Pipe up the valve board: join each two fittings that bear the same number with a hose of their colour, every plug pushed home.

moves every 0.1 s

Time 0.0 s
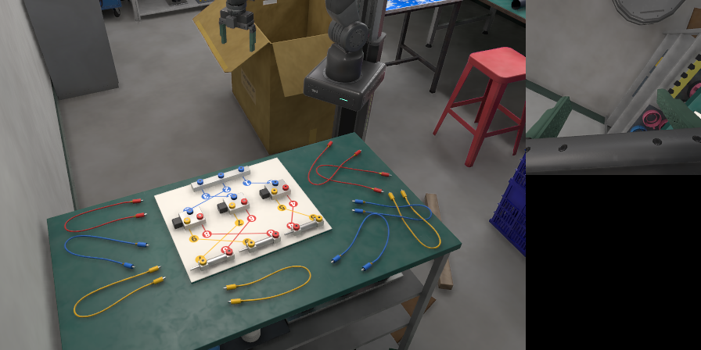C543 R479700631500600500586500450110e558600656

R501499500500500500460
R502498500500500500460
R503496499500500500460
R510495493501501499500
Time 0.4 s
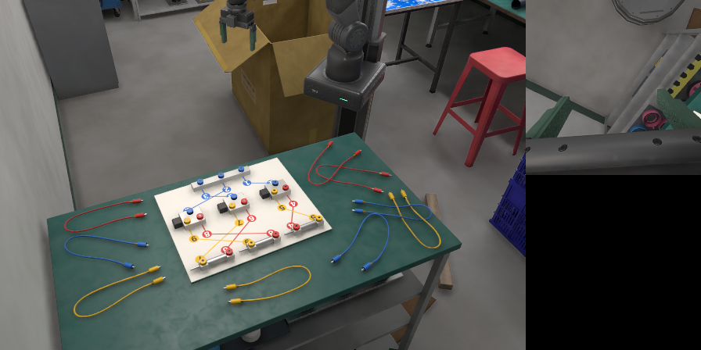C543 R479699630500600500586500449102e558600656

R521494484503502497500
R532497475504503496460
R539502470505504495460
R542506469507505493476
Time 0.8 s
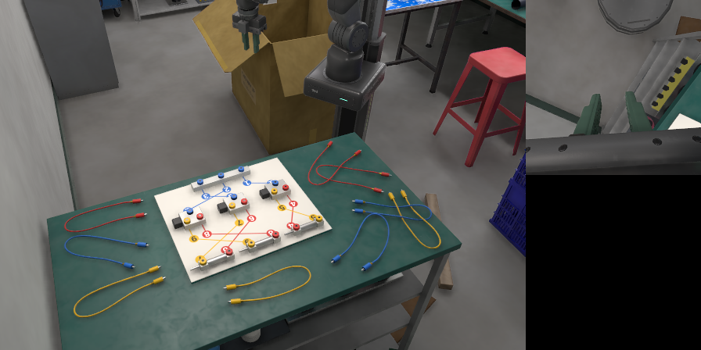C543 R494698619507599507583498445027e563599654

R542508468508506492500
R541510468508507491500
R541510468508507490500
R541510468509507490500
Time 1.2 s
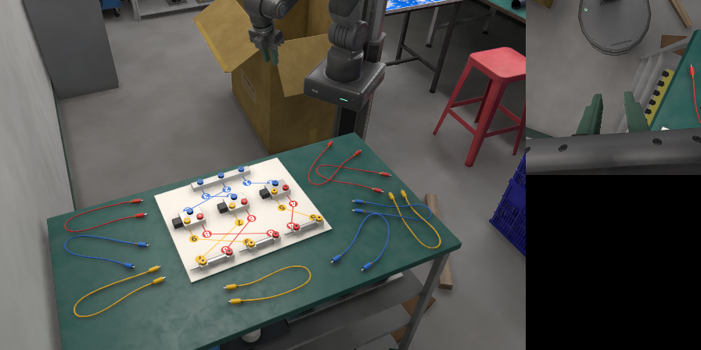C543 R511703605521596519577495436027e563601646

R540510468509508490500
R540511469509508490500
R539511468509508489500
R540511468510508489500
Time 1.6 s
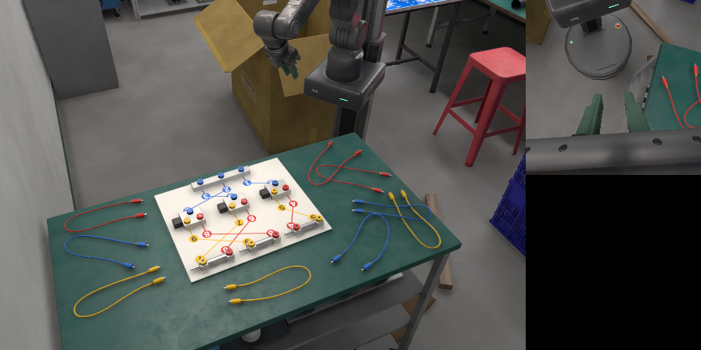C543 R526707593535589528569495428027e561605633

R539511468510508490500
R539510468509508490500
R540510468508508490500
R540511468508507490500
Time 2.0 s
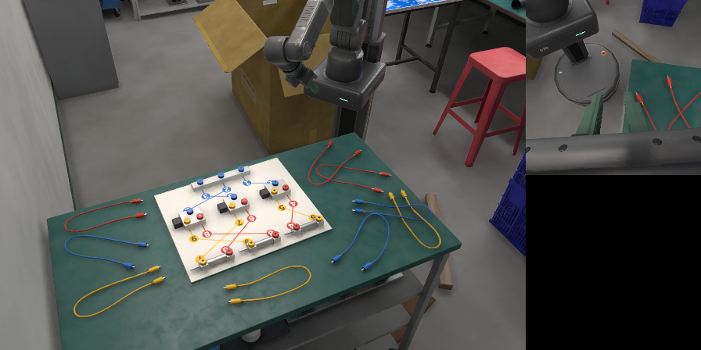C543 R546712577553577536559497419027e560612619

R540511468507507491500
R540511467506506492500
R540511467506505493500
R534509472505505495500
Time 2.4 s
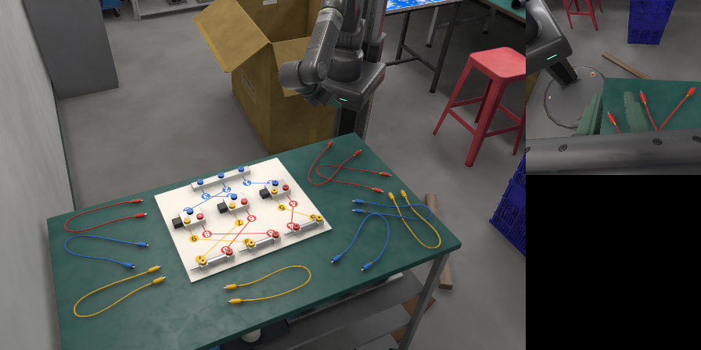C543 R563717563563567539552500415027e562619606

R525507480503503496500
R515504488
R507502494500501499500
R502500498
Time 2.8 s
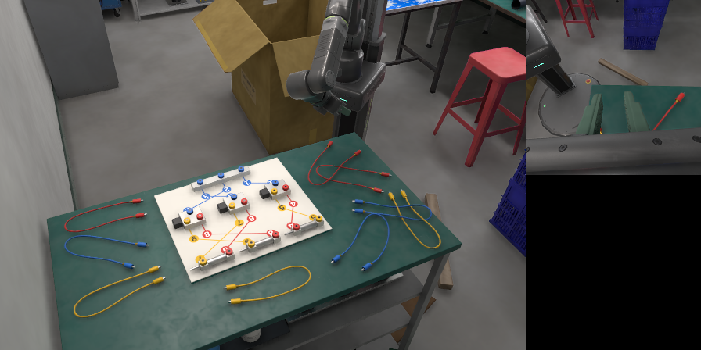C543 R569719558566564539551501414027e564623601

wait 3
R500499501
hold
R500498502
hold
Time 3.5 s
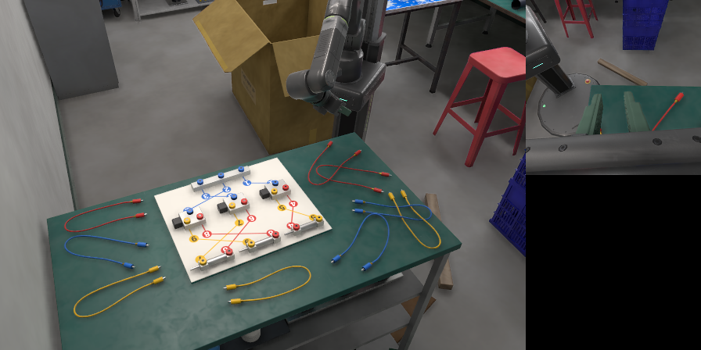C543 R569718558566564539550500414027e564623601

hold
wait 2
B503498500
B508495500
B514491500
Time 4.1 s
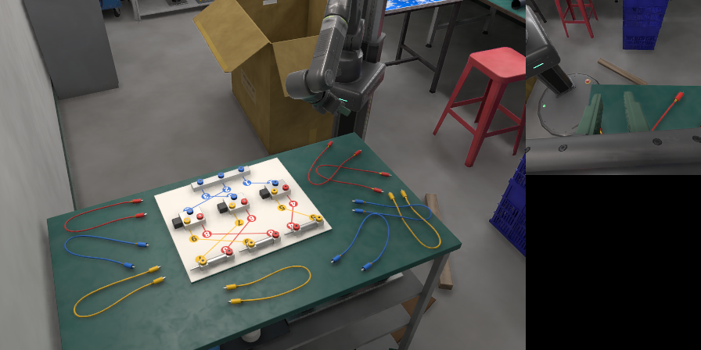C543 R568718558566564539550500414027e562623601

B519487500
B524484500
B529481500
B534478500
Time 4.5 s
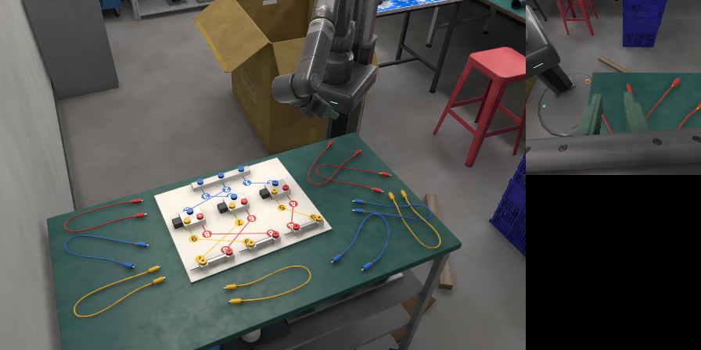C543 R558718553566564539550500414027e551623595

B538475500
B542473500
B546470500
B550468500
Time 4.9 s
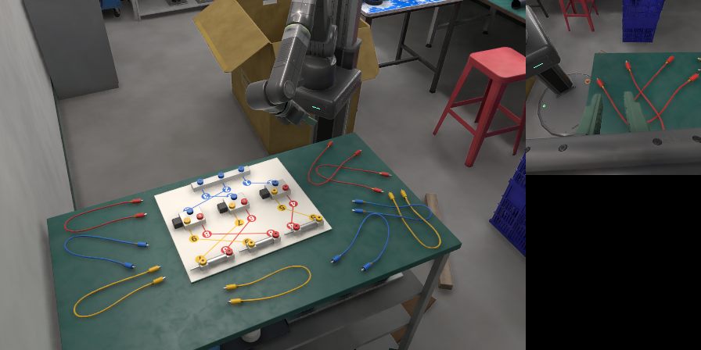C543 R540718544566564539550500414027e532623585

B552466500
B555464499
B557462499
B559461500
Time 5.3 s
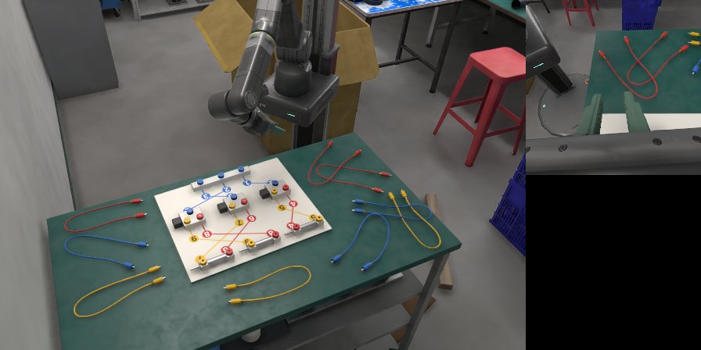C543 R511718530566564539550500414027e506623573

B560461500
B560461500
B561461500
B561460500
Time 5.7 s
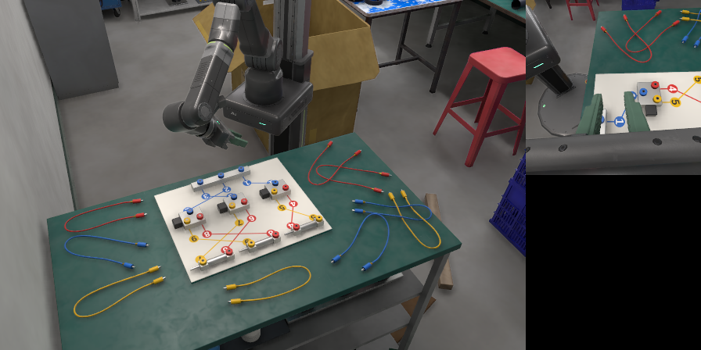C543 R483718516566564539550500414027e478623559

B560461500
B558462500
B557463500
B555464500
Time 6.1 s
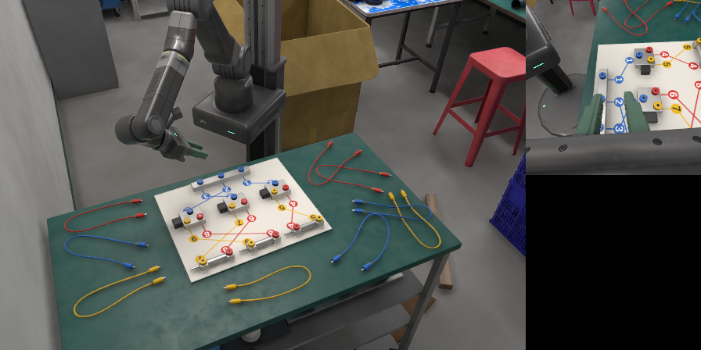C543 R456718502566564539550500414027e451623545

B552466499
B549468499
B546470500
B542472500
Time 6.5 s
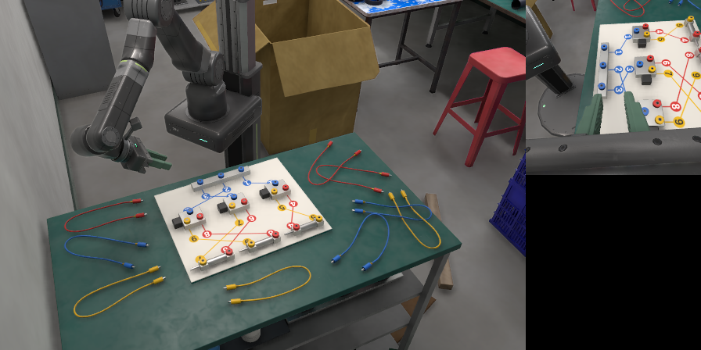C543 R432718490566564539550500414027e427623533

B538475500
B533478500
B529481500
B524485500
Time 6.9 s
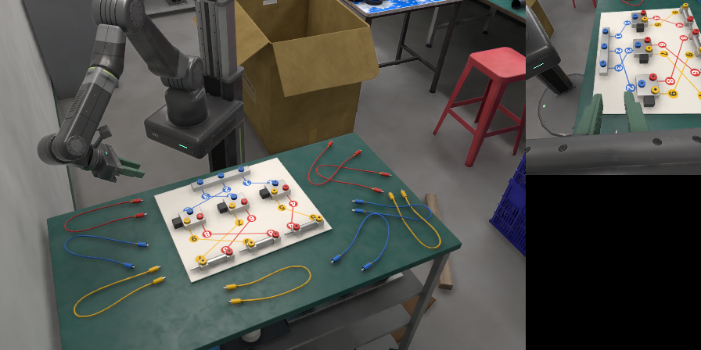C543 R417718483566564539550500414027e411623526

B519488500
B513491500
B508495500
hold
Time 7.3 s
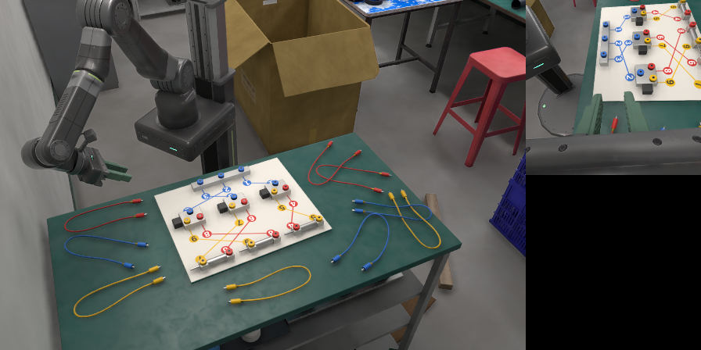C543 R409718479566564539550500414027e404623522

hold
hold
hold
hold
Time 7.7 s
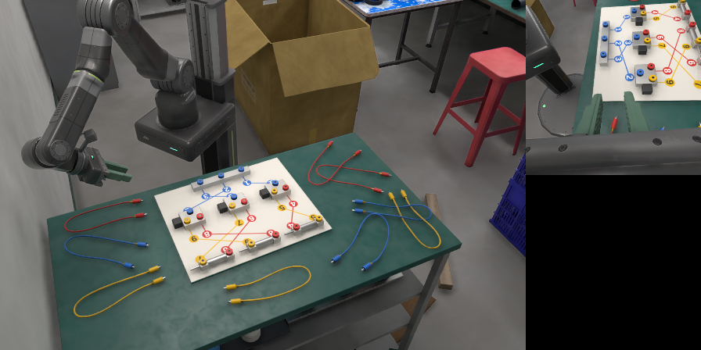C543 R409718479566564539550500414027e404623522

R500496500
R502493499
R506495492
R511501482
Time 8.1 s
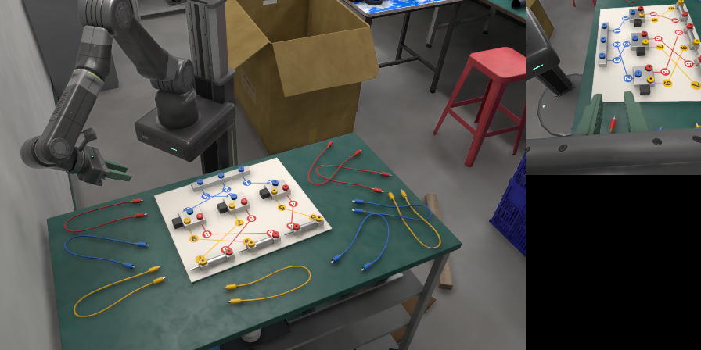C543 R410717478566564538550500413027e405623522

R515512472
R519521465
R521525462
R520526462
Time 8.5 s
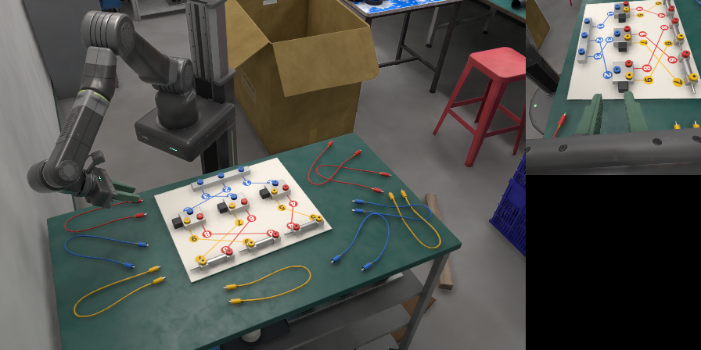C543 R418725462566564539550501414027e408633511

R519528463
R517529462
R514529462
R512530463
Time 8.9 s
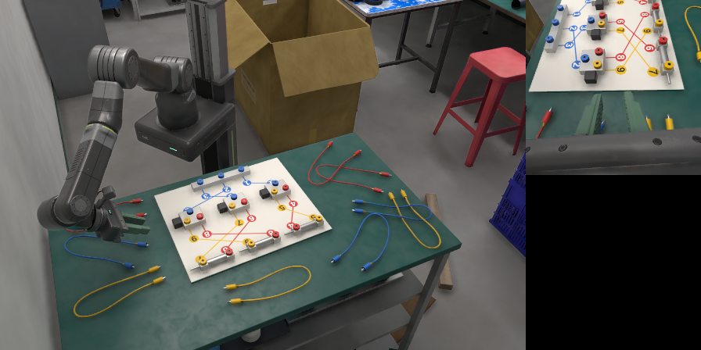C543 R426737445566564539551501414027e411649498

R509533467
R506535473
R503529484
R501521493
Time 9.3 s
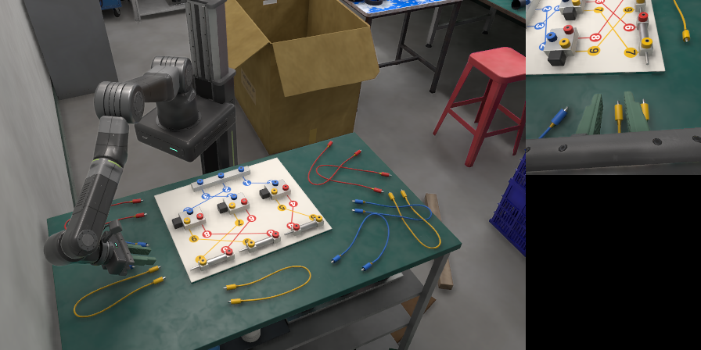C543 R429752433566564539551501414027e412667489

R500511499
R500505501
R499501501
hold
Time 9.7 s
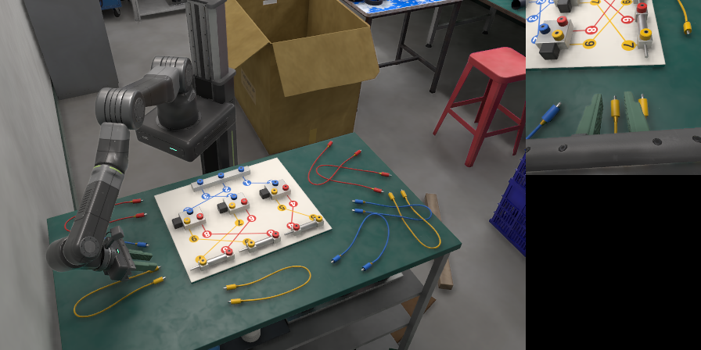C543 R429755433566564539550500414027e412670488

hold
hold
R500506501499502500500
R501512502499503500500
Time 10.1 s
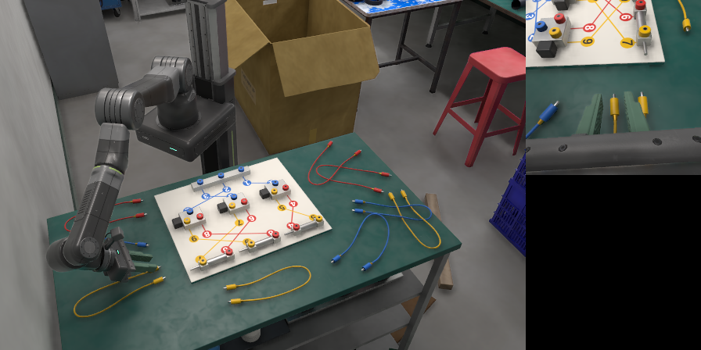C543 R429757433567565537549500413027e412670488

R500513502
R500511501
R500508501
R500504501
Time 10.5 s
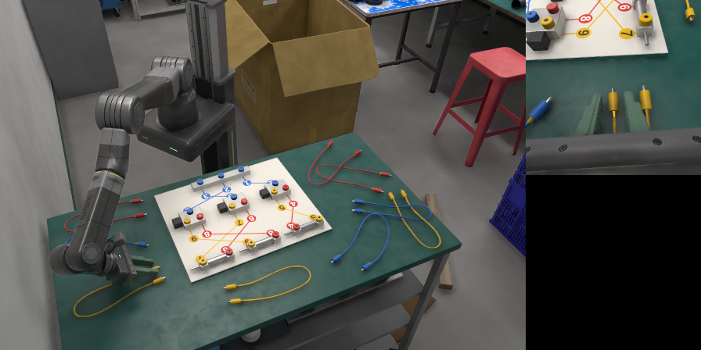C543 R429762433567565536548500412027e412673488

R500501502
hold
hold
R500499501500500500473
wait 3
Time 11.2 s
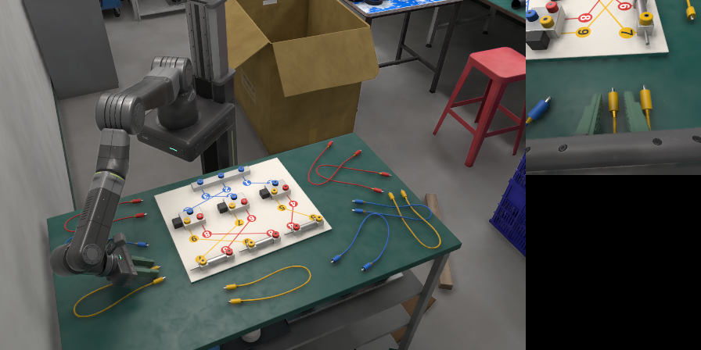C543 R429762433567565537548500412027e412673487

hold
hold
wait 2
R500493501499500501500
R503486502498500503500
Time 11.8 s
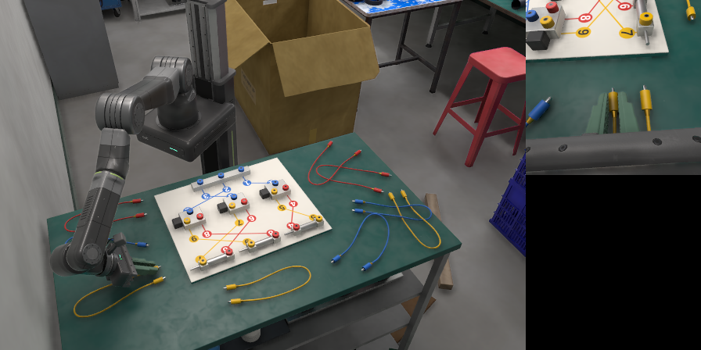C543 R429762433567565537548500412012e412672488

R512479505495500509500
R523475508493501514500
R533476510491501518500
R538482511489500522500
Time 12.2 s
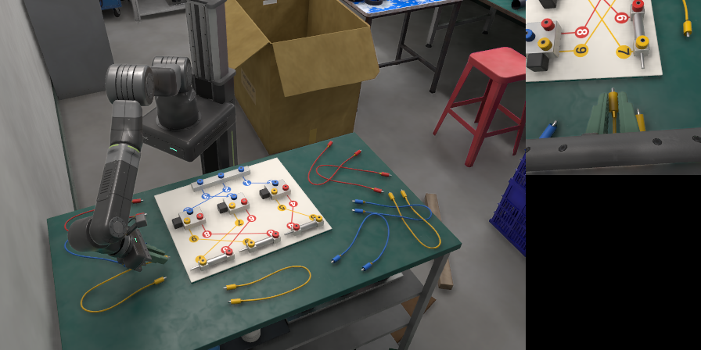C543 R438752435554579529547500412012e423653495

R539486511488500524500
R537487511487500524500
R536489511487501524500
R536490511487501525500
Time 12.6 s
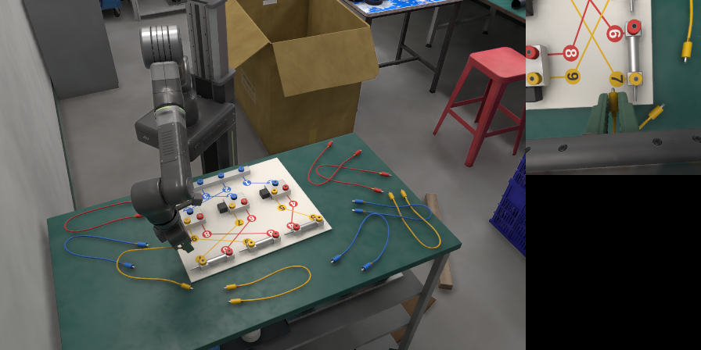C543 R455747440521597512546500411012e442635509

R536490511487501525500
R536491510487501525500
R536492510487501525500
R537492510487500524500
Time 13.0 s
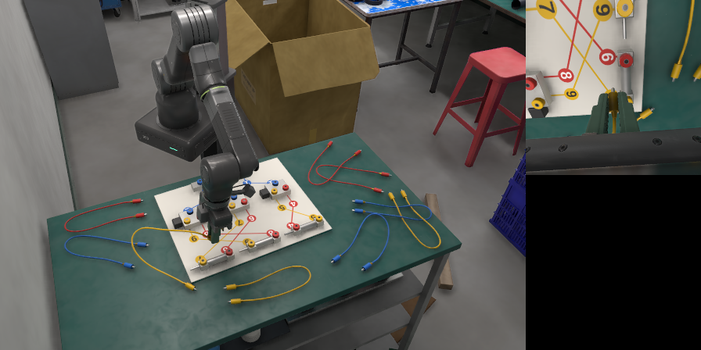C543 R469744444488599495545501411012e461631520

R539492512488500524500
R540494512488501523500
R538500510489501520500
R533506509491501516500
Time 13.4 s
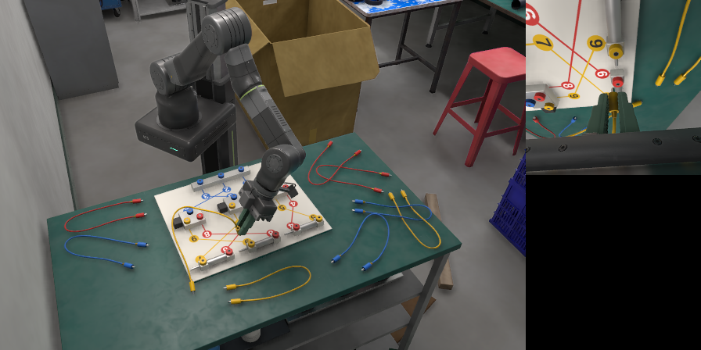C543 R489742449452585476544500410012e480637526

R521511506495501511500
R509512503497500507500
R501510501
R499505501499500501500
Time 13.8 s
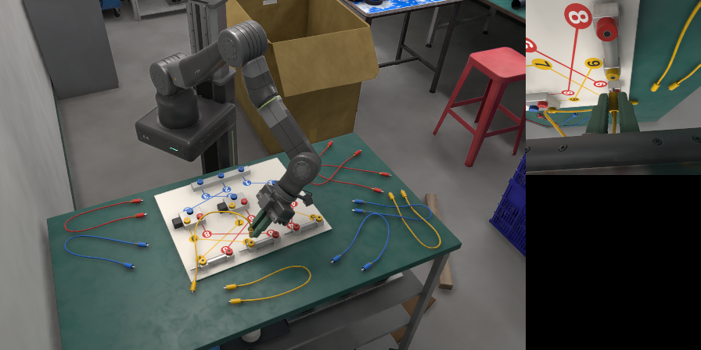C543 R495747450442577472544500410012e488644526

R499501501
hold
hold
hold
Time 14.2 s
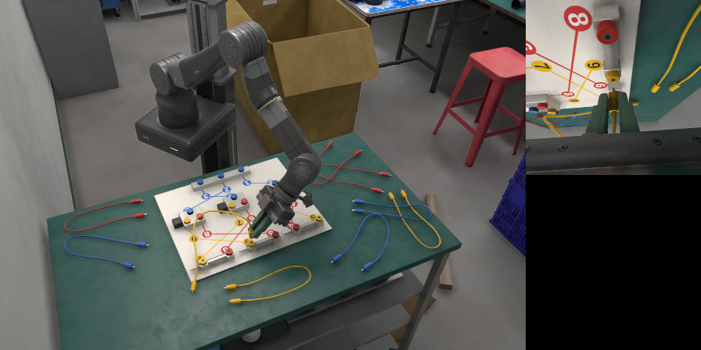C543 R495747450442576471544500410012e488645526

hold
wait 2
R499504500
R499508499501500501500
R499509499
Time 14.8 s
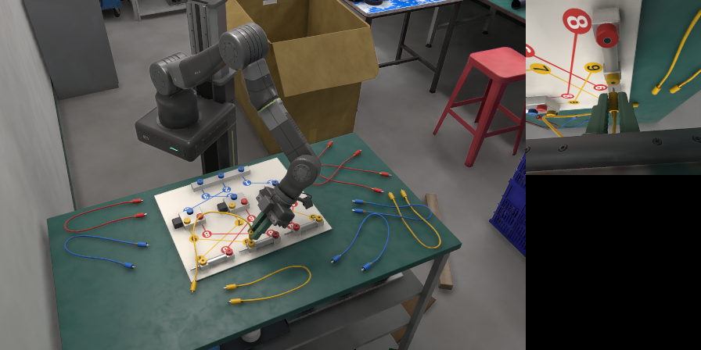C543 R495749450442576472544500410012e489646525

R499507500
R499504501
R499504501
R499505501
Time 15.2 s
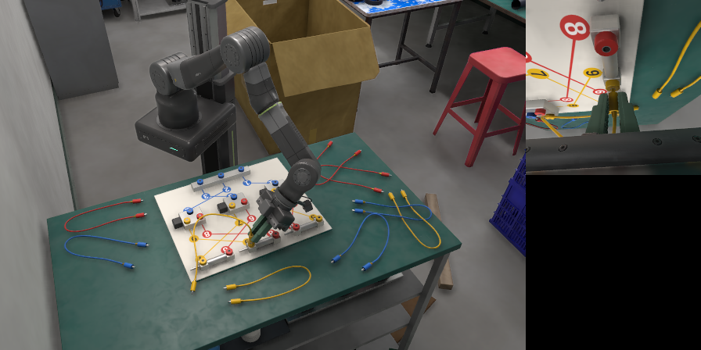C543 R495751450441576472544501410012e489648524

R499506501
R499506501
hold
hold
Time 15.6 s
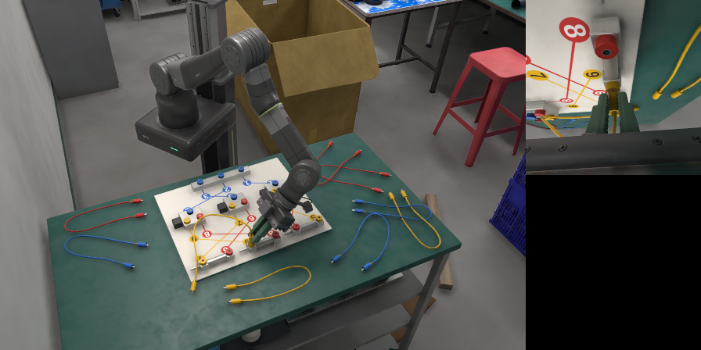C543 R495752450441575472544501410012e490649524

R498507500501499498500
R498510500
R498511500501500498500
R498510500
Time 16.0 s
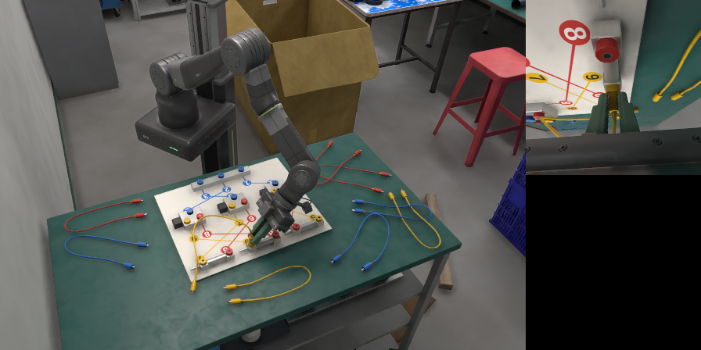C543 R495753450442576471544500410012e490649524

R498511500
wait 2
R498507500
R498503501501500499500
R499501501
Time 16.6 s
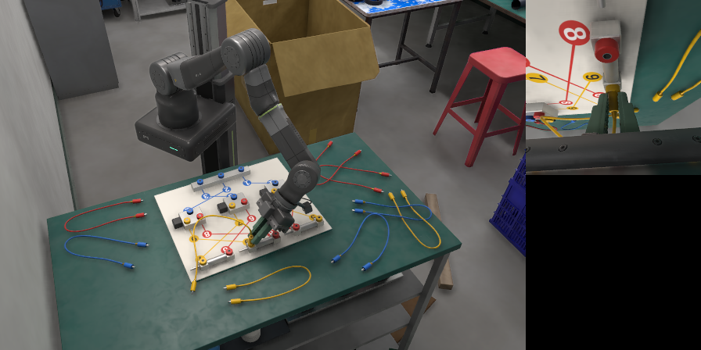C543 R495753450441576472544500410012e490649524

R499499501
hold
R499501501
hold
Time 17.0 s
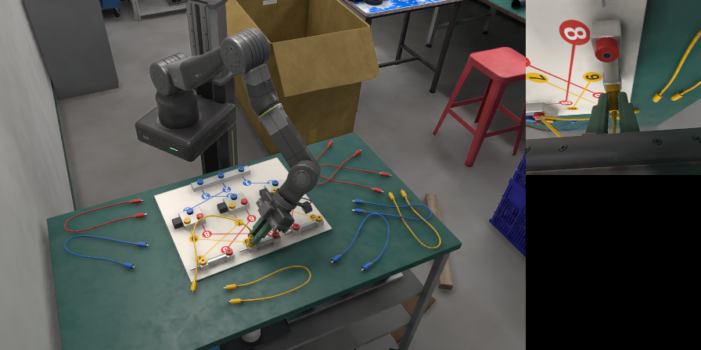C543 R495753450442576472544501410012e490649524

hold
R499501501500500500515
hold
hold
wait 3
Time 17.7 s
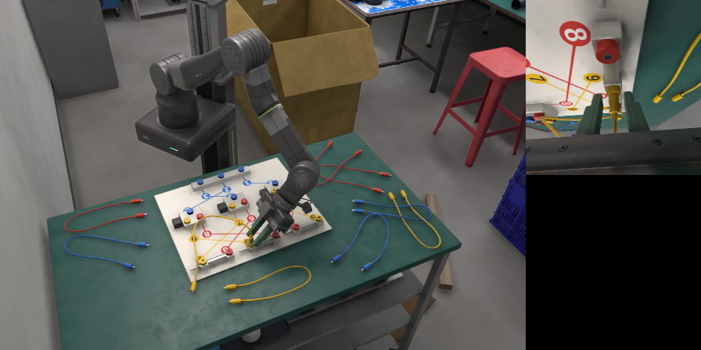C543 R495753450442576472544501410027e490649524

R501496501500498500500
R503491502501495502500
R504484503503490505500
R506476504504483508500
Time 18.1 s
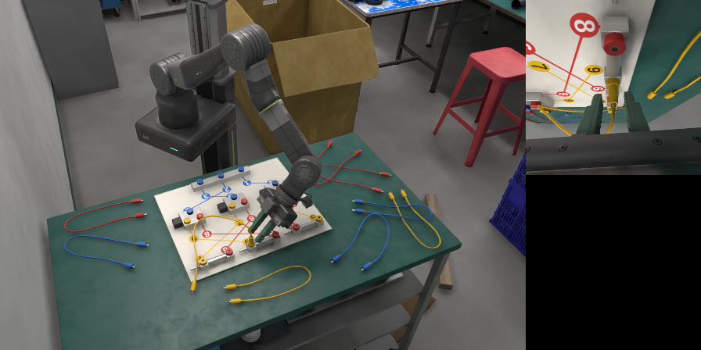C543 R496748451441574467554506416027e490647526

R505471504505478511500
R502472503506476513500
R497475499506476514500
R493477497506477514500
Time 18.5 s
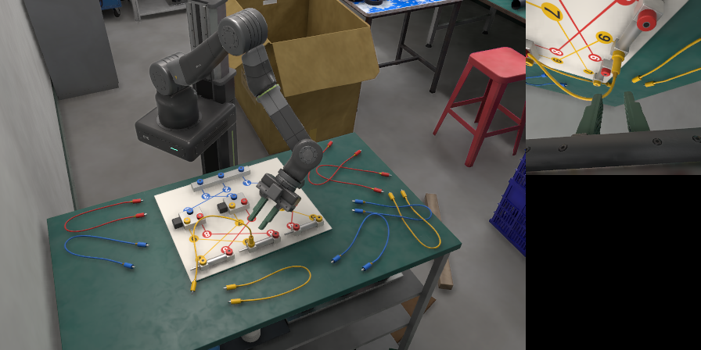C543 R497737451442566452577525442027e488639532

R490480495507477515500
R488483493508478516500
R486486492508478516500
R484489492508478517500
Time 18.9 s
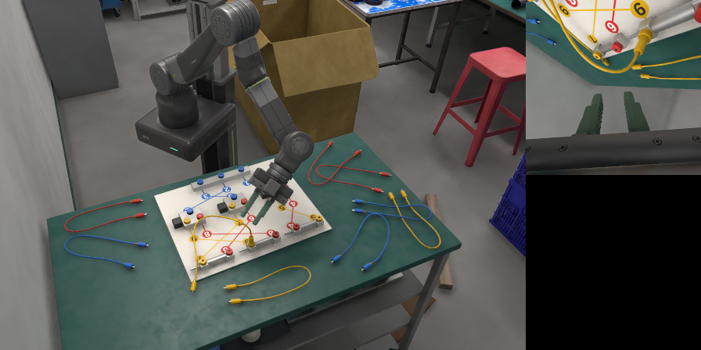C543 R492730448445560442583547470027e483633533

R483490491508479517500
R484492491508479517500
R484493491508479518500
R484494491508480519500
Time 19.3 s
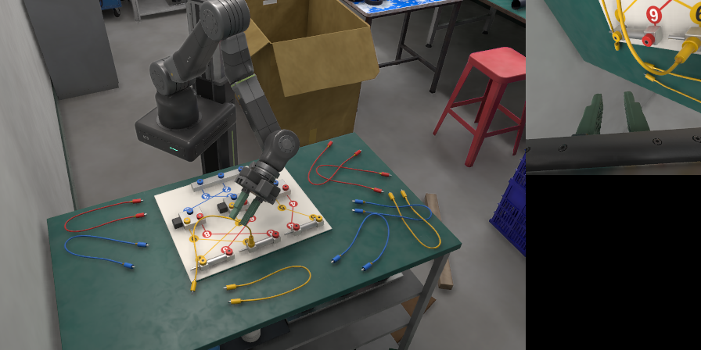C543 R485727443451553431568573506027e477629532

R484495490508480519500
R484496491508480518500
R483497491509481519500
R484499491509481520500
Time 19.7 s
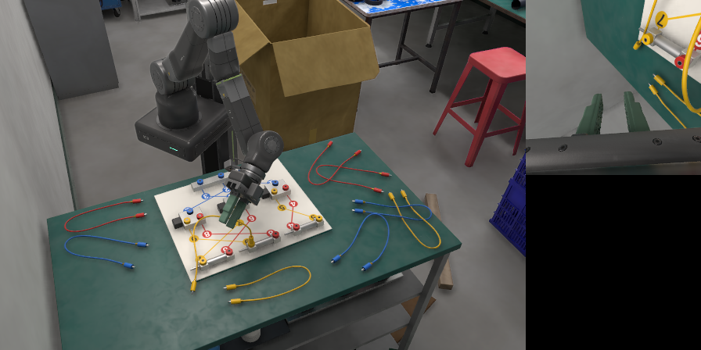C543 R478725439458549424539586533027e470626530

R485501490509480520500
R485502490508481519500
R485503490508481519500
R486505490508481520500
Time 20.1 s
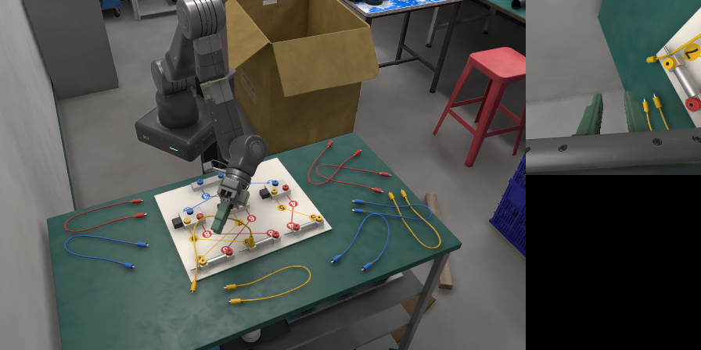C543 R472727434467548419500586551027e462625526

R487507490508482520500
R488509490509482520500
R488509491509482520500
R488510491508481520500
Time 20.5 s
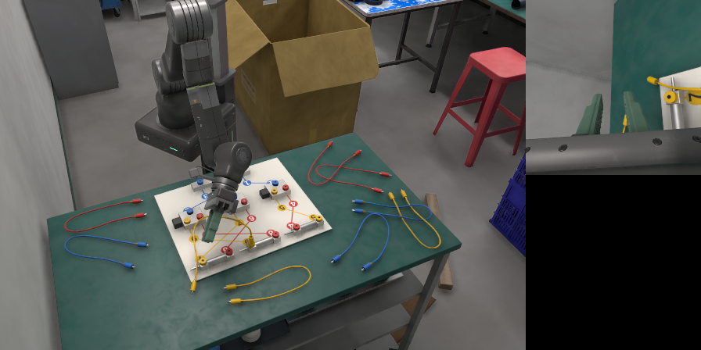C543 R467731430474549417459573555027e456626522

R489512490508481520500
R490513490508482520500
R491514490508482520500
R490514490508481520500
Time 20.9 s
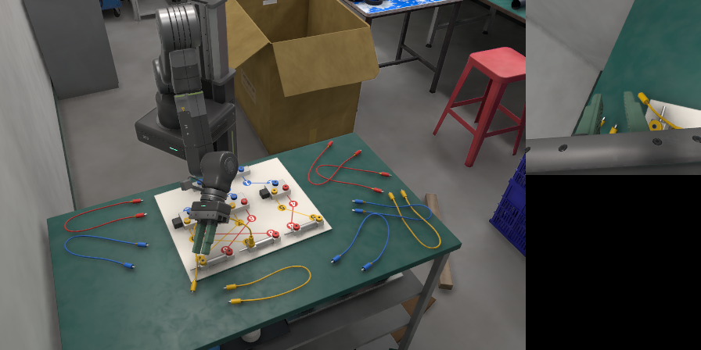C543 R462737425482553417426548547027e449629516

R490516491508481520500
R491518491508481520500
R491521490508481519500
R491524490507481519500
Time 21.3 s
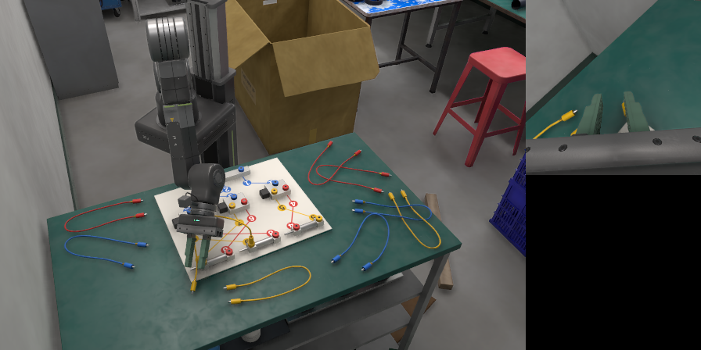C543 R458746420489558419405518526027e443633510

R493523493506483516500
R496520496505488512500
R498513499503493507500
R500506501501496503500
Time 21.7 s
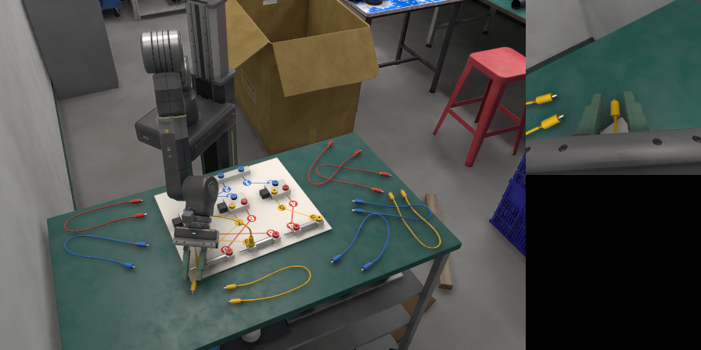C543 R457754418492562422401501510027e440639505

R499501501
R499500501500500500500
hold
hold
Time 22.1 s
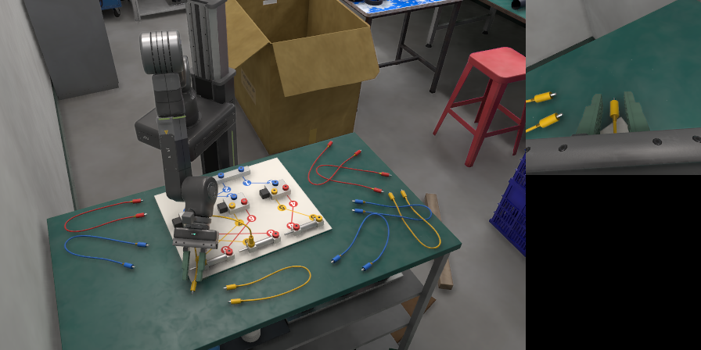C543 R457755418493562422400500510027e440639505

R500498501500501501500
R500498501501502502500
R500497501503504504500
R500497501506506504500
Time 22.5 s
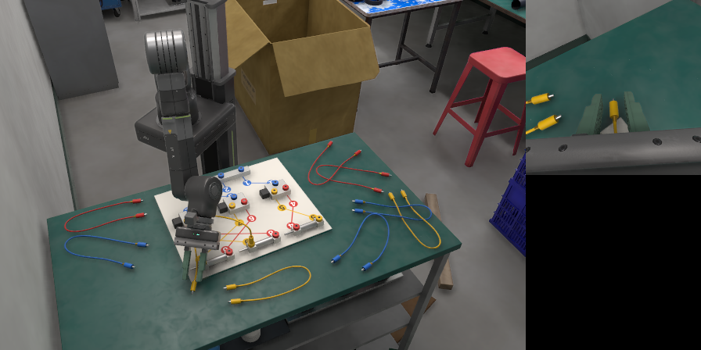C543 R457754418487564424401496514027e443639506

R500497502508507504500
R499498502509506503500
R499498502509504501500
R499497501509502500500
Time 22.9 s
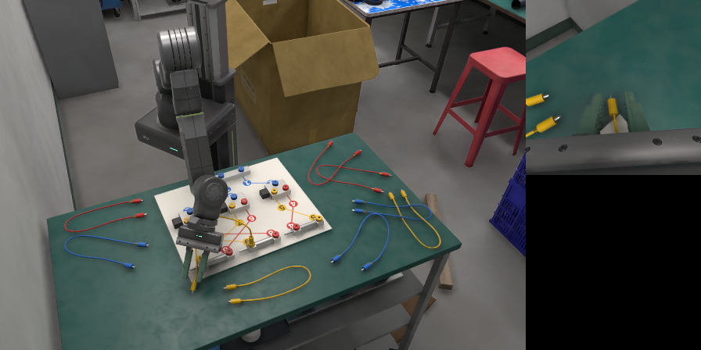C543 R457754418480573435402491520027e450639508

R500497501509501499500
R500499502510501498500
R500499503510500497500
R500500503509498496500
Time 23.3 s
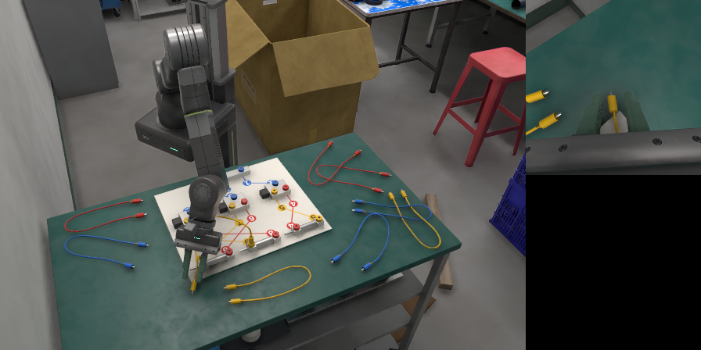C543 R457753418483583446402492518027e454638510

R500500502509497494500
R500501502509497494500
R500501502507497495500
R500502502505497495500
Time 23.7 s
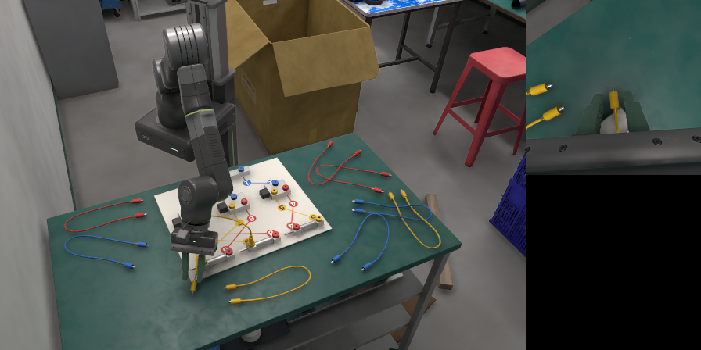C543 R457754418493589455401498513027e453638510

hold
R500500501501499499500
hold
hold
hold
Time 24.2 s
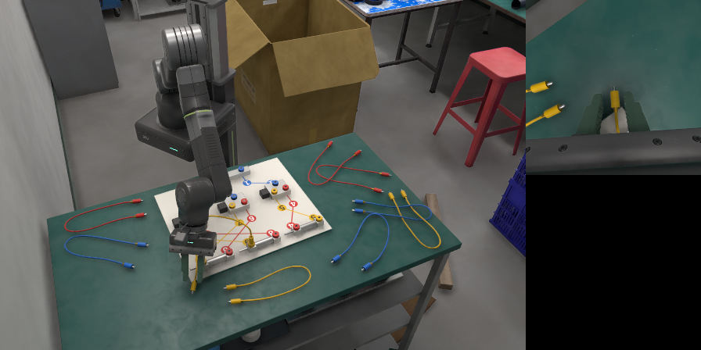C543 R457755418495590457401500511027e453638509

R498505501496500501500
R498512500493500501500
R499514501495500500500
R500511502
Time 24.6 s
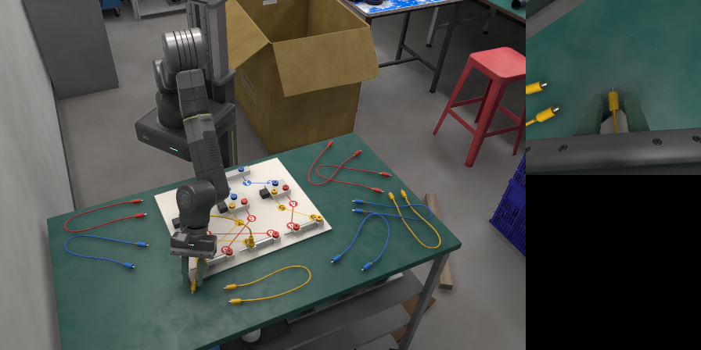C543 R457759418494587451401500511027e453640508

R500508502
R499504501
R499501501
hold
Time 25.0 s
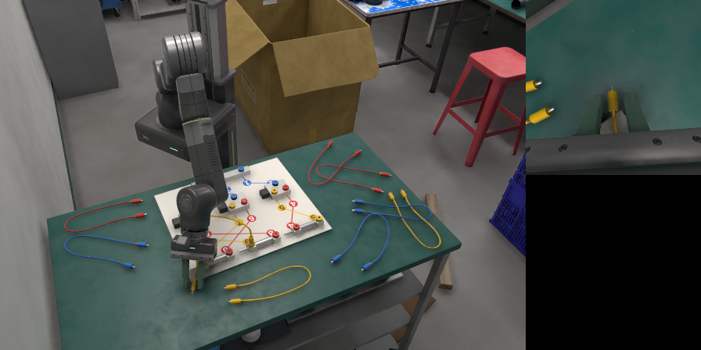C543 R457762418494587451401500511027e453642507

hold
R500499501499500500473
hold
hold
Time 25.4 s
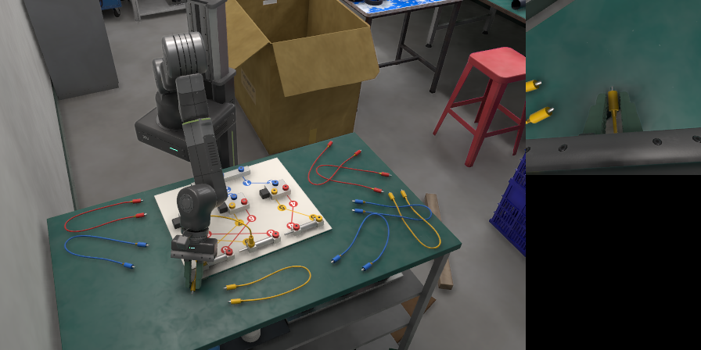C543 R457762418494587451401500512012e453642506

hold
hold
hold
R499493502501502499500
R499486503502505498500
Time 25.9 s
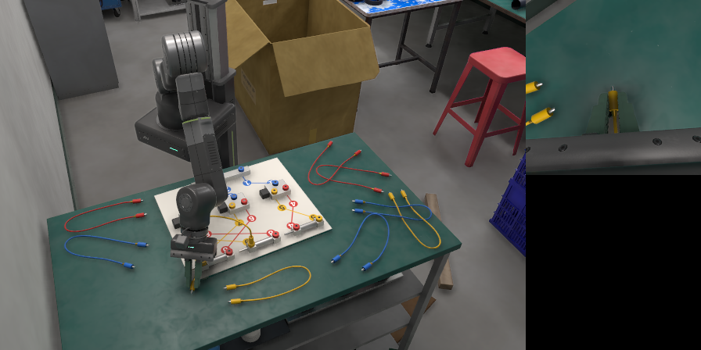C543 R457760418494587452401501514011e453641507

R497478509505511496500
R496473516508516493500
R495474523510520491500
R494479527512522490500
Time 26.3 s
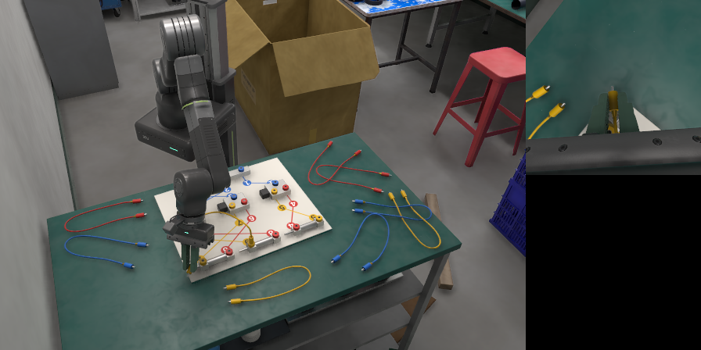C543 R455750425493593464408508539011e452634513

R494484528513523488500
R494486528513522487500
R494488528513522487500
R495490527513521486500
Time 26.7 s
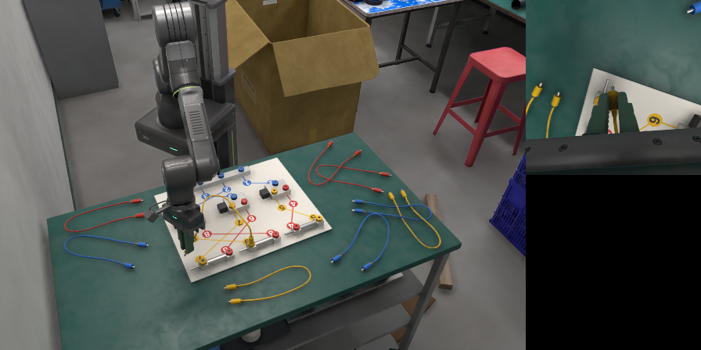C543 R453744437503599483428514568011e447628517

R496491527513521485500
R495492527513521485500
R495493528512520484500
R495494528512519482500
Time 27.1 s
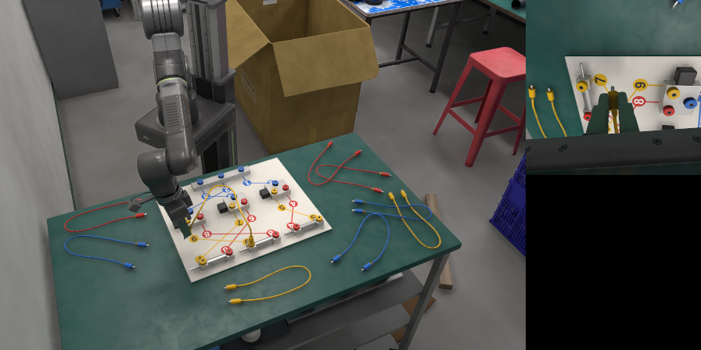C543 R451742448524597497456513589011e440623520

R495494529511519481500
R495494529510519481500
R495495531509518481500
R494497532509517481500
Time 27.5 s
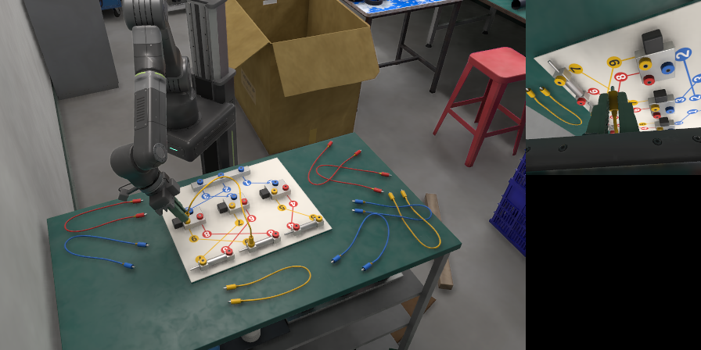C543 R449740459547588501483509598011e430620523

R493504532508515481500
R493510528506513483500
R495513519503510488500
R497514510502506492500
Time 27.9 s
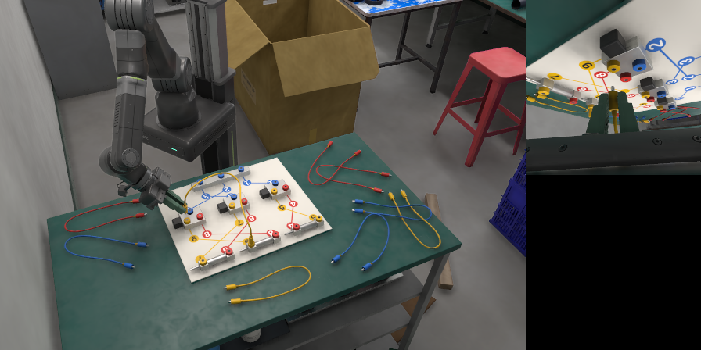C543 R446744470568573496505501600011e421621522

R499511504501503495500
R500506502
hold
R500499501500500500500
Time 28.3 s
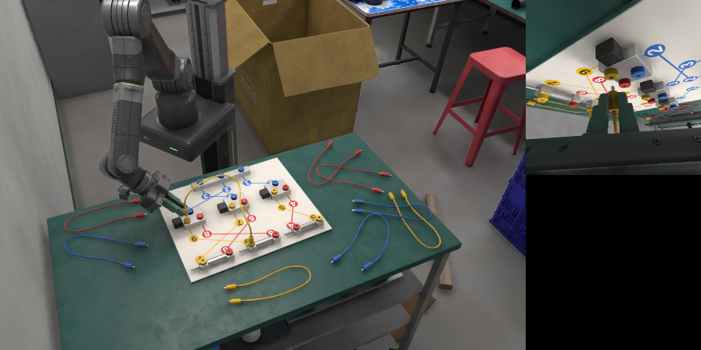C543 R446747471570571495507500600011e419623519

hold
hold
hold
R500504501500501500500
R500508501
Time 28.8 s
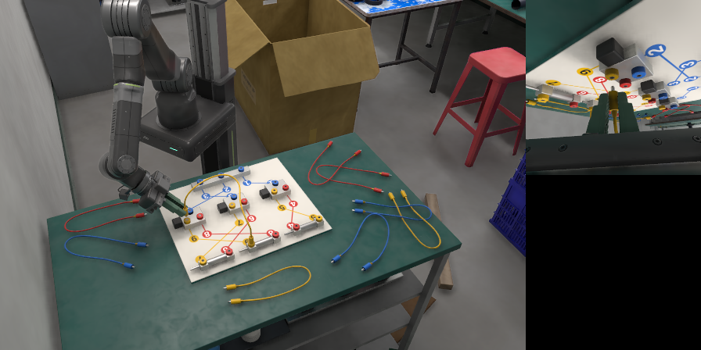C543 R446747471570571495507500600011e418624518

R499509501
R499507501
R500507502
R501508502
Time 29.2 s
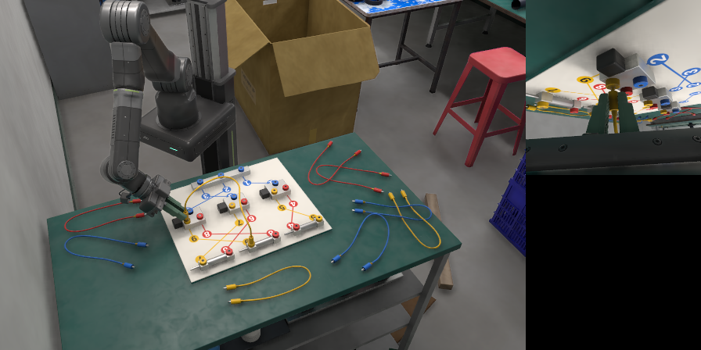C543 R446751471570571495508500600011e418626516

R501510501501500502500
R501511501
R501508501
hold
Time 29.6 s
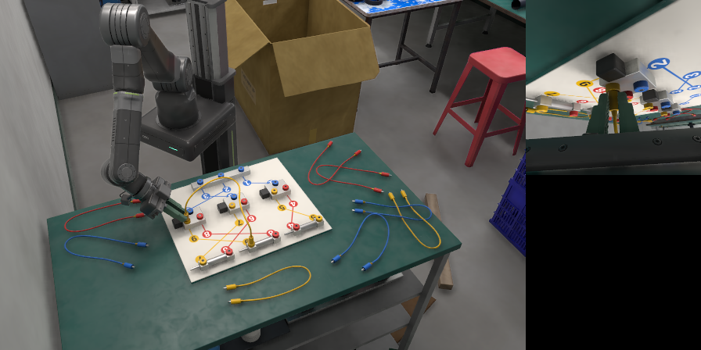C543 R446752471571571495508499600011e418627515

R501505501500500502500
R500502502500500501500
R500500502
R499498502500500500500
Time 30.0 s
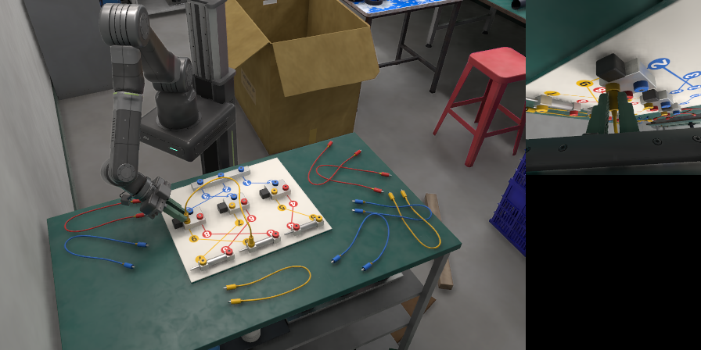C543 R446752471571570495508500600011e418627515

R500499502
R500500501500500501500
hold
hold
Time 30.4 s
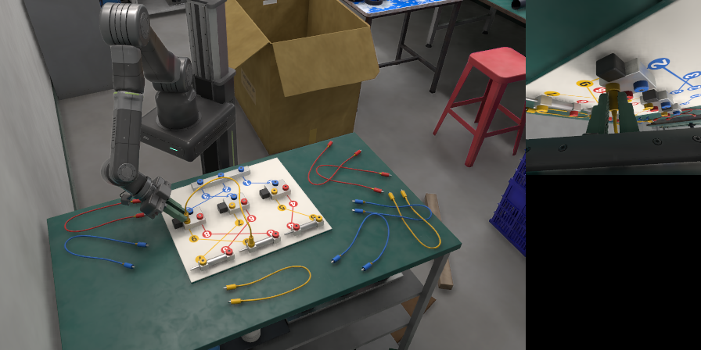C543 R446752471570571495508500600011e418627515

R500500501500500500516
hold
hold
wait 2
R500500502
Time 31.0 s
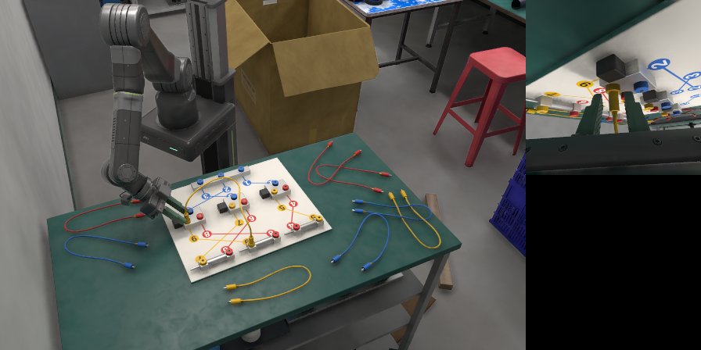C543 R446753471570571495508499600027e418627515

R499499502
R497495501502502500500
R495490501505505500500
R492487501510511499500
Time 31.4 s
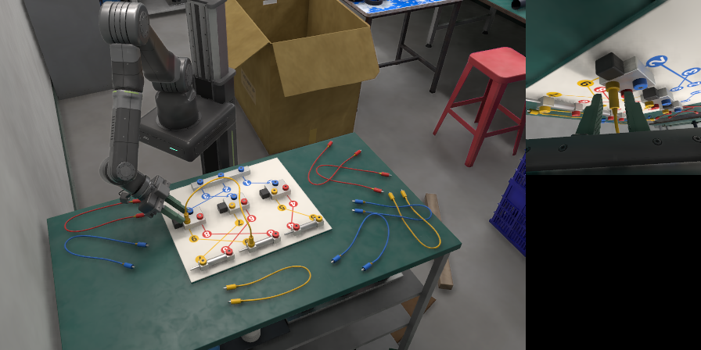C543 R445751471570571495511496599027e417626516

R489486501515516498500
R488488499518519497500
R488491498520520497500
R488495496520520497500
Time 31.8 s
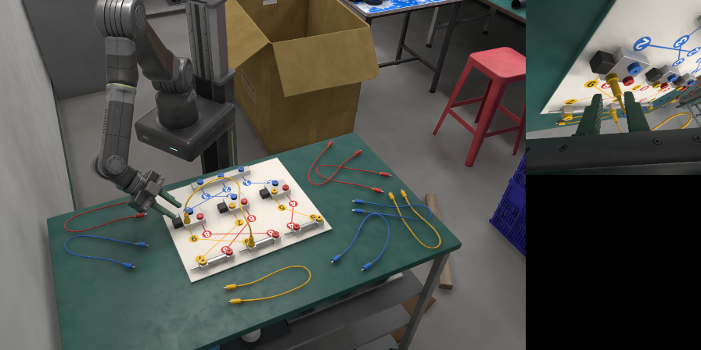C543 R441746470571570494533474591027e415624519

R489497495520520497500
R490499496520521497500
R491500496520520498500
R490501495520520497500
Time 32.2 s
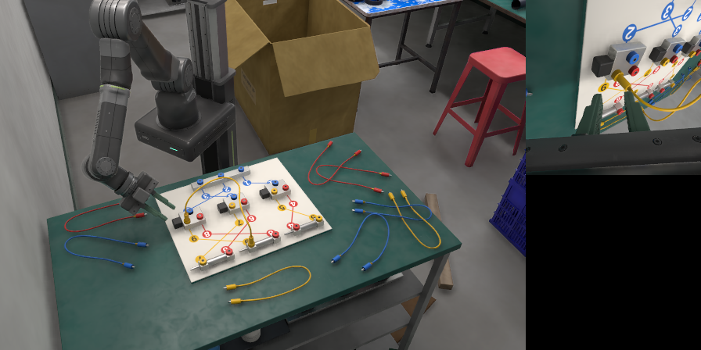C543 R436745468572569493558445560027e412625518

R490501495520520497500
R491500496520520497500
R492499495520520497500
R492500495520520497500
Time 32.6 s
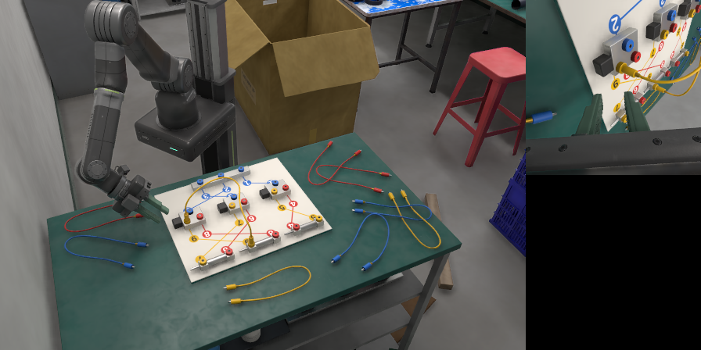C543 R432746465573568492567431526027e409627517

R492501496520519497500
R492500496520519497500
R492500495521520497500
R491500495521520497500
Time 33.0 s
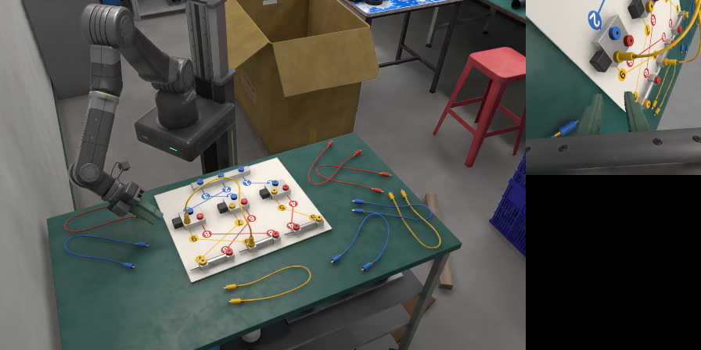C543 R428746462573567492565427478027e407628515

R491500495520520496500
R491500495520519496500
R492500495521519497500
R491500494521519497500
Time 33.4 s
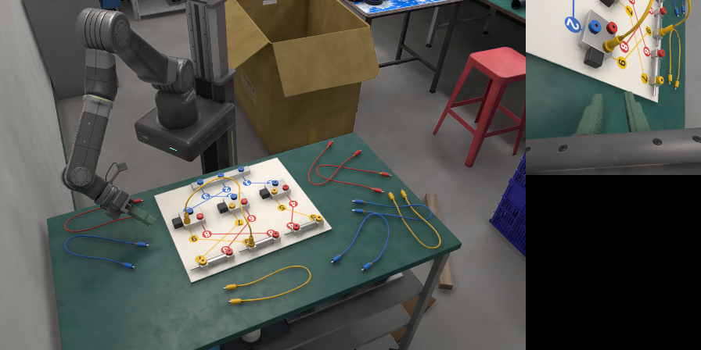C543 R425747460574566491551435444027e404630514

R491500494520519496500
R490501494520520496500
R490501494521520497500
R490503494521519497500
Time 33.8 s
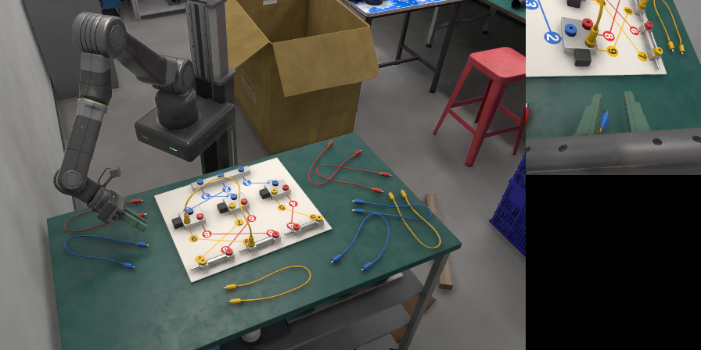C543 R420747457575566490524459412027e401633512

R491506494520518496500
R492511495521518496500
R494514497520518496500
R497513499516515497500
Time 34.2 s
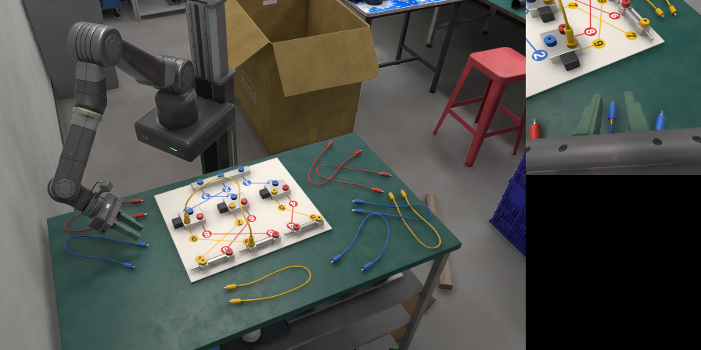C543 R417751454576565490499485401027e398638509

R499510500511510498500
R500505500506505499500
R500502501502503500500
R500501501
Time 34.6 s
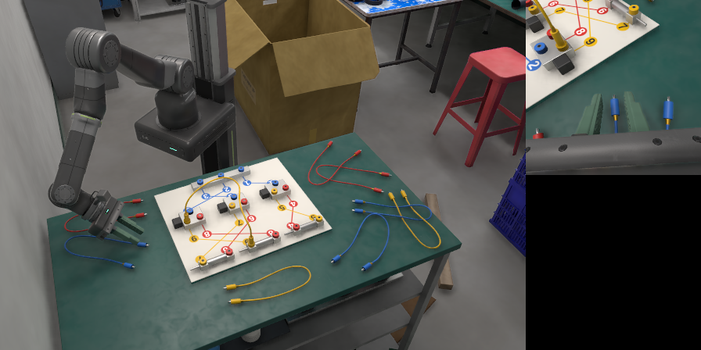C543 R416755454576564489485500401027e398640508

R500500501500500500500
hold
hold
R501505501500499500500
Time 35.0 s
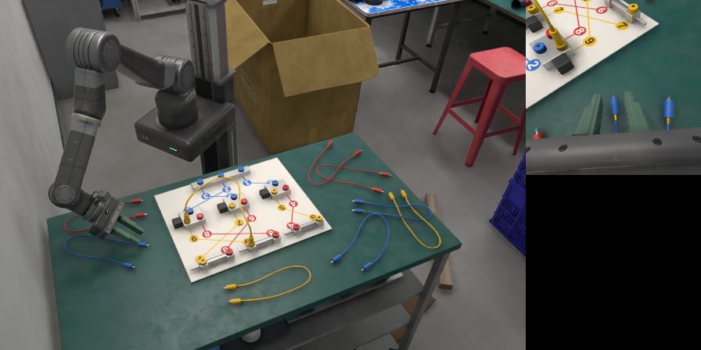C543 R416755454576564489485500401027e398640508

R502512501500498501500
R502514500
R501511501
R500507502
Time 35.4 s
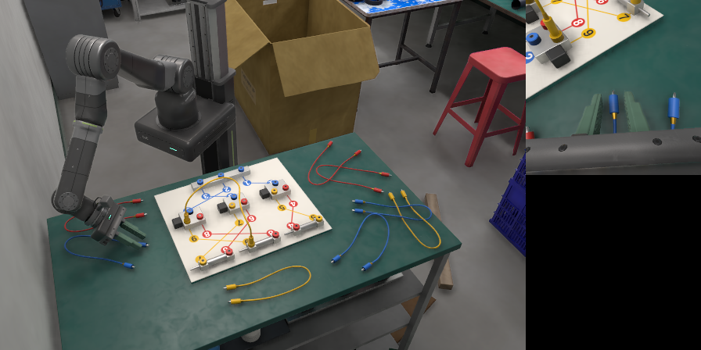C543 R417761454576565491487500401027e397644505

R499504501
hold
R500500501
R500500501499500500473
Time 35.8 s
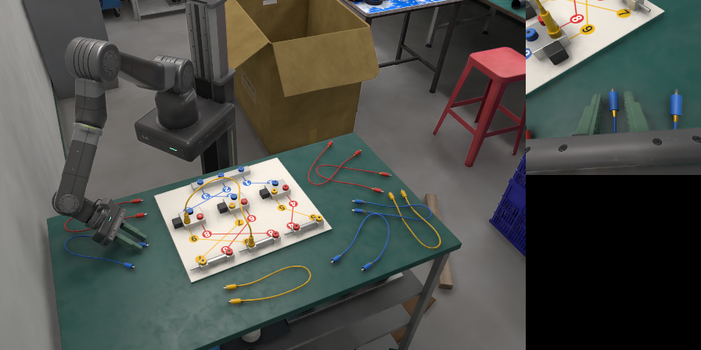C543 R417762454576565490487500401027e397645504

hold
hold
hold
hold
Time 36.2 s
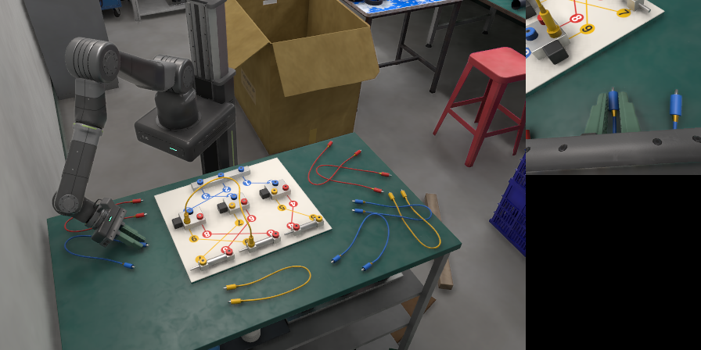C543 R417762454576565490487500401012e397645504

hold
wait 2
R501493502500500501500
R503487504500500503500
R510477510500499507500
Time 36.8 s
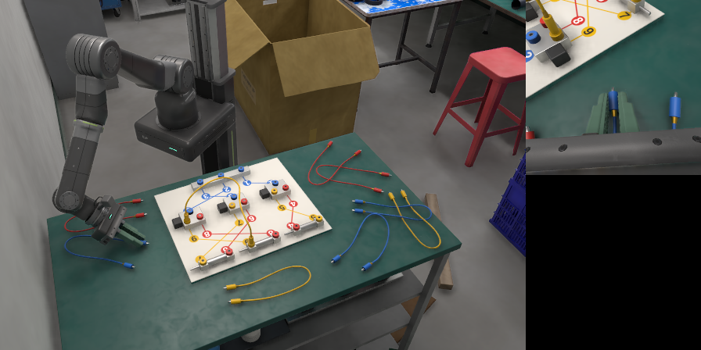C543 R417760454574566490487499401012e398642506

R518470517500498512500
R525469525500497517500
R529473530500496520500
R530477532500496522500
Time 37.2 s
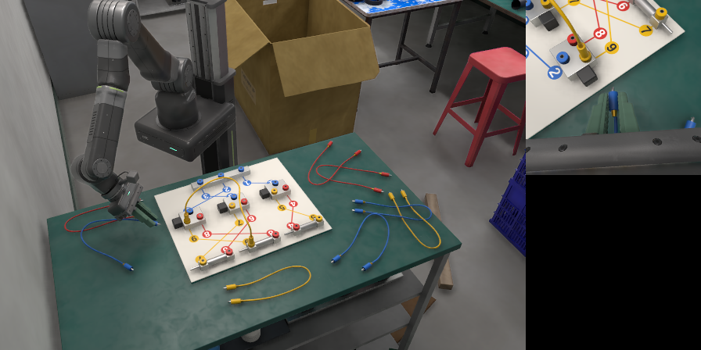C543 R425749462560579492490497400012e414623520

R529480532499496523500
R528483532499496524500
R528484532500496525500
R527486530500496524500
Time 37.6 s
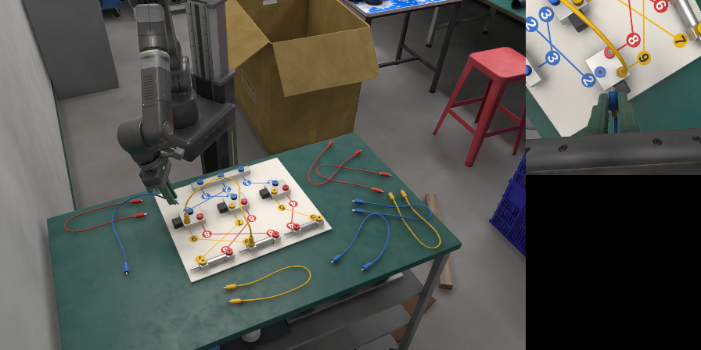C543 R440740478525597494499494400012e432610538

R527489529499496523500
R527492529499496523500
R528494529499497523500
R531497528500497524500
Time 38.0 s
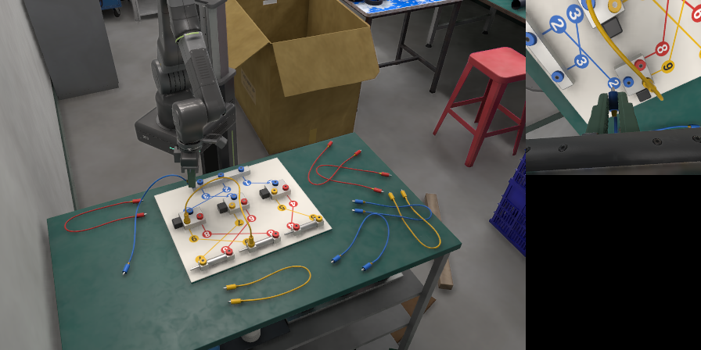C543 R452736490490599493508494400012e446606551

R534501528500497524500
R537505526499496523500
R538507523499496522500
R537507515500498519500
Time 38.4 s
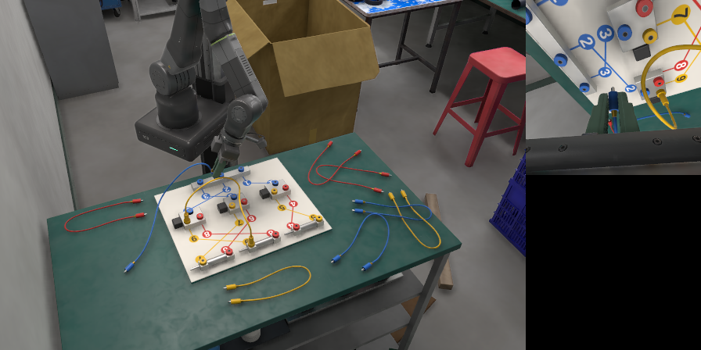C543 R468738501457590490515496401012e465611553

R534508505500498516500
R525510490500498512500
R515512480500499509500
R505513482500499506500
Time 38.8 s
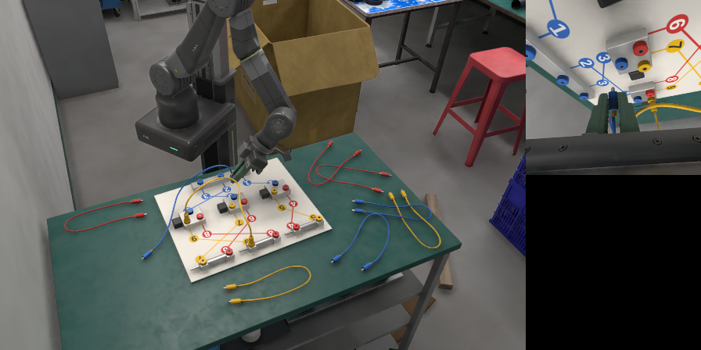C543 R480741500441580489518499402012e481622548

R501514490500499503500
R499510497
R499505500
hold
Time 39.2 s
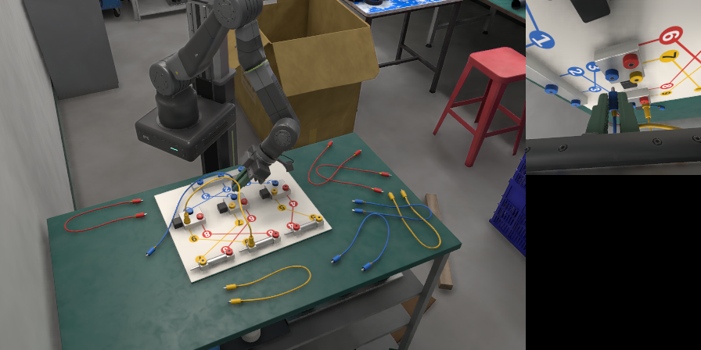C543 R481746496438577488519500402012e485626545

hold
R499500500
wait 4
R498500500
hold
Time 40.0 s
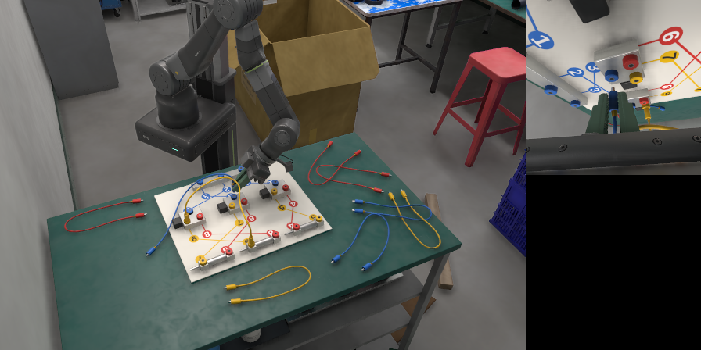C543 R480747496438577488519500402012e485626545

hold
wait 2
R499504501500500501500
R499508501
R499509501500500501500
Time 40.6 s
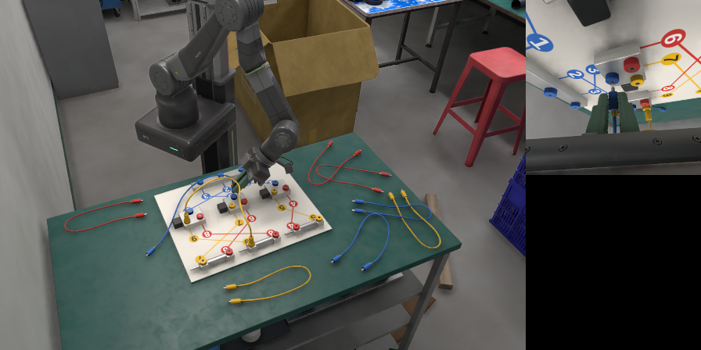C543 R480749496437577488519501402012e486628544

R499507501
R499507500
R499508500500500499500
R498510500500500498500
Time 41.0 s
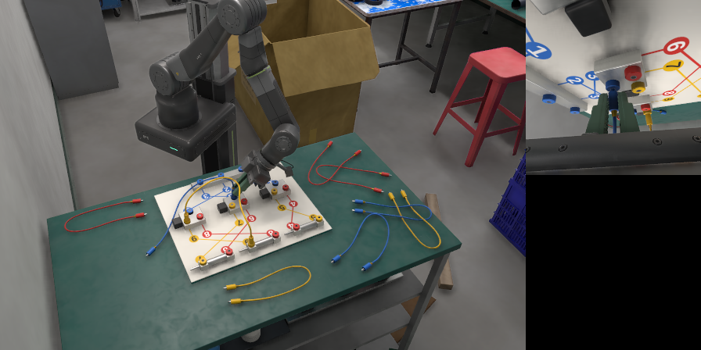C543 R480751496437576488519501402012e487630543

R498511500
R498510500
hold
R498505500
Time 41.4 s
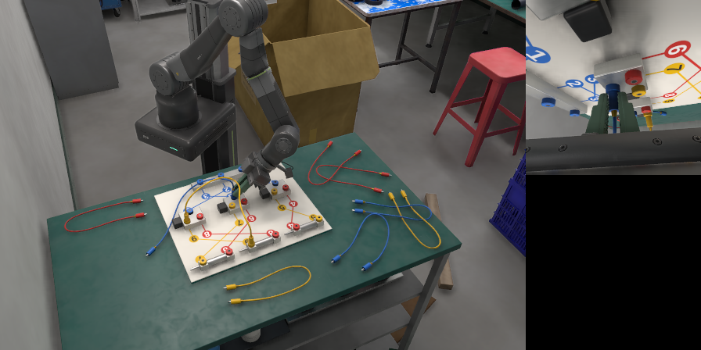C543 R480752496436576488519500402012e488631542

R499502500500500499500
R499500500
R499498501
R499499500
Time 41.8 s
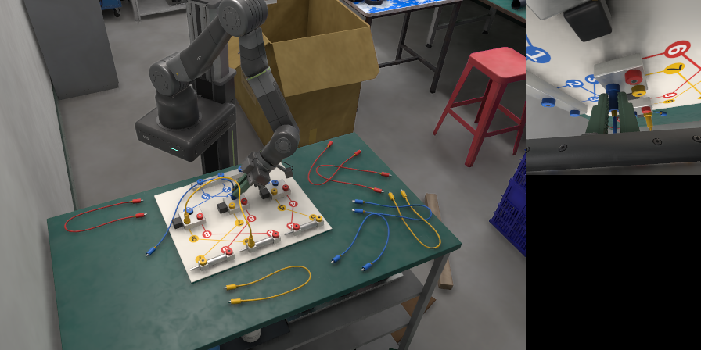C543 R480752496437577488519500402012e488630543

R499500500
hold
hold
R499500500500500500515
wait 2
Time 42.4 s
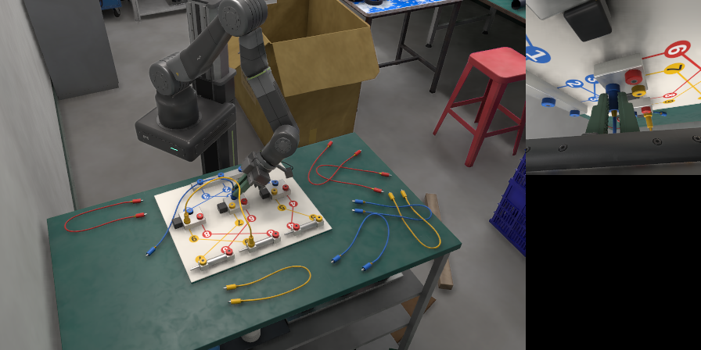C543 R480752496437577488519500402022e488630543

hold
R499500501
hold
R501496501501498500500
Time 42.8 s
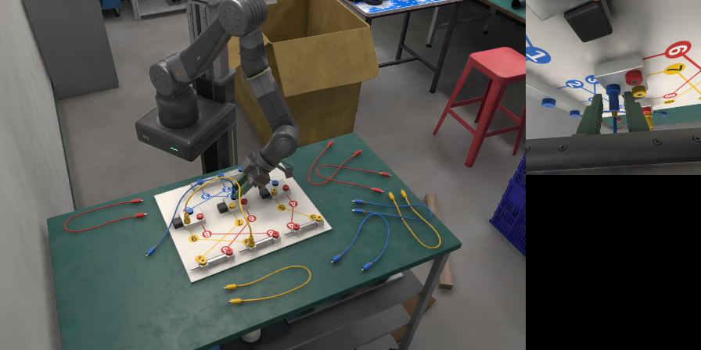C543 R480752496437577488519500402027e488630543

R503490501502496500500
R507480501505491501500
R510470501508484502500
R509465500511479503500
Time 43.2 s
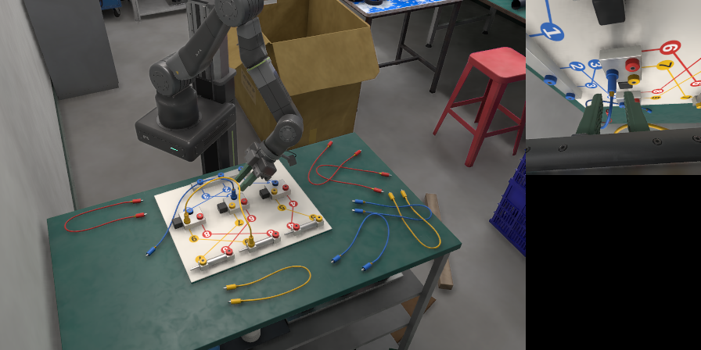C543 R483744496438577485533508406027e485626547

R504465499512476503500
R498468495512476504500
R493472492512476505500
R488477488513476505500
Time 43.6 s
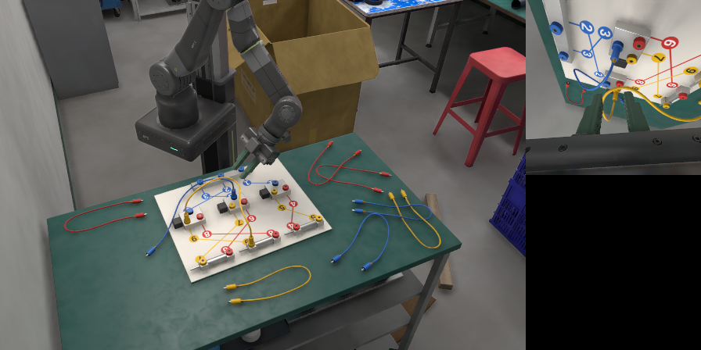C543 R483729494441577475566529430027e478617553

R482483486513476506500
R479488485513475506500
R479491485513475507500
R479493486513475508500
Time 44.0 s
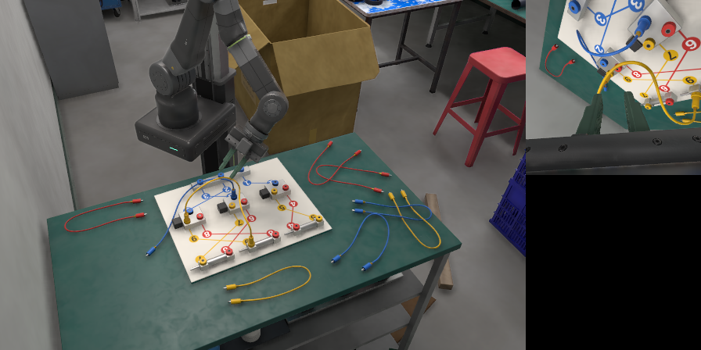C543 R474724487443576469582547466027e470613554

R479495486512475508500
R478497486512475508500
R478498487513476508500
R479499487513476509500
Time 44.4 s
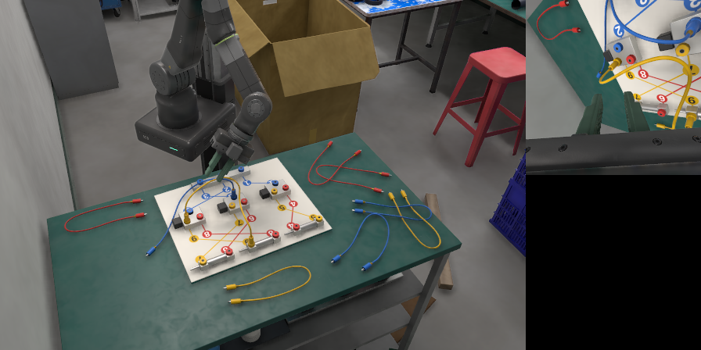C543 R465723481447576463580559507027e463610552

R479500486512475509500
R480501486512475509500
R480502487512475510500
R480502487512475510500
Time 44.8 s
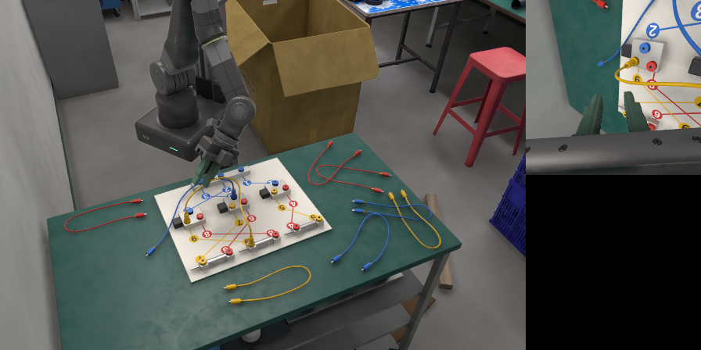C543 R457724474451576458560565546027e458609550

R480503487512476510500
R480505487512476511500
R480506487512476511500
R481506486511476511500
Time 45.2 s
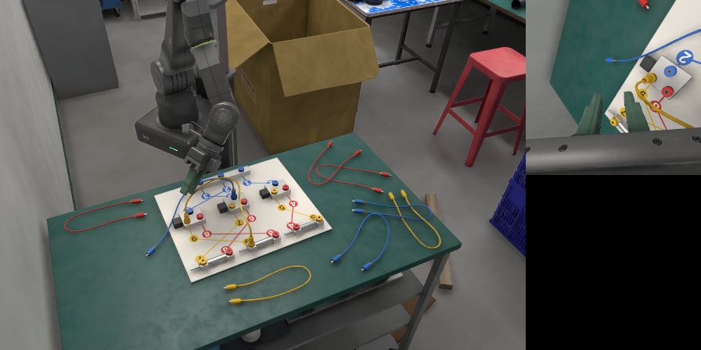C543 R449726468454577455528561575027e453610546

R481507486511476511500
R481509487511476511500
R481511487511476511500
R481512487512476511500
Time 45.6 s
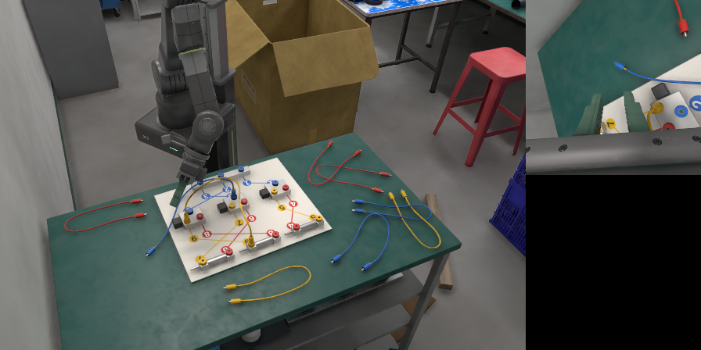C543 R441731462458577452488548587027e449611540

R481513486512475511500
R481514486511475511500
R481516486510476511500
R482518486510476510500
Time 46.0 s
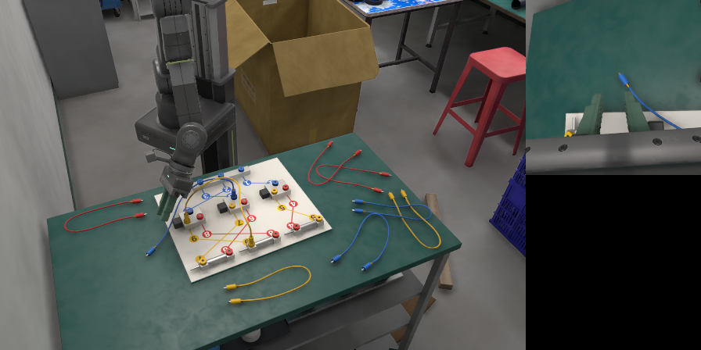C543 R433737456463579451454530584027e443615532

R482520486510476510500
R481523486510477511500
R481528486510477511500
R485528489508480508500
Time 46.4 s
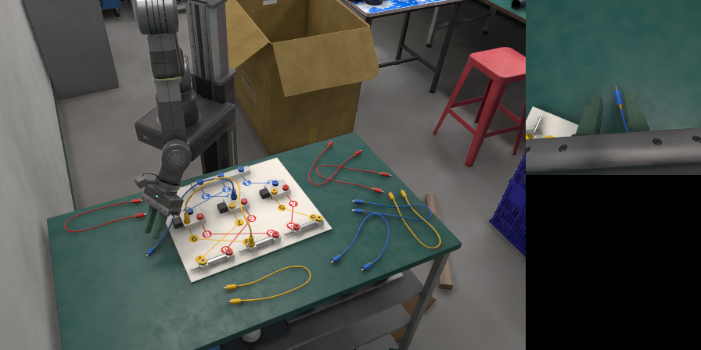C543 R425749449468581451421506562027e437621522

R491522494505487505500
R496514498503493503500
R499507500501496502500
R499502501
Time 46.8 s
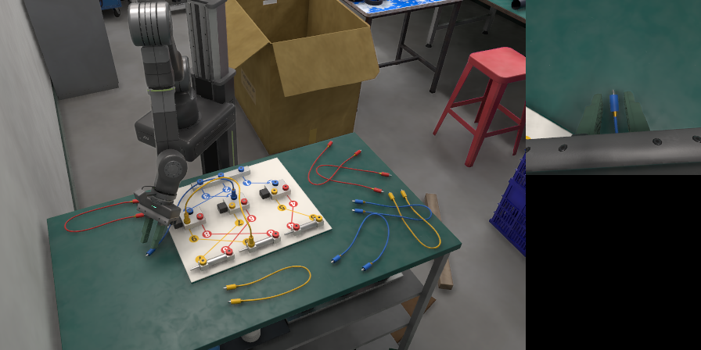C543 R423755447469582451415500553027e433626516

hold
hold
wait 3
R500498502
hold
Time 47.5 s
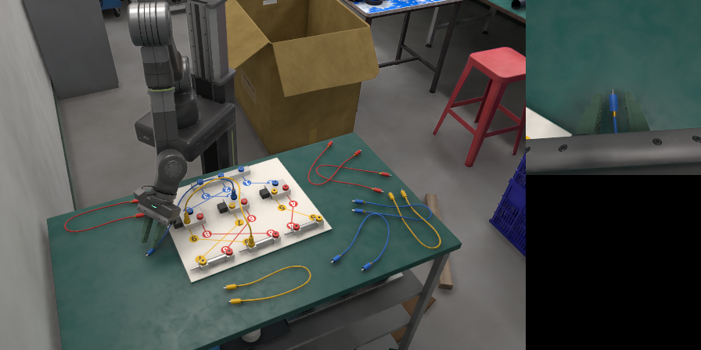C543 R423755447469582451415500553027e433626516

hold
hold
R500506501498500501500
R501513501496500502500
R501514501497500502500
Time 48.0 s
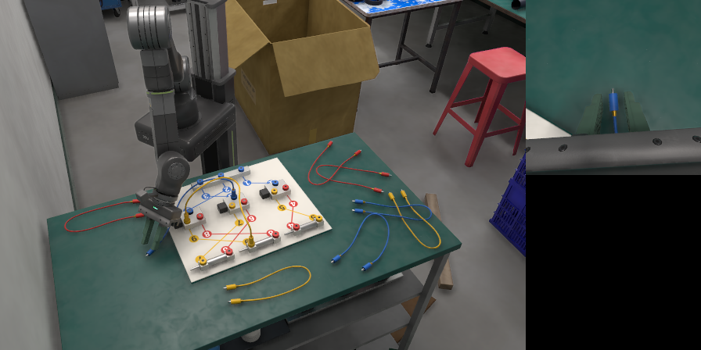C543 R423758448468580449415500553027e433629513

R500511501
R500508501
R499504501
R500501501
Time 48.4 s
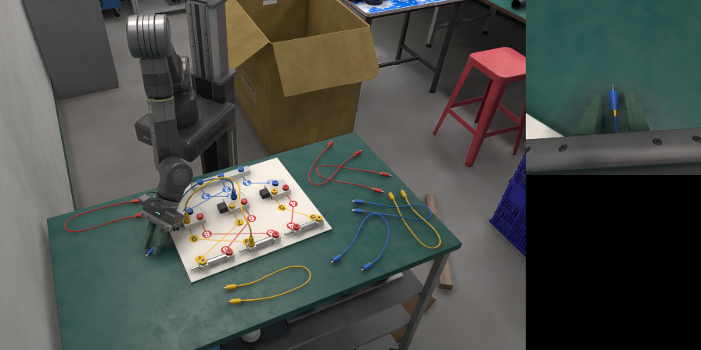C543 R423762447467579448415500553027e432632510

R500500501
R500499501500500500473
hold
hold
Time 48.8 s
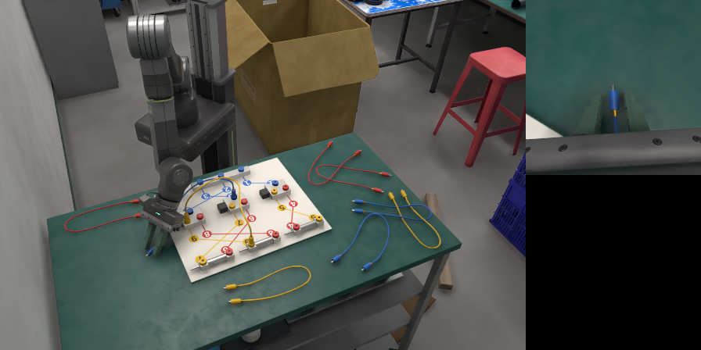C543 R424762447467579448415500553027e433632510

hold
hold
hold
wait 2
R500495503
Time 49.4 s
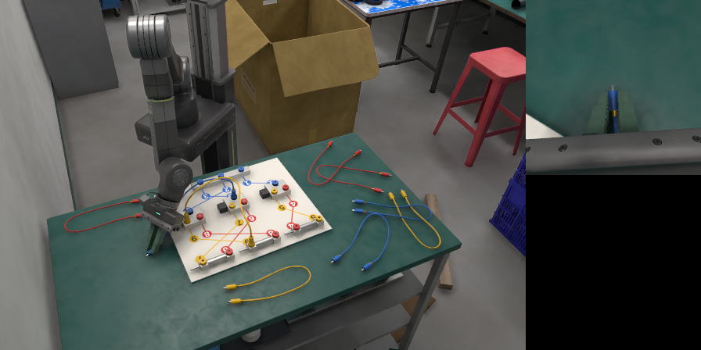C543 R424762447467579448415500553011e433632510

R500490504501501499500
R502484508504503498500
R504481512506504498500
R505483516507505497500
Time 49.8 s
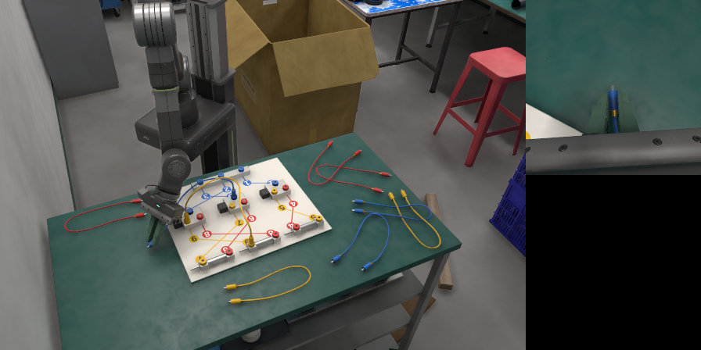C543 R425756451467583455418499557011e436627516

R505487517507505497500
R506489518508505497500
R506490518509505497500
R506491520510506496500
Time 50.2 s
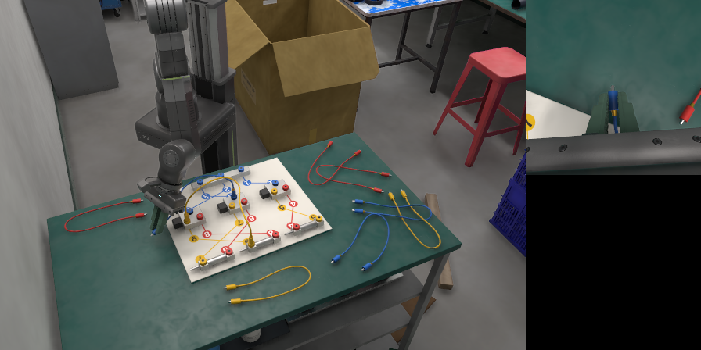C543 R427751457469589466421496562011e442621523

R507492522511506495500
R509491524514506493500
R510489527517507491500
R511488530519508488500
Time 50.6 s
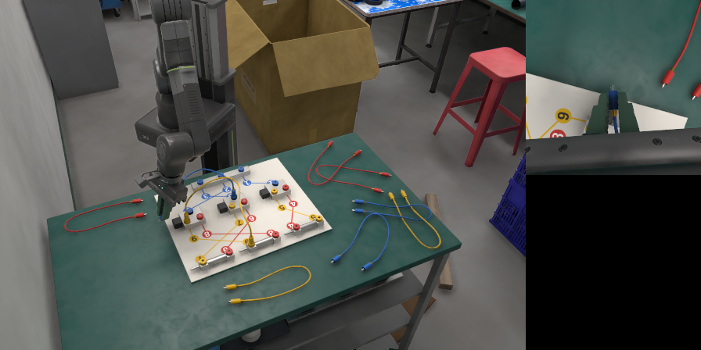C543 R432747469478597491427490568011e444617529

R512486532520508486500
R513486532521507485500
R513486531521506483500
R513488531519505482500
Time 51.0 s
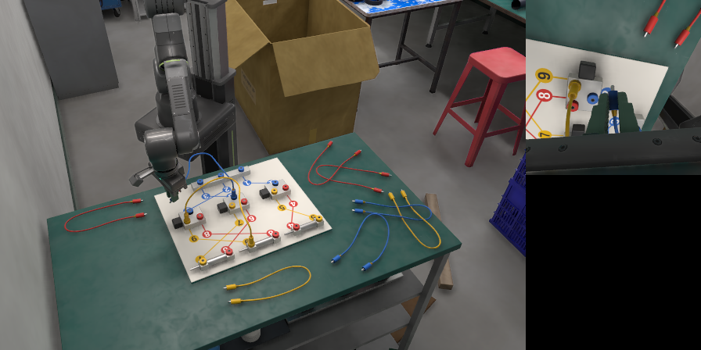C543 R437742480498598518431485571011e439615531

R513490532517505481500
R514494534516505480500
R514498536516505479500
R515500538514504478500
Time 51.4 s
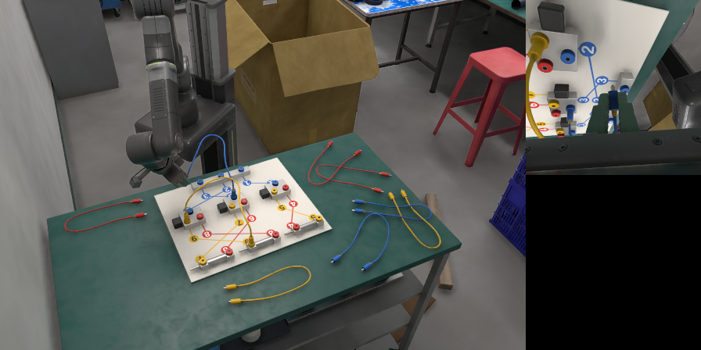C543 R444739495528587540432489572011e434615529

R515502538512504479500
R515508537509504481500
R513513533507503483500
R508514522505502488500
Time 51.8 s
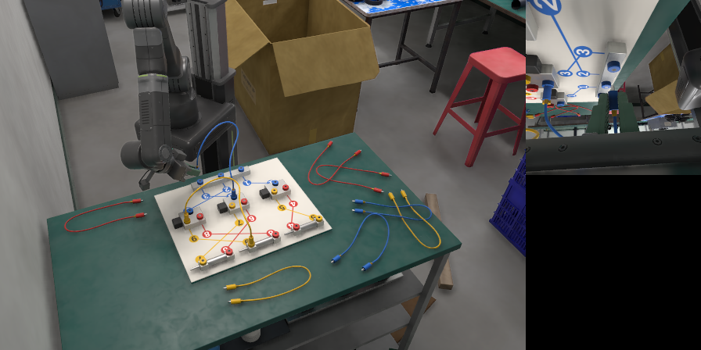C543 R451744511555567550434499575011e429619523

R503513511503502494500
R501509505501501497500
R500505503
hold
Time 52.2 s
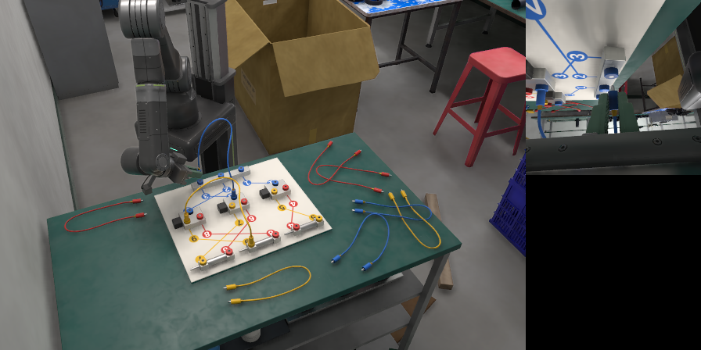C543 R452747512558564550435501576011e428623519

R499500501
hold
hold
hold
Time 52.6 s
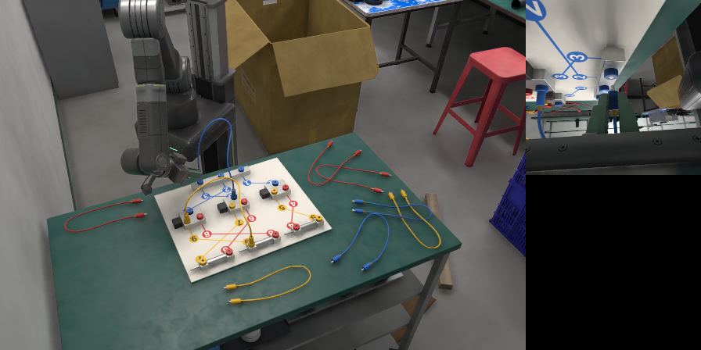C543 R452747512558564550435501576011e428623519

hold
hold
hold
hold
R499503501501500500500
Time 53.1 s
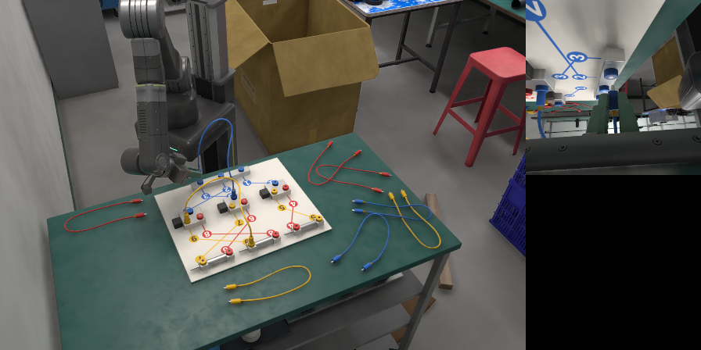C543 R451747512558564550434501576011e428623519

R499506500
R500507500
R500506501
R500507501
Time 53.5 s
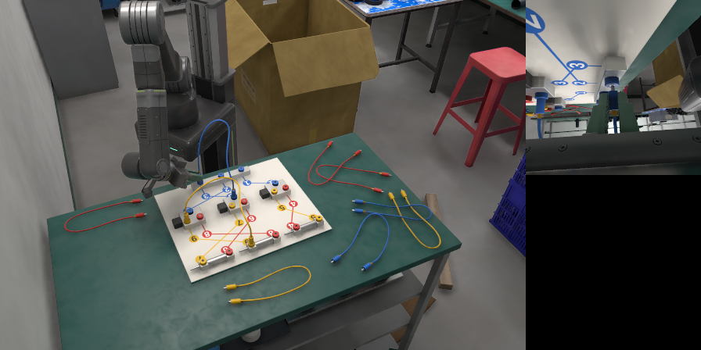C543 R451750512558564551434500576011e428626516

R500508501499500501500
R500509501
R500510502
R500508502499500502500
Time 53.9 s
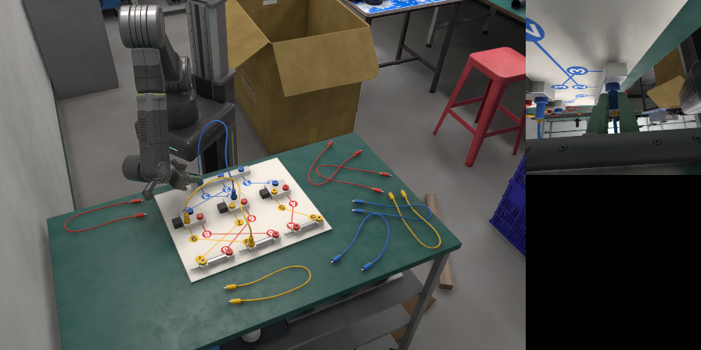C543 R452752512559563551435500576011e428627514

hold
R500504502499500502500
R499502501499500501500
R499500501500500500500
R499499501
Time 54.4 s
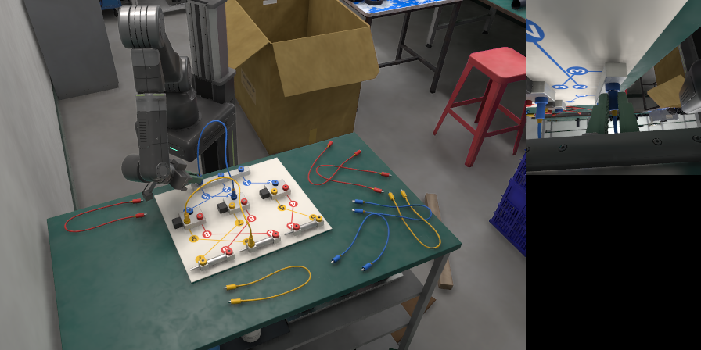C543 R452752512559563551435500576011e428628514

hold
R499500501
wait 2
R499500501499499501516
hold
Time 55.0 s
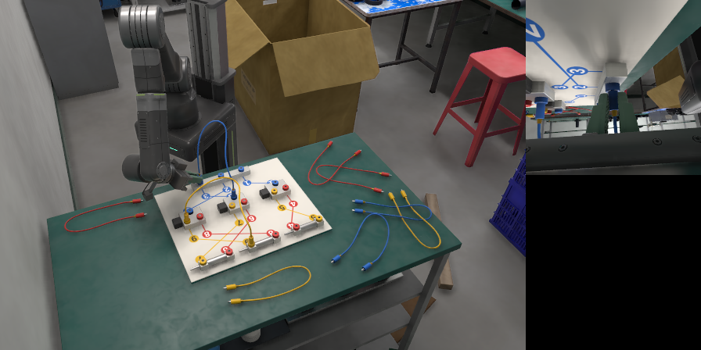C543 R452752512558564551434500575011e428627514

hold
R499500501500500500500
hold
hold
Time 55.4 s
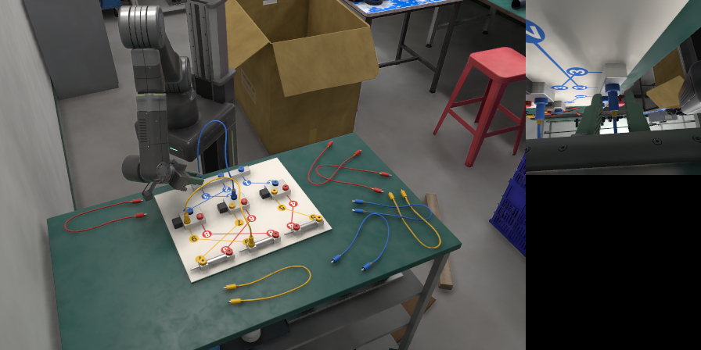C543 R451752512558563551434500575027e428628514

R499497500
R497492497499501502500
R494483489498502505500
R492473478496502509500
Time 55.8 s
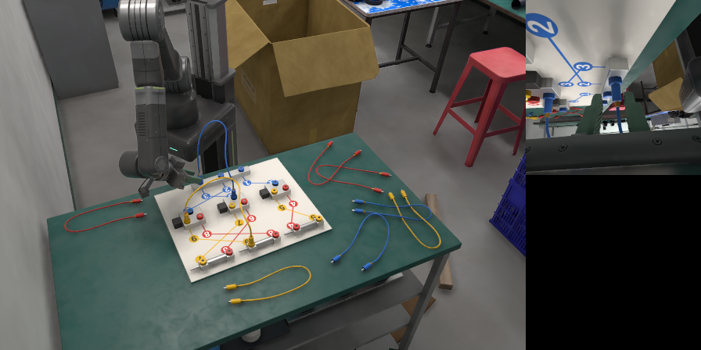C543 R450747508556567548436498577027e428624517

R493469469493502513500
R496470463491503516500
R500474461490504518500
R502478460490504519500
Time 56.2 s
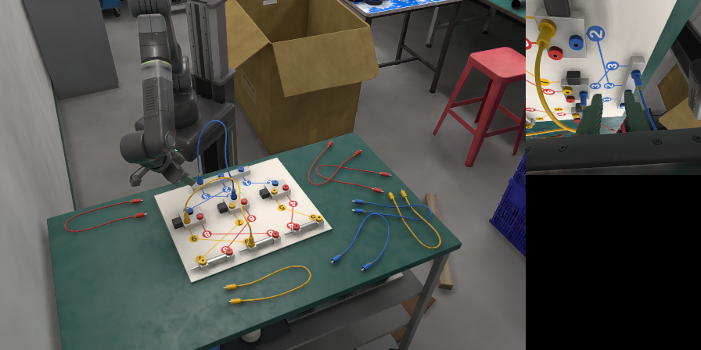C543 R448735491538585536441493580027e432615530

R504482459490503520500
R507487459489503520500
R510492460488504521500
R511496461489504521500
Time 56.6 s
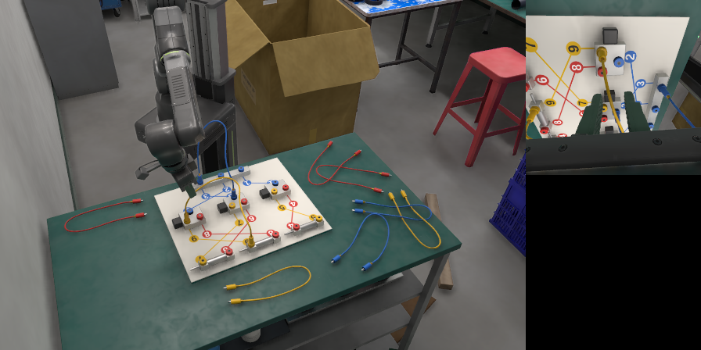C543 R452730473511597520448489585027e440613533

R513500461489504521500
R514505462488504522500
R516507463488504522500
R516508463488504521500
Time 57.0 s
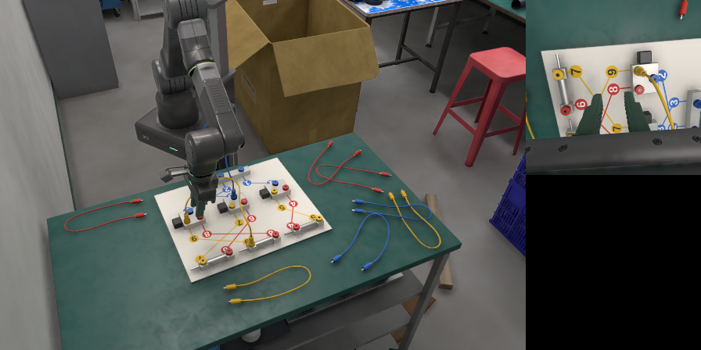C543 R459732456480598503457488590027e452620528

R516510463488504521500
R517512464488504522500
R519514465489503522500
R520516464489503521500
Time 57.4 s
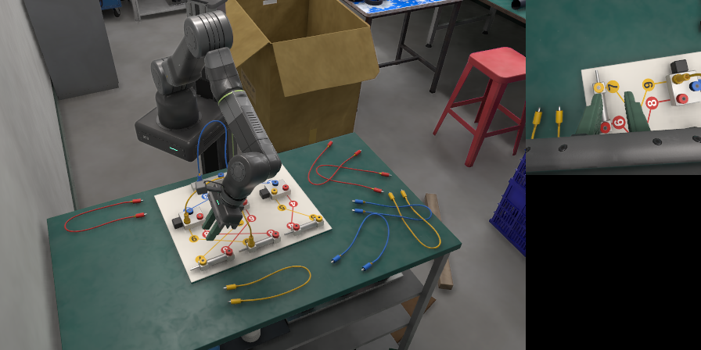C543 R466736441453588491465491593027e467634519

R521518464489504520500
R522519464490503519500
R522523466491503517500
R521528469491503516500
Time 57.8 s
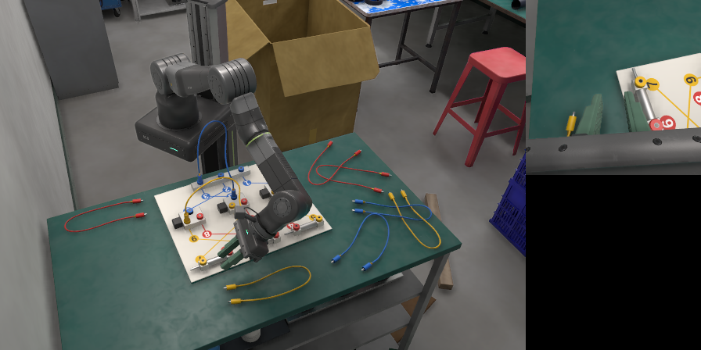C543 R477746424428567482473497596027e481662508

R516527477493502512500
R508522488496501507500
R502513496498500504500
R500507500
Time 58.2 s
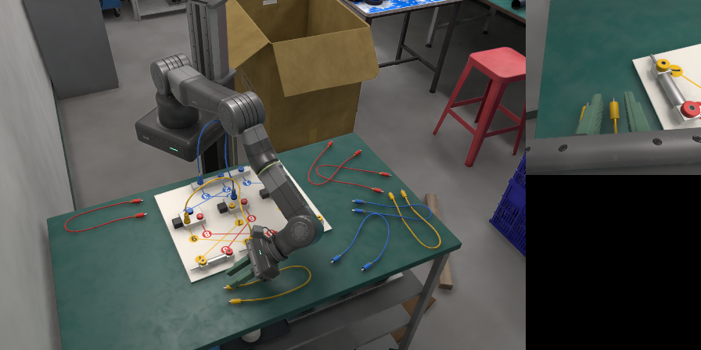C543 R481754418421558480475499597027e487684504

R500503501
hold
hold
hold
R499504501499500500500
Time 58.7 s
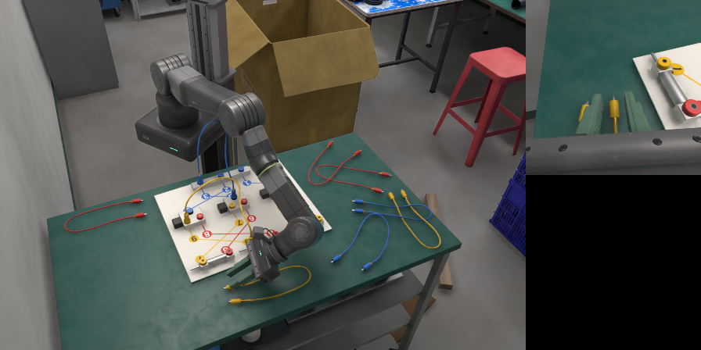C543 R481755418421558479474500597027e487685504

R499510501499501501500
R500513501
R500511501
R499507501
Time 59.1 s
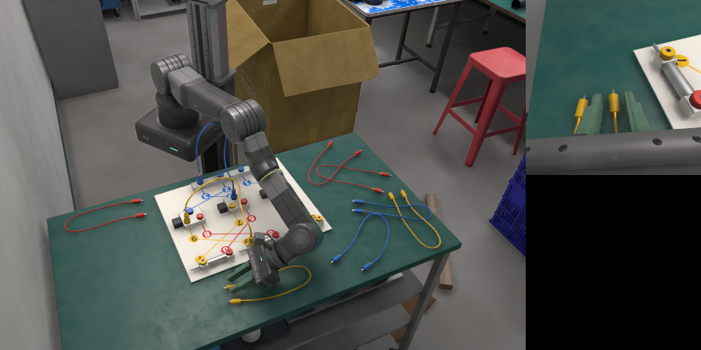C543 R481760418420557480475500597027e488690503

R499504501
R500502501
hold
hold
R499499501500500500473
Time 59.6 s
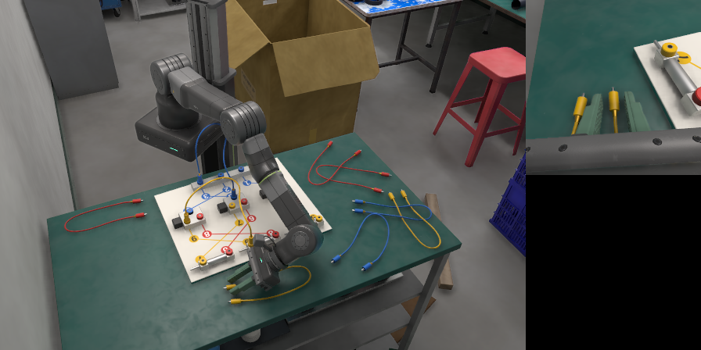C543 R481762418420557480475500597027e488691503

hold
hold
hold
hold
hold
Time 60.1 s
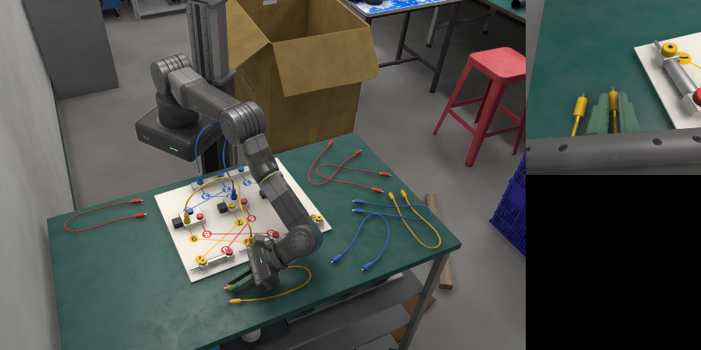C543 R481762418420557480475500597011e488692503

R500493503497501499500
R500485504494504497500
R500475509489509495500
R500470514484513494500
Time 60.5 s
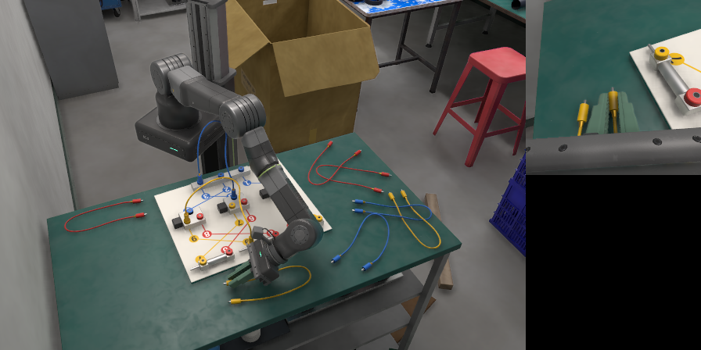C543 R481756420421558480482510598011e487684504

R502469519481516492500
R502472521480517492500
R501475521480518492500
R501479521480519492500
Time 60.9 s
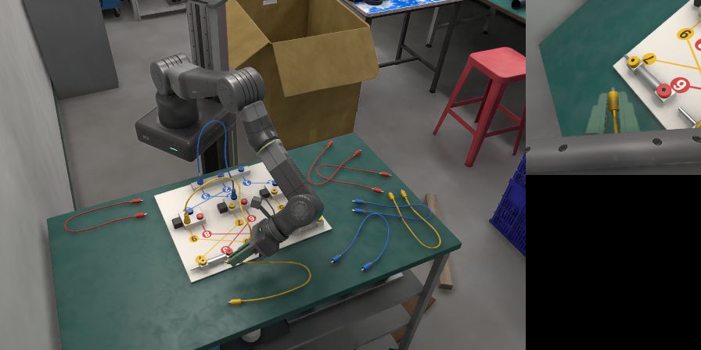C543 R482745427423561481505536593012e486667510

R501481522480520492500
R500483522480520492500
R499485522480520492500
R499487522480520493500
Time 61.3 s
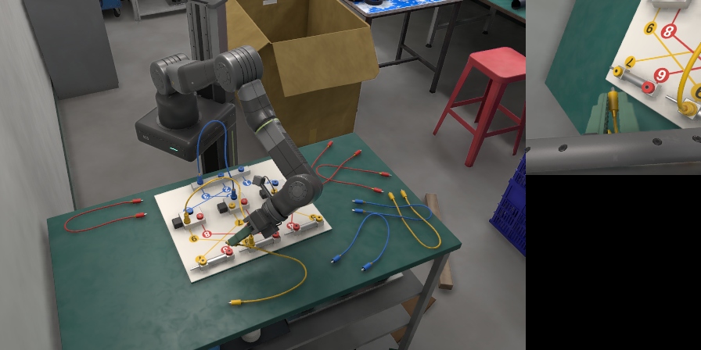C543 R482737437426566484539561569012e485655515

R499488523480520493500
R498490523481521493500
R497492523481521494500
R497493522481521494500
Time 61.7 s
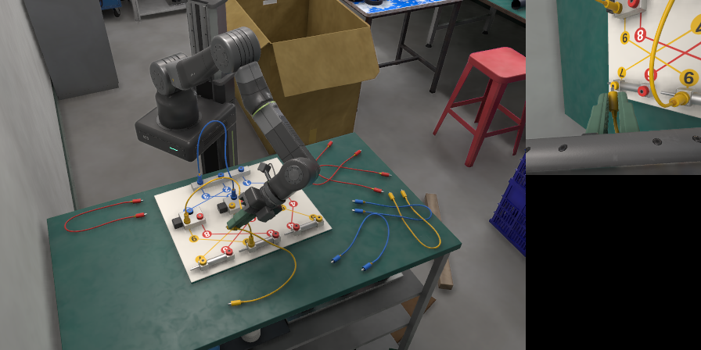C543 R481733447428568487562571533012e483645521

R497494523481522494500
R497494523482522494500
R497495523482522495500
R497496523482522495500
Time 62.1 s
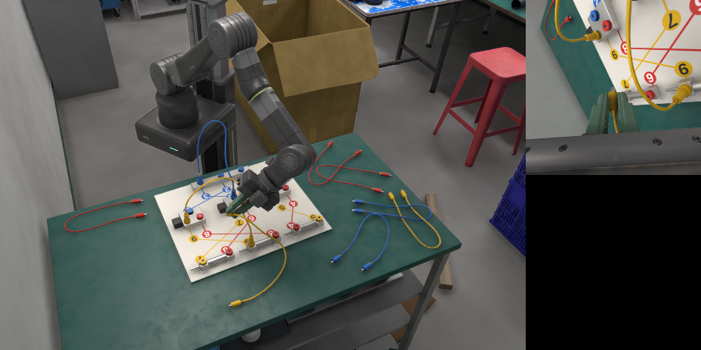C543 R480731456430571490572569491012e481638526

R496496523482522495500
R496495523482523496500
R496495523483523496500
R496495523483523497500
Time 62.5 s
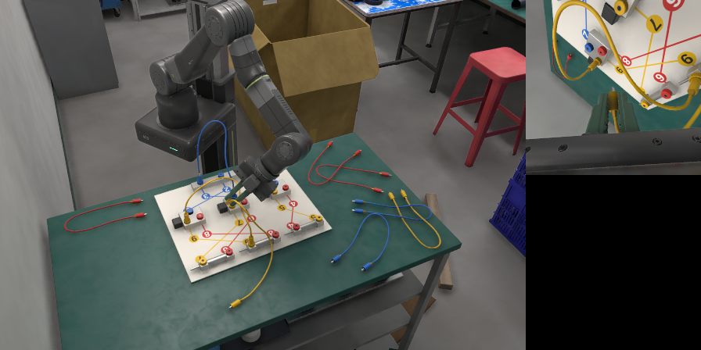C543 R479730465432573493567558454012e479631532

R496496524483523497500
R497497525483523497500
R497500526483524497500
R498504525483524498500
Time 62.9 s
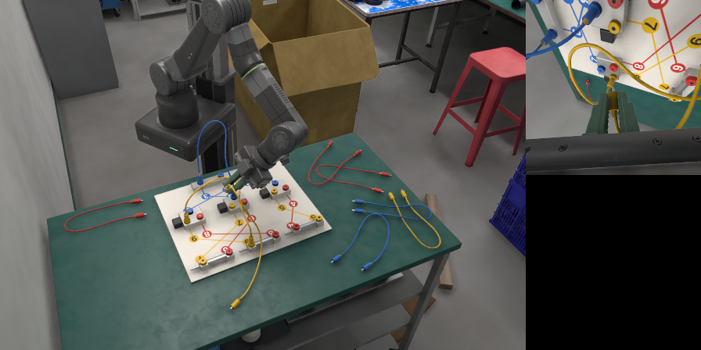C543 R478728475434575497548539421012e477626537

R500511523484523499500
R501519520484522499500
R502527515484523499500
R502531511485522499500
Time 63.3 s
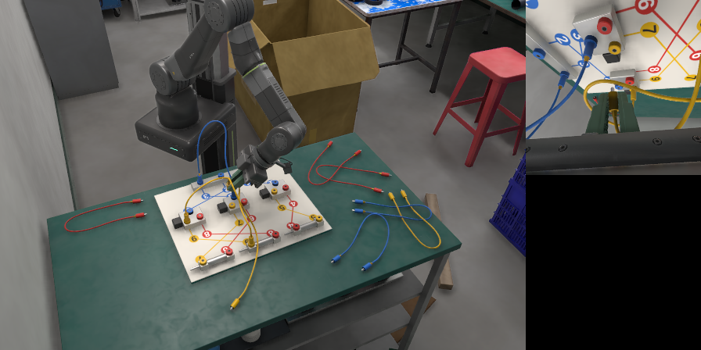C543 R478737485436577502513513402012e480627538

R502529506489517499500
R501522503492511499500
R500512501496506499500
R499505501498502500500
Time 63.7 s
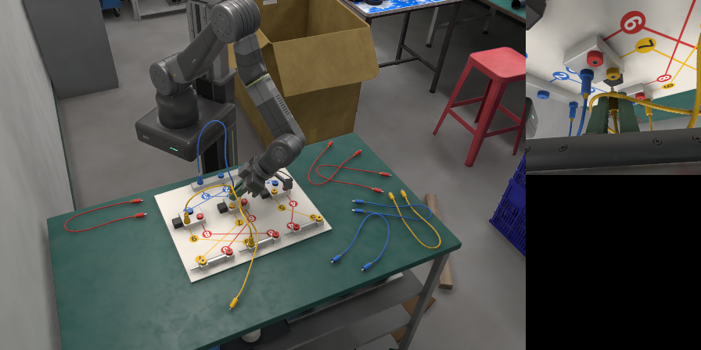C543 R479746487437577504495501400012e483632535

R499502501499501500500
hold
hold
R499499500
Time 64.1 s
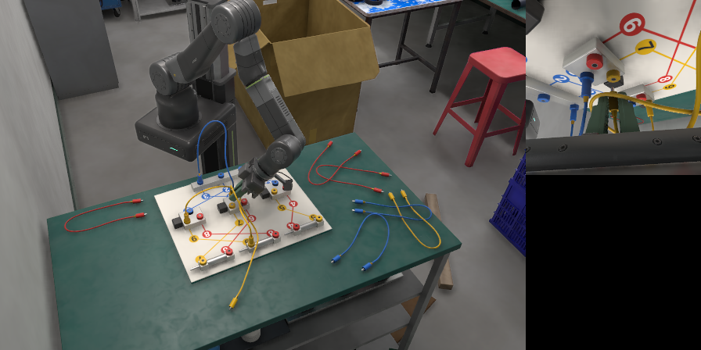C543 R479747487437578504493500400012e484632535

hold
hold
R499500500
hold
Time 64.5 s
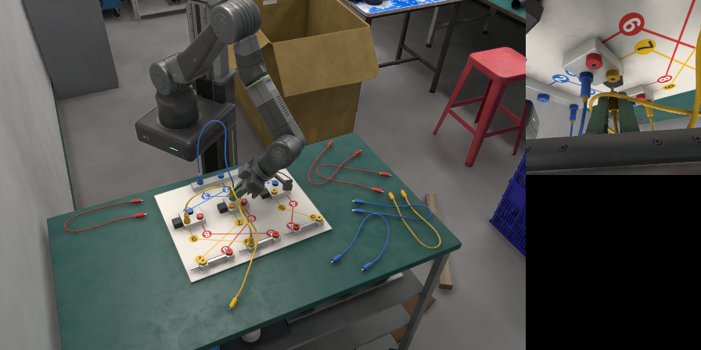C543 R479747487437578504493500400012e484632535

hold
R499499500
hold
R499501500
R500505500
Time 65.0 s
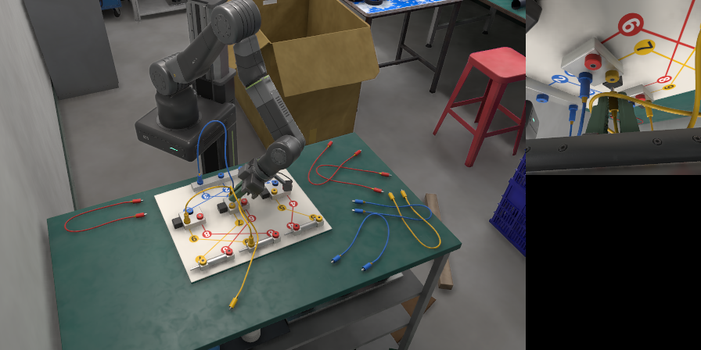C543 R479747486437578504493500400012e484632535

R500507500
R500507500
R500507500
R499508501500500499500
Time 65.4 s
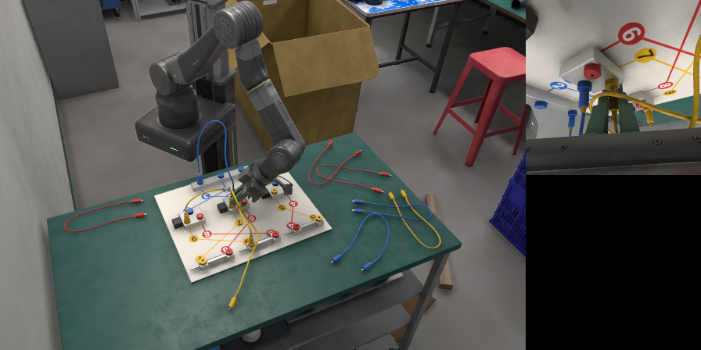C543 R479751486437577504493500400012e485635533

R499509501
R498511501
R498511501500500498500
R497508500
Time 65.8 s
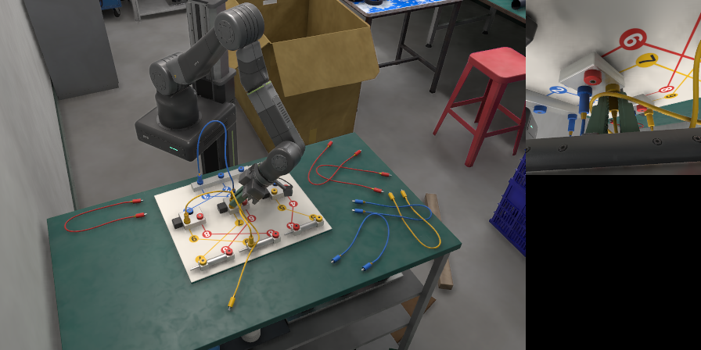C543 R479753486437577504493500400012e486636533

R498506500
R498503500500501499500
R499501500
R499498500500500500500
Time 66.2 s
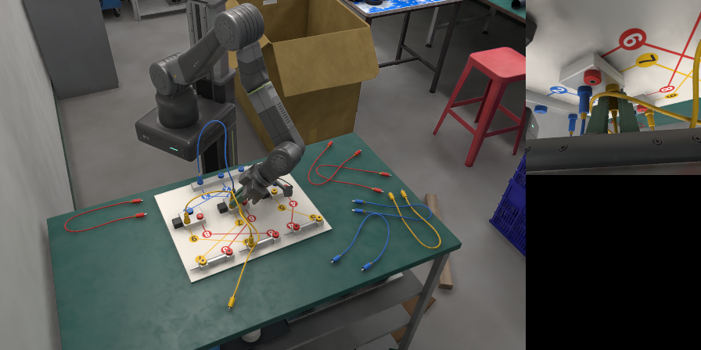C543 R479753486437577505493500400012e486636533

hold
R499499500
R499500500
hold
hold
R499500500500500500515
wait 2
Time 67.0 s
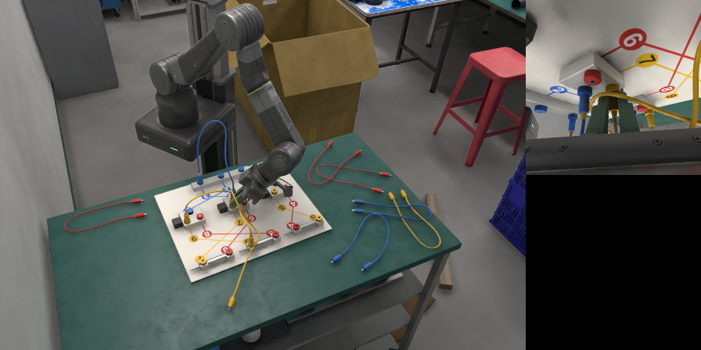C543 R479753486437577505493500400012e486636533

hold
hold
hold
R501496501501498499500
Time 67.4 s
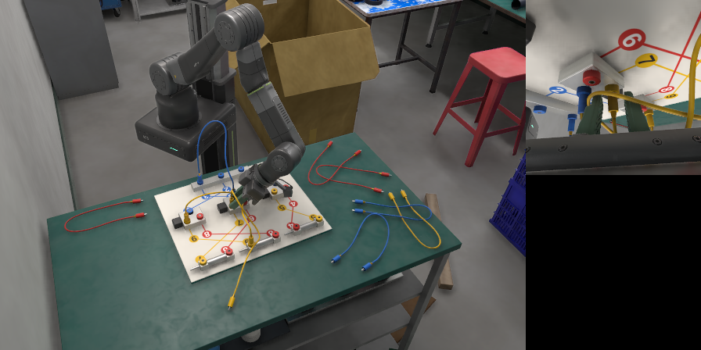C543 R479753486437577505493500400027e486636533

R503491501502495499500
R507484499505490499500
R512478495508483498500
R515476491510478498500
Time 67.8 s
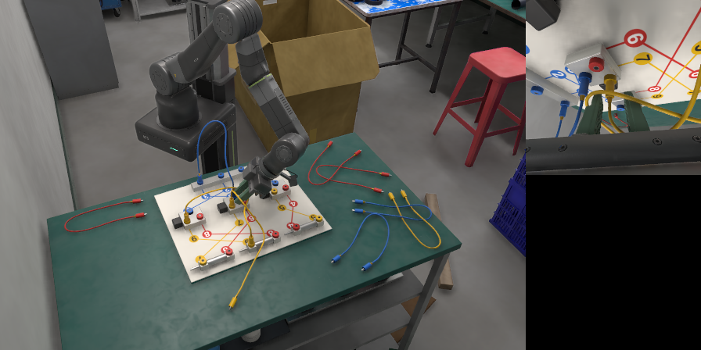C543 R484745484438579499513509401027e484632536

R514478488511476498500
R512482485512474499500
R510485482512474500500
R507489481512474501500
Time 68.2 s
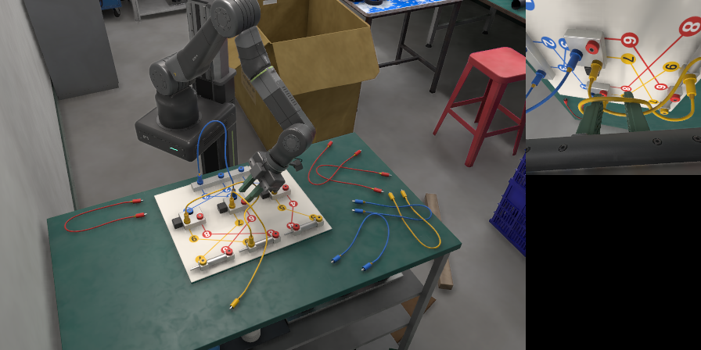C543 R488738478441580491545524414027e483629538

R504492480511474501500
R503494480511474501500
R501495480511473502500
R500496480511473503500
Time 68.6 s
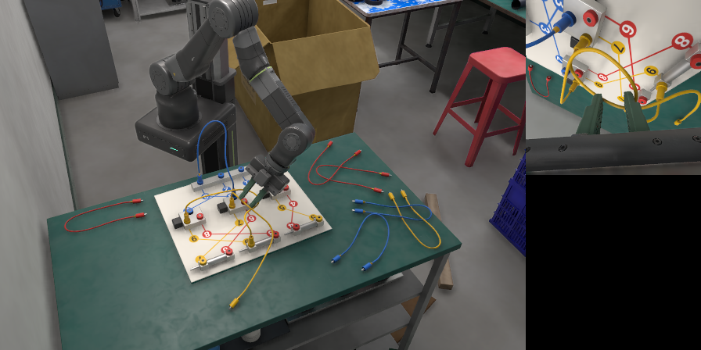C543 R490735468444581481576540448027e482629537

R500496480510473504500
R500497481510473504500
R499497481510474505500
R499496481510474506500
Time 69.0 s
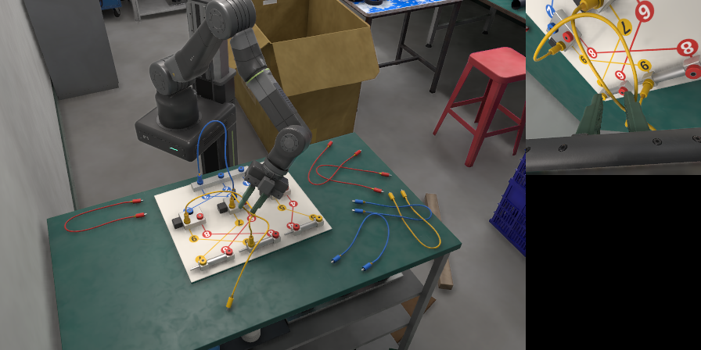C543 R490734460448581472585551488027e480629535

R499497481510474506500
R499497482509474506500
R498497482509474507500
R498496482509474508500
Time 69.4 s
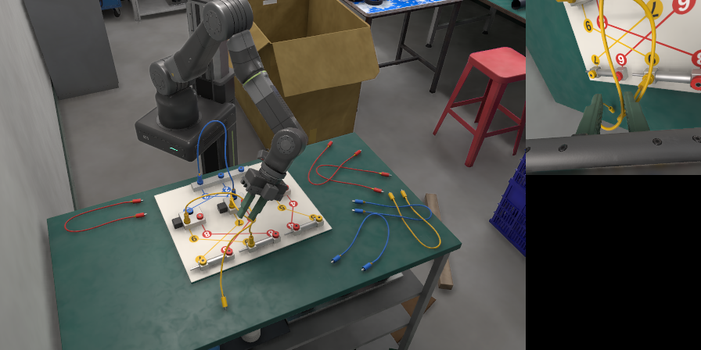C543 R490733453452580465579557524027e479630533

R498497481509473509500
R498498481508473509500
R498498481508474509500
R497499482508474510500
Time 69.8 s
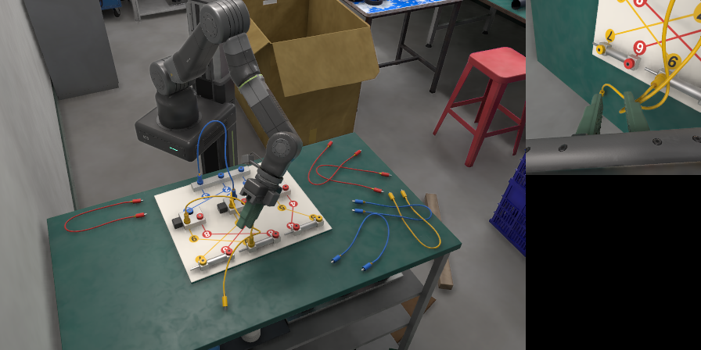C543 R490732444456579457553561559027e477630531

R497500482508474511500
R497501481507475511500
R497502481507475511500
R497504482507475512500
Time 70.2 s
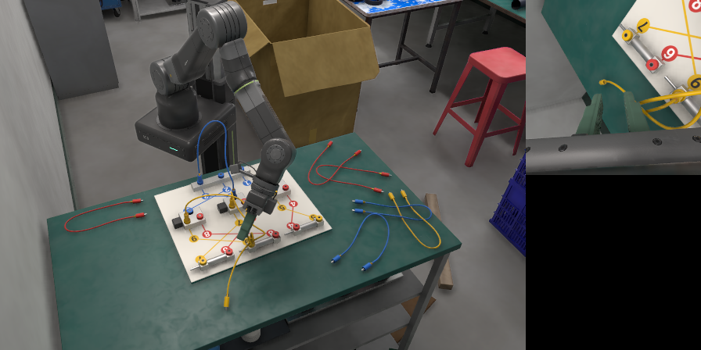C543 R489733435462578450511558581027e475632527

R496505482507475512500
R496505481506475512500
R495506481506475513500
R495507482506475514500
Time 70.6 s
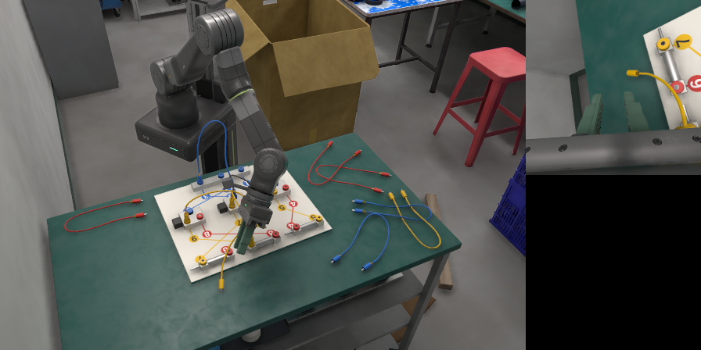C543 R487736426466576444469547583027e473635523

R495508482505475514500
R495509481505476514500
R495511481505476514500
R495512480505476515500
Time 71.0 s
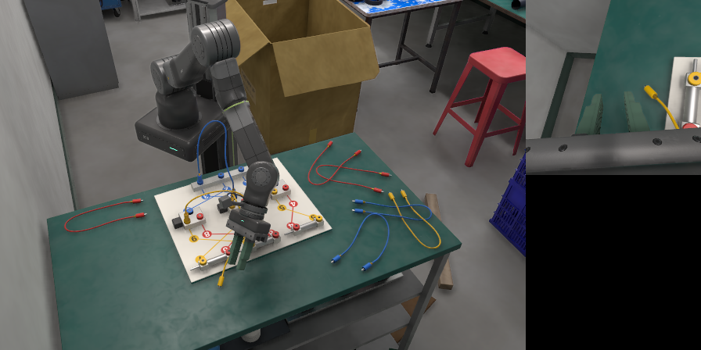C543 R485741417472574439432530567027e471639517

R494514480504476515500
R494517480504477515500
R494520480504478515500
R496521484503481513500
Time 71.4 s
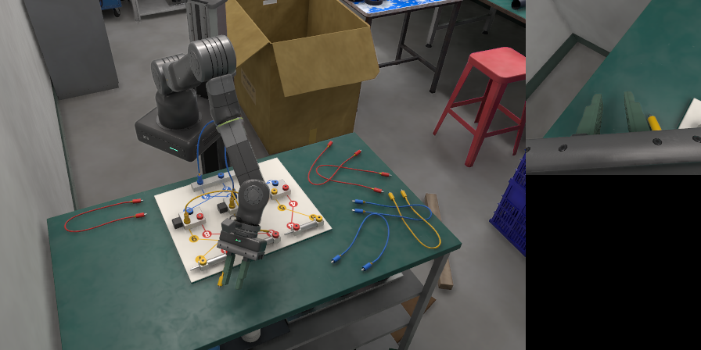C543 R483748409476572435411510544027e469646510

R497518490502486509500
R498512496501492505500
R499506500500496503500
hold
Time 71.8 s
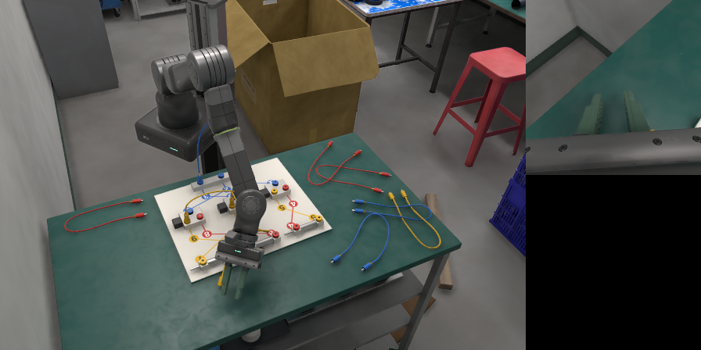C543 R482754406478571433405500531027e468651507

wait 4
R500499502
hold
hold
hold
R499493502
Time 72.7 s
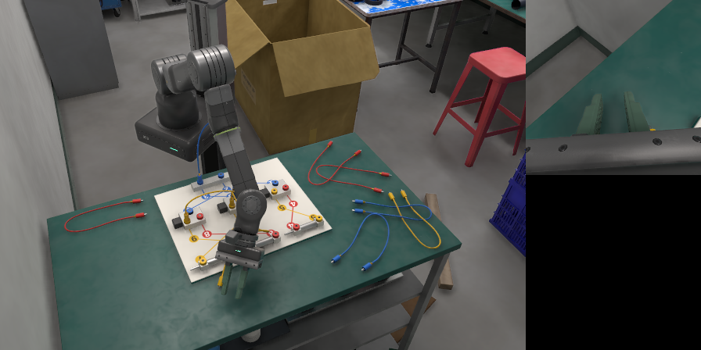C543 R482754406478571433405500531027e468651507

R500485503
R502473508
R504463514
R505458519
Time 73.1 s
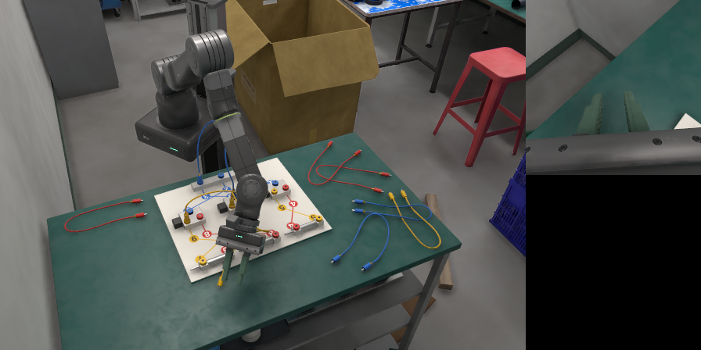C543 R483744409479571433405500531027e468643512

R507457522
R507456524
R507456524
R506457522
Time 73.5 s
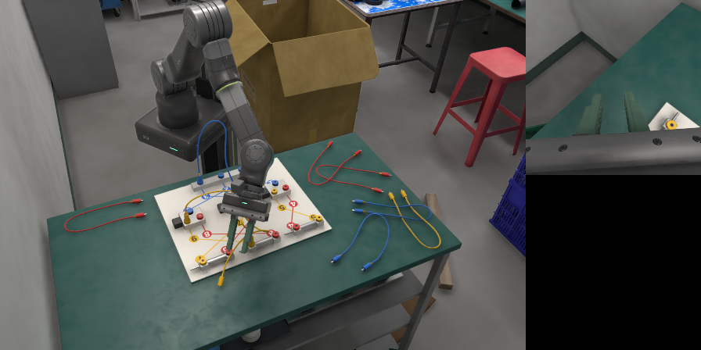C543 R487723420479571433405500531027e466630524

R505460520
R504470515
R502482510
R501492504
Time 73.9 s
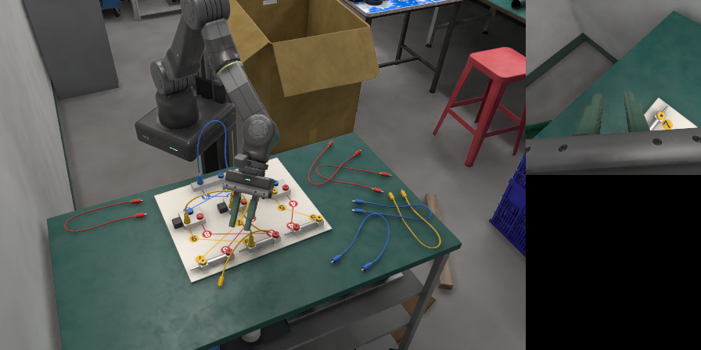C543 R488712425479571433405500531027e465622532

hold
hold
R499499501
hold
R499495501
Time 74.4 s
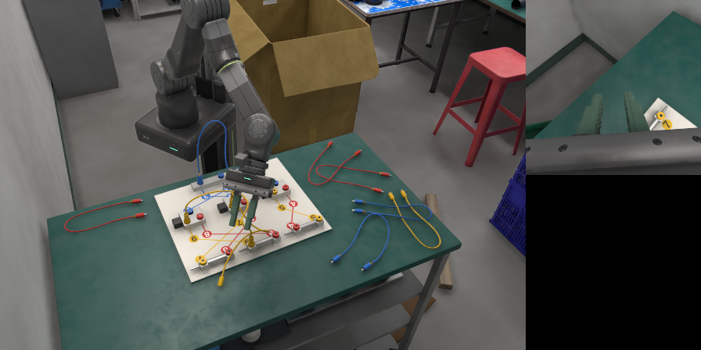C543 R488712425478571433405500531027e465622533

R499496501502499499500
R497513500505498498500
R495533498508498497500
R490543495512498497500
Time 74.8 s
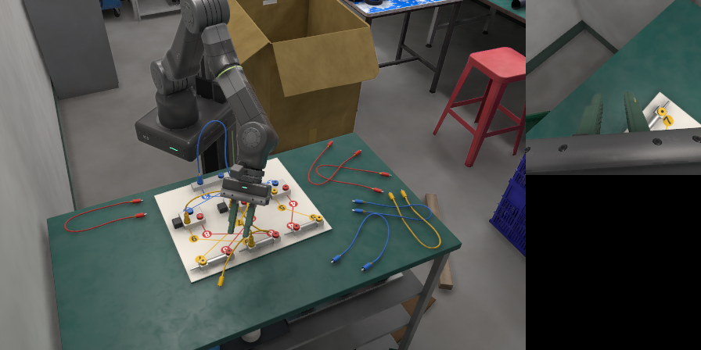C543 R487720425482578440404500528027e465624530

R485544494514497496500
R481543495513497496500
R479543497511497497500
R480544498507498498500
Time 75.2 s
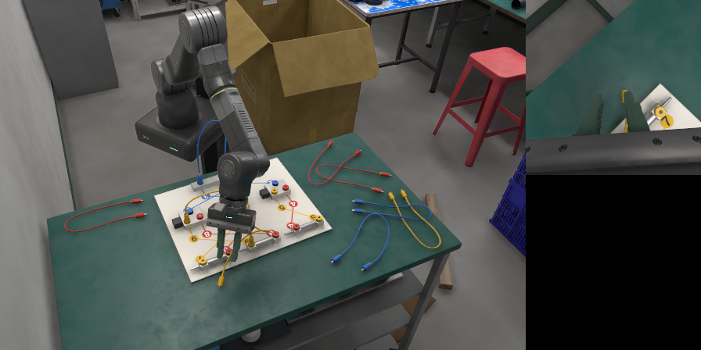C543 R479740422489588454403500524027e464632520

R482543499503499499500
R488534501501500499500
R494522502
R498512502500500500500
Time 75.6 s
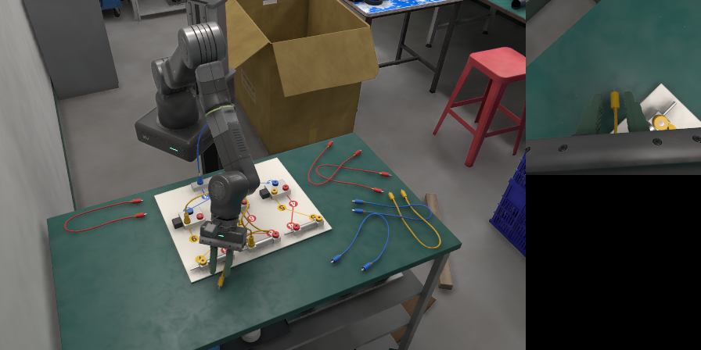C543 R475753422490589456403501524027e463639513

R499505501
hold
hold
hold
R500506501498501501500
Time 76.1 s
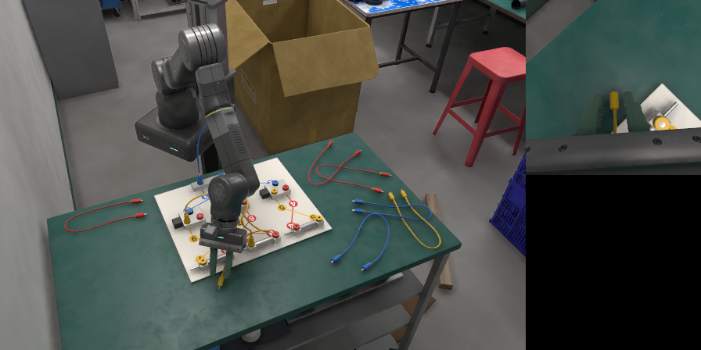C543 R474754422490589456403500524027e463640513

R500512501496502502500
R500514501
R500511501
R499507501
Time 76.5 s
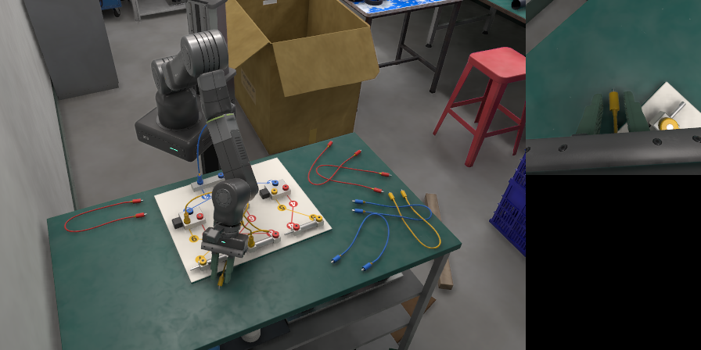C543 R475760421487588453403499525027e465643510

R499504501499500500500
R499501501
R500500501
R500499501
R500499501500500500473
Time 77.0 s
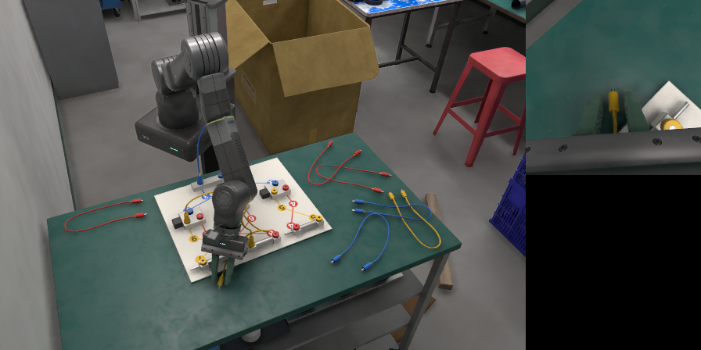C543 R474761421487587453403500526027e465644510

hold
hold
hold
hold
hold
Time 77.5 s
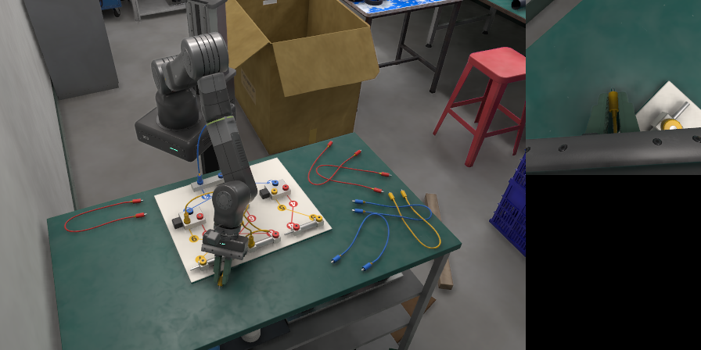C543 R475761421487587453403500526012e465644510

hold
hold
R499495501501501499500
R499492501503503497500
R497486502506506495500
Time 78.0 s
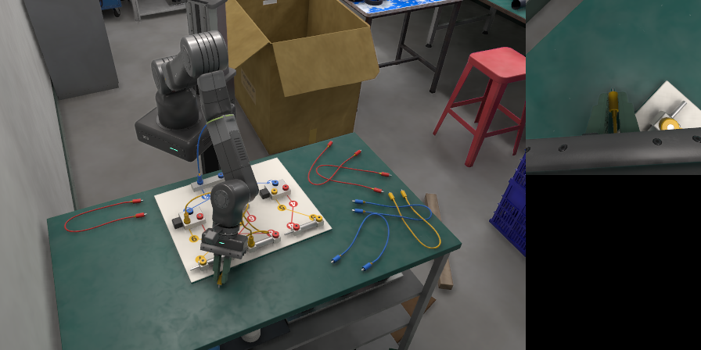C543 R474760421488588455404501528012e464643510

R496482503510509492500
R495480503514512489500
R494480504516513487500
R493482505517513486500
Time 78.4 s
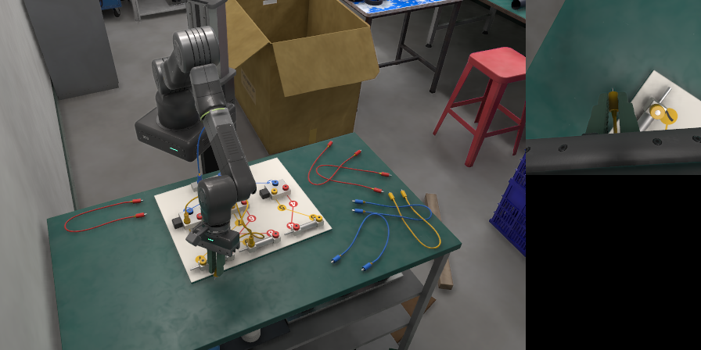C543 R472751422498597477412509546012e460640510

R492484506517514486500
R491486508517514486500
R491486510517514486500
R490487511516514486500
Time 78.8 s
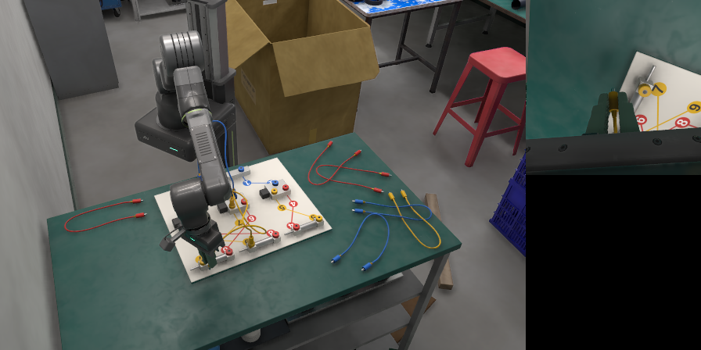C543 R468745426517599500426512566012e452641507

R490488512516514486500
R489490514517514486500
R489492515517514486500
R489499515515513487500
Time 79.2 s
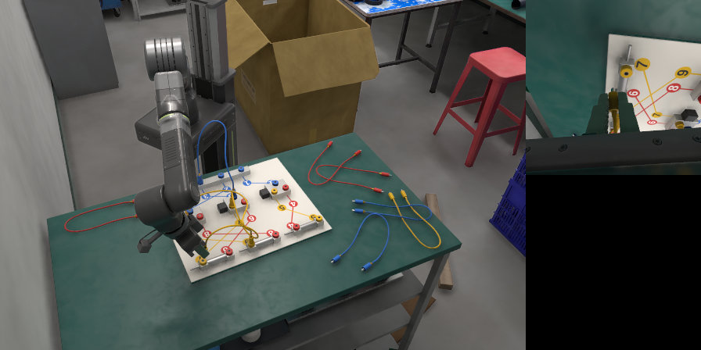C543 R464742430536592516442508581012e442643503

R490506514514512489500
R493511509511509491500
R497511505507506493500
R499508503504504496500
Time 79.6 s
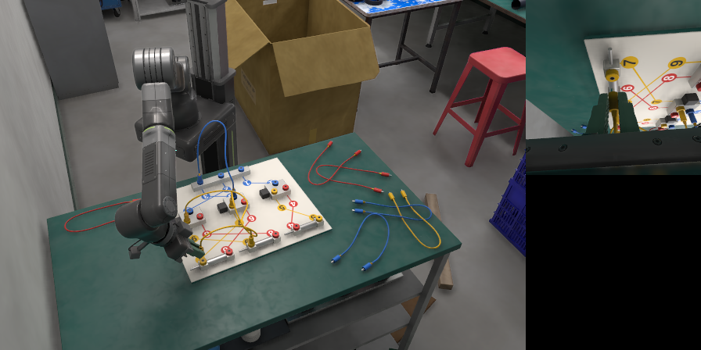C543 R462746434551582525455501589012e436647499

R500504502502502498500
hold
hold
hold
R500503500
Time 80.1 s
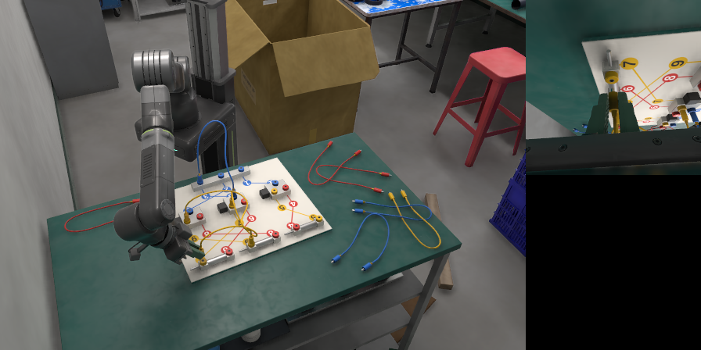C543 R462747434553581525456500590012e435648498

R500506500
R500508501
R499507501500500501500
R500508501
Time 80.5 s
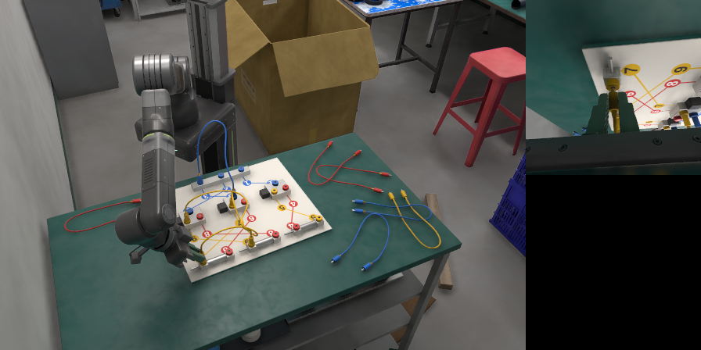C543 R462750434552581526456500590012e435651497

R500509502
R500512502499500501500
R500513501
R501511501
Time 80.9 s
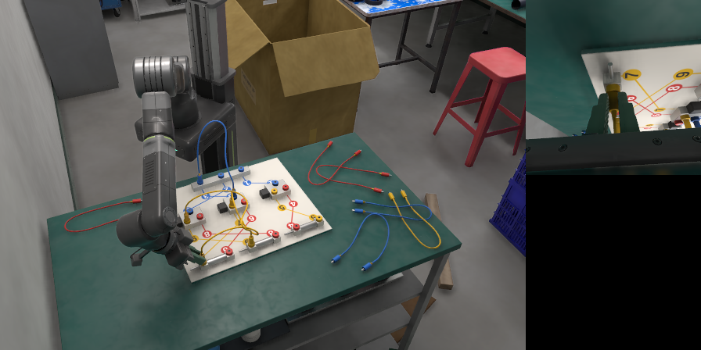C543 R462753434552581525456500590012e435652496

hold
R500506501
R500502501500500501500
R499499501
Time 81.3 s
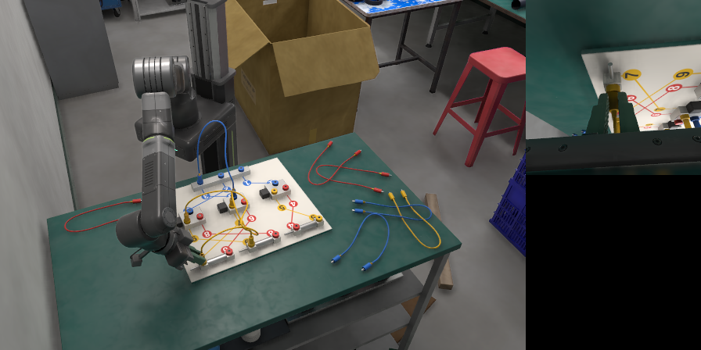C543 R462753434553581526456500590012e435652496

R499497501
R499498501
R500499501
R500500501
hold
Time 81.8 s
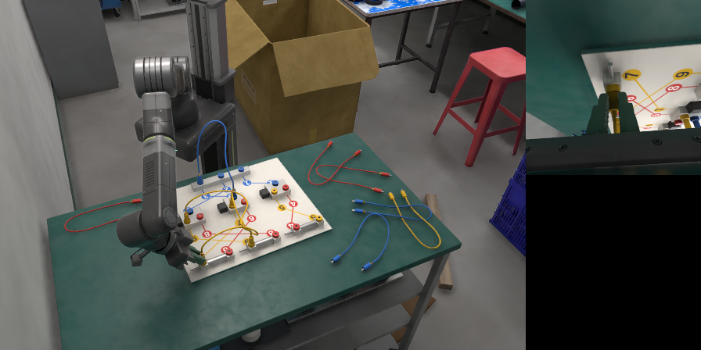C543 R462753434552581526456500590012e436652496

hold
R499500501500500500515
hold
hold
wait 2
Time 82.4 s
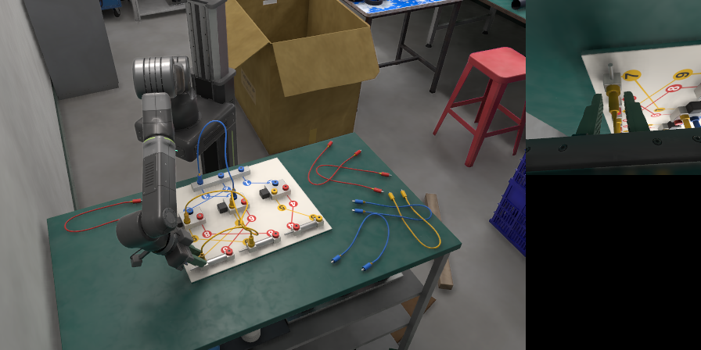C543 R462753434552581526456500590027e435652496

hold
R499496501500502500500
R497491501502504501500
R491485502506508502500
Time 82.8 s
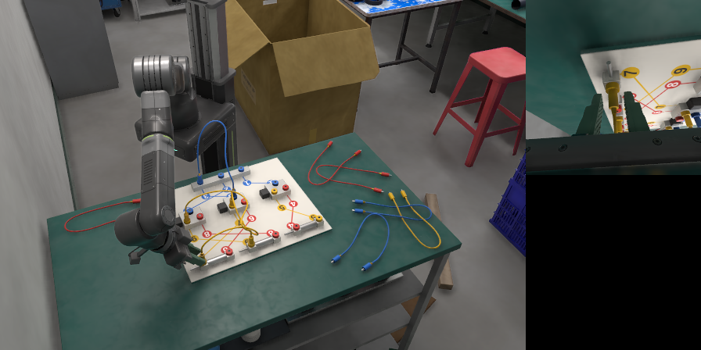C543 R461751434552581526459498591027e435651497

R484481505510514503500
R480482510513519504500
R479486514515521505500
R480491516516522505500
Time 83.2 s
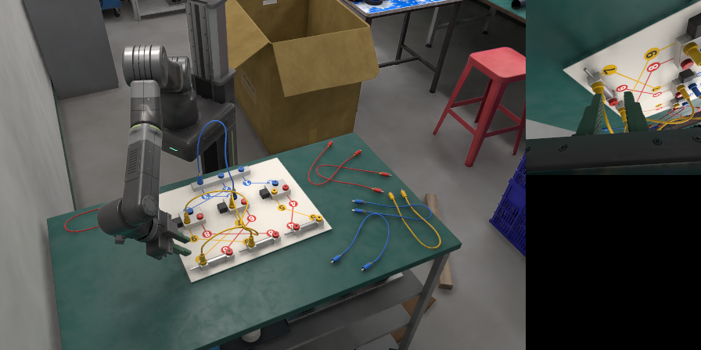C543 R452744438555579526488476596027e430646499

R481495517516523504500
R482497517517523504500
R483497517517522505500
R484498516517522505500
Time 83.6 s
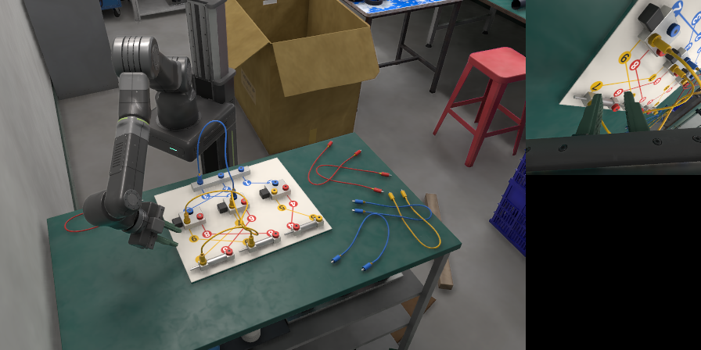C543 R445743444558577527519455587027e424641502

R485498516517522505500
R486498516518522504500
R487499516518521504500
R486499515518521505500
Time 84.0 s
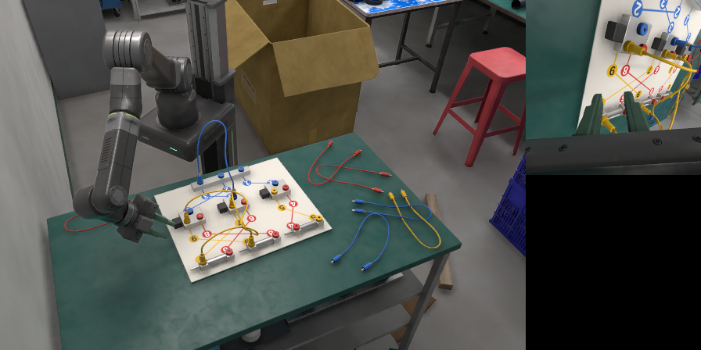C543 R438743451562574527551436557027e420639504

R486499515518521505500
R487499515518521504500
R487500515518522504500
R488500515518521504500
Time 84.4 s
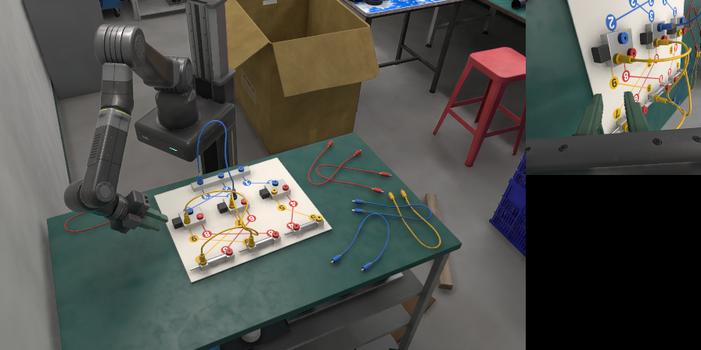C543 R433743457566571525568429518027e415636506

R487500515518521504500
R487500515519521504500
R487500515519521503500
R488501515519520503500
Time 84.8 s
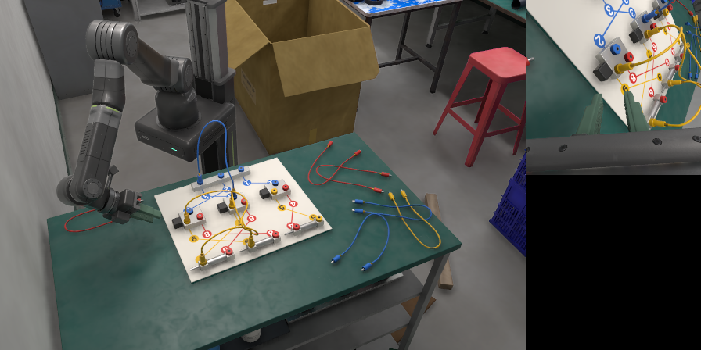C543 R427743463570567523571434476027e410635508

R487502515520520503500
R487502516520520503500
R486501516520520503500
R486502516520519503500
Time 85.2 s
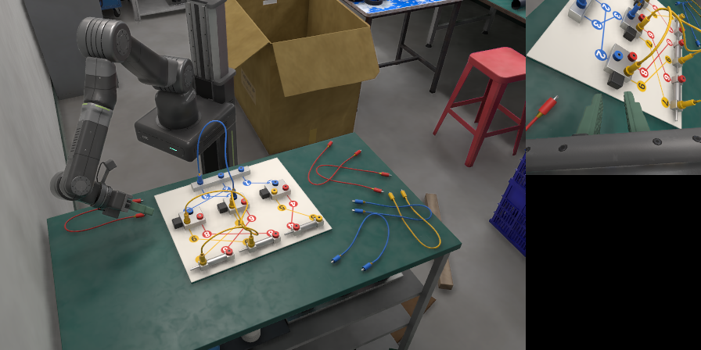C543 R422744469573564522563448442027e405634510

R485503516520519503500
R485504518520519502500
R484505518520519502500
R484509519520519502500
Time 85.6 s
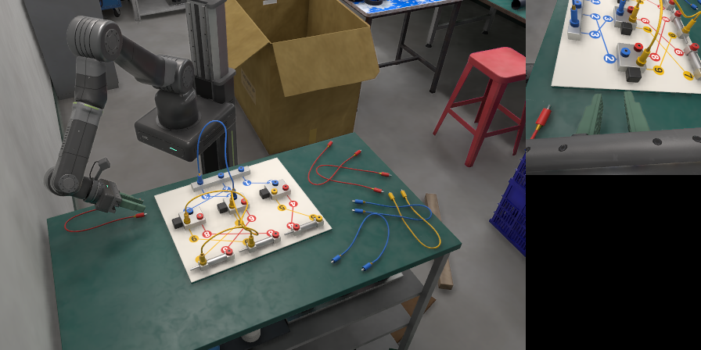C543 R414747476578560518539476411027e398634512

R484513519520518502500
R487516515517515501500
R492515509512510501500
R497511504507506501500
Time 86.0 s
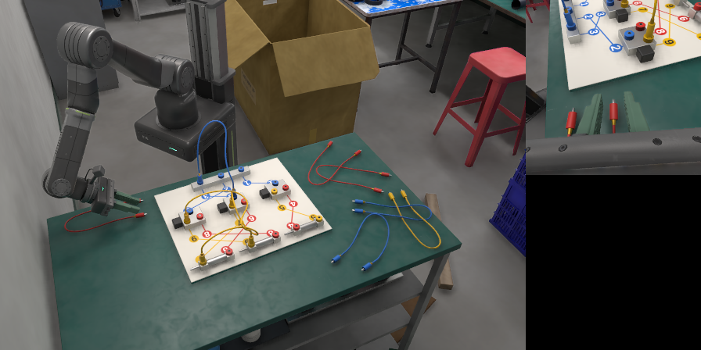C543 R410753482580558516521498402027e392638511

R499506502503503500500
R500502501501501500500
hold
R501500501
hold
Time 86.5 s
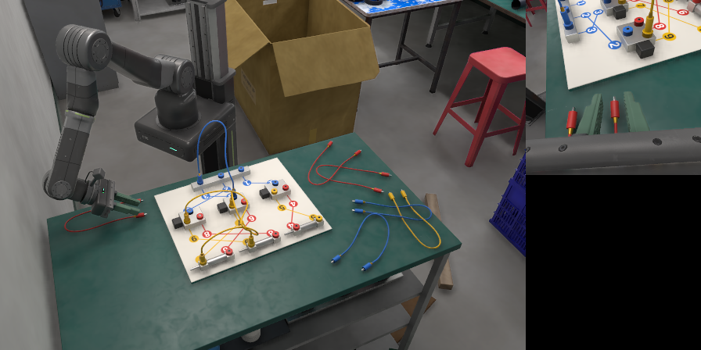C543 R410755482580558516519500402027e391639510

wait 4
R501500500
hold
hold
hold
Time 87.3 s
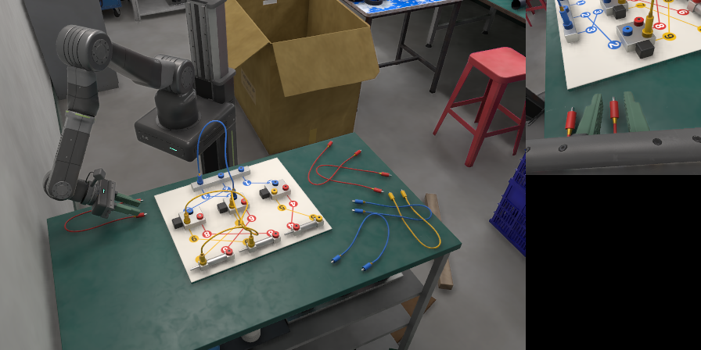C543 R410755482580558516519500402027e391640510

R500506502
R500512502500501499500
R500513502
R500511501
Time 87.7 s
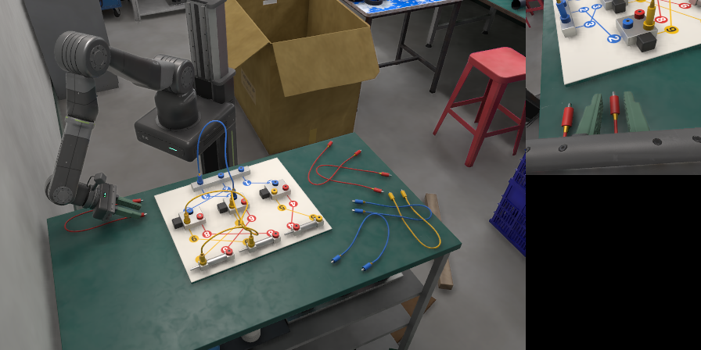C543 R410760482581557515518500402027e390643508

R500508501
R500505501
R500502501
hold
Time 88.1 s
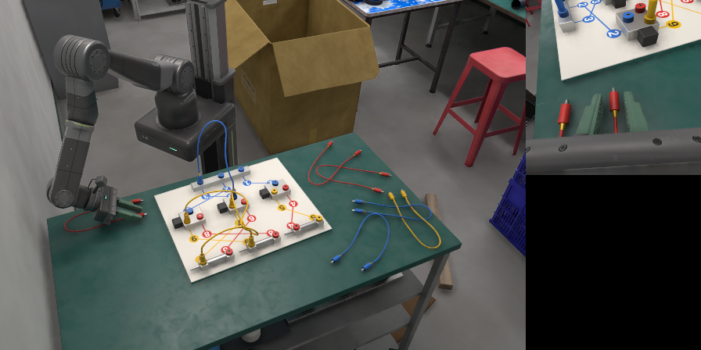C543 R410762482581557515518500402027e389645507

R500499501500500500473
hold
hold
hold
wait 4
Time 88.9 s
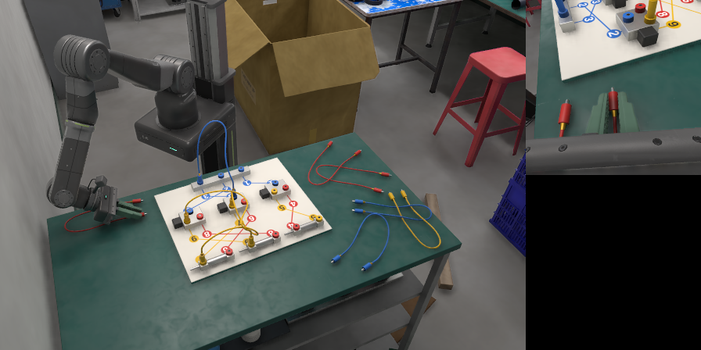C543 R410762482581557515518500402012e389645507

R501494500500500502500
R504488501501500504500
R512479502502498507500
R522473503503497511500
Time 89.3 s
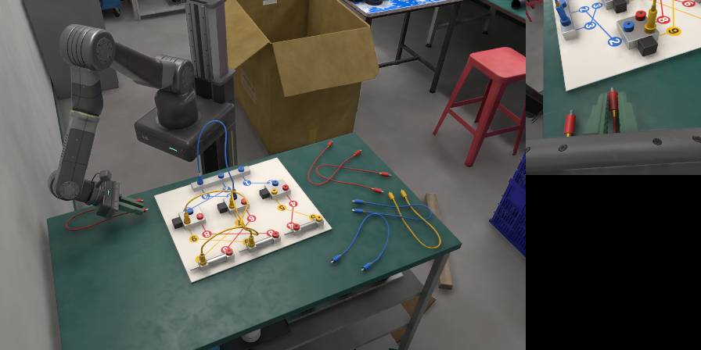C543 R413755482576563518520504402012e394639510

R532473504503496516500
R538477505503496520500
R539481505503496522500
R539483505502497522500
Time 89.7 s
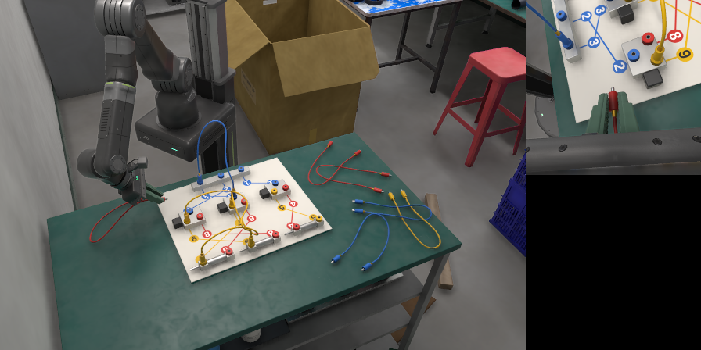C543 R429746484552581525523515404012e415623519

R538485505501497523500
R537486506500497524500
R536487506498497524500
R535487505497497524500
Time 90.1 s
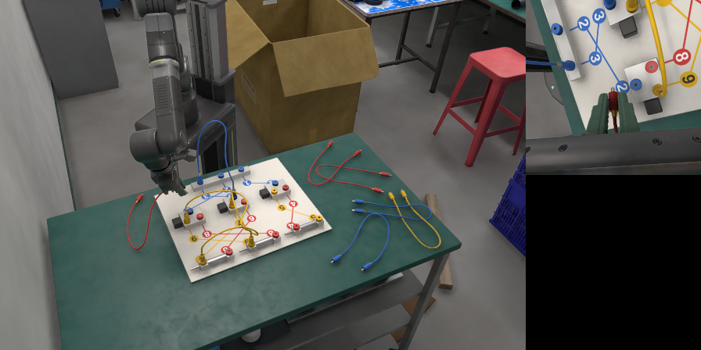C543 R444741486523594526521521404012e435614531

R535487505496498524500
R535487505494498524500
R535488505493498524500
R536489505492498523500
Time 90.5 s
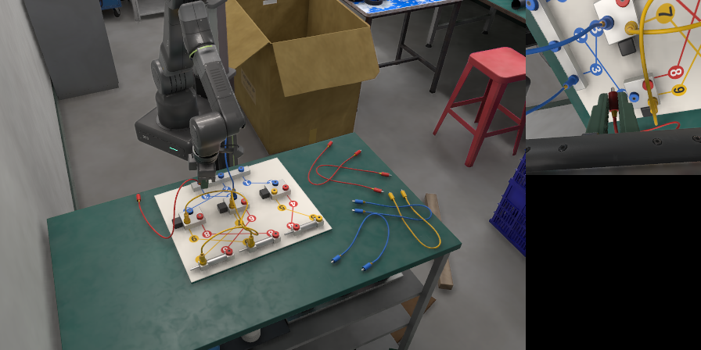C543 R459735488487597518517520403012e452612540

R537491505491497522500
R538495505490497521500
R539502504490497519500
R538510504490498517500
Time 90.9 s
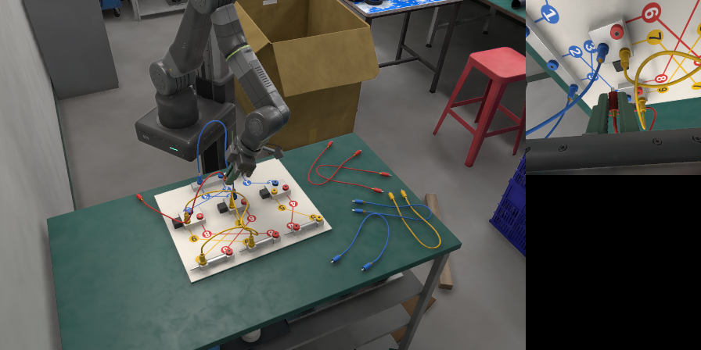C543 R476733489456590503516511402012e469617544

R532520504490498516500
R526527503491497514500
R516526502493498509500
R507520501495499505500
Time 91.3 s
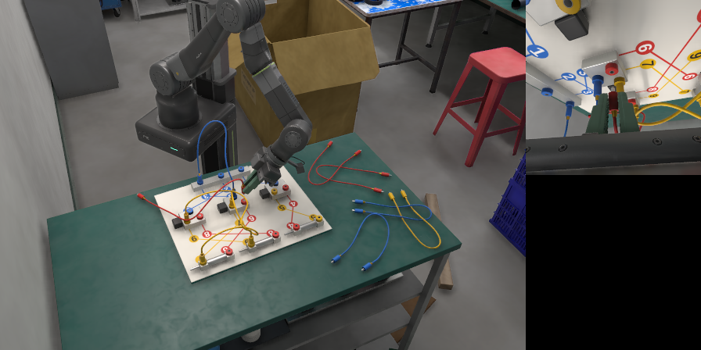C543 R489745491438578489518500402012e486628543

R501512501
R499506501
R499502500500499500500
hold
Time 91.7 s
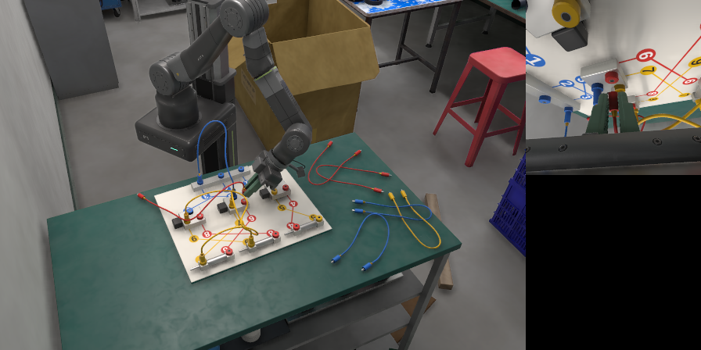C543 R489747491437577487519500402012e489631543

hold
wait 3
R498499500
hold
hold
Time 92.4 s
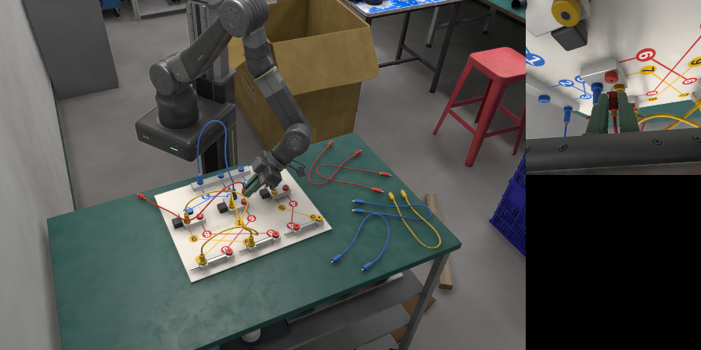C543 R489747491437577487519500402012e489631543

hold
R498503500500501501500
R498507501
R499508501
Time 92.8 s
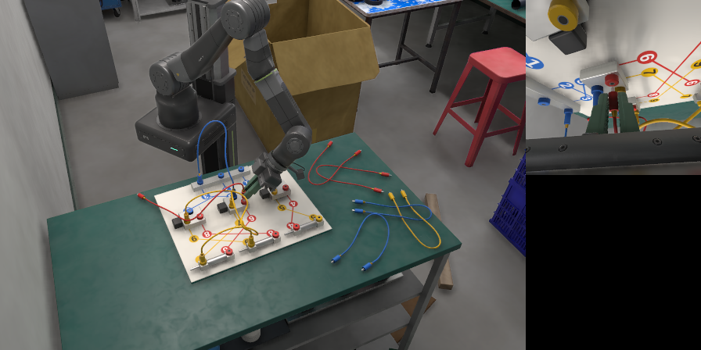C543 R488749491437576488518500402012e489632542

R499507501
R498507500
R498509500500500499500
R498511500501500498500
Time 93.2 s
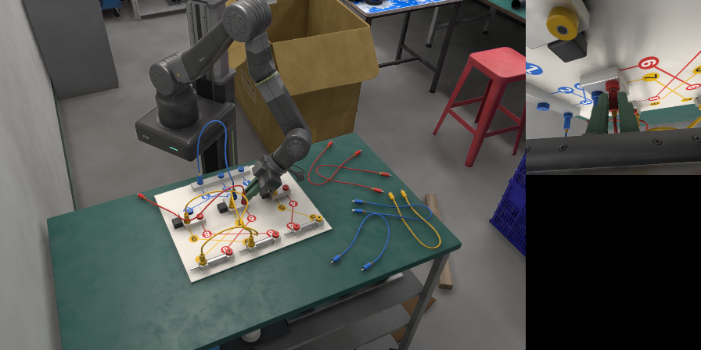C543 R488751491436576488518500402012e491634541

R497512500
R497512500
hold
R498505500
R498502500500500499500
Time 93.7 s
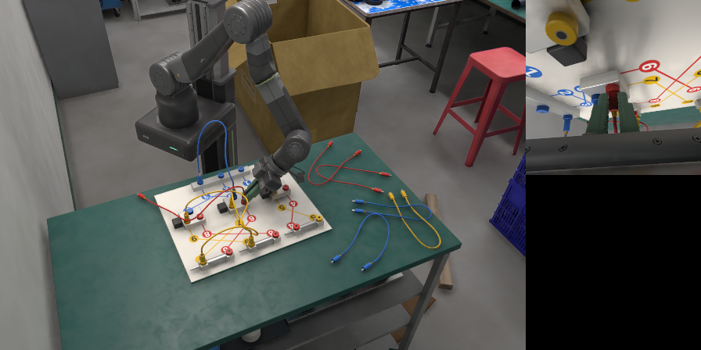C543 R488752491436576488518500402012e491635541

R499500500
R499499500500500500500
hold
R498500500
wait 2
R498501500500500500515
hold
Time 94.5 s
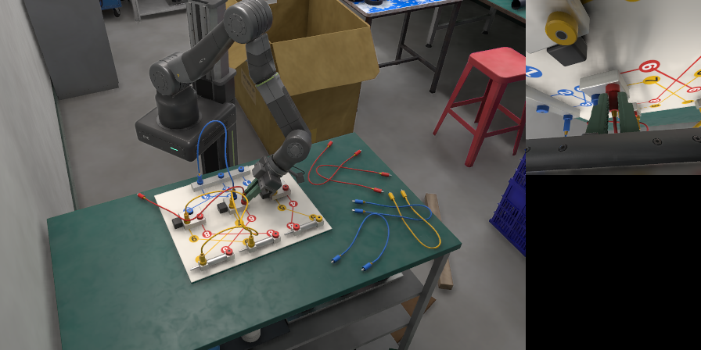C543 R488752491436576488518500402012e491635541

hold
hold
R499500500
hold
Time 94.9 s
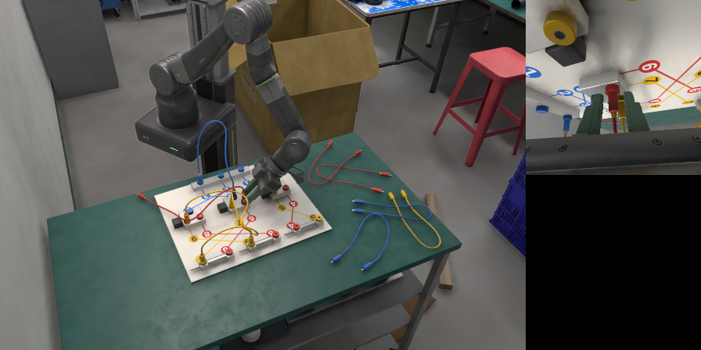C543 R488753491436576488518500402027e491635541

R501496501501499499500
R502490501502498499500
R501480501505495499500
R498468501510491498500
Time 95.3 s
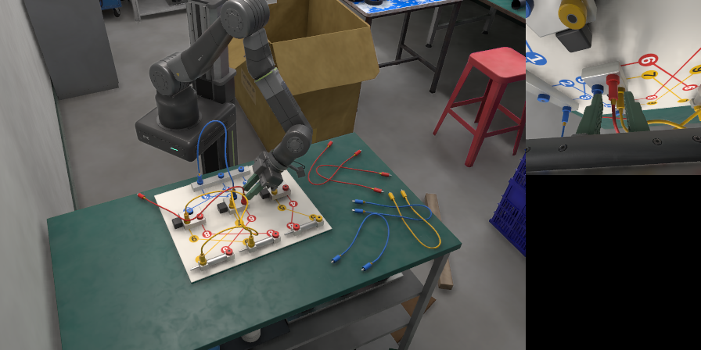C543 R489746491438578489524506403027e489632542

R490463501514488496500
R479465501517485495500
R471473501519483495500
R467481501519482495500
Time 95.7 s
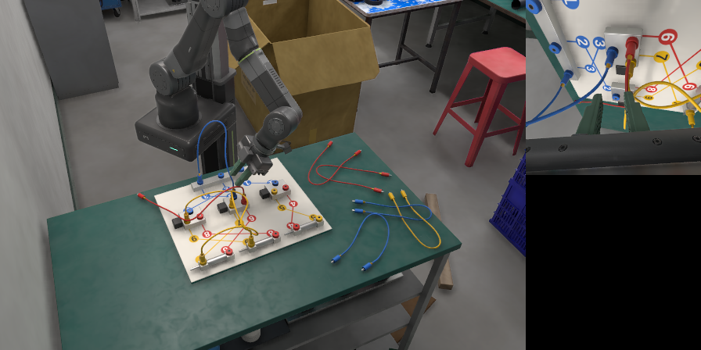C543 R480733491446584497547527416027e476620546

R465490502519482495500
R464497503520482495500
R465502503520482495500
R465505504520481495500
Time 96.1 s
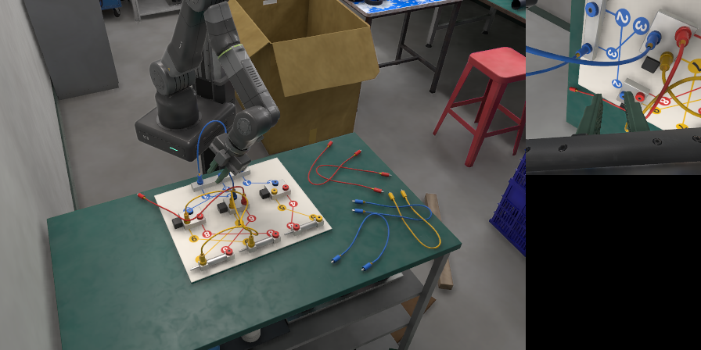C543 R466732492451587507567542439027e465615545

R466506505521481494500
R467506505521481494500
R468507506520481494500
R468507506520481495500
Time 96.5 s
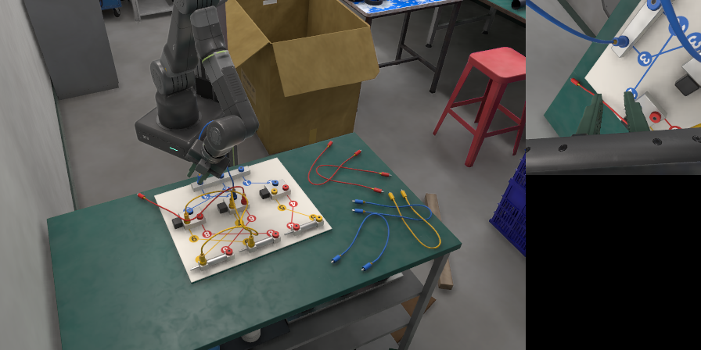C543 R450735494456587522585549480027e458615539

R468507506521481495500
R468507506521481494500
R467508507520481494500
R466508508520481495500
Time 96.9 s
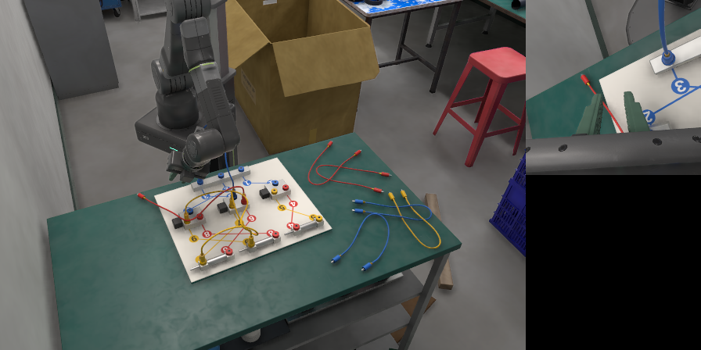C543 R438738496455582534589543515027e454618532

R465508508520480495500
R465508507520481494500
R463509508520481494500
R461511508519481495500
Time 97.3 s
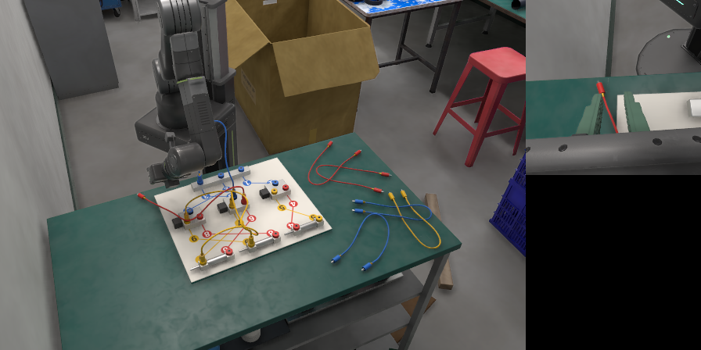C543 R420743500449573546581522555027e449622524

R462515508518483495500
R463520508517484496500
R471522507513487497500
R483519505508492498500
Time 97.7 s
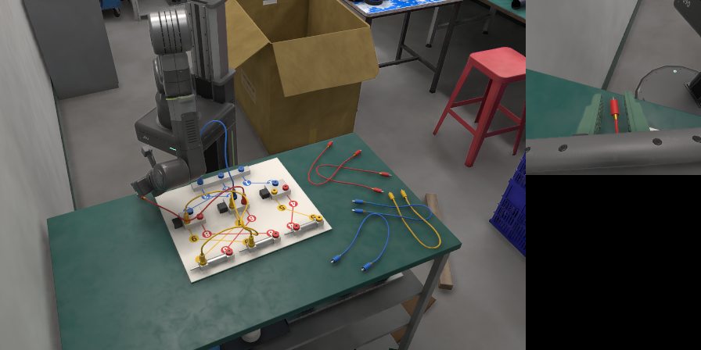C543 R406752502443565550568503573027e445630514

R493513503504496499500
R498507501502498499500
R500503501
hold
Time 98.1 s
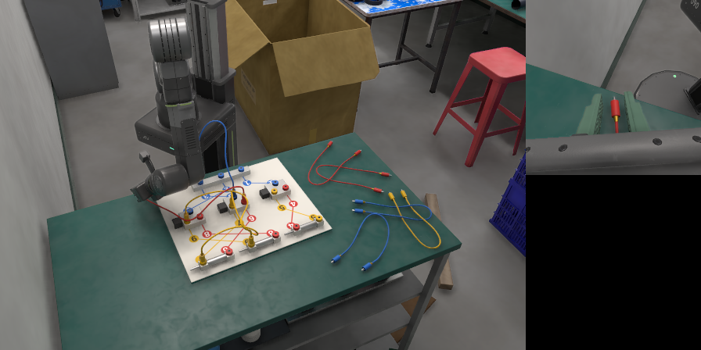C543 R405755502442564551566500575027e445634510

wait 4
R500500502
hold
hold
R500499501
hold
R500500501500499500500
R500505501500498500500
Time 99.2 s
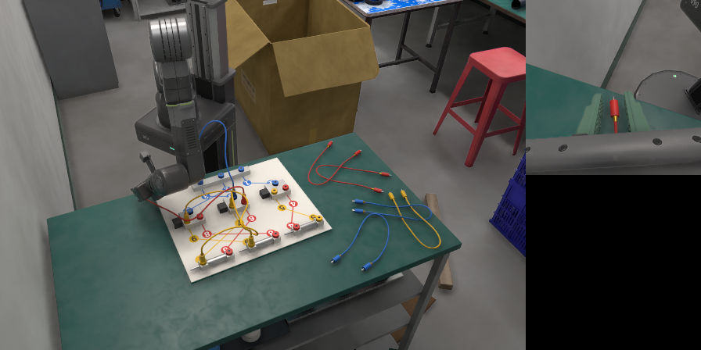C543 R406755503442564551566500575027e445634510

R500511500499497499500
R499513500
R499511501
R499508501
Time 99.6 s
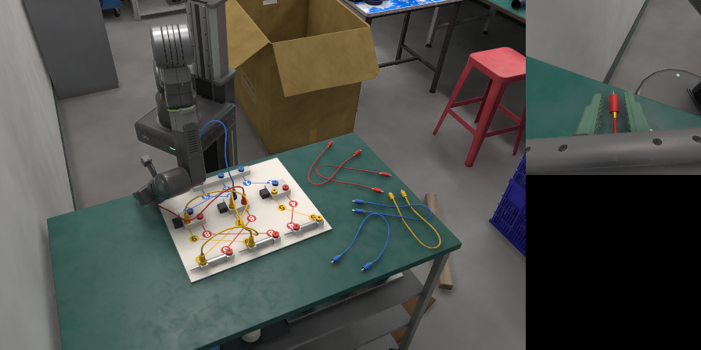C543 R406760502441565548564500577027e446637508

R500505501
R500502501
hold
R500499501500500500473
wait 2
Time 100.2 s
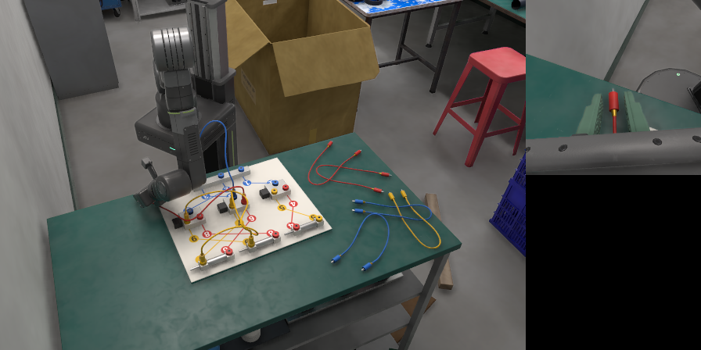C543 R406761502441565549564500577027e446638507

hold
hold
hold
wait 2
R500494501500499498500
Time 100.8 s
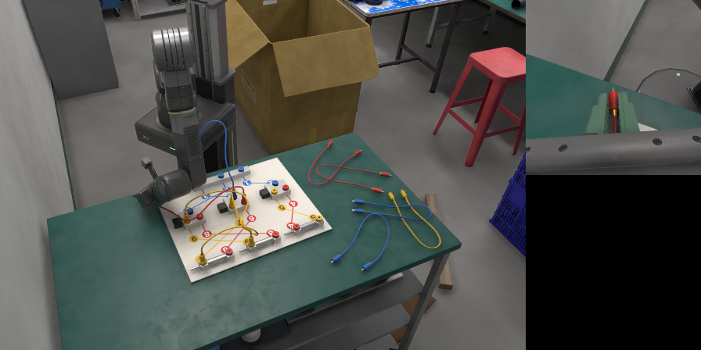C543 R406761502441565549564500577012e446638507

R501487499500498497500
R506480493499495494500
R512476486500493491500
R519477478500491487500
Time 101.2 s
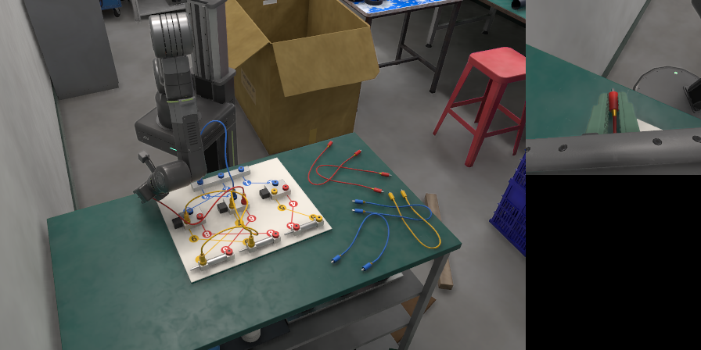C543 R408754499444570544558495581012e445631514

R525481472500488484500
R527484470500487482500
R526486470500486481500
R525488471500486480500
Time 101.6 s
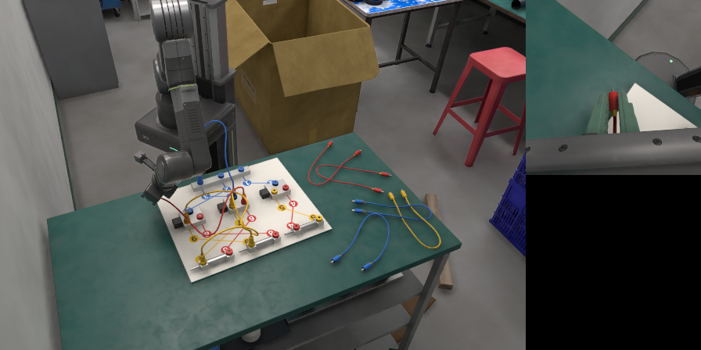C543 R420747486457583535538481591012e445624520

R525489472500486480500
R524491472500485480500
R524494473500485480500
R526496475500485479500
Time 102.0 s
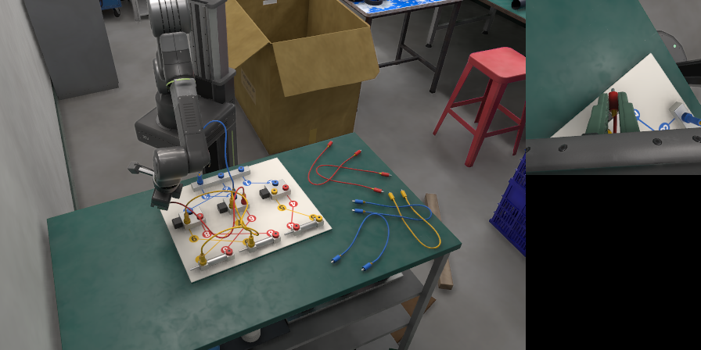C543 R431743473476593528510473596012e444623521

R528497476500485479500
R529497478499485479500
R530497479499486479500
R532497480500486480500
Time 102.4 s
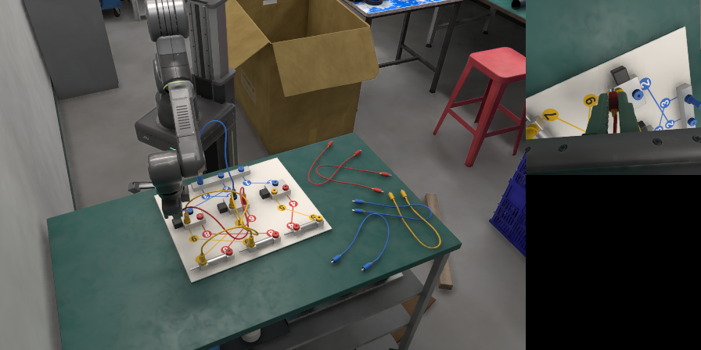C543 R442742464497597526484474595012e443625519

R533497480500485480500
R534497479500485480500
R535498479500486480500
R537499479500487481500
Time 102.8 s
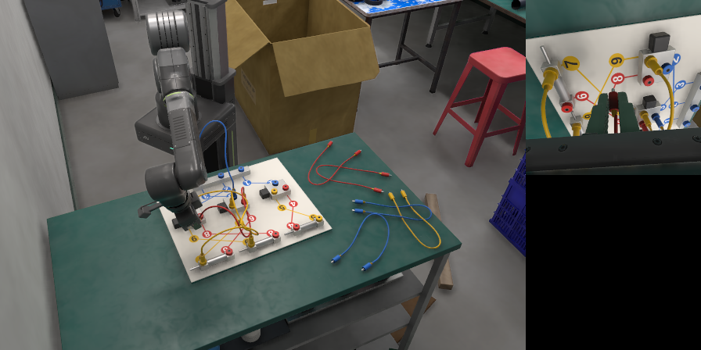C543 R459741453523593529454484587012e443632512

R539500479500487482500
R538504479500488483500
R535509481500491486500
R523510488500494491500
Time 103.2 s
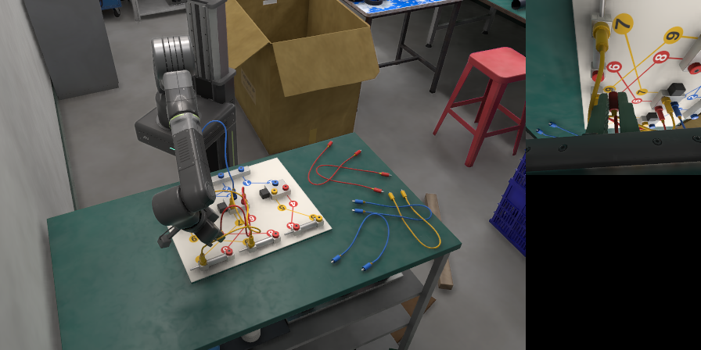C543 R475743444539585535437497577012e447644503

R511509496500497495500
R504505500
R501502501499500499500
hold
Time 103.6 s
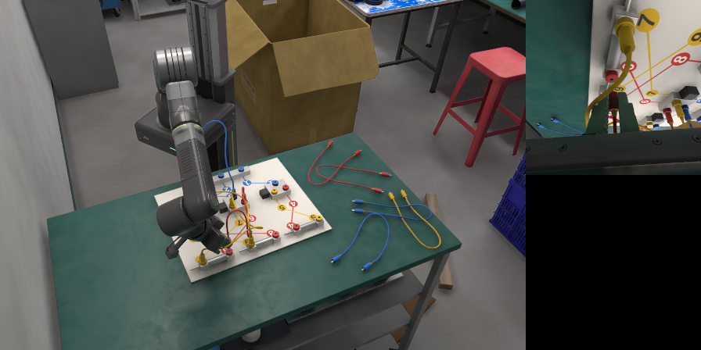C543 R479746442542583536435500576012e448648501

R499500501
hold
hold
R500503500500499501500
R500508500
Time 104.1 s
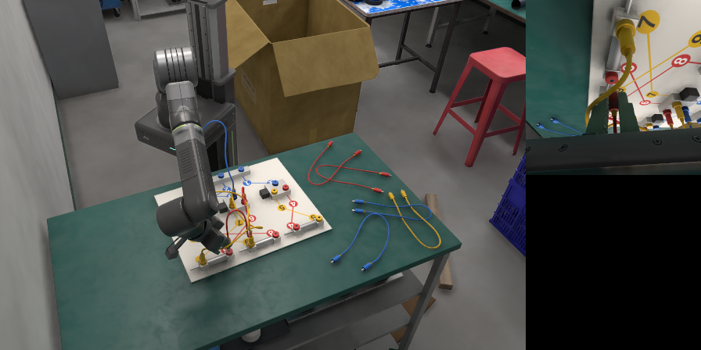C543 R478747442542584536434501575012e448648501

R500509500
R500508501
R500508502
R501509502499500501500
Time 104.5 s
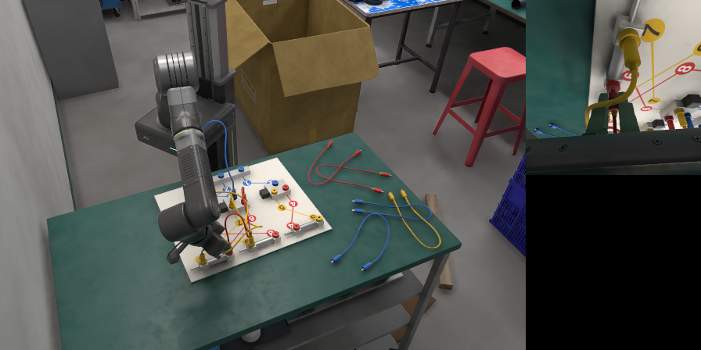C543 R479751442541584536434500575012e448651499

R501511502
R501513502
R501510502
R501510502499500501500
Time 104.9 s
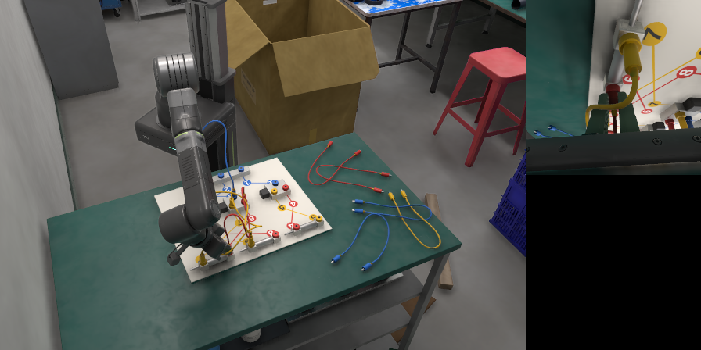C543 R479752442541584536434501575012e449652499

R500506501
R500503501500500501500
R500500501
R500498501500500500500
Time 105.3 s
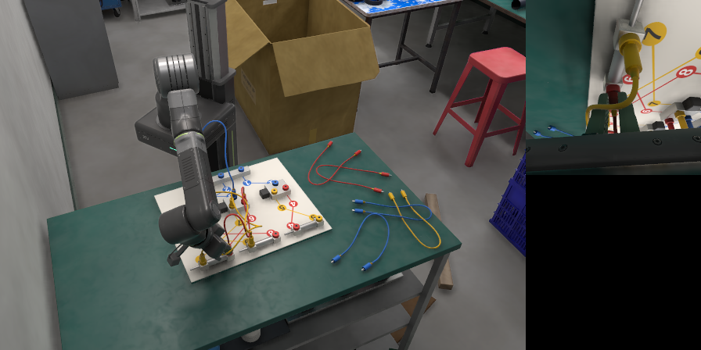C543 R479752442541584537434500575012e449652499

hold
R500500501499500500500
hold
hold
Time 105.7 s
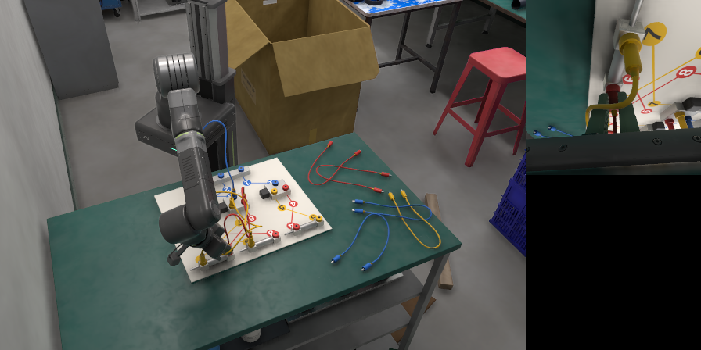C543 R479752442541584536433500575012e449652499

R500500501500500500515
hold
hold
hold
R500498501
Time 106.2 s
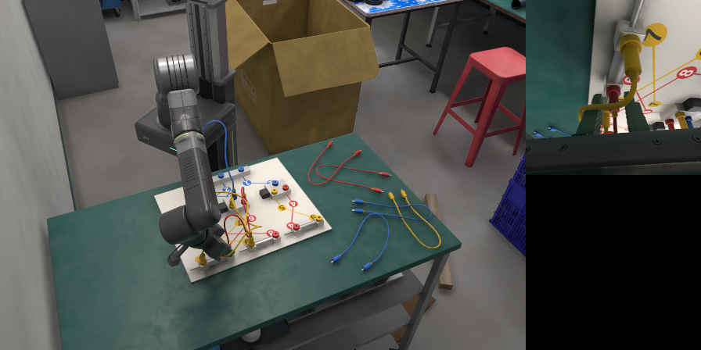C543 R479753442541584536434500575027e449652499

R498492499500501500500
R495485496502503501500
R491474487504506502500
R491466479506509503500
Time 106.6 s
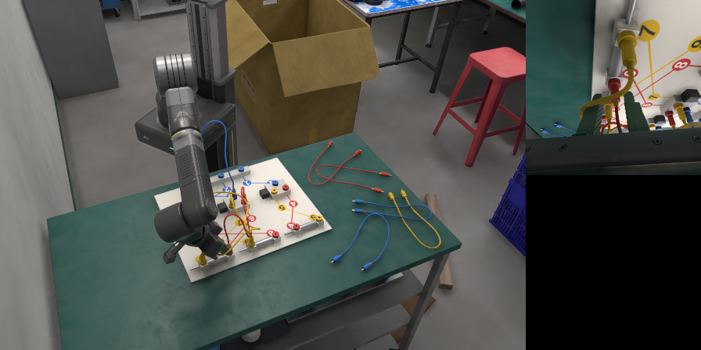C543 R477746439541583537437497578027e447651499

R500465482507511503500
R513469490507512503500
R528471502507513503500
R538474514509515504500
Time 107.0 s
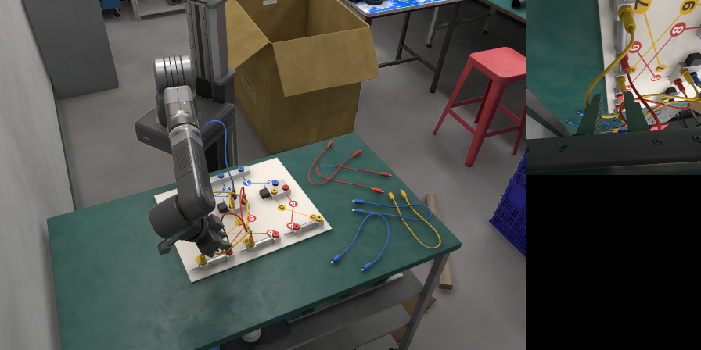C543 R479734433543582538450486586027e448651499

R542479523511517505500
R541483527512518505500
R538488530513519506500
R537491532514519506500
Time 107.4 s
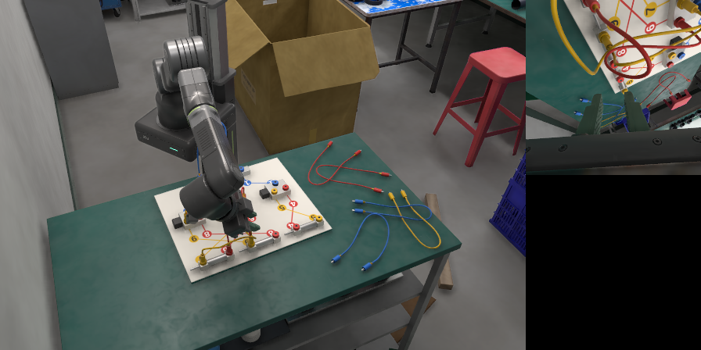C543 R499726445548578540480466592027e455643506

R535494533515519507500
R533497534515519507500
R532500535515519507500
R530501536516519508500
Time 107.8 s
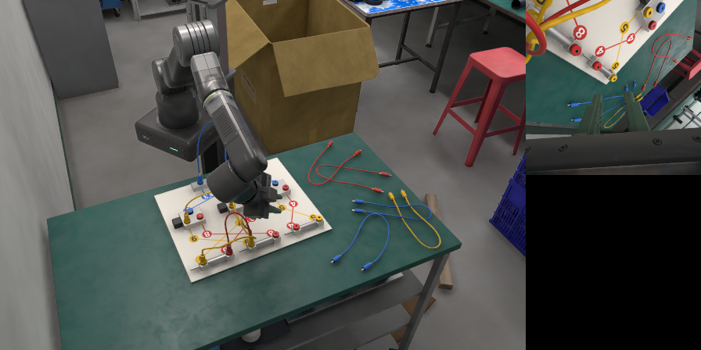C543 R514725459552574543510445583027e460637514

R527504537516518508500
R526505537516518508500
R525507537516518509500
R525507538516517509500
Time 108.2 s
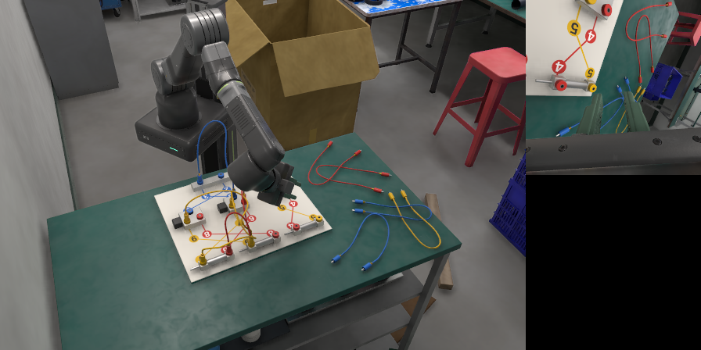C543 R526727475554570546539431561027e465632520

R524508538517517510500
R523509537518518510500
R523509537517517510500
R523509537516516510500
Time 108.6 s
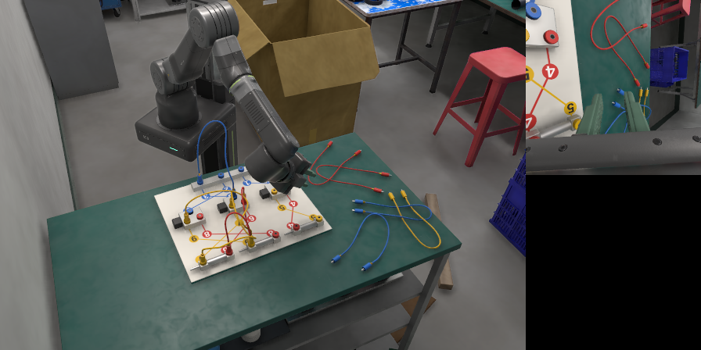C543 R537731491556567549562427528027e471631526

R523509538517516511500
R523509538517516511500
R524510538517516511500
R525510538517516511500
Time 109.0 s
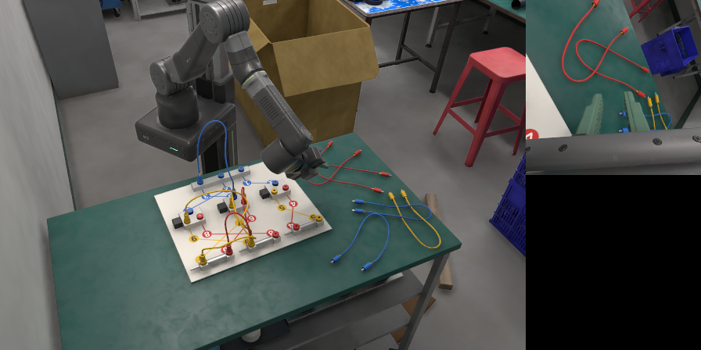C543 R548736507558563552576436494027e477630531

R525510538517515511500
R526509539516514512500
R527509539516514512500
R528509540515514511500
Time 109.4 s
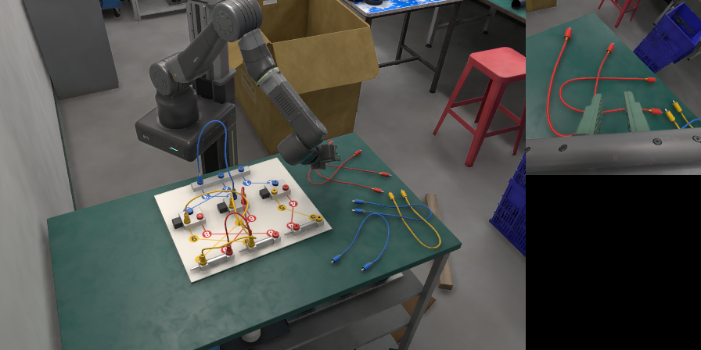C543 R559740524558561554581456462027e485632538

R528509540515514511500
R529510541515513511500
R530511541514512511500
R531512541512511510500
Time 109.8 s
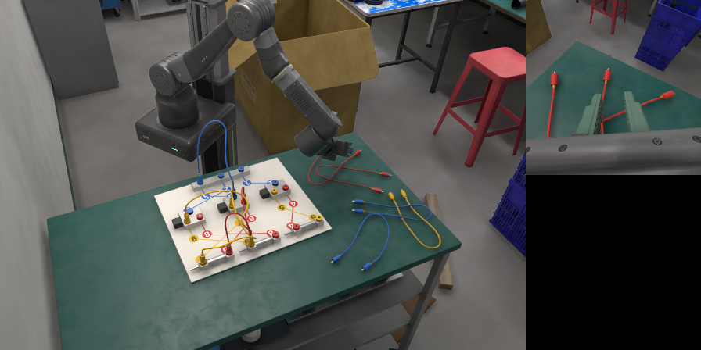C543 R573745542559559556577481439027e494635545

R530516540511509509500
R528518536510508507500
R518516524506506505500
R508512511503503502500
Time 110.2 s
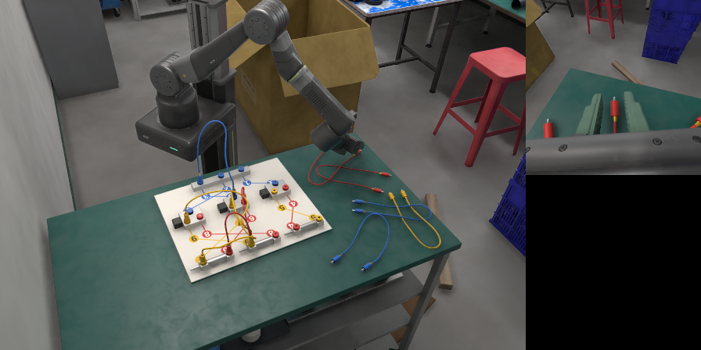C543 R584753557558558557570499429027e504641552

R501507503
R499503500
R499500500500500500500
hold
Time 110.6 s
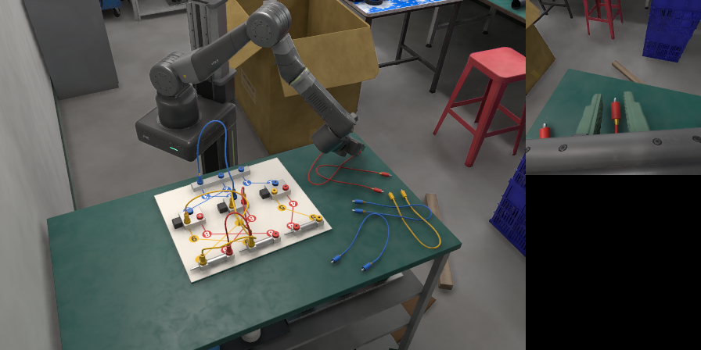C543 R585755558559558557570500428027e505643552

hold
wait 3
R497499499
R497499498
hold
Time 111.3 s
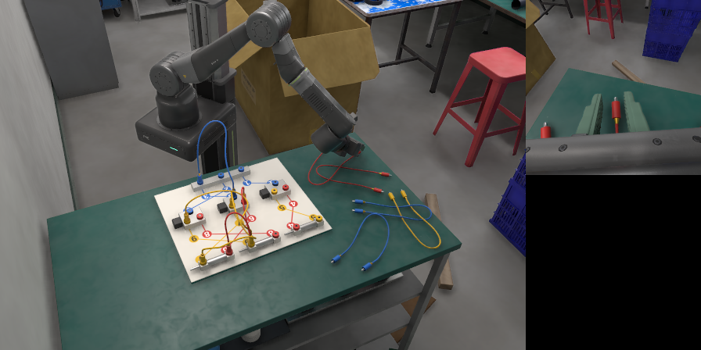C543 R585755558559558557570500428027e505642552

hold
hold
R499506500500501501500
R500512499499502501500
R500514500
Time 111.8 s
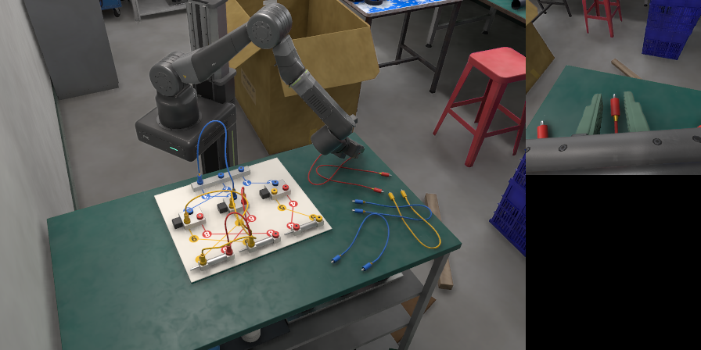C543 R585758557559559556569500427027e506644552

R499511500500501500500
R499508500
R499505500
hold
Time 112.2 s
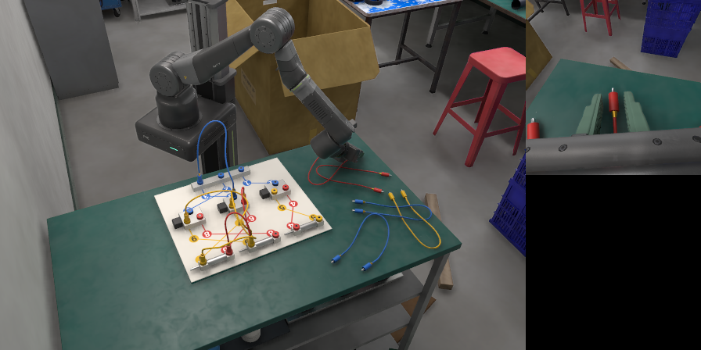C543 R585762557559559555568501427027e507647551

hold
R499499500500500500473
hold
hold
hold
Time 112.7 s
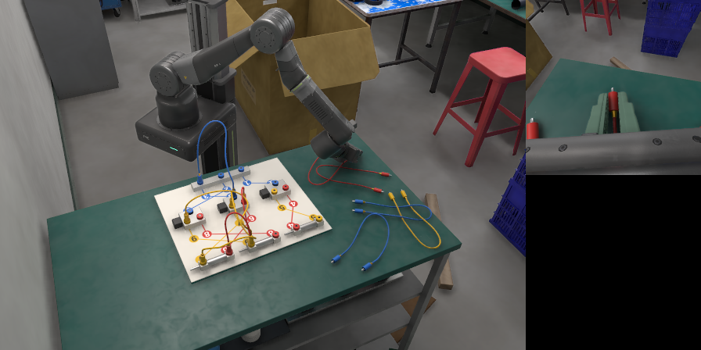C543 R585762557559559555568501427012e507647551

hold
hold
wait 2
R498494499499500500500
R496489496499501502500
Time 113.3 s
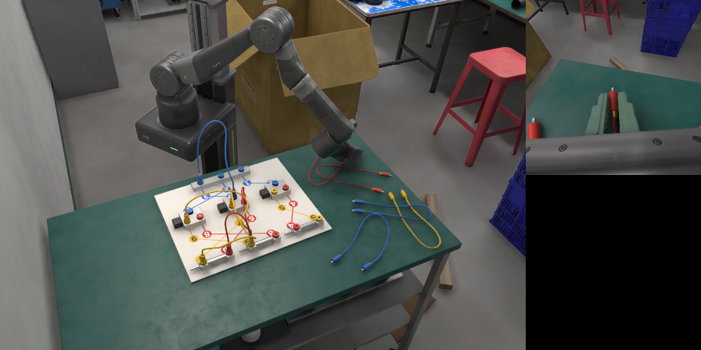C543 R585760557559559555568500426012e507646551

R488483486498501505500
R480480475496502508500
R473481465494503511500
R469486459492504514500
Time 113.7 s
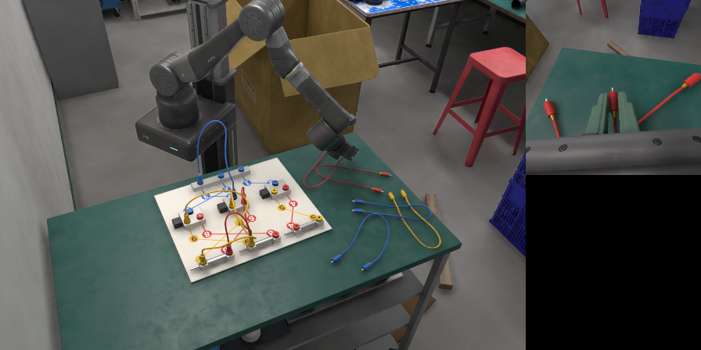C543 R576753545552570548565504424012e500637551

R468491457491505516500
R468493457491505518500
R468493458490506519500
R468493458489506520500
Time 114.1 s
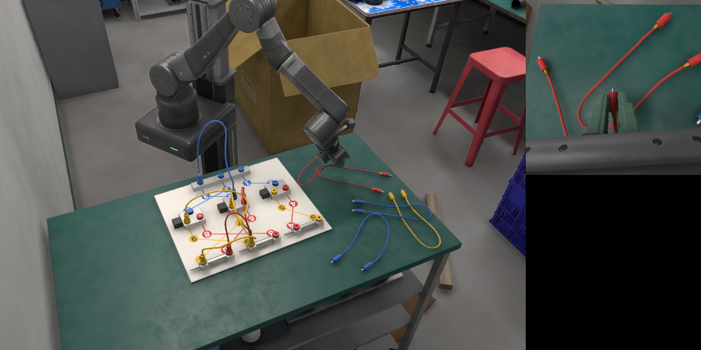C543 R562750527534588534556510418012e494631550

R468494459489506521500
R469494459489506521500
R469494460489506521500
R469494460489506521500
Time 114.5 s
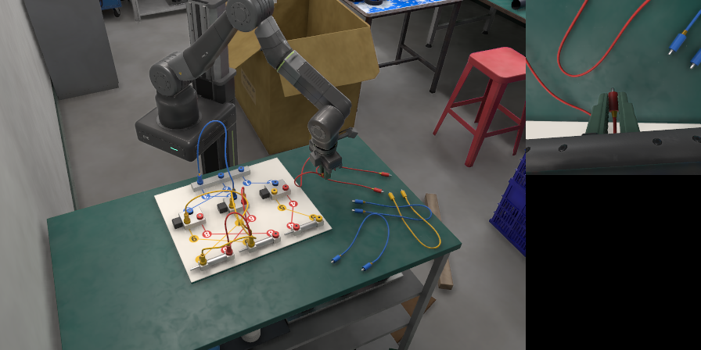C543 R549747509508598517545512411012e492630549

R468494460489506522500
R468494460489506522500
R468494459489506521500
R468494459490506520500
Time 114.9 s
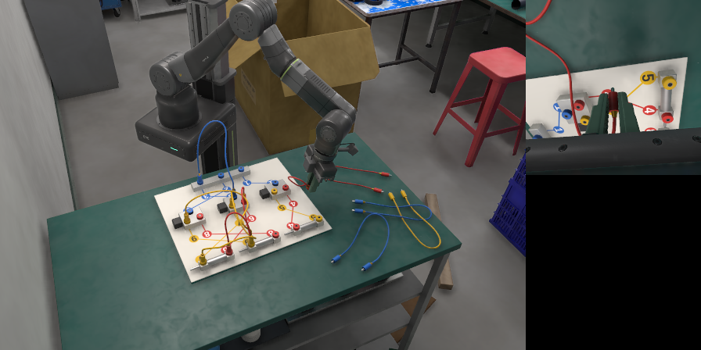C543 R536744491478597502533509406012e494635545

R468495459490505520500
R467495457490505519500
R466496457491505518500
R466498456492505517500
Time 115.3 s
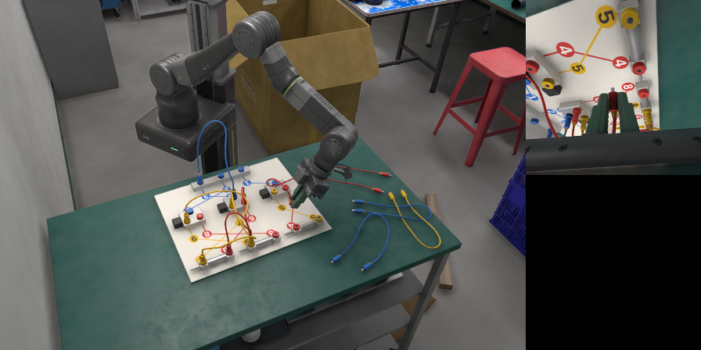C543 R522742472452587492523504403012e497643537

R467503458493504515500
R470507462494503512500
R480509475496501507500
R490509489498500503500
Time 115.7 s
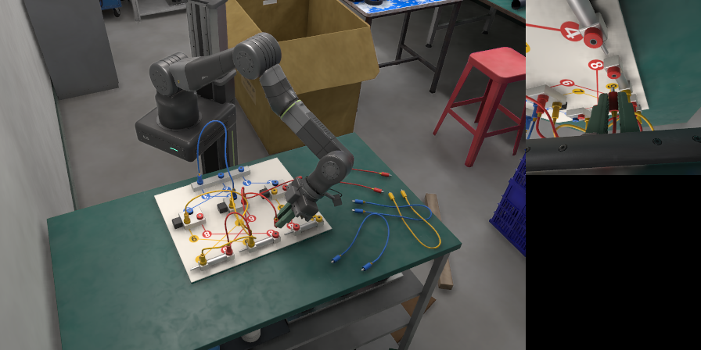C543 R512745459439579489519501402012e497654528

R496505497499500502500
R499503500499500501500
hold
hold
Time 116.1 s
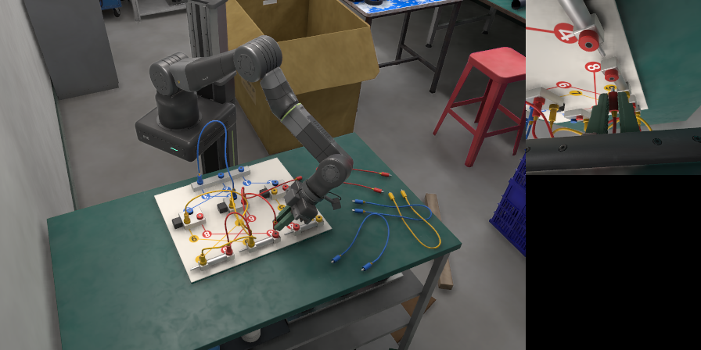C543 R511747458438577488519499402012e498655527

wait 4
R500500501
hold
R499499501
hold
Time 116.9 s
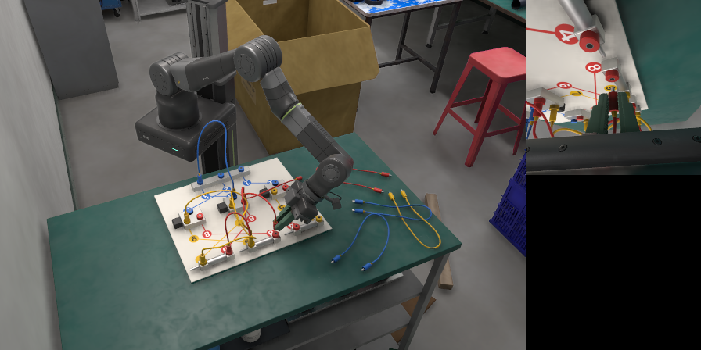C543 R511747458438578488519500402012e498655527

R499500501
R500504501
R500507501501500501500
R500508500
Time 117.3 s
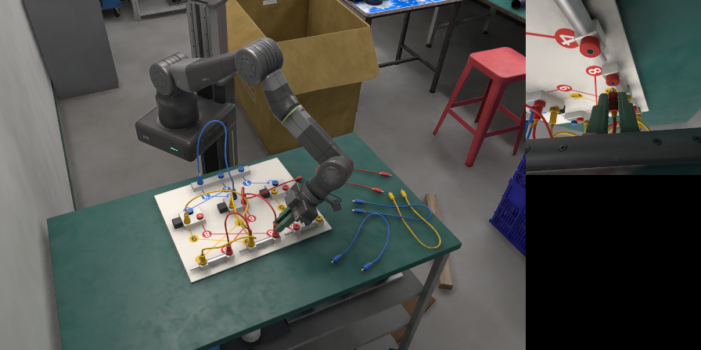C543 R512749458438577488519500402012e498657527

R499507500500500500500
R498508501500500499500
R498510501
R498512501500500499500
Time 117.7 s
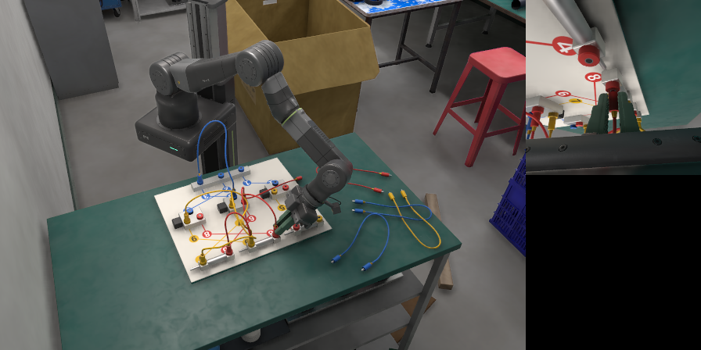C543 R512752458438577488519500402012e499658526

R498513501501500498500
R497510501
hold
R498506501501500499500
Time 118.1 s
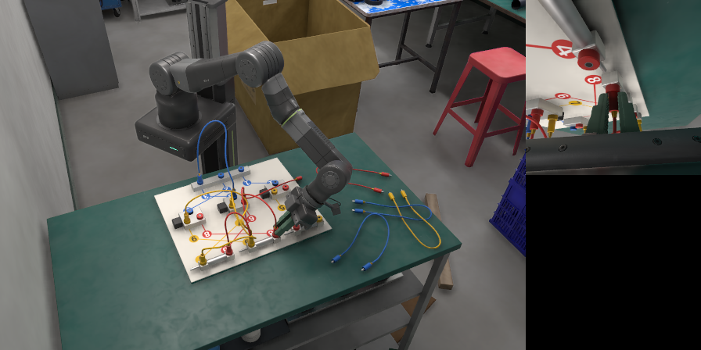C543 R512753458438577488519500402012e499659526

R499502501501500500500
R499499501
R499497501
R499498501
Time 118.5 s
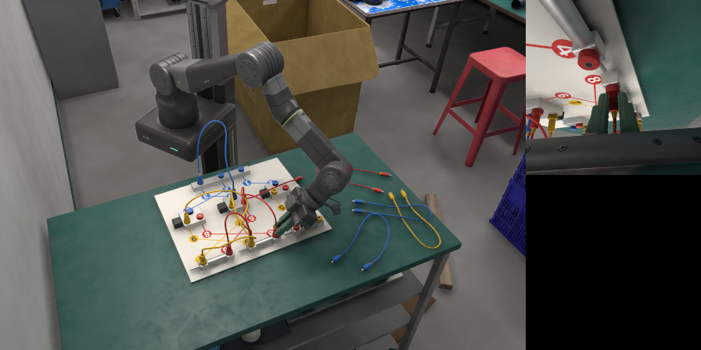C543 R512753458438577488519500402012e499659526

R499500501
hold
hold
R499500501500500500515
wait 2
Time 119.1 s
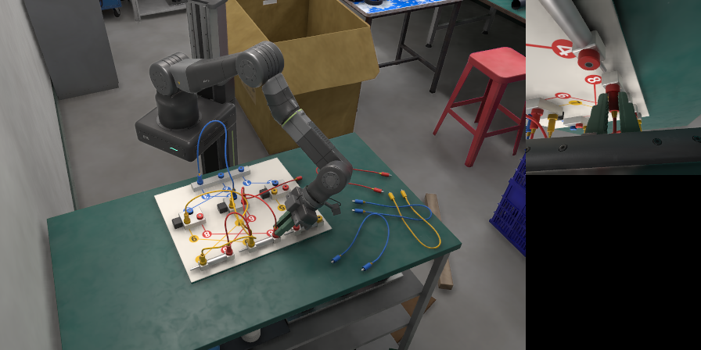C543 R512753458438577488519500402022e499659526

hold
R500496501500500499500
R503491502501500498500
R507485507503499496500
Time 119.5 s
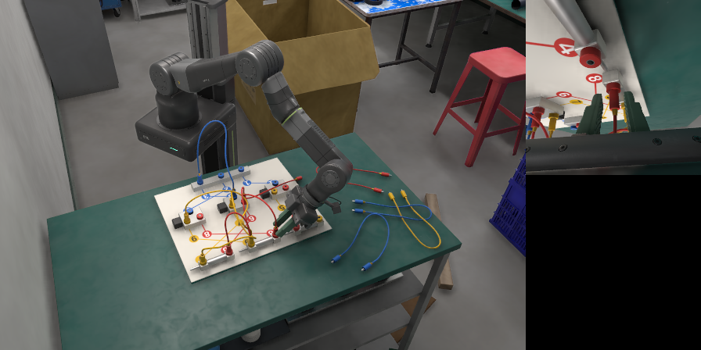C543 R512751458439578489519501402027e499658526

R512482516506498493500
R514484526508498489500
R514490535510498486500
R512496540512497484500
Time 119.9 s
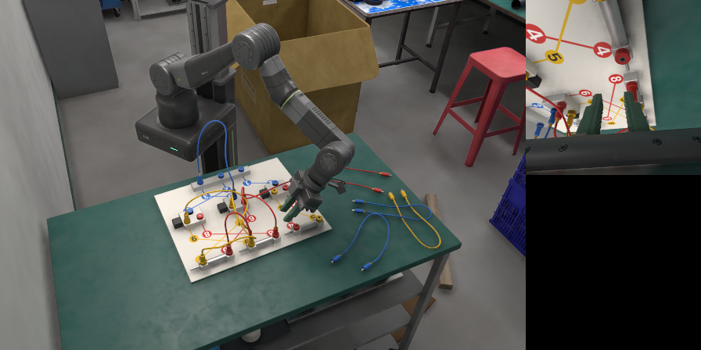C543 R517746467449586495522507403027e496647532

R511500540513496483500
R510501539514496482500
R509501539515496481500
R508501538515496481500
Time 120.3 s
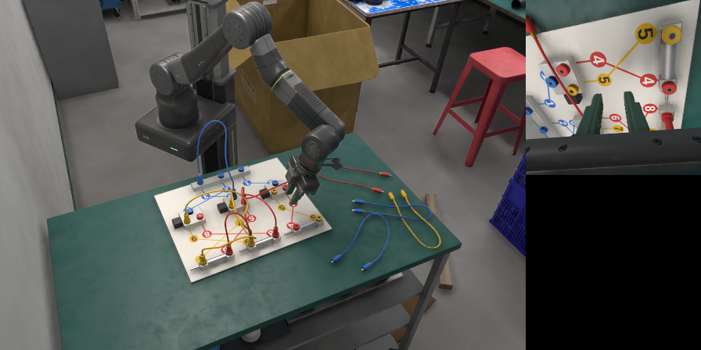C543 R522746484472596511532519407027e490636538

R508501537515496481500
R509501538515496481500
R509500539515496481500
R509500539514497482500
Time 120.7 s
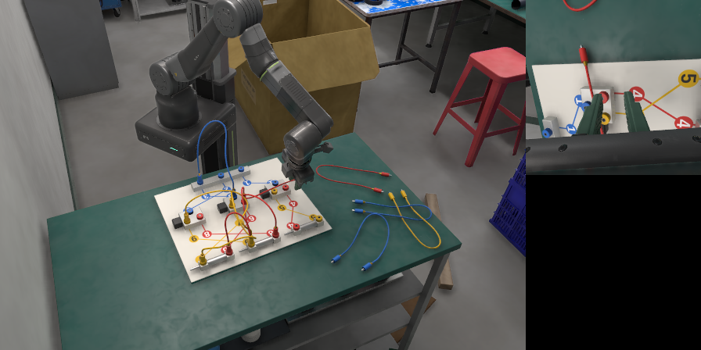C543 R527746503501594533546529416027e484629539

R509502540514497483500
R509506540513497484500
R508511536511497486500
R505514527508498490500
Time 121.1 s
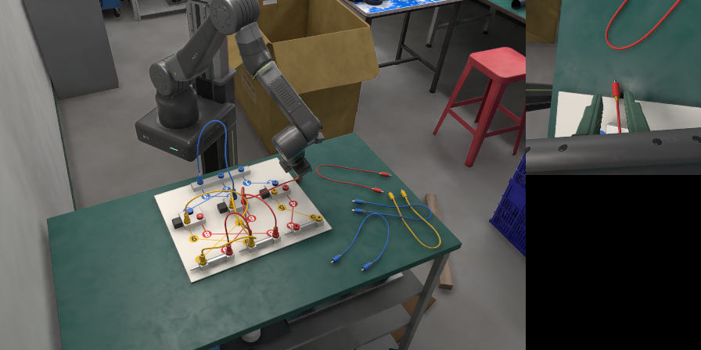C543 R531749519520584550557532424027e483628539

R503515515505498494500
R501511506503499496500
R499507502
hold
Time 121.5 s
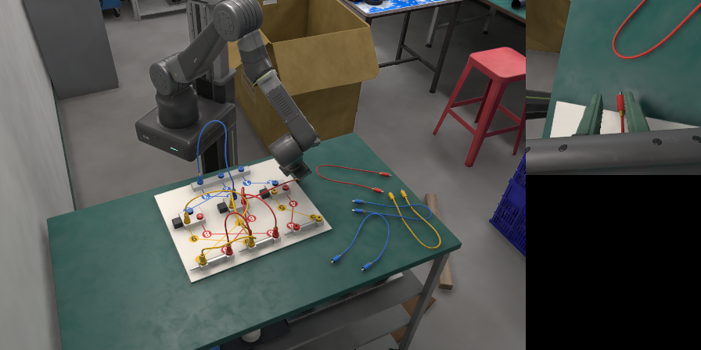C543 R532754523525580555560532427027e485632537

hold
hold
R499507500500501500500
R499514499500502500500
R499515499
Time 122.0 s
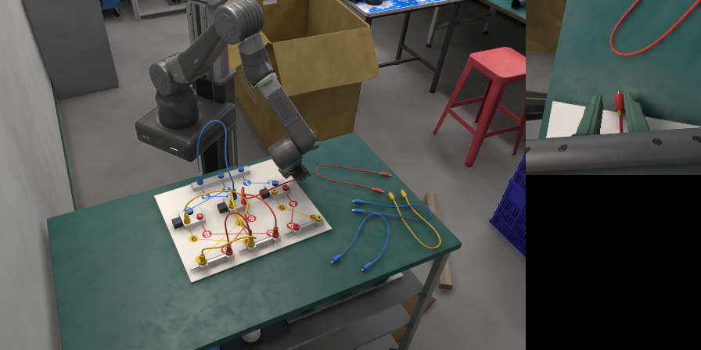C543 R532757523526580555559532426027e486633536

R499511500
R499508500
R500505500
hold
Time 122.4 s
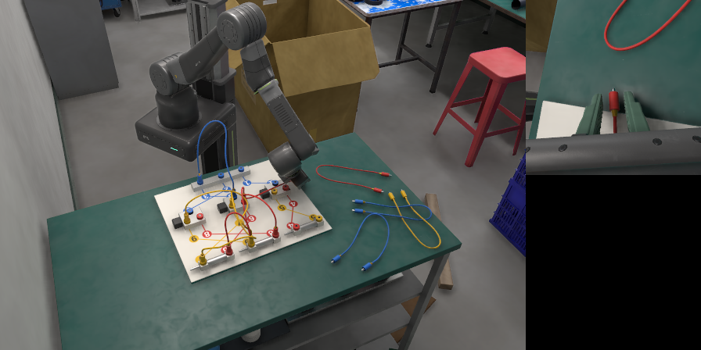C543 R532761523526580555559532426027e487636534

hold
R499500501500500500473
hold
hold
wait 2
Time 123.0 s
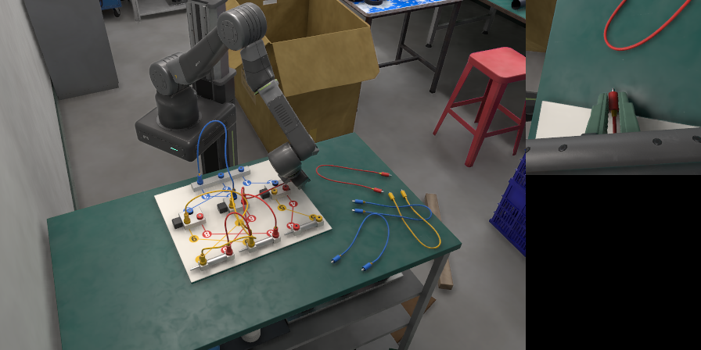C543 R532761523526580555559532426012e487636534

hold
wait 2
R499494500499500500500
R497487498498499499500
R490477494495497498500
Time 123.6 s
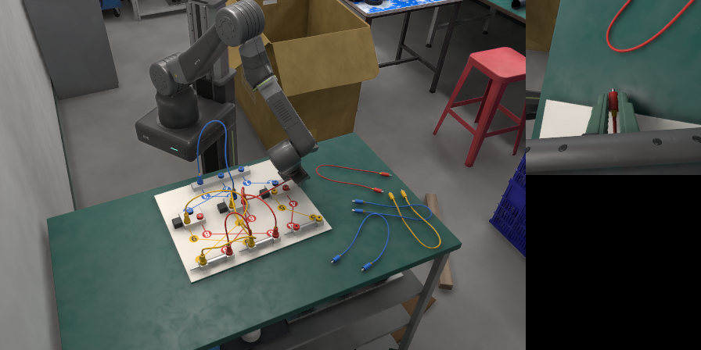C543 R531759523526580554559531425012e486634535

R482471488493496496500
R474470482490494494500
R467472478488493494500
R464474477487492493500
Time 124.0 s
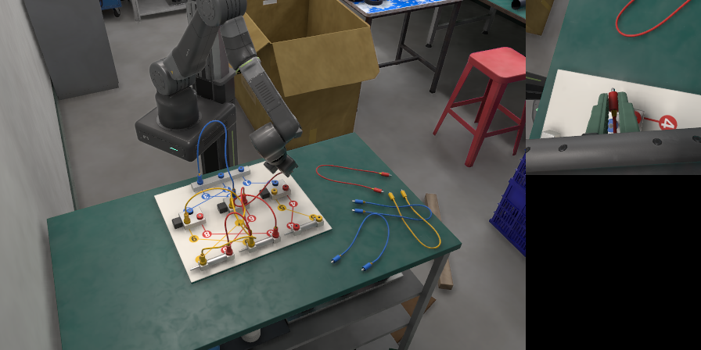C543 R519745514529586542568512428012e474623539

R464475478486491492500
R464476479485490492500
R463477479484490492500
R463479480484491492500
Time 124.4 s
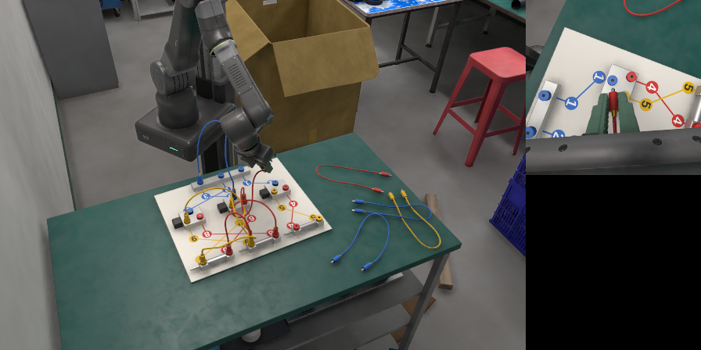C543 R505736506535589529577490437012e460613544

R462480481484491492500
R461481481484490492500
R459483481485490492500
R457486480486491492500
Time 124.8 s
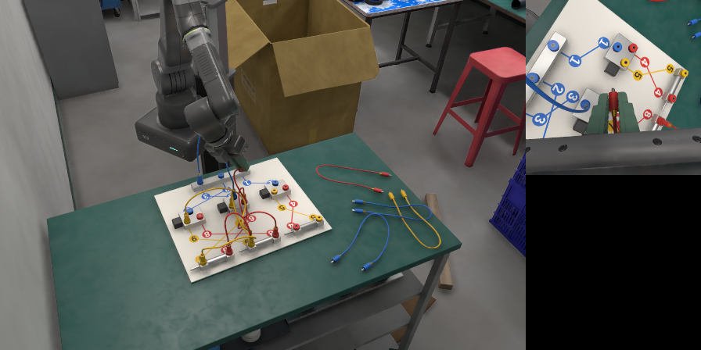C543 R486727496544589512582464456012e446606550

R456487480487492493500
R457487481488493494500
R460487482490494495500
R470490487494496497500
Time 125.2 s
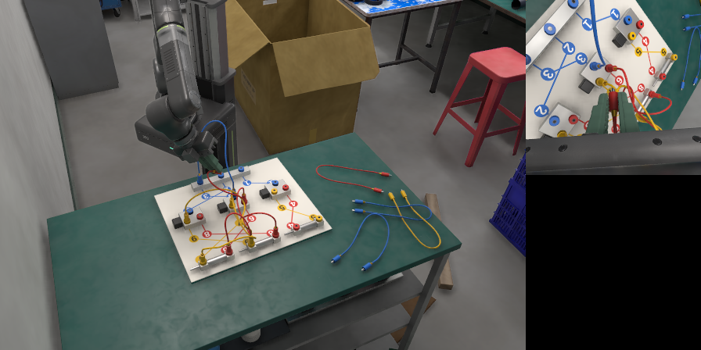C543 R468722487552586502582451471012e436604551

R482492493497498498500
R493495497
R498498500499500500500
hold
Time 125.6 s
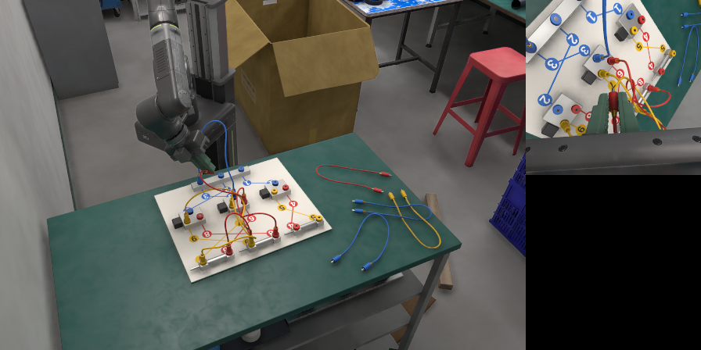C543 R465721486552585501582450473012e433604551

hold
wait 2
B498501500
B493505500
B485511500
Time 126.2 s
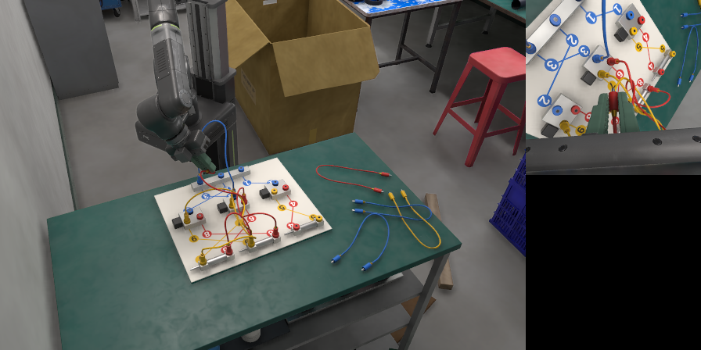C543 R466721486553585501582450473012e434604552

B477516500
B469521500
B463525500
B457529500
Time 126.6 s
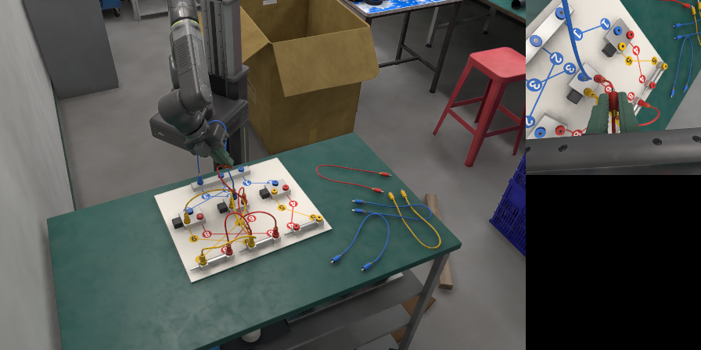C543 R480721493553585501582450473012e448604558

B452533500
B449536500
B446537500
B444538500
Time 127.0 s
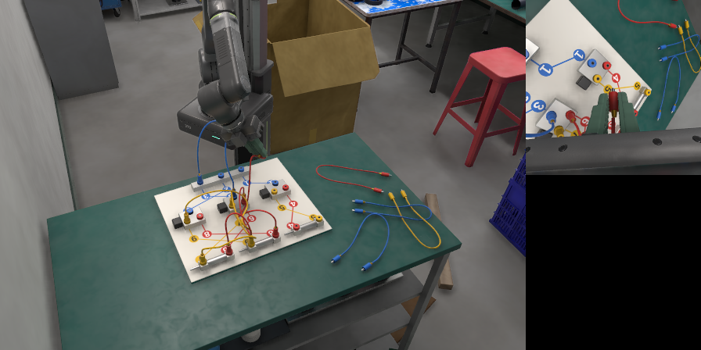C543 R505721504552585501582450473012e473604569

B444539500
B445538500
B446537500
B449535500
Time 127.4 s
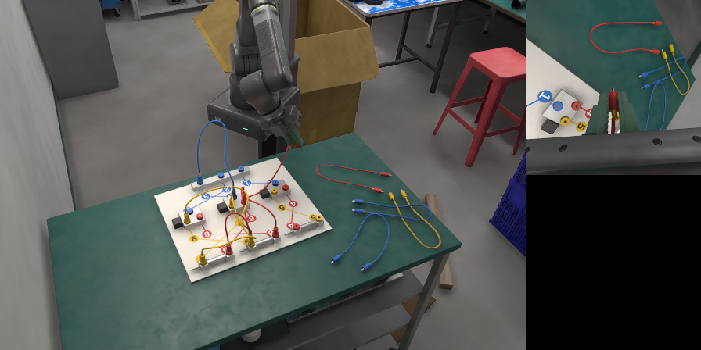C543 R528721515552585501582450473012e499604582

B453532500
B458529500
B464525500
B471520500
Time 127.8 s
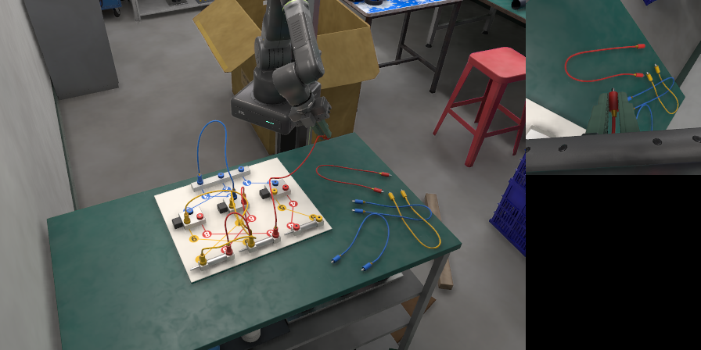C543 R552721527552585501582450473012e520604592

B478515500
B486510500
B494504500
hold
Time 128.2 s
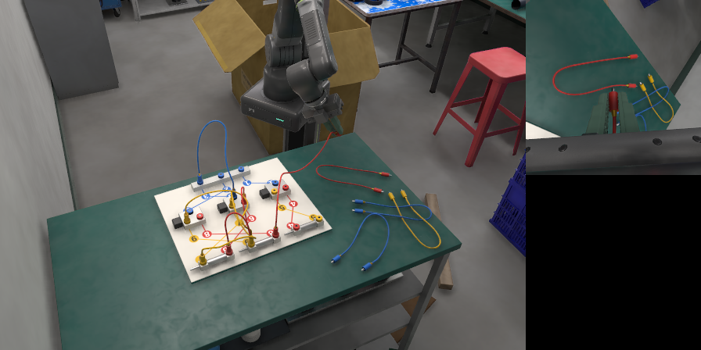C543 R560721530552585501582450473012e527604595

hold
hold
hold
hold
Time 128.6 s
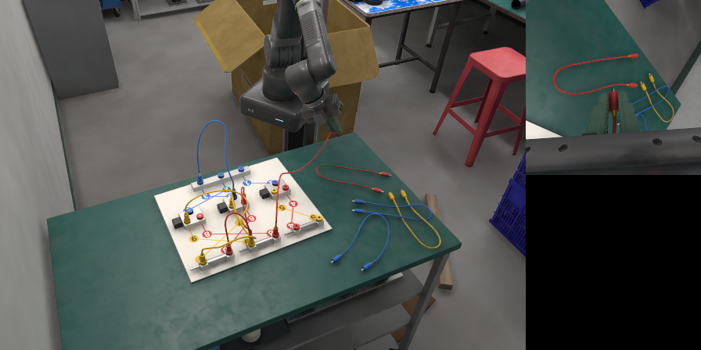C543 R559721530552585501582450473012e527604595

hold
R493500499499500500500
R485501496498499500500
R470500491496498500500
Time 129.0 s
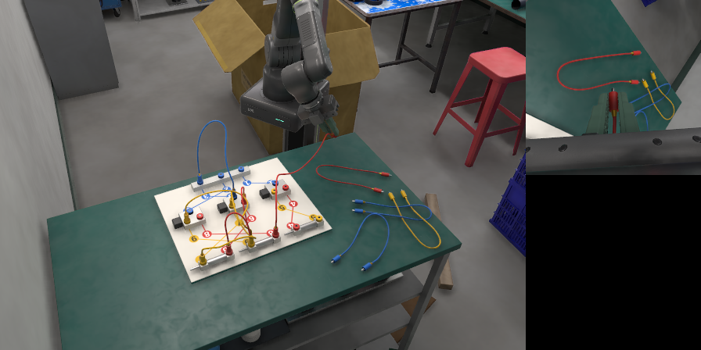C543 R555721528552585500582449475012e526604594

R456499488494497500500
R448496486492497501500
R447494486490496501500
R447492485489495502500
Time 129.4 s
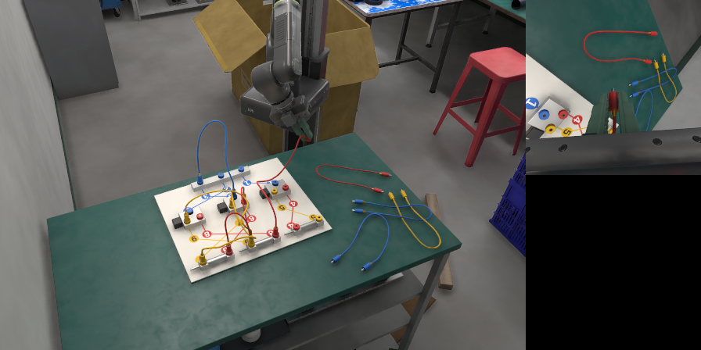C543 R533719522552585492584447486012e518604593

R447492484488495503500
R448491483488494504500
R449491483487494504500
R449492482487494505500
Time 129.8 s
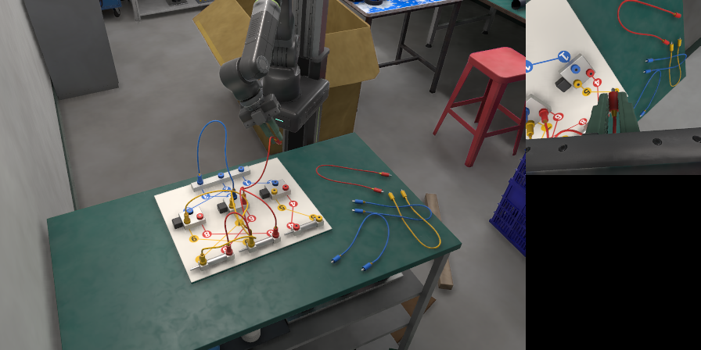C543 R510716514549585480587450504012e510605591

R449494481487494506500
R450497481487494507500
R450500482487494507500
R450505482487494508500
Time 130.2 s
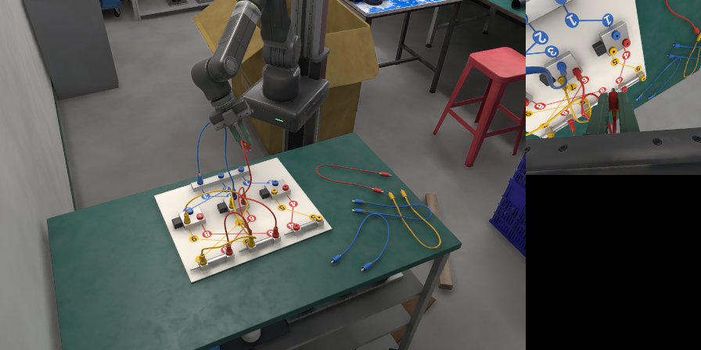C543 R488715505543584468590462521012e502608588

R451511483488494509500
R454517483489494509500
R455522483490495509500
R458527482490495509500
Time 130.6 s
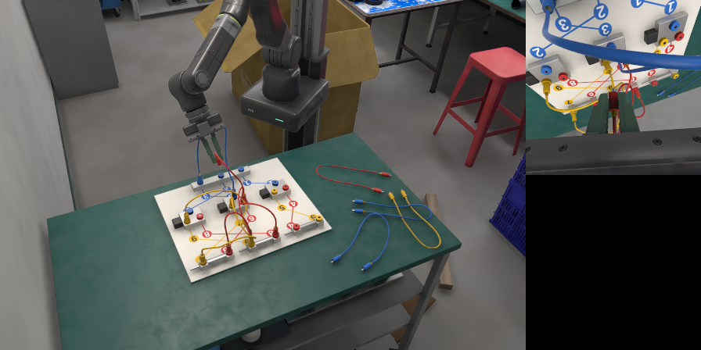C543 R467724497536584458591478534012e492614580

R462529480491495509500
R470530474493496509500
R478530469494497508500
R489529465495497507500
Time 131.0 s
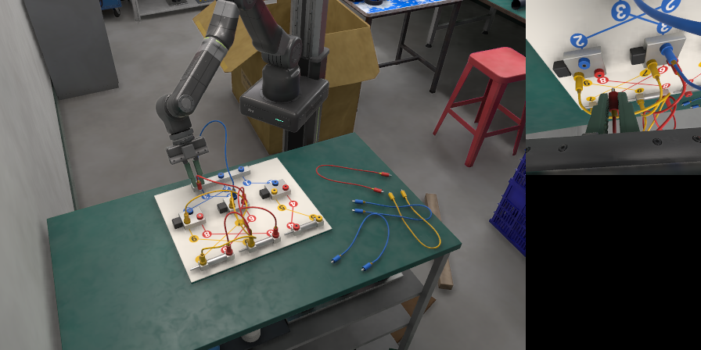C543 R455737485529583452591493542012e483625570

R497527465495498506500
R502523476497499505500
R503517489498499503500
R503509497
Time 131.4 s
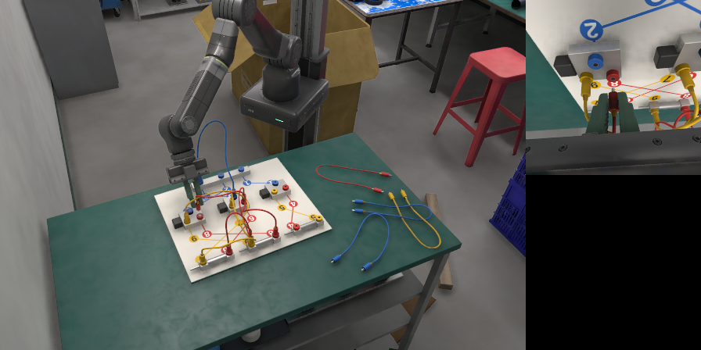C543 R455746476525582449590500544012e482634561

R501504500
hold
R501500501
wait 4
R501499501
hold
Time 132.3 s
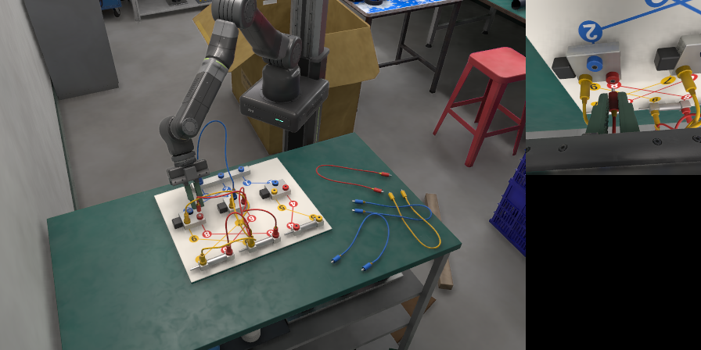C543 R455747475525582449590500544012e482634560

R501499501
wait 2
R501503501
R500507501
R500508501
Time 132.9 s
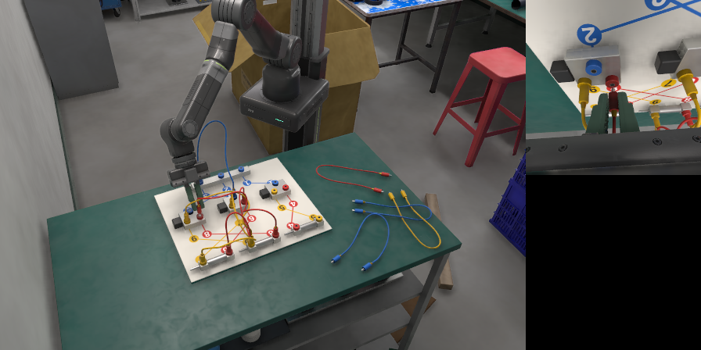C543 R455749476525582449590500544012e482635560

R500507501
R501508501500500501500
R501510500501500501500
R501512500
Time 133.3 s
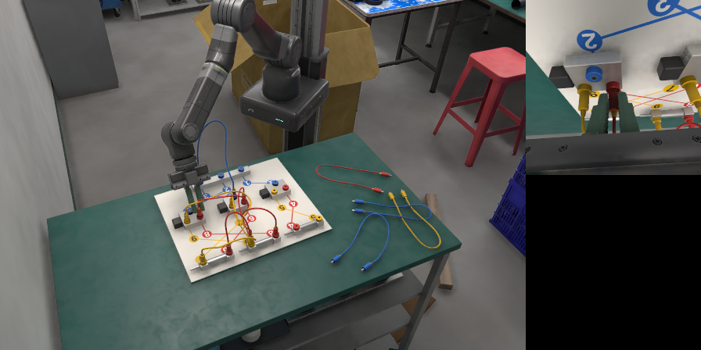C543 R455752475525583449590500544012e481637558

R501514500
R501512500
hold
R501507500
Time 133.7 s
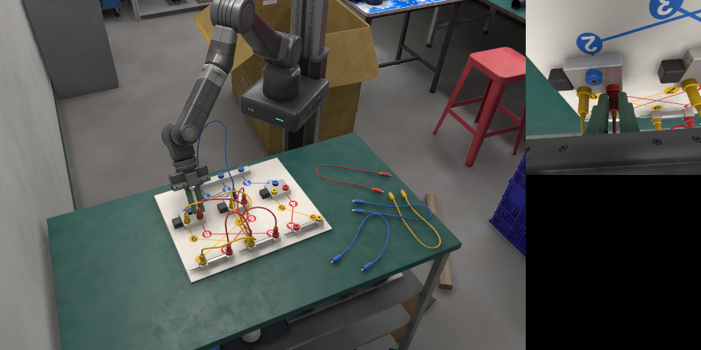C543 R455753475525582448590501544012e481638558

R501503501
R501500501501501500500
R501498501
R501499501500500500500
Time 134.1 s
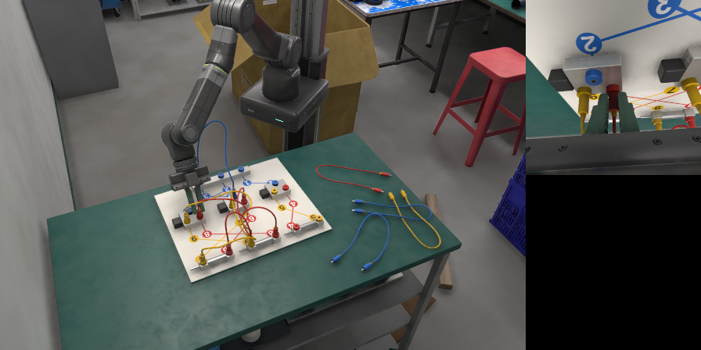C543 R455753475524583449590500543012e481637558

R501500501
hold
hold
R501500501500500500515
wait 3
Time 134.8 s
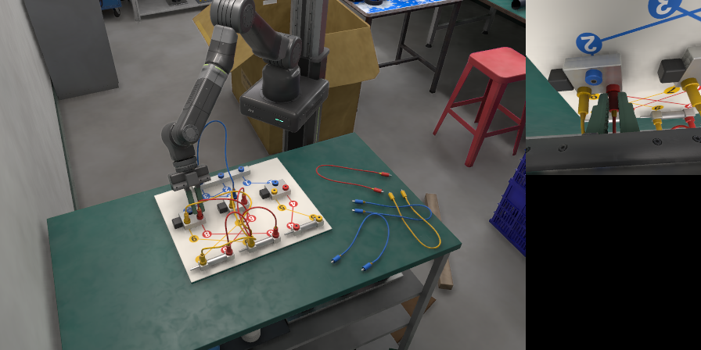C543 R456753476524582449590500543018e481637558

hold
hold
R499495502500499501500
R498488504500499502500
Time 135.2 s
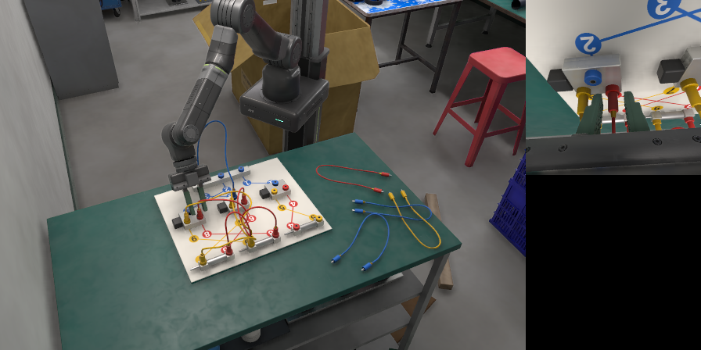C543 R456752476524583449590501544027e481637558

R499476506501497504500
R502463506502494507500
R511458502502492510500
R523461496502490511500
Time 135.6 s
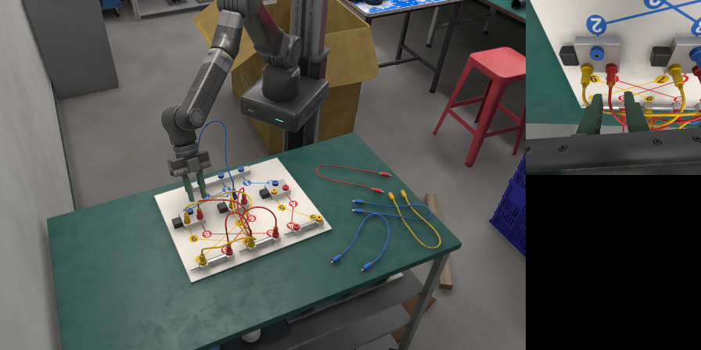C543 R456741478521585452587507550027e487628564

R534470490503489513500
R541479487504487515500
R546487485504486516500
R547492484504485516500
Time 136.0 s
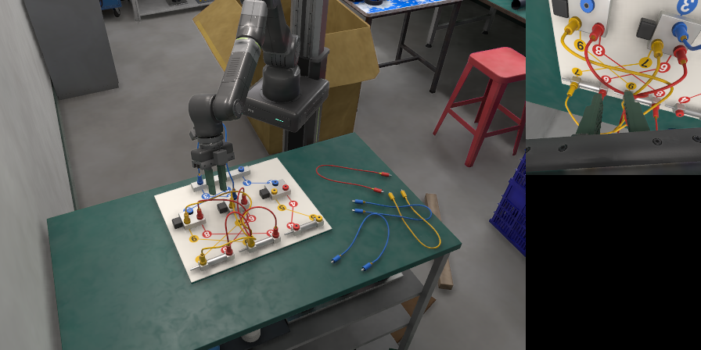C543 R474729472509591460571522567027e502623565

R547496484504485517500
R546498485504484518500
R546500486504484518500
R545501485503484518500
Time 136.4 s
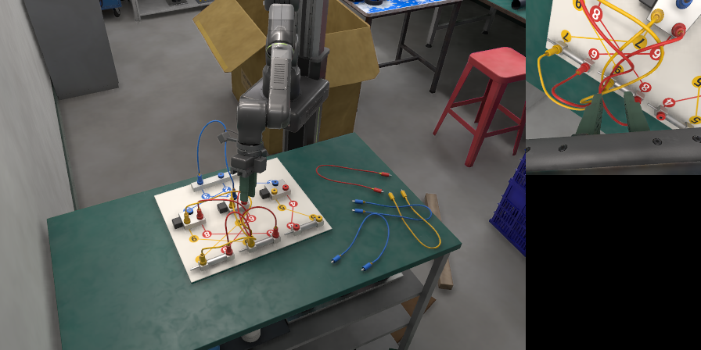C543 R494728465493594467545533583027e517624561

R544503485503484518500
R544505486504483519500
R543506486504483519500
R543507485504484518500
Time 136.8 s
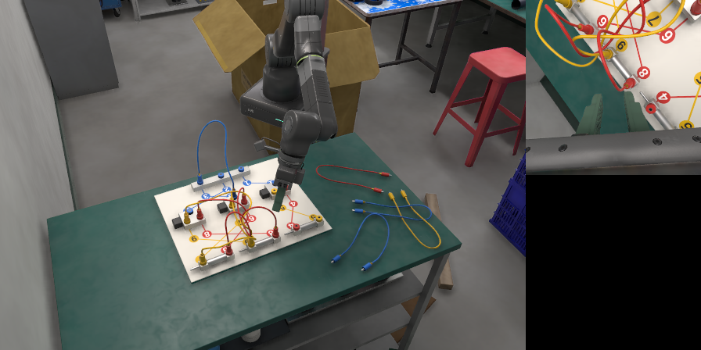C543 R514730458475591468512536592027e531630556

R543508485504484518500
R543510485504484518500
R543512485504484518500
R544513485504484518500
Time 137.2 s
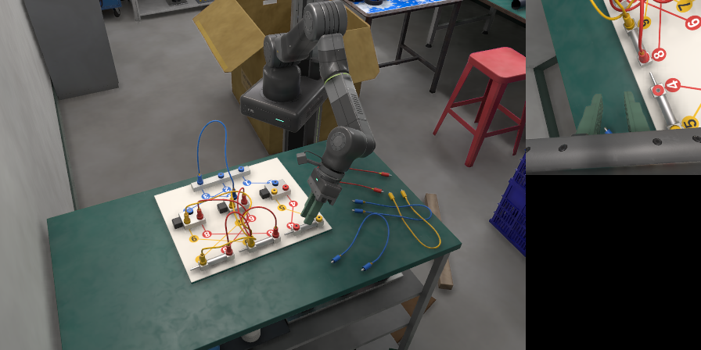C543 R533735451458584466481529594027e546641550

R544514484503484517500
R545515483503485516500
R546515483503486516500
R547517482503486515500
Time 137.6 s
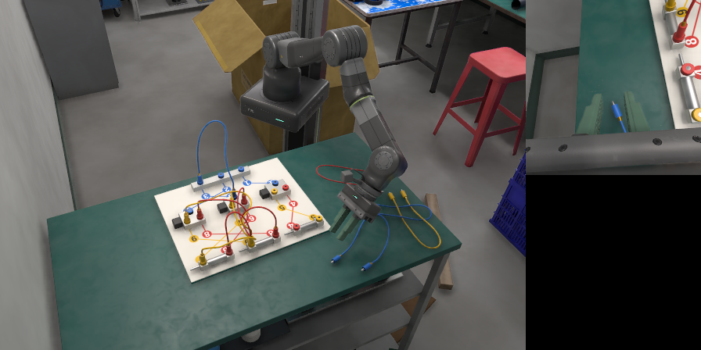C543 R550741444448575460457517589027e560658546

R545520483503488513500
R541524484502489512500
R532523488501492509500
R518518493501495506500
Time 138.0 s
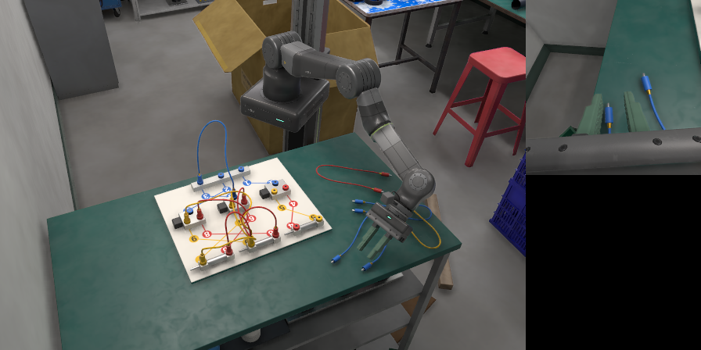C543 R570750437441566453440503580027e572682543

R506511498500497503500
R502506501
R500502502
R500500501
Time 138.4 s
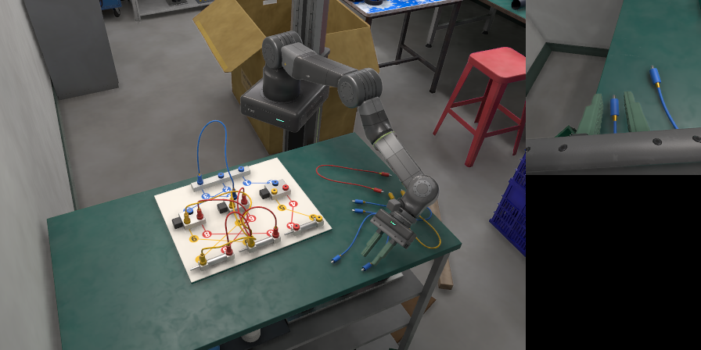C543 R573755435440564452437500578027e573687542

hold
hold
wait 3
R498499502
hold
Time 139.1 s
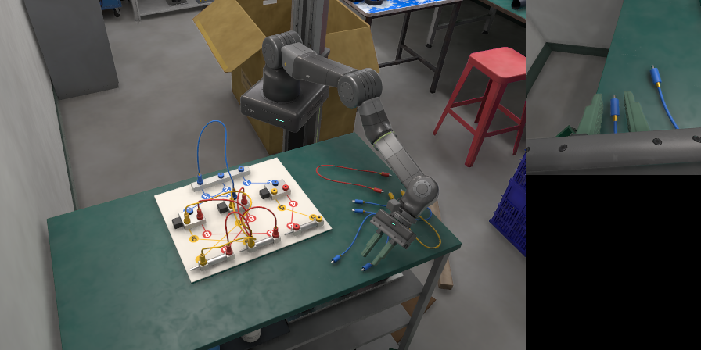C543 R573755435440564452437500578027e573687542

hold
hold
R500504501500502500500
R501510501500503500500
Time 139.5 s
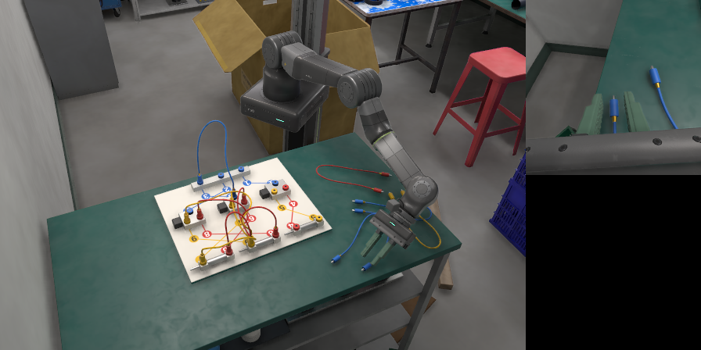C543 R573756435440564452438500578027e573688542

R501513501
R500510502
R499507502
R499504502
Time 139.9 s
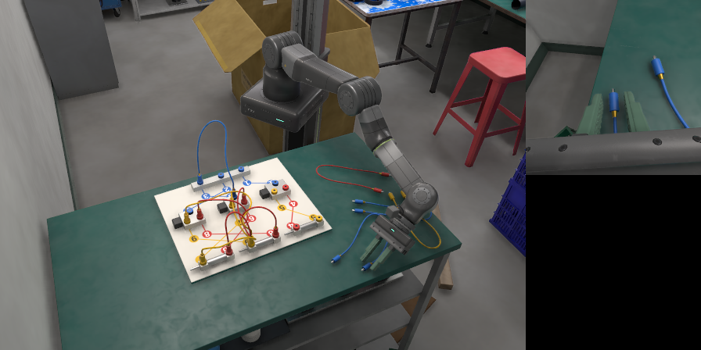C543 R573761435439564453439500579027e573694542

R499501501
hold
hold
R500499502500500500473
hold
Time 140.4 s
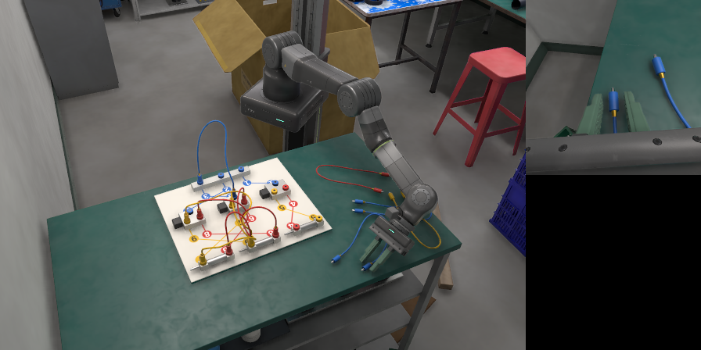C543 R573762435439564453439500579027e573695541

hold
hold
R499498501
hold
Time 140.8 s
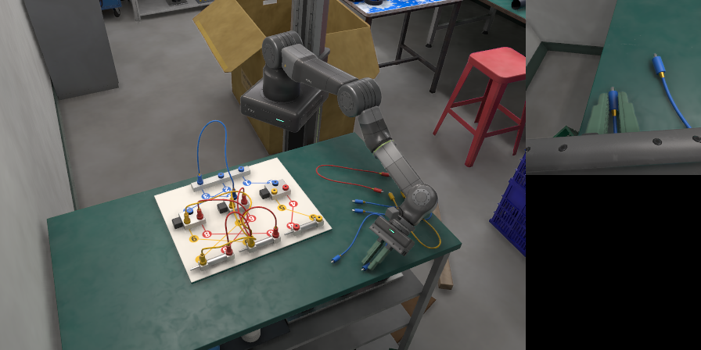C543 R573762435439564453439500579012e573695541

hold
hold
hold
R499494503500501499500
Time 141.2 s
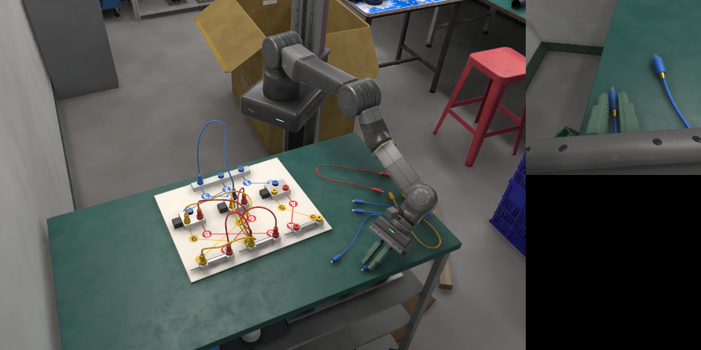C543 R573762435439564453439500579012e573695541

R496489505501502498500
R487481513503504494500
R478476523504506490500
R470474531505509487500
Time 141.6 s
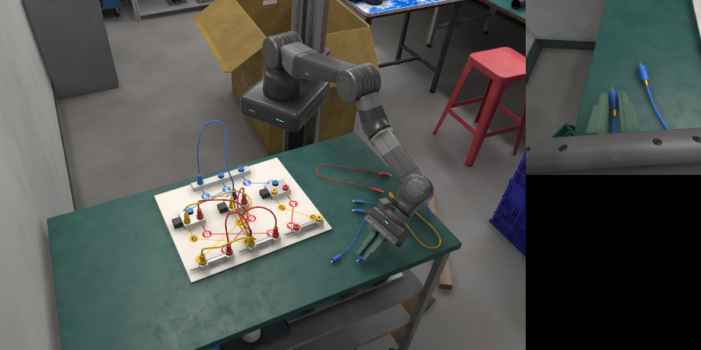C543 R569756438441569458443501582012e570678543

R466479536506512484500
R467483537506513481500
R468484537505514480500
R470485537503515480500
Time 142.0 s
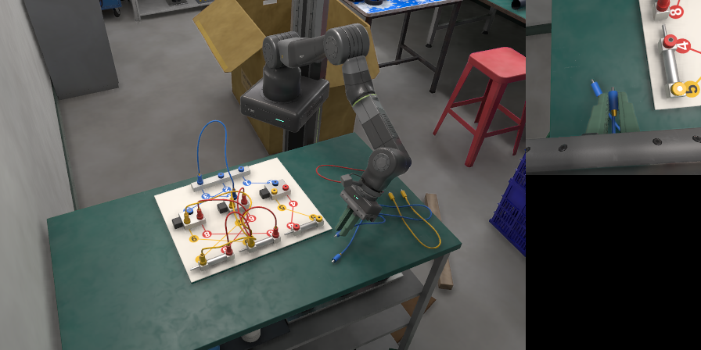C543 R555748453455585472458507591012e558652548

R472486536502515480500
R473487536501516479500
R474487535500517479500
R476487535499517480500
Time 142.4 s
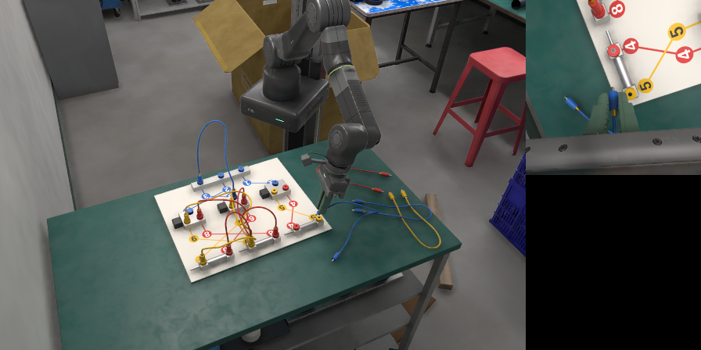C543 R541742470481597483488515598012e544633556

R477487535498518480500
R478487536497519481500
R478488536496519482500
R478489536495520483500
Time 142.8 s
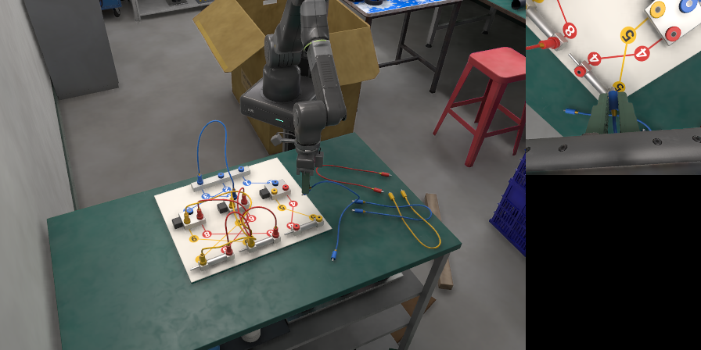C543 R533737484502598481517519597012e532619568

R478489536494520484500
R478490536494520484500
R477492536494521485500
R475495536494522486500
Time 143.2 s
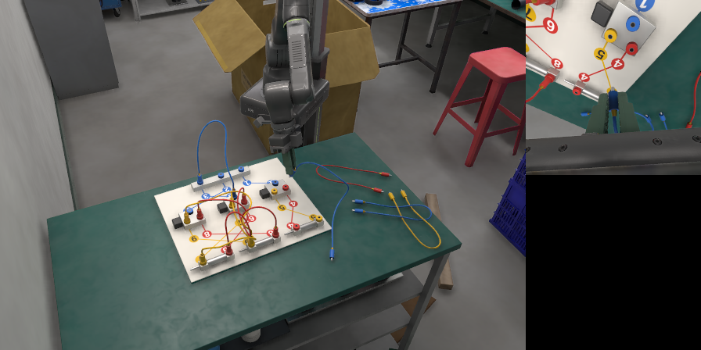C543 R522733501519592467554518582012e522610582

R473498536494522487500
R471501534494522488500
R468504533495522489500
R465508531495521490500
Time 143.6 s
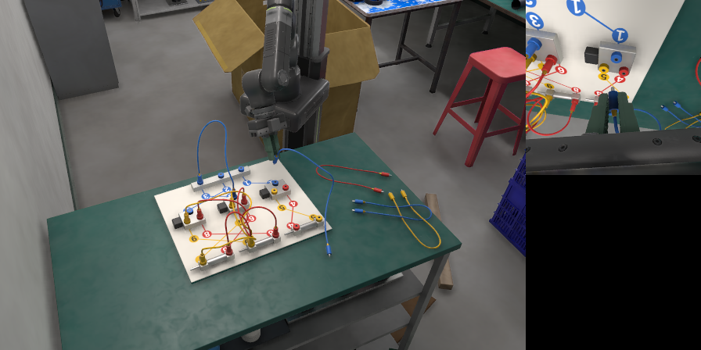C543 R511733514522585453578513561012e514605592

R462511528495521491500
R458513524496520492500
R455513519497519493500
R452510510497516494500
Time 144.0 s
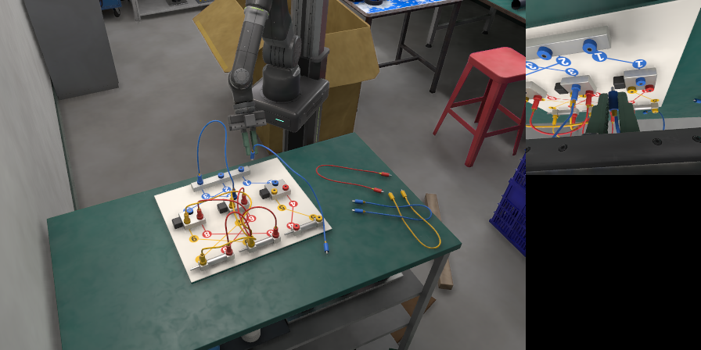C543 R491739526515579440595504530012e501606593

R451508501498512495500
R453508492499507497500
R460509487
R475510489
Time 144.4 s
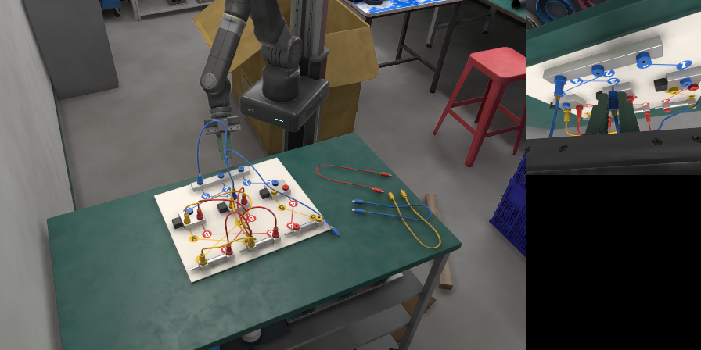C543 R471743523512577437598500519012e488611588

R489511495
R498508499
R501504500
hold
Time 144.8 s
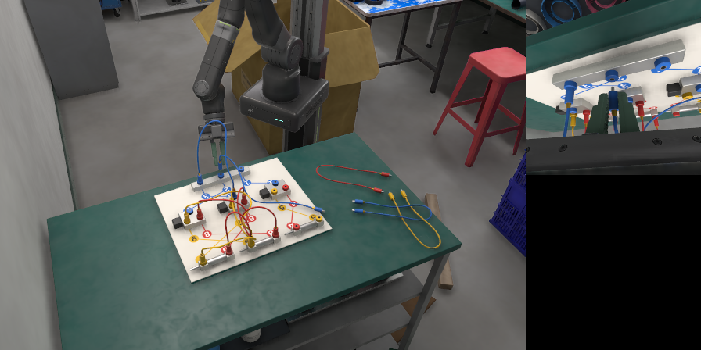C543 R468747521512577437598500518012e485614585

hold
hold
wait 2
R501500501
hold
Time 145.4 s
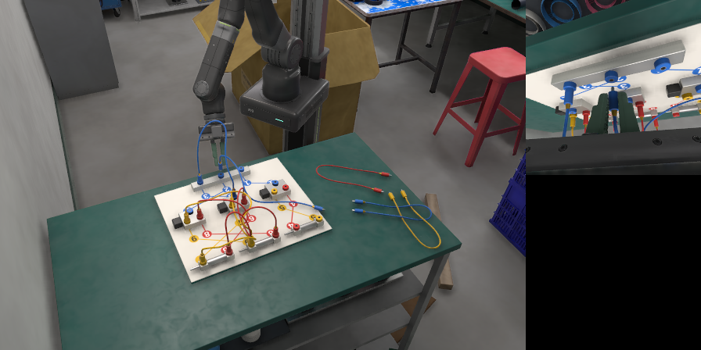C543 R468747521512577437598500519012e485614585

hold
R501499500
hold
R501500501
R500503500
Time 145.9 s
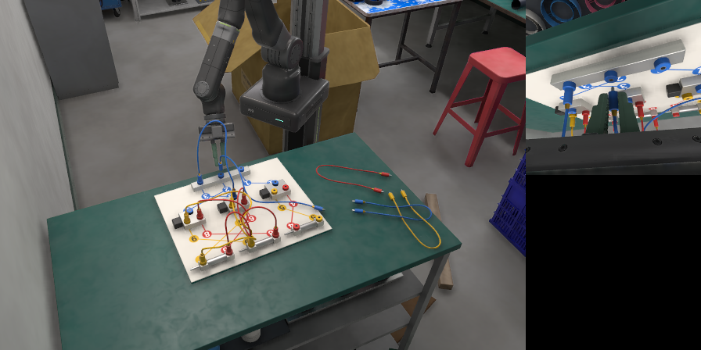C543 R468747521512577437598500519012e485614585

R500506499499500500500
R500507499
R500506500
R500507501501500500500
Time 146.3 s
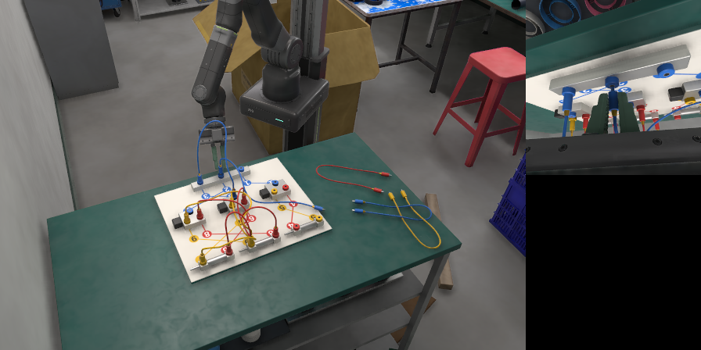C543 R468750520512576437598500519012e482616582

R501508500
R501510500501500500500
R501511500
R501509499502499500500
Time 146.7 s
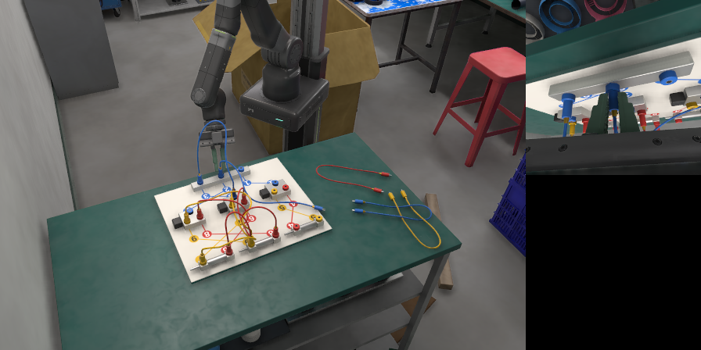C543 R468752521512576436598500519012e481618581

hold
R501504500501500500500
R501501501
R501499501500500500500
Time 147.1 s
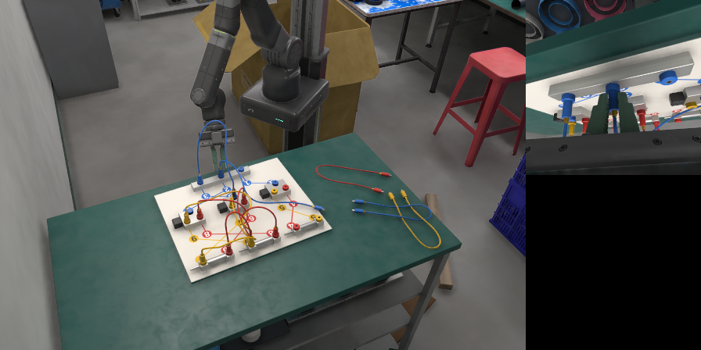C543 R468752521512576437598500519012e481618581

R501498501
hold
R501499501
hold
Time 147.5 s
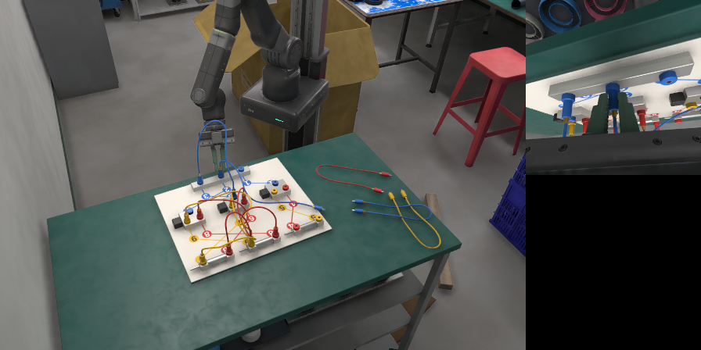C543 R468752521512577437598500519012e481618581

hold
R501500501500500500515
hold
hold
hold
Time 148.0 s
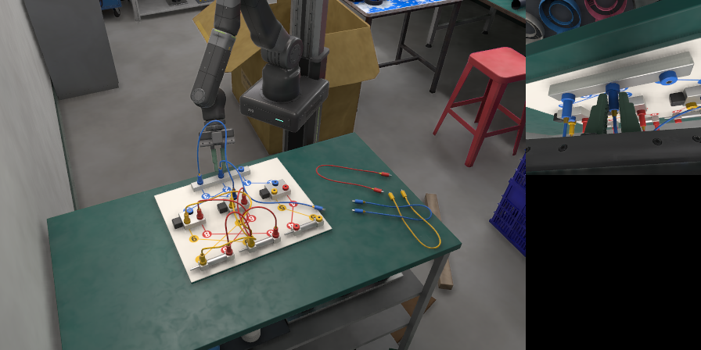C543 R468752521512577437598500519025e481618581

hold
hold
R501496502500501499500
R501490505500502497500
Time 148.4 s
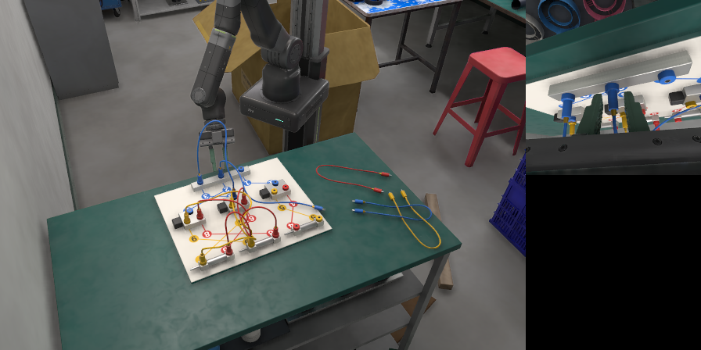C543 R468751521513576437598499518027e481618581

R505482508500504494500
R512474510501507489500
R522473509503510484500
R531478504504513480500
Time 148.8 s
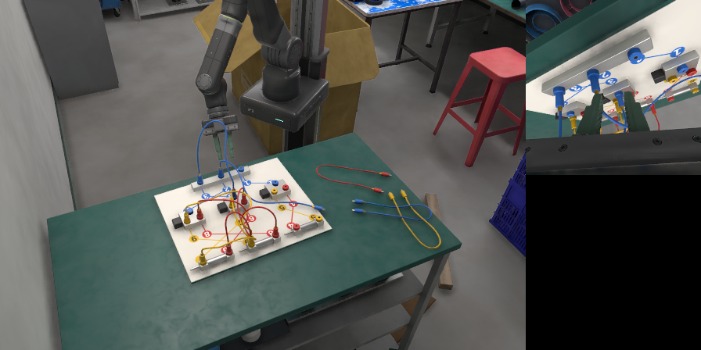C543 R473742524518575437598483508027e487611589

R536485497504514478500
R536490493505514477500
R535493491507514477500
R533495490508514477500
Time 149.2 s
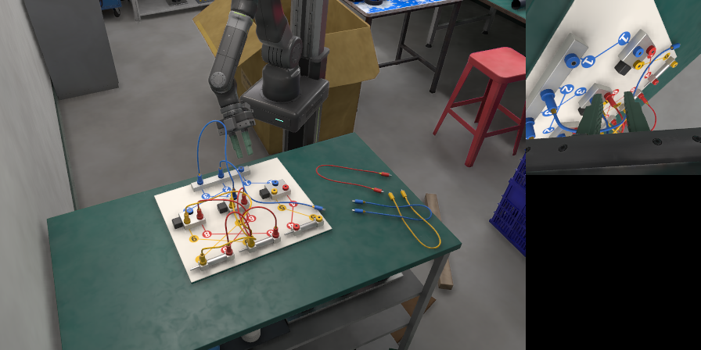C543 R488738522529573438587452485027e494609590

R532495489509514477500
R530496489510514477500
R530496489512513477500
R529497488513513478500
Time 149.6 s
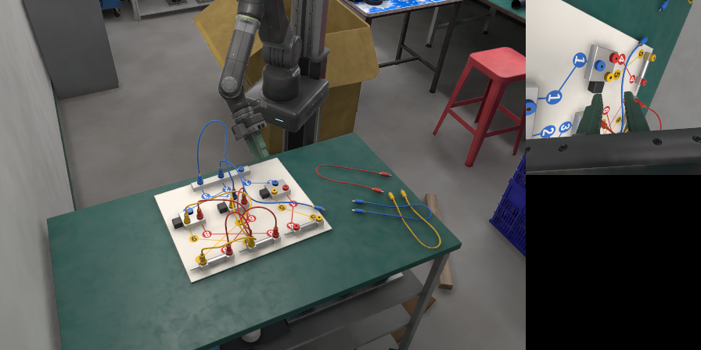C543 R503736516543570443556430456027e498609586

R528498487513513479500
R527500487514513479500
R526502485516513479500
R526504484517512480500
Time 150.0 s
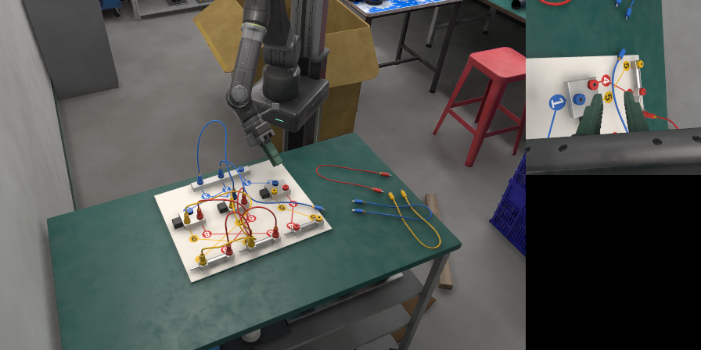C543 R515736509554567449523430432027e501612580

R526505483517512481500
R526505483518512482500
R526506483519512482500
R527508482520511483500
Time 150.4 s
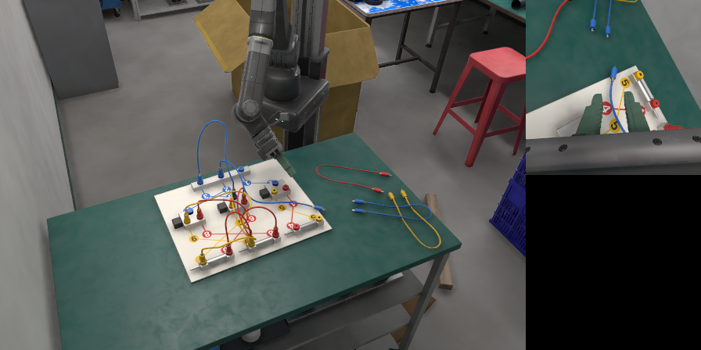C543 R525739503562565457496447415027e504618571

R528510481520511484500
R529511481520511486500
R530514480521510487500
R531519479520509488500
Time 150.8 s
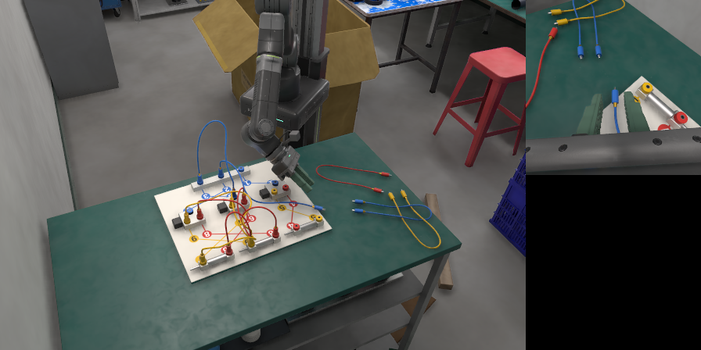C543 R538744494570563467474479406027e509626560

R525520483516508491500
R515516491510505495500
R506510497505503497500
R501505500
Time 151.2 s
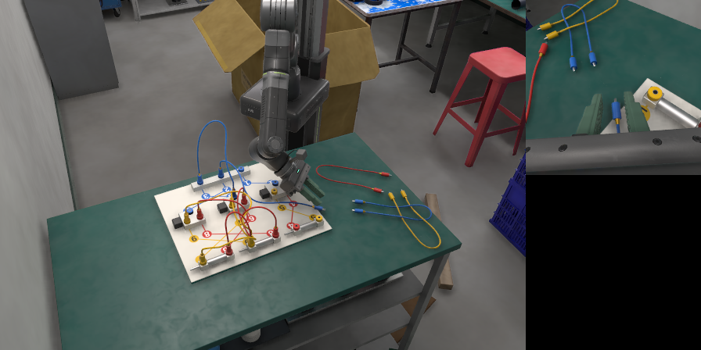C543 R546752488574562472465500407027e512634552

R499502501
R499500501500500500500
hold
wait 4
R499499502
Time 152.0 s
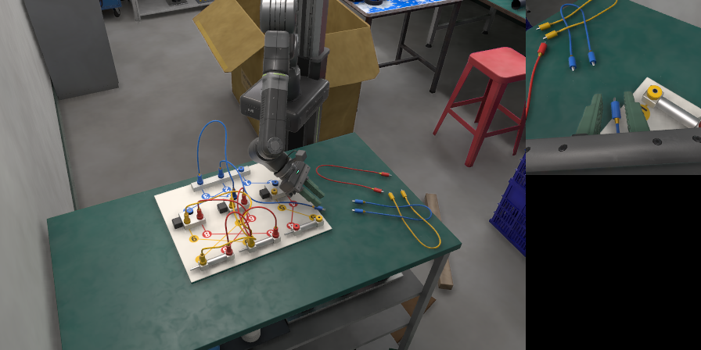C543 R546753488574562472464500407027e512635552

hold
hold
hold
R499506501499499498500
R498512500499497496500
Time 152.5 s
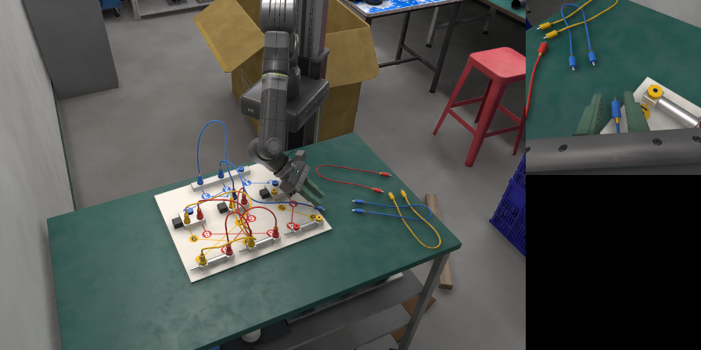C543 R546754488574561472465500406027e511636551

R498514500499498497500
R500511501
R501507502
R500505501
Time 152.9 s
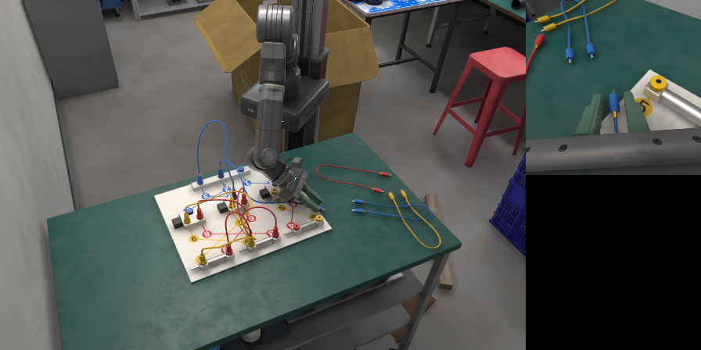C543 R545759488576558473467500406027e510641547

hold
hold
R499499502500500500473
hold
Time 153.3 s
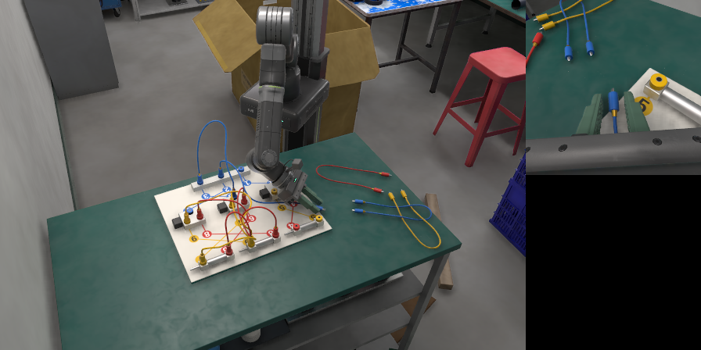C543 R545760488576558473467500406027e510641547

R500499501
hold
hold
hold
hold
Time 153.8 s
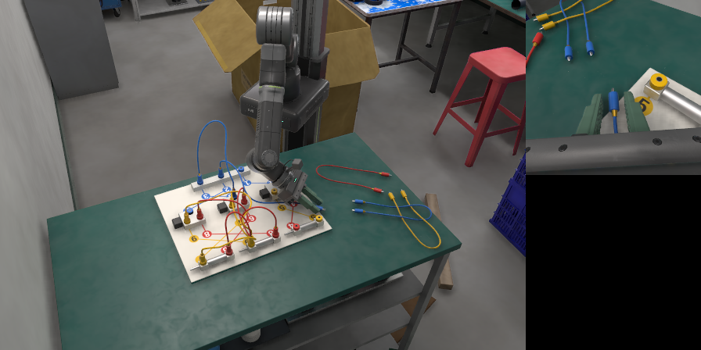C543 R545760488576559473467500406027e510641547

hold
hold
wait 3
R499492501498498500500
R497484501495496501500
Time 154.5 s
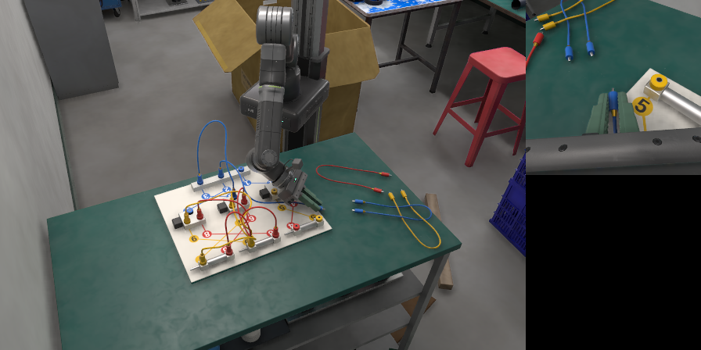C543 R545759488577558473468499405012e510641547

R491472501491493503500
R486464500487490505500
R481461499483487507500
R478464499481484508500
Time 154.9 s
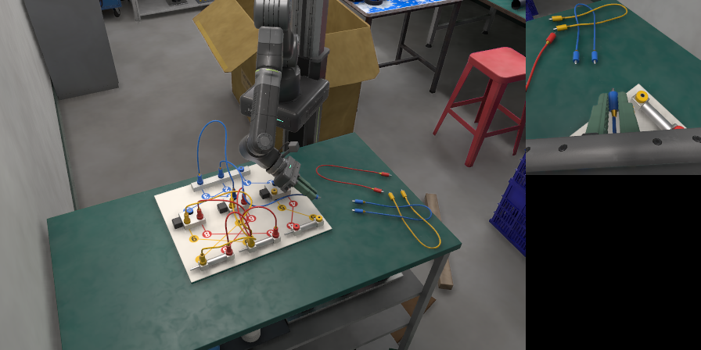C543 R540745488576559473482479404012e508632554

R475468498480484508500
R474472498480484508500
R474476499480483508500
R472480498480483508500
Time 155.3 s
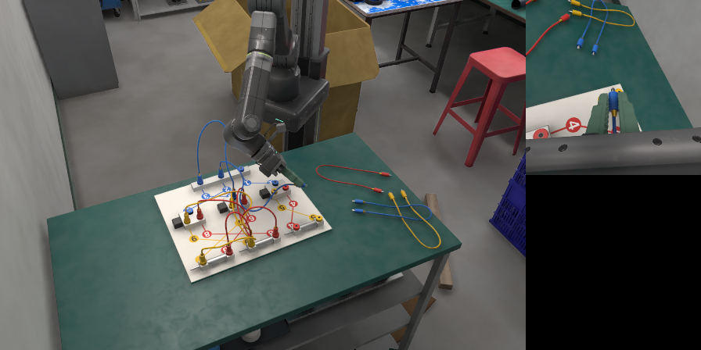C543 R530734486576560474507454412012e504626561

R471484498480483508500
R470487498480483509500
R470491499480483509500
R470494499480483509500
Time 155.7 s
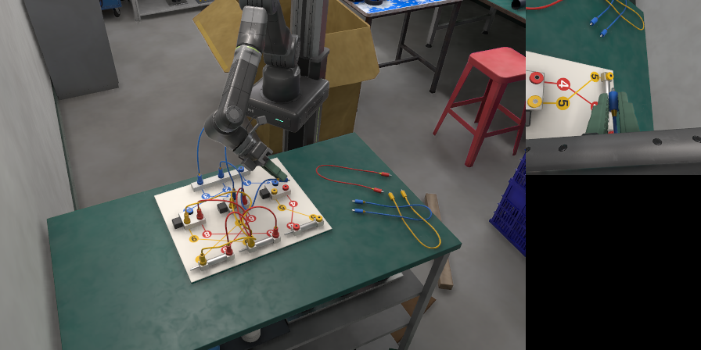C543 R515727485574562475538431439012e499626563

R469496498480483509500
R470497498480482510500
R470498498481482510500
R470499499481482510500
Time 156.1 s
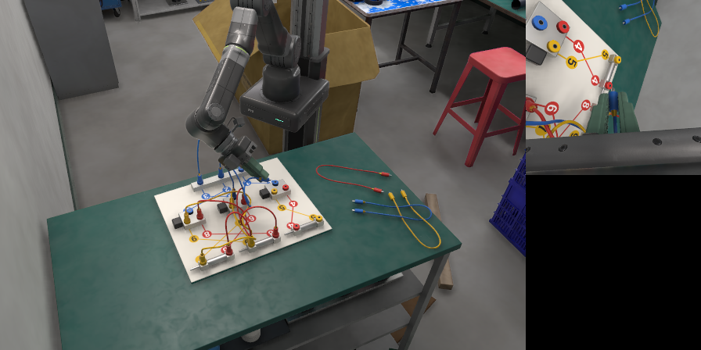C543 R504726484572565476558424469012e493627562

R469500499481482509500
R469499499482481510500
R469499499482481510500
R470499499482481510500
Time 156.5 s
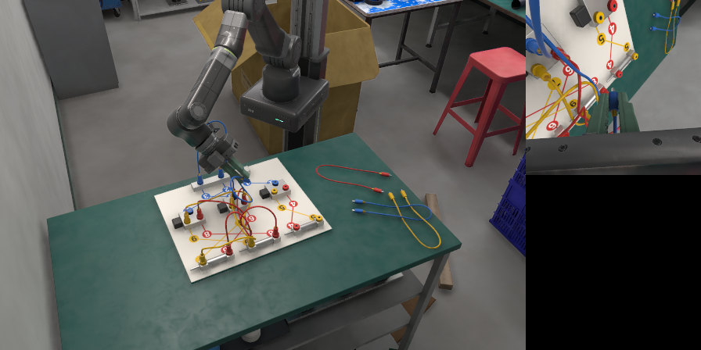C543 R488726483569569477572432514012e488630562

R469500500482481510500
R468500500483481510500
R467502500483481510500
R467504499483480510500
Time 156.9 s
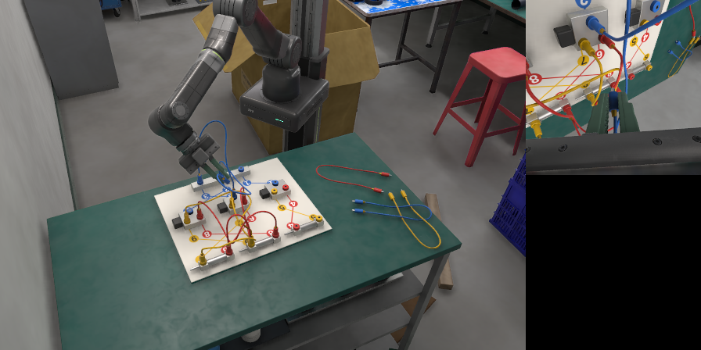C543 R474727482565573478571452551012e482634561

R466506499484480510500
R466510498485480510500
R466515498485480510500
R467520499486481510500
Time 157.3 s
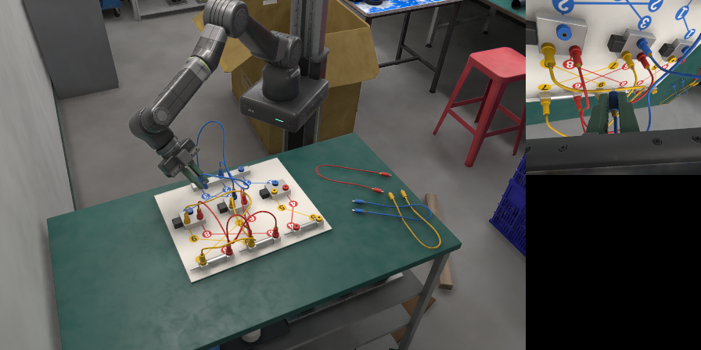C543 R459731481560577480556477579012e475641558

R469527499487481509500
R474531499488483508500
R483528499491487507500
R492520500495492505500
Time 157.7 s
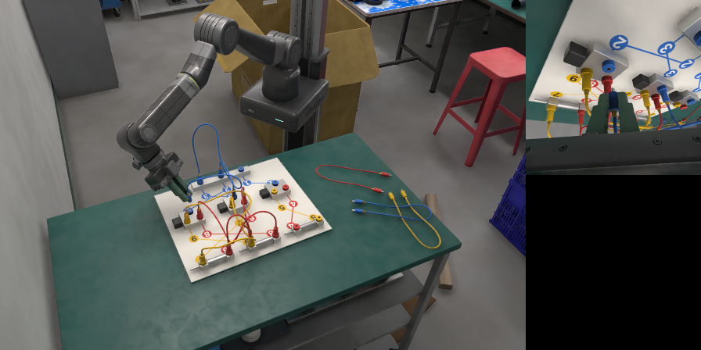C543 R448744480556581481536497593012e469651554

R498512501497496502500
R500506501
hold
R501499501500500501500
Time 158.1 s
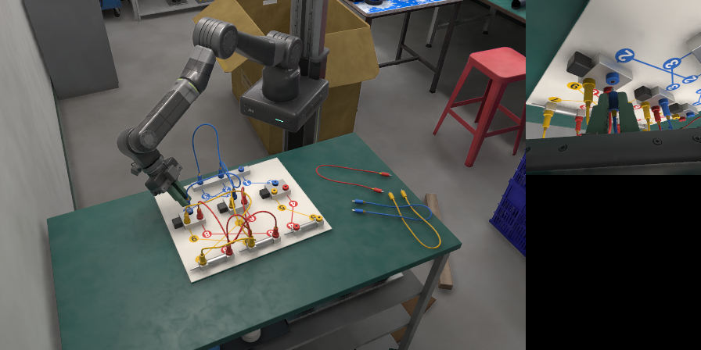C543 R447747480555581481533500595012e468653553

hold
hold
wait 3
R501500500
hold
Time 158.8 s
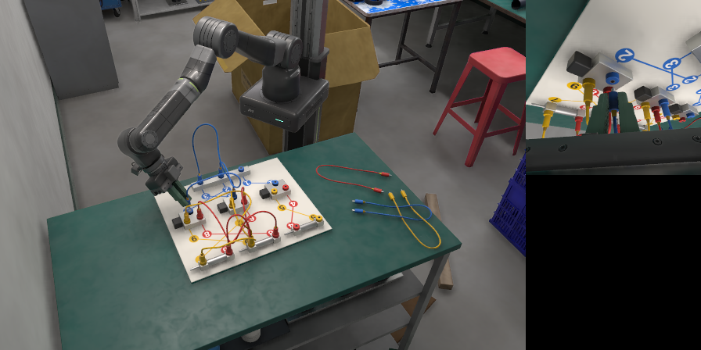C543 R447747480555582481532500595012e469653553

R501499500
hold
hold
R501502501
R501505502
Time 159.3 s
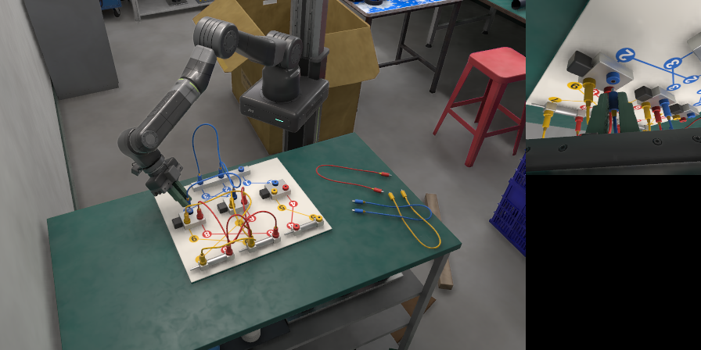C543 R447748480555582481532500595012e469653553

R501507501
R501508501
R501509501
R501510501501500501500
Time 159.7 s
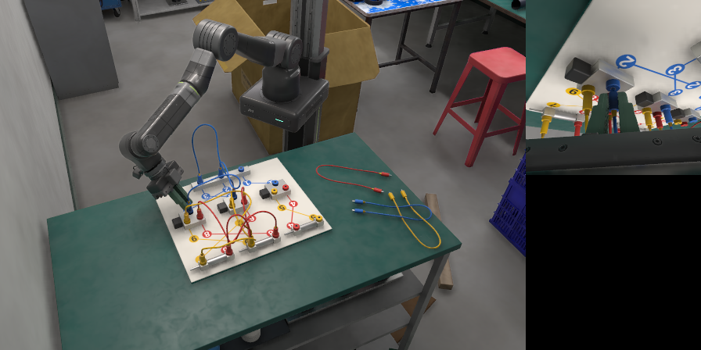C543 R447751480555582481532500595012e468655552

R501512501
R502513501
R502511500
hold
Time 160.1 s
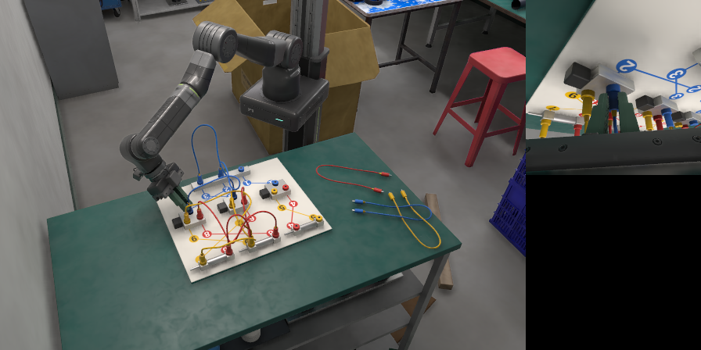C543 R447752480555582481532500595012e468656552

R502507501
R501502501
R501499501501501500500
R501497501
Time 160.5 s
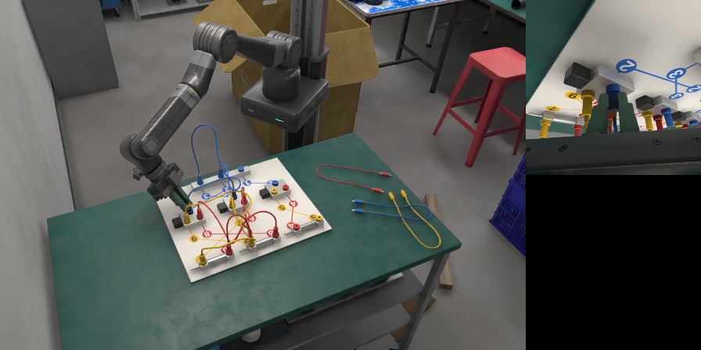C543 R447752480555582481533500595012e468656552

R501498501
R501499501
R501500501
hold
hold
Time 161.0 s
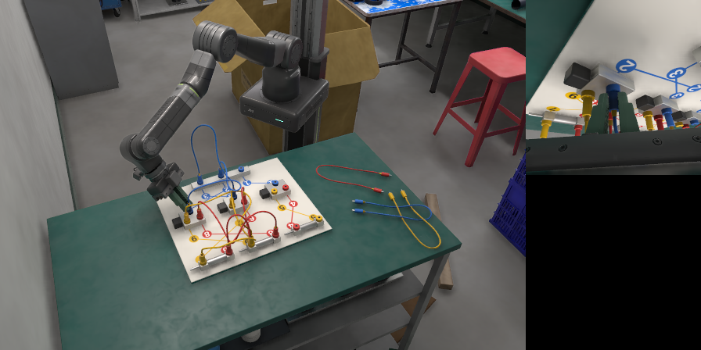C543 R447752480554582481533500594012e468655552

R501500501500500500515
hold
hold
hold
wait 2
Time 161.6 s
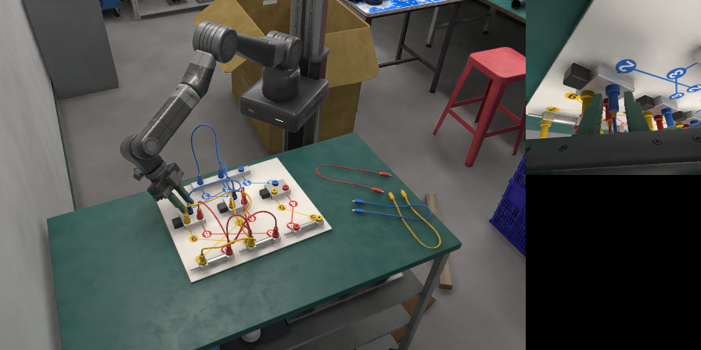C543 R447753480554582481533500594027e468656552

R499495501
R498489502
R499477504
R502463506
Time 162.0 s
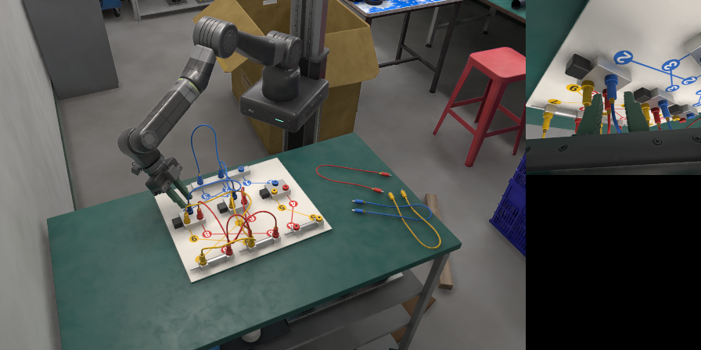C543 R447746481554582481533500594027e469653553

R507452507501499502500
R513449508504498505500
R521451507506497508500
R527454505507497510500
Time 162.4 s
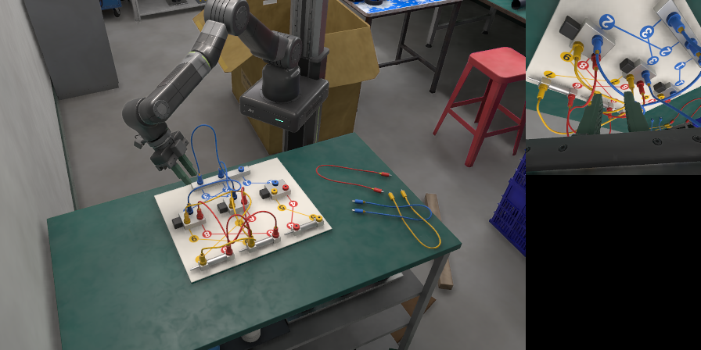C543 R453724484547587488531497595027e477639559

R533462503507497511500
R539471500507496512500
R545483498507496513500
R549494496507497514500
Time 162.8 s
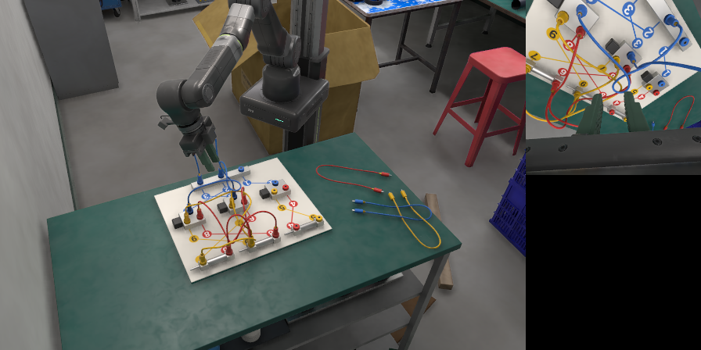C543 R471714484530595499527492596027e493628562

R550503496508497515500
R550509497508496517500
R550513499507496518500
R549514500507496518500
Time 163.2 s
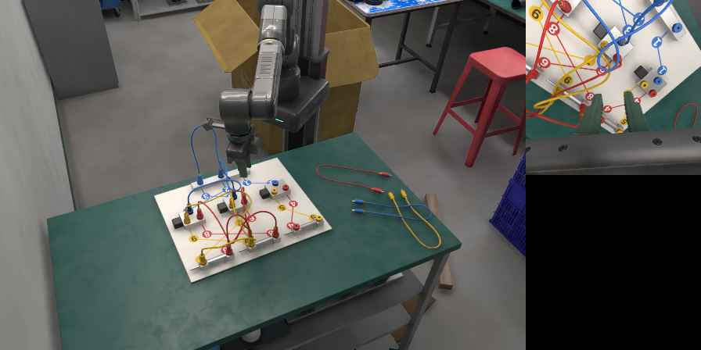C543 R493718482504599512524488596027e511626560

R548515502506496519500
R548516503505496519500
R548515504505497519500
R548515505504497520500
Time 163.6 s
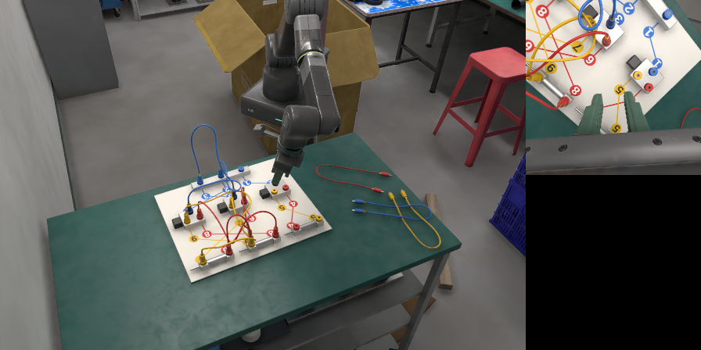C543 R514725483475595519523487596027e529630556

R548516505503496520500
R548516506503496519500
R548516506502497519500
R548516506501497518500
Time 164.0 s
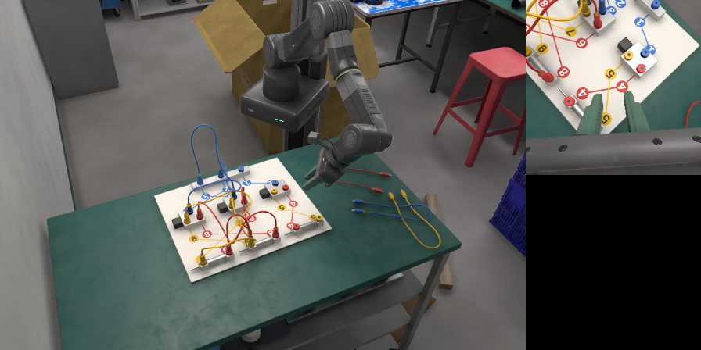C543 R536733485447582520521490597027e549639553

R549517506501496518500
R549518506500496517500
R549518505499497516500
R549519504499497515500
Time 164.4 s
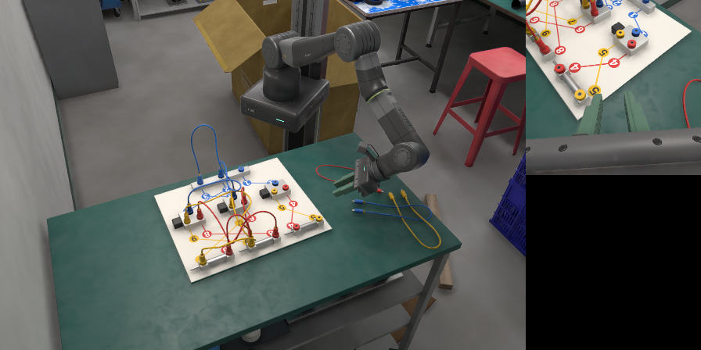C543 R557741487427566516518495598027e568654552

R547522503499497513500
R543526503499497511500
R531525503499498508500
R517521502499498505500
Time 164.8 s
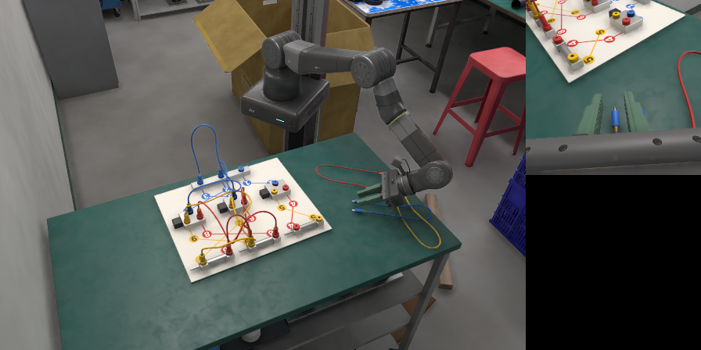C543 R573750488418555513515499599027e583676552

R506513501
R501507501500500501500
hold
R499501501
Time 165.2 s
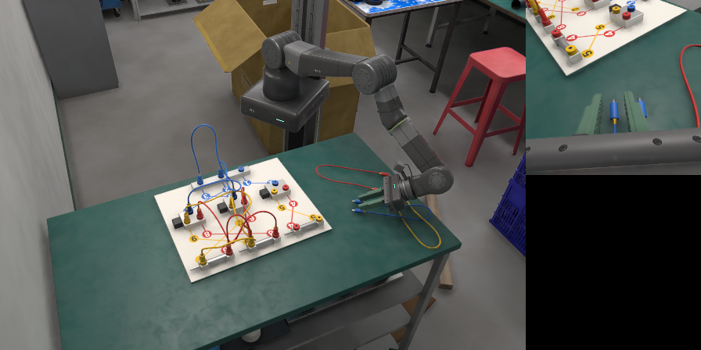C543 R575755488416553512514500599027e584681551

hold
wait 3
R498499501
hold
hold
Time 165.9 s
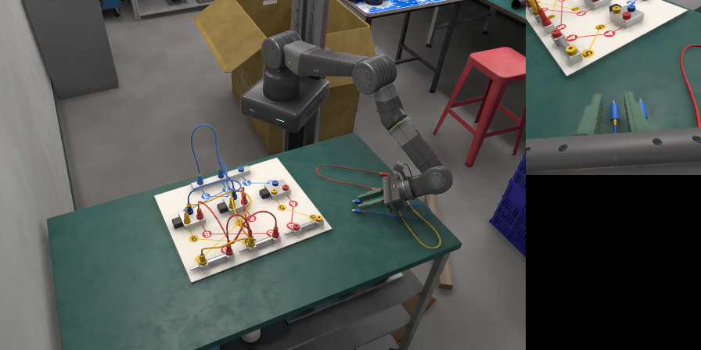C543 R575755488416553512514500599027e584681551

hold
R500506501
R500513501500501501500
R500514501
R499511501
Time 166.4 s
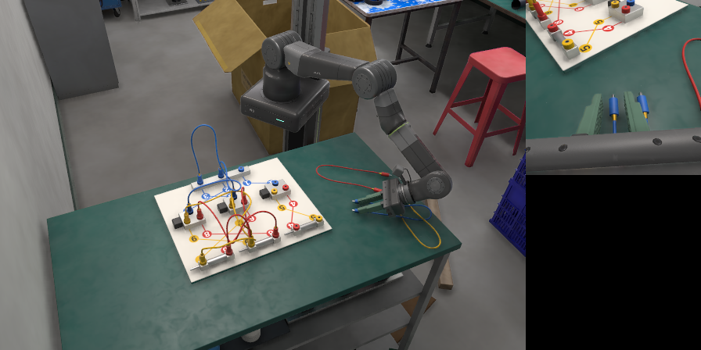C543 R575759488416552513515500599027e585685551

R499507501
R499505501
hold
hold
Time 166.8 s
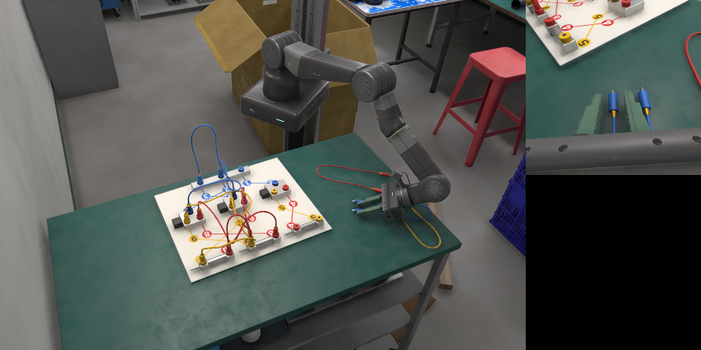C543 R575762488416552513515500599027e585687550

R500499501499500500473
hold
hold
R499499501
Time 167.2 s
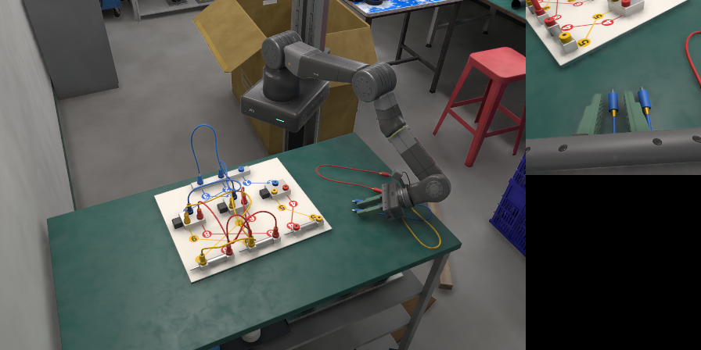C543 R575762488416552513515501599027e585687550

hold
hold
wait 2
R499494501501499498500
R496488502502498496500
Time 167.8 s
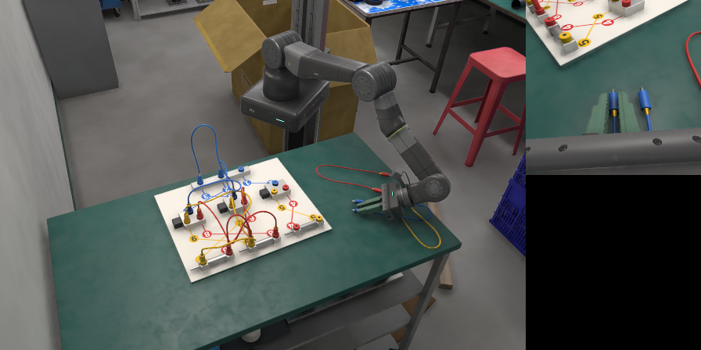C543 R575762488416553513515500599012e585686551

R489481505505495492500
R481476508507491488500
R474477511509488484500
R470483513510487482500
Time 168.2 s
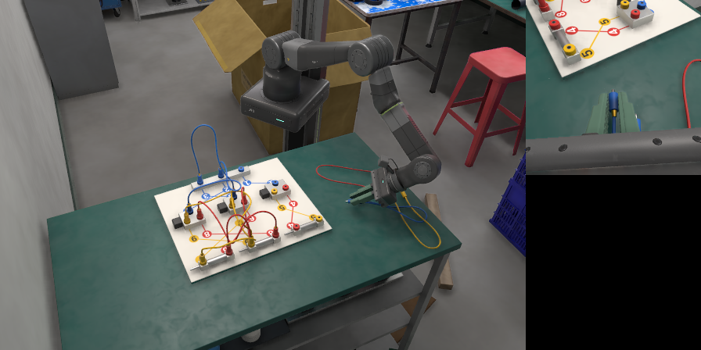C543 R567752490425565508501488599012e578663554

R469487513511487481500
R471489512511486481500
R472490511511485481500
R473491510512485481500
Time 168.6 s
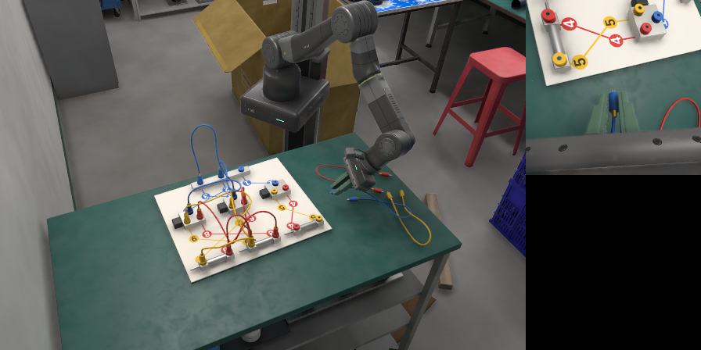C543 R554748495445583507475475593012e564641559

R473491509512486480500
R473492508511486480500
R473492509511486481500
R474493509512485481500
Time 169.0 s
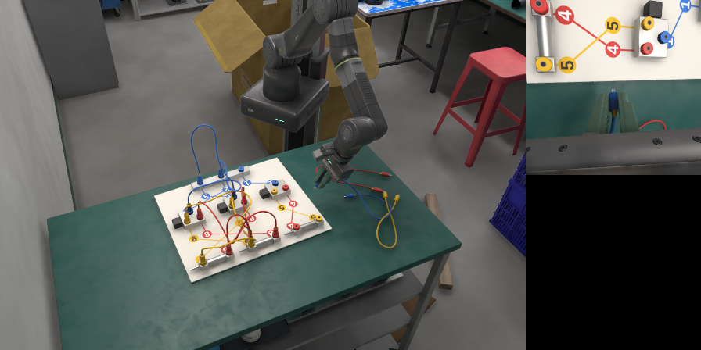C543 R544745498466593512451472582012e549631561

R474493510512485481500
R473494510511485481500
R472494511511485480500
R471495512512486480500
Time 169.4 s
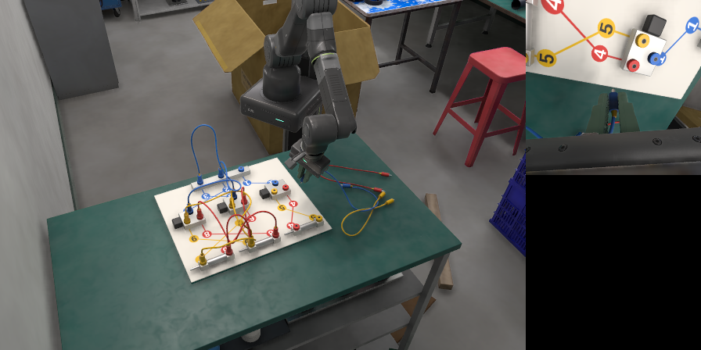C543 R531742503493596526424478561012e535628560

R469496514512486481500
R468498515511486482500
R468503515510487483500
R470509514509488485500
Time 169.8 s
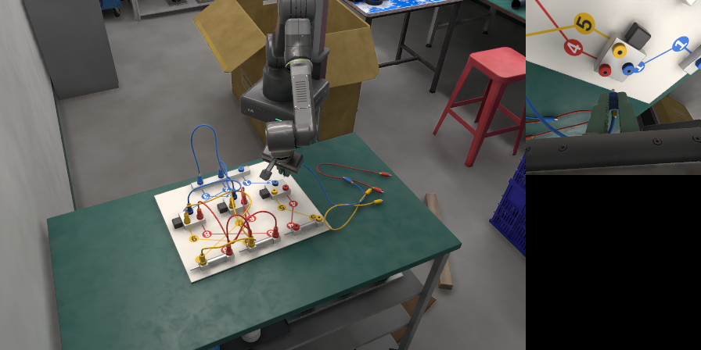C543 R517742508512590542409493541012e523631555

R479511510506492490500
R490510505503496495500
R497507503501498498500
R499504502501499499500
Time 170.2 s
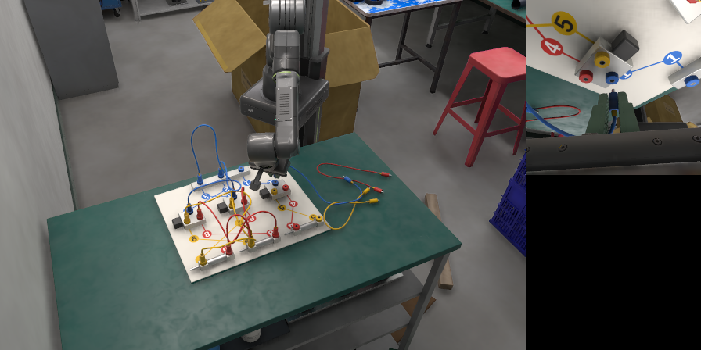C543 R511747511517586549406500534012e518636550

hold
hold
hold
hold
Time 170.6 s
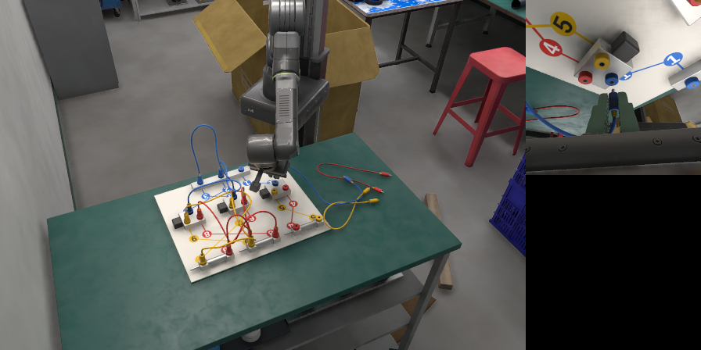C543 R511747511518585549406500533012e518636550

hold
R500503501499499500500
R500506500499498500500
R501507500
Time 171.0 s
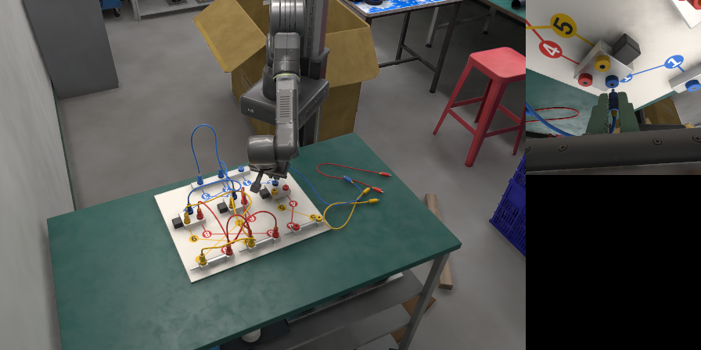C543 R511749511517585549405500532012e518637550

R500507501
R500508502
R500509502499500500500
R500510502
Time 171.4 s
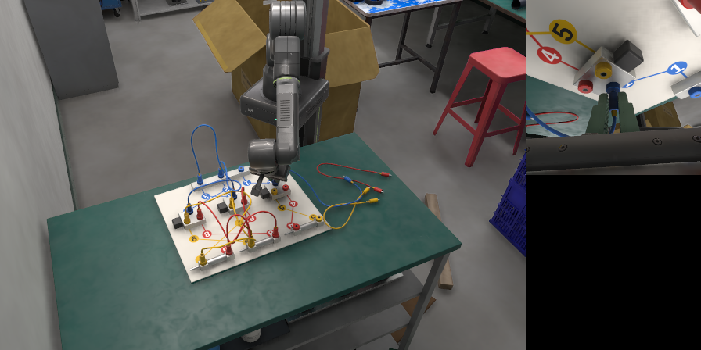C543 R512751510517586549405500532012e518638548

R500511502
R500508502499500500500
hold
R500506502
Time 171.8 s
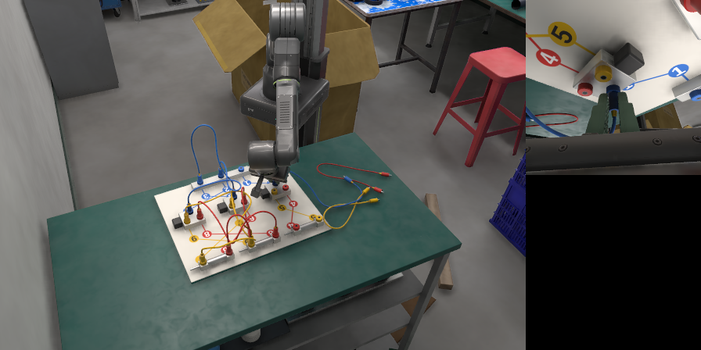C543 R511752510517585549405501532012e518639548

R500502501499500500500
R500500501500500500500
R500499501
hold
R500500501
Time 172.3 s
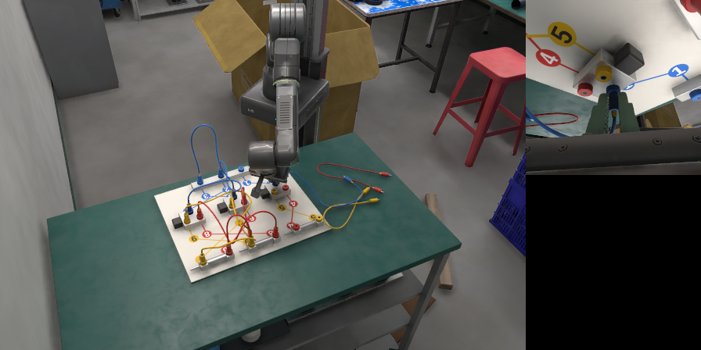C543 R511752510517585550405501532012e518639548

hold
hold
R500500501499500500515
hold
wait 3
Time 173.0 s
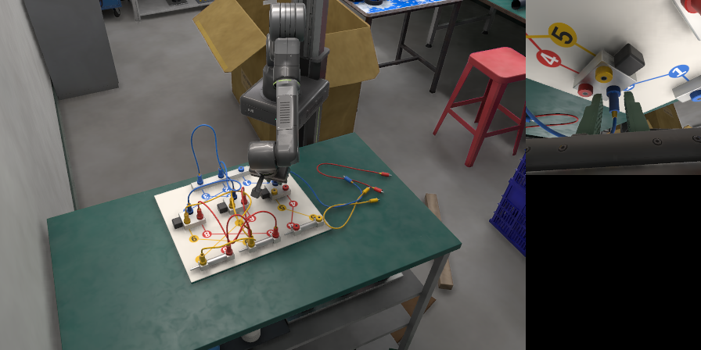C543 R512753510517585549405501532027e518639548

hold
R499496500500502501500
R498491498501504501500
R498484494502510503500
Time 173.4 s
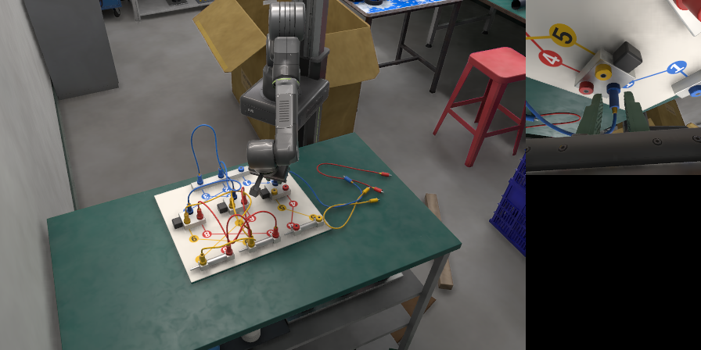C543 R511750509518585549407499536027e518639548

R497477488502518506500
R500476484503523507500
R506480483505524507500
R512487485506525508500
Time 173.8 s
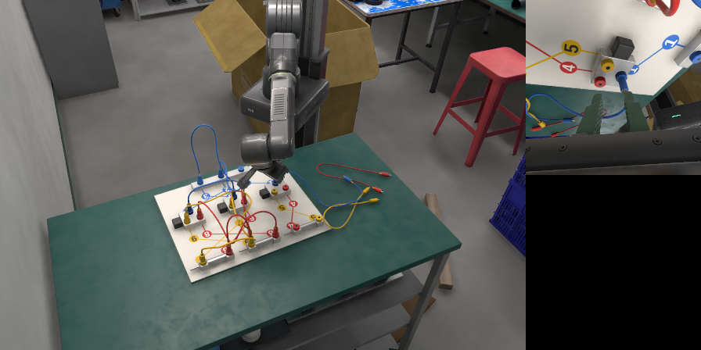C543 R512742503524585547422488561027e516638549

R518492489506526508500
R521495493506526508500
R522497496507526508500
R522498498508527507500
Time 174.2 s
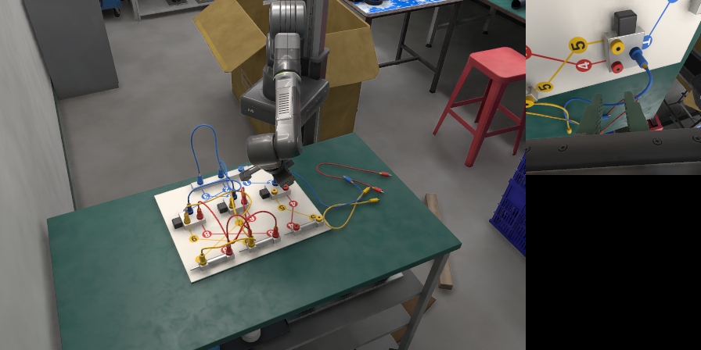C543 R521740499531584544453473584027e518638549

R521499499508527507500
R521500500509526507500
R521500501510526506500
R520501502510526506500
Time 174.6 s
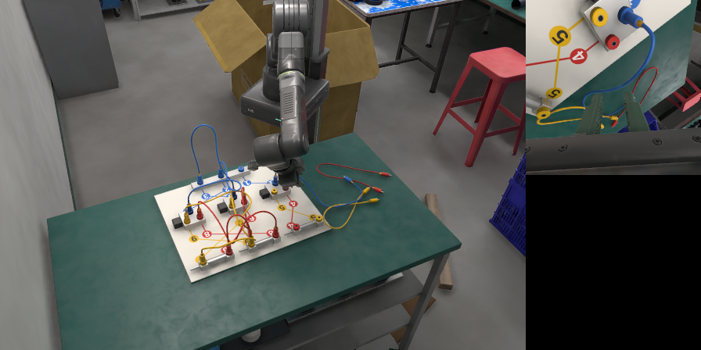C543 R530740498540582541493458590027e520637549

R519500502510526507500
R519500502511526506500
R519500501512525506500
R519500502513525506500
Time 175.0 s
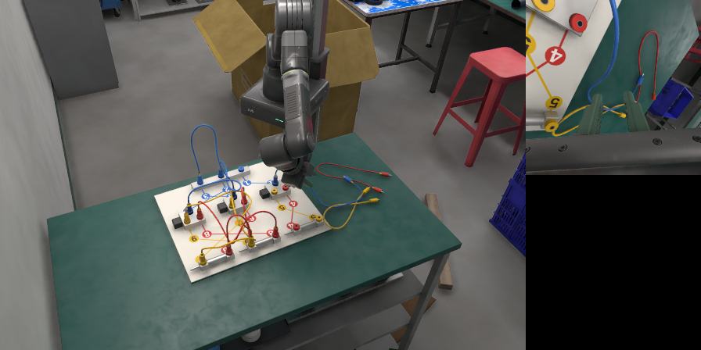C543 R540740498548579538535443574027e522637550

R520500502513525505500
R519500502513525505500
R519501502514524505500
R519500501514524505500
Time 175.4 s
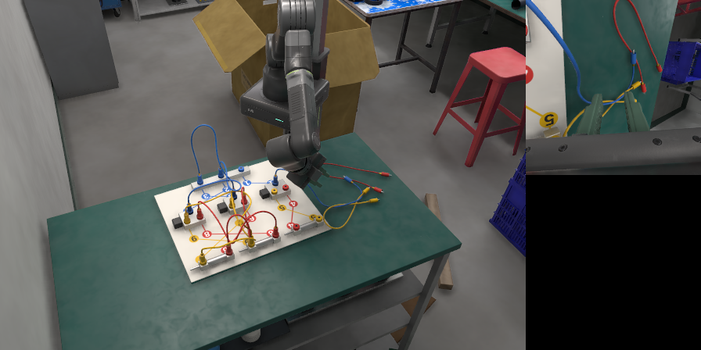C543 R549741499555576534563435543027e524636550

R519500501515524504500
R519500502515524504500
R519501502516523504500
R520500502517523504500
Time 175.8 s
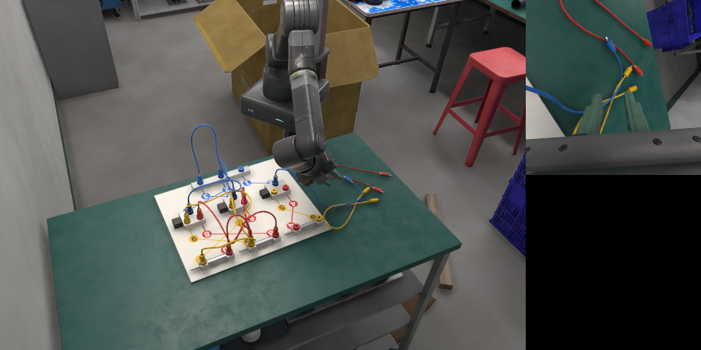C543 R557742499562572531575434502027e526636550

R521501501517523504500
R521501501517523503500
R520501501517522503500
R520501501518521503500
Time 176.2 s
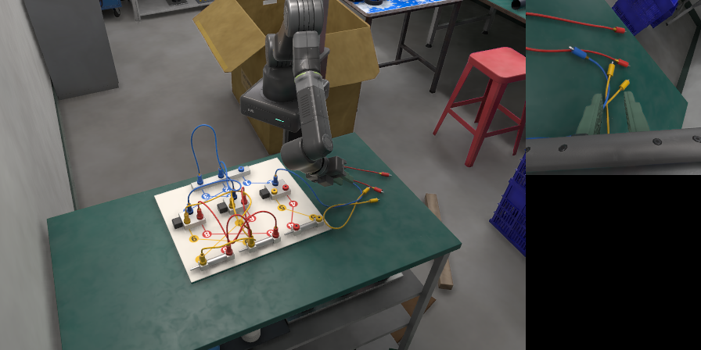C543 R565742499568568528573442465027e529636550

R522502501519521503500
R523503501519522503500
R523503501519521502500
R524504501519520502500
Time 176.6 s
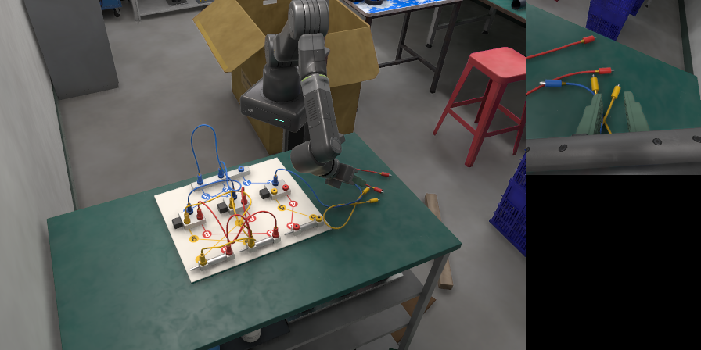C543 R575744499573564524558461429027e532638550

R526506501520520502500
R526510501520520502500
R524515501519519501500
R518518501516515501500
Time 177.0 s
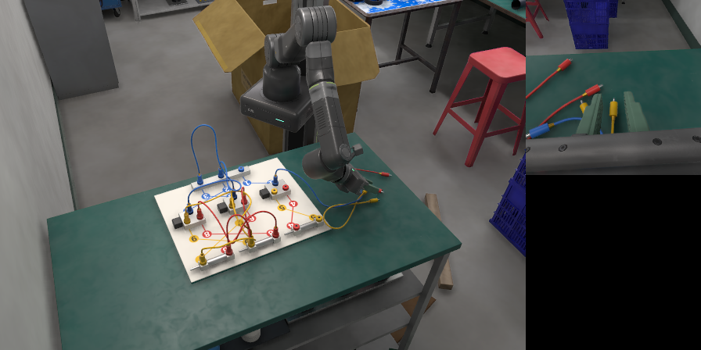C543 R587749499578559521534487407027e537642548

R510517501511511500500
R504512501507507500500
R501506501
R500502501501501500500
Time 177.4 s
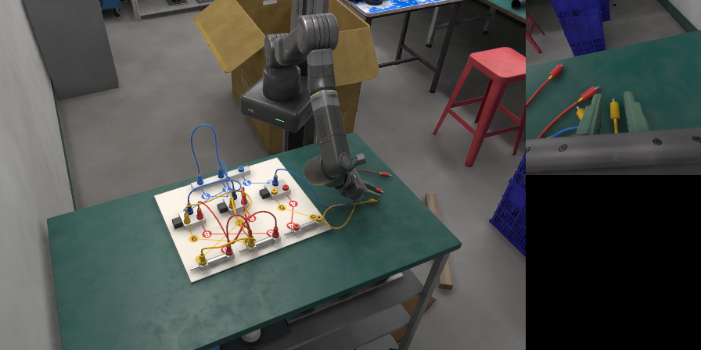C543 R590755499580557519524499403027e538646545

hold
hold
R499506502499499501500
R498512502499498502500
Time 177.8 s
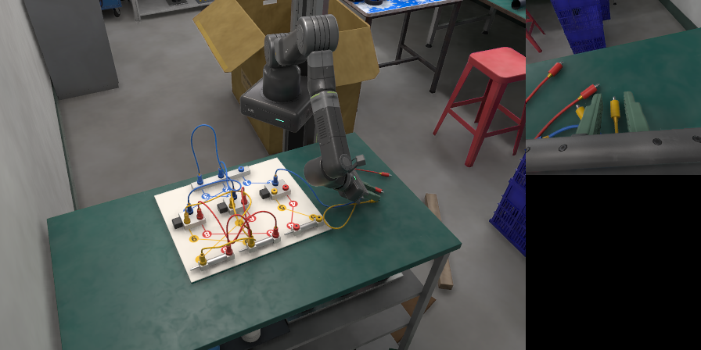C543 R589757499579558519524499403027e538647545

R499513501
R500511501
R500508502
R500504501
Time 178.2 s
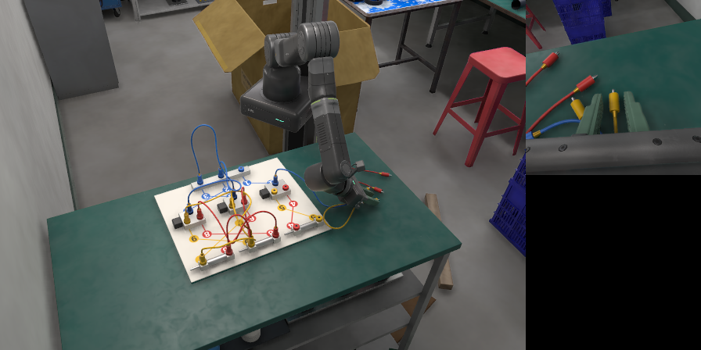C543 R589761499578559520525500403027e539650543

R499501501
hold
R500499501500500500473
R500499501
hold
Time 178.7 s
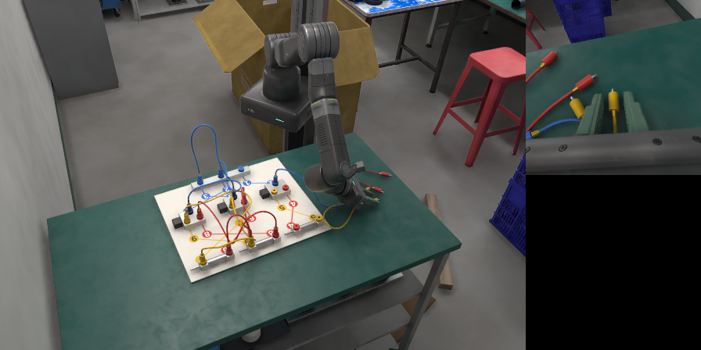C543 R589762499578559520525500403026e539651542

hold
hold
hold
R504483501500500502500
R508467501500501503500
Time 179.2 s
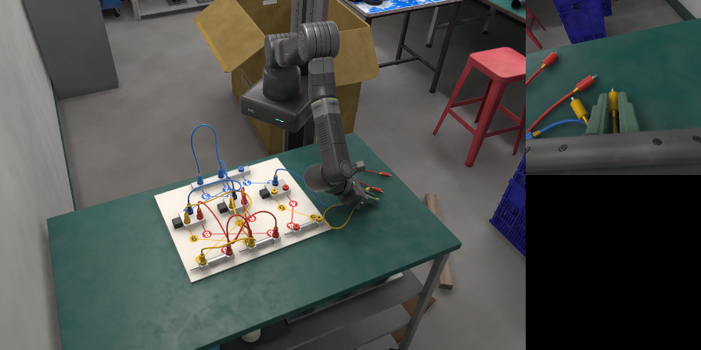C543 R589761499578559520525500403012e540649544

R510459502499501503500
R509461502499501502500
R509461501499501502500
R509461501500501503500
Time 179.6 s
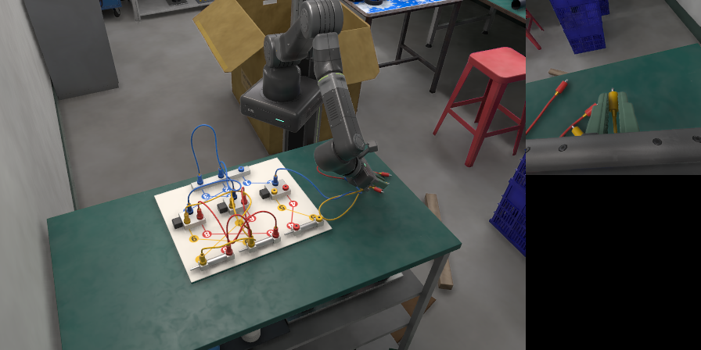C543 R594743499576563518523500403012e541637553

R509461501500501503500
R509461502499501502500
R509461502499501502500
R509461501499501503500
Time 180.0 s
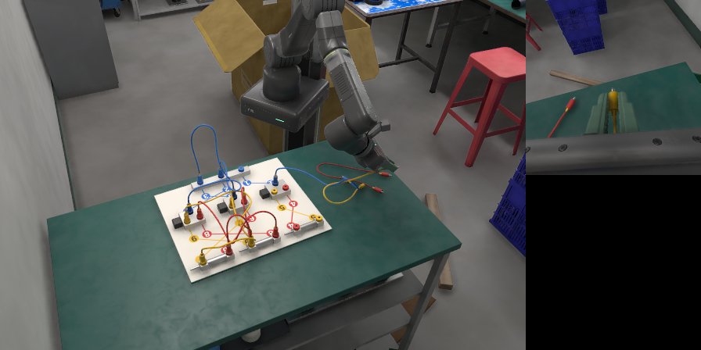C543 R598728499574566516522500402012e542627562

R510461501500501503500
R510461502500501503500
R509461502499501502500
R509461501499501502500
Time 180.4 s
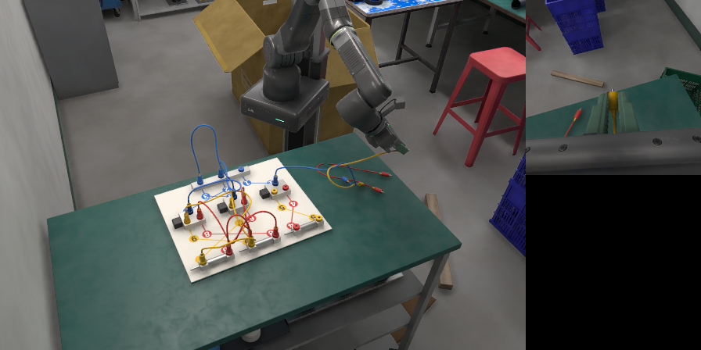C543 R602711499571569515520501402012e543620570

R509461501500501502500
R509461501500501503500
R509461502499501503500
R509461502499501502500
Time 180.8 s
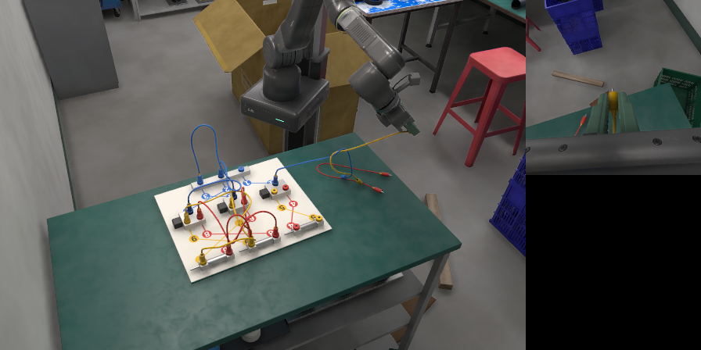C543 R606695499568572514518501402012e543616576

R509461502499501502500
R510461501499501503500
R510461501499501503500
R509462501500501502500
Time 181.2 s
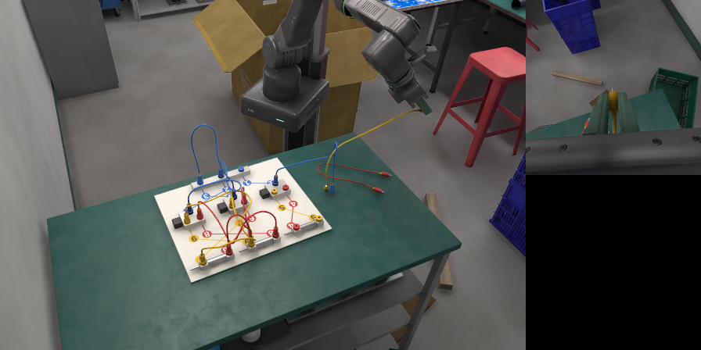C543 R610678499565575511517500401012e544614581

R509461502500501502500
R509461501499501503500
R509461501499501503500
R509462502500501502500
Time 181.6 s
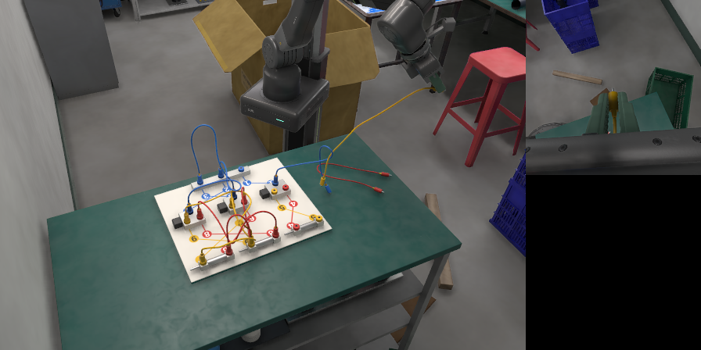C543 R615659499562578510515500401012e546613582

R508462502500501502500
R508464502499501502500
R505478501
R501492501
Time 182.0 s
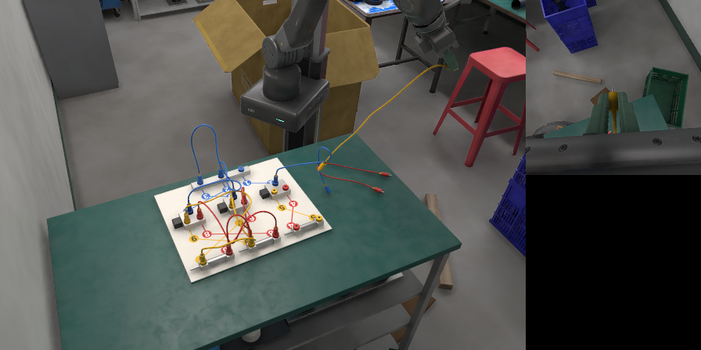C543 R618645500559580508514500401012e549615581

hold
R499499501500500500500
hold
hold
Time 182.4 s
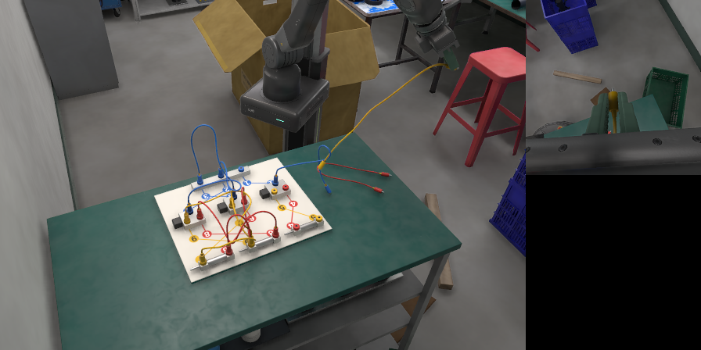C543 R618645499560580508514500401012e549615581

R499499502
hold
R499494500499502500500
R499483497497505499500
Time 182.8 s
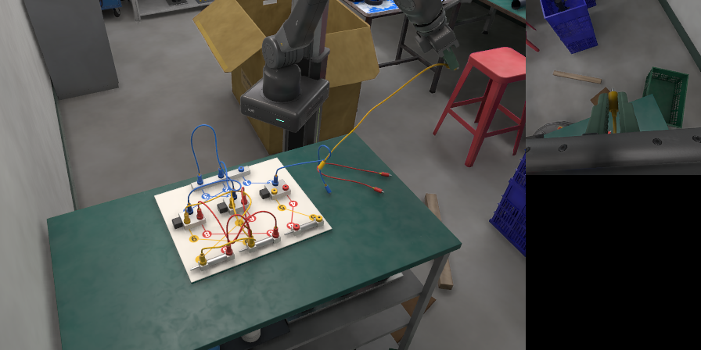C543 R618645499560580507512500401012e549615581

R499473496495508498500
R498469495494509498500
R499469494493509498500
R499470494493509498500
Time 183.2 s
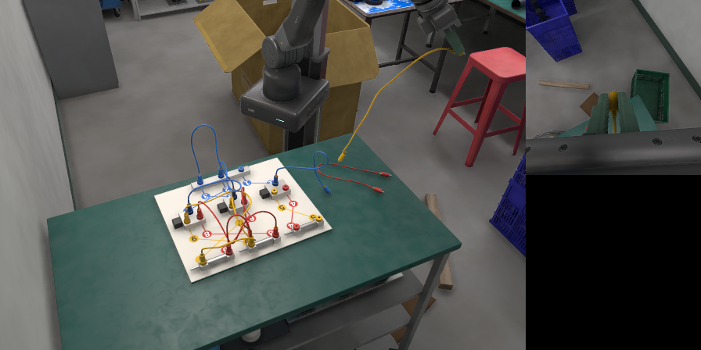C543 R618632496562578493500491400012e548613584

R499469495494509498500
R498469495494509497500
R498474495495508498500
R498486498
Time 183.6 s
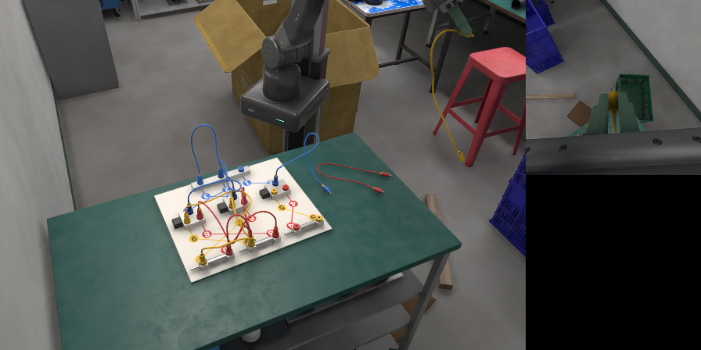C543 R618621494563575480488484402012e548612586

hold
hold
hold
hold
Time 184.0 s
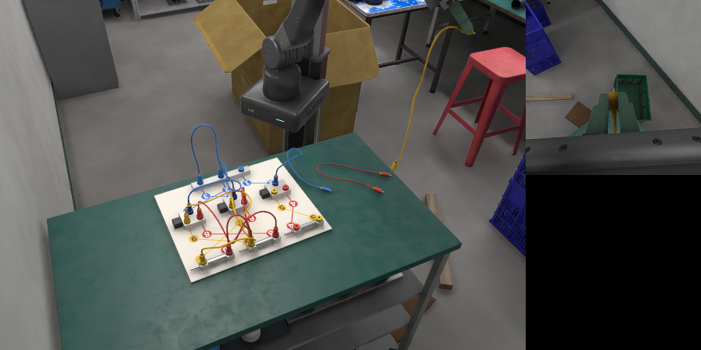C543 R618619493562575478486483402012e549612586

hold
hold
hold
hold
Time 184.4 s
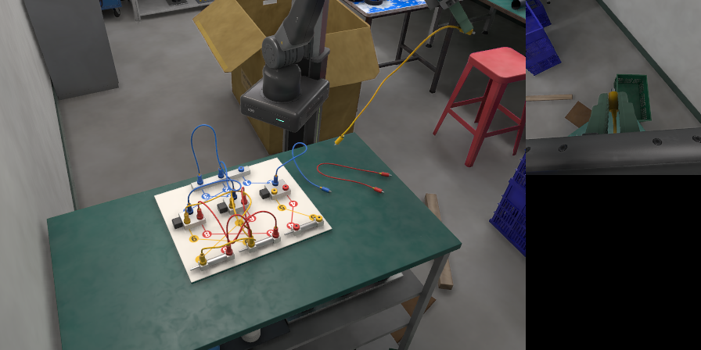C543 R617619493562575478486483402012e549612586

hold
hold
hold
hold
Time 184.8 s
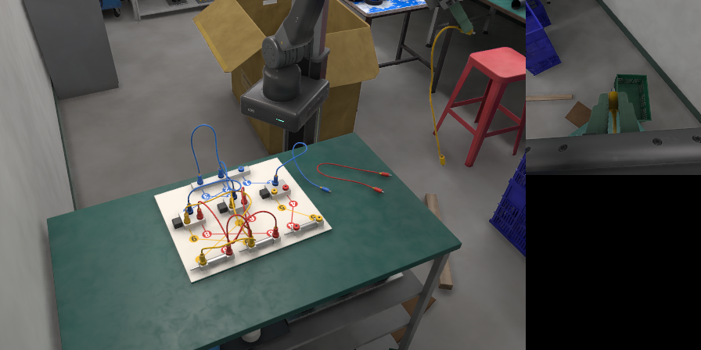C543 R617619493562575478486483402012e549612586

hold
hold
hold
hold
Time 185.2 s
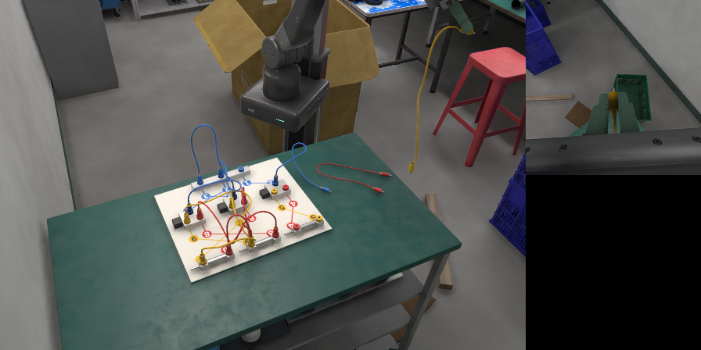C543 R617619493562575478486483402012e549612586

hold
hold
hold
hold
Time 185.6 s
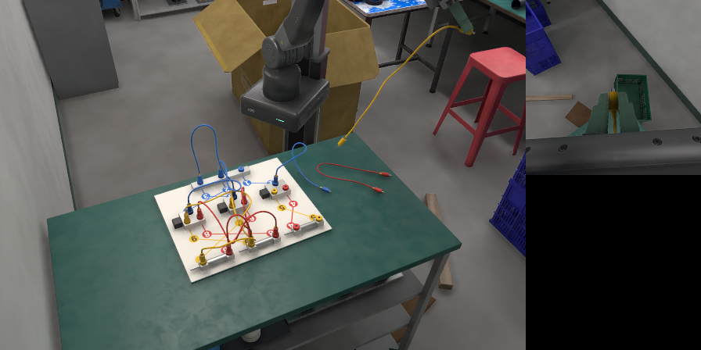C543 R617619493562575478486483402012e549612586

hold
hold
hold
hold
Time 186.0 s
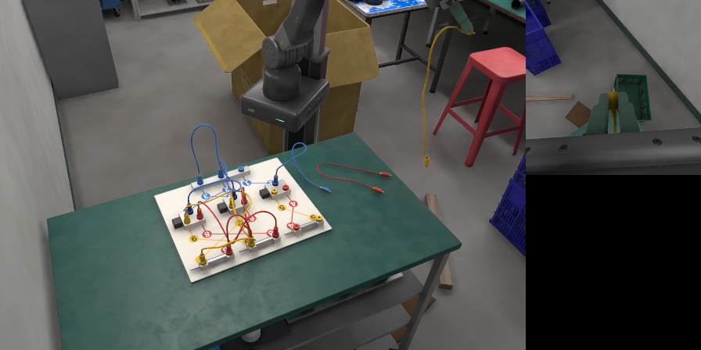C543 R617619493562575478486483402012e549612586

hold
hold
hold
hold
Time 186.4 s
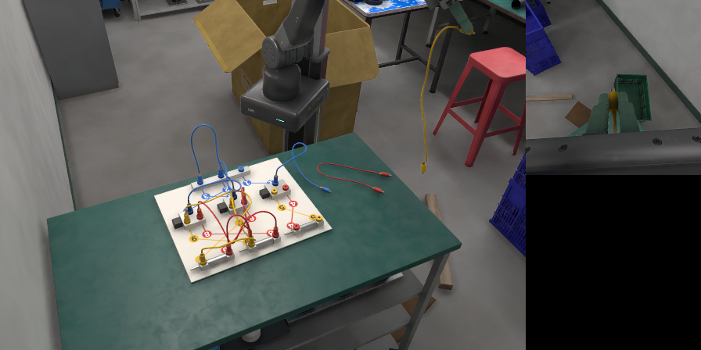C543 R617619493562575478486483402012e549612586

hold
hold
hold
hold
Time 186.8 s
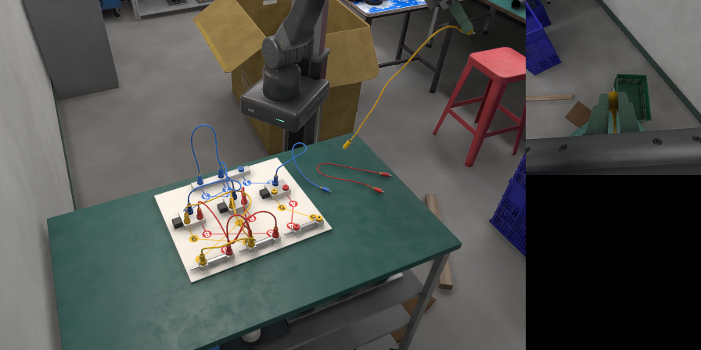C543 R617619493562575478486483402012e549612586

hold
hold
hold
hold
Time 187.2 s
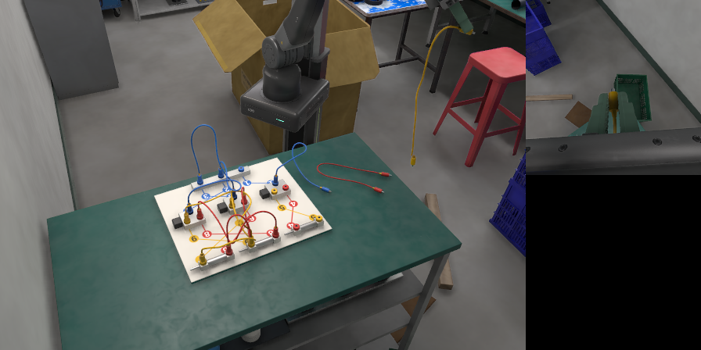C543 R617619493562575478486483402012e549612586

hold
hold
hold
hold
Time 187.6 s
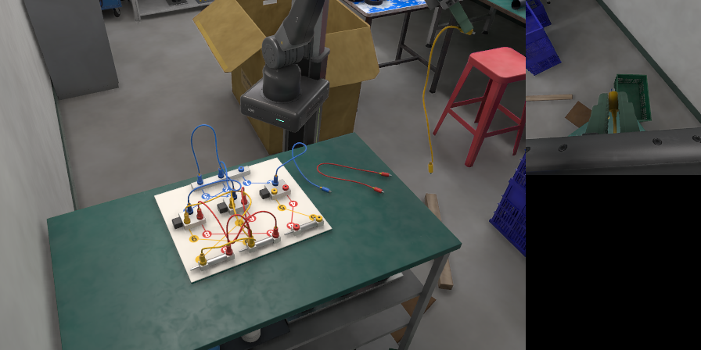C543 R617619493562575478486483402012e549612586

hold
hold
hold
hold
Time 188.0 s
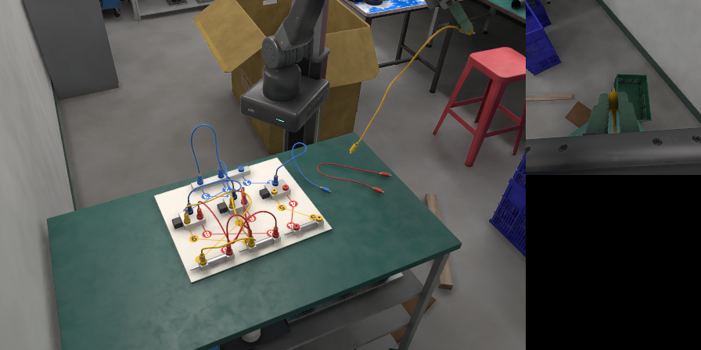C543 R617619493562575478486483402012e549612586

hold
R499505502
R499514503501499500500
R499527504502498500500
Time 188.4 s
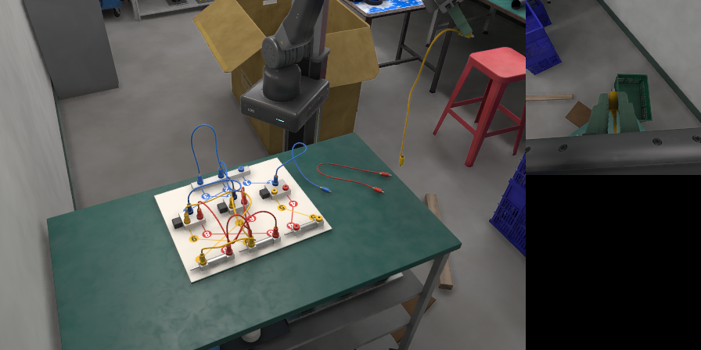C543 R618621494562575478486483402012e548611587

R499538505504497500500
R499545506505496501500
R499547505506496501500
R500548506507495501500
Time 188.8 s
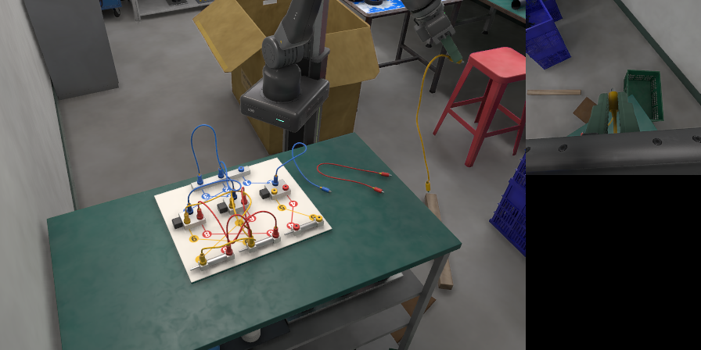C543 R618641495563577487492491401012e546610589

R500547506506495501500
R500546505505496501500
R499543503505496501500
R499532502
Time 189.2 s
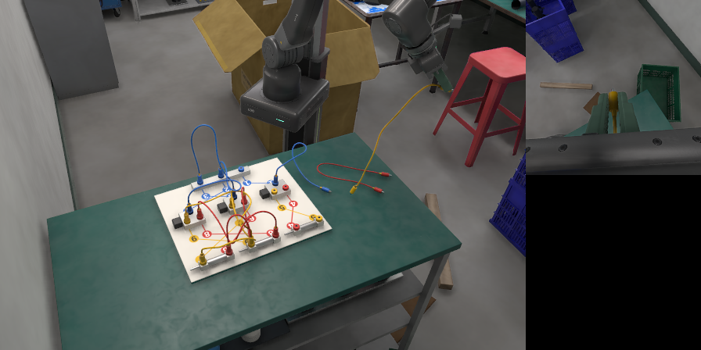C543 R618662497562578498499499400012e547612585

R499518501502499500500
R499507502
R499502501
hold
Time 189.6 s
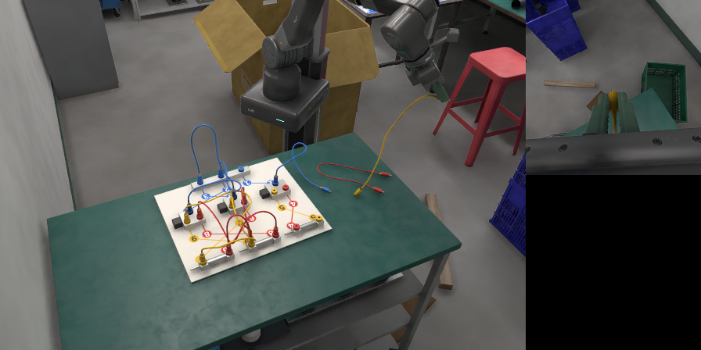C543 R618667497562578500499501400012e547613584

hold
hold
hold
hold
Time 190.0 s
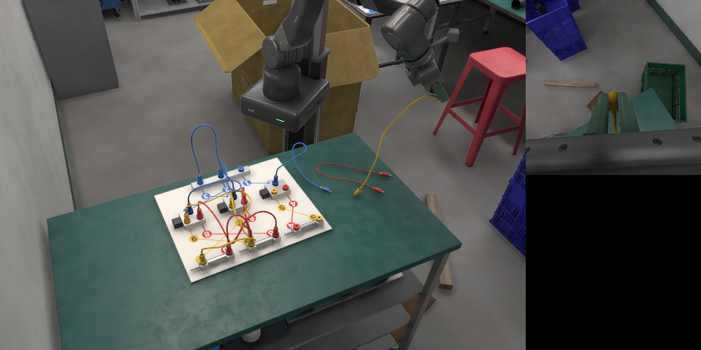C543 R618667497562578500499501400012e547613584

R500498501
hold
R499499501
hold
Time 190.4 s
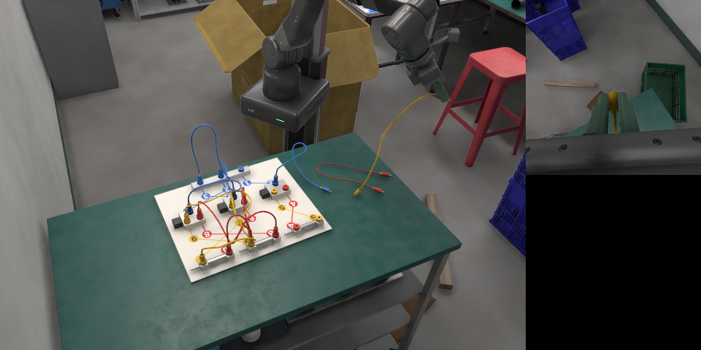C543 R618667497562578500499501400012e547613584

R498500501
R494503502500500501500
R487509502500500502500
R474517502500501505500
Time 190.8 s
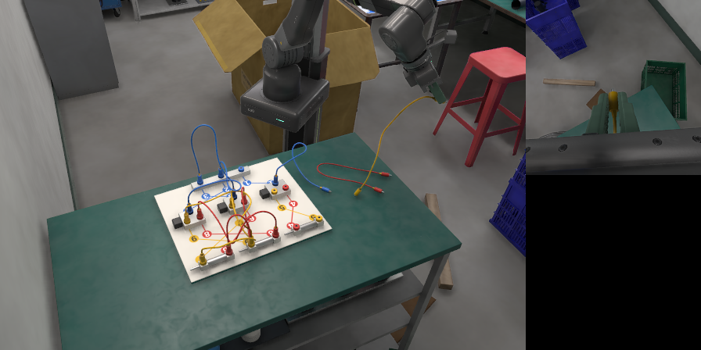C543 R615669497561579500499501400012e546612584

R463525503501502508500
R457528504502502511500
R455529503502503513500
R455530503502503514500
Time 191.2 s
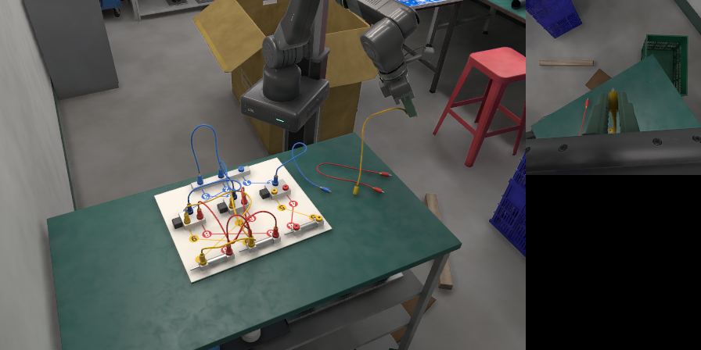C543 R600679498551586500496502400012e543611585

R455530503503503515500
R456529503503504516500
R456529503503504517500
R456529503503504518500
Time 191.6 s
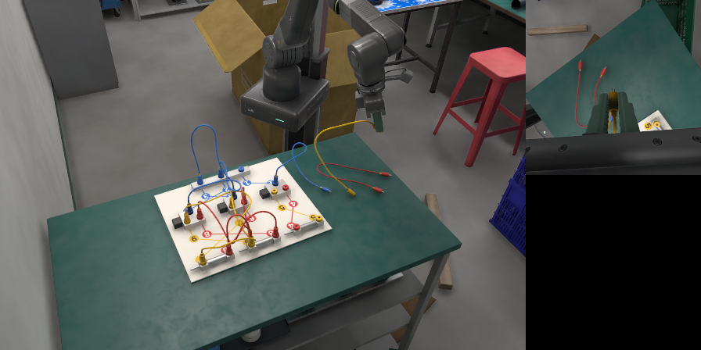C543 R579694498527596502489505401012e541611584

R456529503503504518500
R457528503502503518500
R457528504502504518500
R457528504503504518500
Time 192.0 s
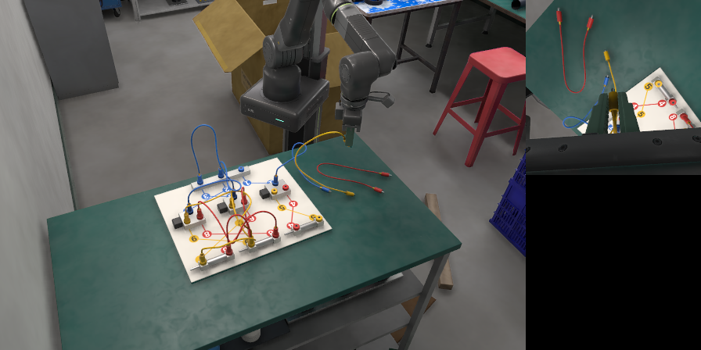C543 R562705499504600505483505402012e541613580

R456528503503504518500
R456529502503504518500
R456529503502504517500
R456529503502503516500
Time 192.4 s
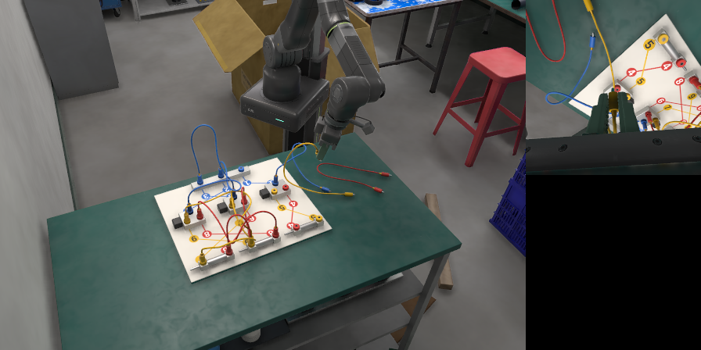C543 R541720500476596511475504403012e542618573

R456529504502503515500
R456530503502503515500
R457531503502503514500
R460533503502502511500
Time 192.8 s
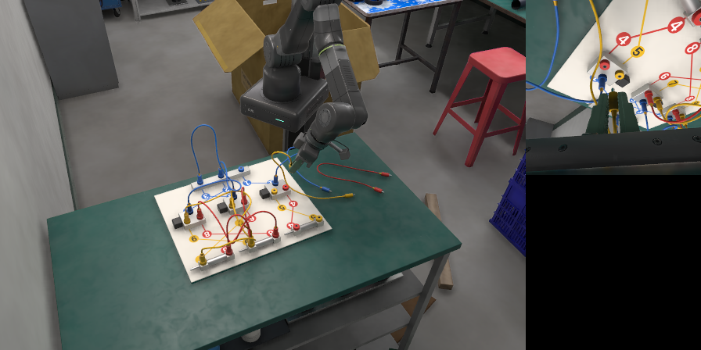C543 R524732501458589515470502405012e541625564

R466534503501502509500
R478528503501502507500
R490519502500501504500
R497510501500500502500
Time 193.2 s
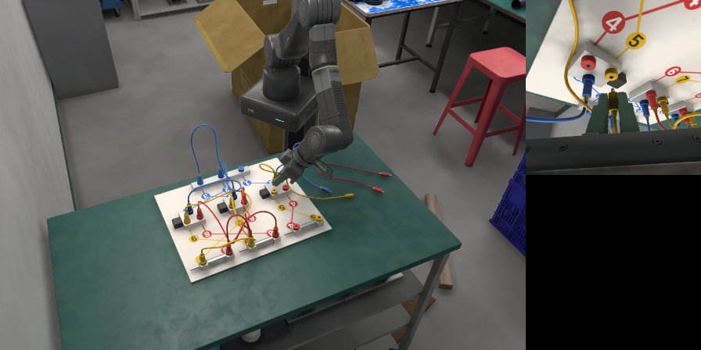C543 R511746501447583518467500406012e540633556

R499505502
hold
hold
hold
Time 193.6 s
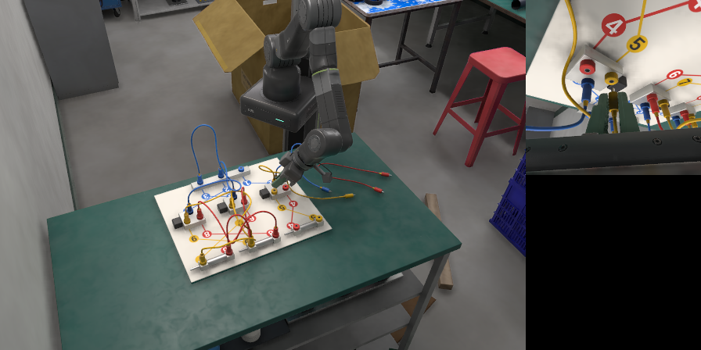C543 R511747501447583518467500406012e540634555

hold
R500502501
R500506502500500501500
R500507502
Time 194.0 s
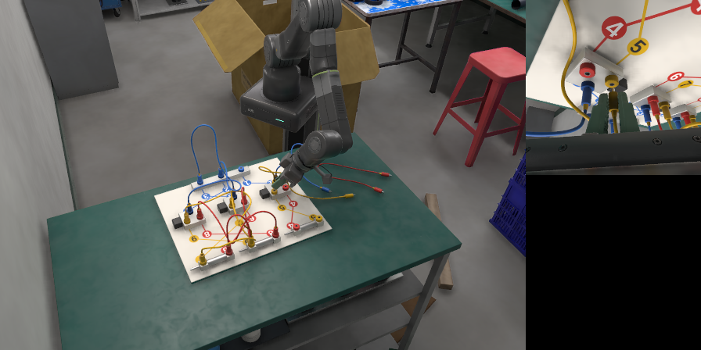C543 R511749501446582518467500405012e540634554

R500507502
R499508502
R499509501499500499500
R498511501
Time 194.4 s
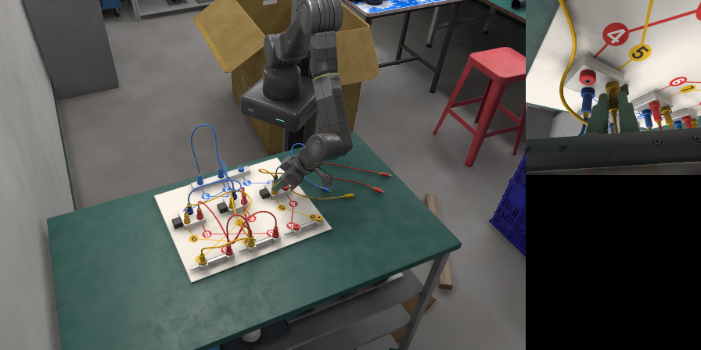C543 R511751502446582518467499405012e541636553

R498511501
R498509501
hold
R498505501
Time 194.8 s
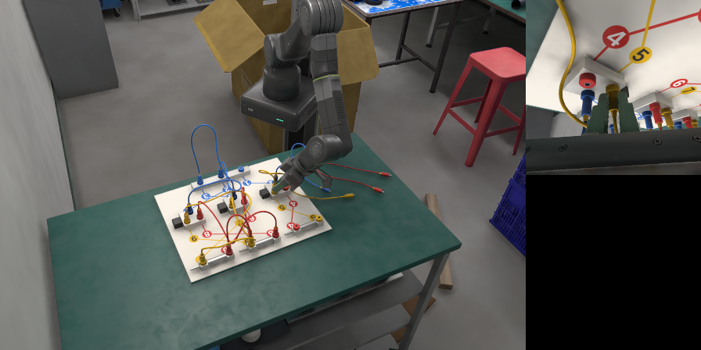C543 R511752502445582518467499405012e541637552

R499502501
R499500501500500499500
R499498501500500500500
R499499501
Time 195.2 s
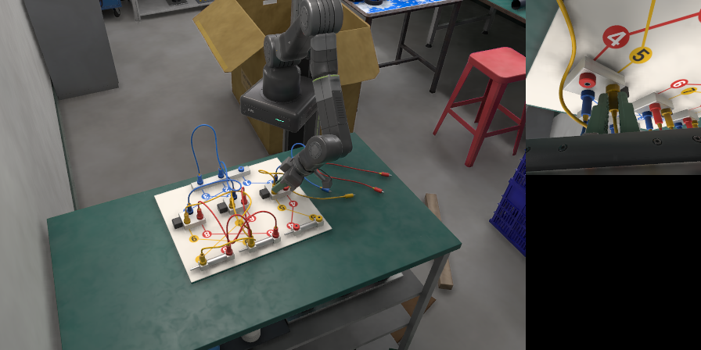C543 R511752502446582519467500405012e541637553

R499500501
hold
hold
R499500501499500500515
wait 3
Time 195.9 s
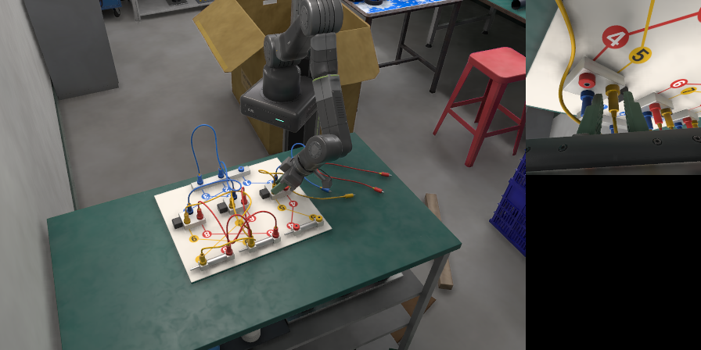C543 R511753501446582518467499406027e541637553

hold
hold
R502495501500500499500
R504489500500499497500
R510480499500497492500
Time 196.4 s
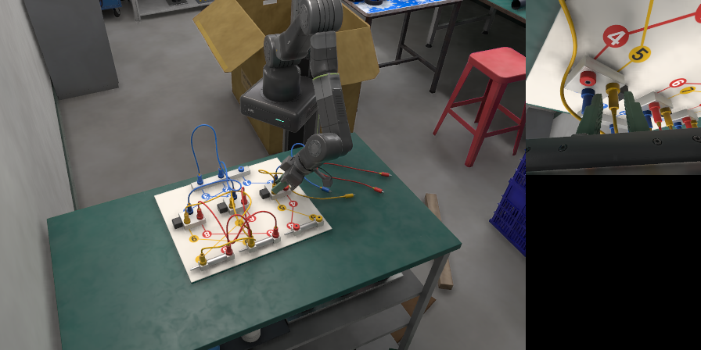C543 R512751501447583518468500405027e541635554

R519470499499495485500
R526467500499494479500
R529470502499494476500
R531478502499493475500
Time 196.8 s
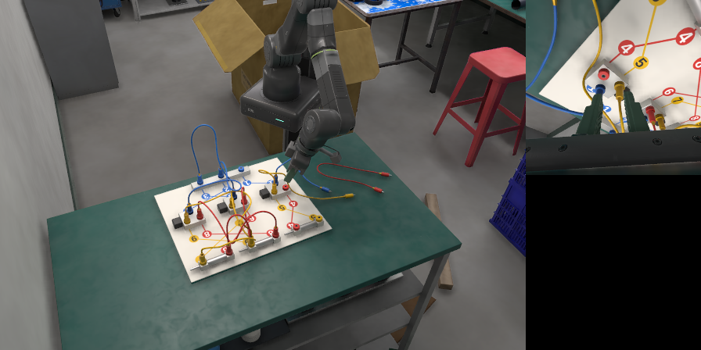C543 R522738501471595513477507403027e537624564

R534487502499493475500
R534496503499493474500
R533503504499493473500
R533507503499492473500
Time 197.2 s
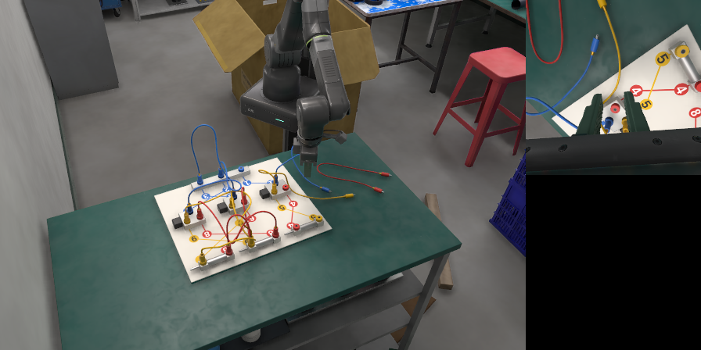C543 R537736502508599511492511401027e533620568

R533509503499492473500
R532511503499493473500
R533512504499493473500
R534512504499492473500
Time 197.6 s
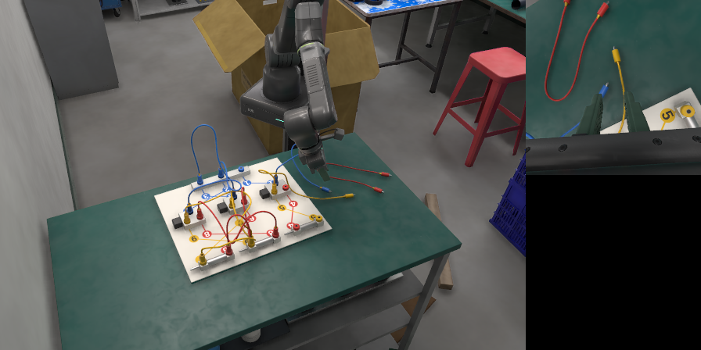C543 R552740503545589512508510401027e529623563

R535513504499492474500
R534517504499493475500
R532522504499494477500
R525524503500495481500
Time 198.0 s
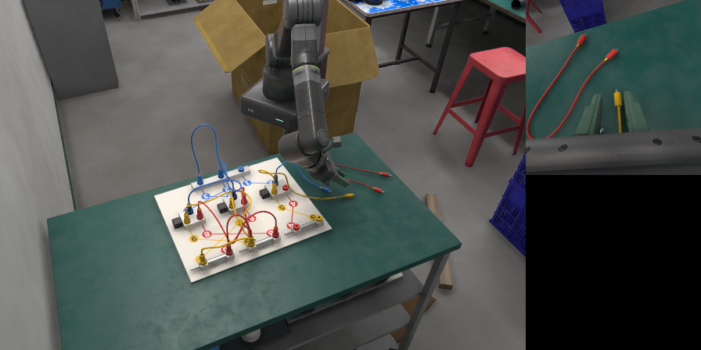C543 R567747504572567517521502402027e528634552

R514522503500497487500
R505516503500498493500
R501508503500499497500
R500503502
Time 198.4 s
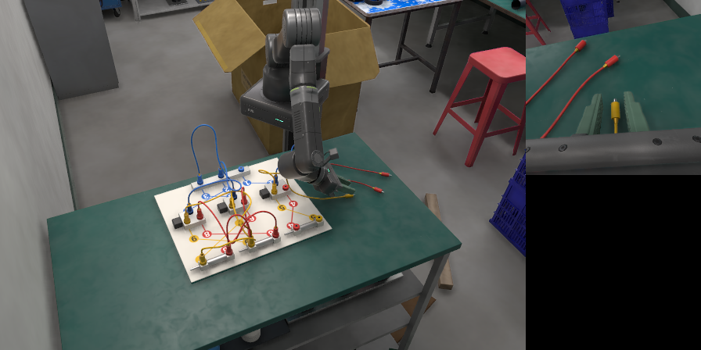C543 R571754504579558520525500403027e528642546

R499501501
hold
hold
hold
R500506501500501501500
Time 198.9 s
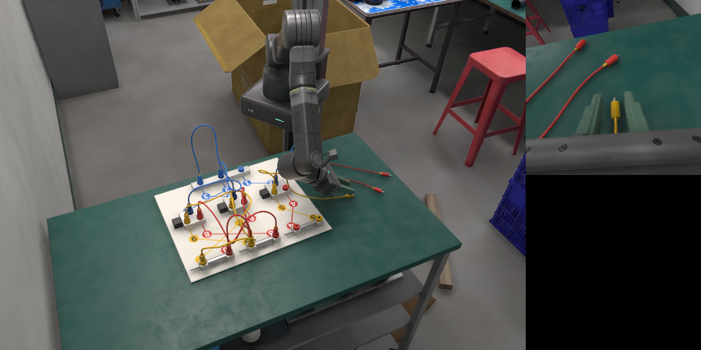C543 R571755504579558520524500403027e527643546

R501513501500502503500
R501514502
R500511502
R499508501
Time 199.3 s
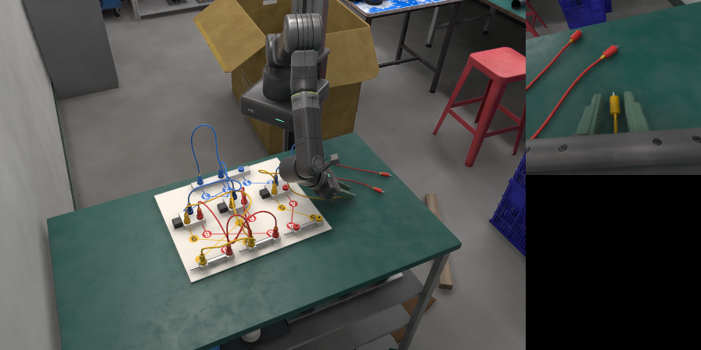C543 R571760504578560519523501403027e528646544

R499505500
hold
hold
R500499502499500500473
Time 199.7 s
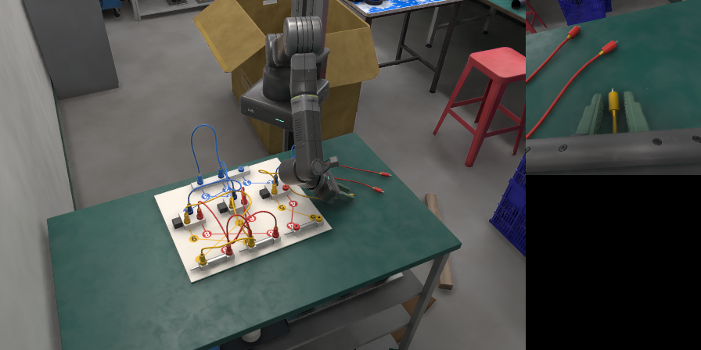C543 R571762504578560519523501403027e528647543

hold
hold
hold
hold
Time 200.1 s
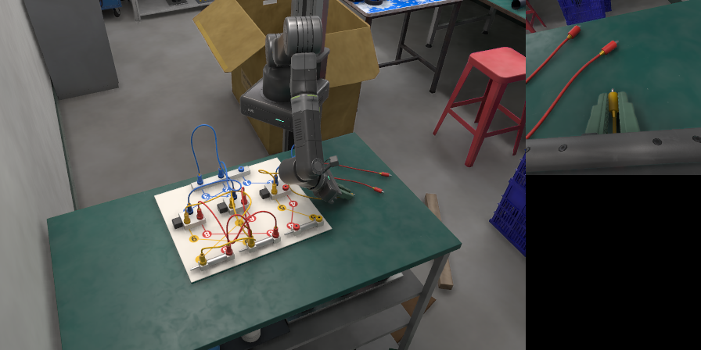C543 R571762504578560518523500403012e528647543

hold
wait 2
R499493500500501502500
R498486499500502506500
R496479497501503512500
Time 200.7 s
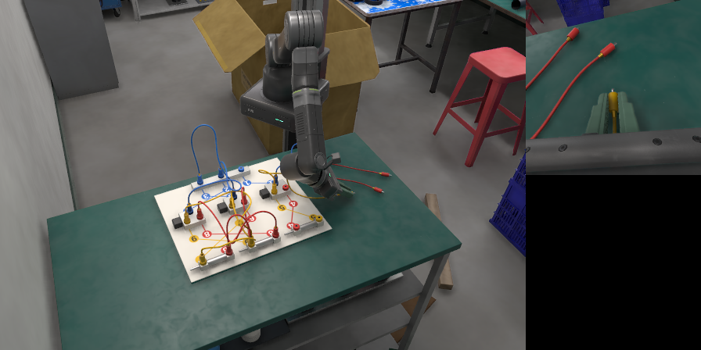C543 R570758503574565517521502402012e529643545

R492476493501505518500
R489478489501506522500
R486482485501507524500
R485486483501507525500
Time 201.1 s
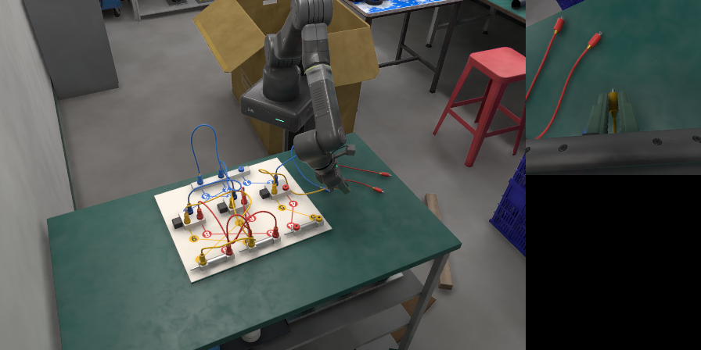C543 R565750498551585512510509401012e534633555

R485488483501507526500
R485490484502507526500
R485490485501507526500
R485491484501508526500
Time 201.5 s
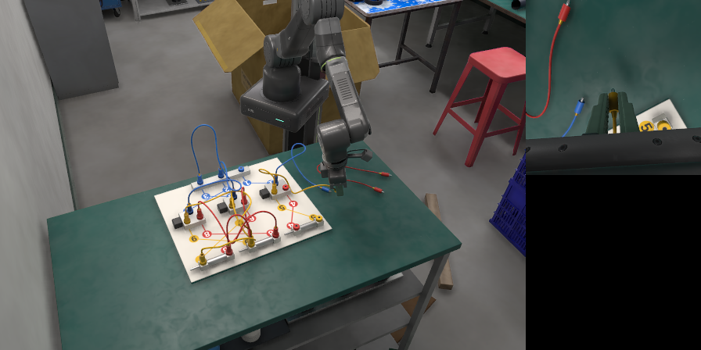C543 R559745490517598511495512401012e542631558

R485492484501508526500
R484493484501507526500
R483493484501507525500
R482495483502507525500
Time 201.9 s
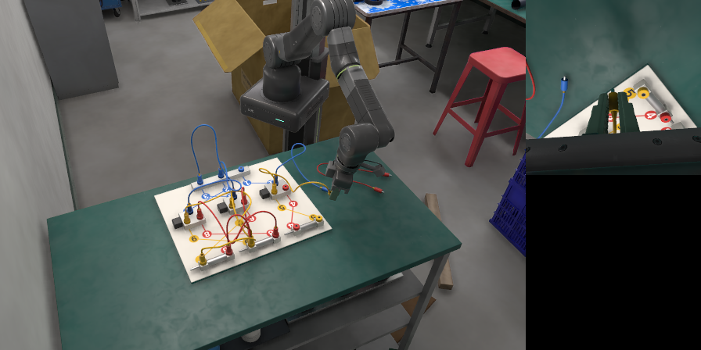C543 R552742482480597513479508403012e549637555

R481497482502507525500
R481502482501506523500
R482507484501505520500
R487511489501504515500
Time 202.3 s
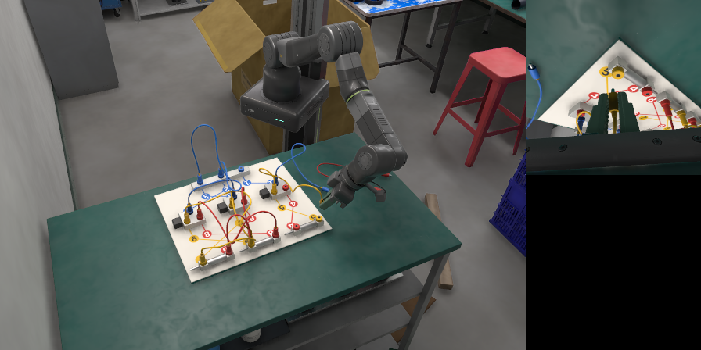C543 R545743475454587517470503405012e555652546

R494512495500502509500
R498508500500501505500
R499503502
R499501501
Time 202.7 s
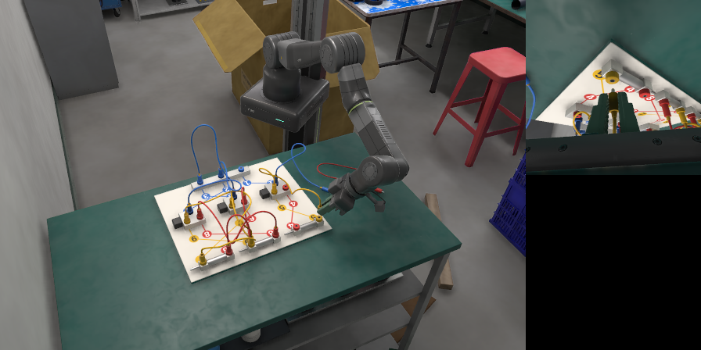C543 R544747473447582519467500406012e557659543

hold
hold
hold
R501502502499500501500
R501506502
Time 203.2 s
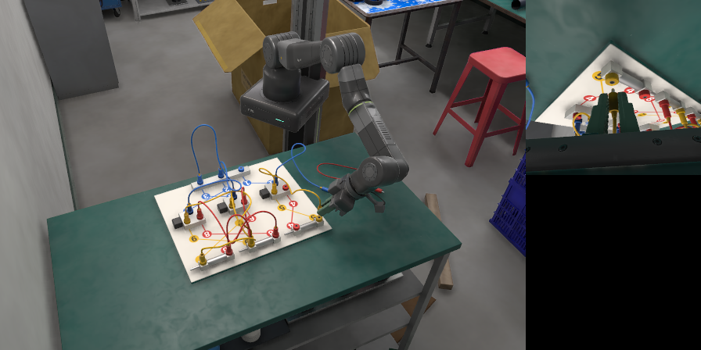C543 R544748473446582518467499406012e557660543

R501508502
R500507501
R499508502
R499510502500500499500
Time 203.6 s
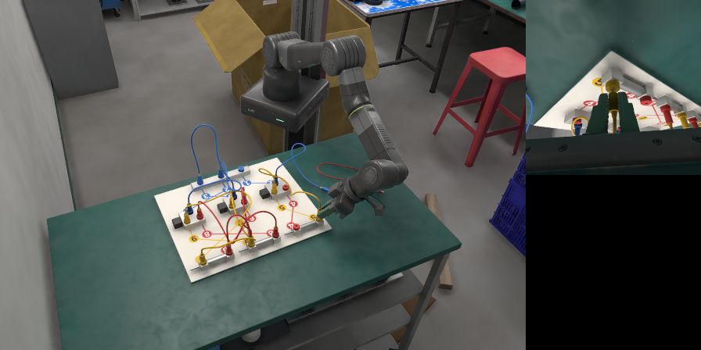C543 R544751473446582518467499405012e558661543

R499512502
R498515502
R498515502500500498500
hold
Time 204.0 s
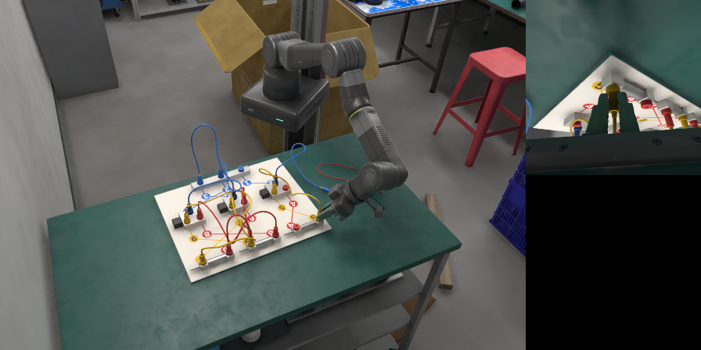C543 R544753473446582518467499405012e558663542

R499507502
R499503502500500499500
R500500502
R500497501500500500500
R500498501
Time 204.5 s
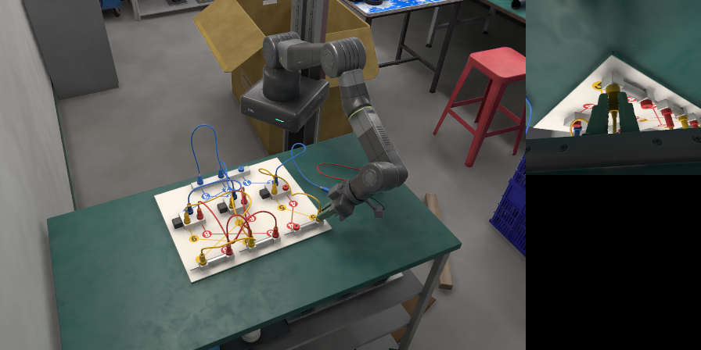C543 R544753473446582518467499405012e558663542

R499500502
hold
hold
R500500502500501499515
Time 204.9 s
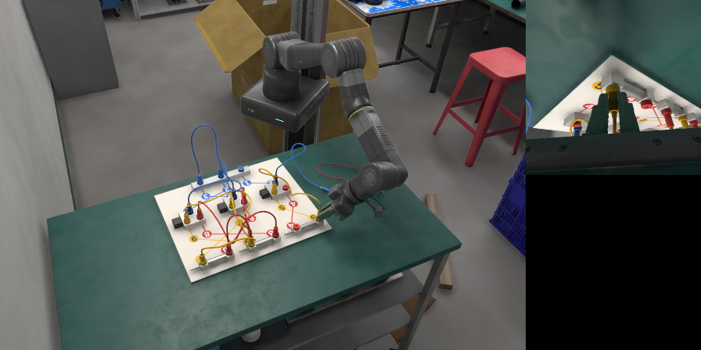C543 R544753473445582518467499405012e558662542

hold
R500500502500500500500
hold
hold
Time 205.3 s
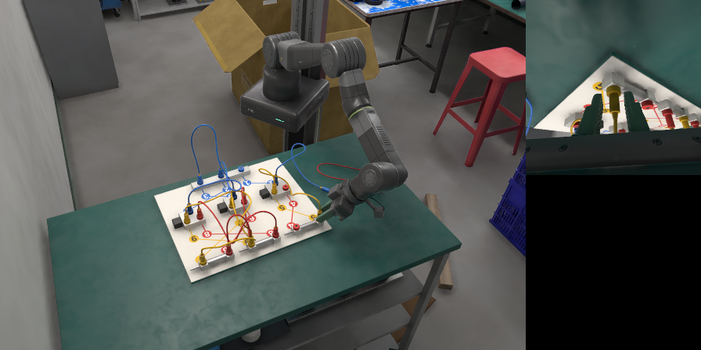C543 R544753474446582518467499406027e558662542

hold
R501495500500500499500
R503489500500500497500
R505479502500499491500
R507469505500499484500
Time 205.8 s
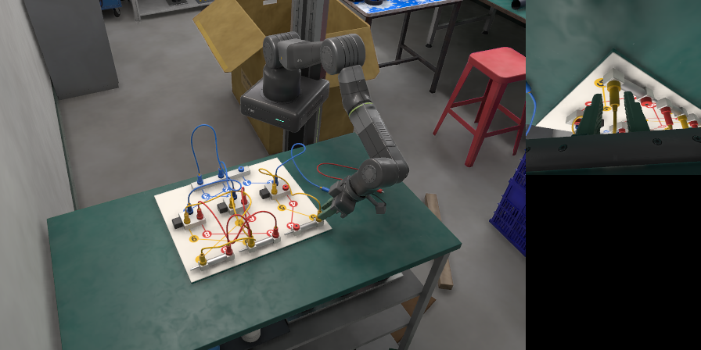C543 R545749473451585518468502405027e556658544

R508465510499500479500
R506467515498501476500
R504474520496501475500
R503484525495502475500
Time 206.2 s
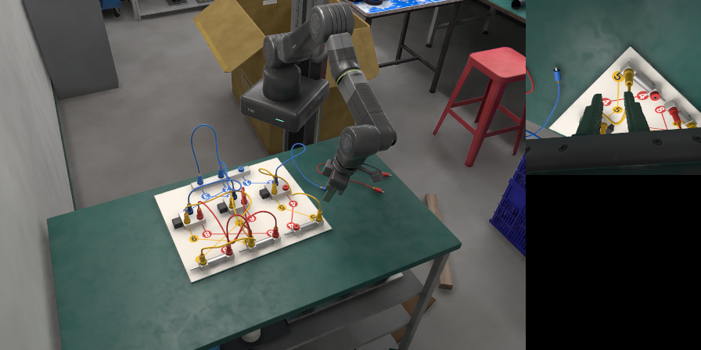C543 R548735479483597515469509405027e547638553

R503494528494503475500
R503502528492503475500
R502507528491504475500
R502510529490505475500
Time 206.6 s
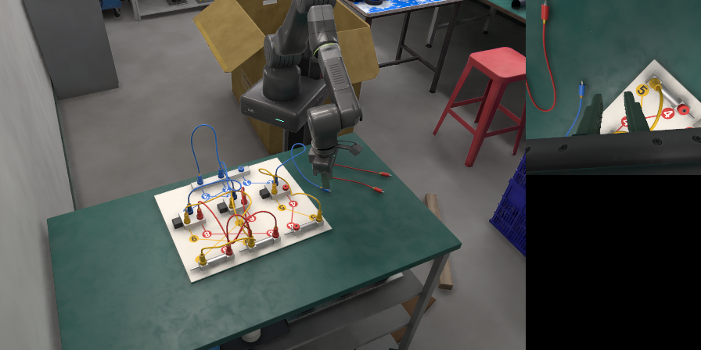C543 R549735489516599506469511405027e536624564

R502512529488506476500
R503513528487507477500
R505514527488508479500
R505516525488508482500
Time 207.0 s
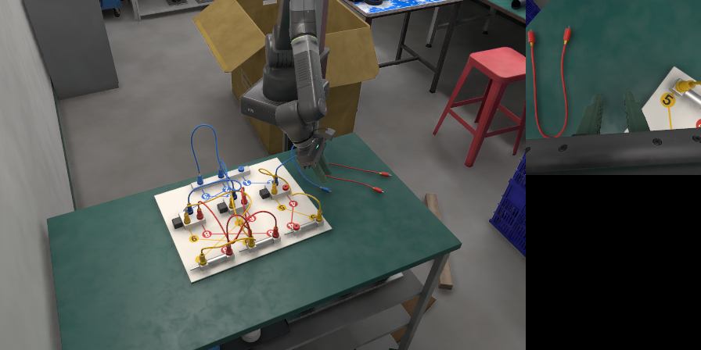C543 R551742503551584483462505408027e526618569

R505518522489508484500
R505521518490508486500
R504521512492507489500
R502518506494505492500
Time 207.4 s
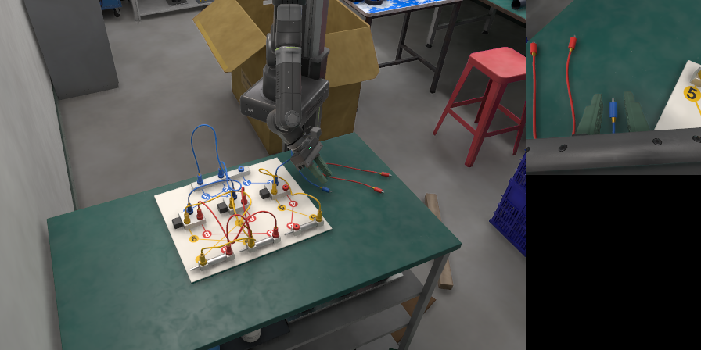C543 R553751510563569465451500413027e519622564

R500512503496503495500
R500507503
hold
R501500501500500499500
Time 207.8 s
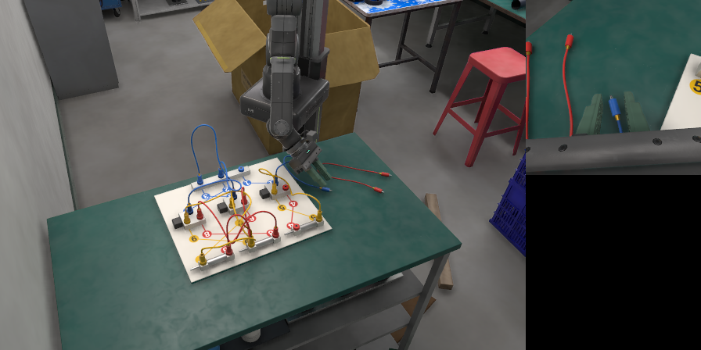C543 R553755511565565461449499414027e516626560

hold
hold
hold
R500501502500494500500
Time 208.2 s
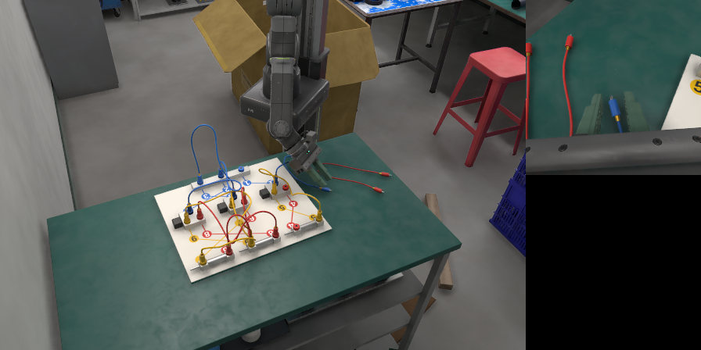C543 R553755511566564461449500414027e516626559

R500503502500488500500
R500504501500485500500
R500504501500486499500
R500507502500492499500
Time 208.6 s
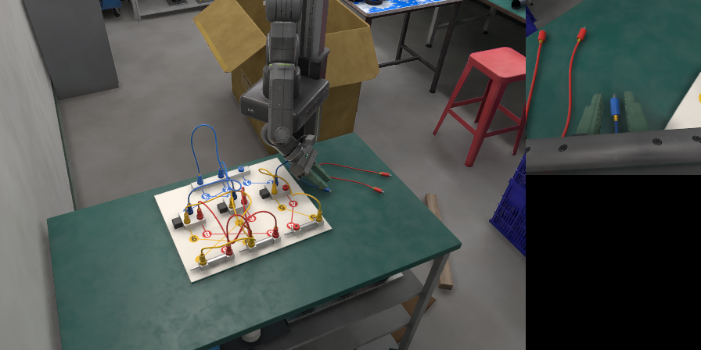C543 R553757511572564472464500407027e516630556

R500511502
R500510502
R499507501499500500500
R499504501
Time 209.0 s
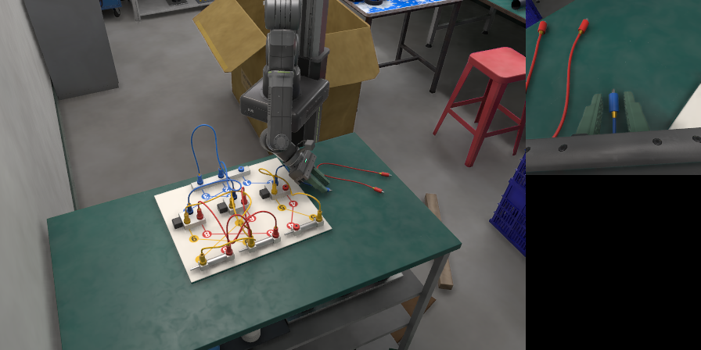C543 R553761511573564476468500405027e515633553

R500502501
hold
hold
R499499501500500500473
hold
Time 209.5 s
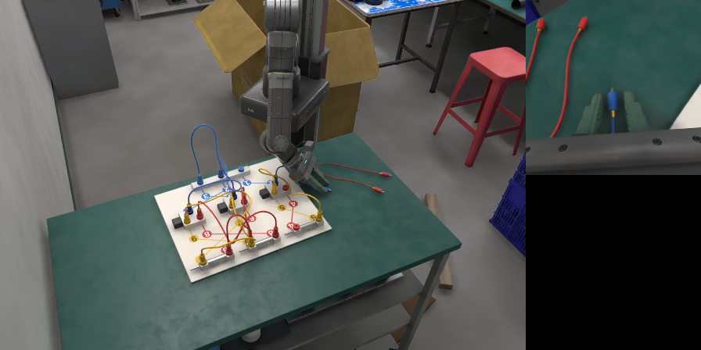C543 R553762511573564475468500405027e515634552

hold
hold
hold
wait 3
R499494502498499501500
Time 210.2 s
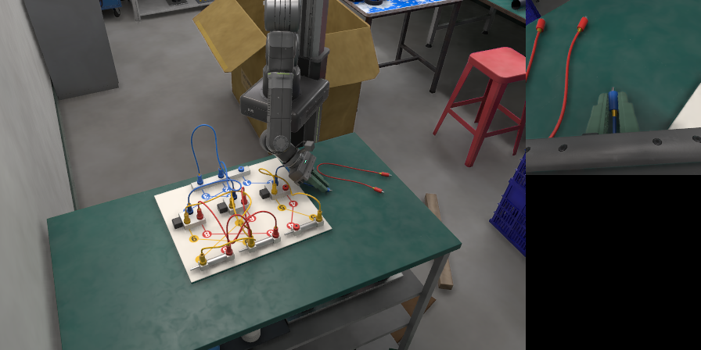C543 R553762511573564475468500405012e515634552

R497488502496497503500
R490482505491494506500
R483479507487492508500
R476480509484489511500
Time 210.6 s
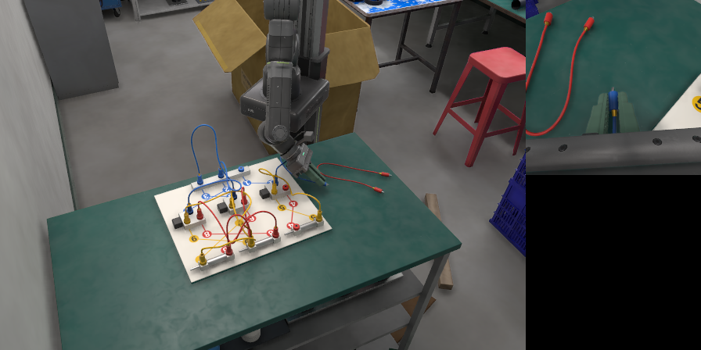C543 R550756512570566474475488404012e514627559

R473485510482487513500
R472490509482487514500
R473492509482487514500
R474493509482486515500
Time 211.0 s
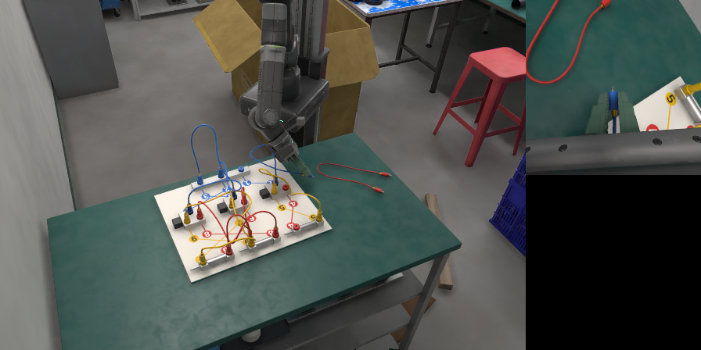C543 R538751515563571468498461408012e510620567

R475493508483486516500
R476493508483486517500
R477494508484486517500
R477494507485486517500
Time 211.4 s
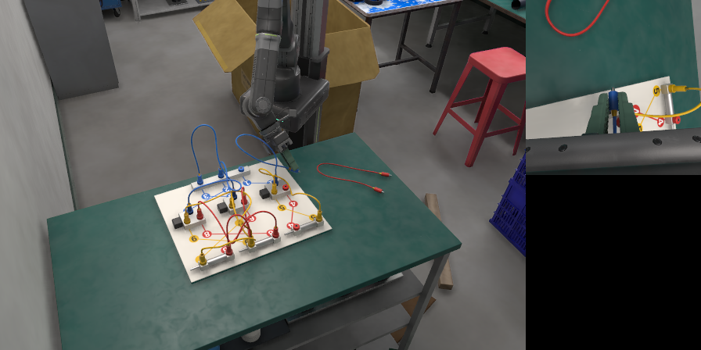C543 R526748519551576460532440427012e508615574

R477494506485486517500
R477494506485486518500
R477494507486486519500
R477494507487485519500
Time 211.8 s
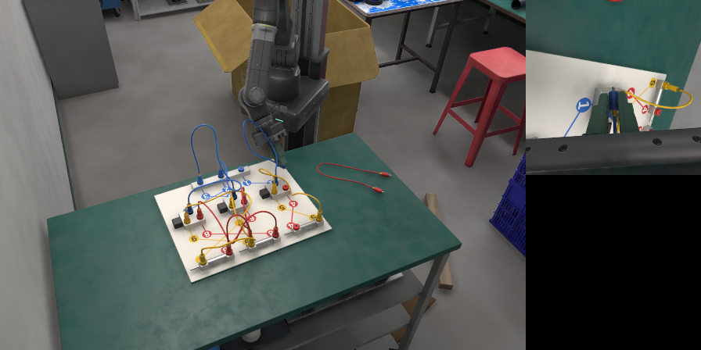C543 R516745521540579453562439451011e506611581

R477495507488485519500
R476495507489485519500
R475494507489485520500
R474495507489485520500
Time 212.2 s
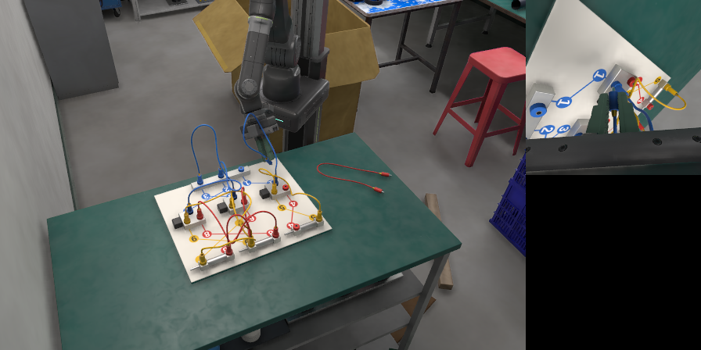C543 R505743524528580446586454478011e504608586

R472495507490485520500
R470496507492484520500
R469497508492484520500
R470503508493486519500
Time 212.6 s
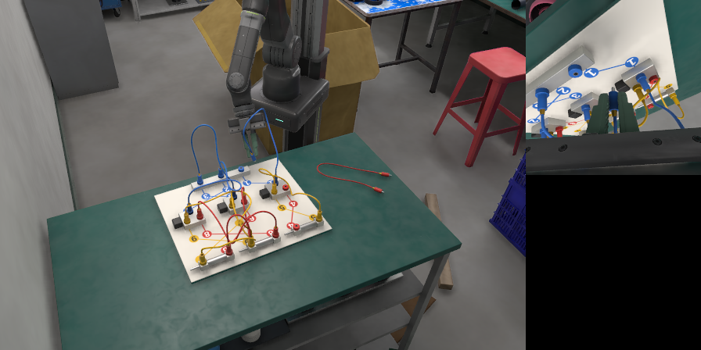C543 R492742527518579441598481504011e499607590

R472508507494488516500
R481511504497491511500
R491510502498495507500
R498507501
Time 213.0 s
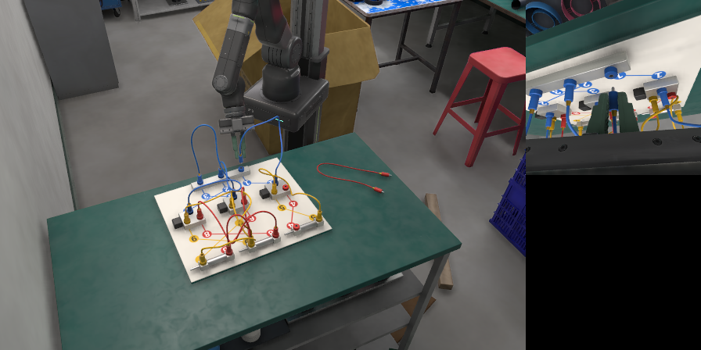C543 R484745529513578439598498518011e492610588

R500503501499499501500
hold
hold
hold
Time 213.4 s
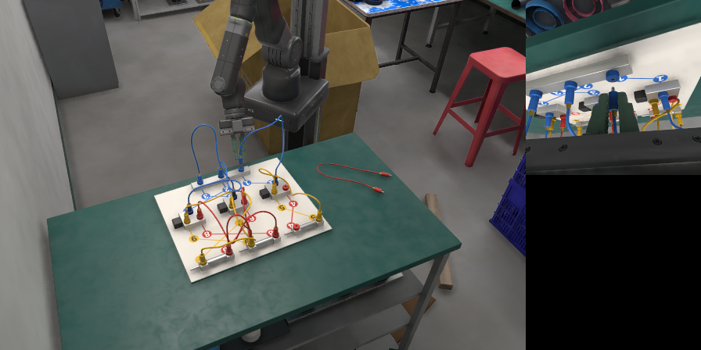C543 R484747529512577438598500519011e491611587

hold
hold
R502500500
hold
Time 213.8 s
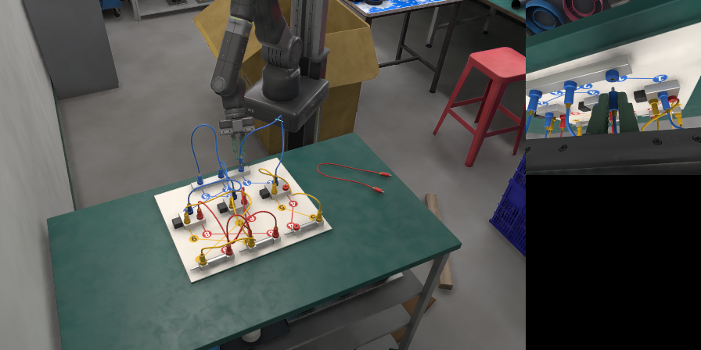C543 R484747529512577438598500519011e491611587

hold
hold
R500503501
R499507502
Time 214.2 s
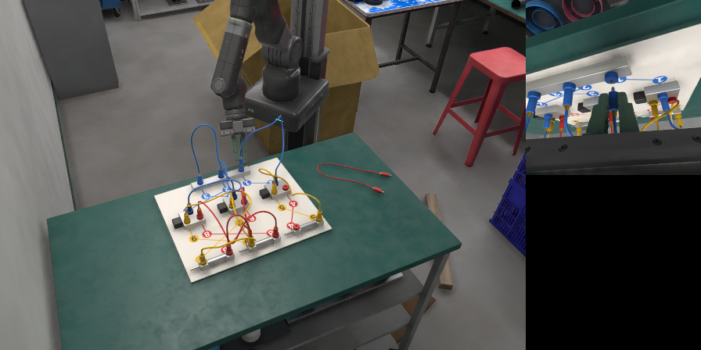C543 R484748529512577438598500519011e491611587

R499508501
R500507501
R501507500501500501500
R501508500
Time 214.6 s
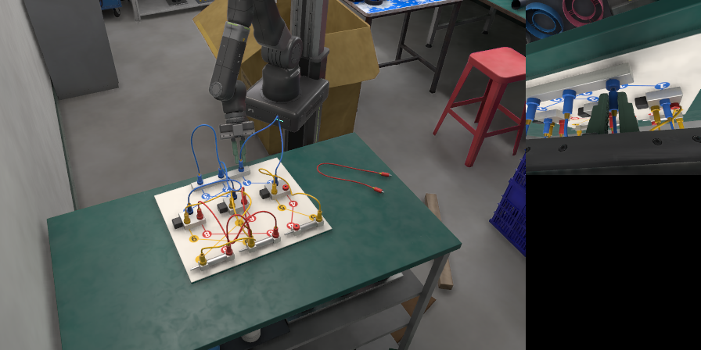C543 R484751529512578438598500519011e488613584

R501510500502500500500
R501511500
R501511500
hold
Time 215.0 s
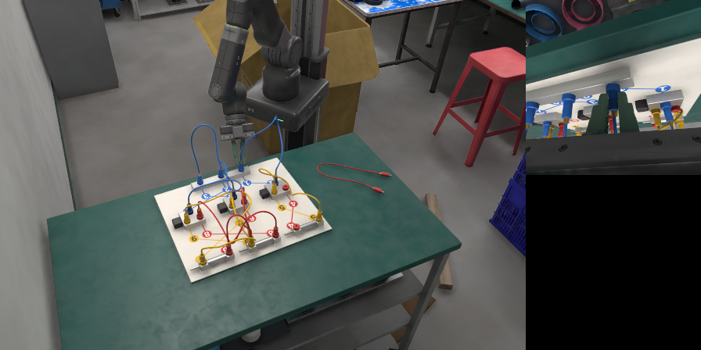C543 R484752528512578438598500519011e487615582

R500504501
R500502501501500500500
R500500502500500500500
R500498502
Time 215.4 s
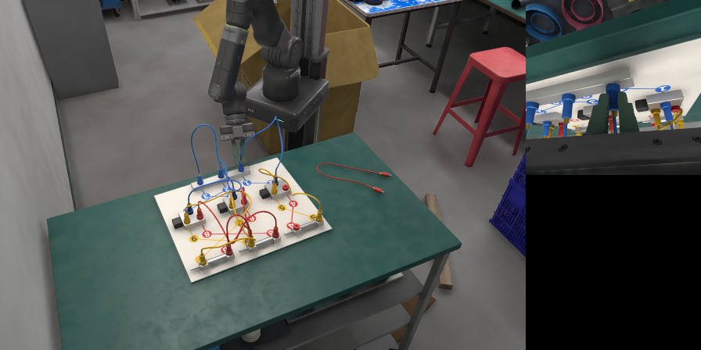C543 R484752528512577438598500519011e487615583

hold
R501500501
hold
hold
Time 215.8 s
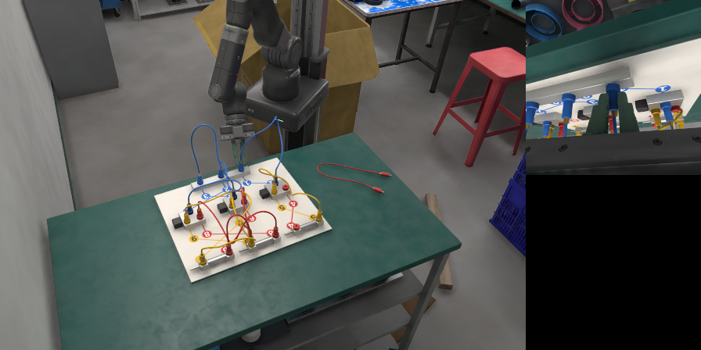C543 R484752528512578438598500519011e487614583

R500500501500500500516
hold
hold
hold
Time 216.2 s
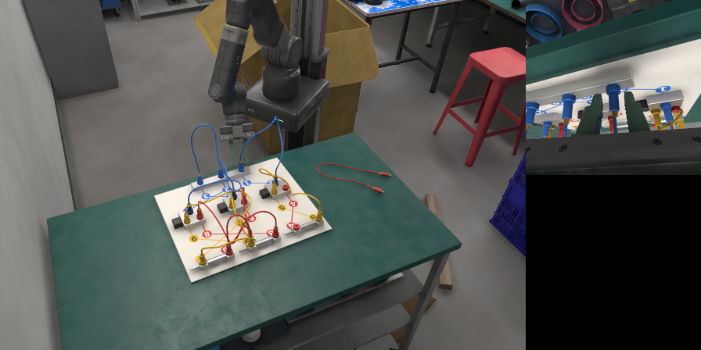C543 R484752529512578438598500519027e487615583

R501498501
R501495503
R503490507501501498500
R512483514502504494500
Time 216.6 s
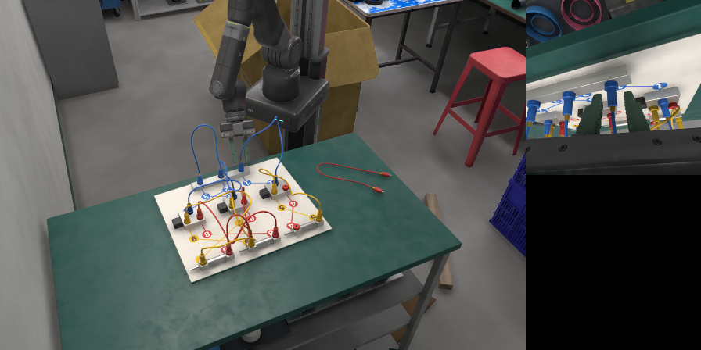C543 R484750530513578438598499518027e489613585

R522479520503507490500
R532480523504509487500
R538484523505511485500
R541489520506512483500
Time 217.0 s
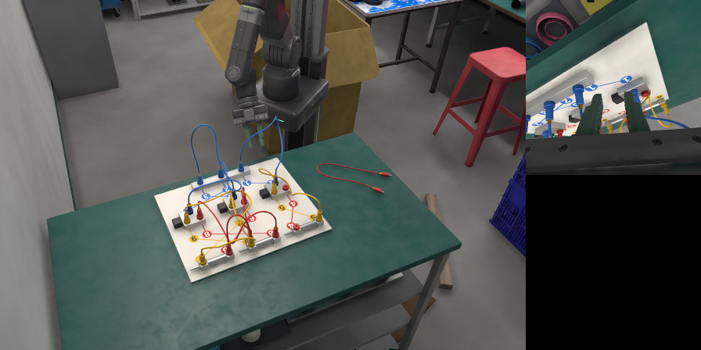C543 R497742539519578441598480505027e499605595

R542492517507512482500
R542494514508512481500
R541495511509512481500
R540497507510512481500
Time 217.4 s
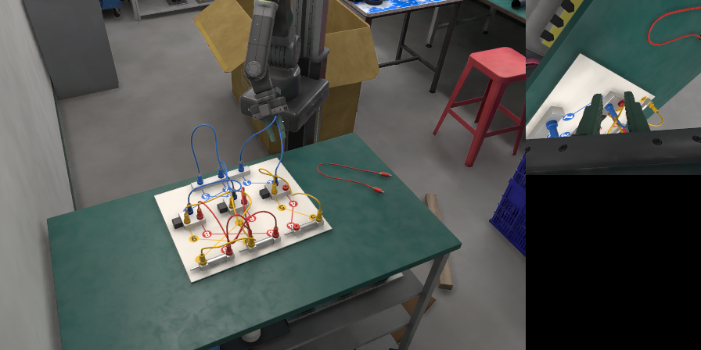C543 R517739545531578446586452480027e507602600

R540498504510512481500
R539500500511512481500
R539501497512512481500
R538501494512512481500
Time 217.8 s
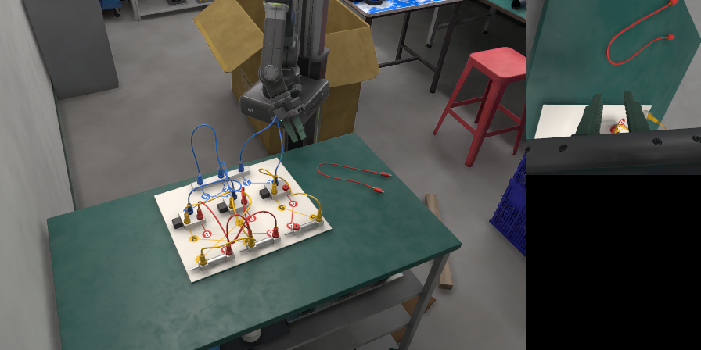C543 R532739545542577452567438459027e513603597

R537501493513512481500
R537502493514512481500
R537503493514512482500
R536503493515511483500
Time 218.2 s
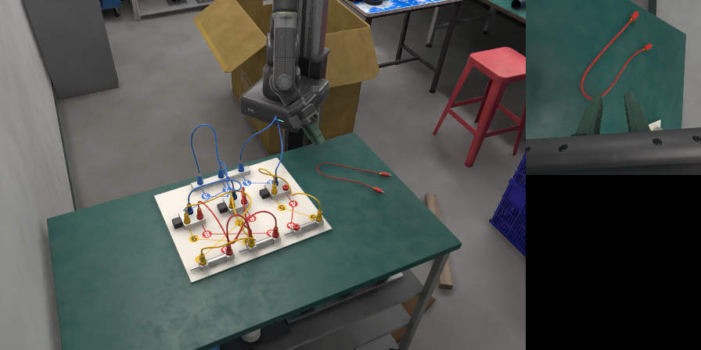C543 R551741542556572460536435433027e518606589

R536503493516511483500
R537504492516511483500
R538504492516511484500
R538504492517510485500
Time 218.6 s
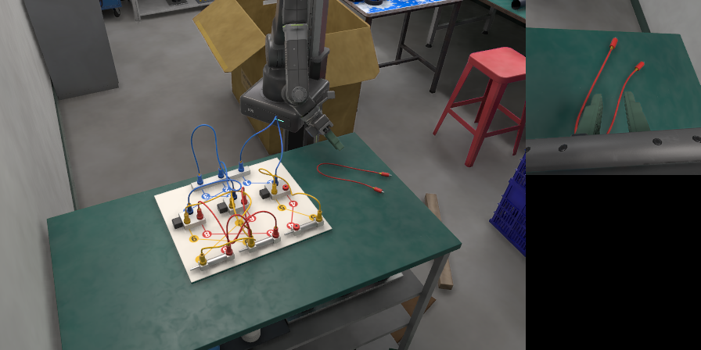C543 R567743538567567467509449414027e524611580

R539504492517510485500
R540505491517510485500
R541506491517509486500
R543507491517508488500
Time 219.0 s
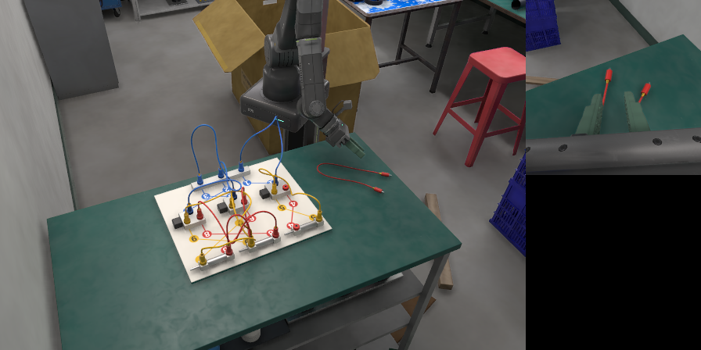C543 R585746534576560474488474404027e533617571

R543510491516508489500
R542514491514507490500
R537517492513506492500
R524516495509504495500
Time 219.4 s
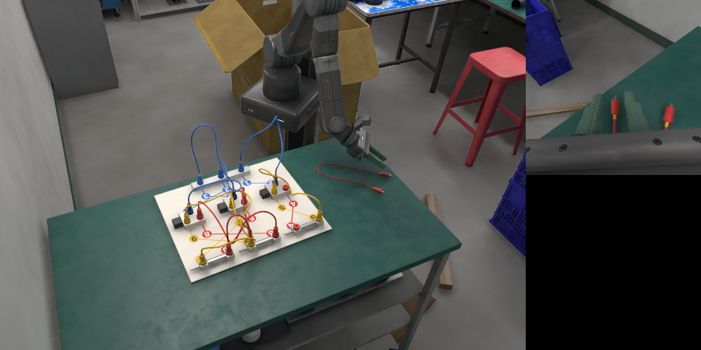C543 R603752530581555478476497403027e544627563

R511512498504502497500
R503507500501501498500
R500503501
R499500501500500500500
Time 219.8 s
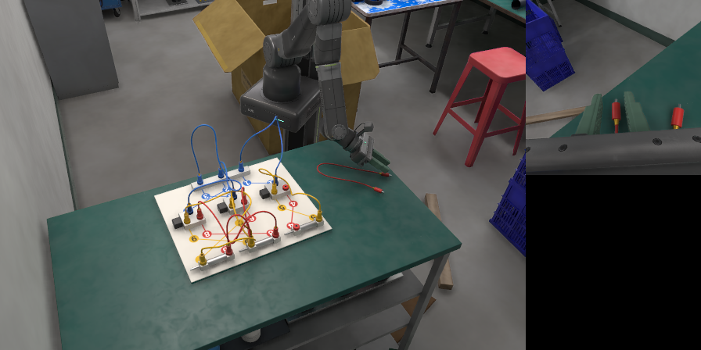C543 R605755530582553479475500403027e546631559

R499500501
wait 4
R499499501
R498499501
hold
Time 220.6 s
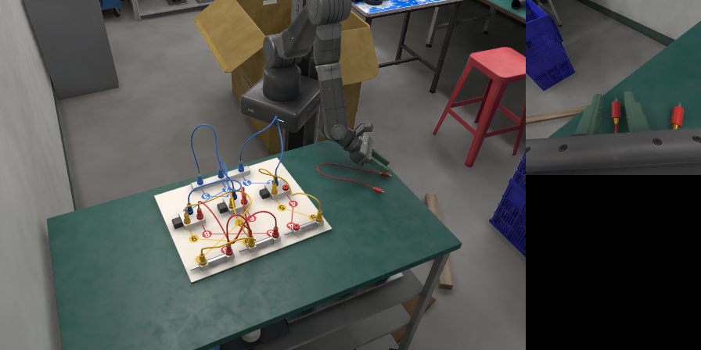C543 R604755529582554479475500403027e546631559

hold
hold
R500505500500502499500
R500510500500504499500
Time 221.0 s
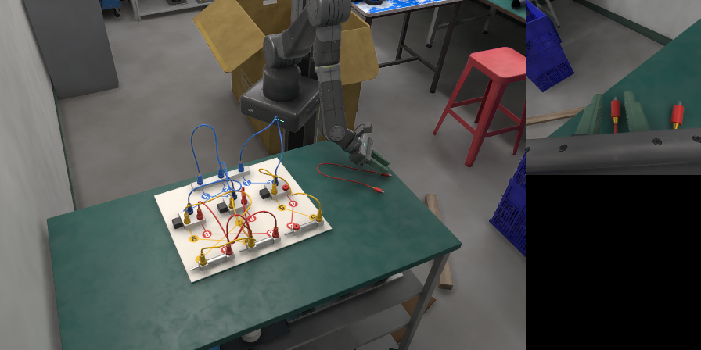C543 R604757529582553477473500404027e546632558

R500512500
R500511501
R499508501
R499505501
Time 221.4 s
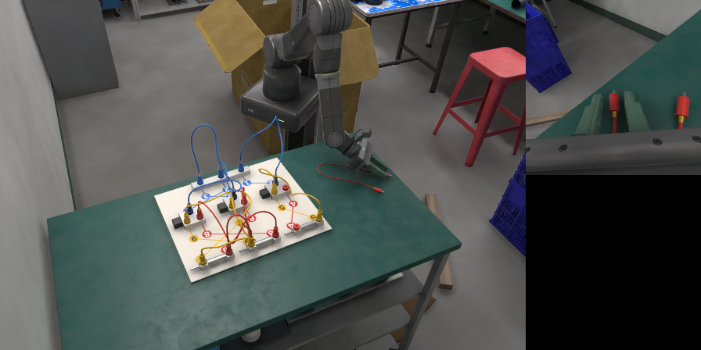C543 R604761529581553476471500404027e547637555

hold
R500500501
hold
R500499501500500500473
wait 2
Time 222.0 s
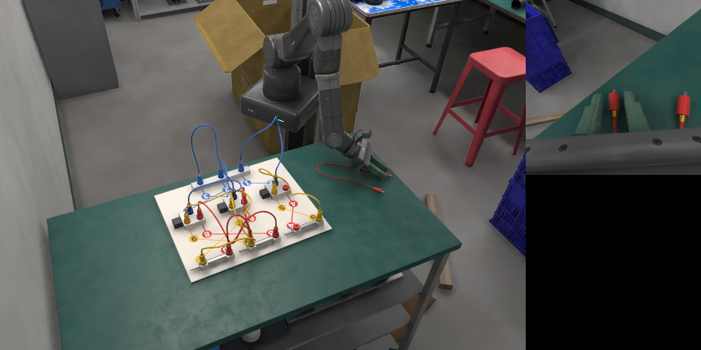C543 R604762529581553476471500404027e547637554

hold
hold
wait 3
R499495500
R496489498500500502500
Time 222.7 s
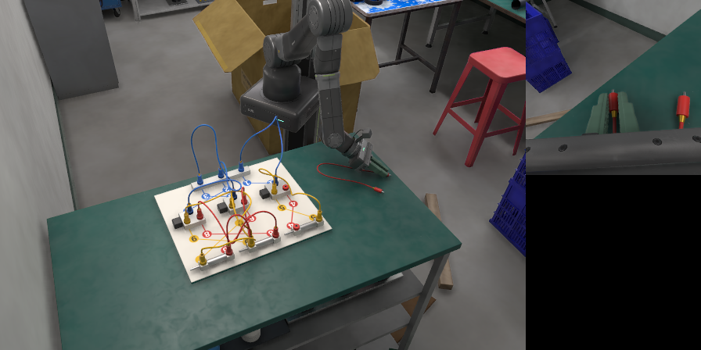C543 R604761529581553476471501404012e547637555

R488480492500499506500
R479473485500498509500
R472473479500497512500
R468476475501496515500
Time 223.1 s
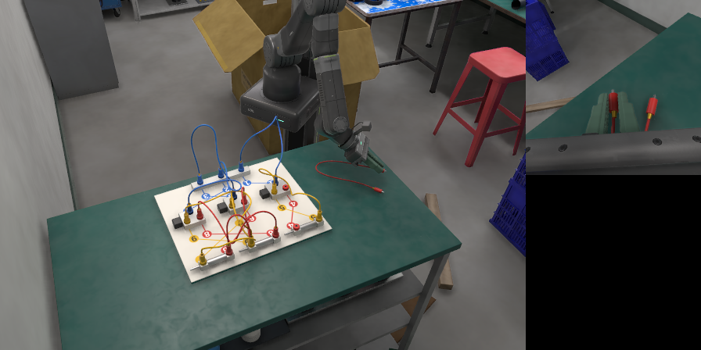C543 R596751523575562479475498403012e542625564

R467480473501496517500
R466482474500497518500
R466484474500496520500
R465484474501496521500
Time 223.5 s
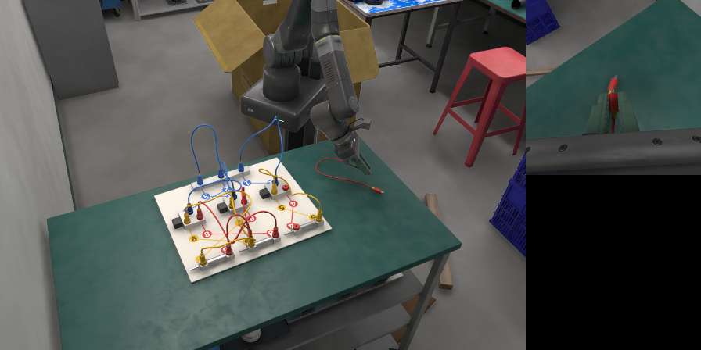C543 R582743511558580484482493402012e540618573

R465483474501496522500
R465482474501495522500
R467481473501494523500
R468480473501494523500
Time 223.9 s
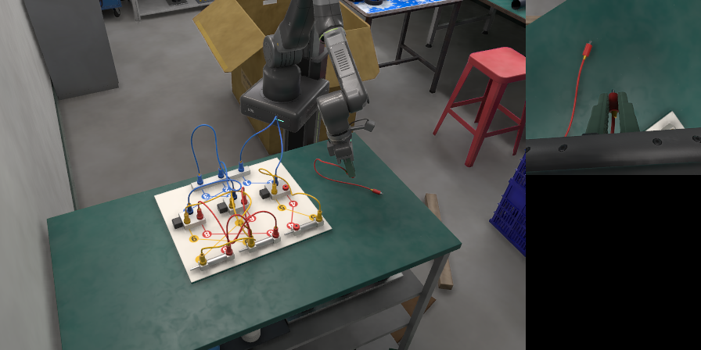C543 R569737501534593488491491401012e541617574

R468480473501495523500
R467482472501495523500
R466486471501495523500
R464490471501495522500
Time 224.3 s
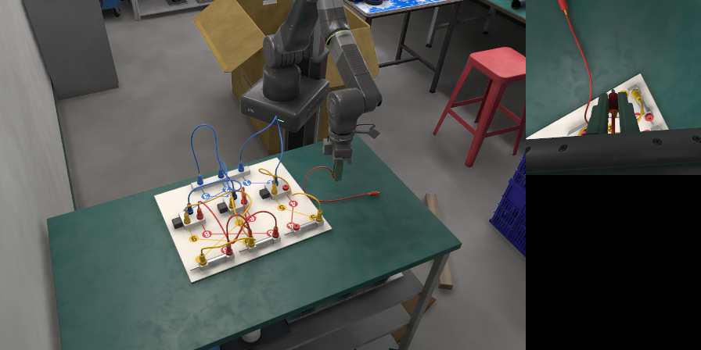C543 R553728486498600491503491400012e543621570

R463496472501495521500
R464503472501495521500
R465514473500495519500
R467524476500495518500
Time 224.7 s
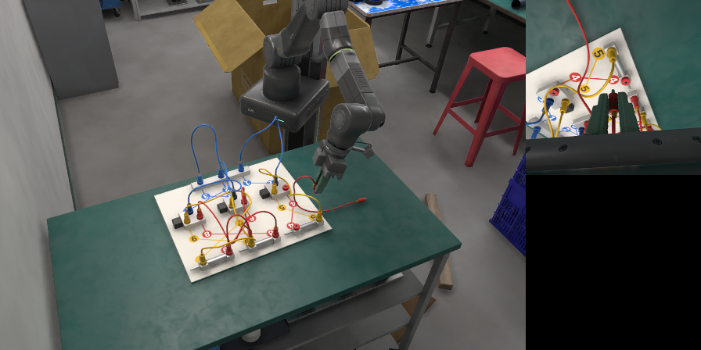C543 R538729474469595491512495401012e544630559

R470533480501496516500
R475537484501497514500
R484532491500497510500
R492523497500498506500
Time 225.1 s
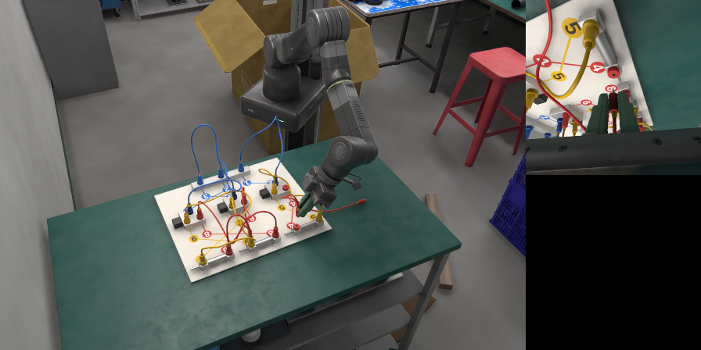C543 R527744466451587490518499402012e546644549

R497512500500499503500
R499506501
hold
hold
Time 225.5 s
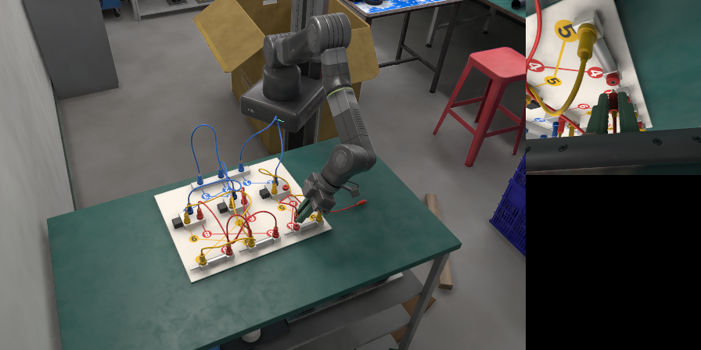C543 R527748466449585490519500402012e547647547

hold
hold
R501502501500500501500
R502506501
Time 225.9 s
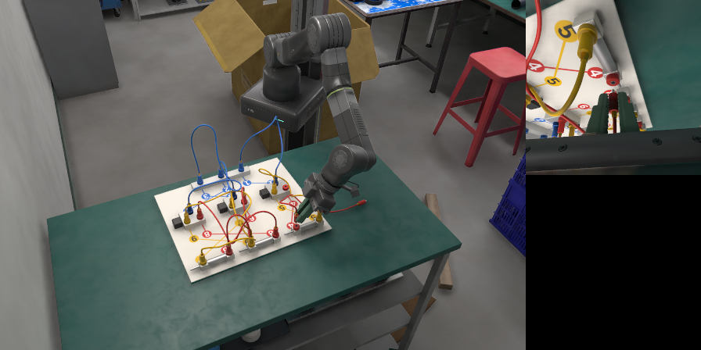C543 R527748466449585490519500402012e547647547

R501507501500499501500
R500507501
R499508501
R499510501500500499500
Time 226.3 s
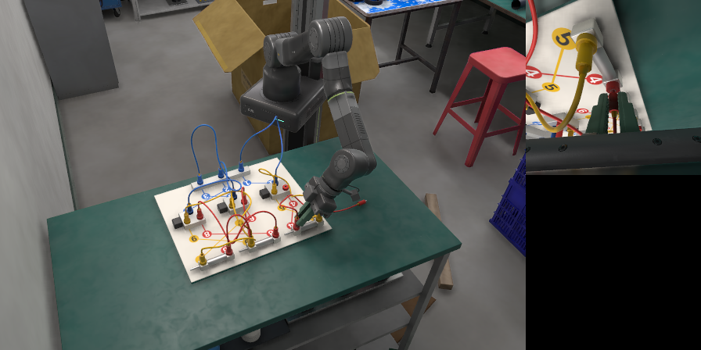C543 R527751465448585490520500402012e548649546

R499512501500500498500
R499514501
R498512501
hold
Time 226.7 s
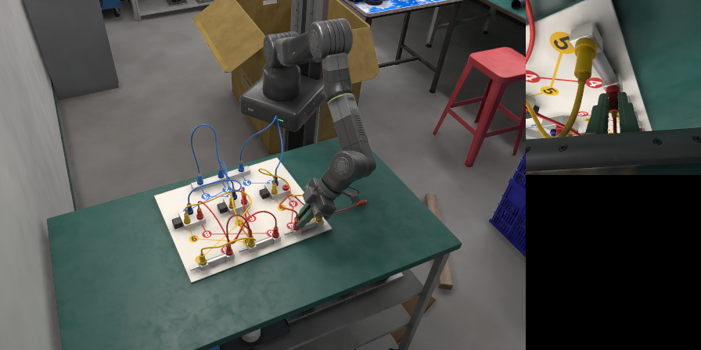C543 R527753465447584489520500402012e548650545

R499507501
R499503501500500499500
R500500502
R500498502
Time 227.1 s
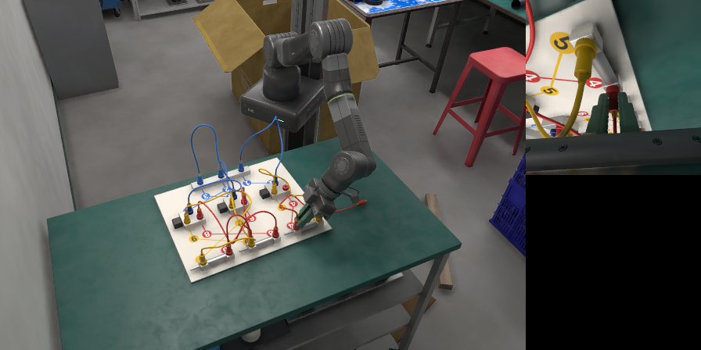C543 R527753465447584489520500402012e548650545

hold
R500500501
hold
hold
R500500501500500500515
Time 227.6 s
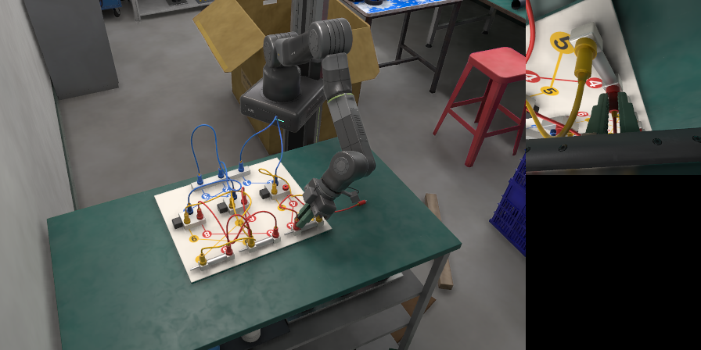C543 R527753465448585489520500402012e548650545

hold
hold
hold
R501495502500500499500
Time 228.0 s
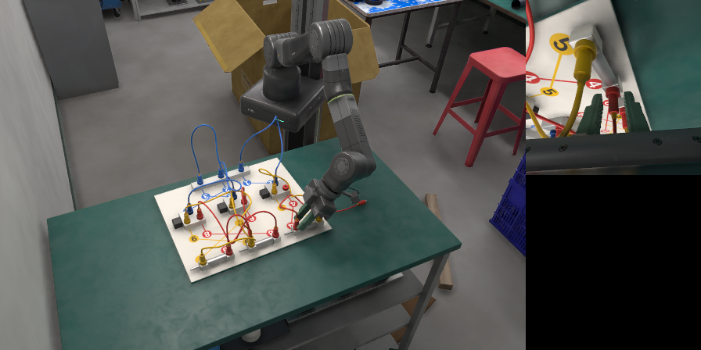C543 R527753465448585490520500402027e548650545

R504488503501499497500
R511481506502498493500
R519475511504497488500
R527475516507496483500
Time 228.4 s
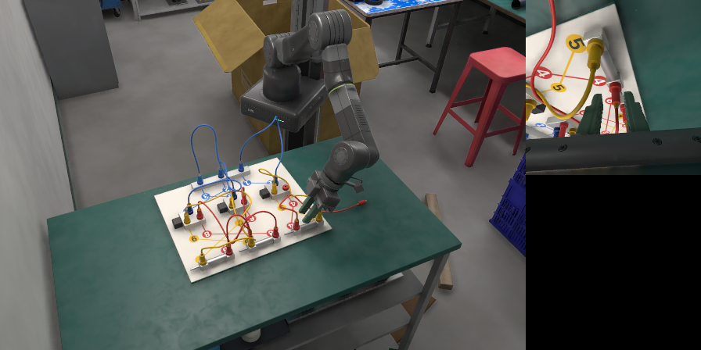C543 R532746468457590491522501403027e547643549

R533482521509495479500
R535490523510494477500
R534494523510494476500
R533497523510494476500
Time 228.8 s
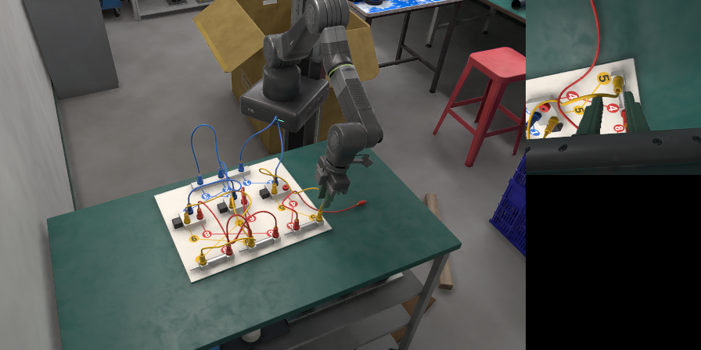C543 R546741477489599502532506405027e544636555

R534499523510493475500
R534502523511493474500
R534504522511494474500
R536507522511494475500
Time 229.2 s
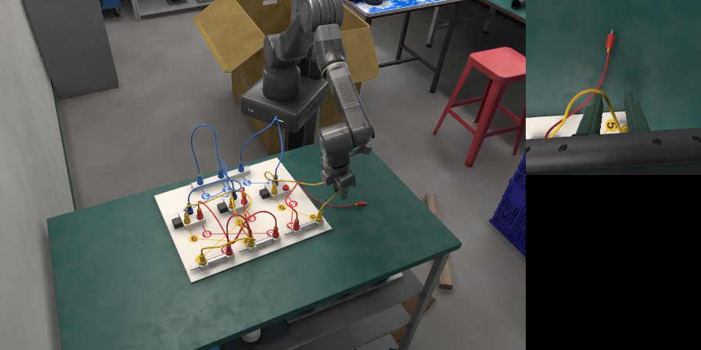C543 R560742485524595518544506410027e541635554

R538509523510494475500
R540513525510494476500
R543519528511495478500
R533523522508497483500
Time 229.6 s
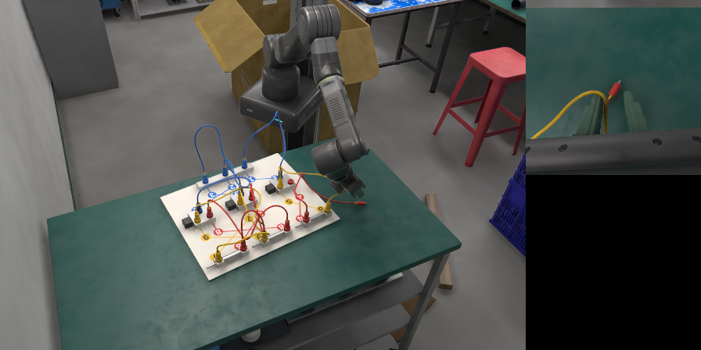C543 R575748494550580533553502416027e541642548

R516522511506498488500
R506516506504499493500
R502510503502500497500
R500505502
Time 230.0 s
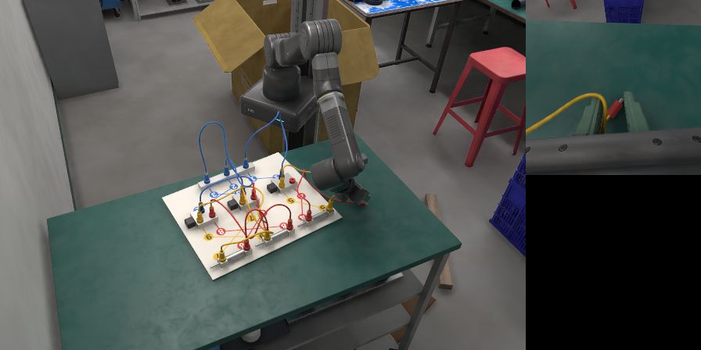C543 R580754496558571539556500417027e541649544

hold
hold
R500501501500500500500
hold
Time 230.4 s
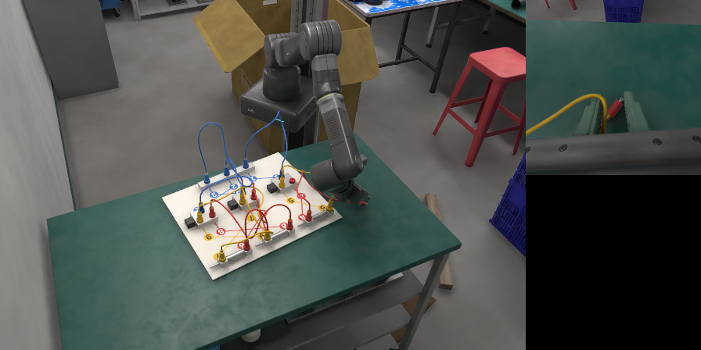C543 R580755496559571539556500417027e541650543

hold
hold
R496497500497501506500
R492494497493501511500
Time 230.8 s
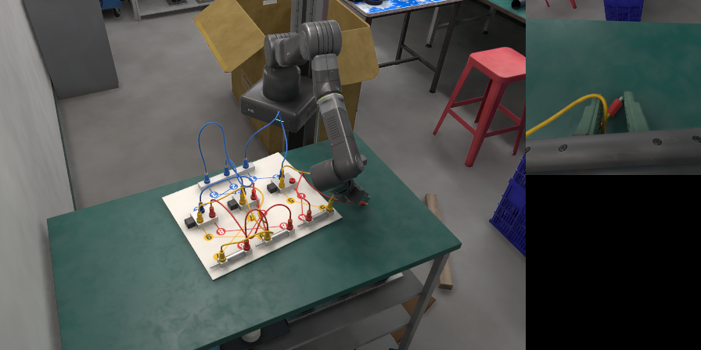C543 R579755496557573538556500417027e541649544

R491492496491500513500
R490493496492500513500
R490492495492500513500
R490491495491500513500
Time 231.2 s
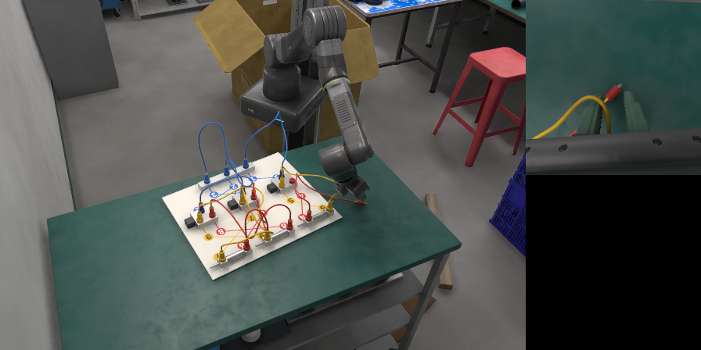C543 R576752494544585529556500417027e544641550

R491490496491500513500
R491489496492500513500
R493481497492500514500
R495473498491501514500
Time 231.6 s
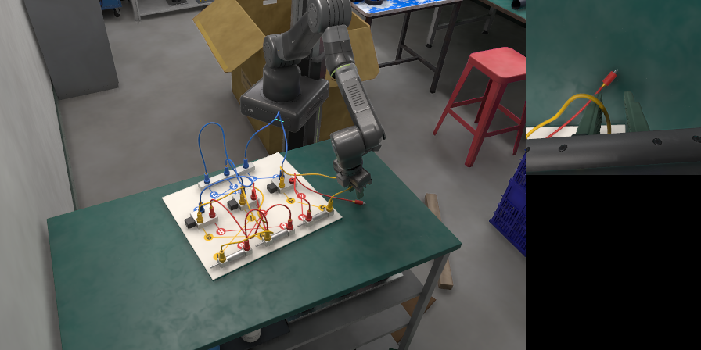C543 R572746491524596517556500417027e547635556

R497468499490500514500
R497467499490500514500
R497467499491500515500
R497468500491500514500
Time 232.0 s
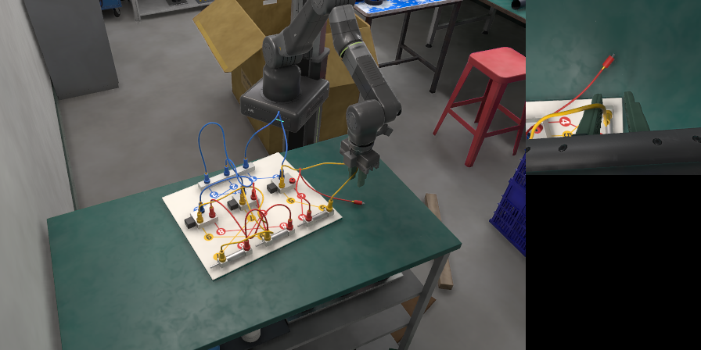C543 R570734490506600504555500417027e550626566

R500478501494500508500
R502488502
hold
hold
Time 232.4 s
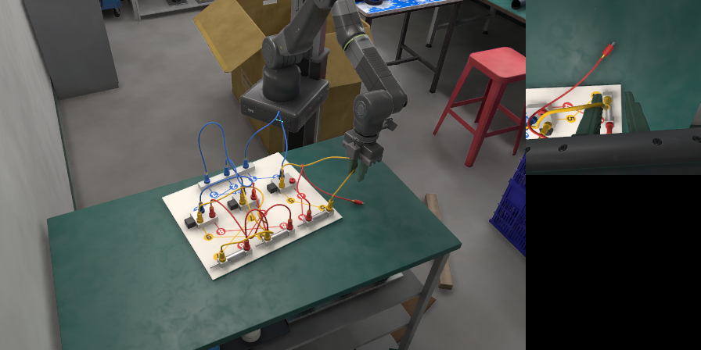C543 R569729489496600497556500417027e551624569

R491491498497500506500
R479489493493500512500
R473489491491500514500
R471491490491501514500
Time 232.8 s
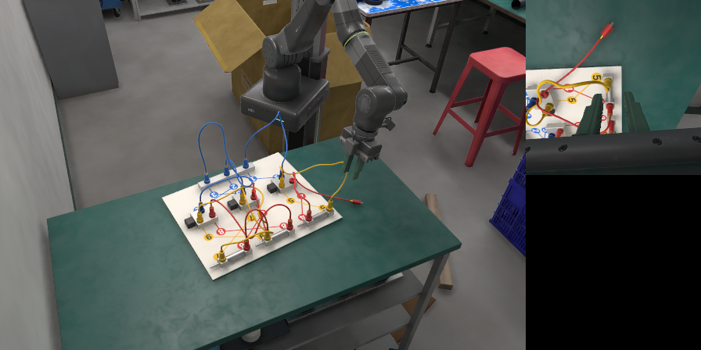C543 R564726487484598490556500417027e551622571

R471492490491501514500
R474490491491500513500
R481486494494499508500
R489481496498500503500
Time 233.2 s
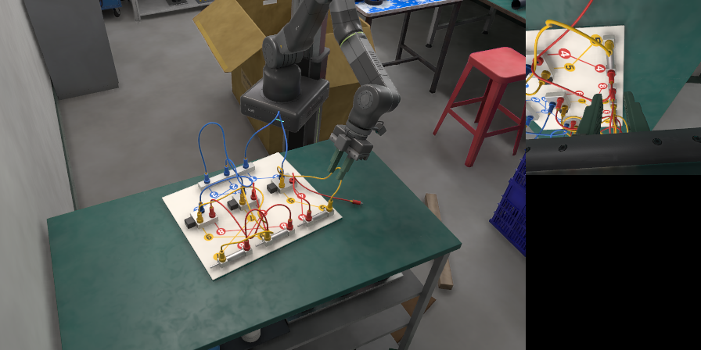C543 R551721483466591477556500417027e550621572

R492478497
R493478497
R493478497
R493480498
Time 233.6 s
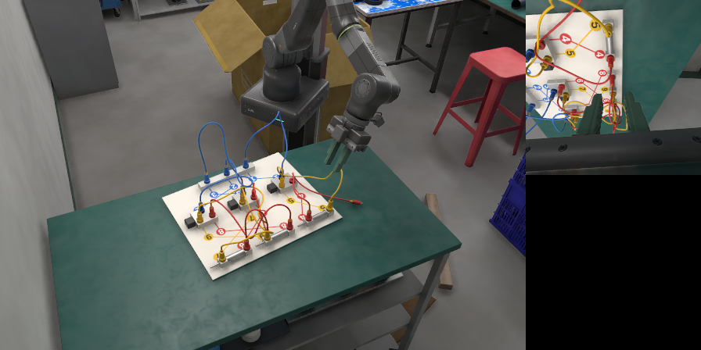C543 R549713481465591477555500417027e547619574

R496487499
hold
hold
hold
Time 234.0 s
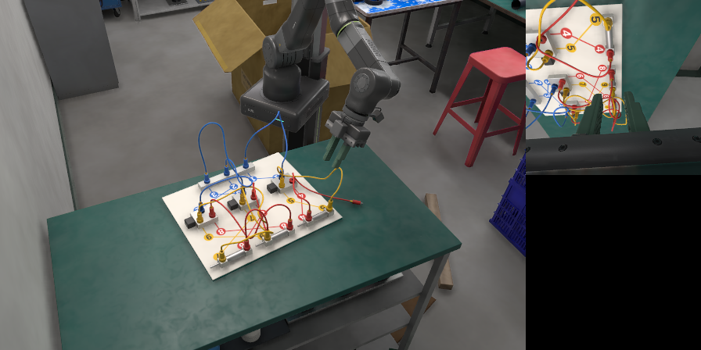C543 R547708480465591477555500417027e546618575

R503502505500501497500
R507506508501503493500
R514507512502506486500
R519508514504509480500
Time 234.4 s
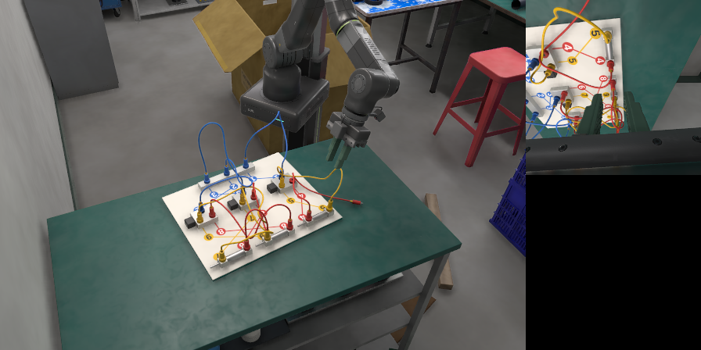C543 R551711483474595480551496414027e545617576

R520505515505511477500
R520504514505512475500
R519503513504512474500
R518502513504512474500
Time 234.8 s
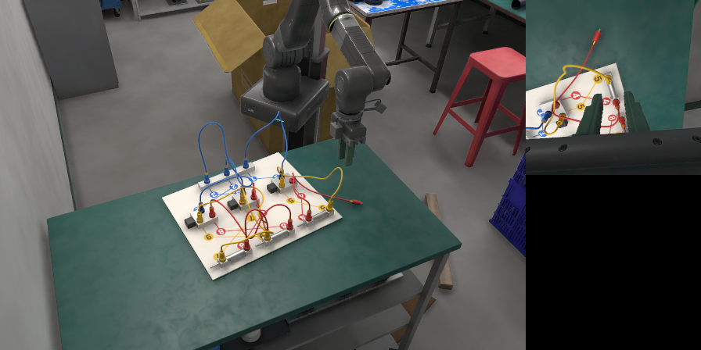C543 R559713488503599488535488407027e541615577

R517501513505512474500
R517502512505512474500
R517502511505512475500
R517502512505512475500
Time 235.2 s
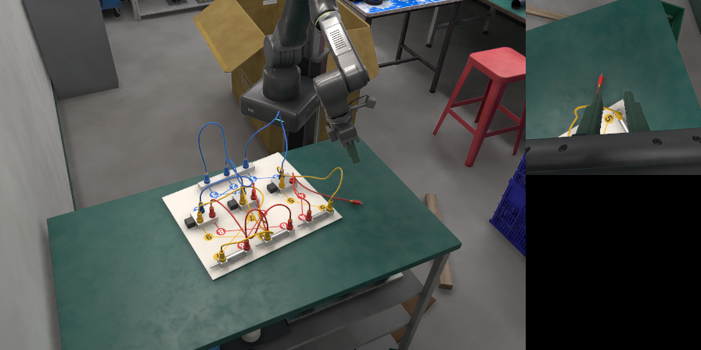C543 R568715493542590491508486401027e535613578

R517505512504511475500
R515509511504511475500
R511516509505511476500
R507522506504510478500
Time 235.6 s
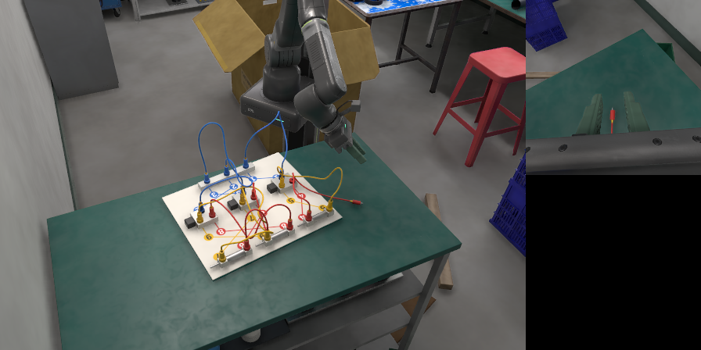C543 R574719497570570487487494401027e530614575

R503520503503508483500
R500517502502505490500
R499523502500502495500
R499532502
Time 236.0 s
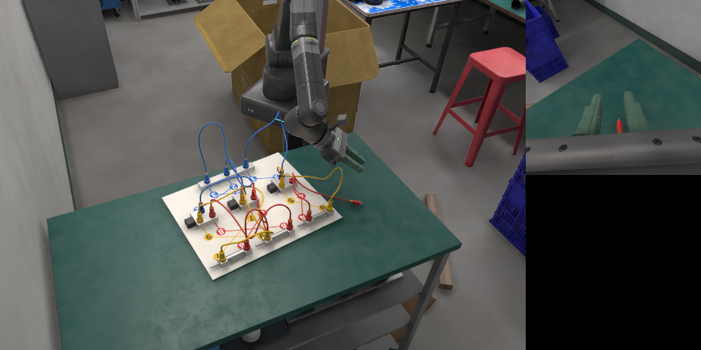C543 R575727498580558482479500402027e527620566

R500536501
R500535501
R499532502
R499528502
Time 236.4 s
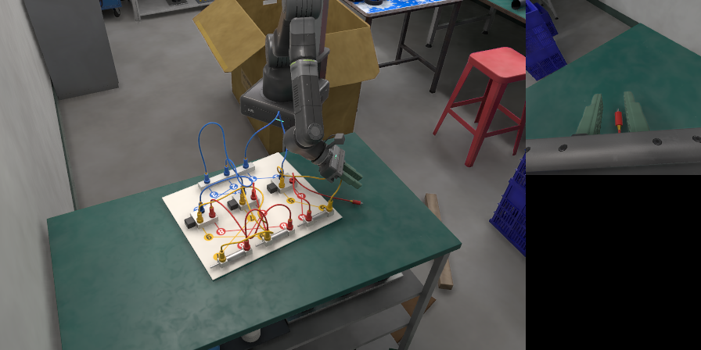C543 R575744498580557482479500402027e527629557

R499524501
R499521501
R499515501
R500510501
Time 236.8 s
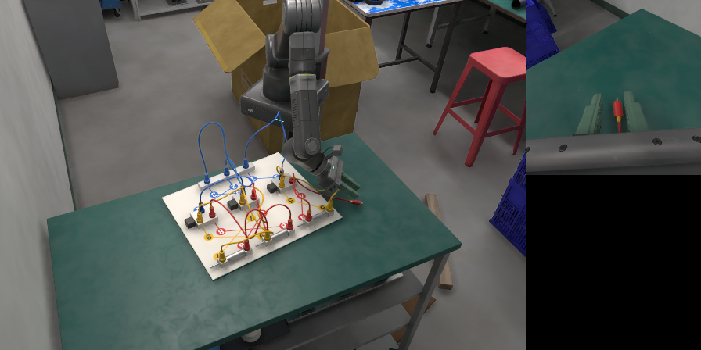C543 R575753498580557482479500402027e527635551

R500505502
hold
hold
hold
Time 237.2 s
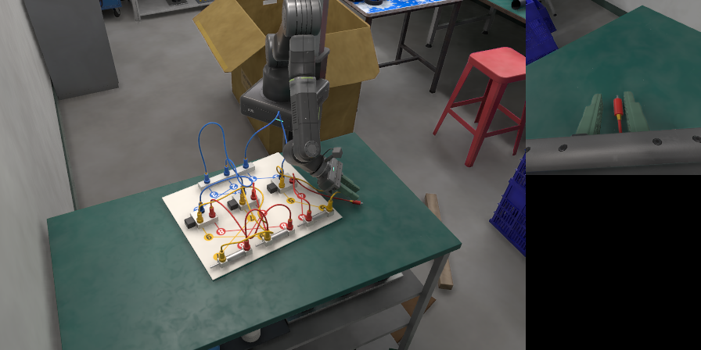C543 R575755498580557482479499402027e527637550

R502505500502499503500
R503511499502499506500
R502513500501500505500
R500511502
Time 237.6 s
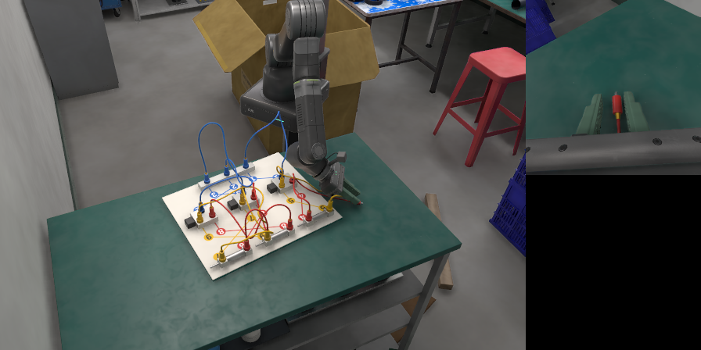C543 R576760497576562484479500402027e530638549

R500508501
R500504500
R500501501
hold
R500500501500500500473
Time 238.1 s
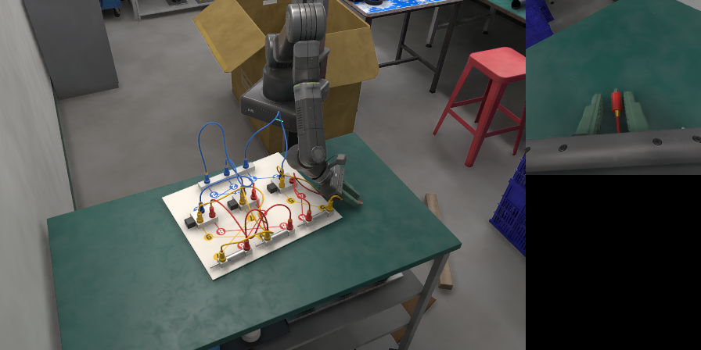C543 R576762497576562484479500402027e530640548

hold
hold
hold
hold
hold
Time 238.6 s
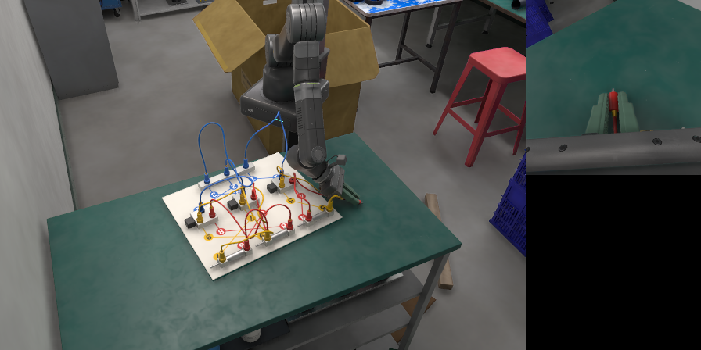C543 R576762497576563484479500402012e530640548

R499496502
R499493502500499502500
R500490504499496507500
R501486505497494512500
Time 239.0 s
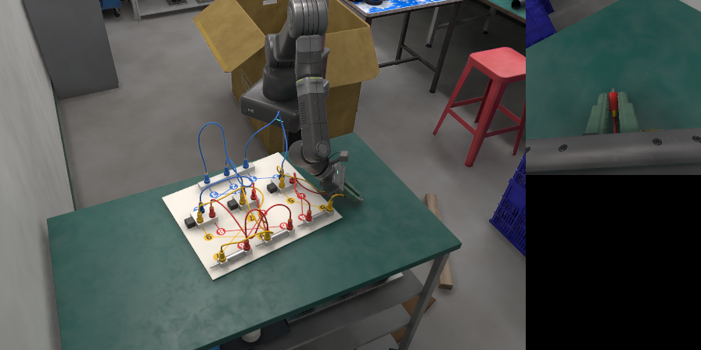C543 R576759498572567486483498401012e531637550

R500484508497493515500
R499484510497493516500
R499485512496493516500
R498486514496493516500
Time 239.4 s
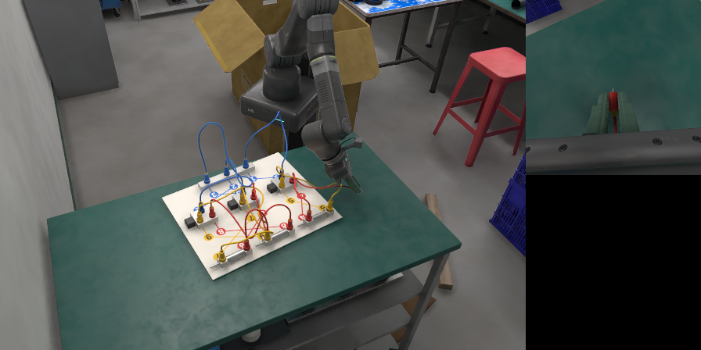C543 R575752502556582489495490401012e538627560

R497487516496493516500
R497488516496493516500
R496489518497493516500
R494490519497493516500
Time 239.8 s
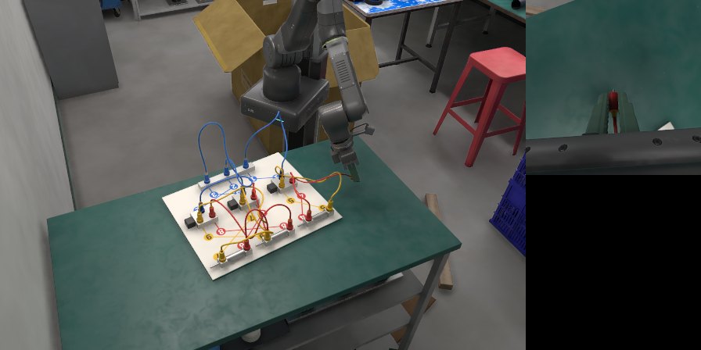C543 R574748509536593489509485402012e544620571

R492491520497493516500
R491492520496493516500
R489494519496492516500
R487495519497492516500
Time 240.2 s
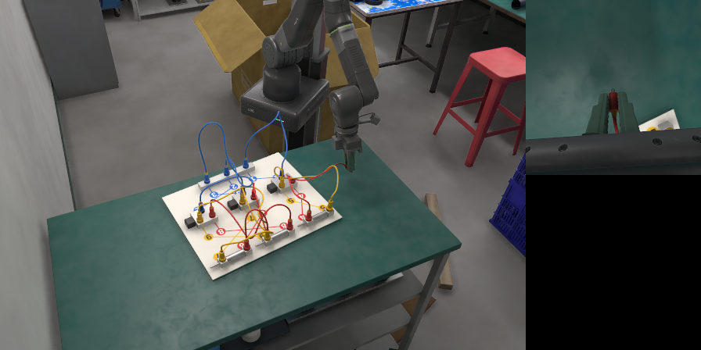C543 R570745517515598487524484404012e548615581

R485495519497493516500
R484496519496493517500
R483497517496493516500
R481498516496493516500
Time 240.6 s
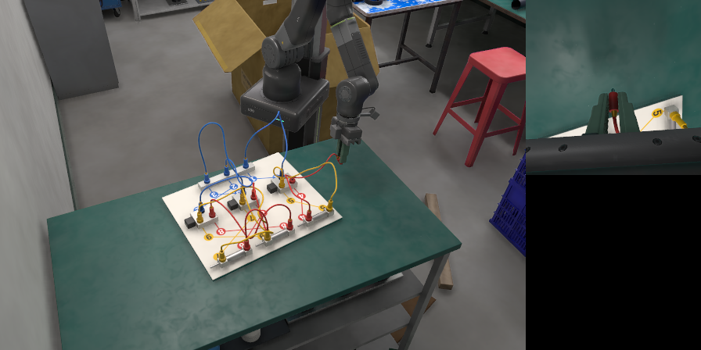C543 R563743525492598482538486408012e550612587

R478498514497493516500
R477499513497493516500
R475500510496493516500
R474500508496492516500
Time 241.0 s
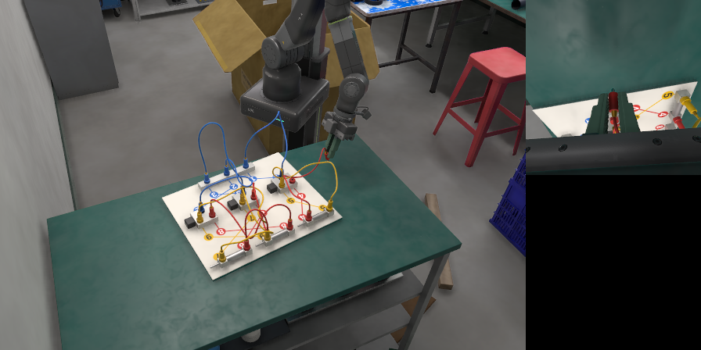C543 R553743530471592475550492414012e552611589

R472501505497492516500
R471502503497493515500
R476501501497495512500
R483501500498497508500
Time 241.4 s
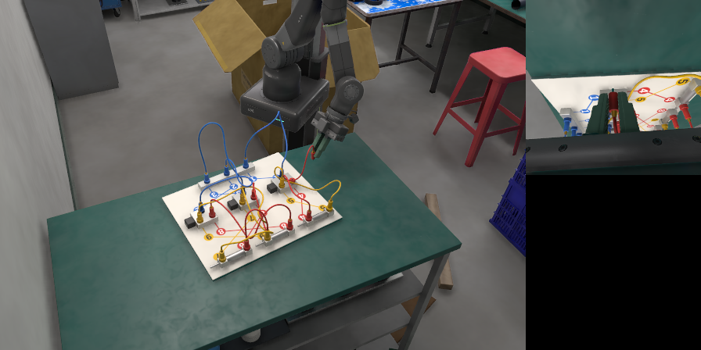C543 R542744531457584468559499419012e552613587

R490500500499498504500
R495500500
hold
hold
hold
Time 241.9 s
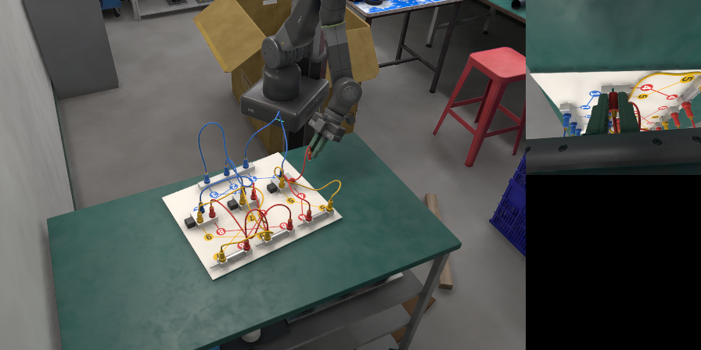C543 R540744531455583467560500420012e552613585

R499496500500501500500
R497494498500502500500
R490492491500504500500
R483492483500506500500
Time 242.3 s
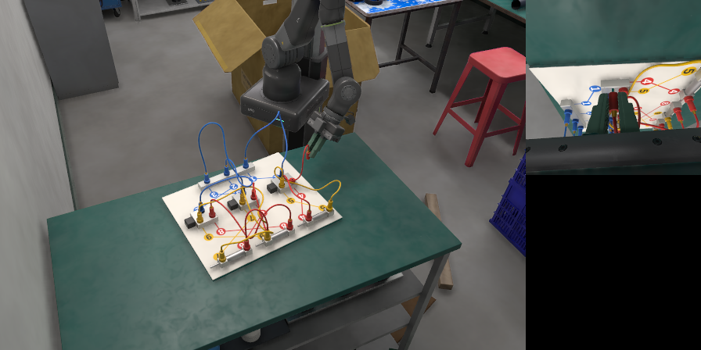C543 R539742529454583468557500418012e550613586

R475493476500510500500
R472496472499513500500
R476503475499512500500
R483510481500509501500
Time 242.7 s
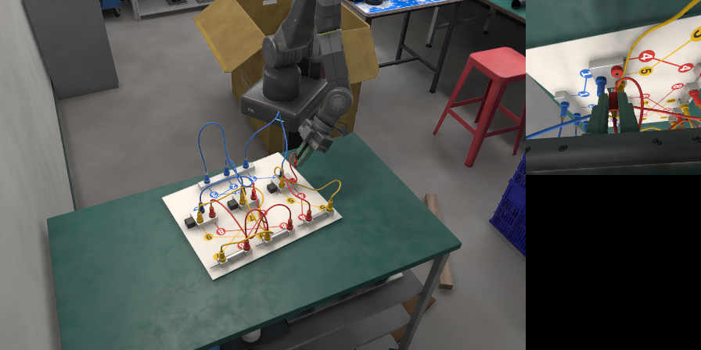C543 R528741518450583476543500410012e546615579

R491513489500506501500
R496514496499504500500
R498510500
R499505501
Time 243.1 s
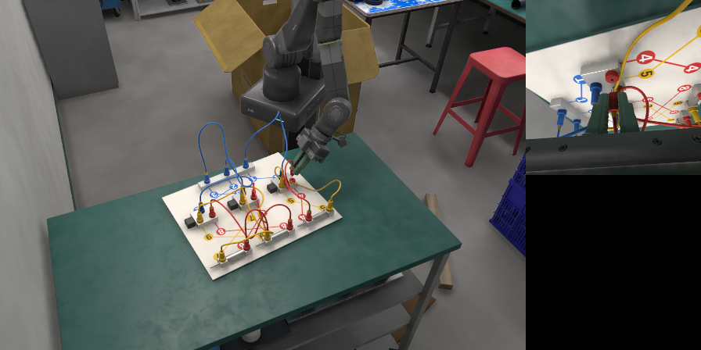C543 R526747514448583479537500407012e547620572

hold
hold
hold
R500503501
R501507502500500501500
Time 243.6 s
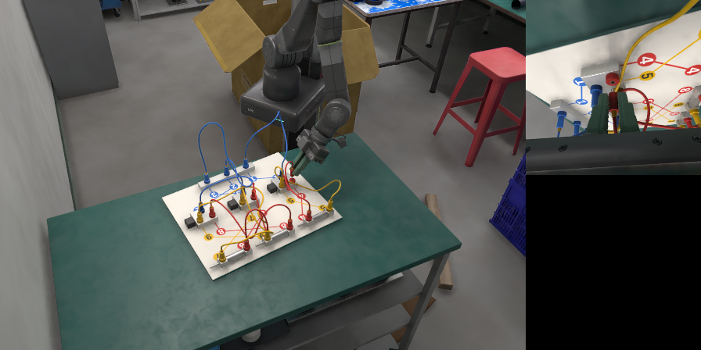C543 R526748514448583479537500407012e547621571

R500508501
R500507501
R499507501500501499500
R499508501
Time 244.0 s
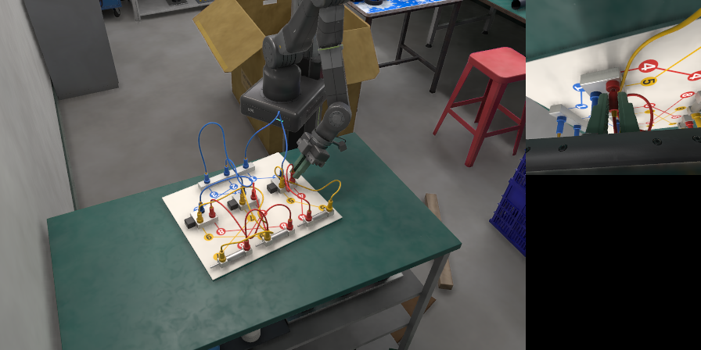C543 R526751514447582479536500407012e548623569

R498510501501500498500
R498512501
R498512501
hold
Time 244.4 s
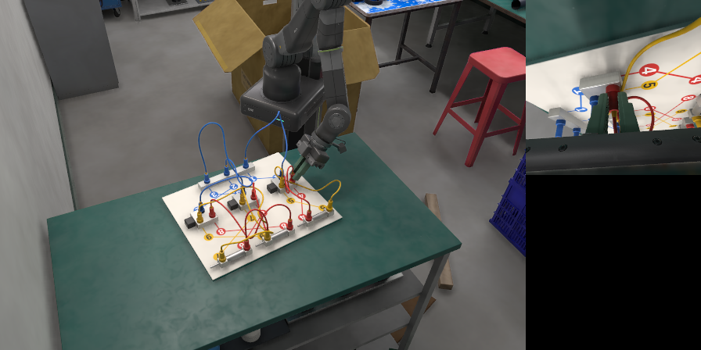C543 R526753514447582479536500407012e548624568

R499505501501500499500
R499502501
R499499501500500499500
R500498501500500500500
R499499501
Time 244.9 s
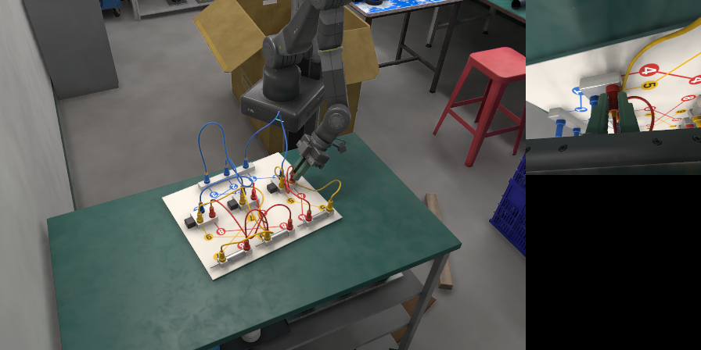C543 R526753514447582480536500407012e549624568

hold
R499500501
hold
hold
R499500501500500500515
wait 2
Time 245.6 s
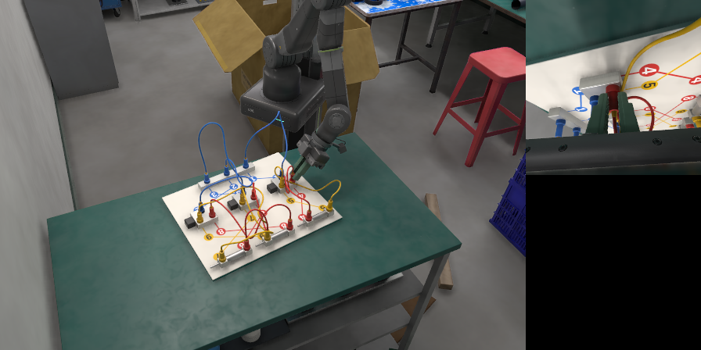C543 R526753514447582479536500407014e549624568

hold
hold
R500499501
R501496502
R504490502
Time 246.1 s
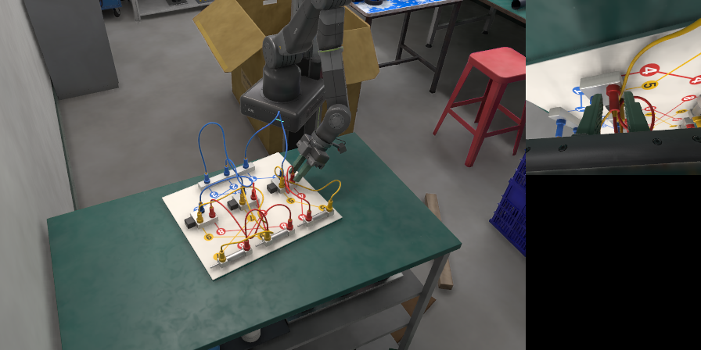C543 R526752515447582480536500407027e549624568

R508480504
R513468506
R517460507
R518457508
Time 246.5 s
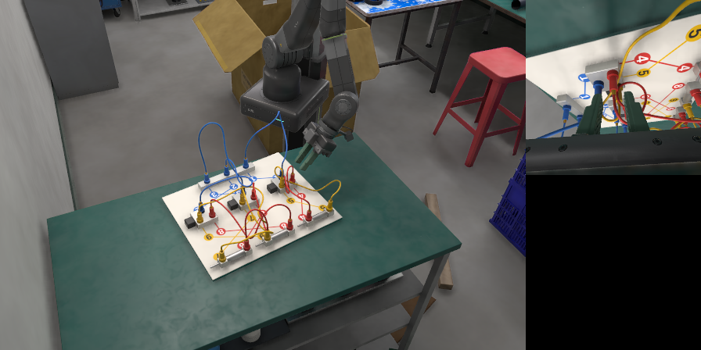C543 R531740516447582479536500407027e549617578

R518457508
R518457508
R519457508
R518458508
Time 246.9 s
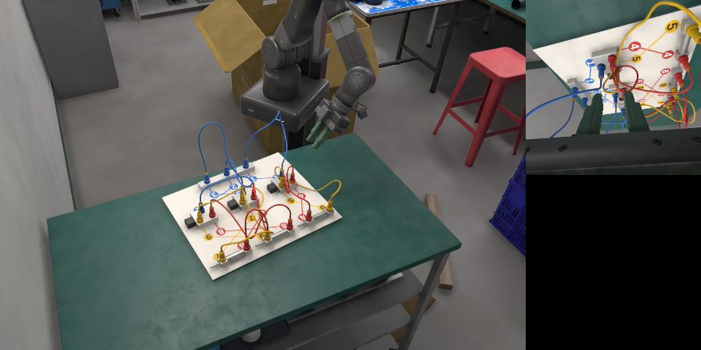C543 R540721520447582479536500407027e546608592

R515466506
R509477504
R504488502
R501495501
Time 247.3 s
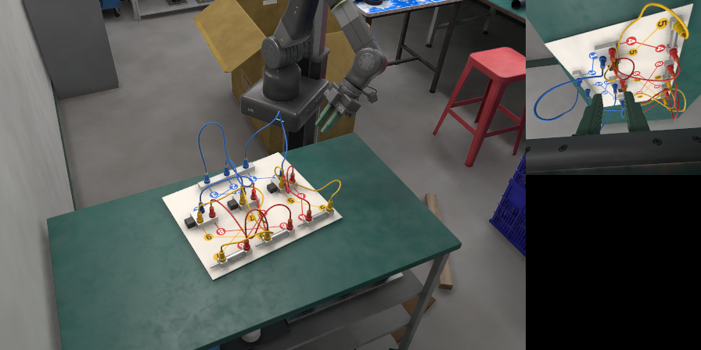C543 R545710522447582479536500407027e545605598

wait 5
R499500500
hold
hold
hold
R499496500500501500497
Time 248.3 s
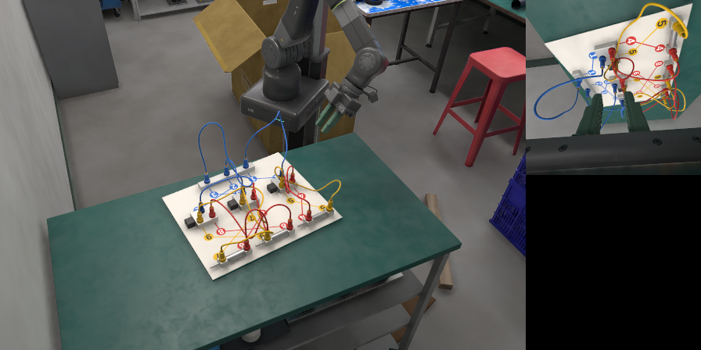C543 R545710521447582480536500407027e545605598

R500493498500502500500
R504497490500505500500
R508505481500508500500
R512516470500512500500
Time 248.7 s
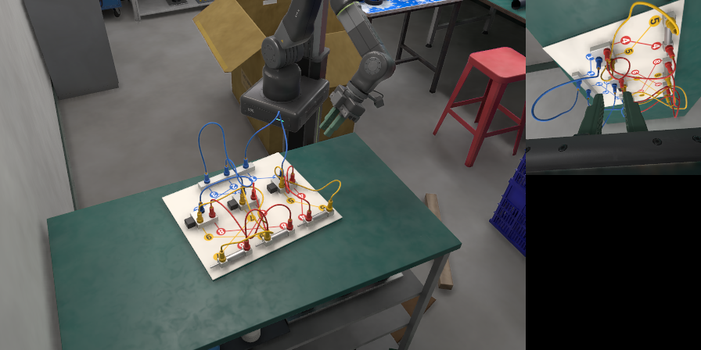C543 R547710517446582484529500404024e547608594

R515524463500517500500
R516527461500521500500
R515527463500522500500
R514527465499522500500
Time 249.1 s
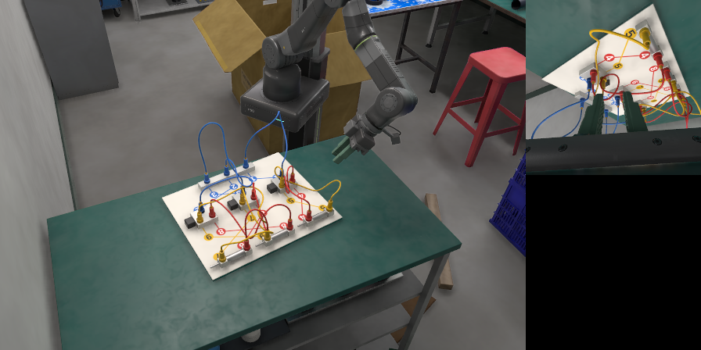C543 R554721500443582501500501400024e558624572

R514529466499522500500
R514530466499522500500
R512530466500521500500
R505531473500518500500
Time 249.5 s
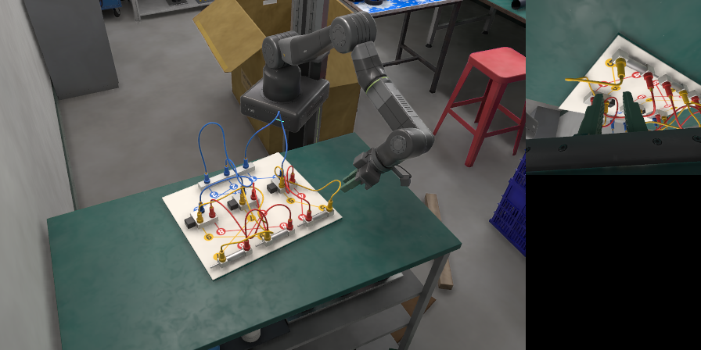C543 R561736483447582521464501407024e564649553

R497531483499514500500
R492525494499509500500
R490517501499505500500
R493509504
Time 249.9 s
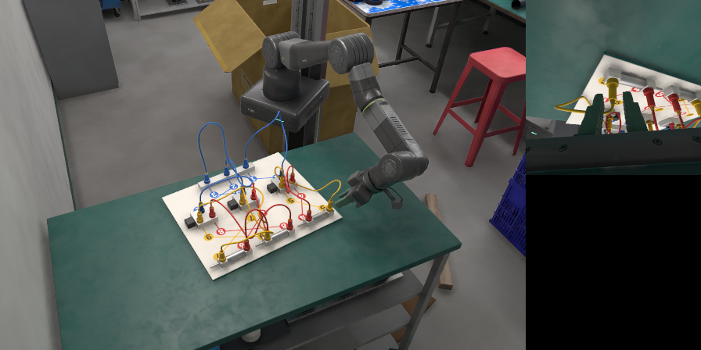C543 R557746481449582527452500412024e563661546

R496504504500501500500
R494506504
R490510506
R489510507
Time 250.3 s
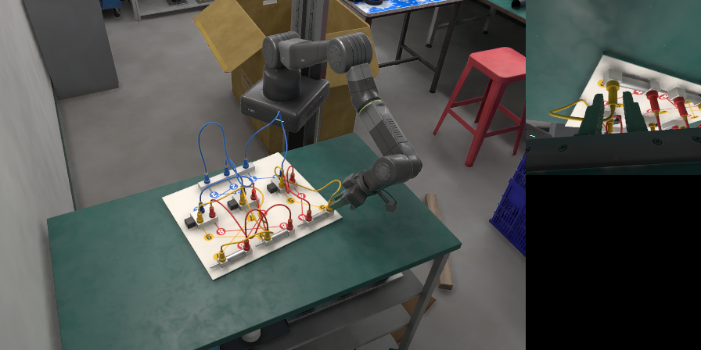C543 R554750482449582528452500412024e562660545

R491508506
R494506505
R497503503500500500476
R498501502
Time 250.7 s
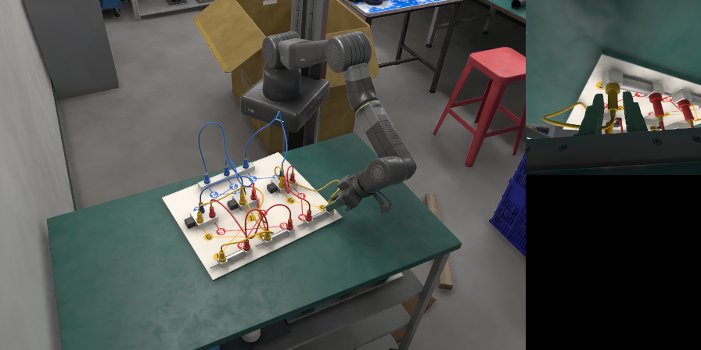C543 R552752484449582528452500412024e561660545

hold
hold
hold
hold
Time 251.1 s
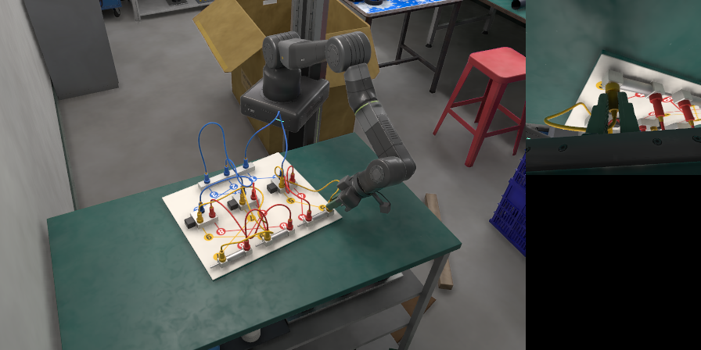C543 R552753484449582528452500412012e561660545

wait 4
R501498501
hold
hold
R500503502499500499500
R500507502499500498500
R500509502499500498500
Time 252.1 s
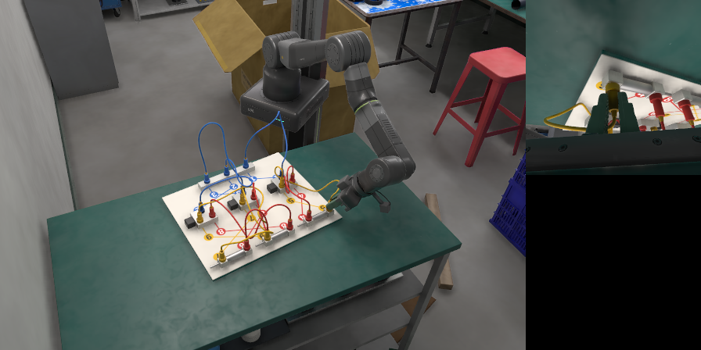C543 R552753484450582527452500412012e561659545

hold
R500504502500500499500
R501501501501500500500
R501498501
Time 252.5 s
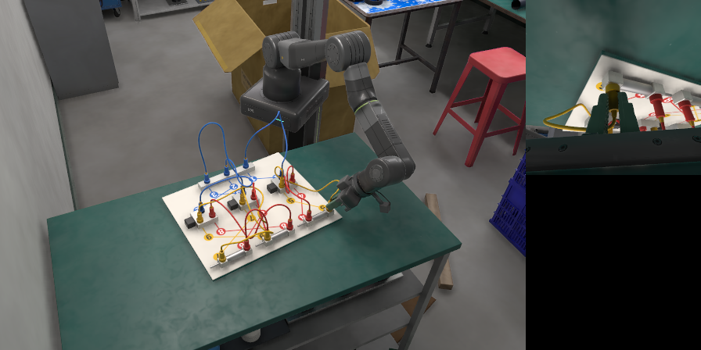C543 R552753484449582528452500412012e561660545

R501496501
hold
R501498501
hold
hold
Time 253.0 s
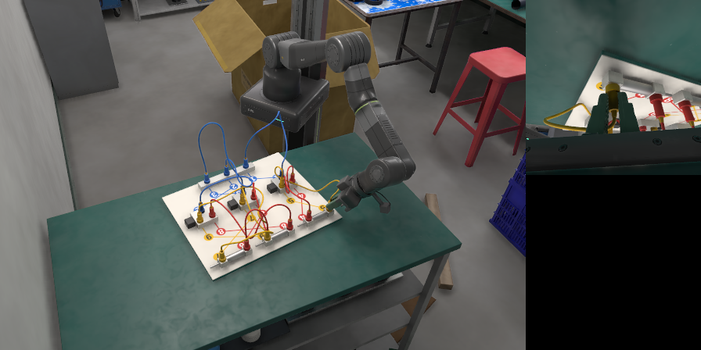C543 R552753484450582528452500412012e561660545

R501498501500500500515
hold
hold
R501498501499500499500
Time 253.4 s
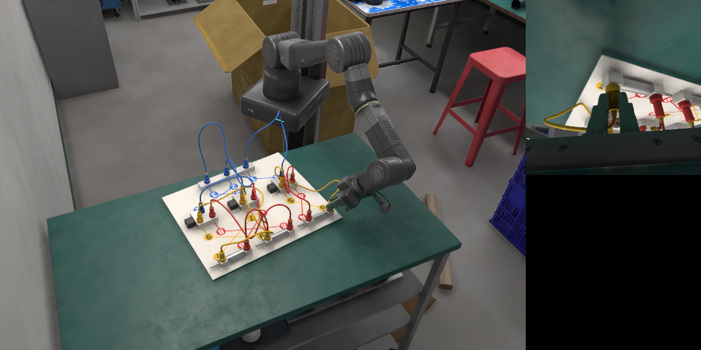C543 R552753484449582528452500412018e561660545

hold
hold
R500498501
R502496500
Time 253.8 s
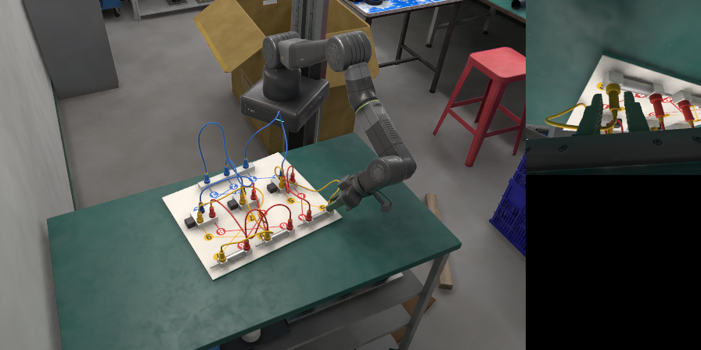C543 R552752484450582527452500412027e561659546

R505491498
R510487496
R514482494
R518477491
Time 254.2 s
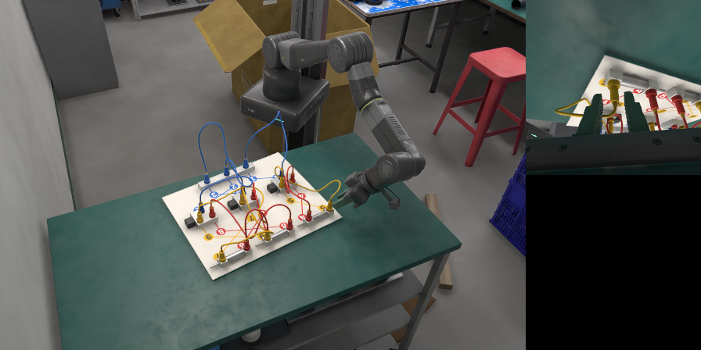C543 R558746481450582527452500412027e563660546

R520470492
R521465496
R520460501
R519459504
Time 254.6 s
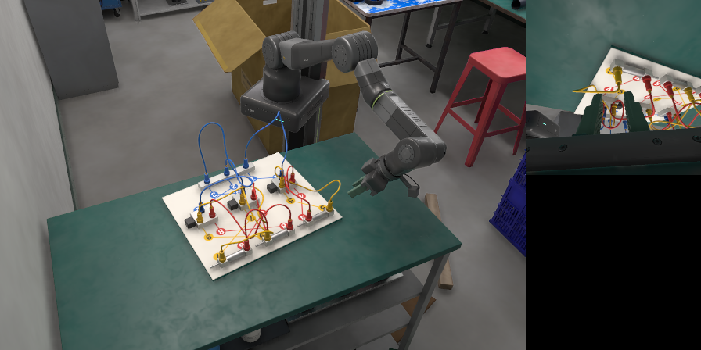C543 R566733479450582527452500412027e566660547

R518461507
R515468508
R508481506499500500500
hold
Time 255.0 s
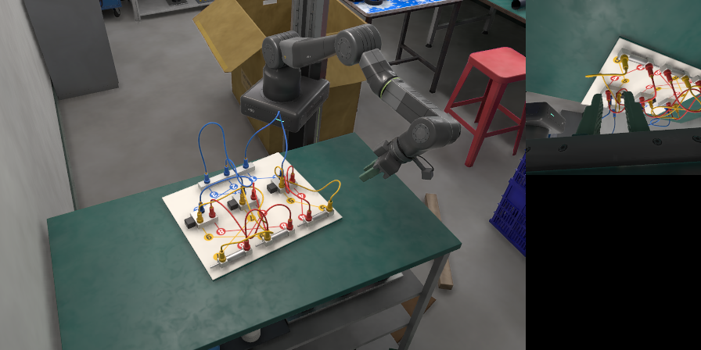C543 R572720481450582527452499412027e568657551

R499499502
hold
hold
hold
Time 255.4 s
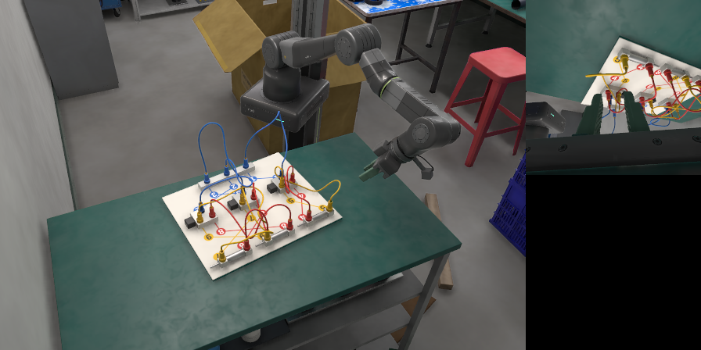C543 R572720481450582527452499412027e568657551

hold
hold
hold
hold
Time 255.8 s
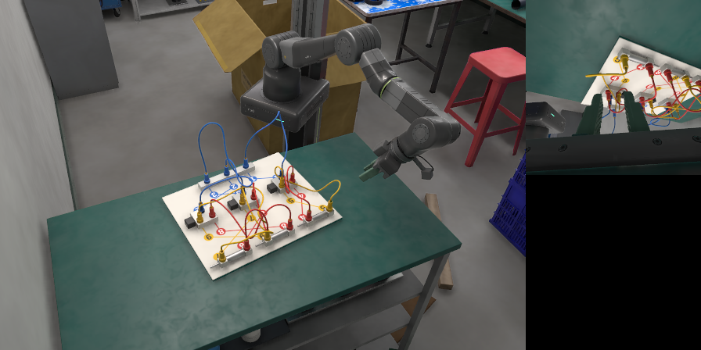C543 R572720481450582527452499412027e568657551

done
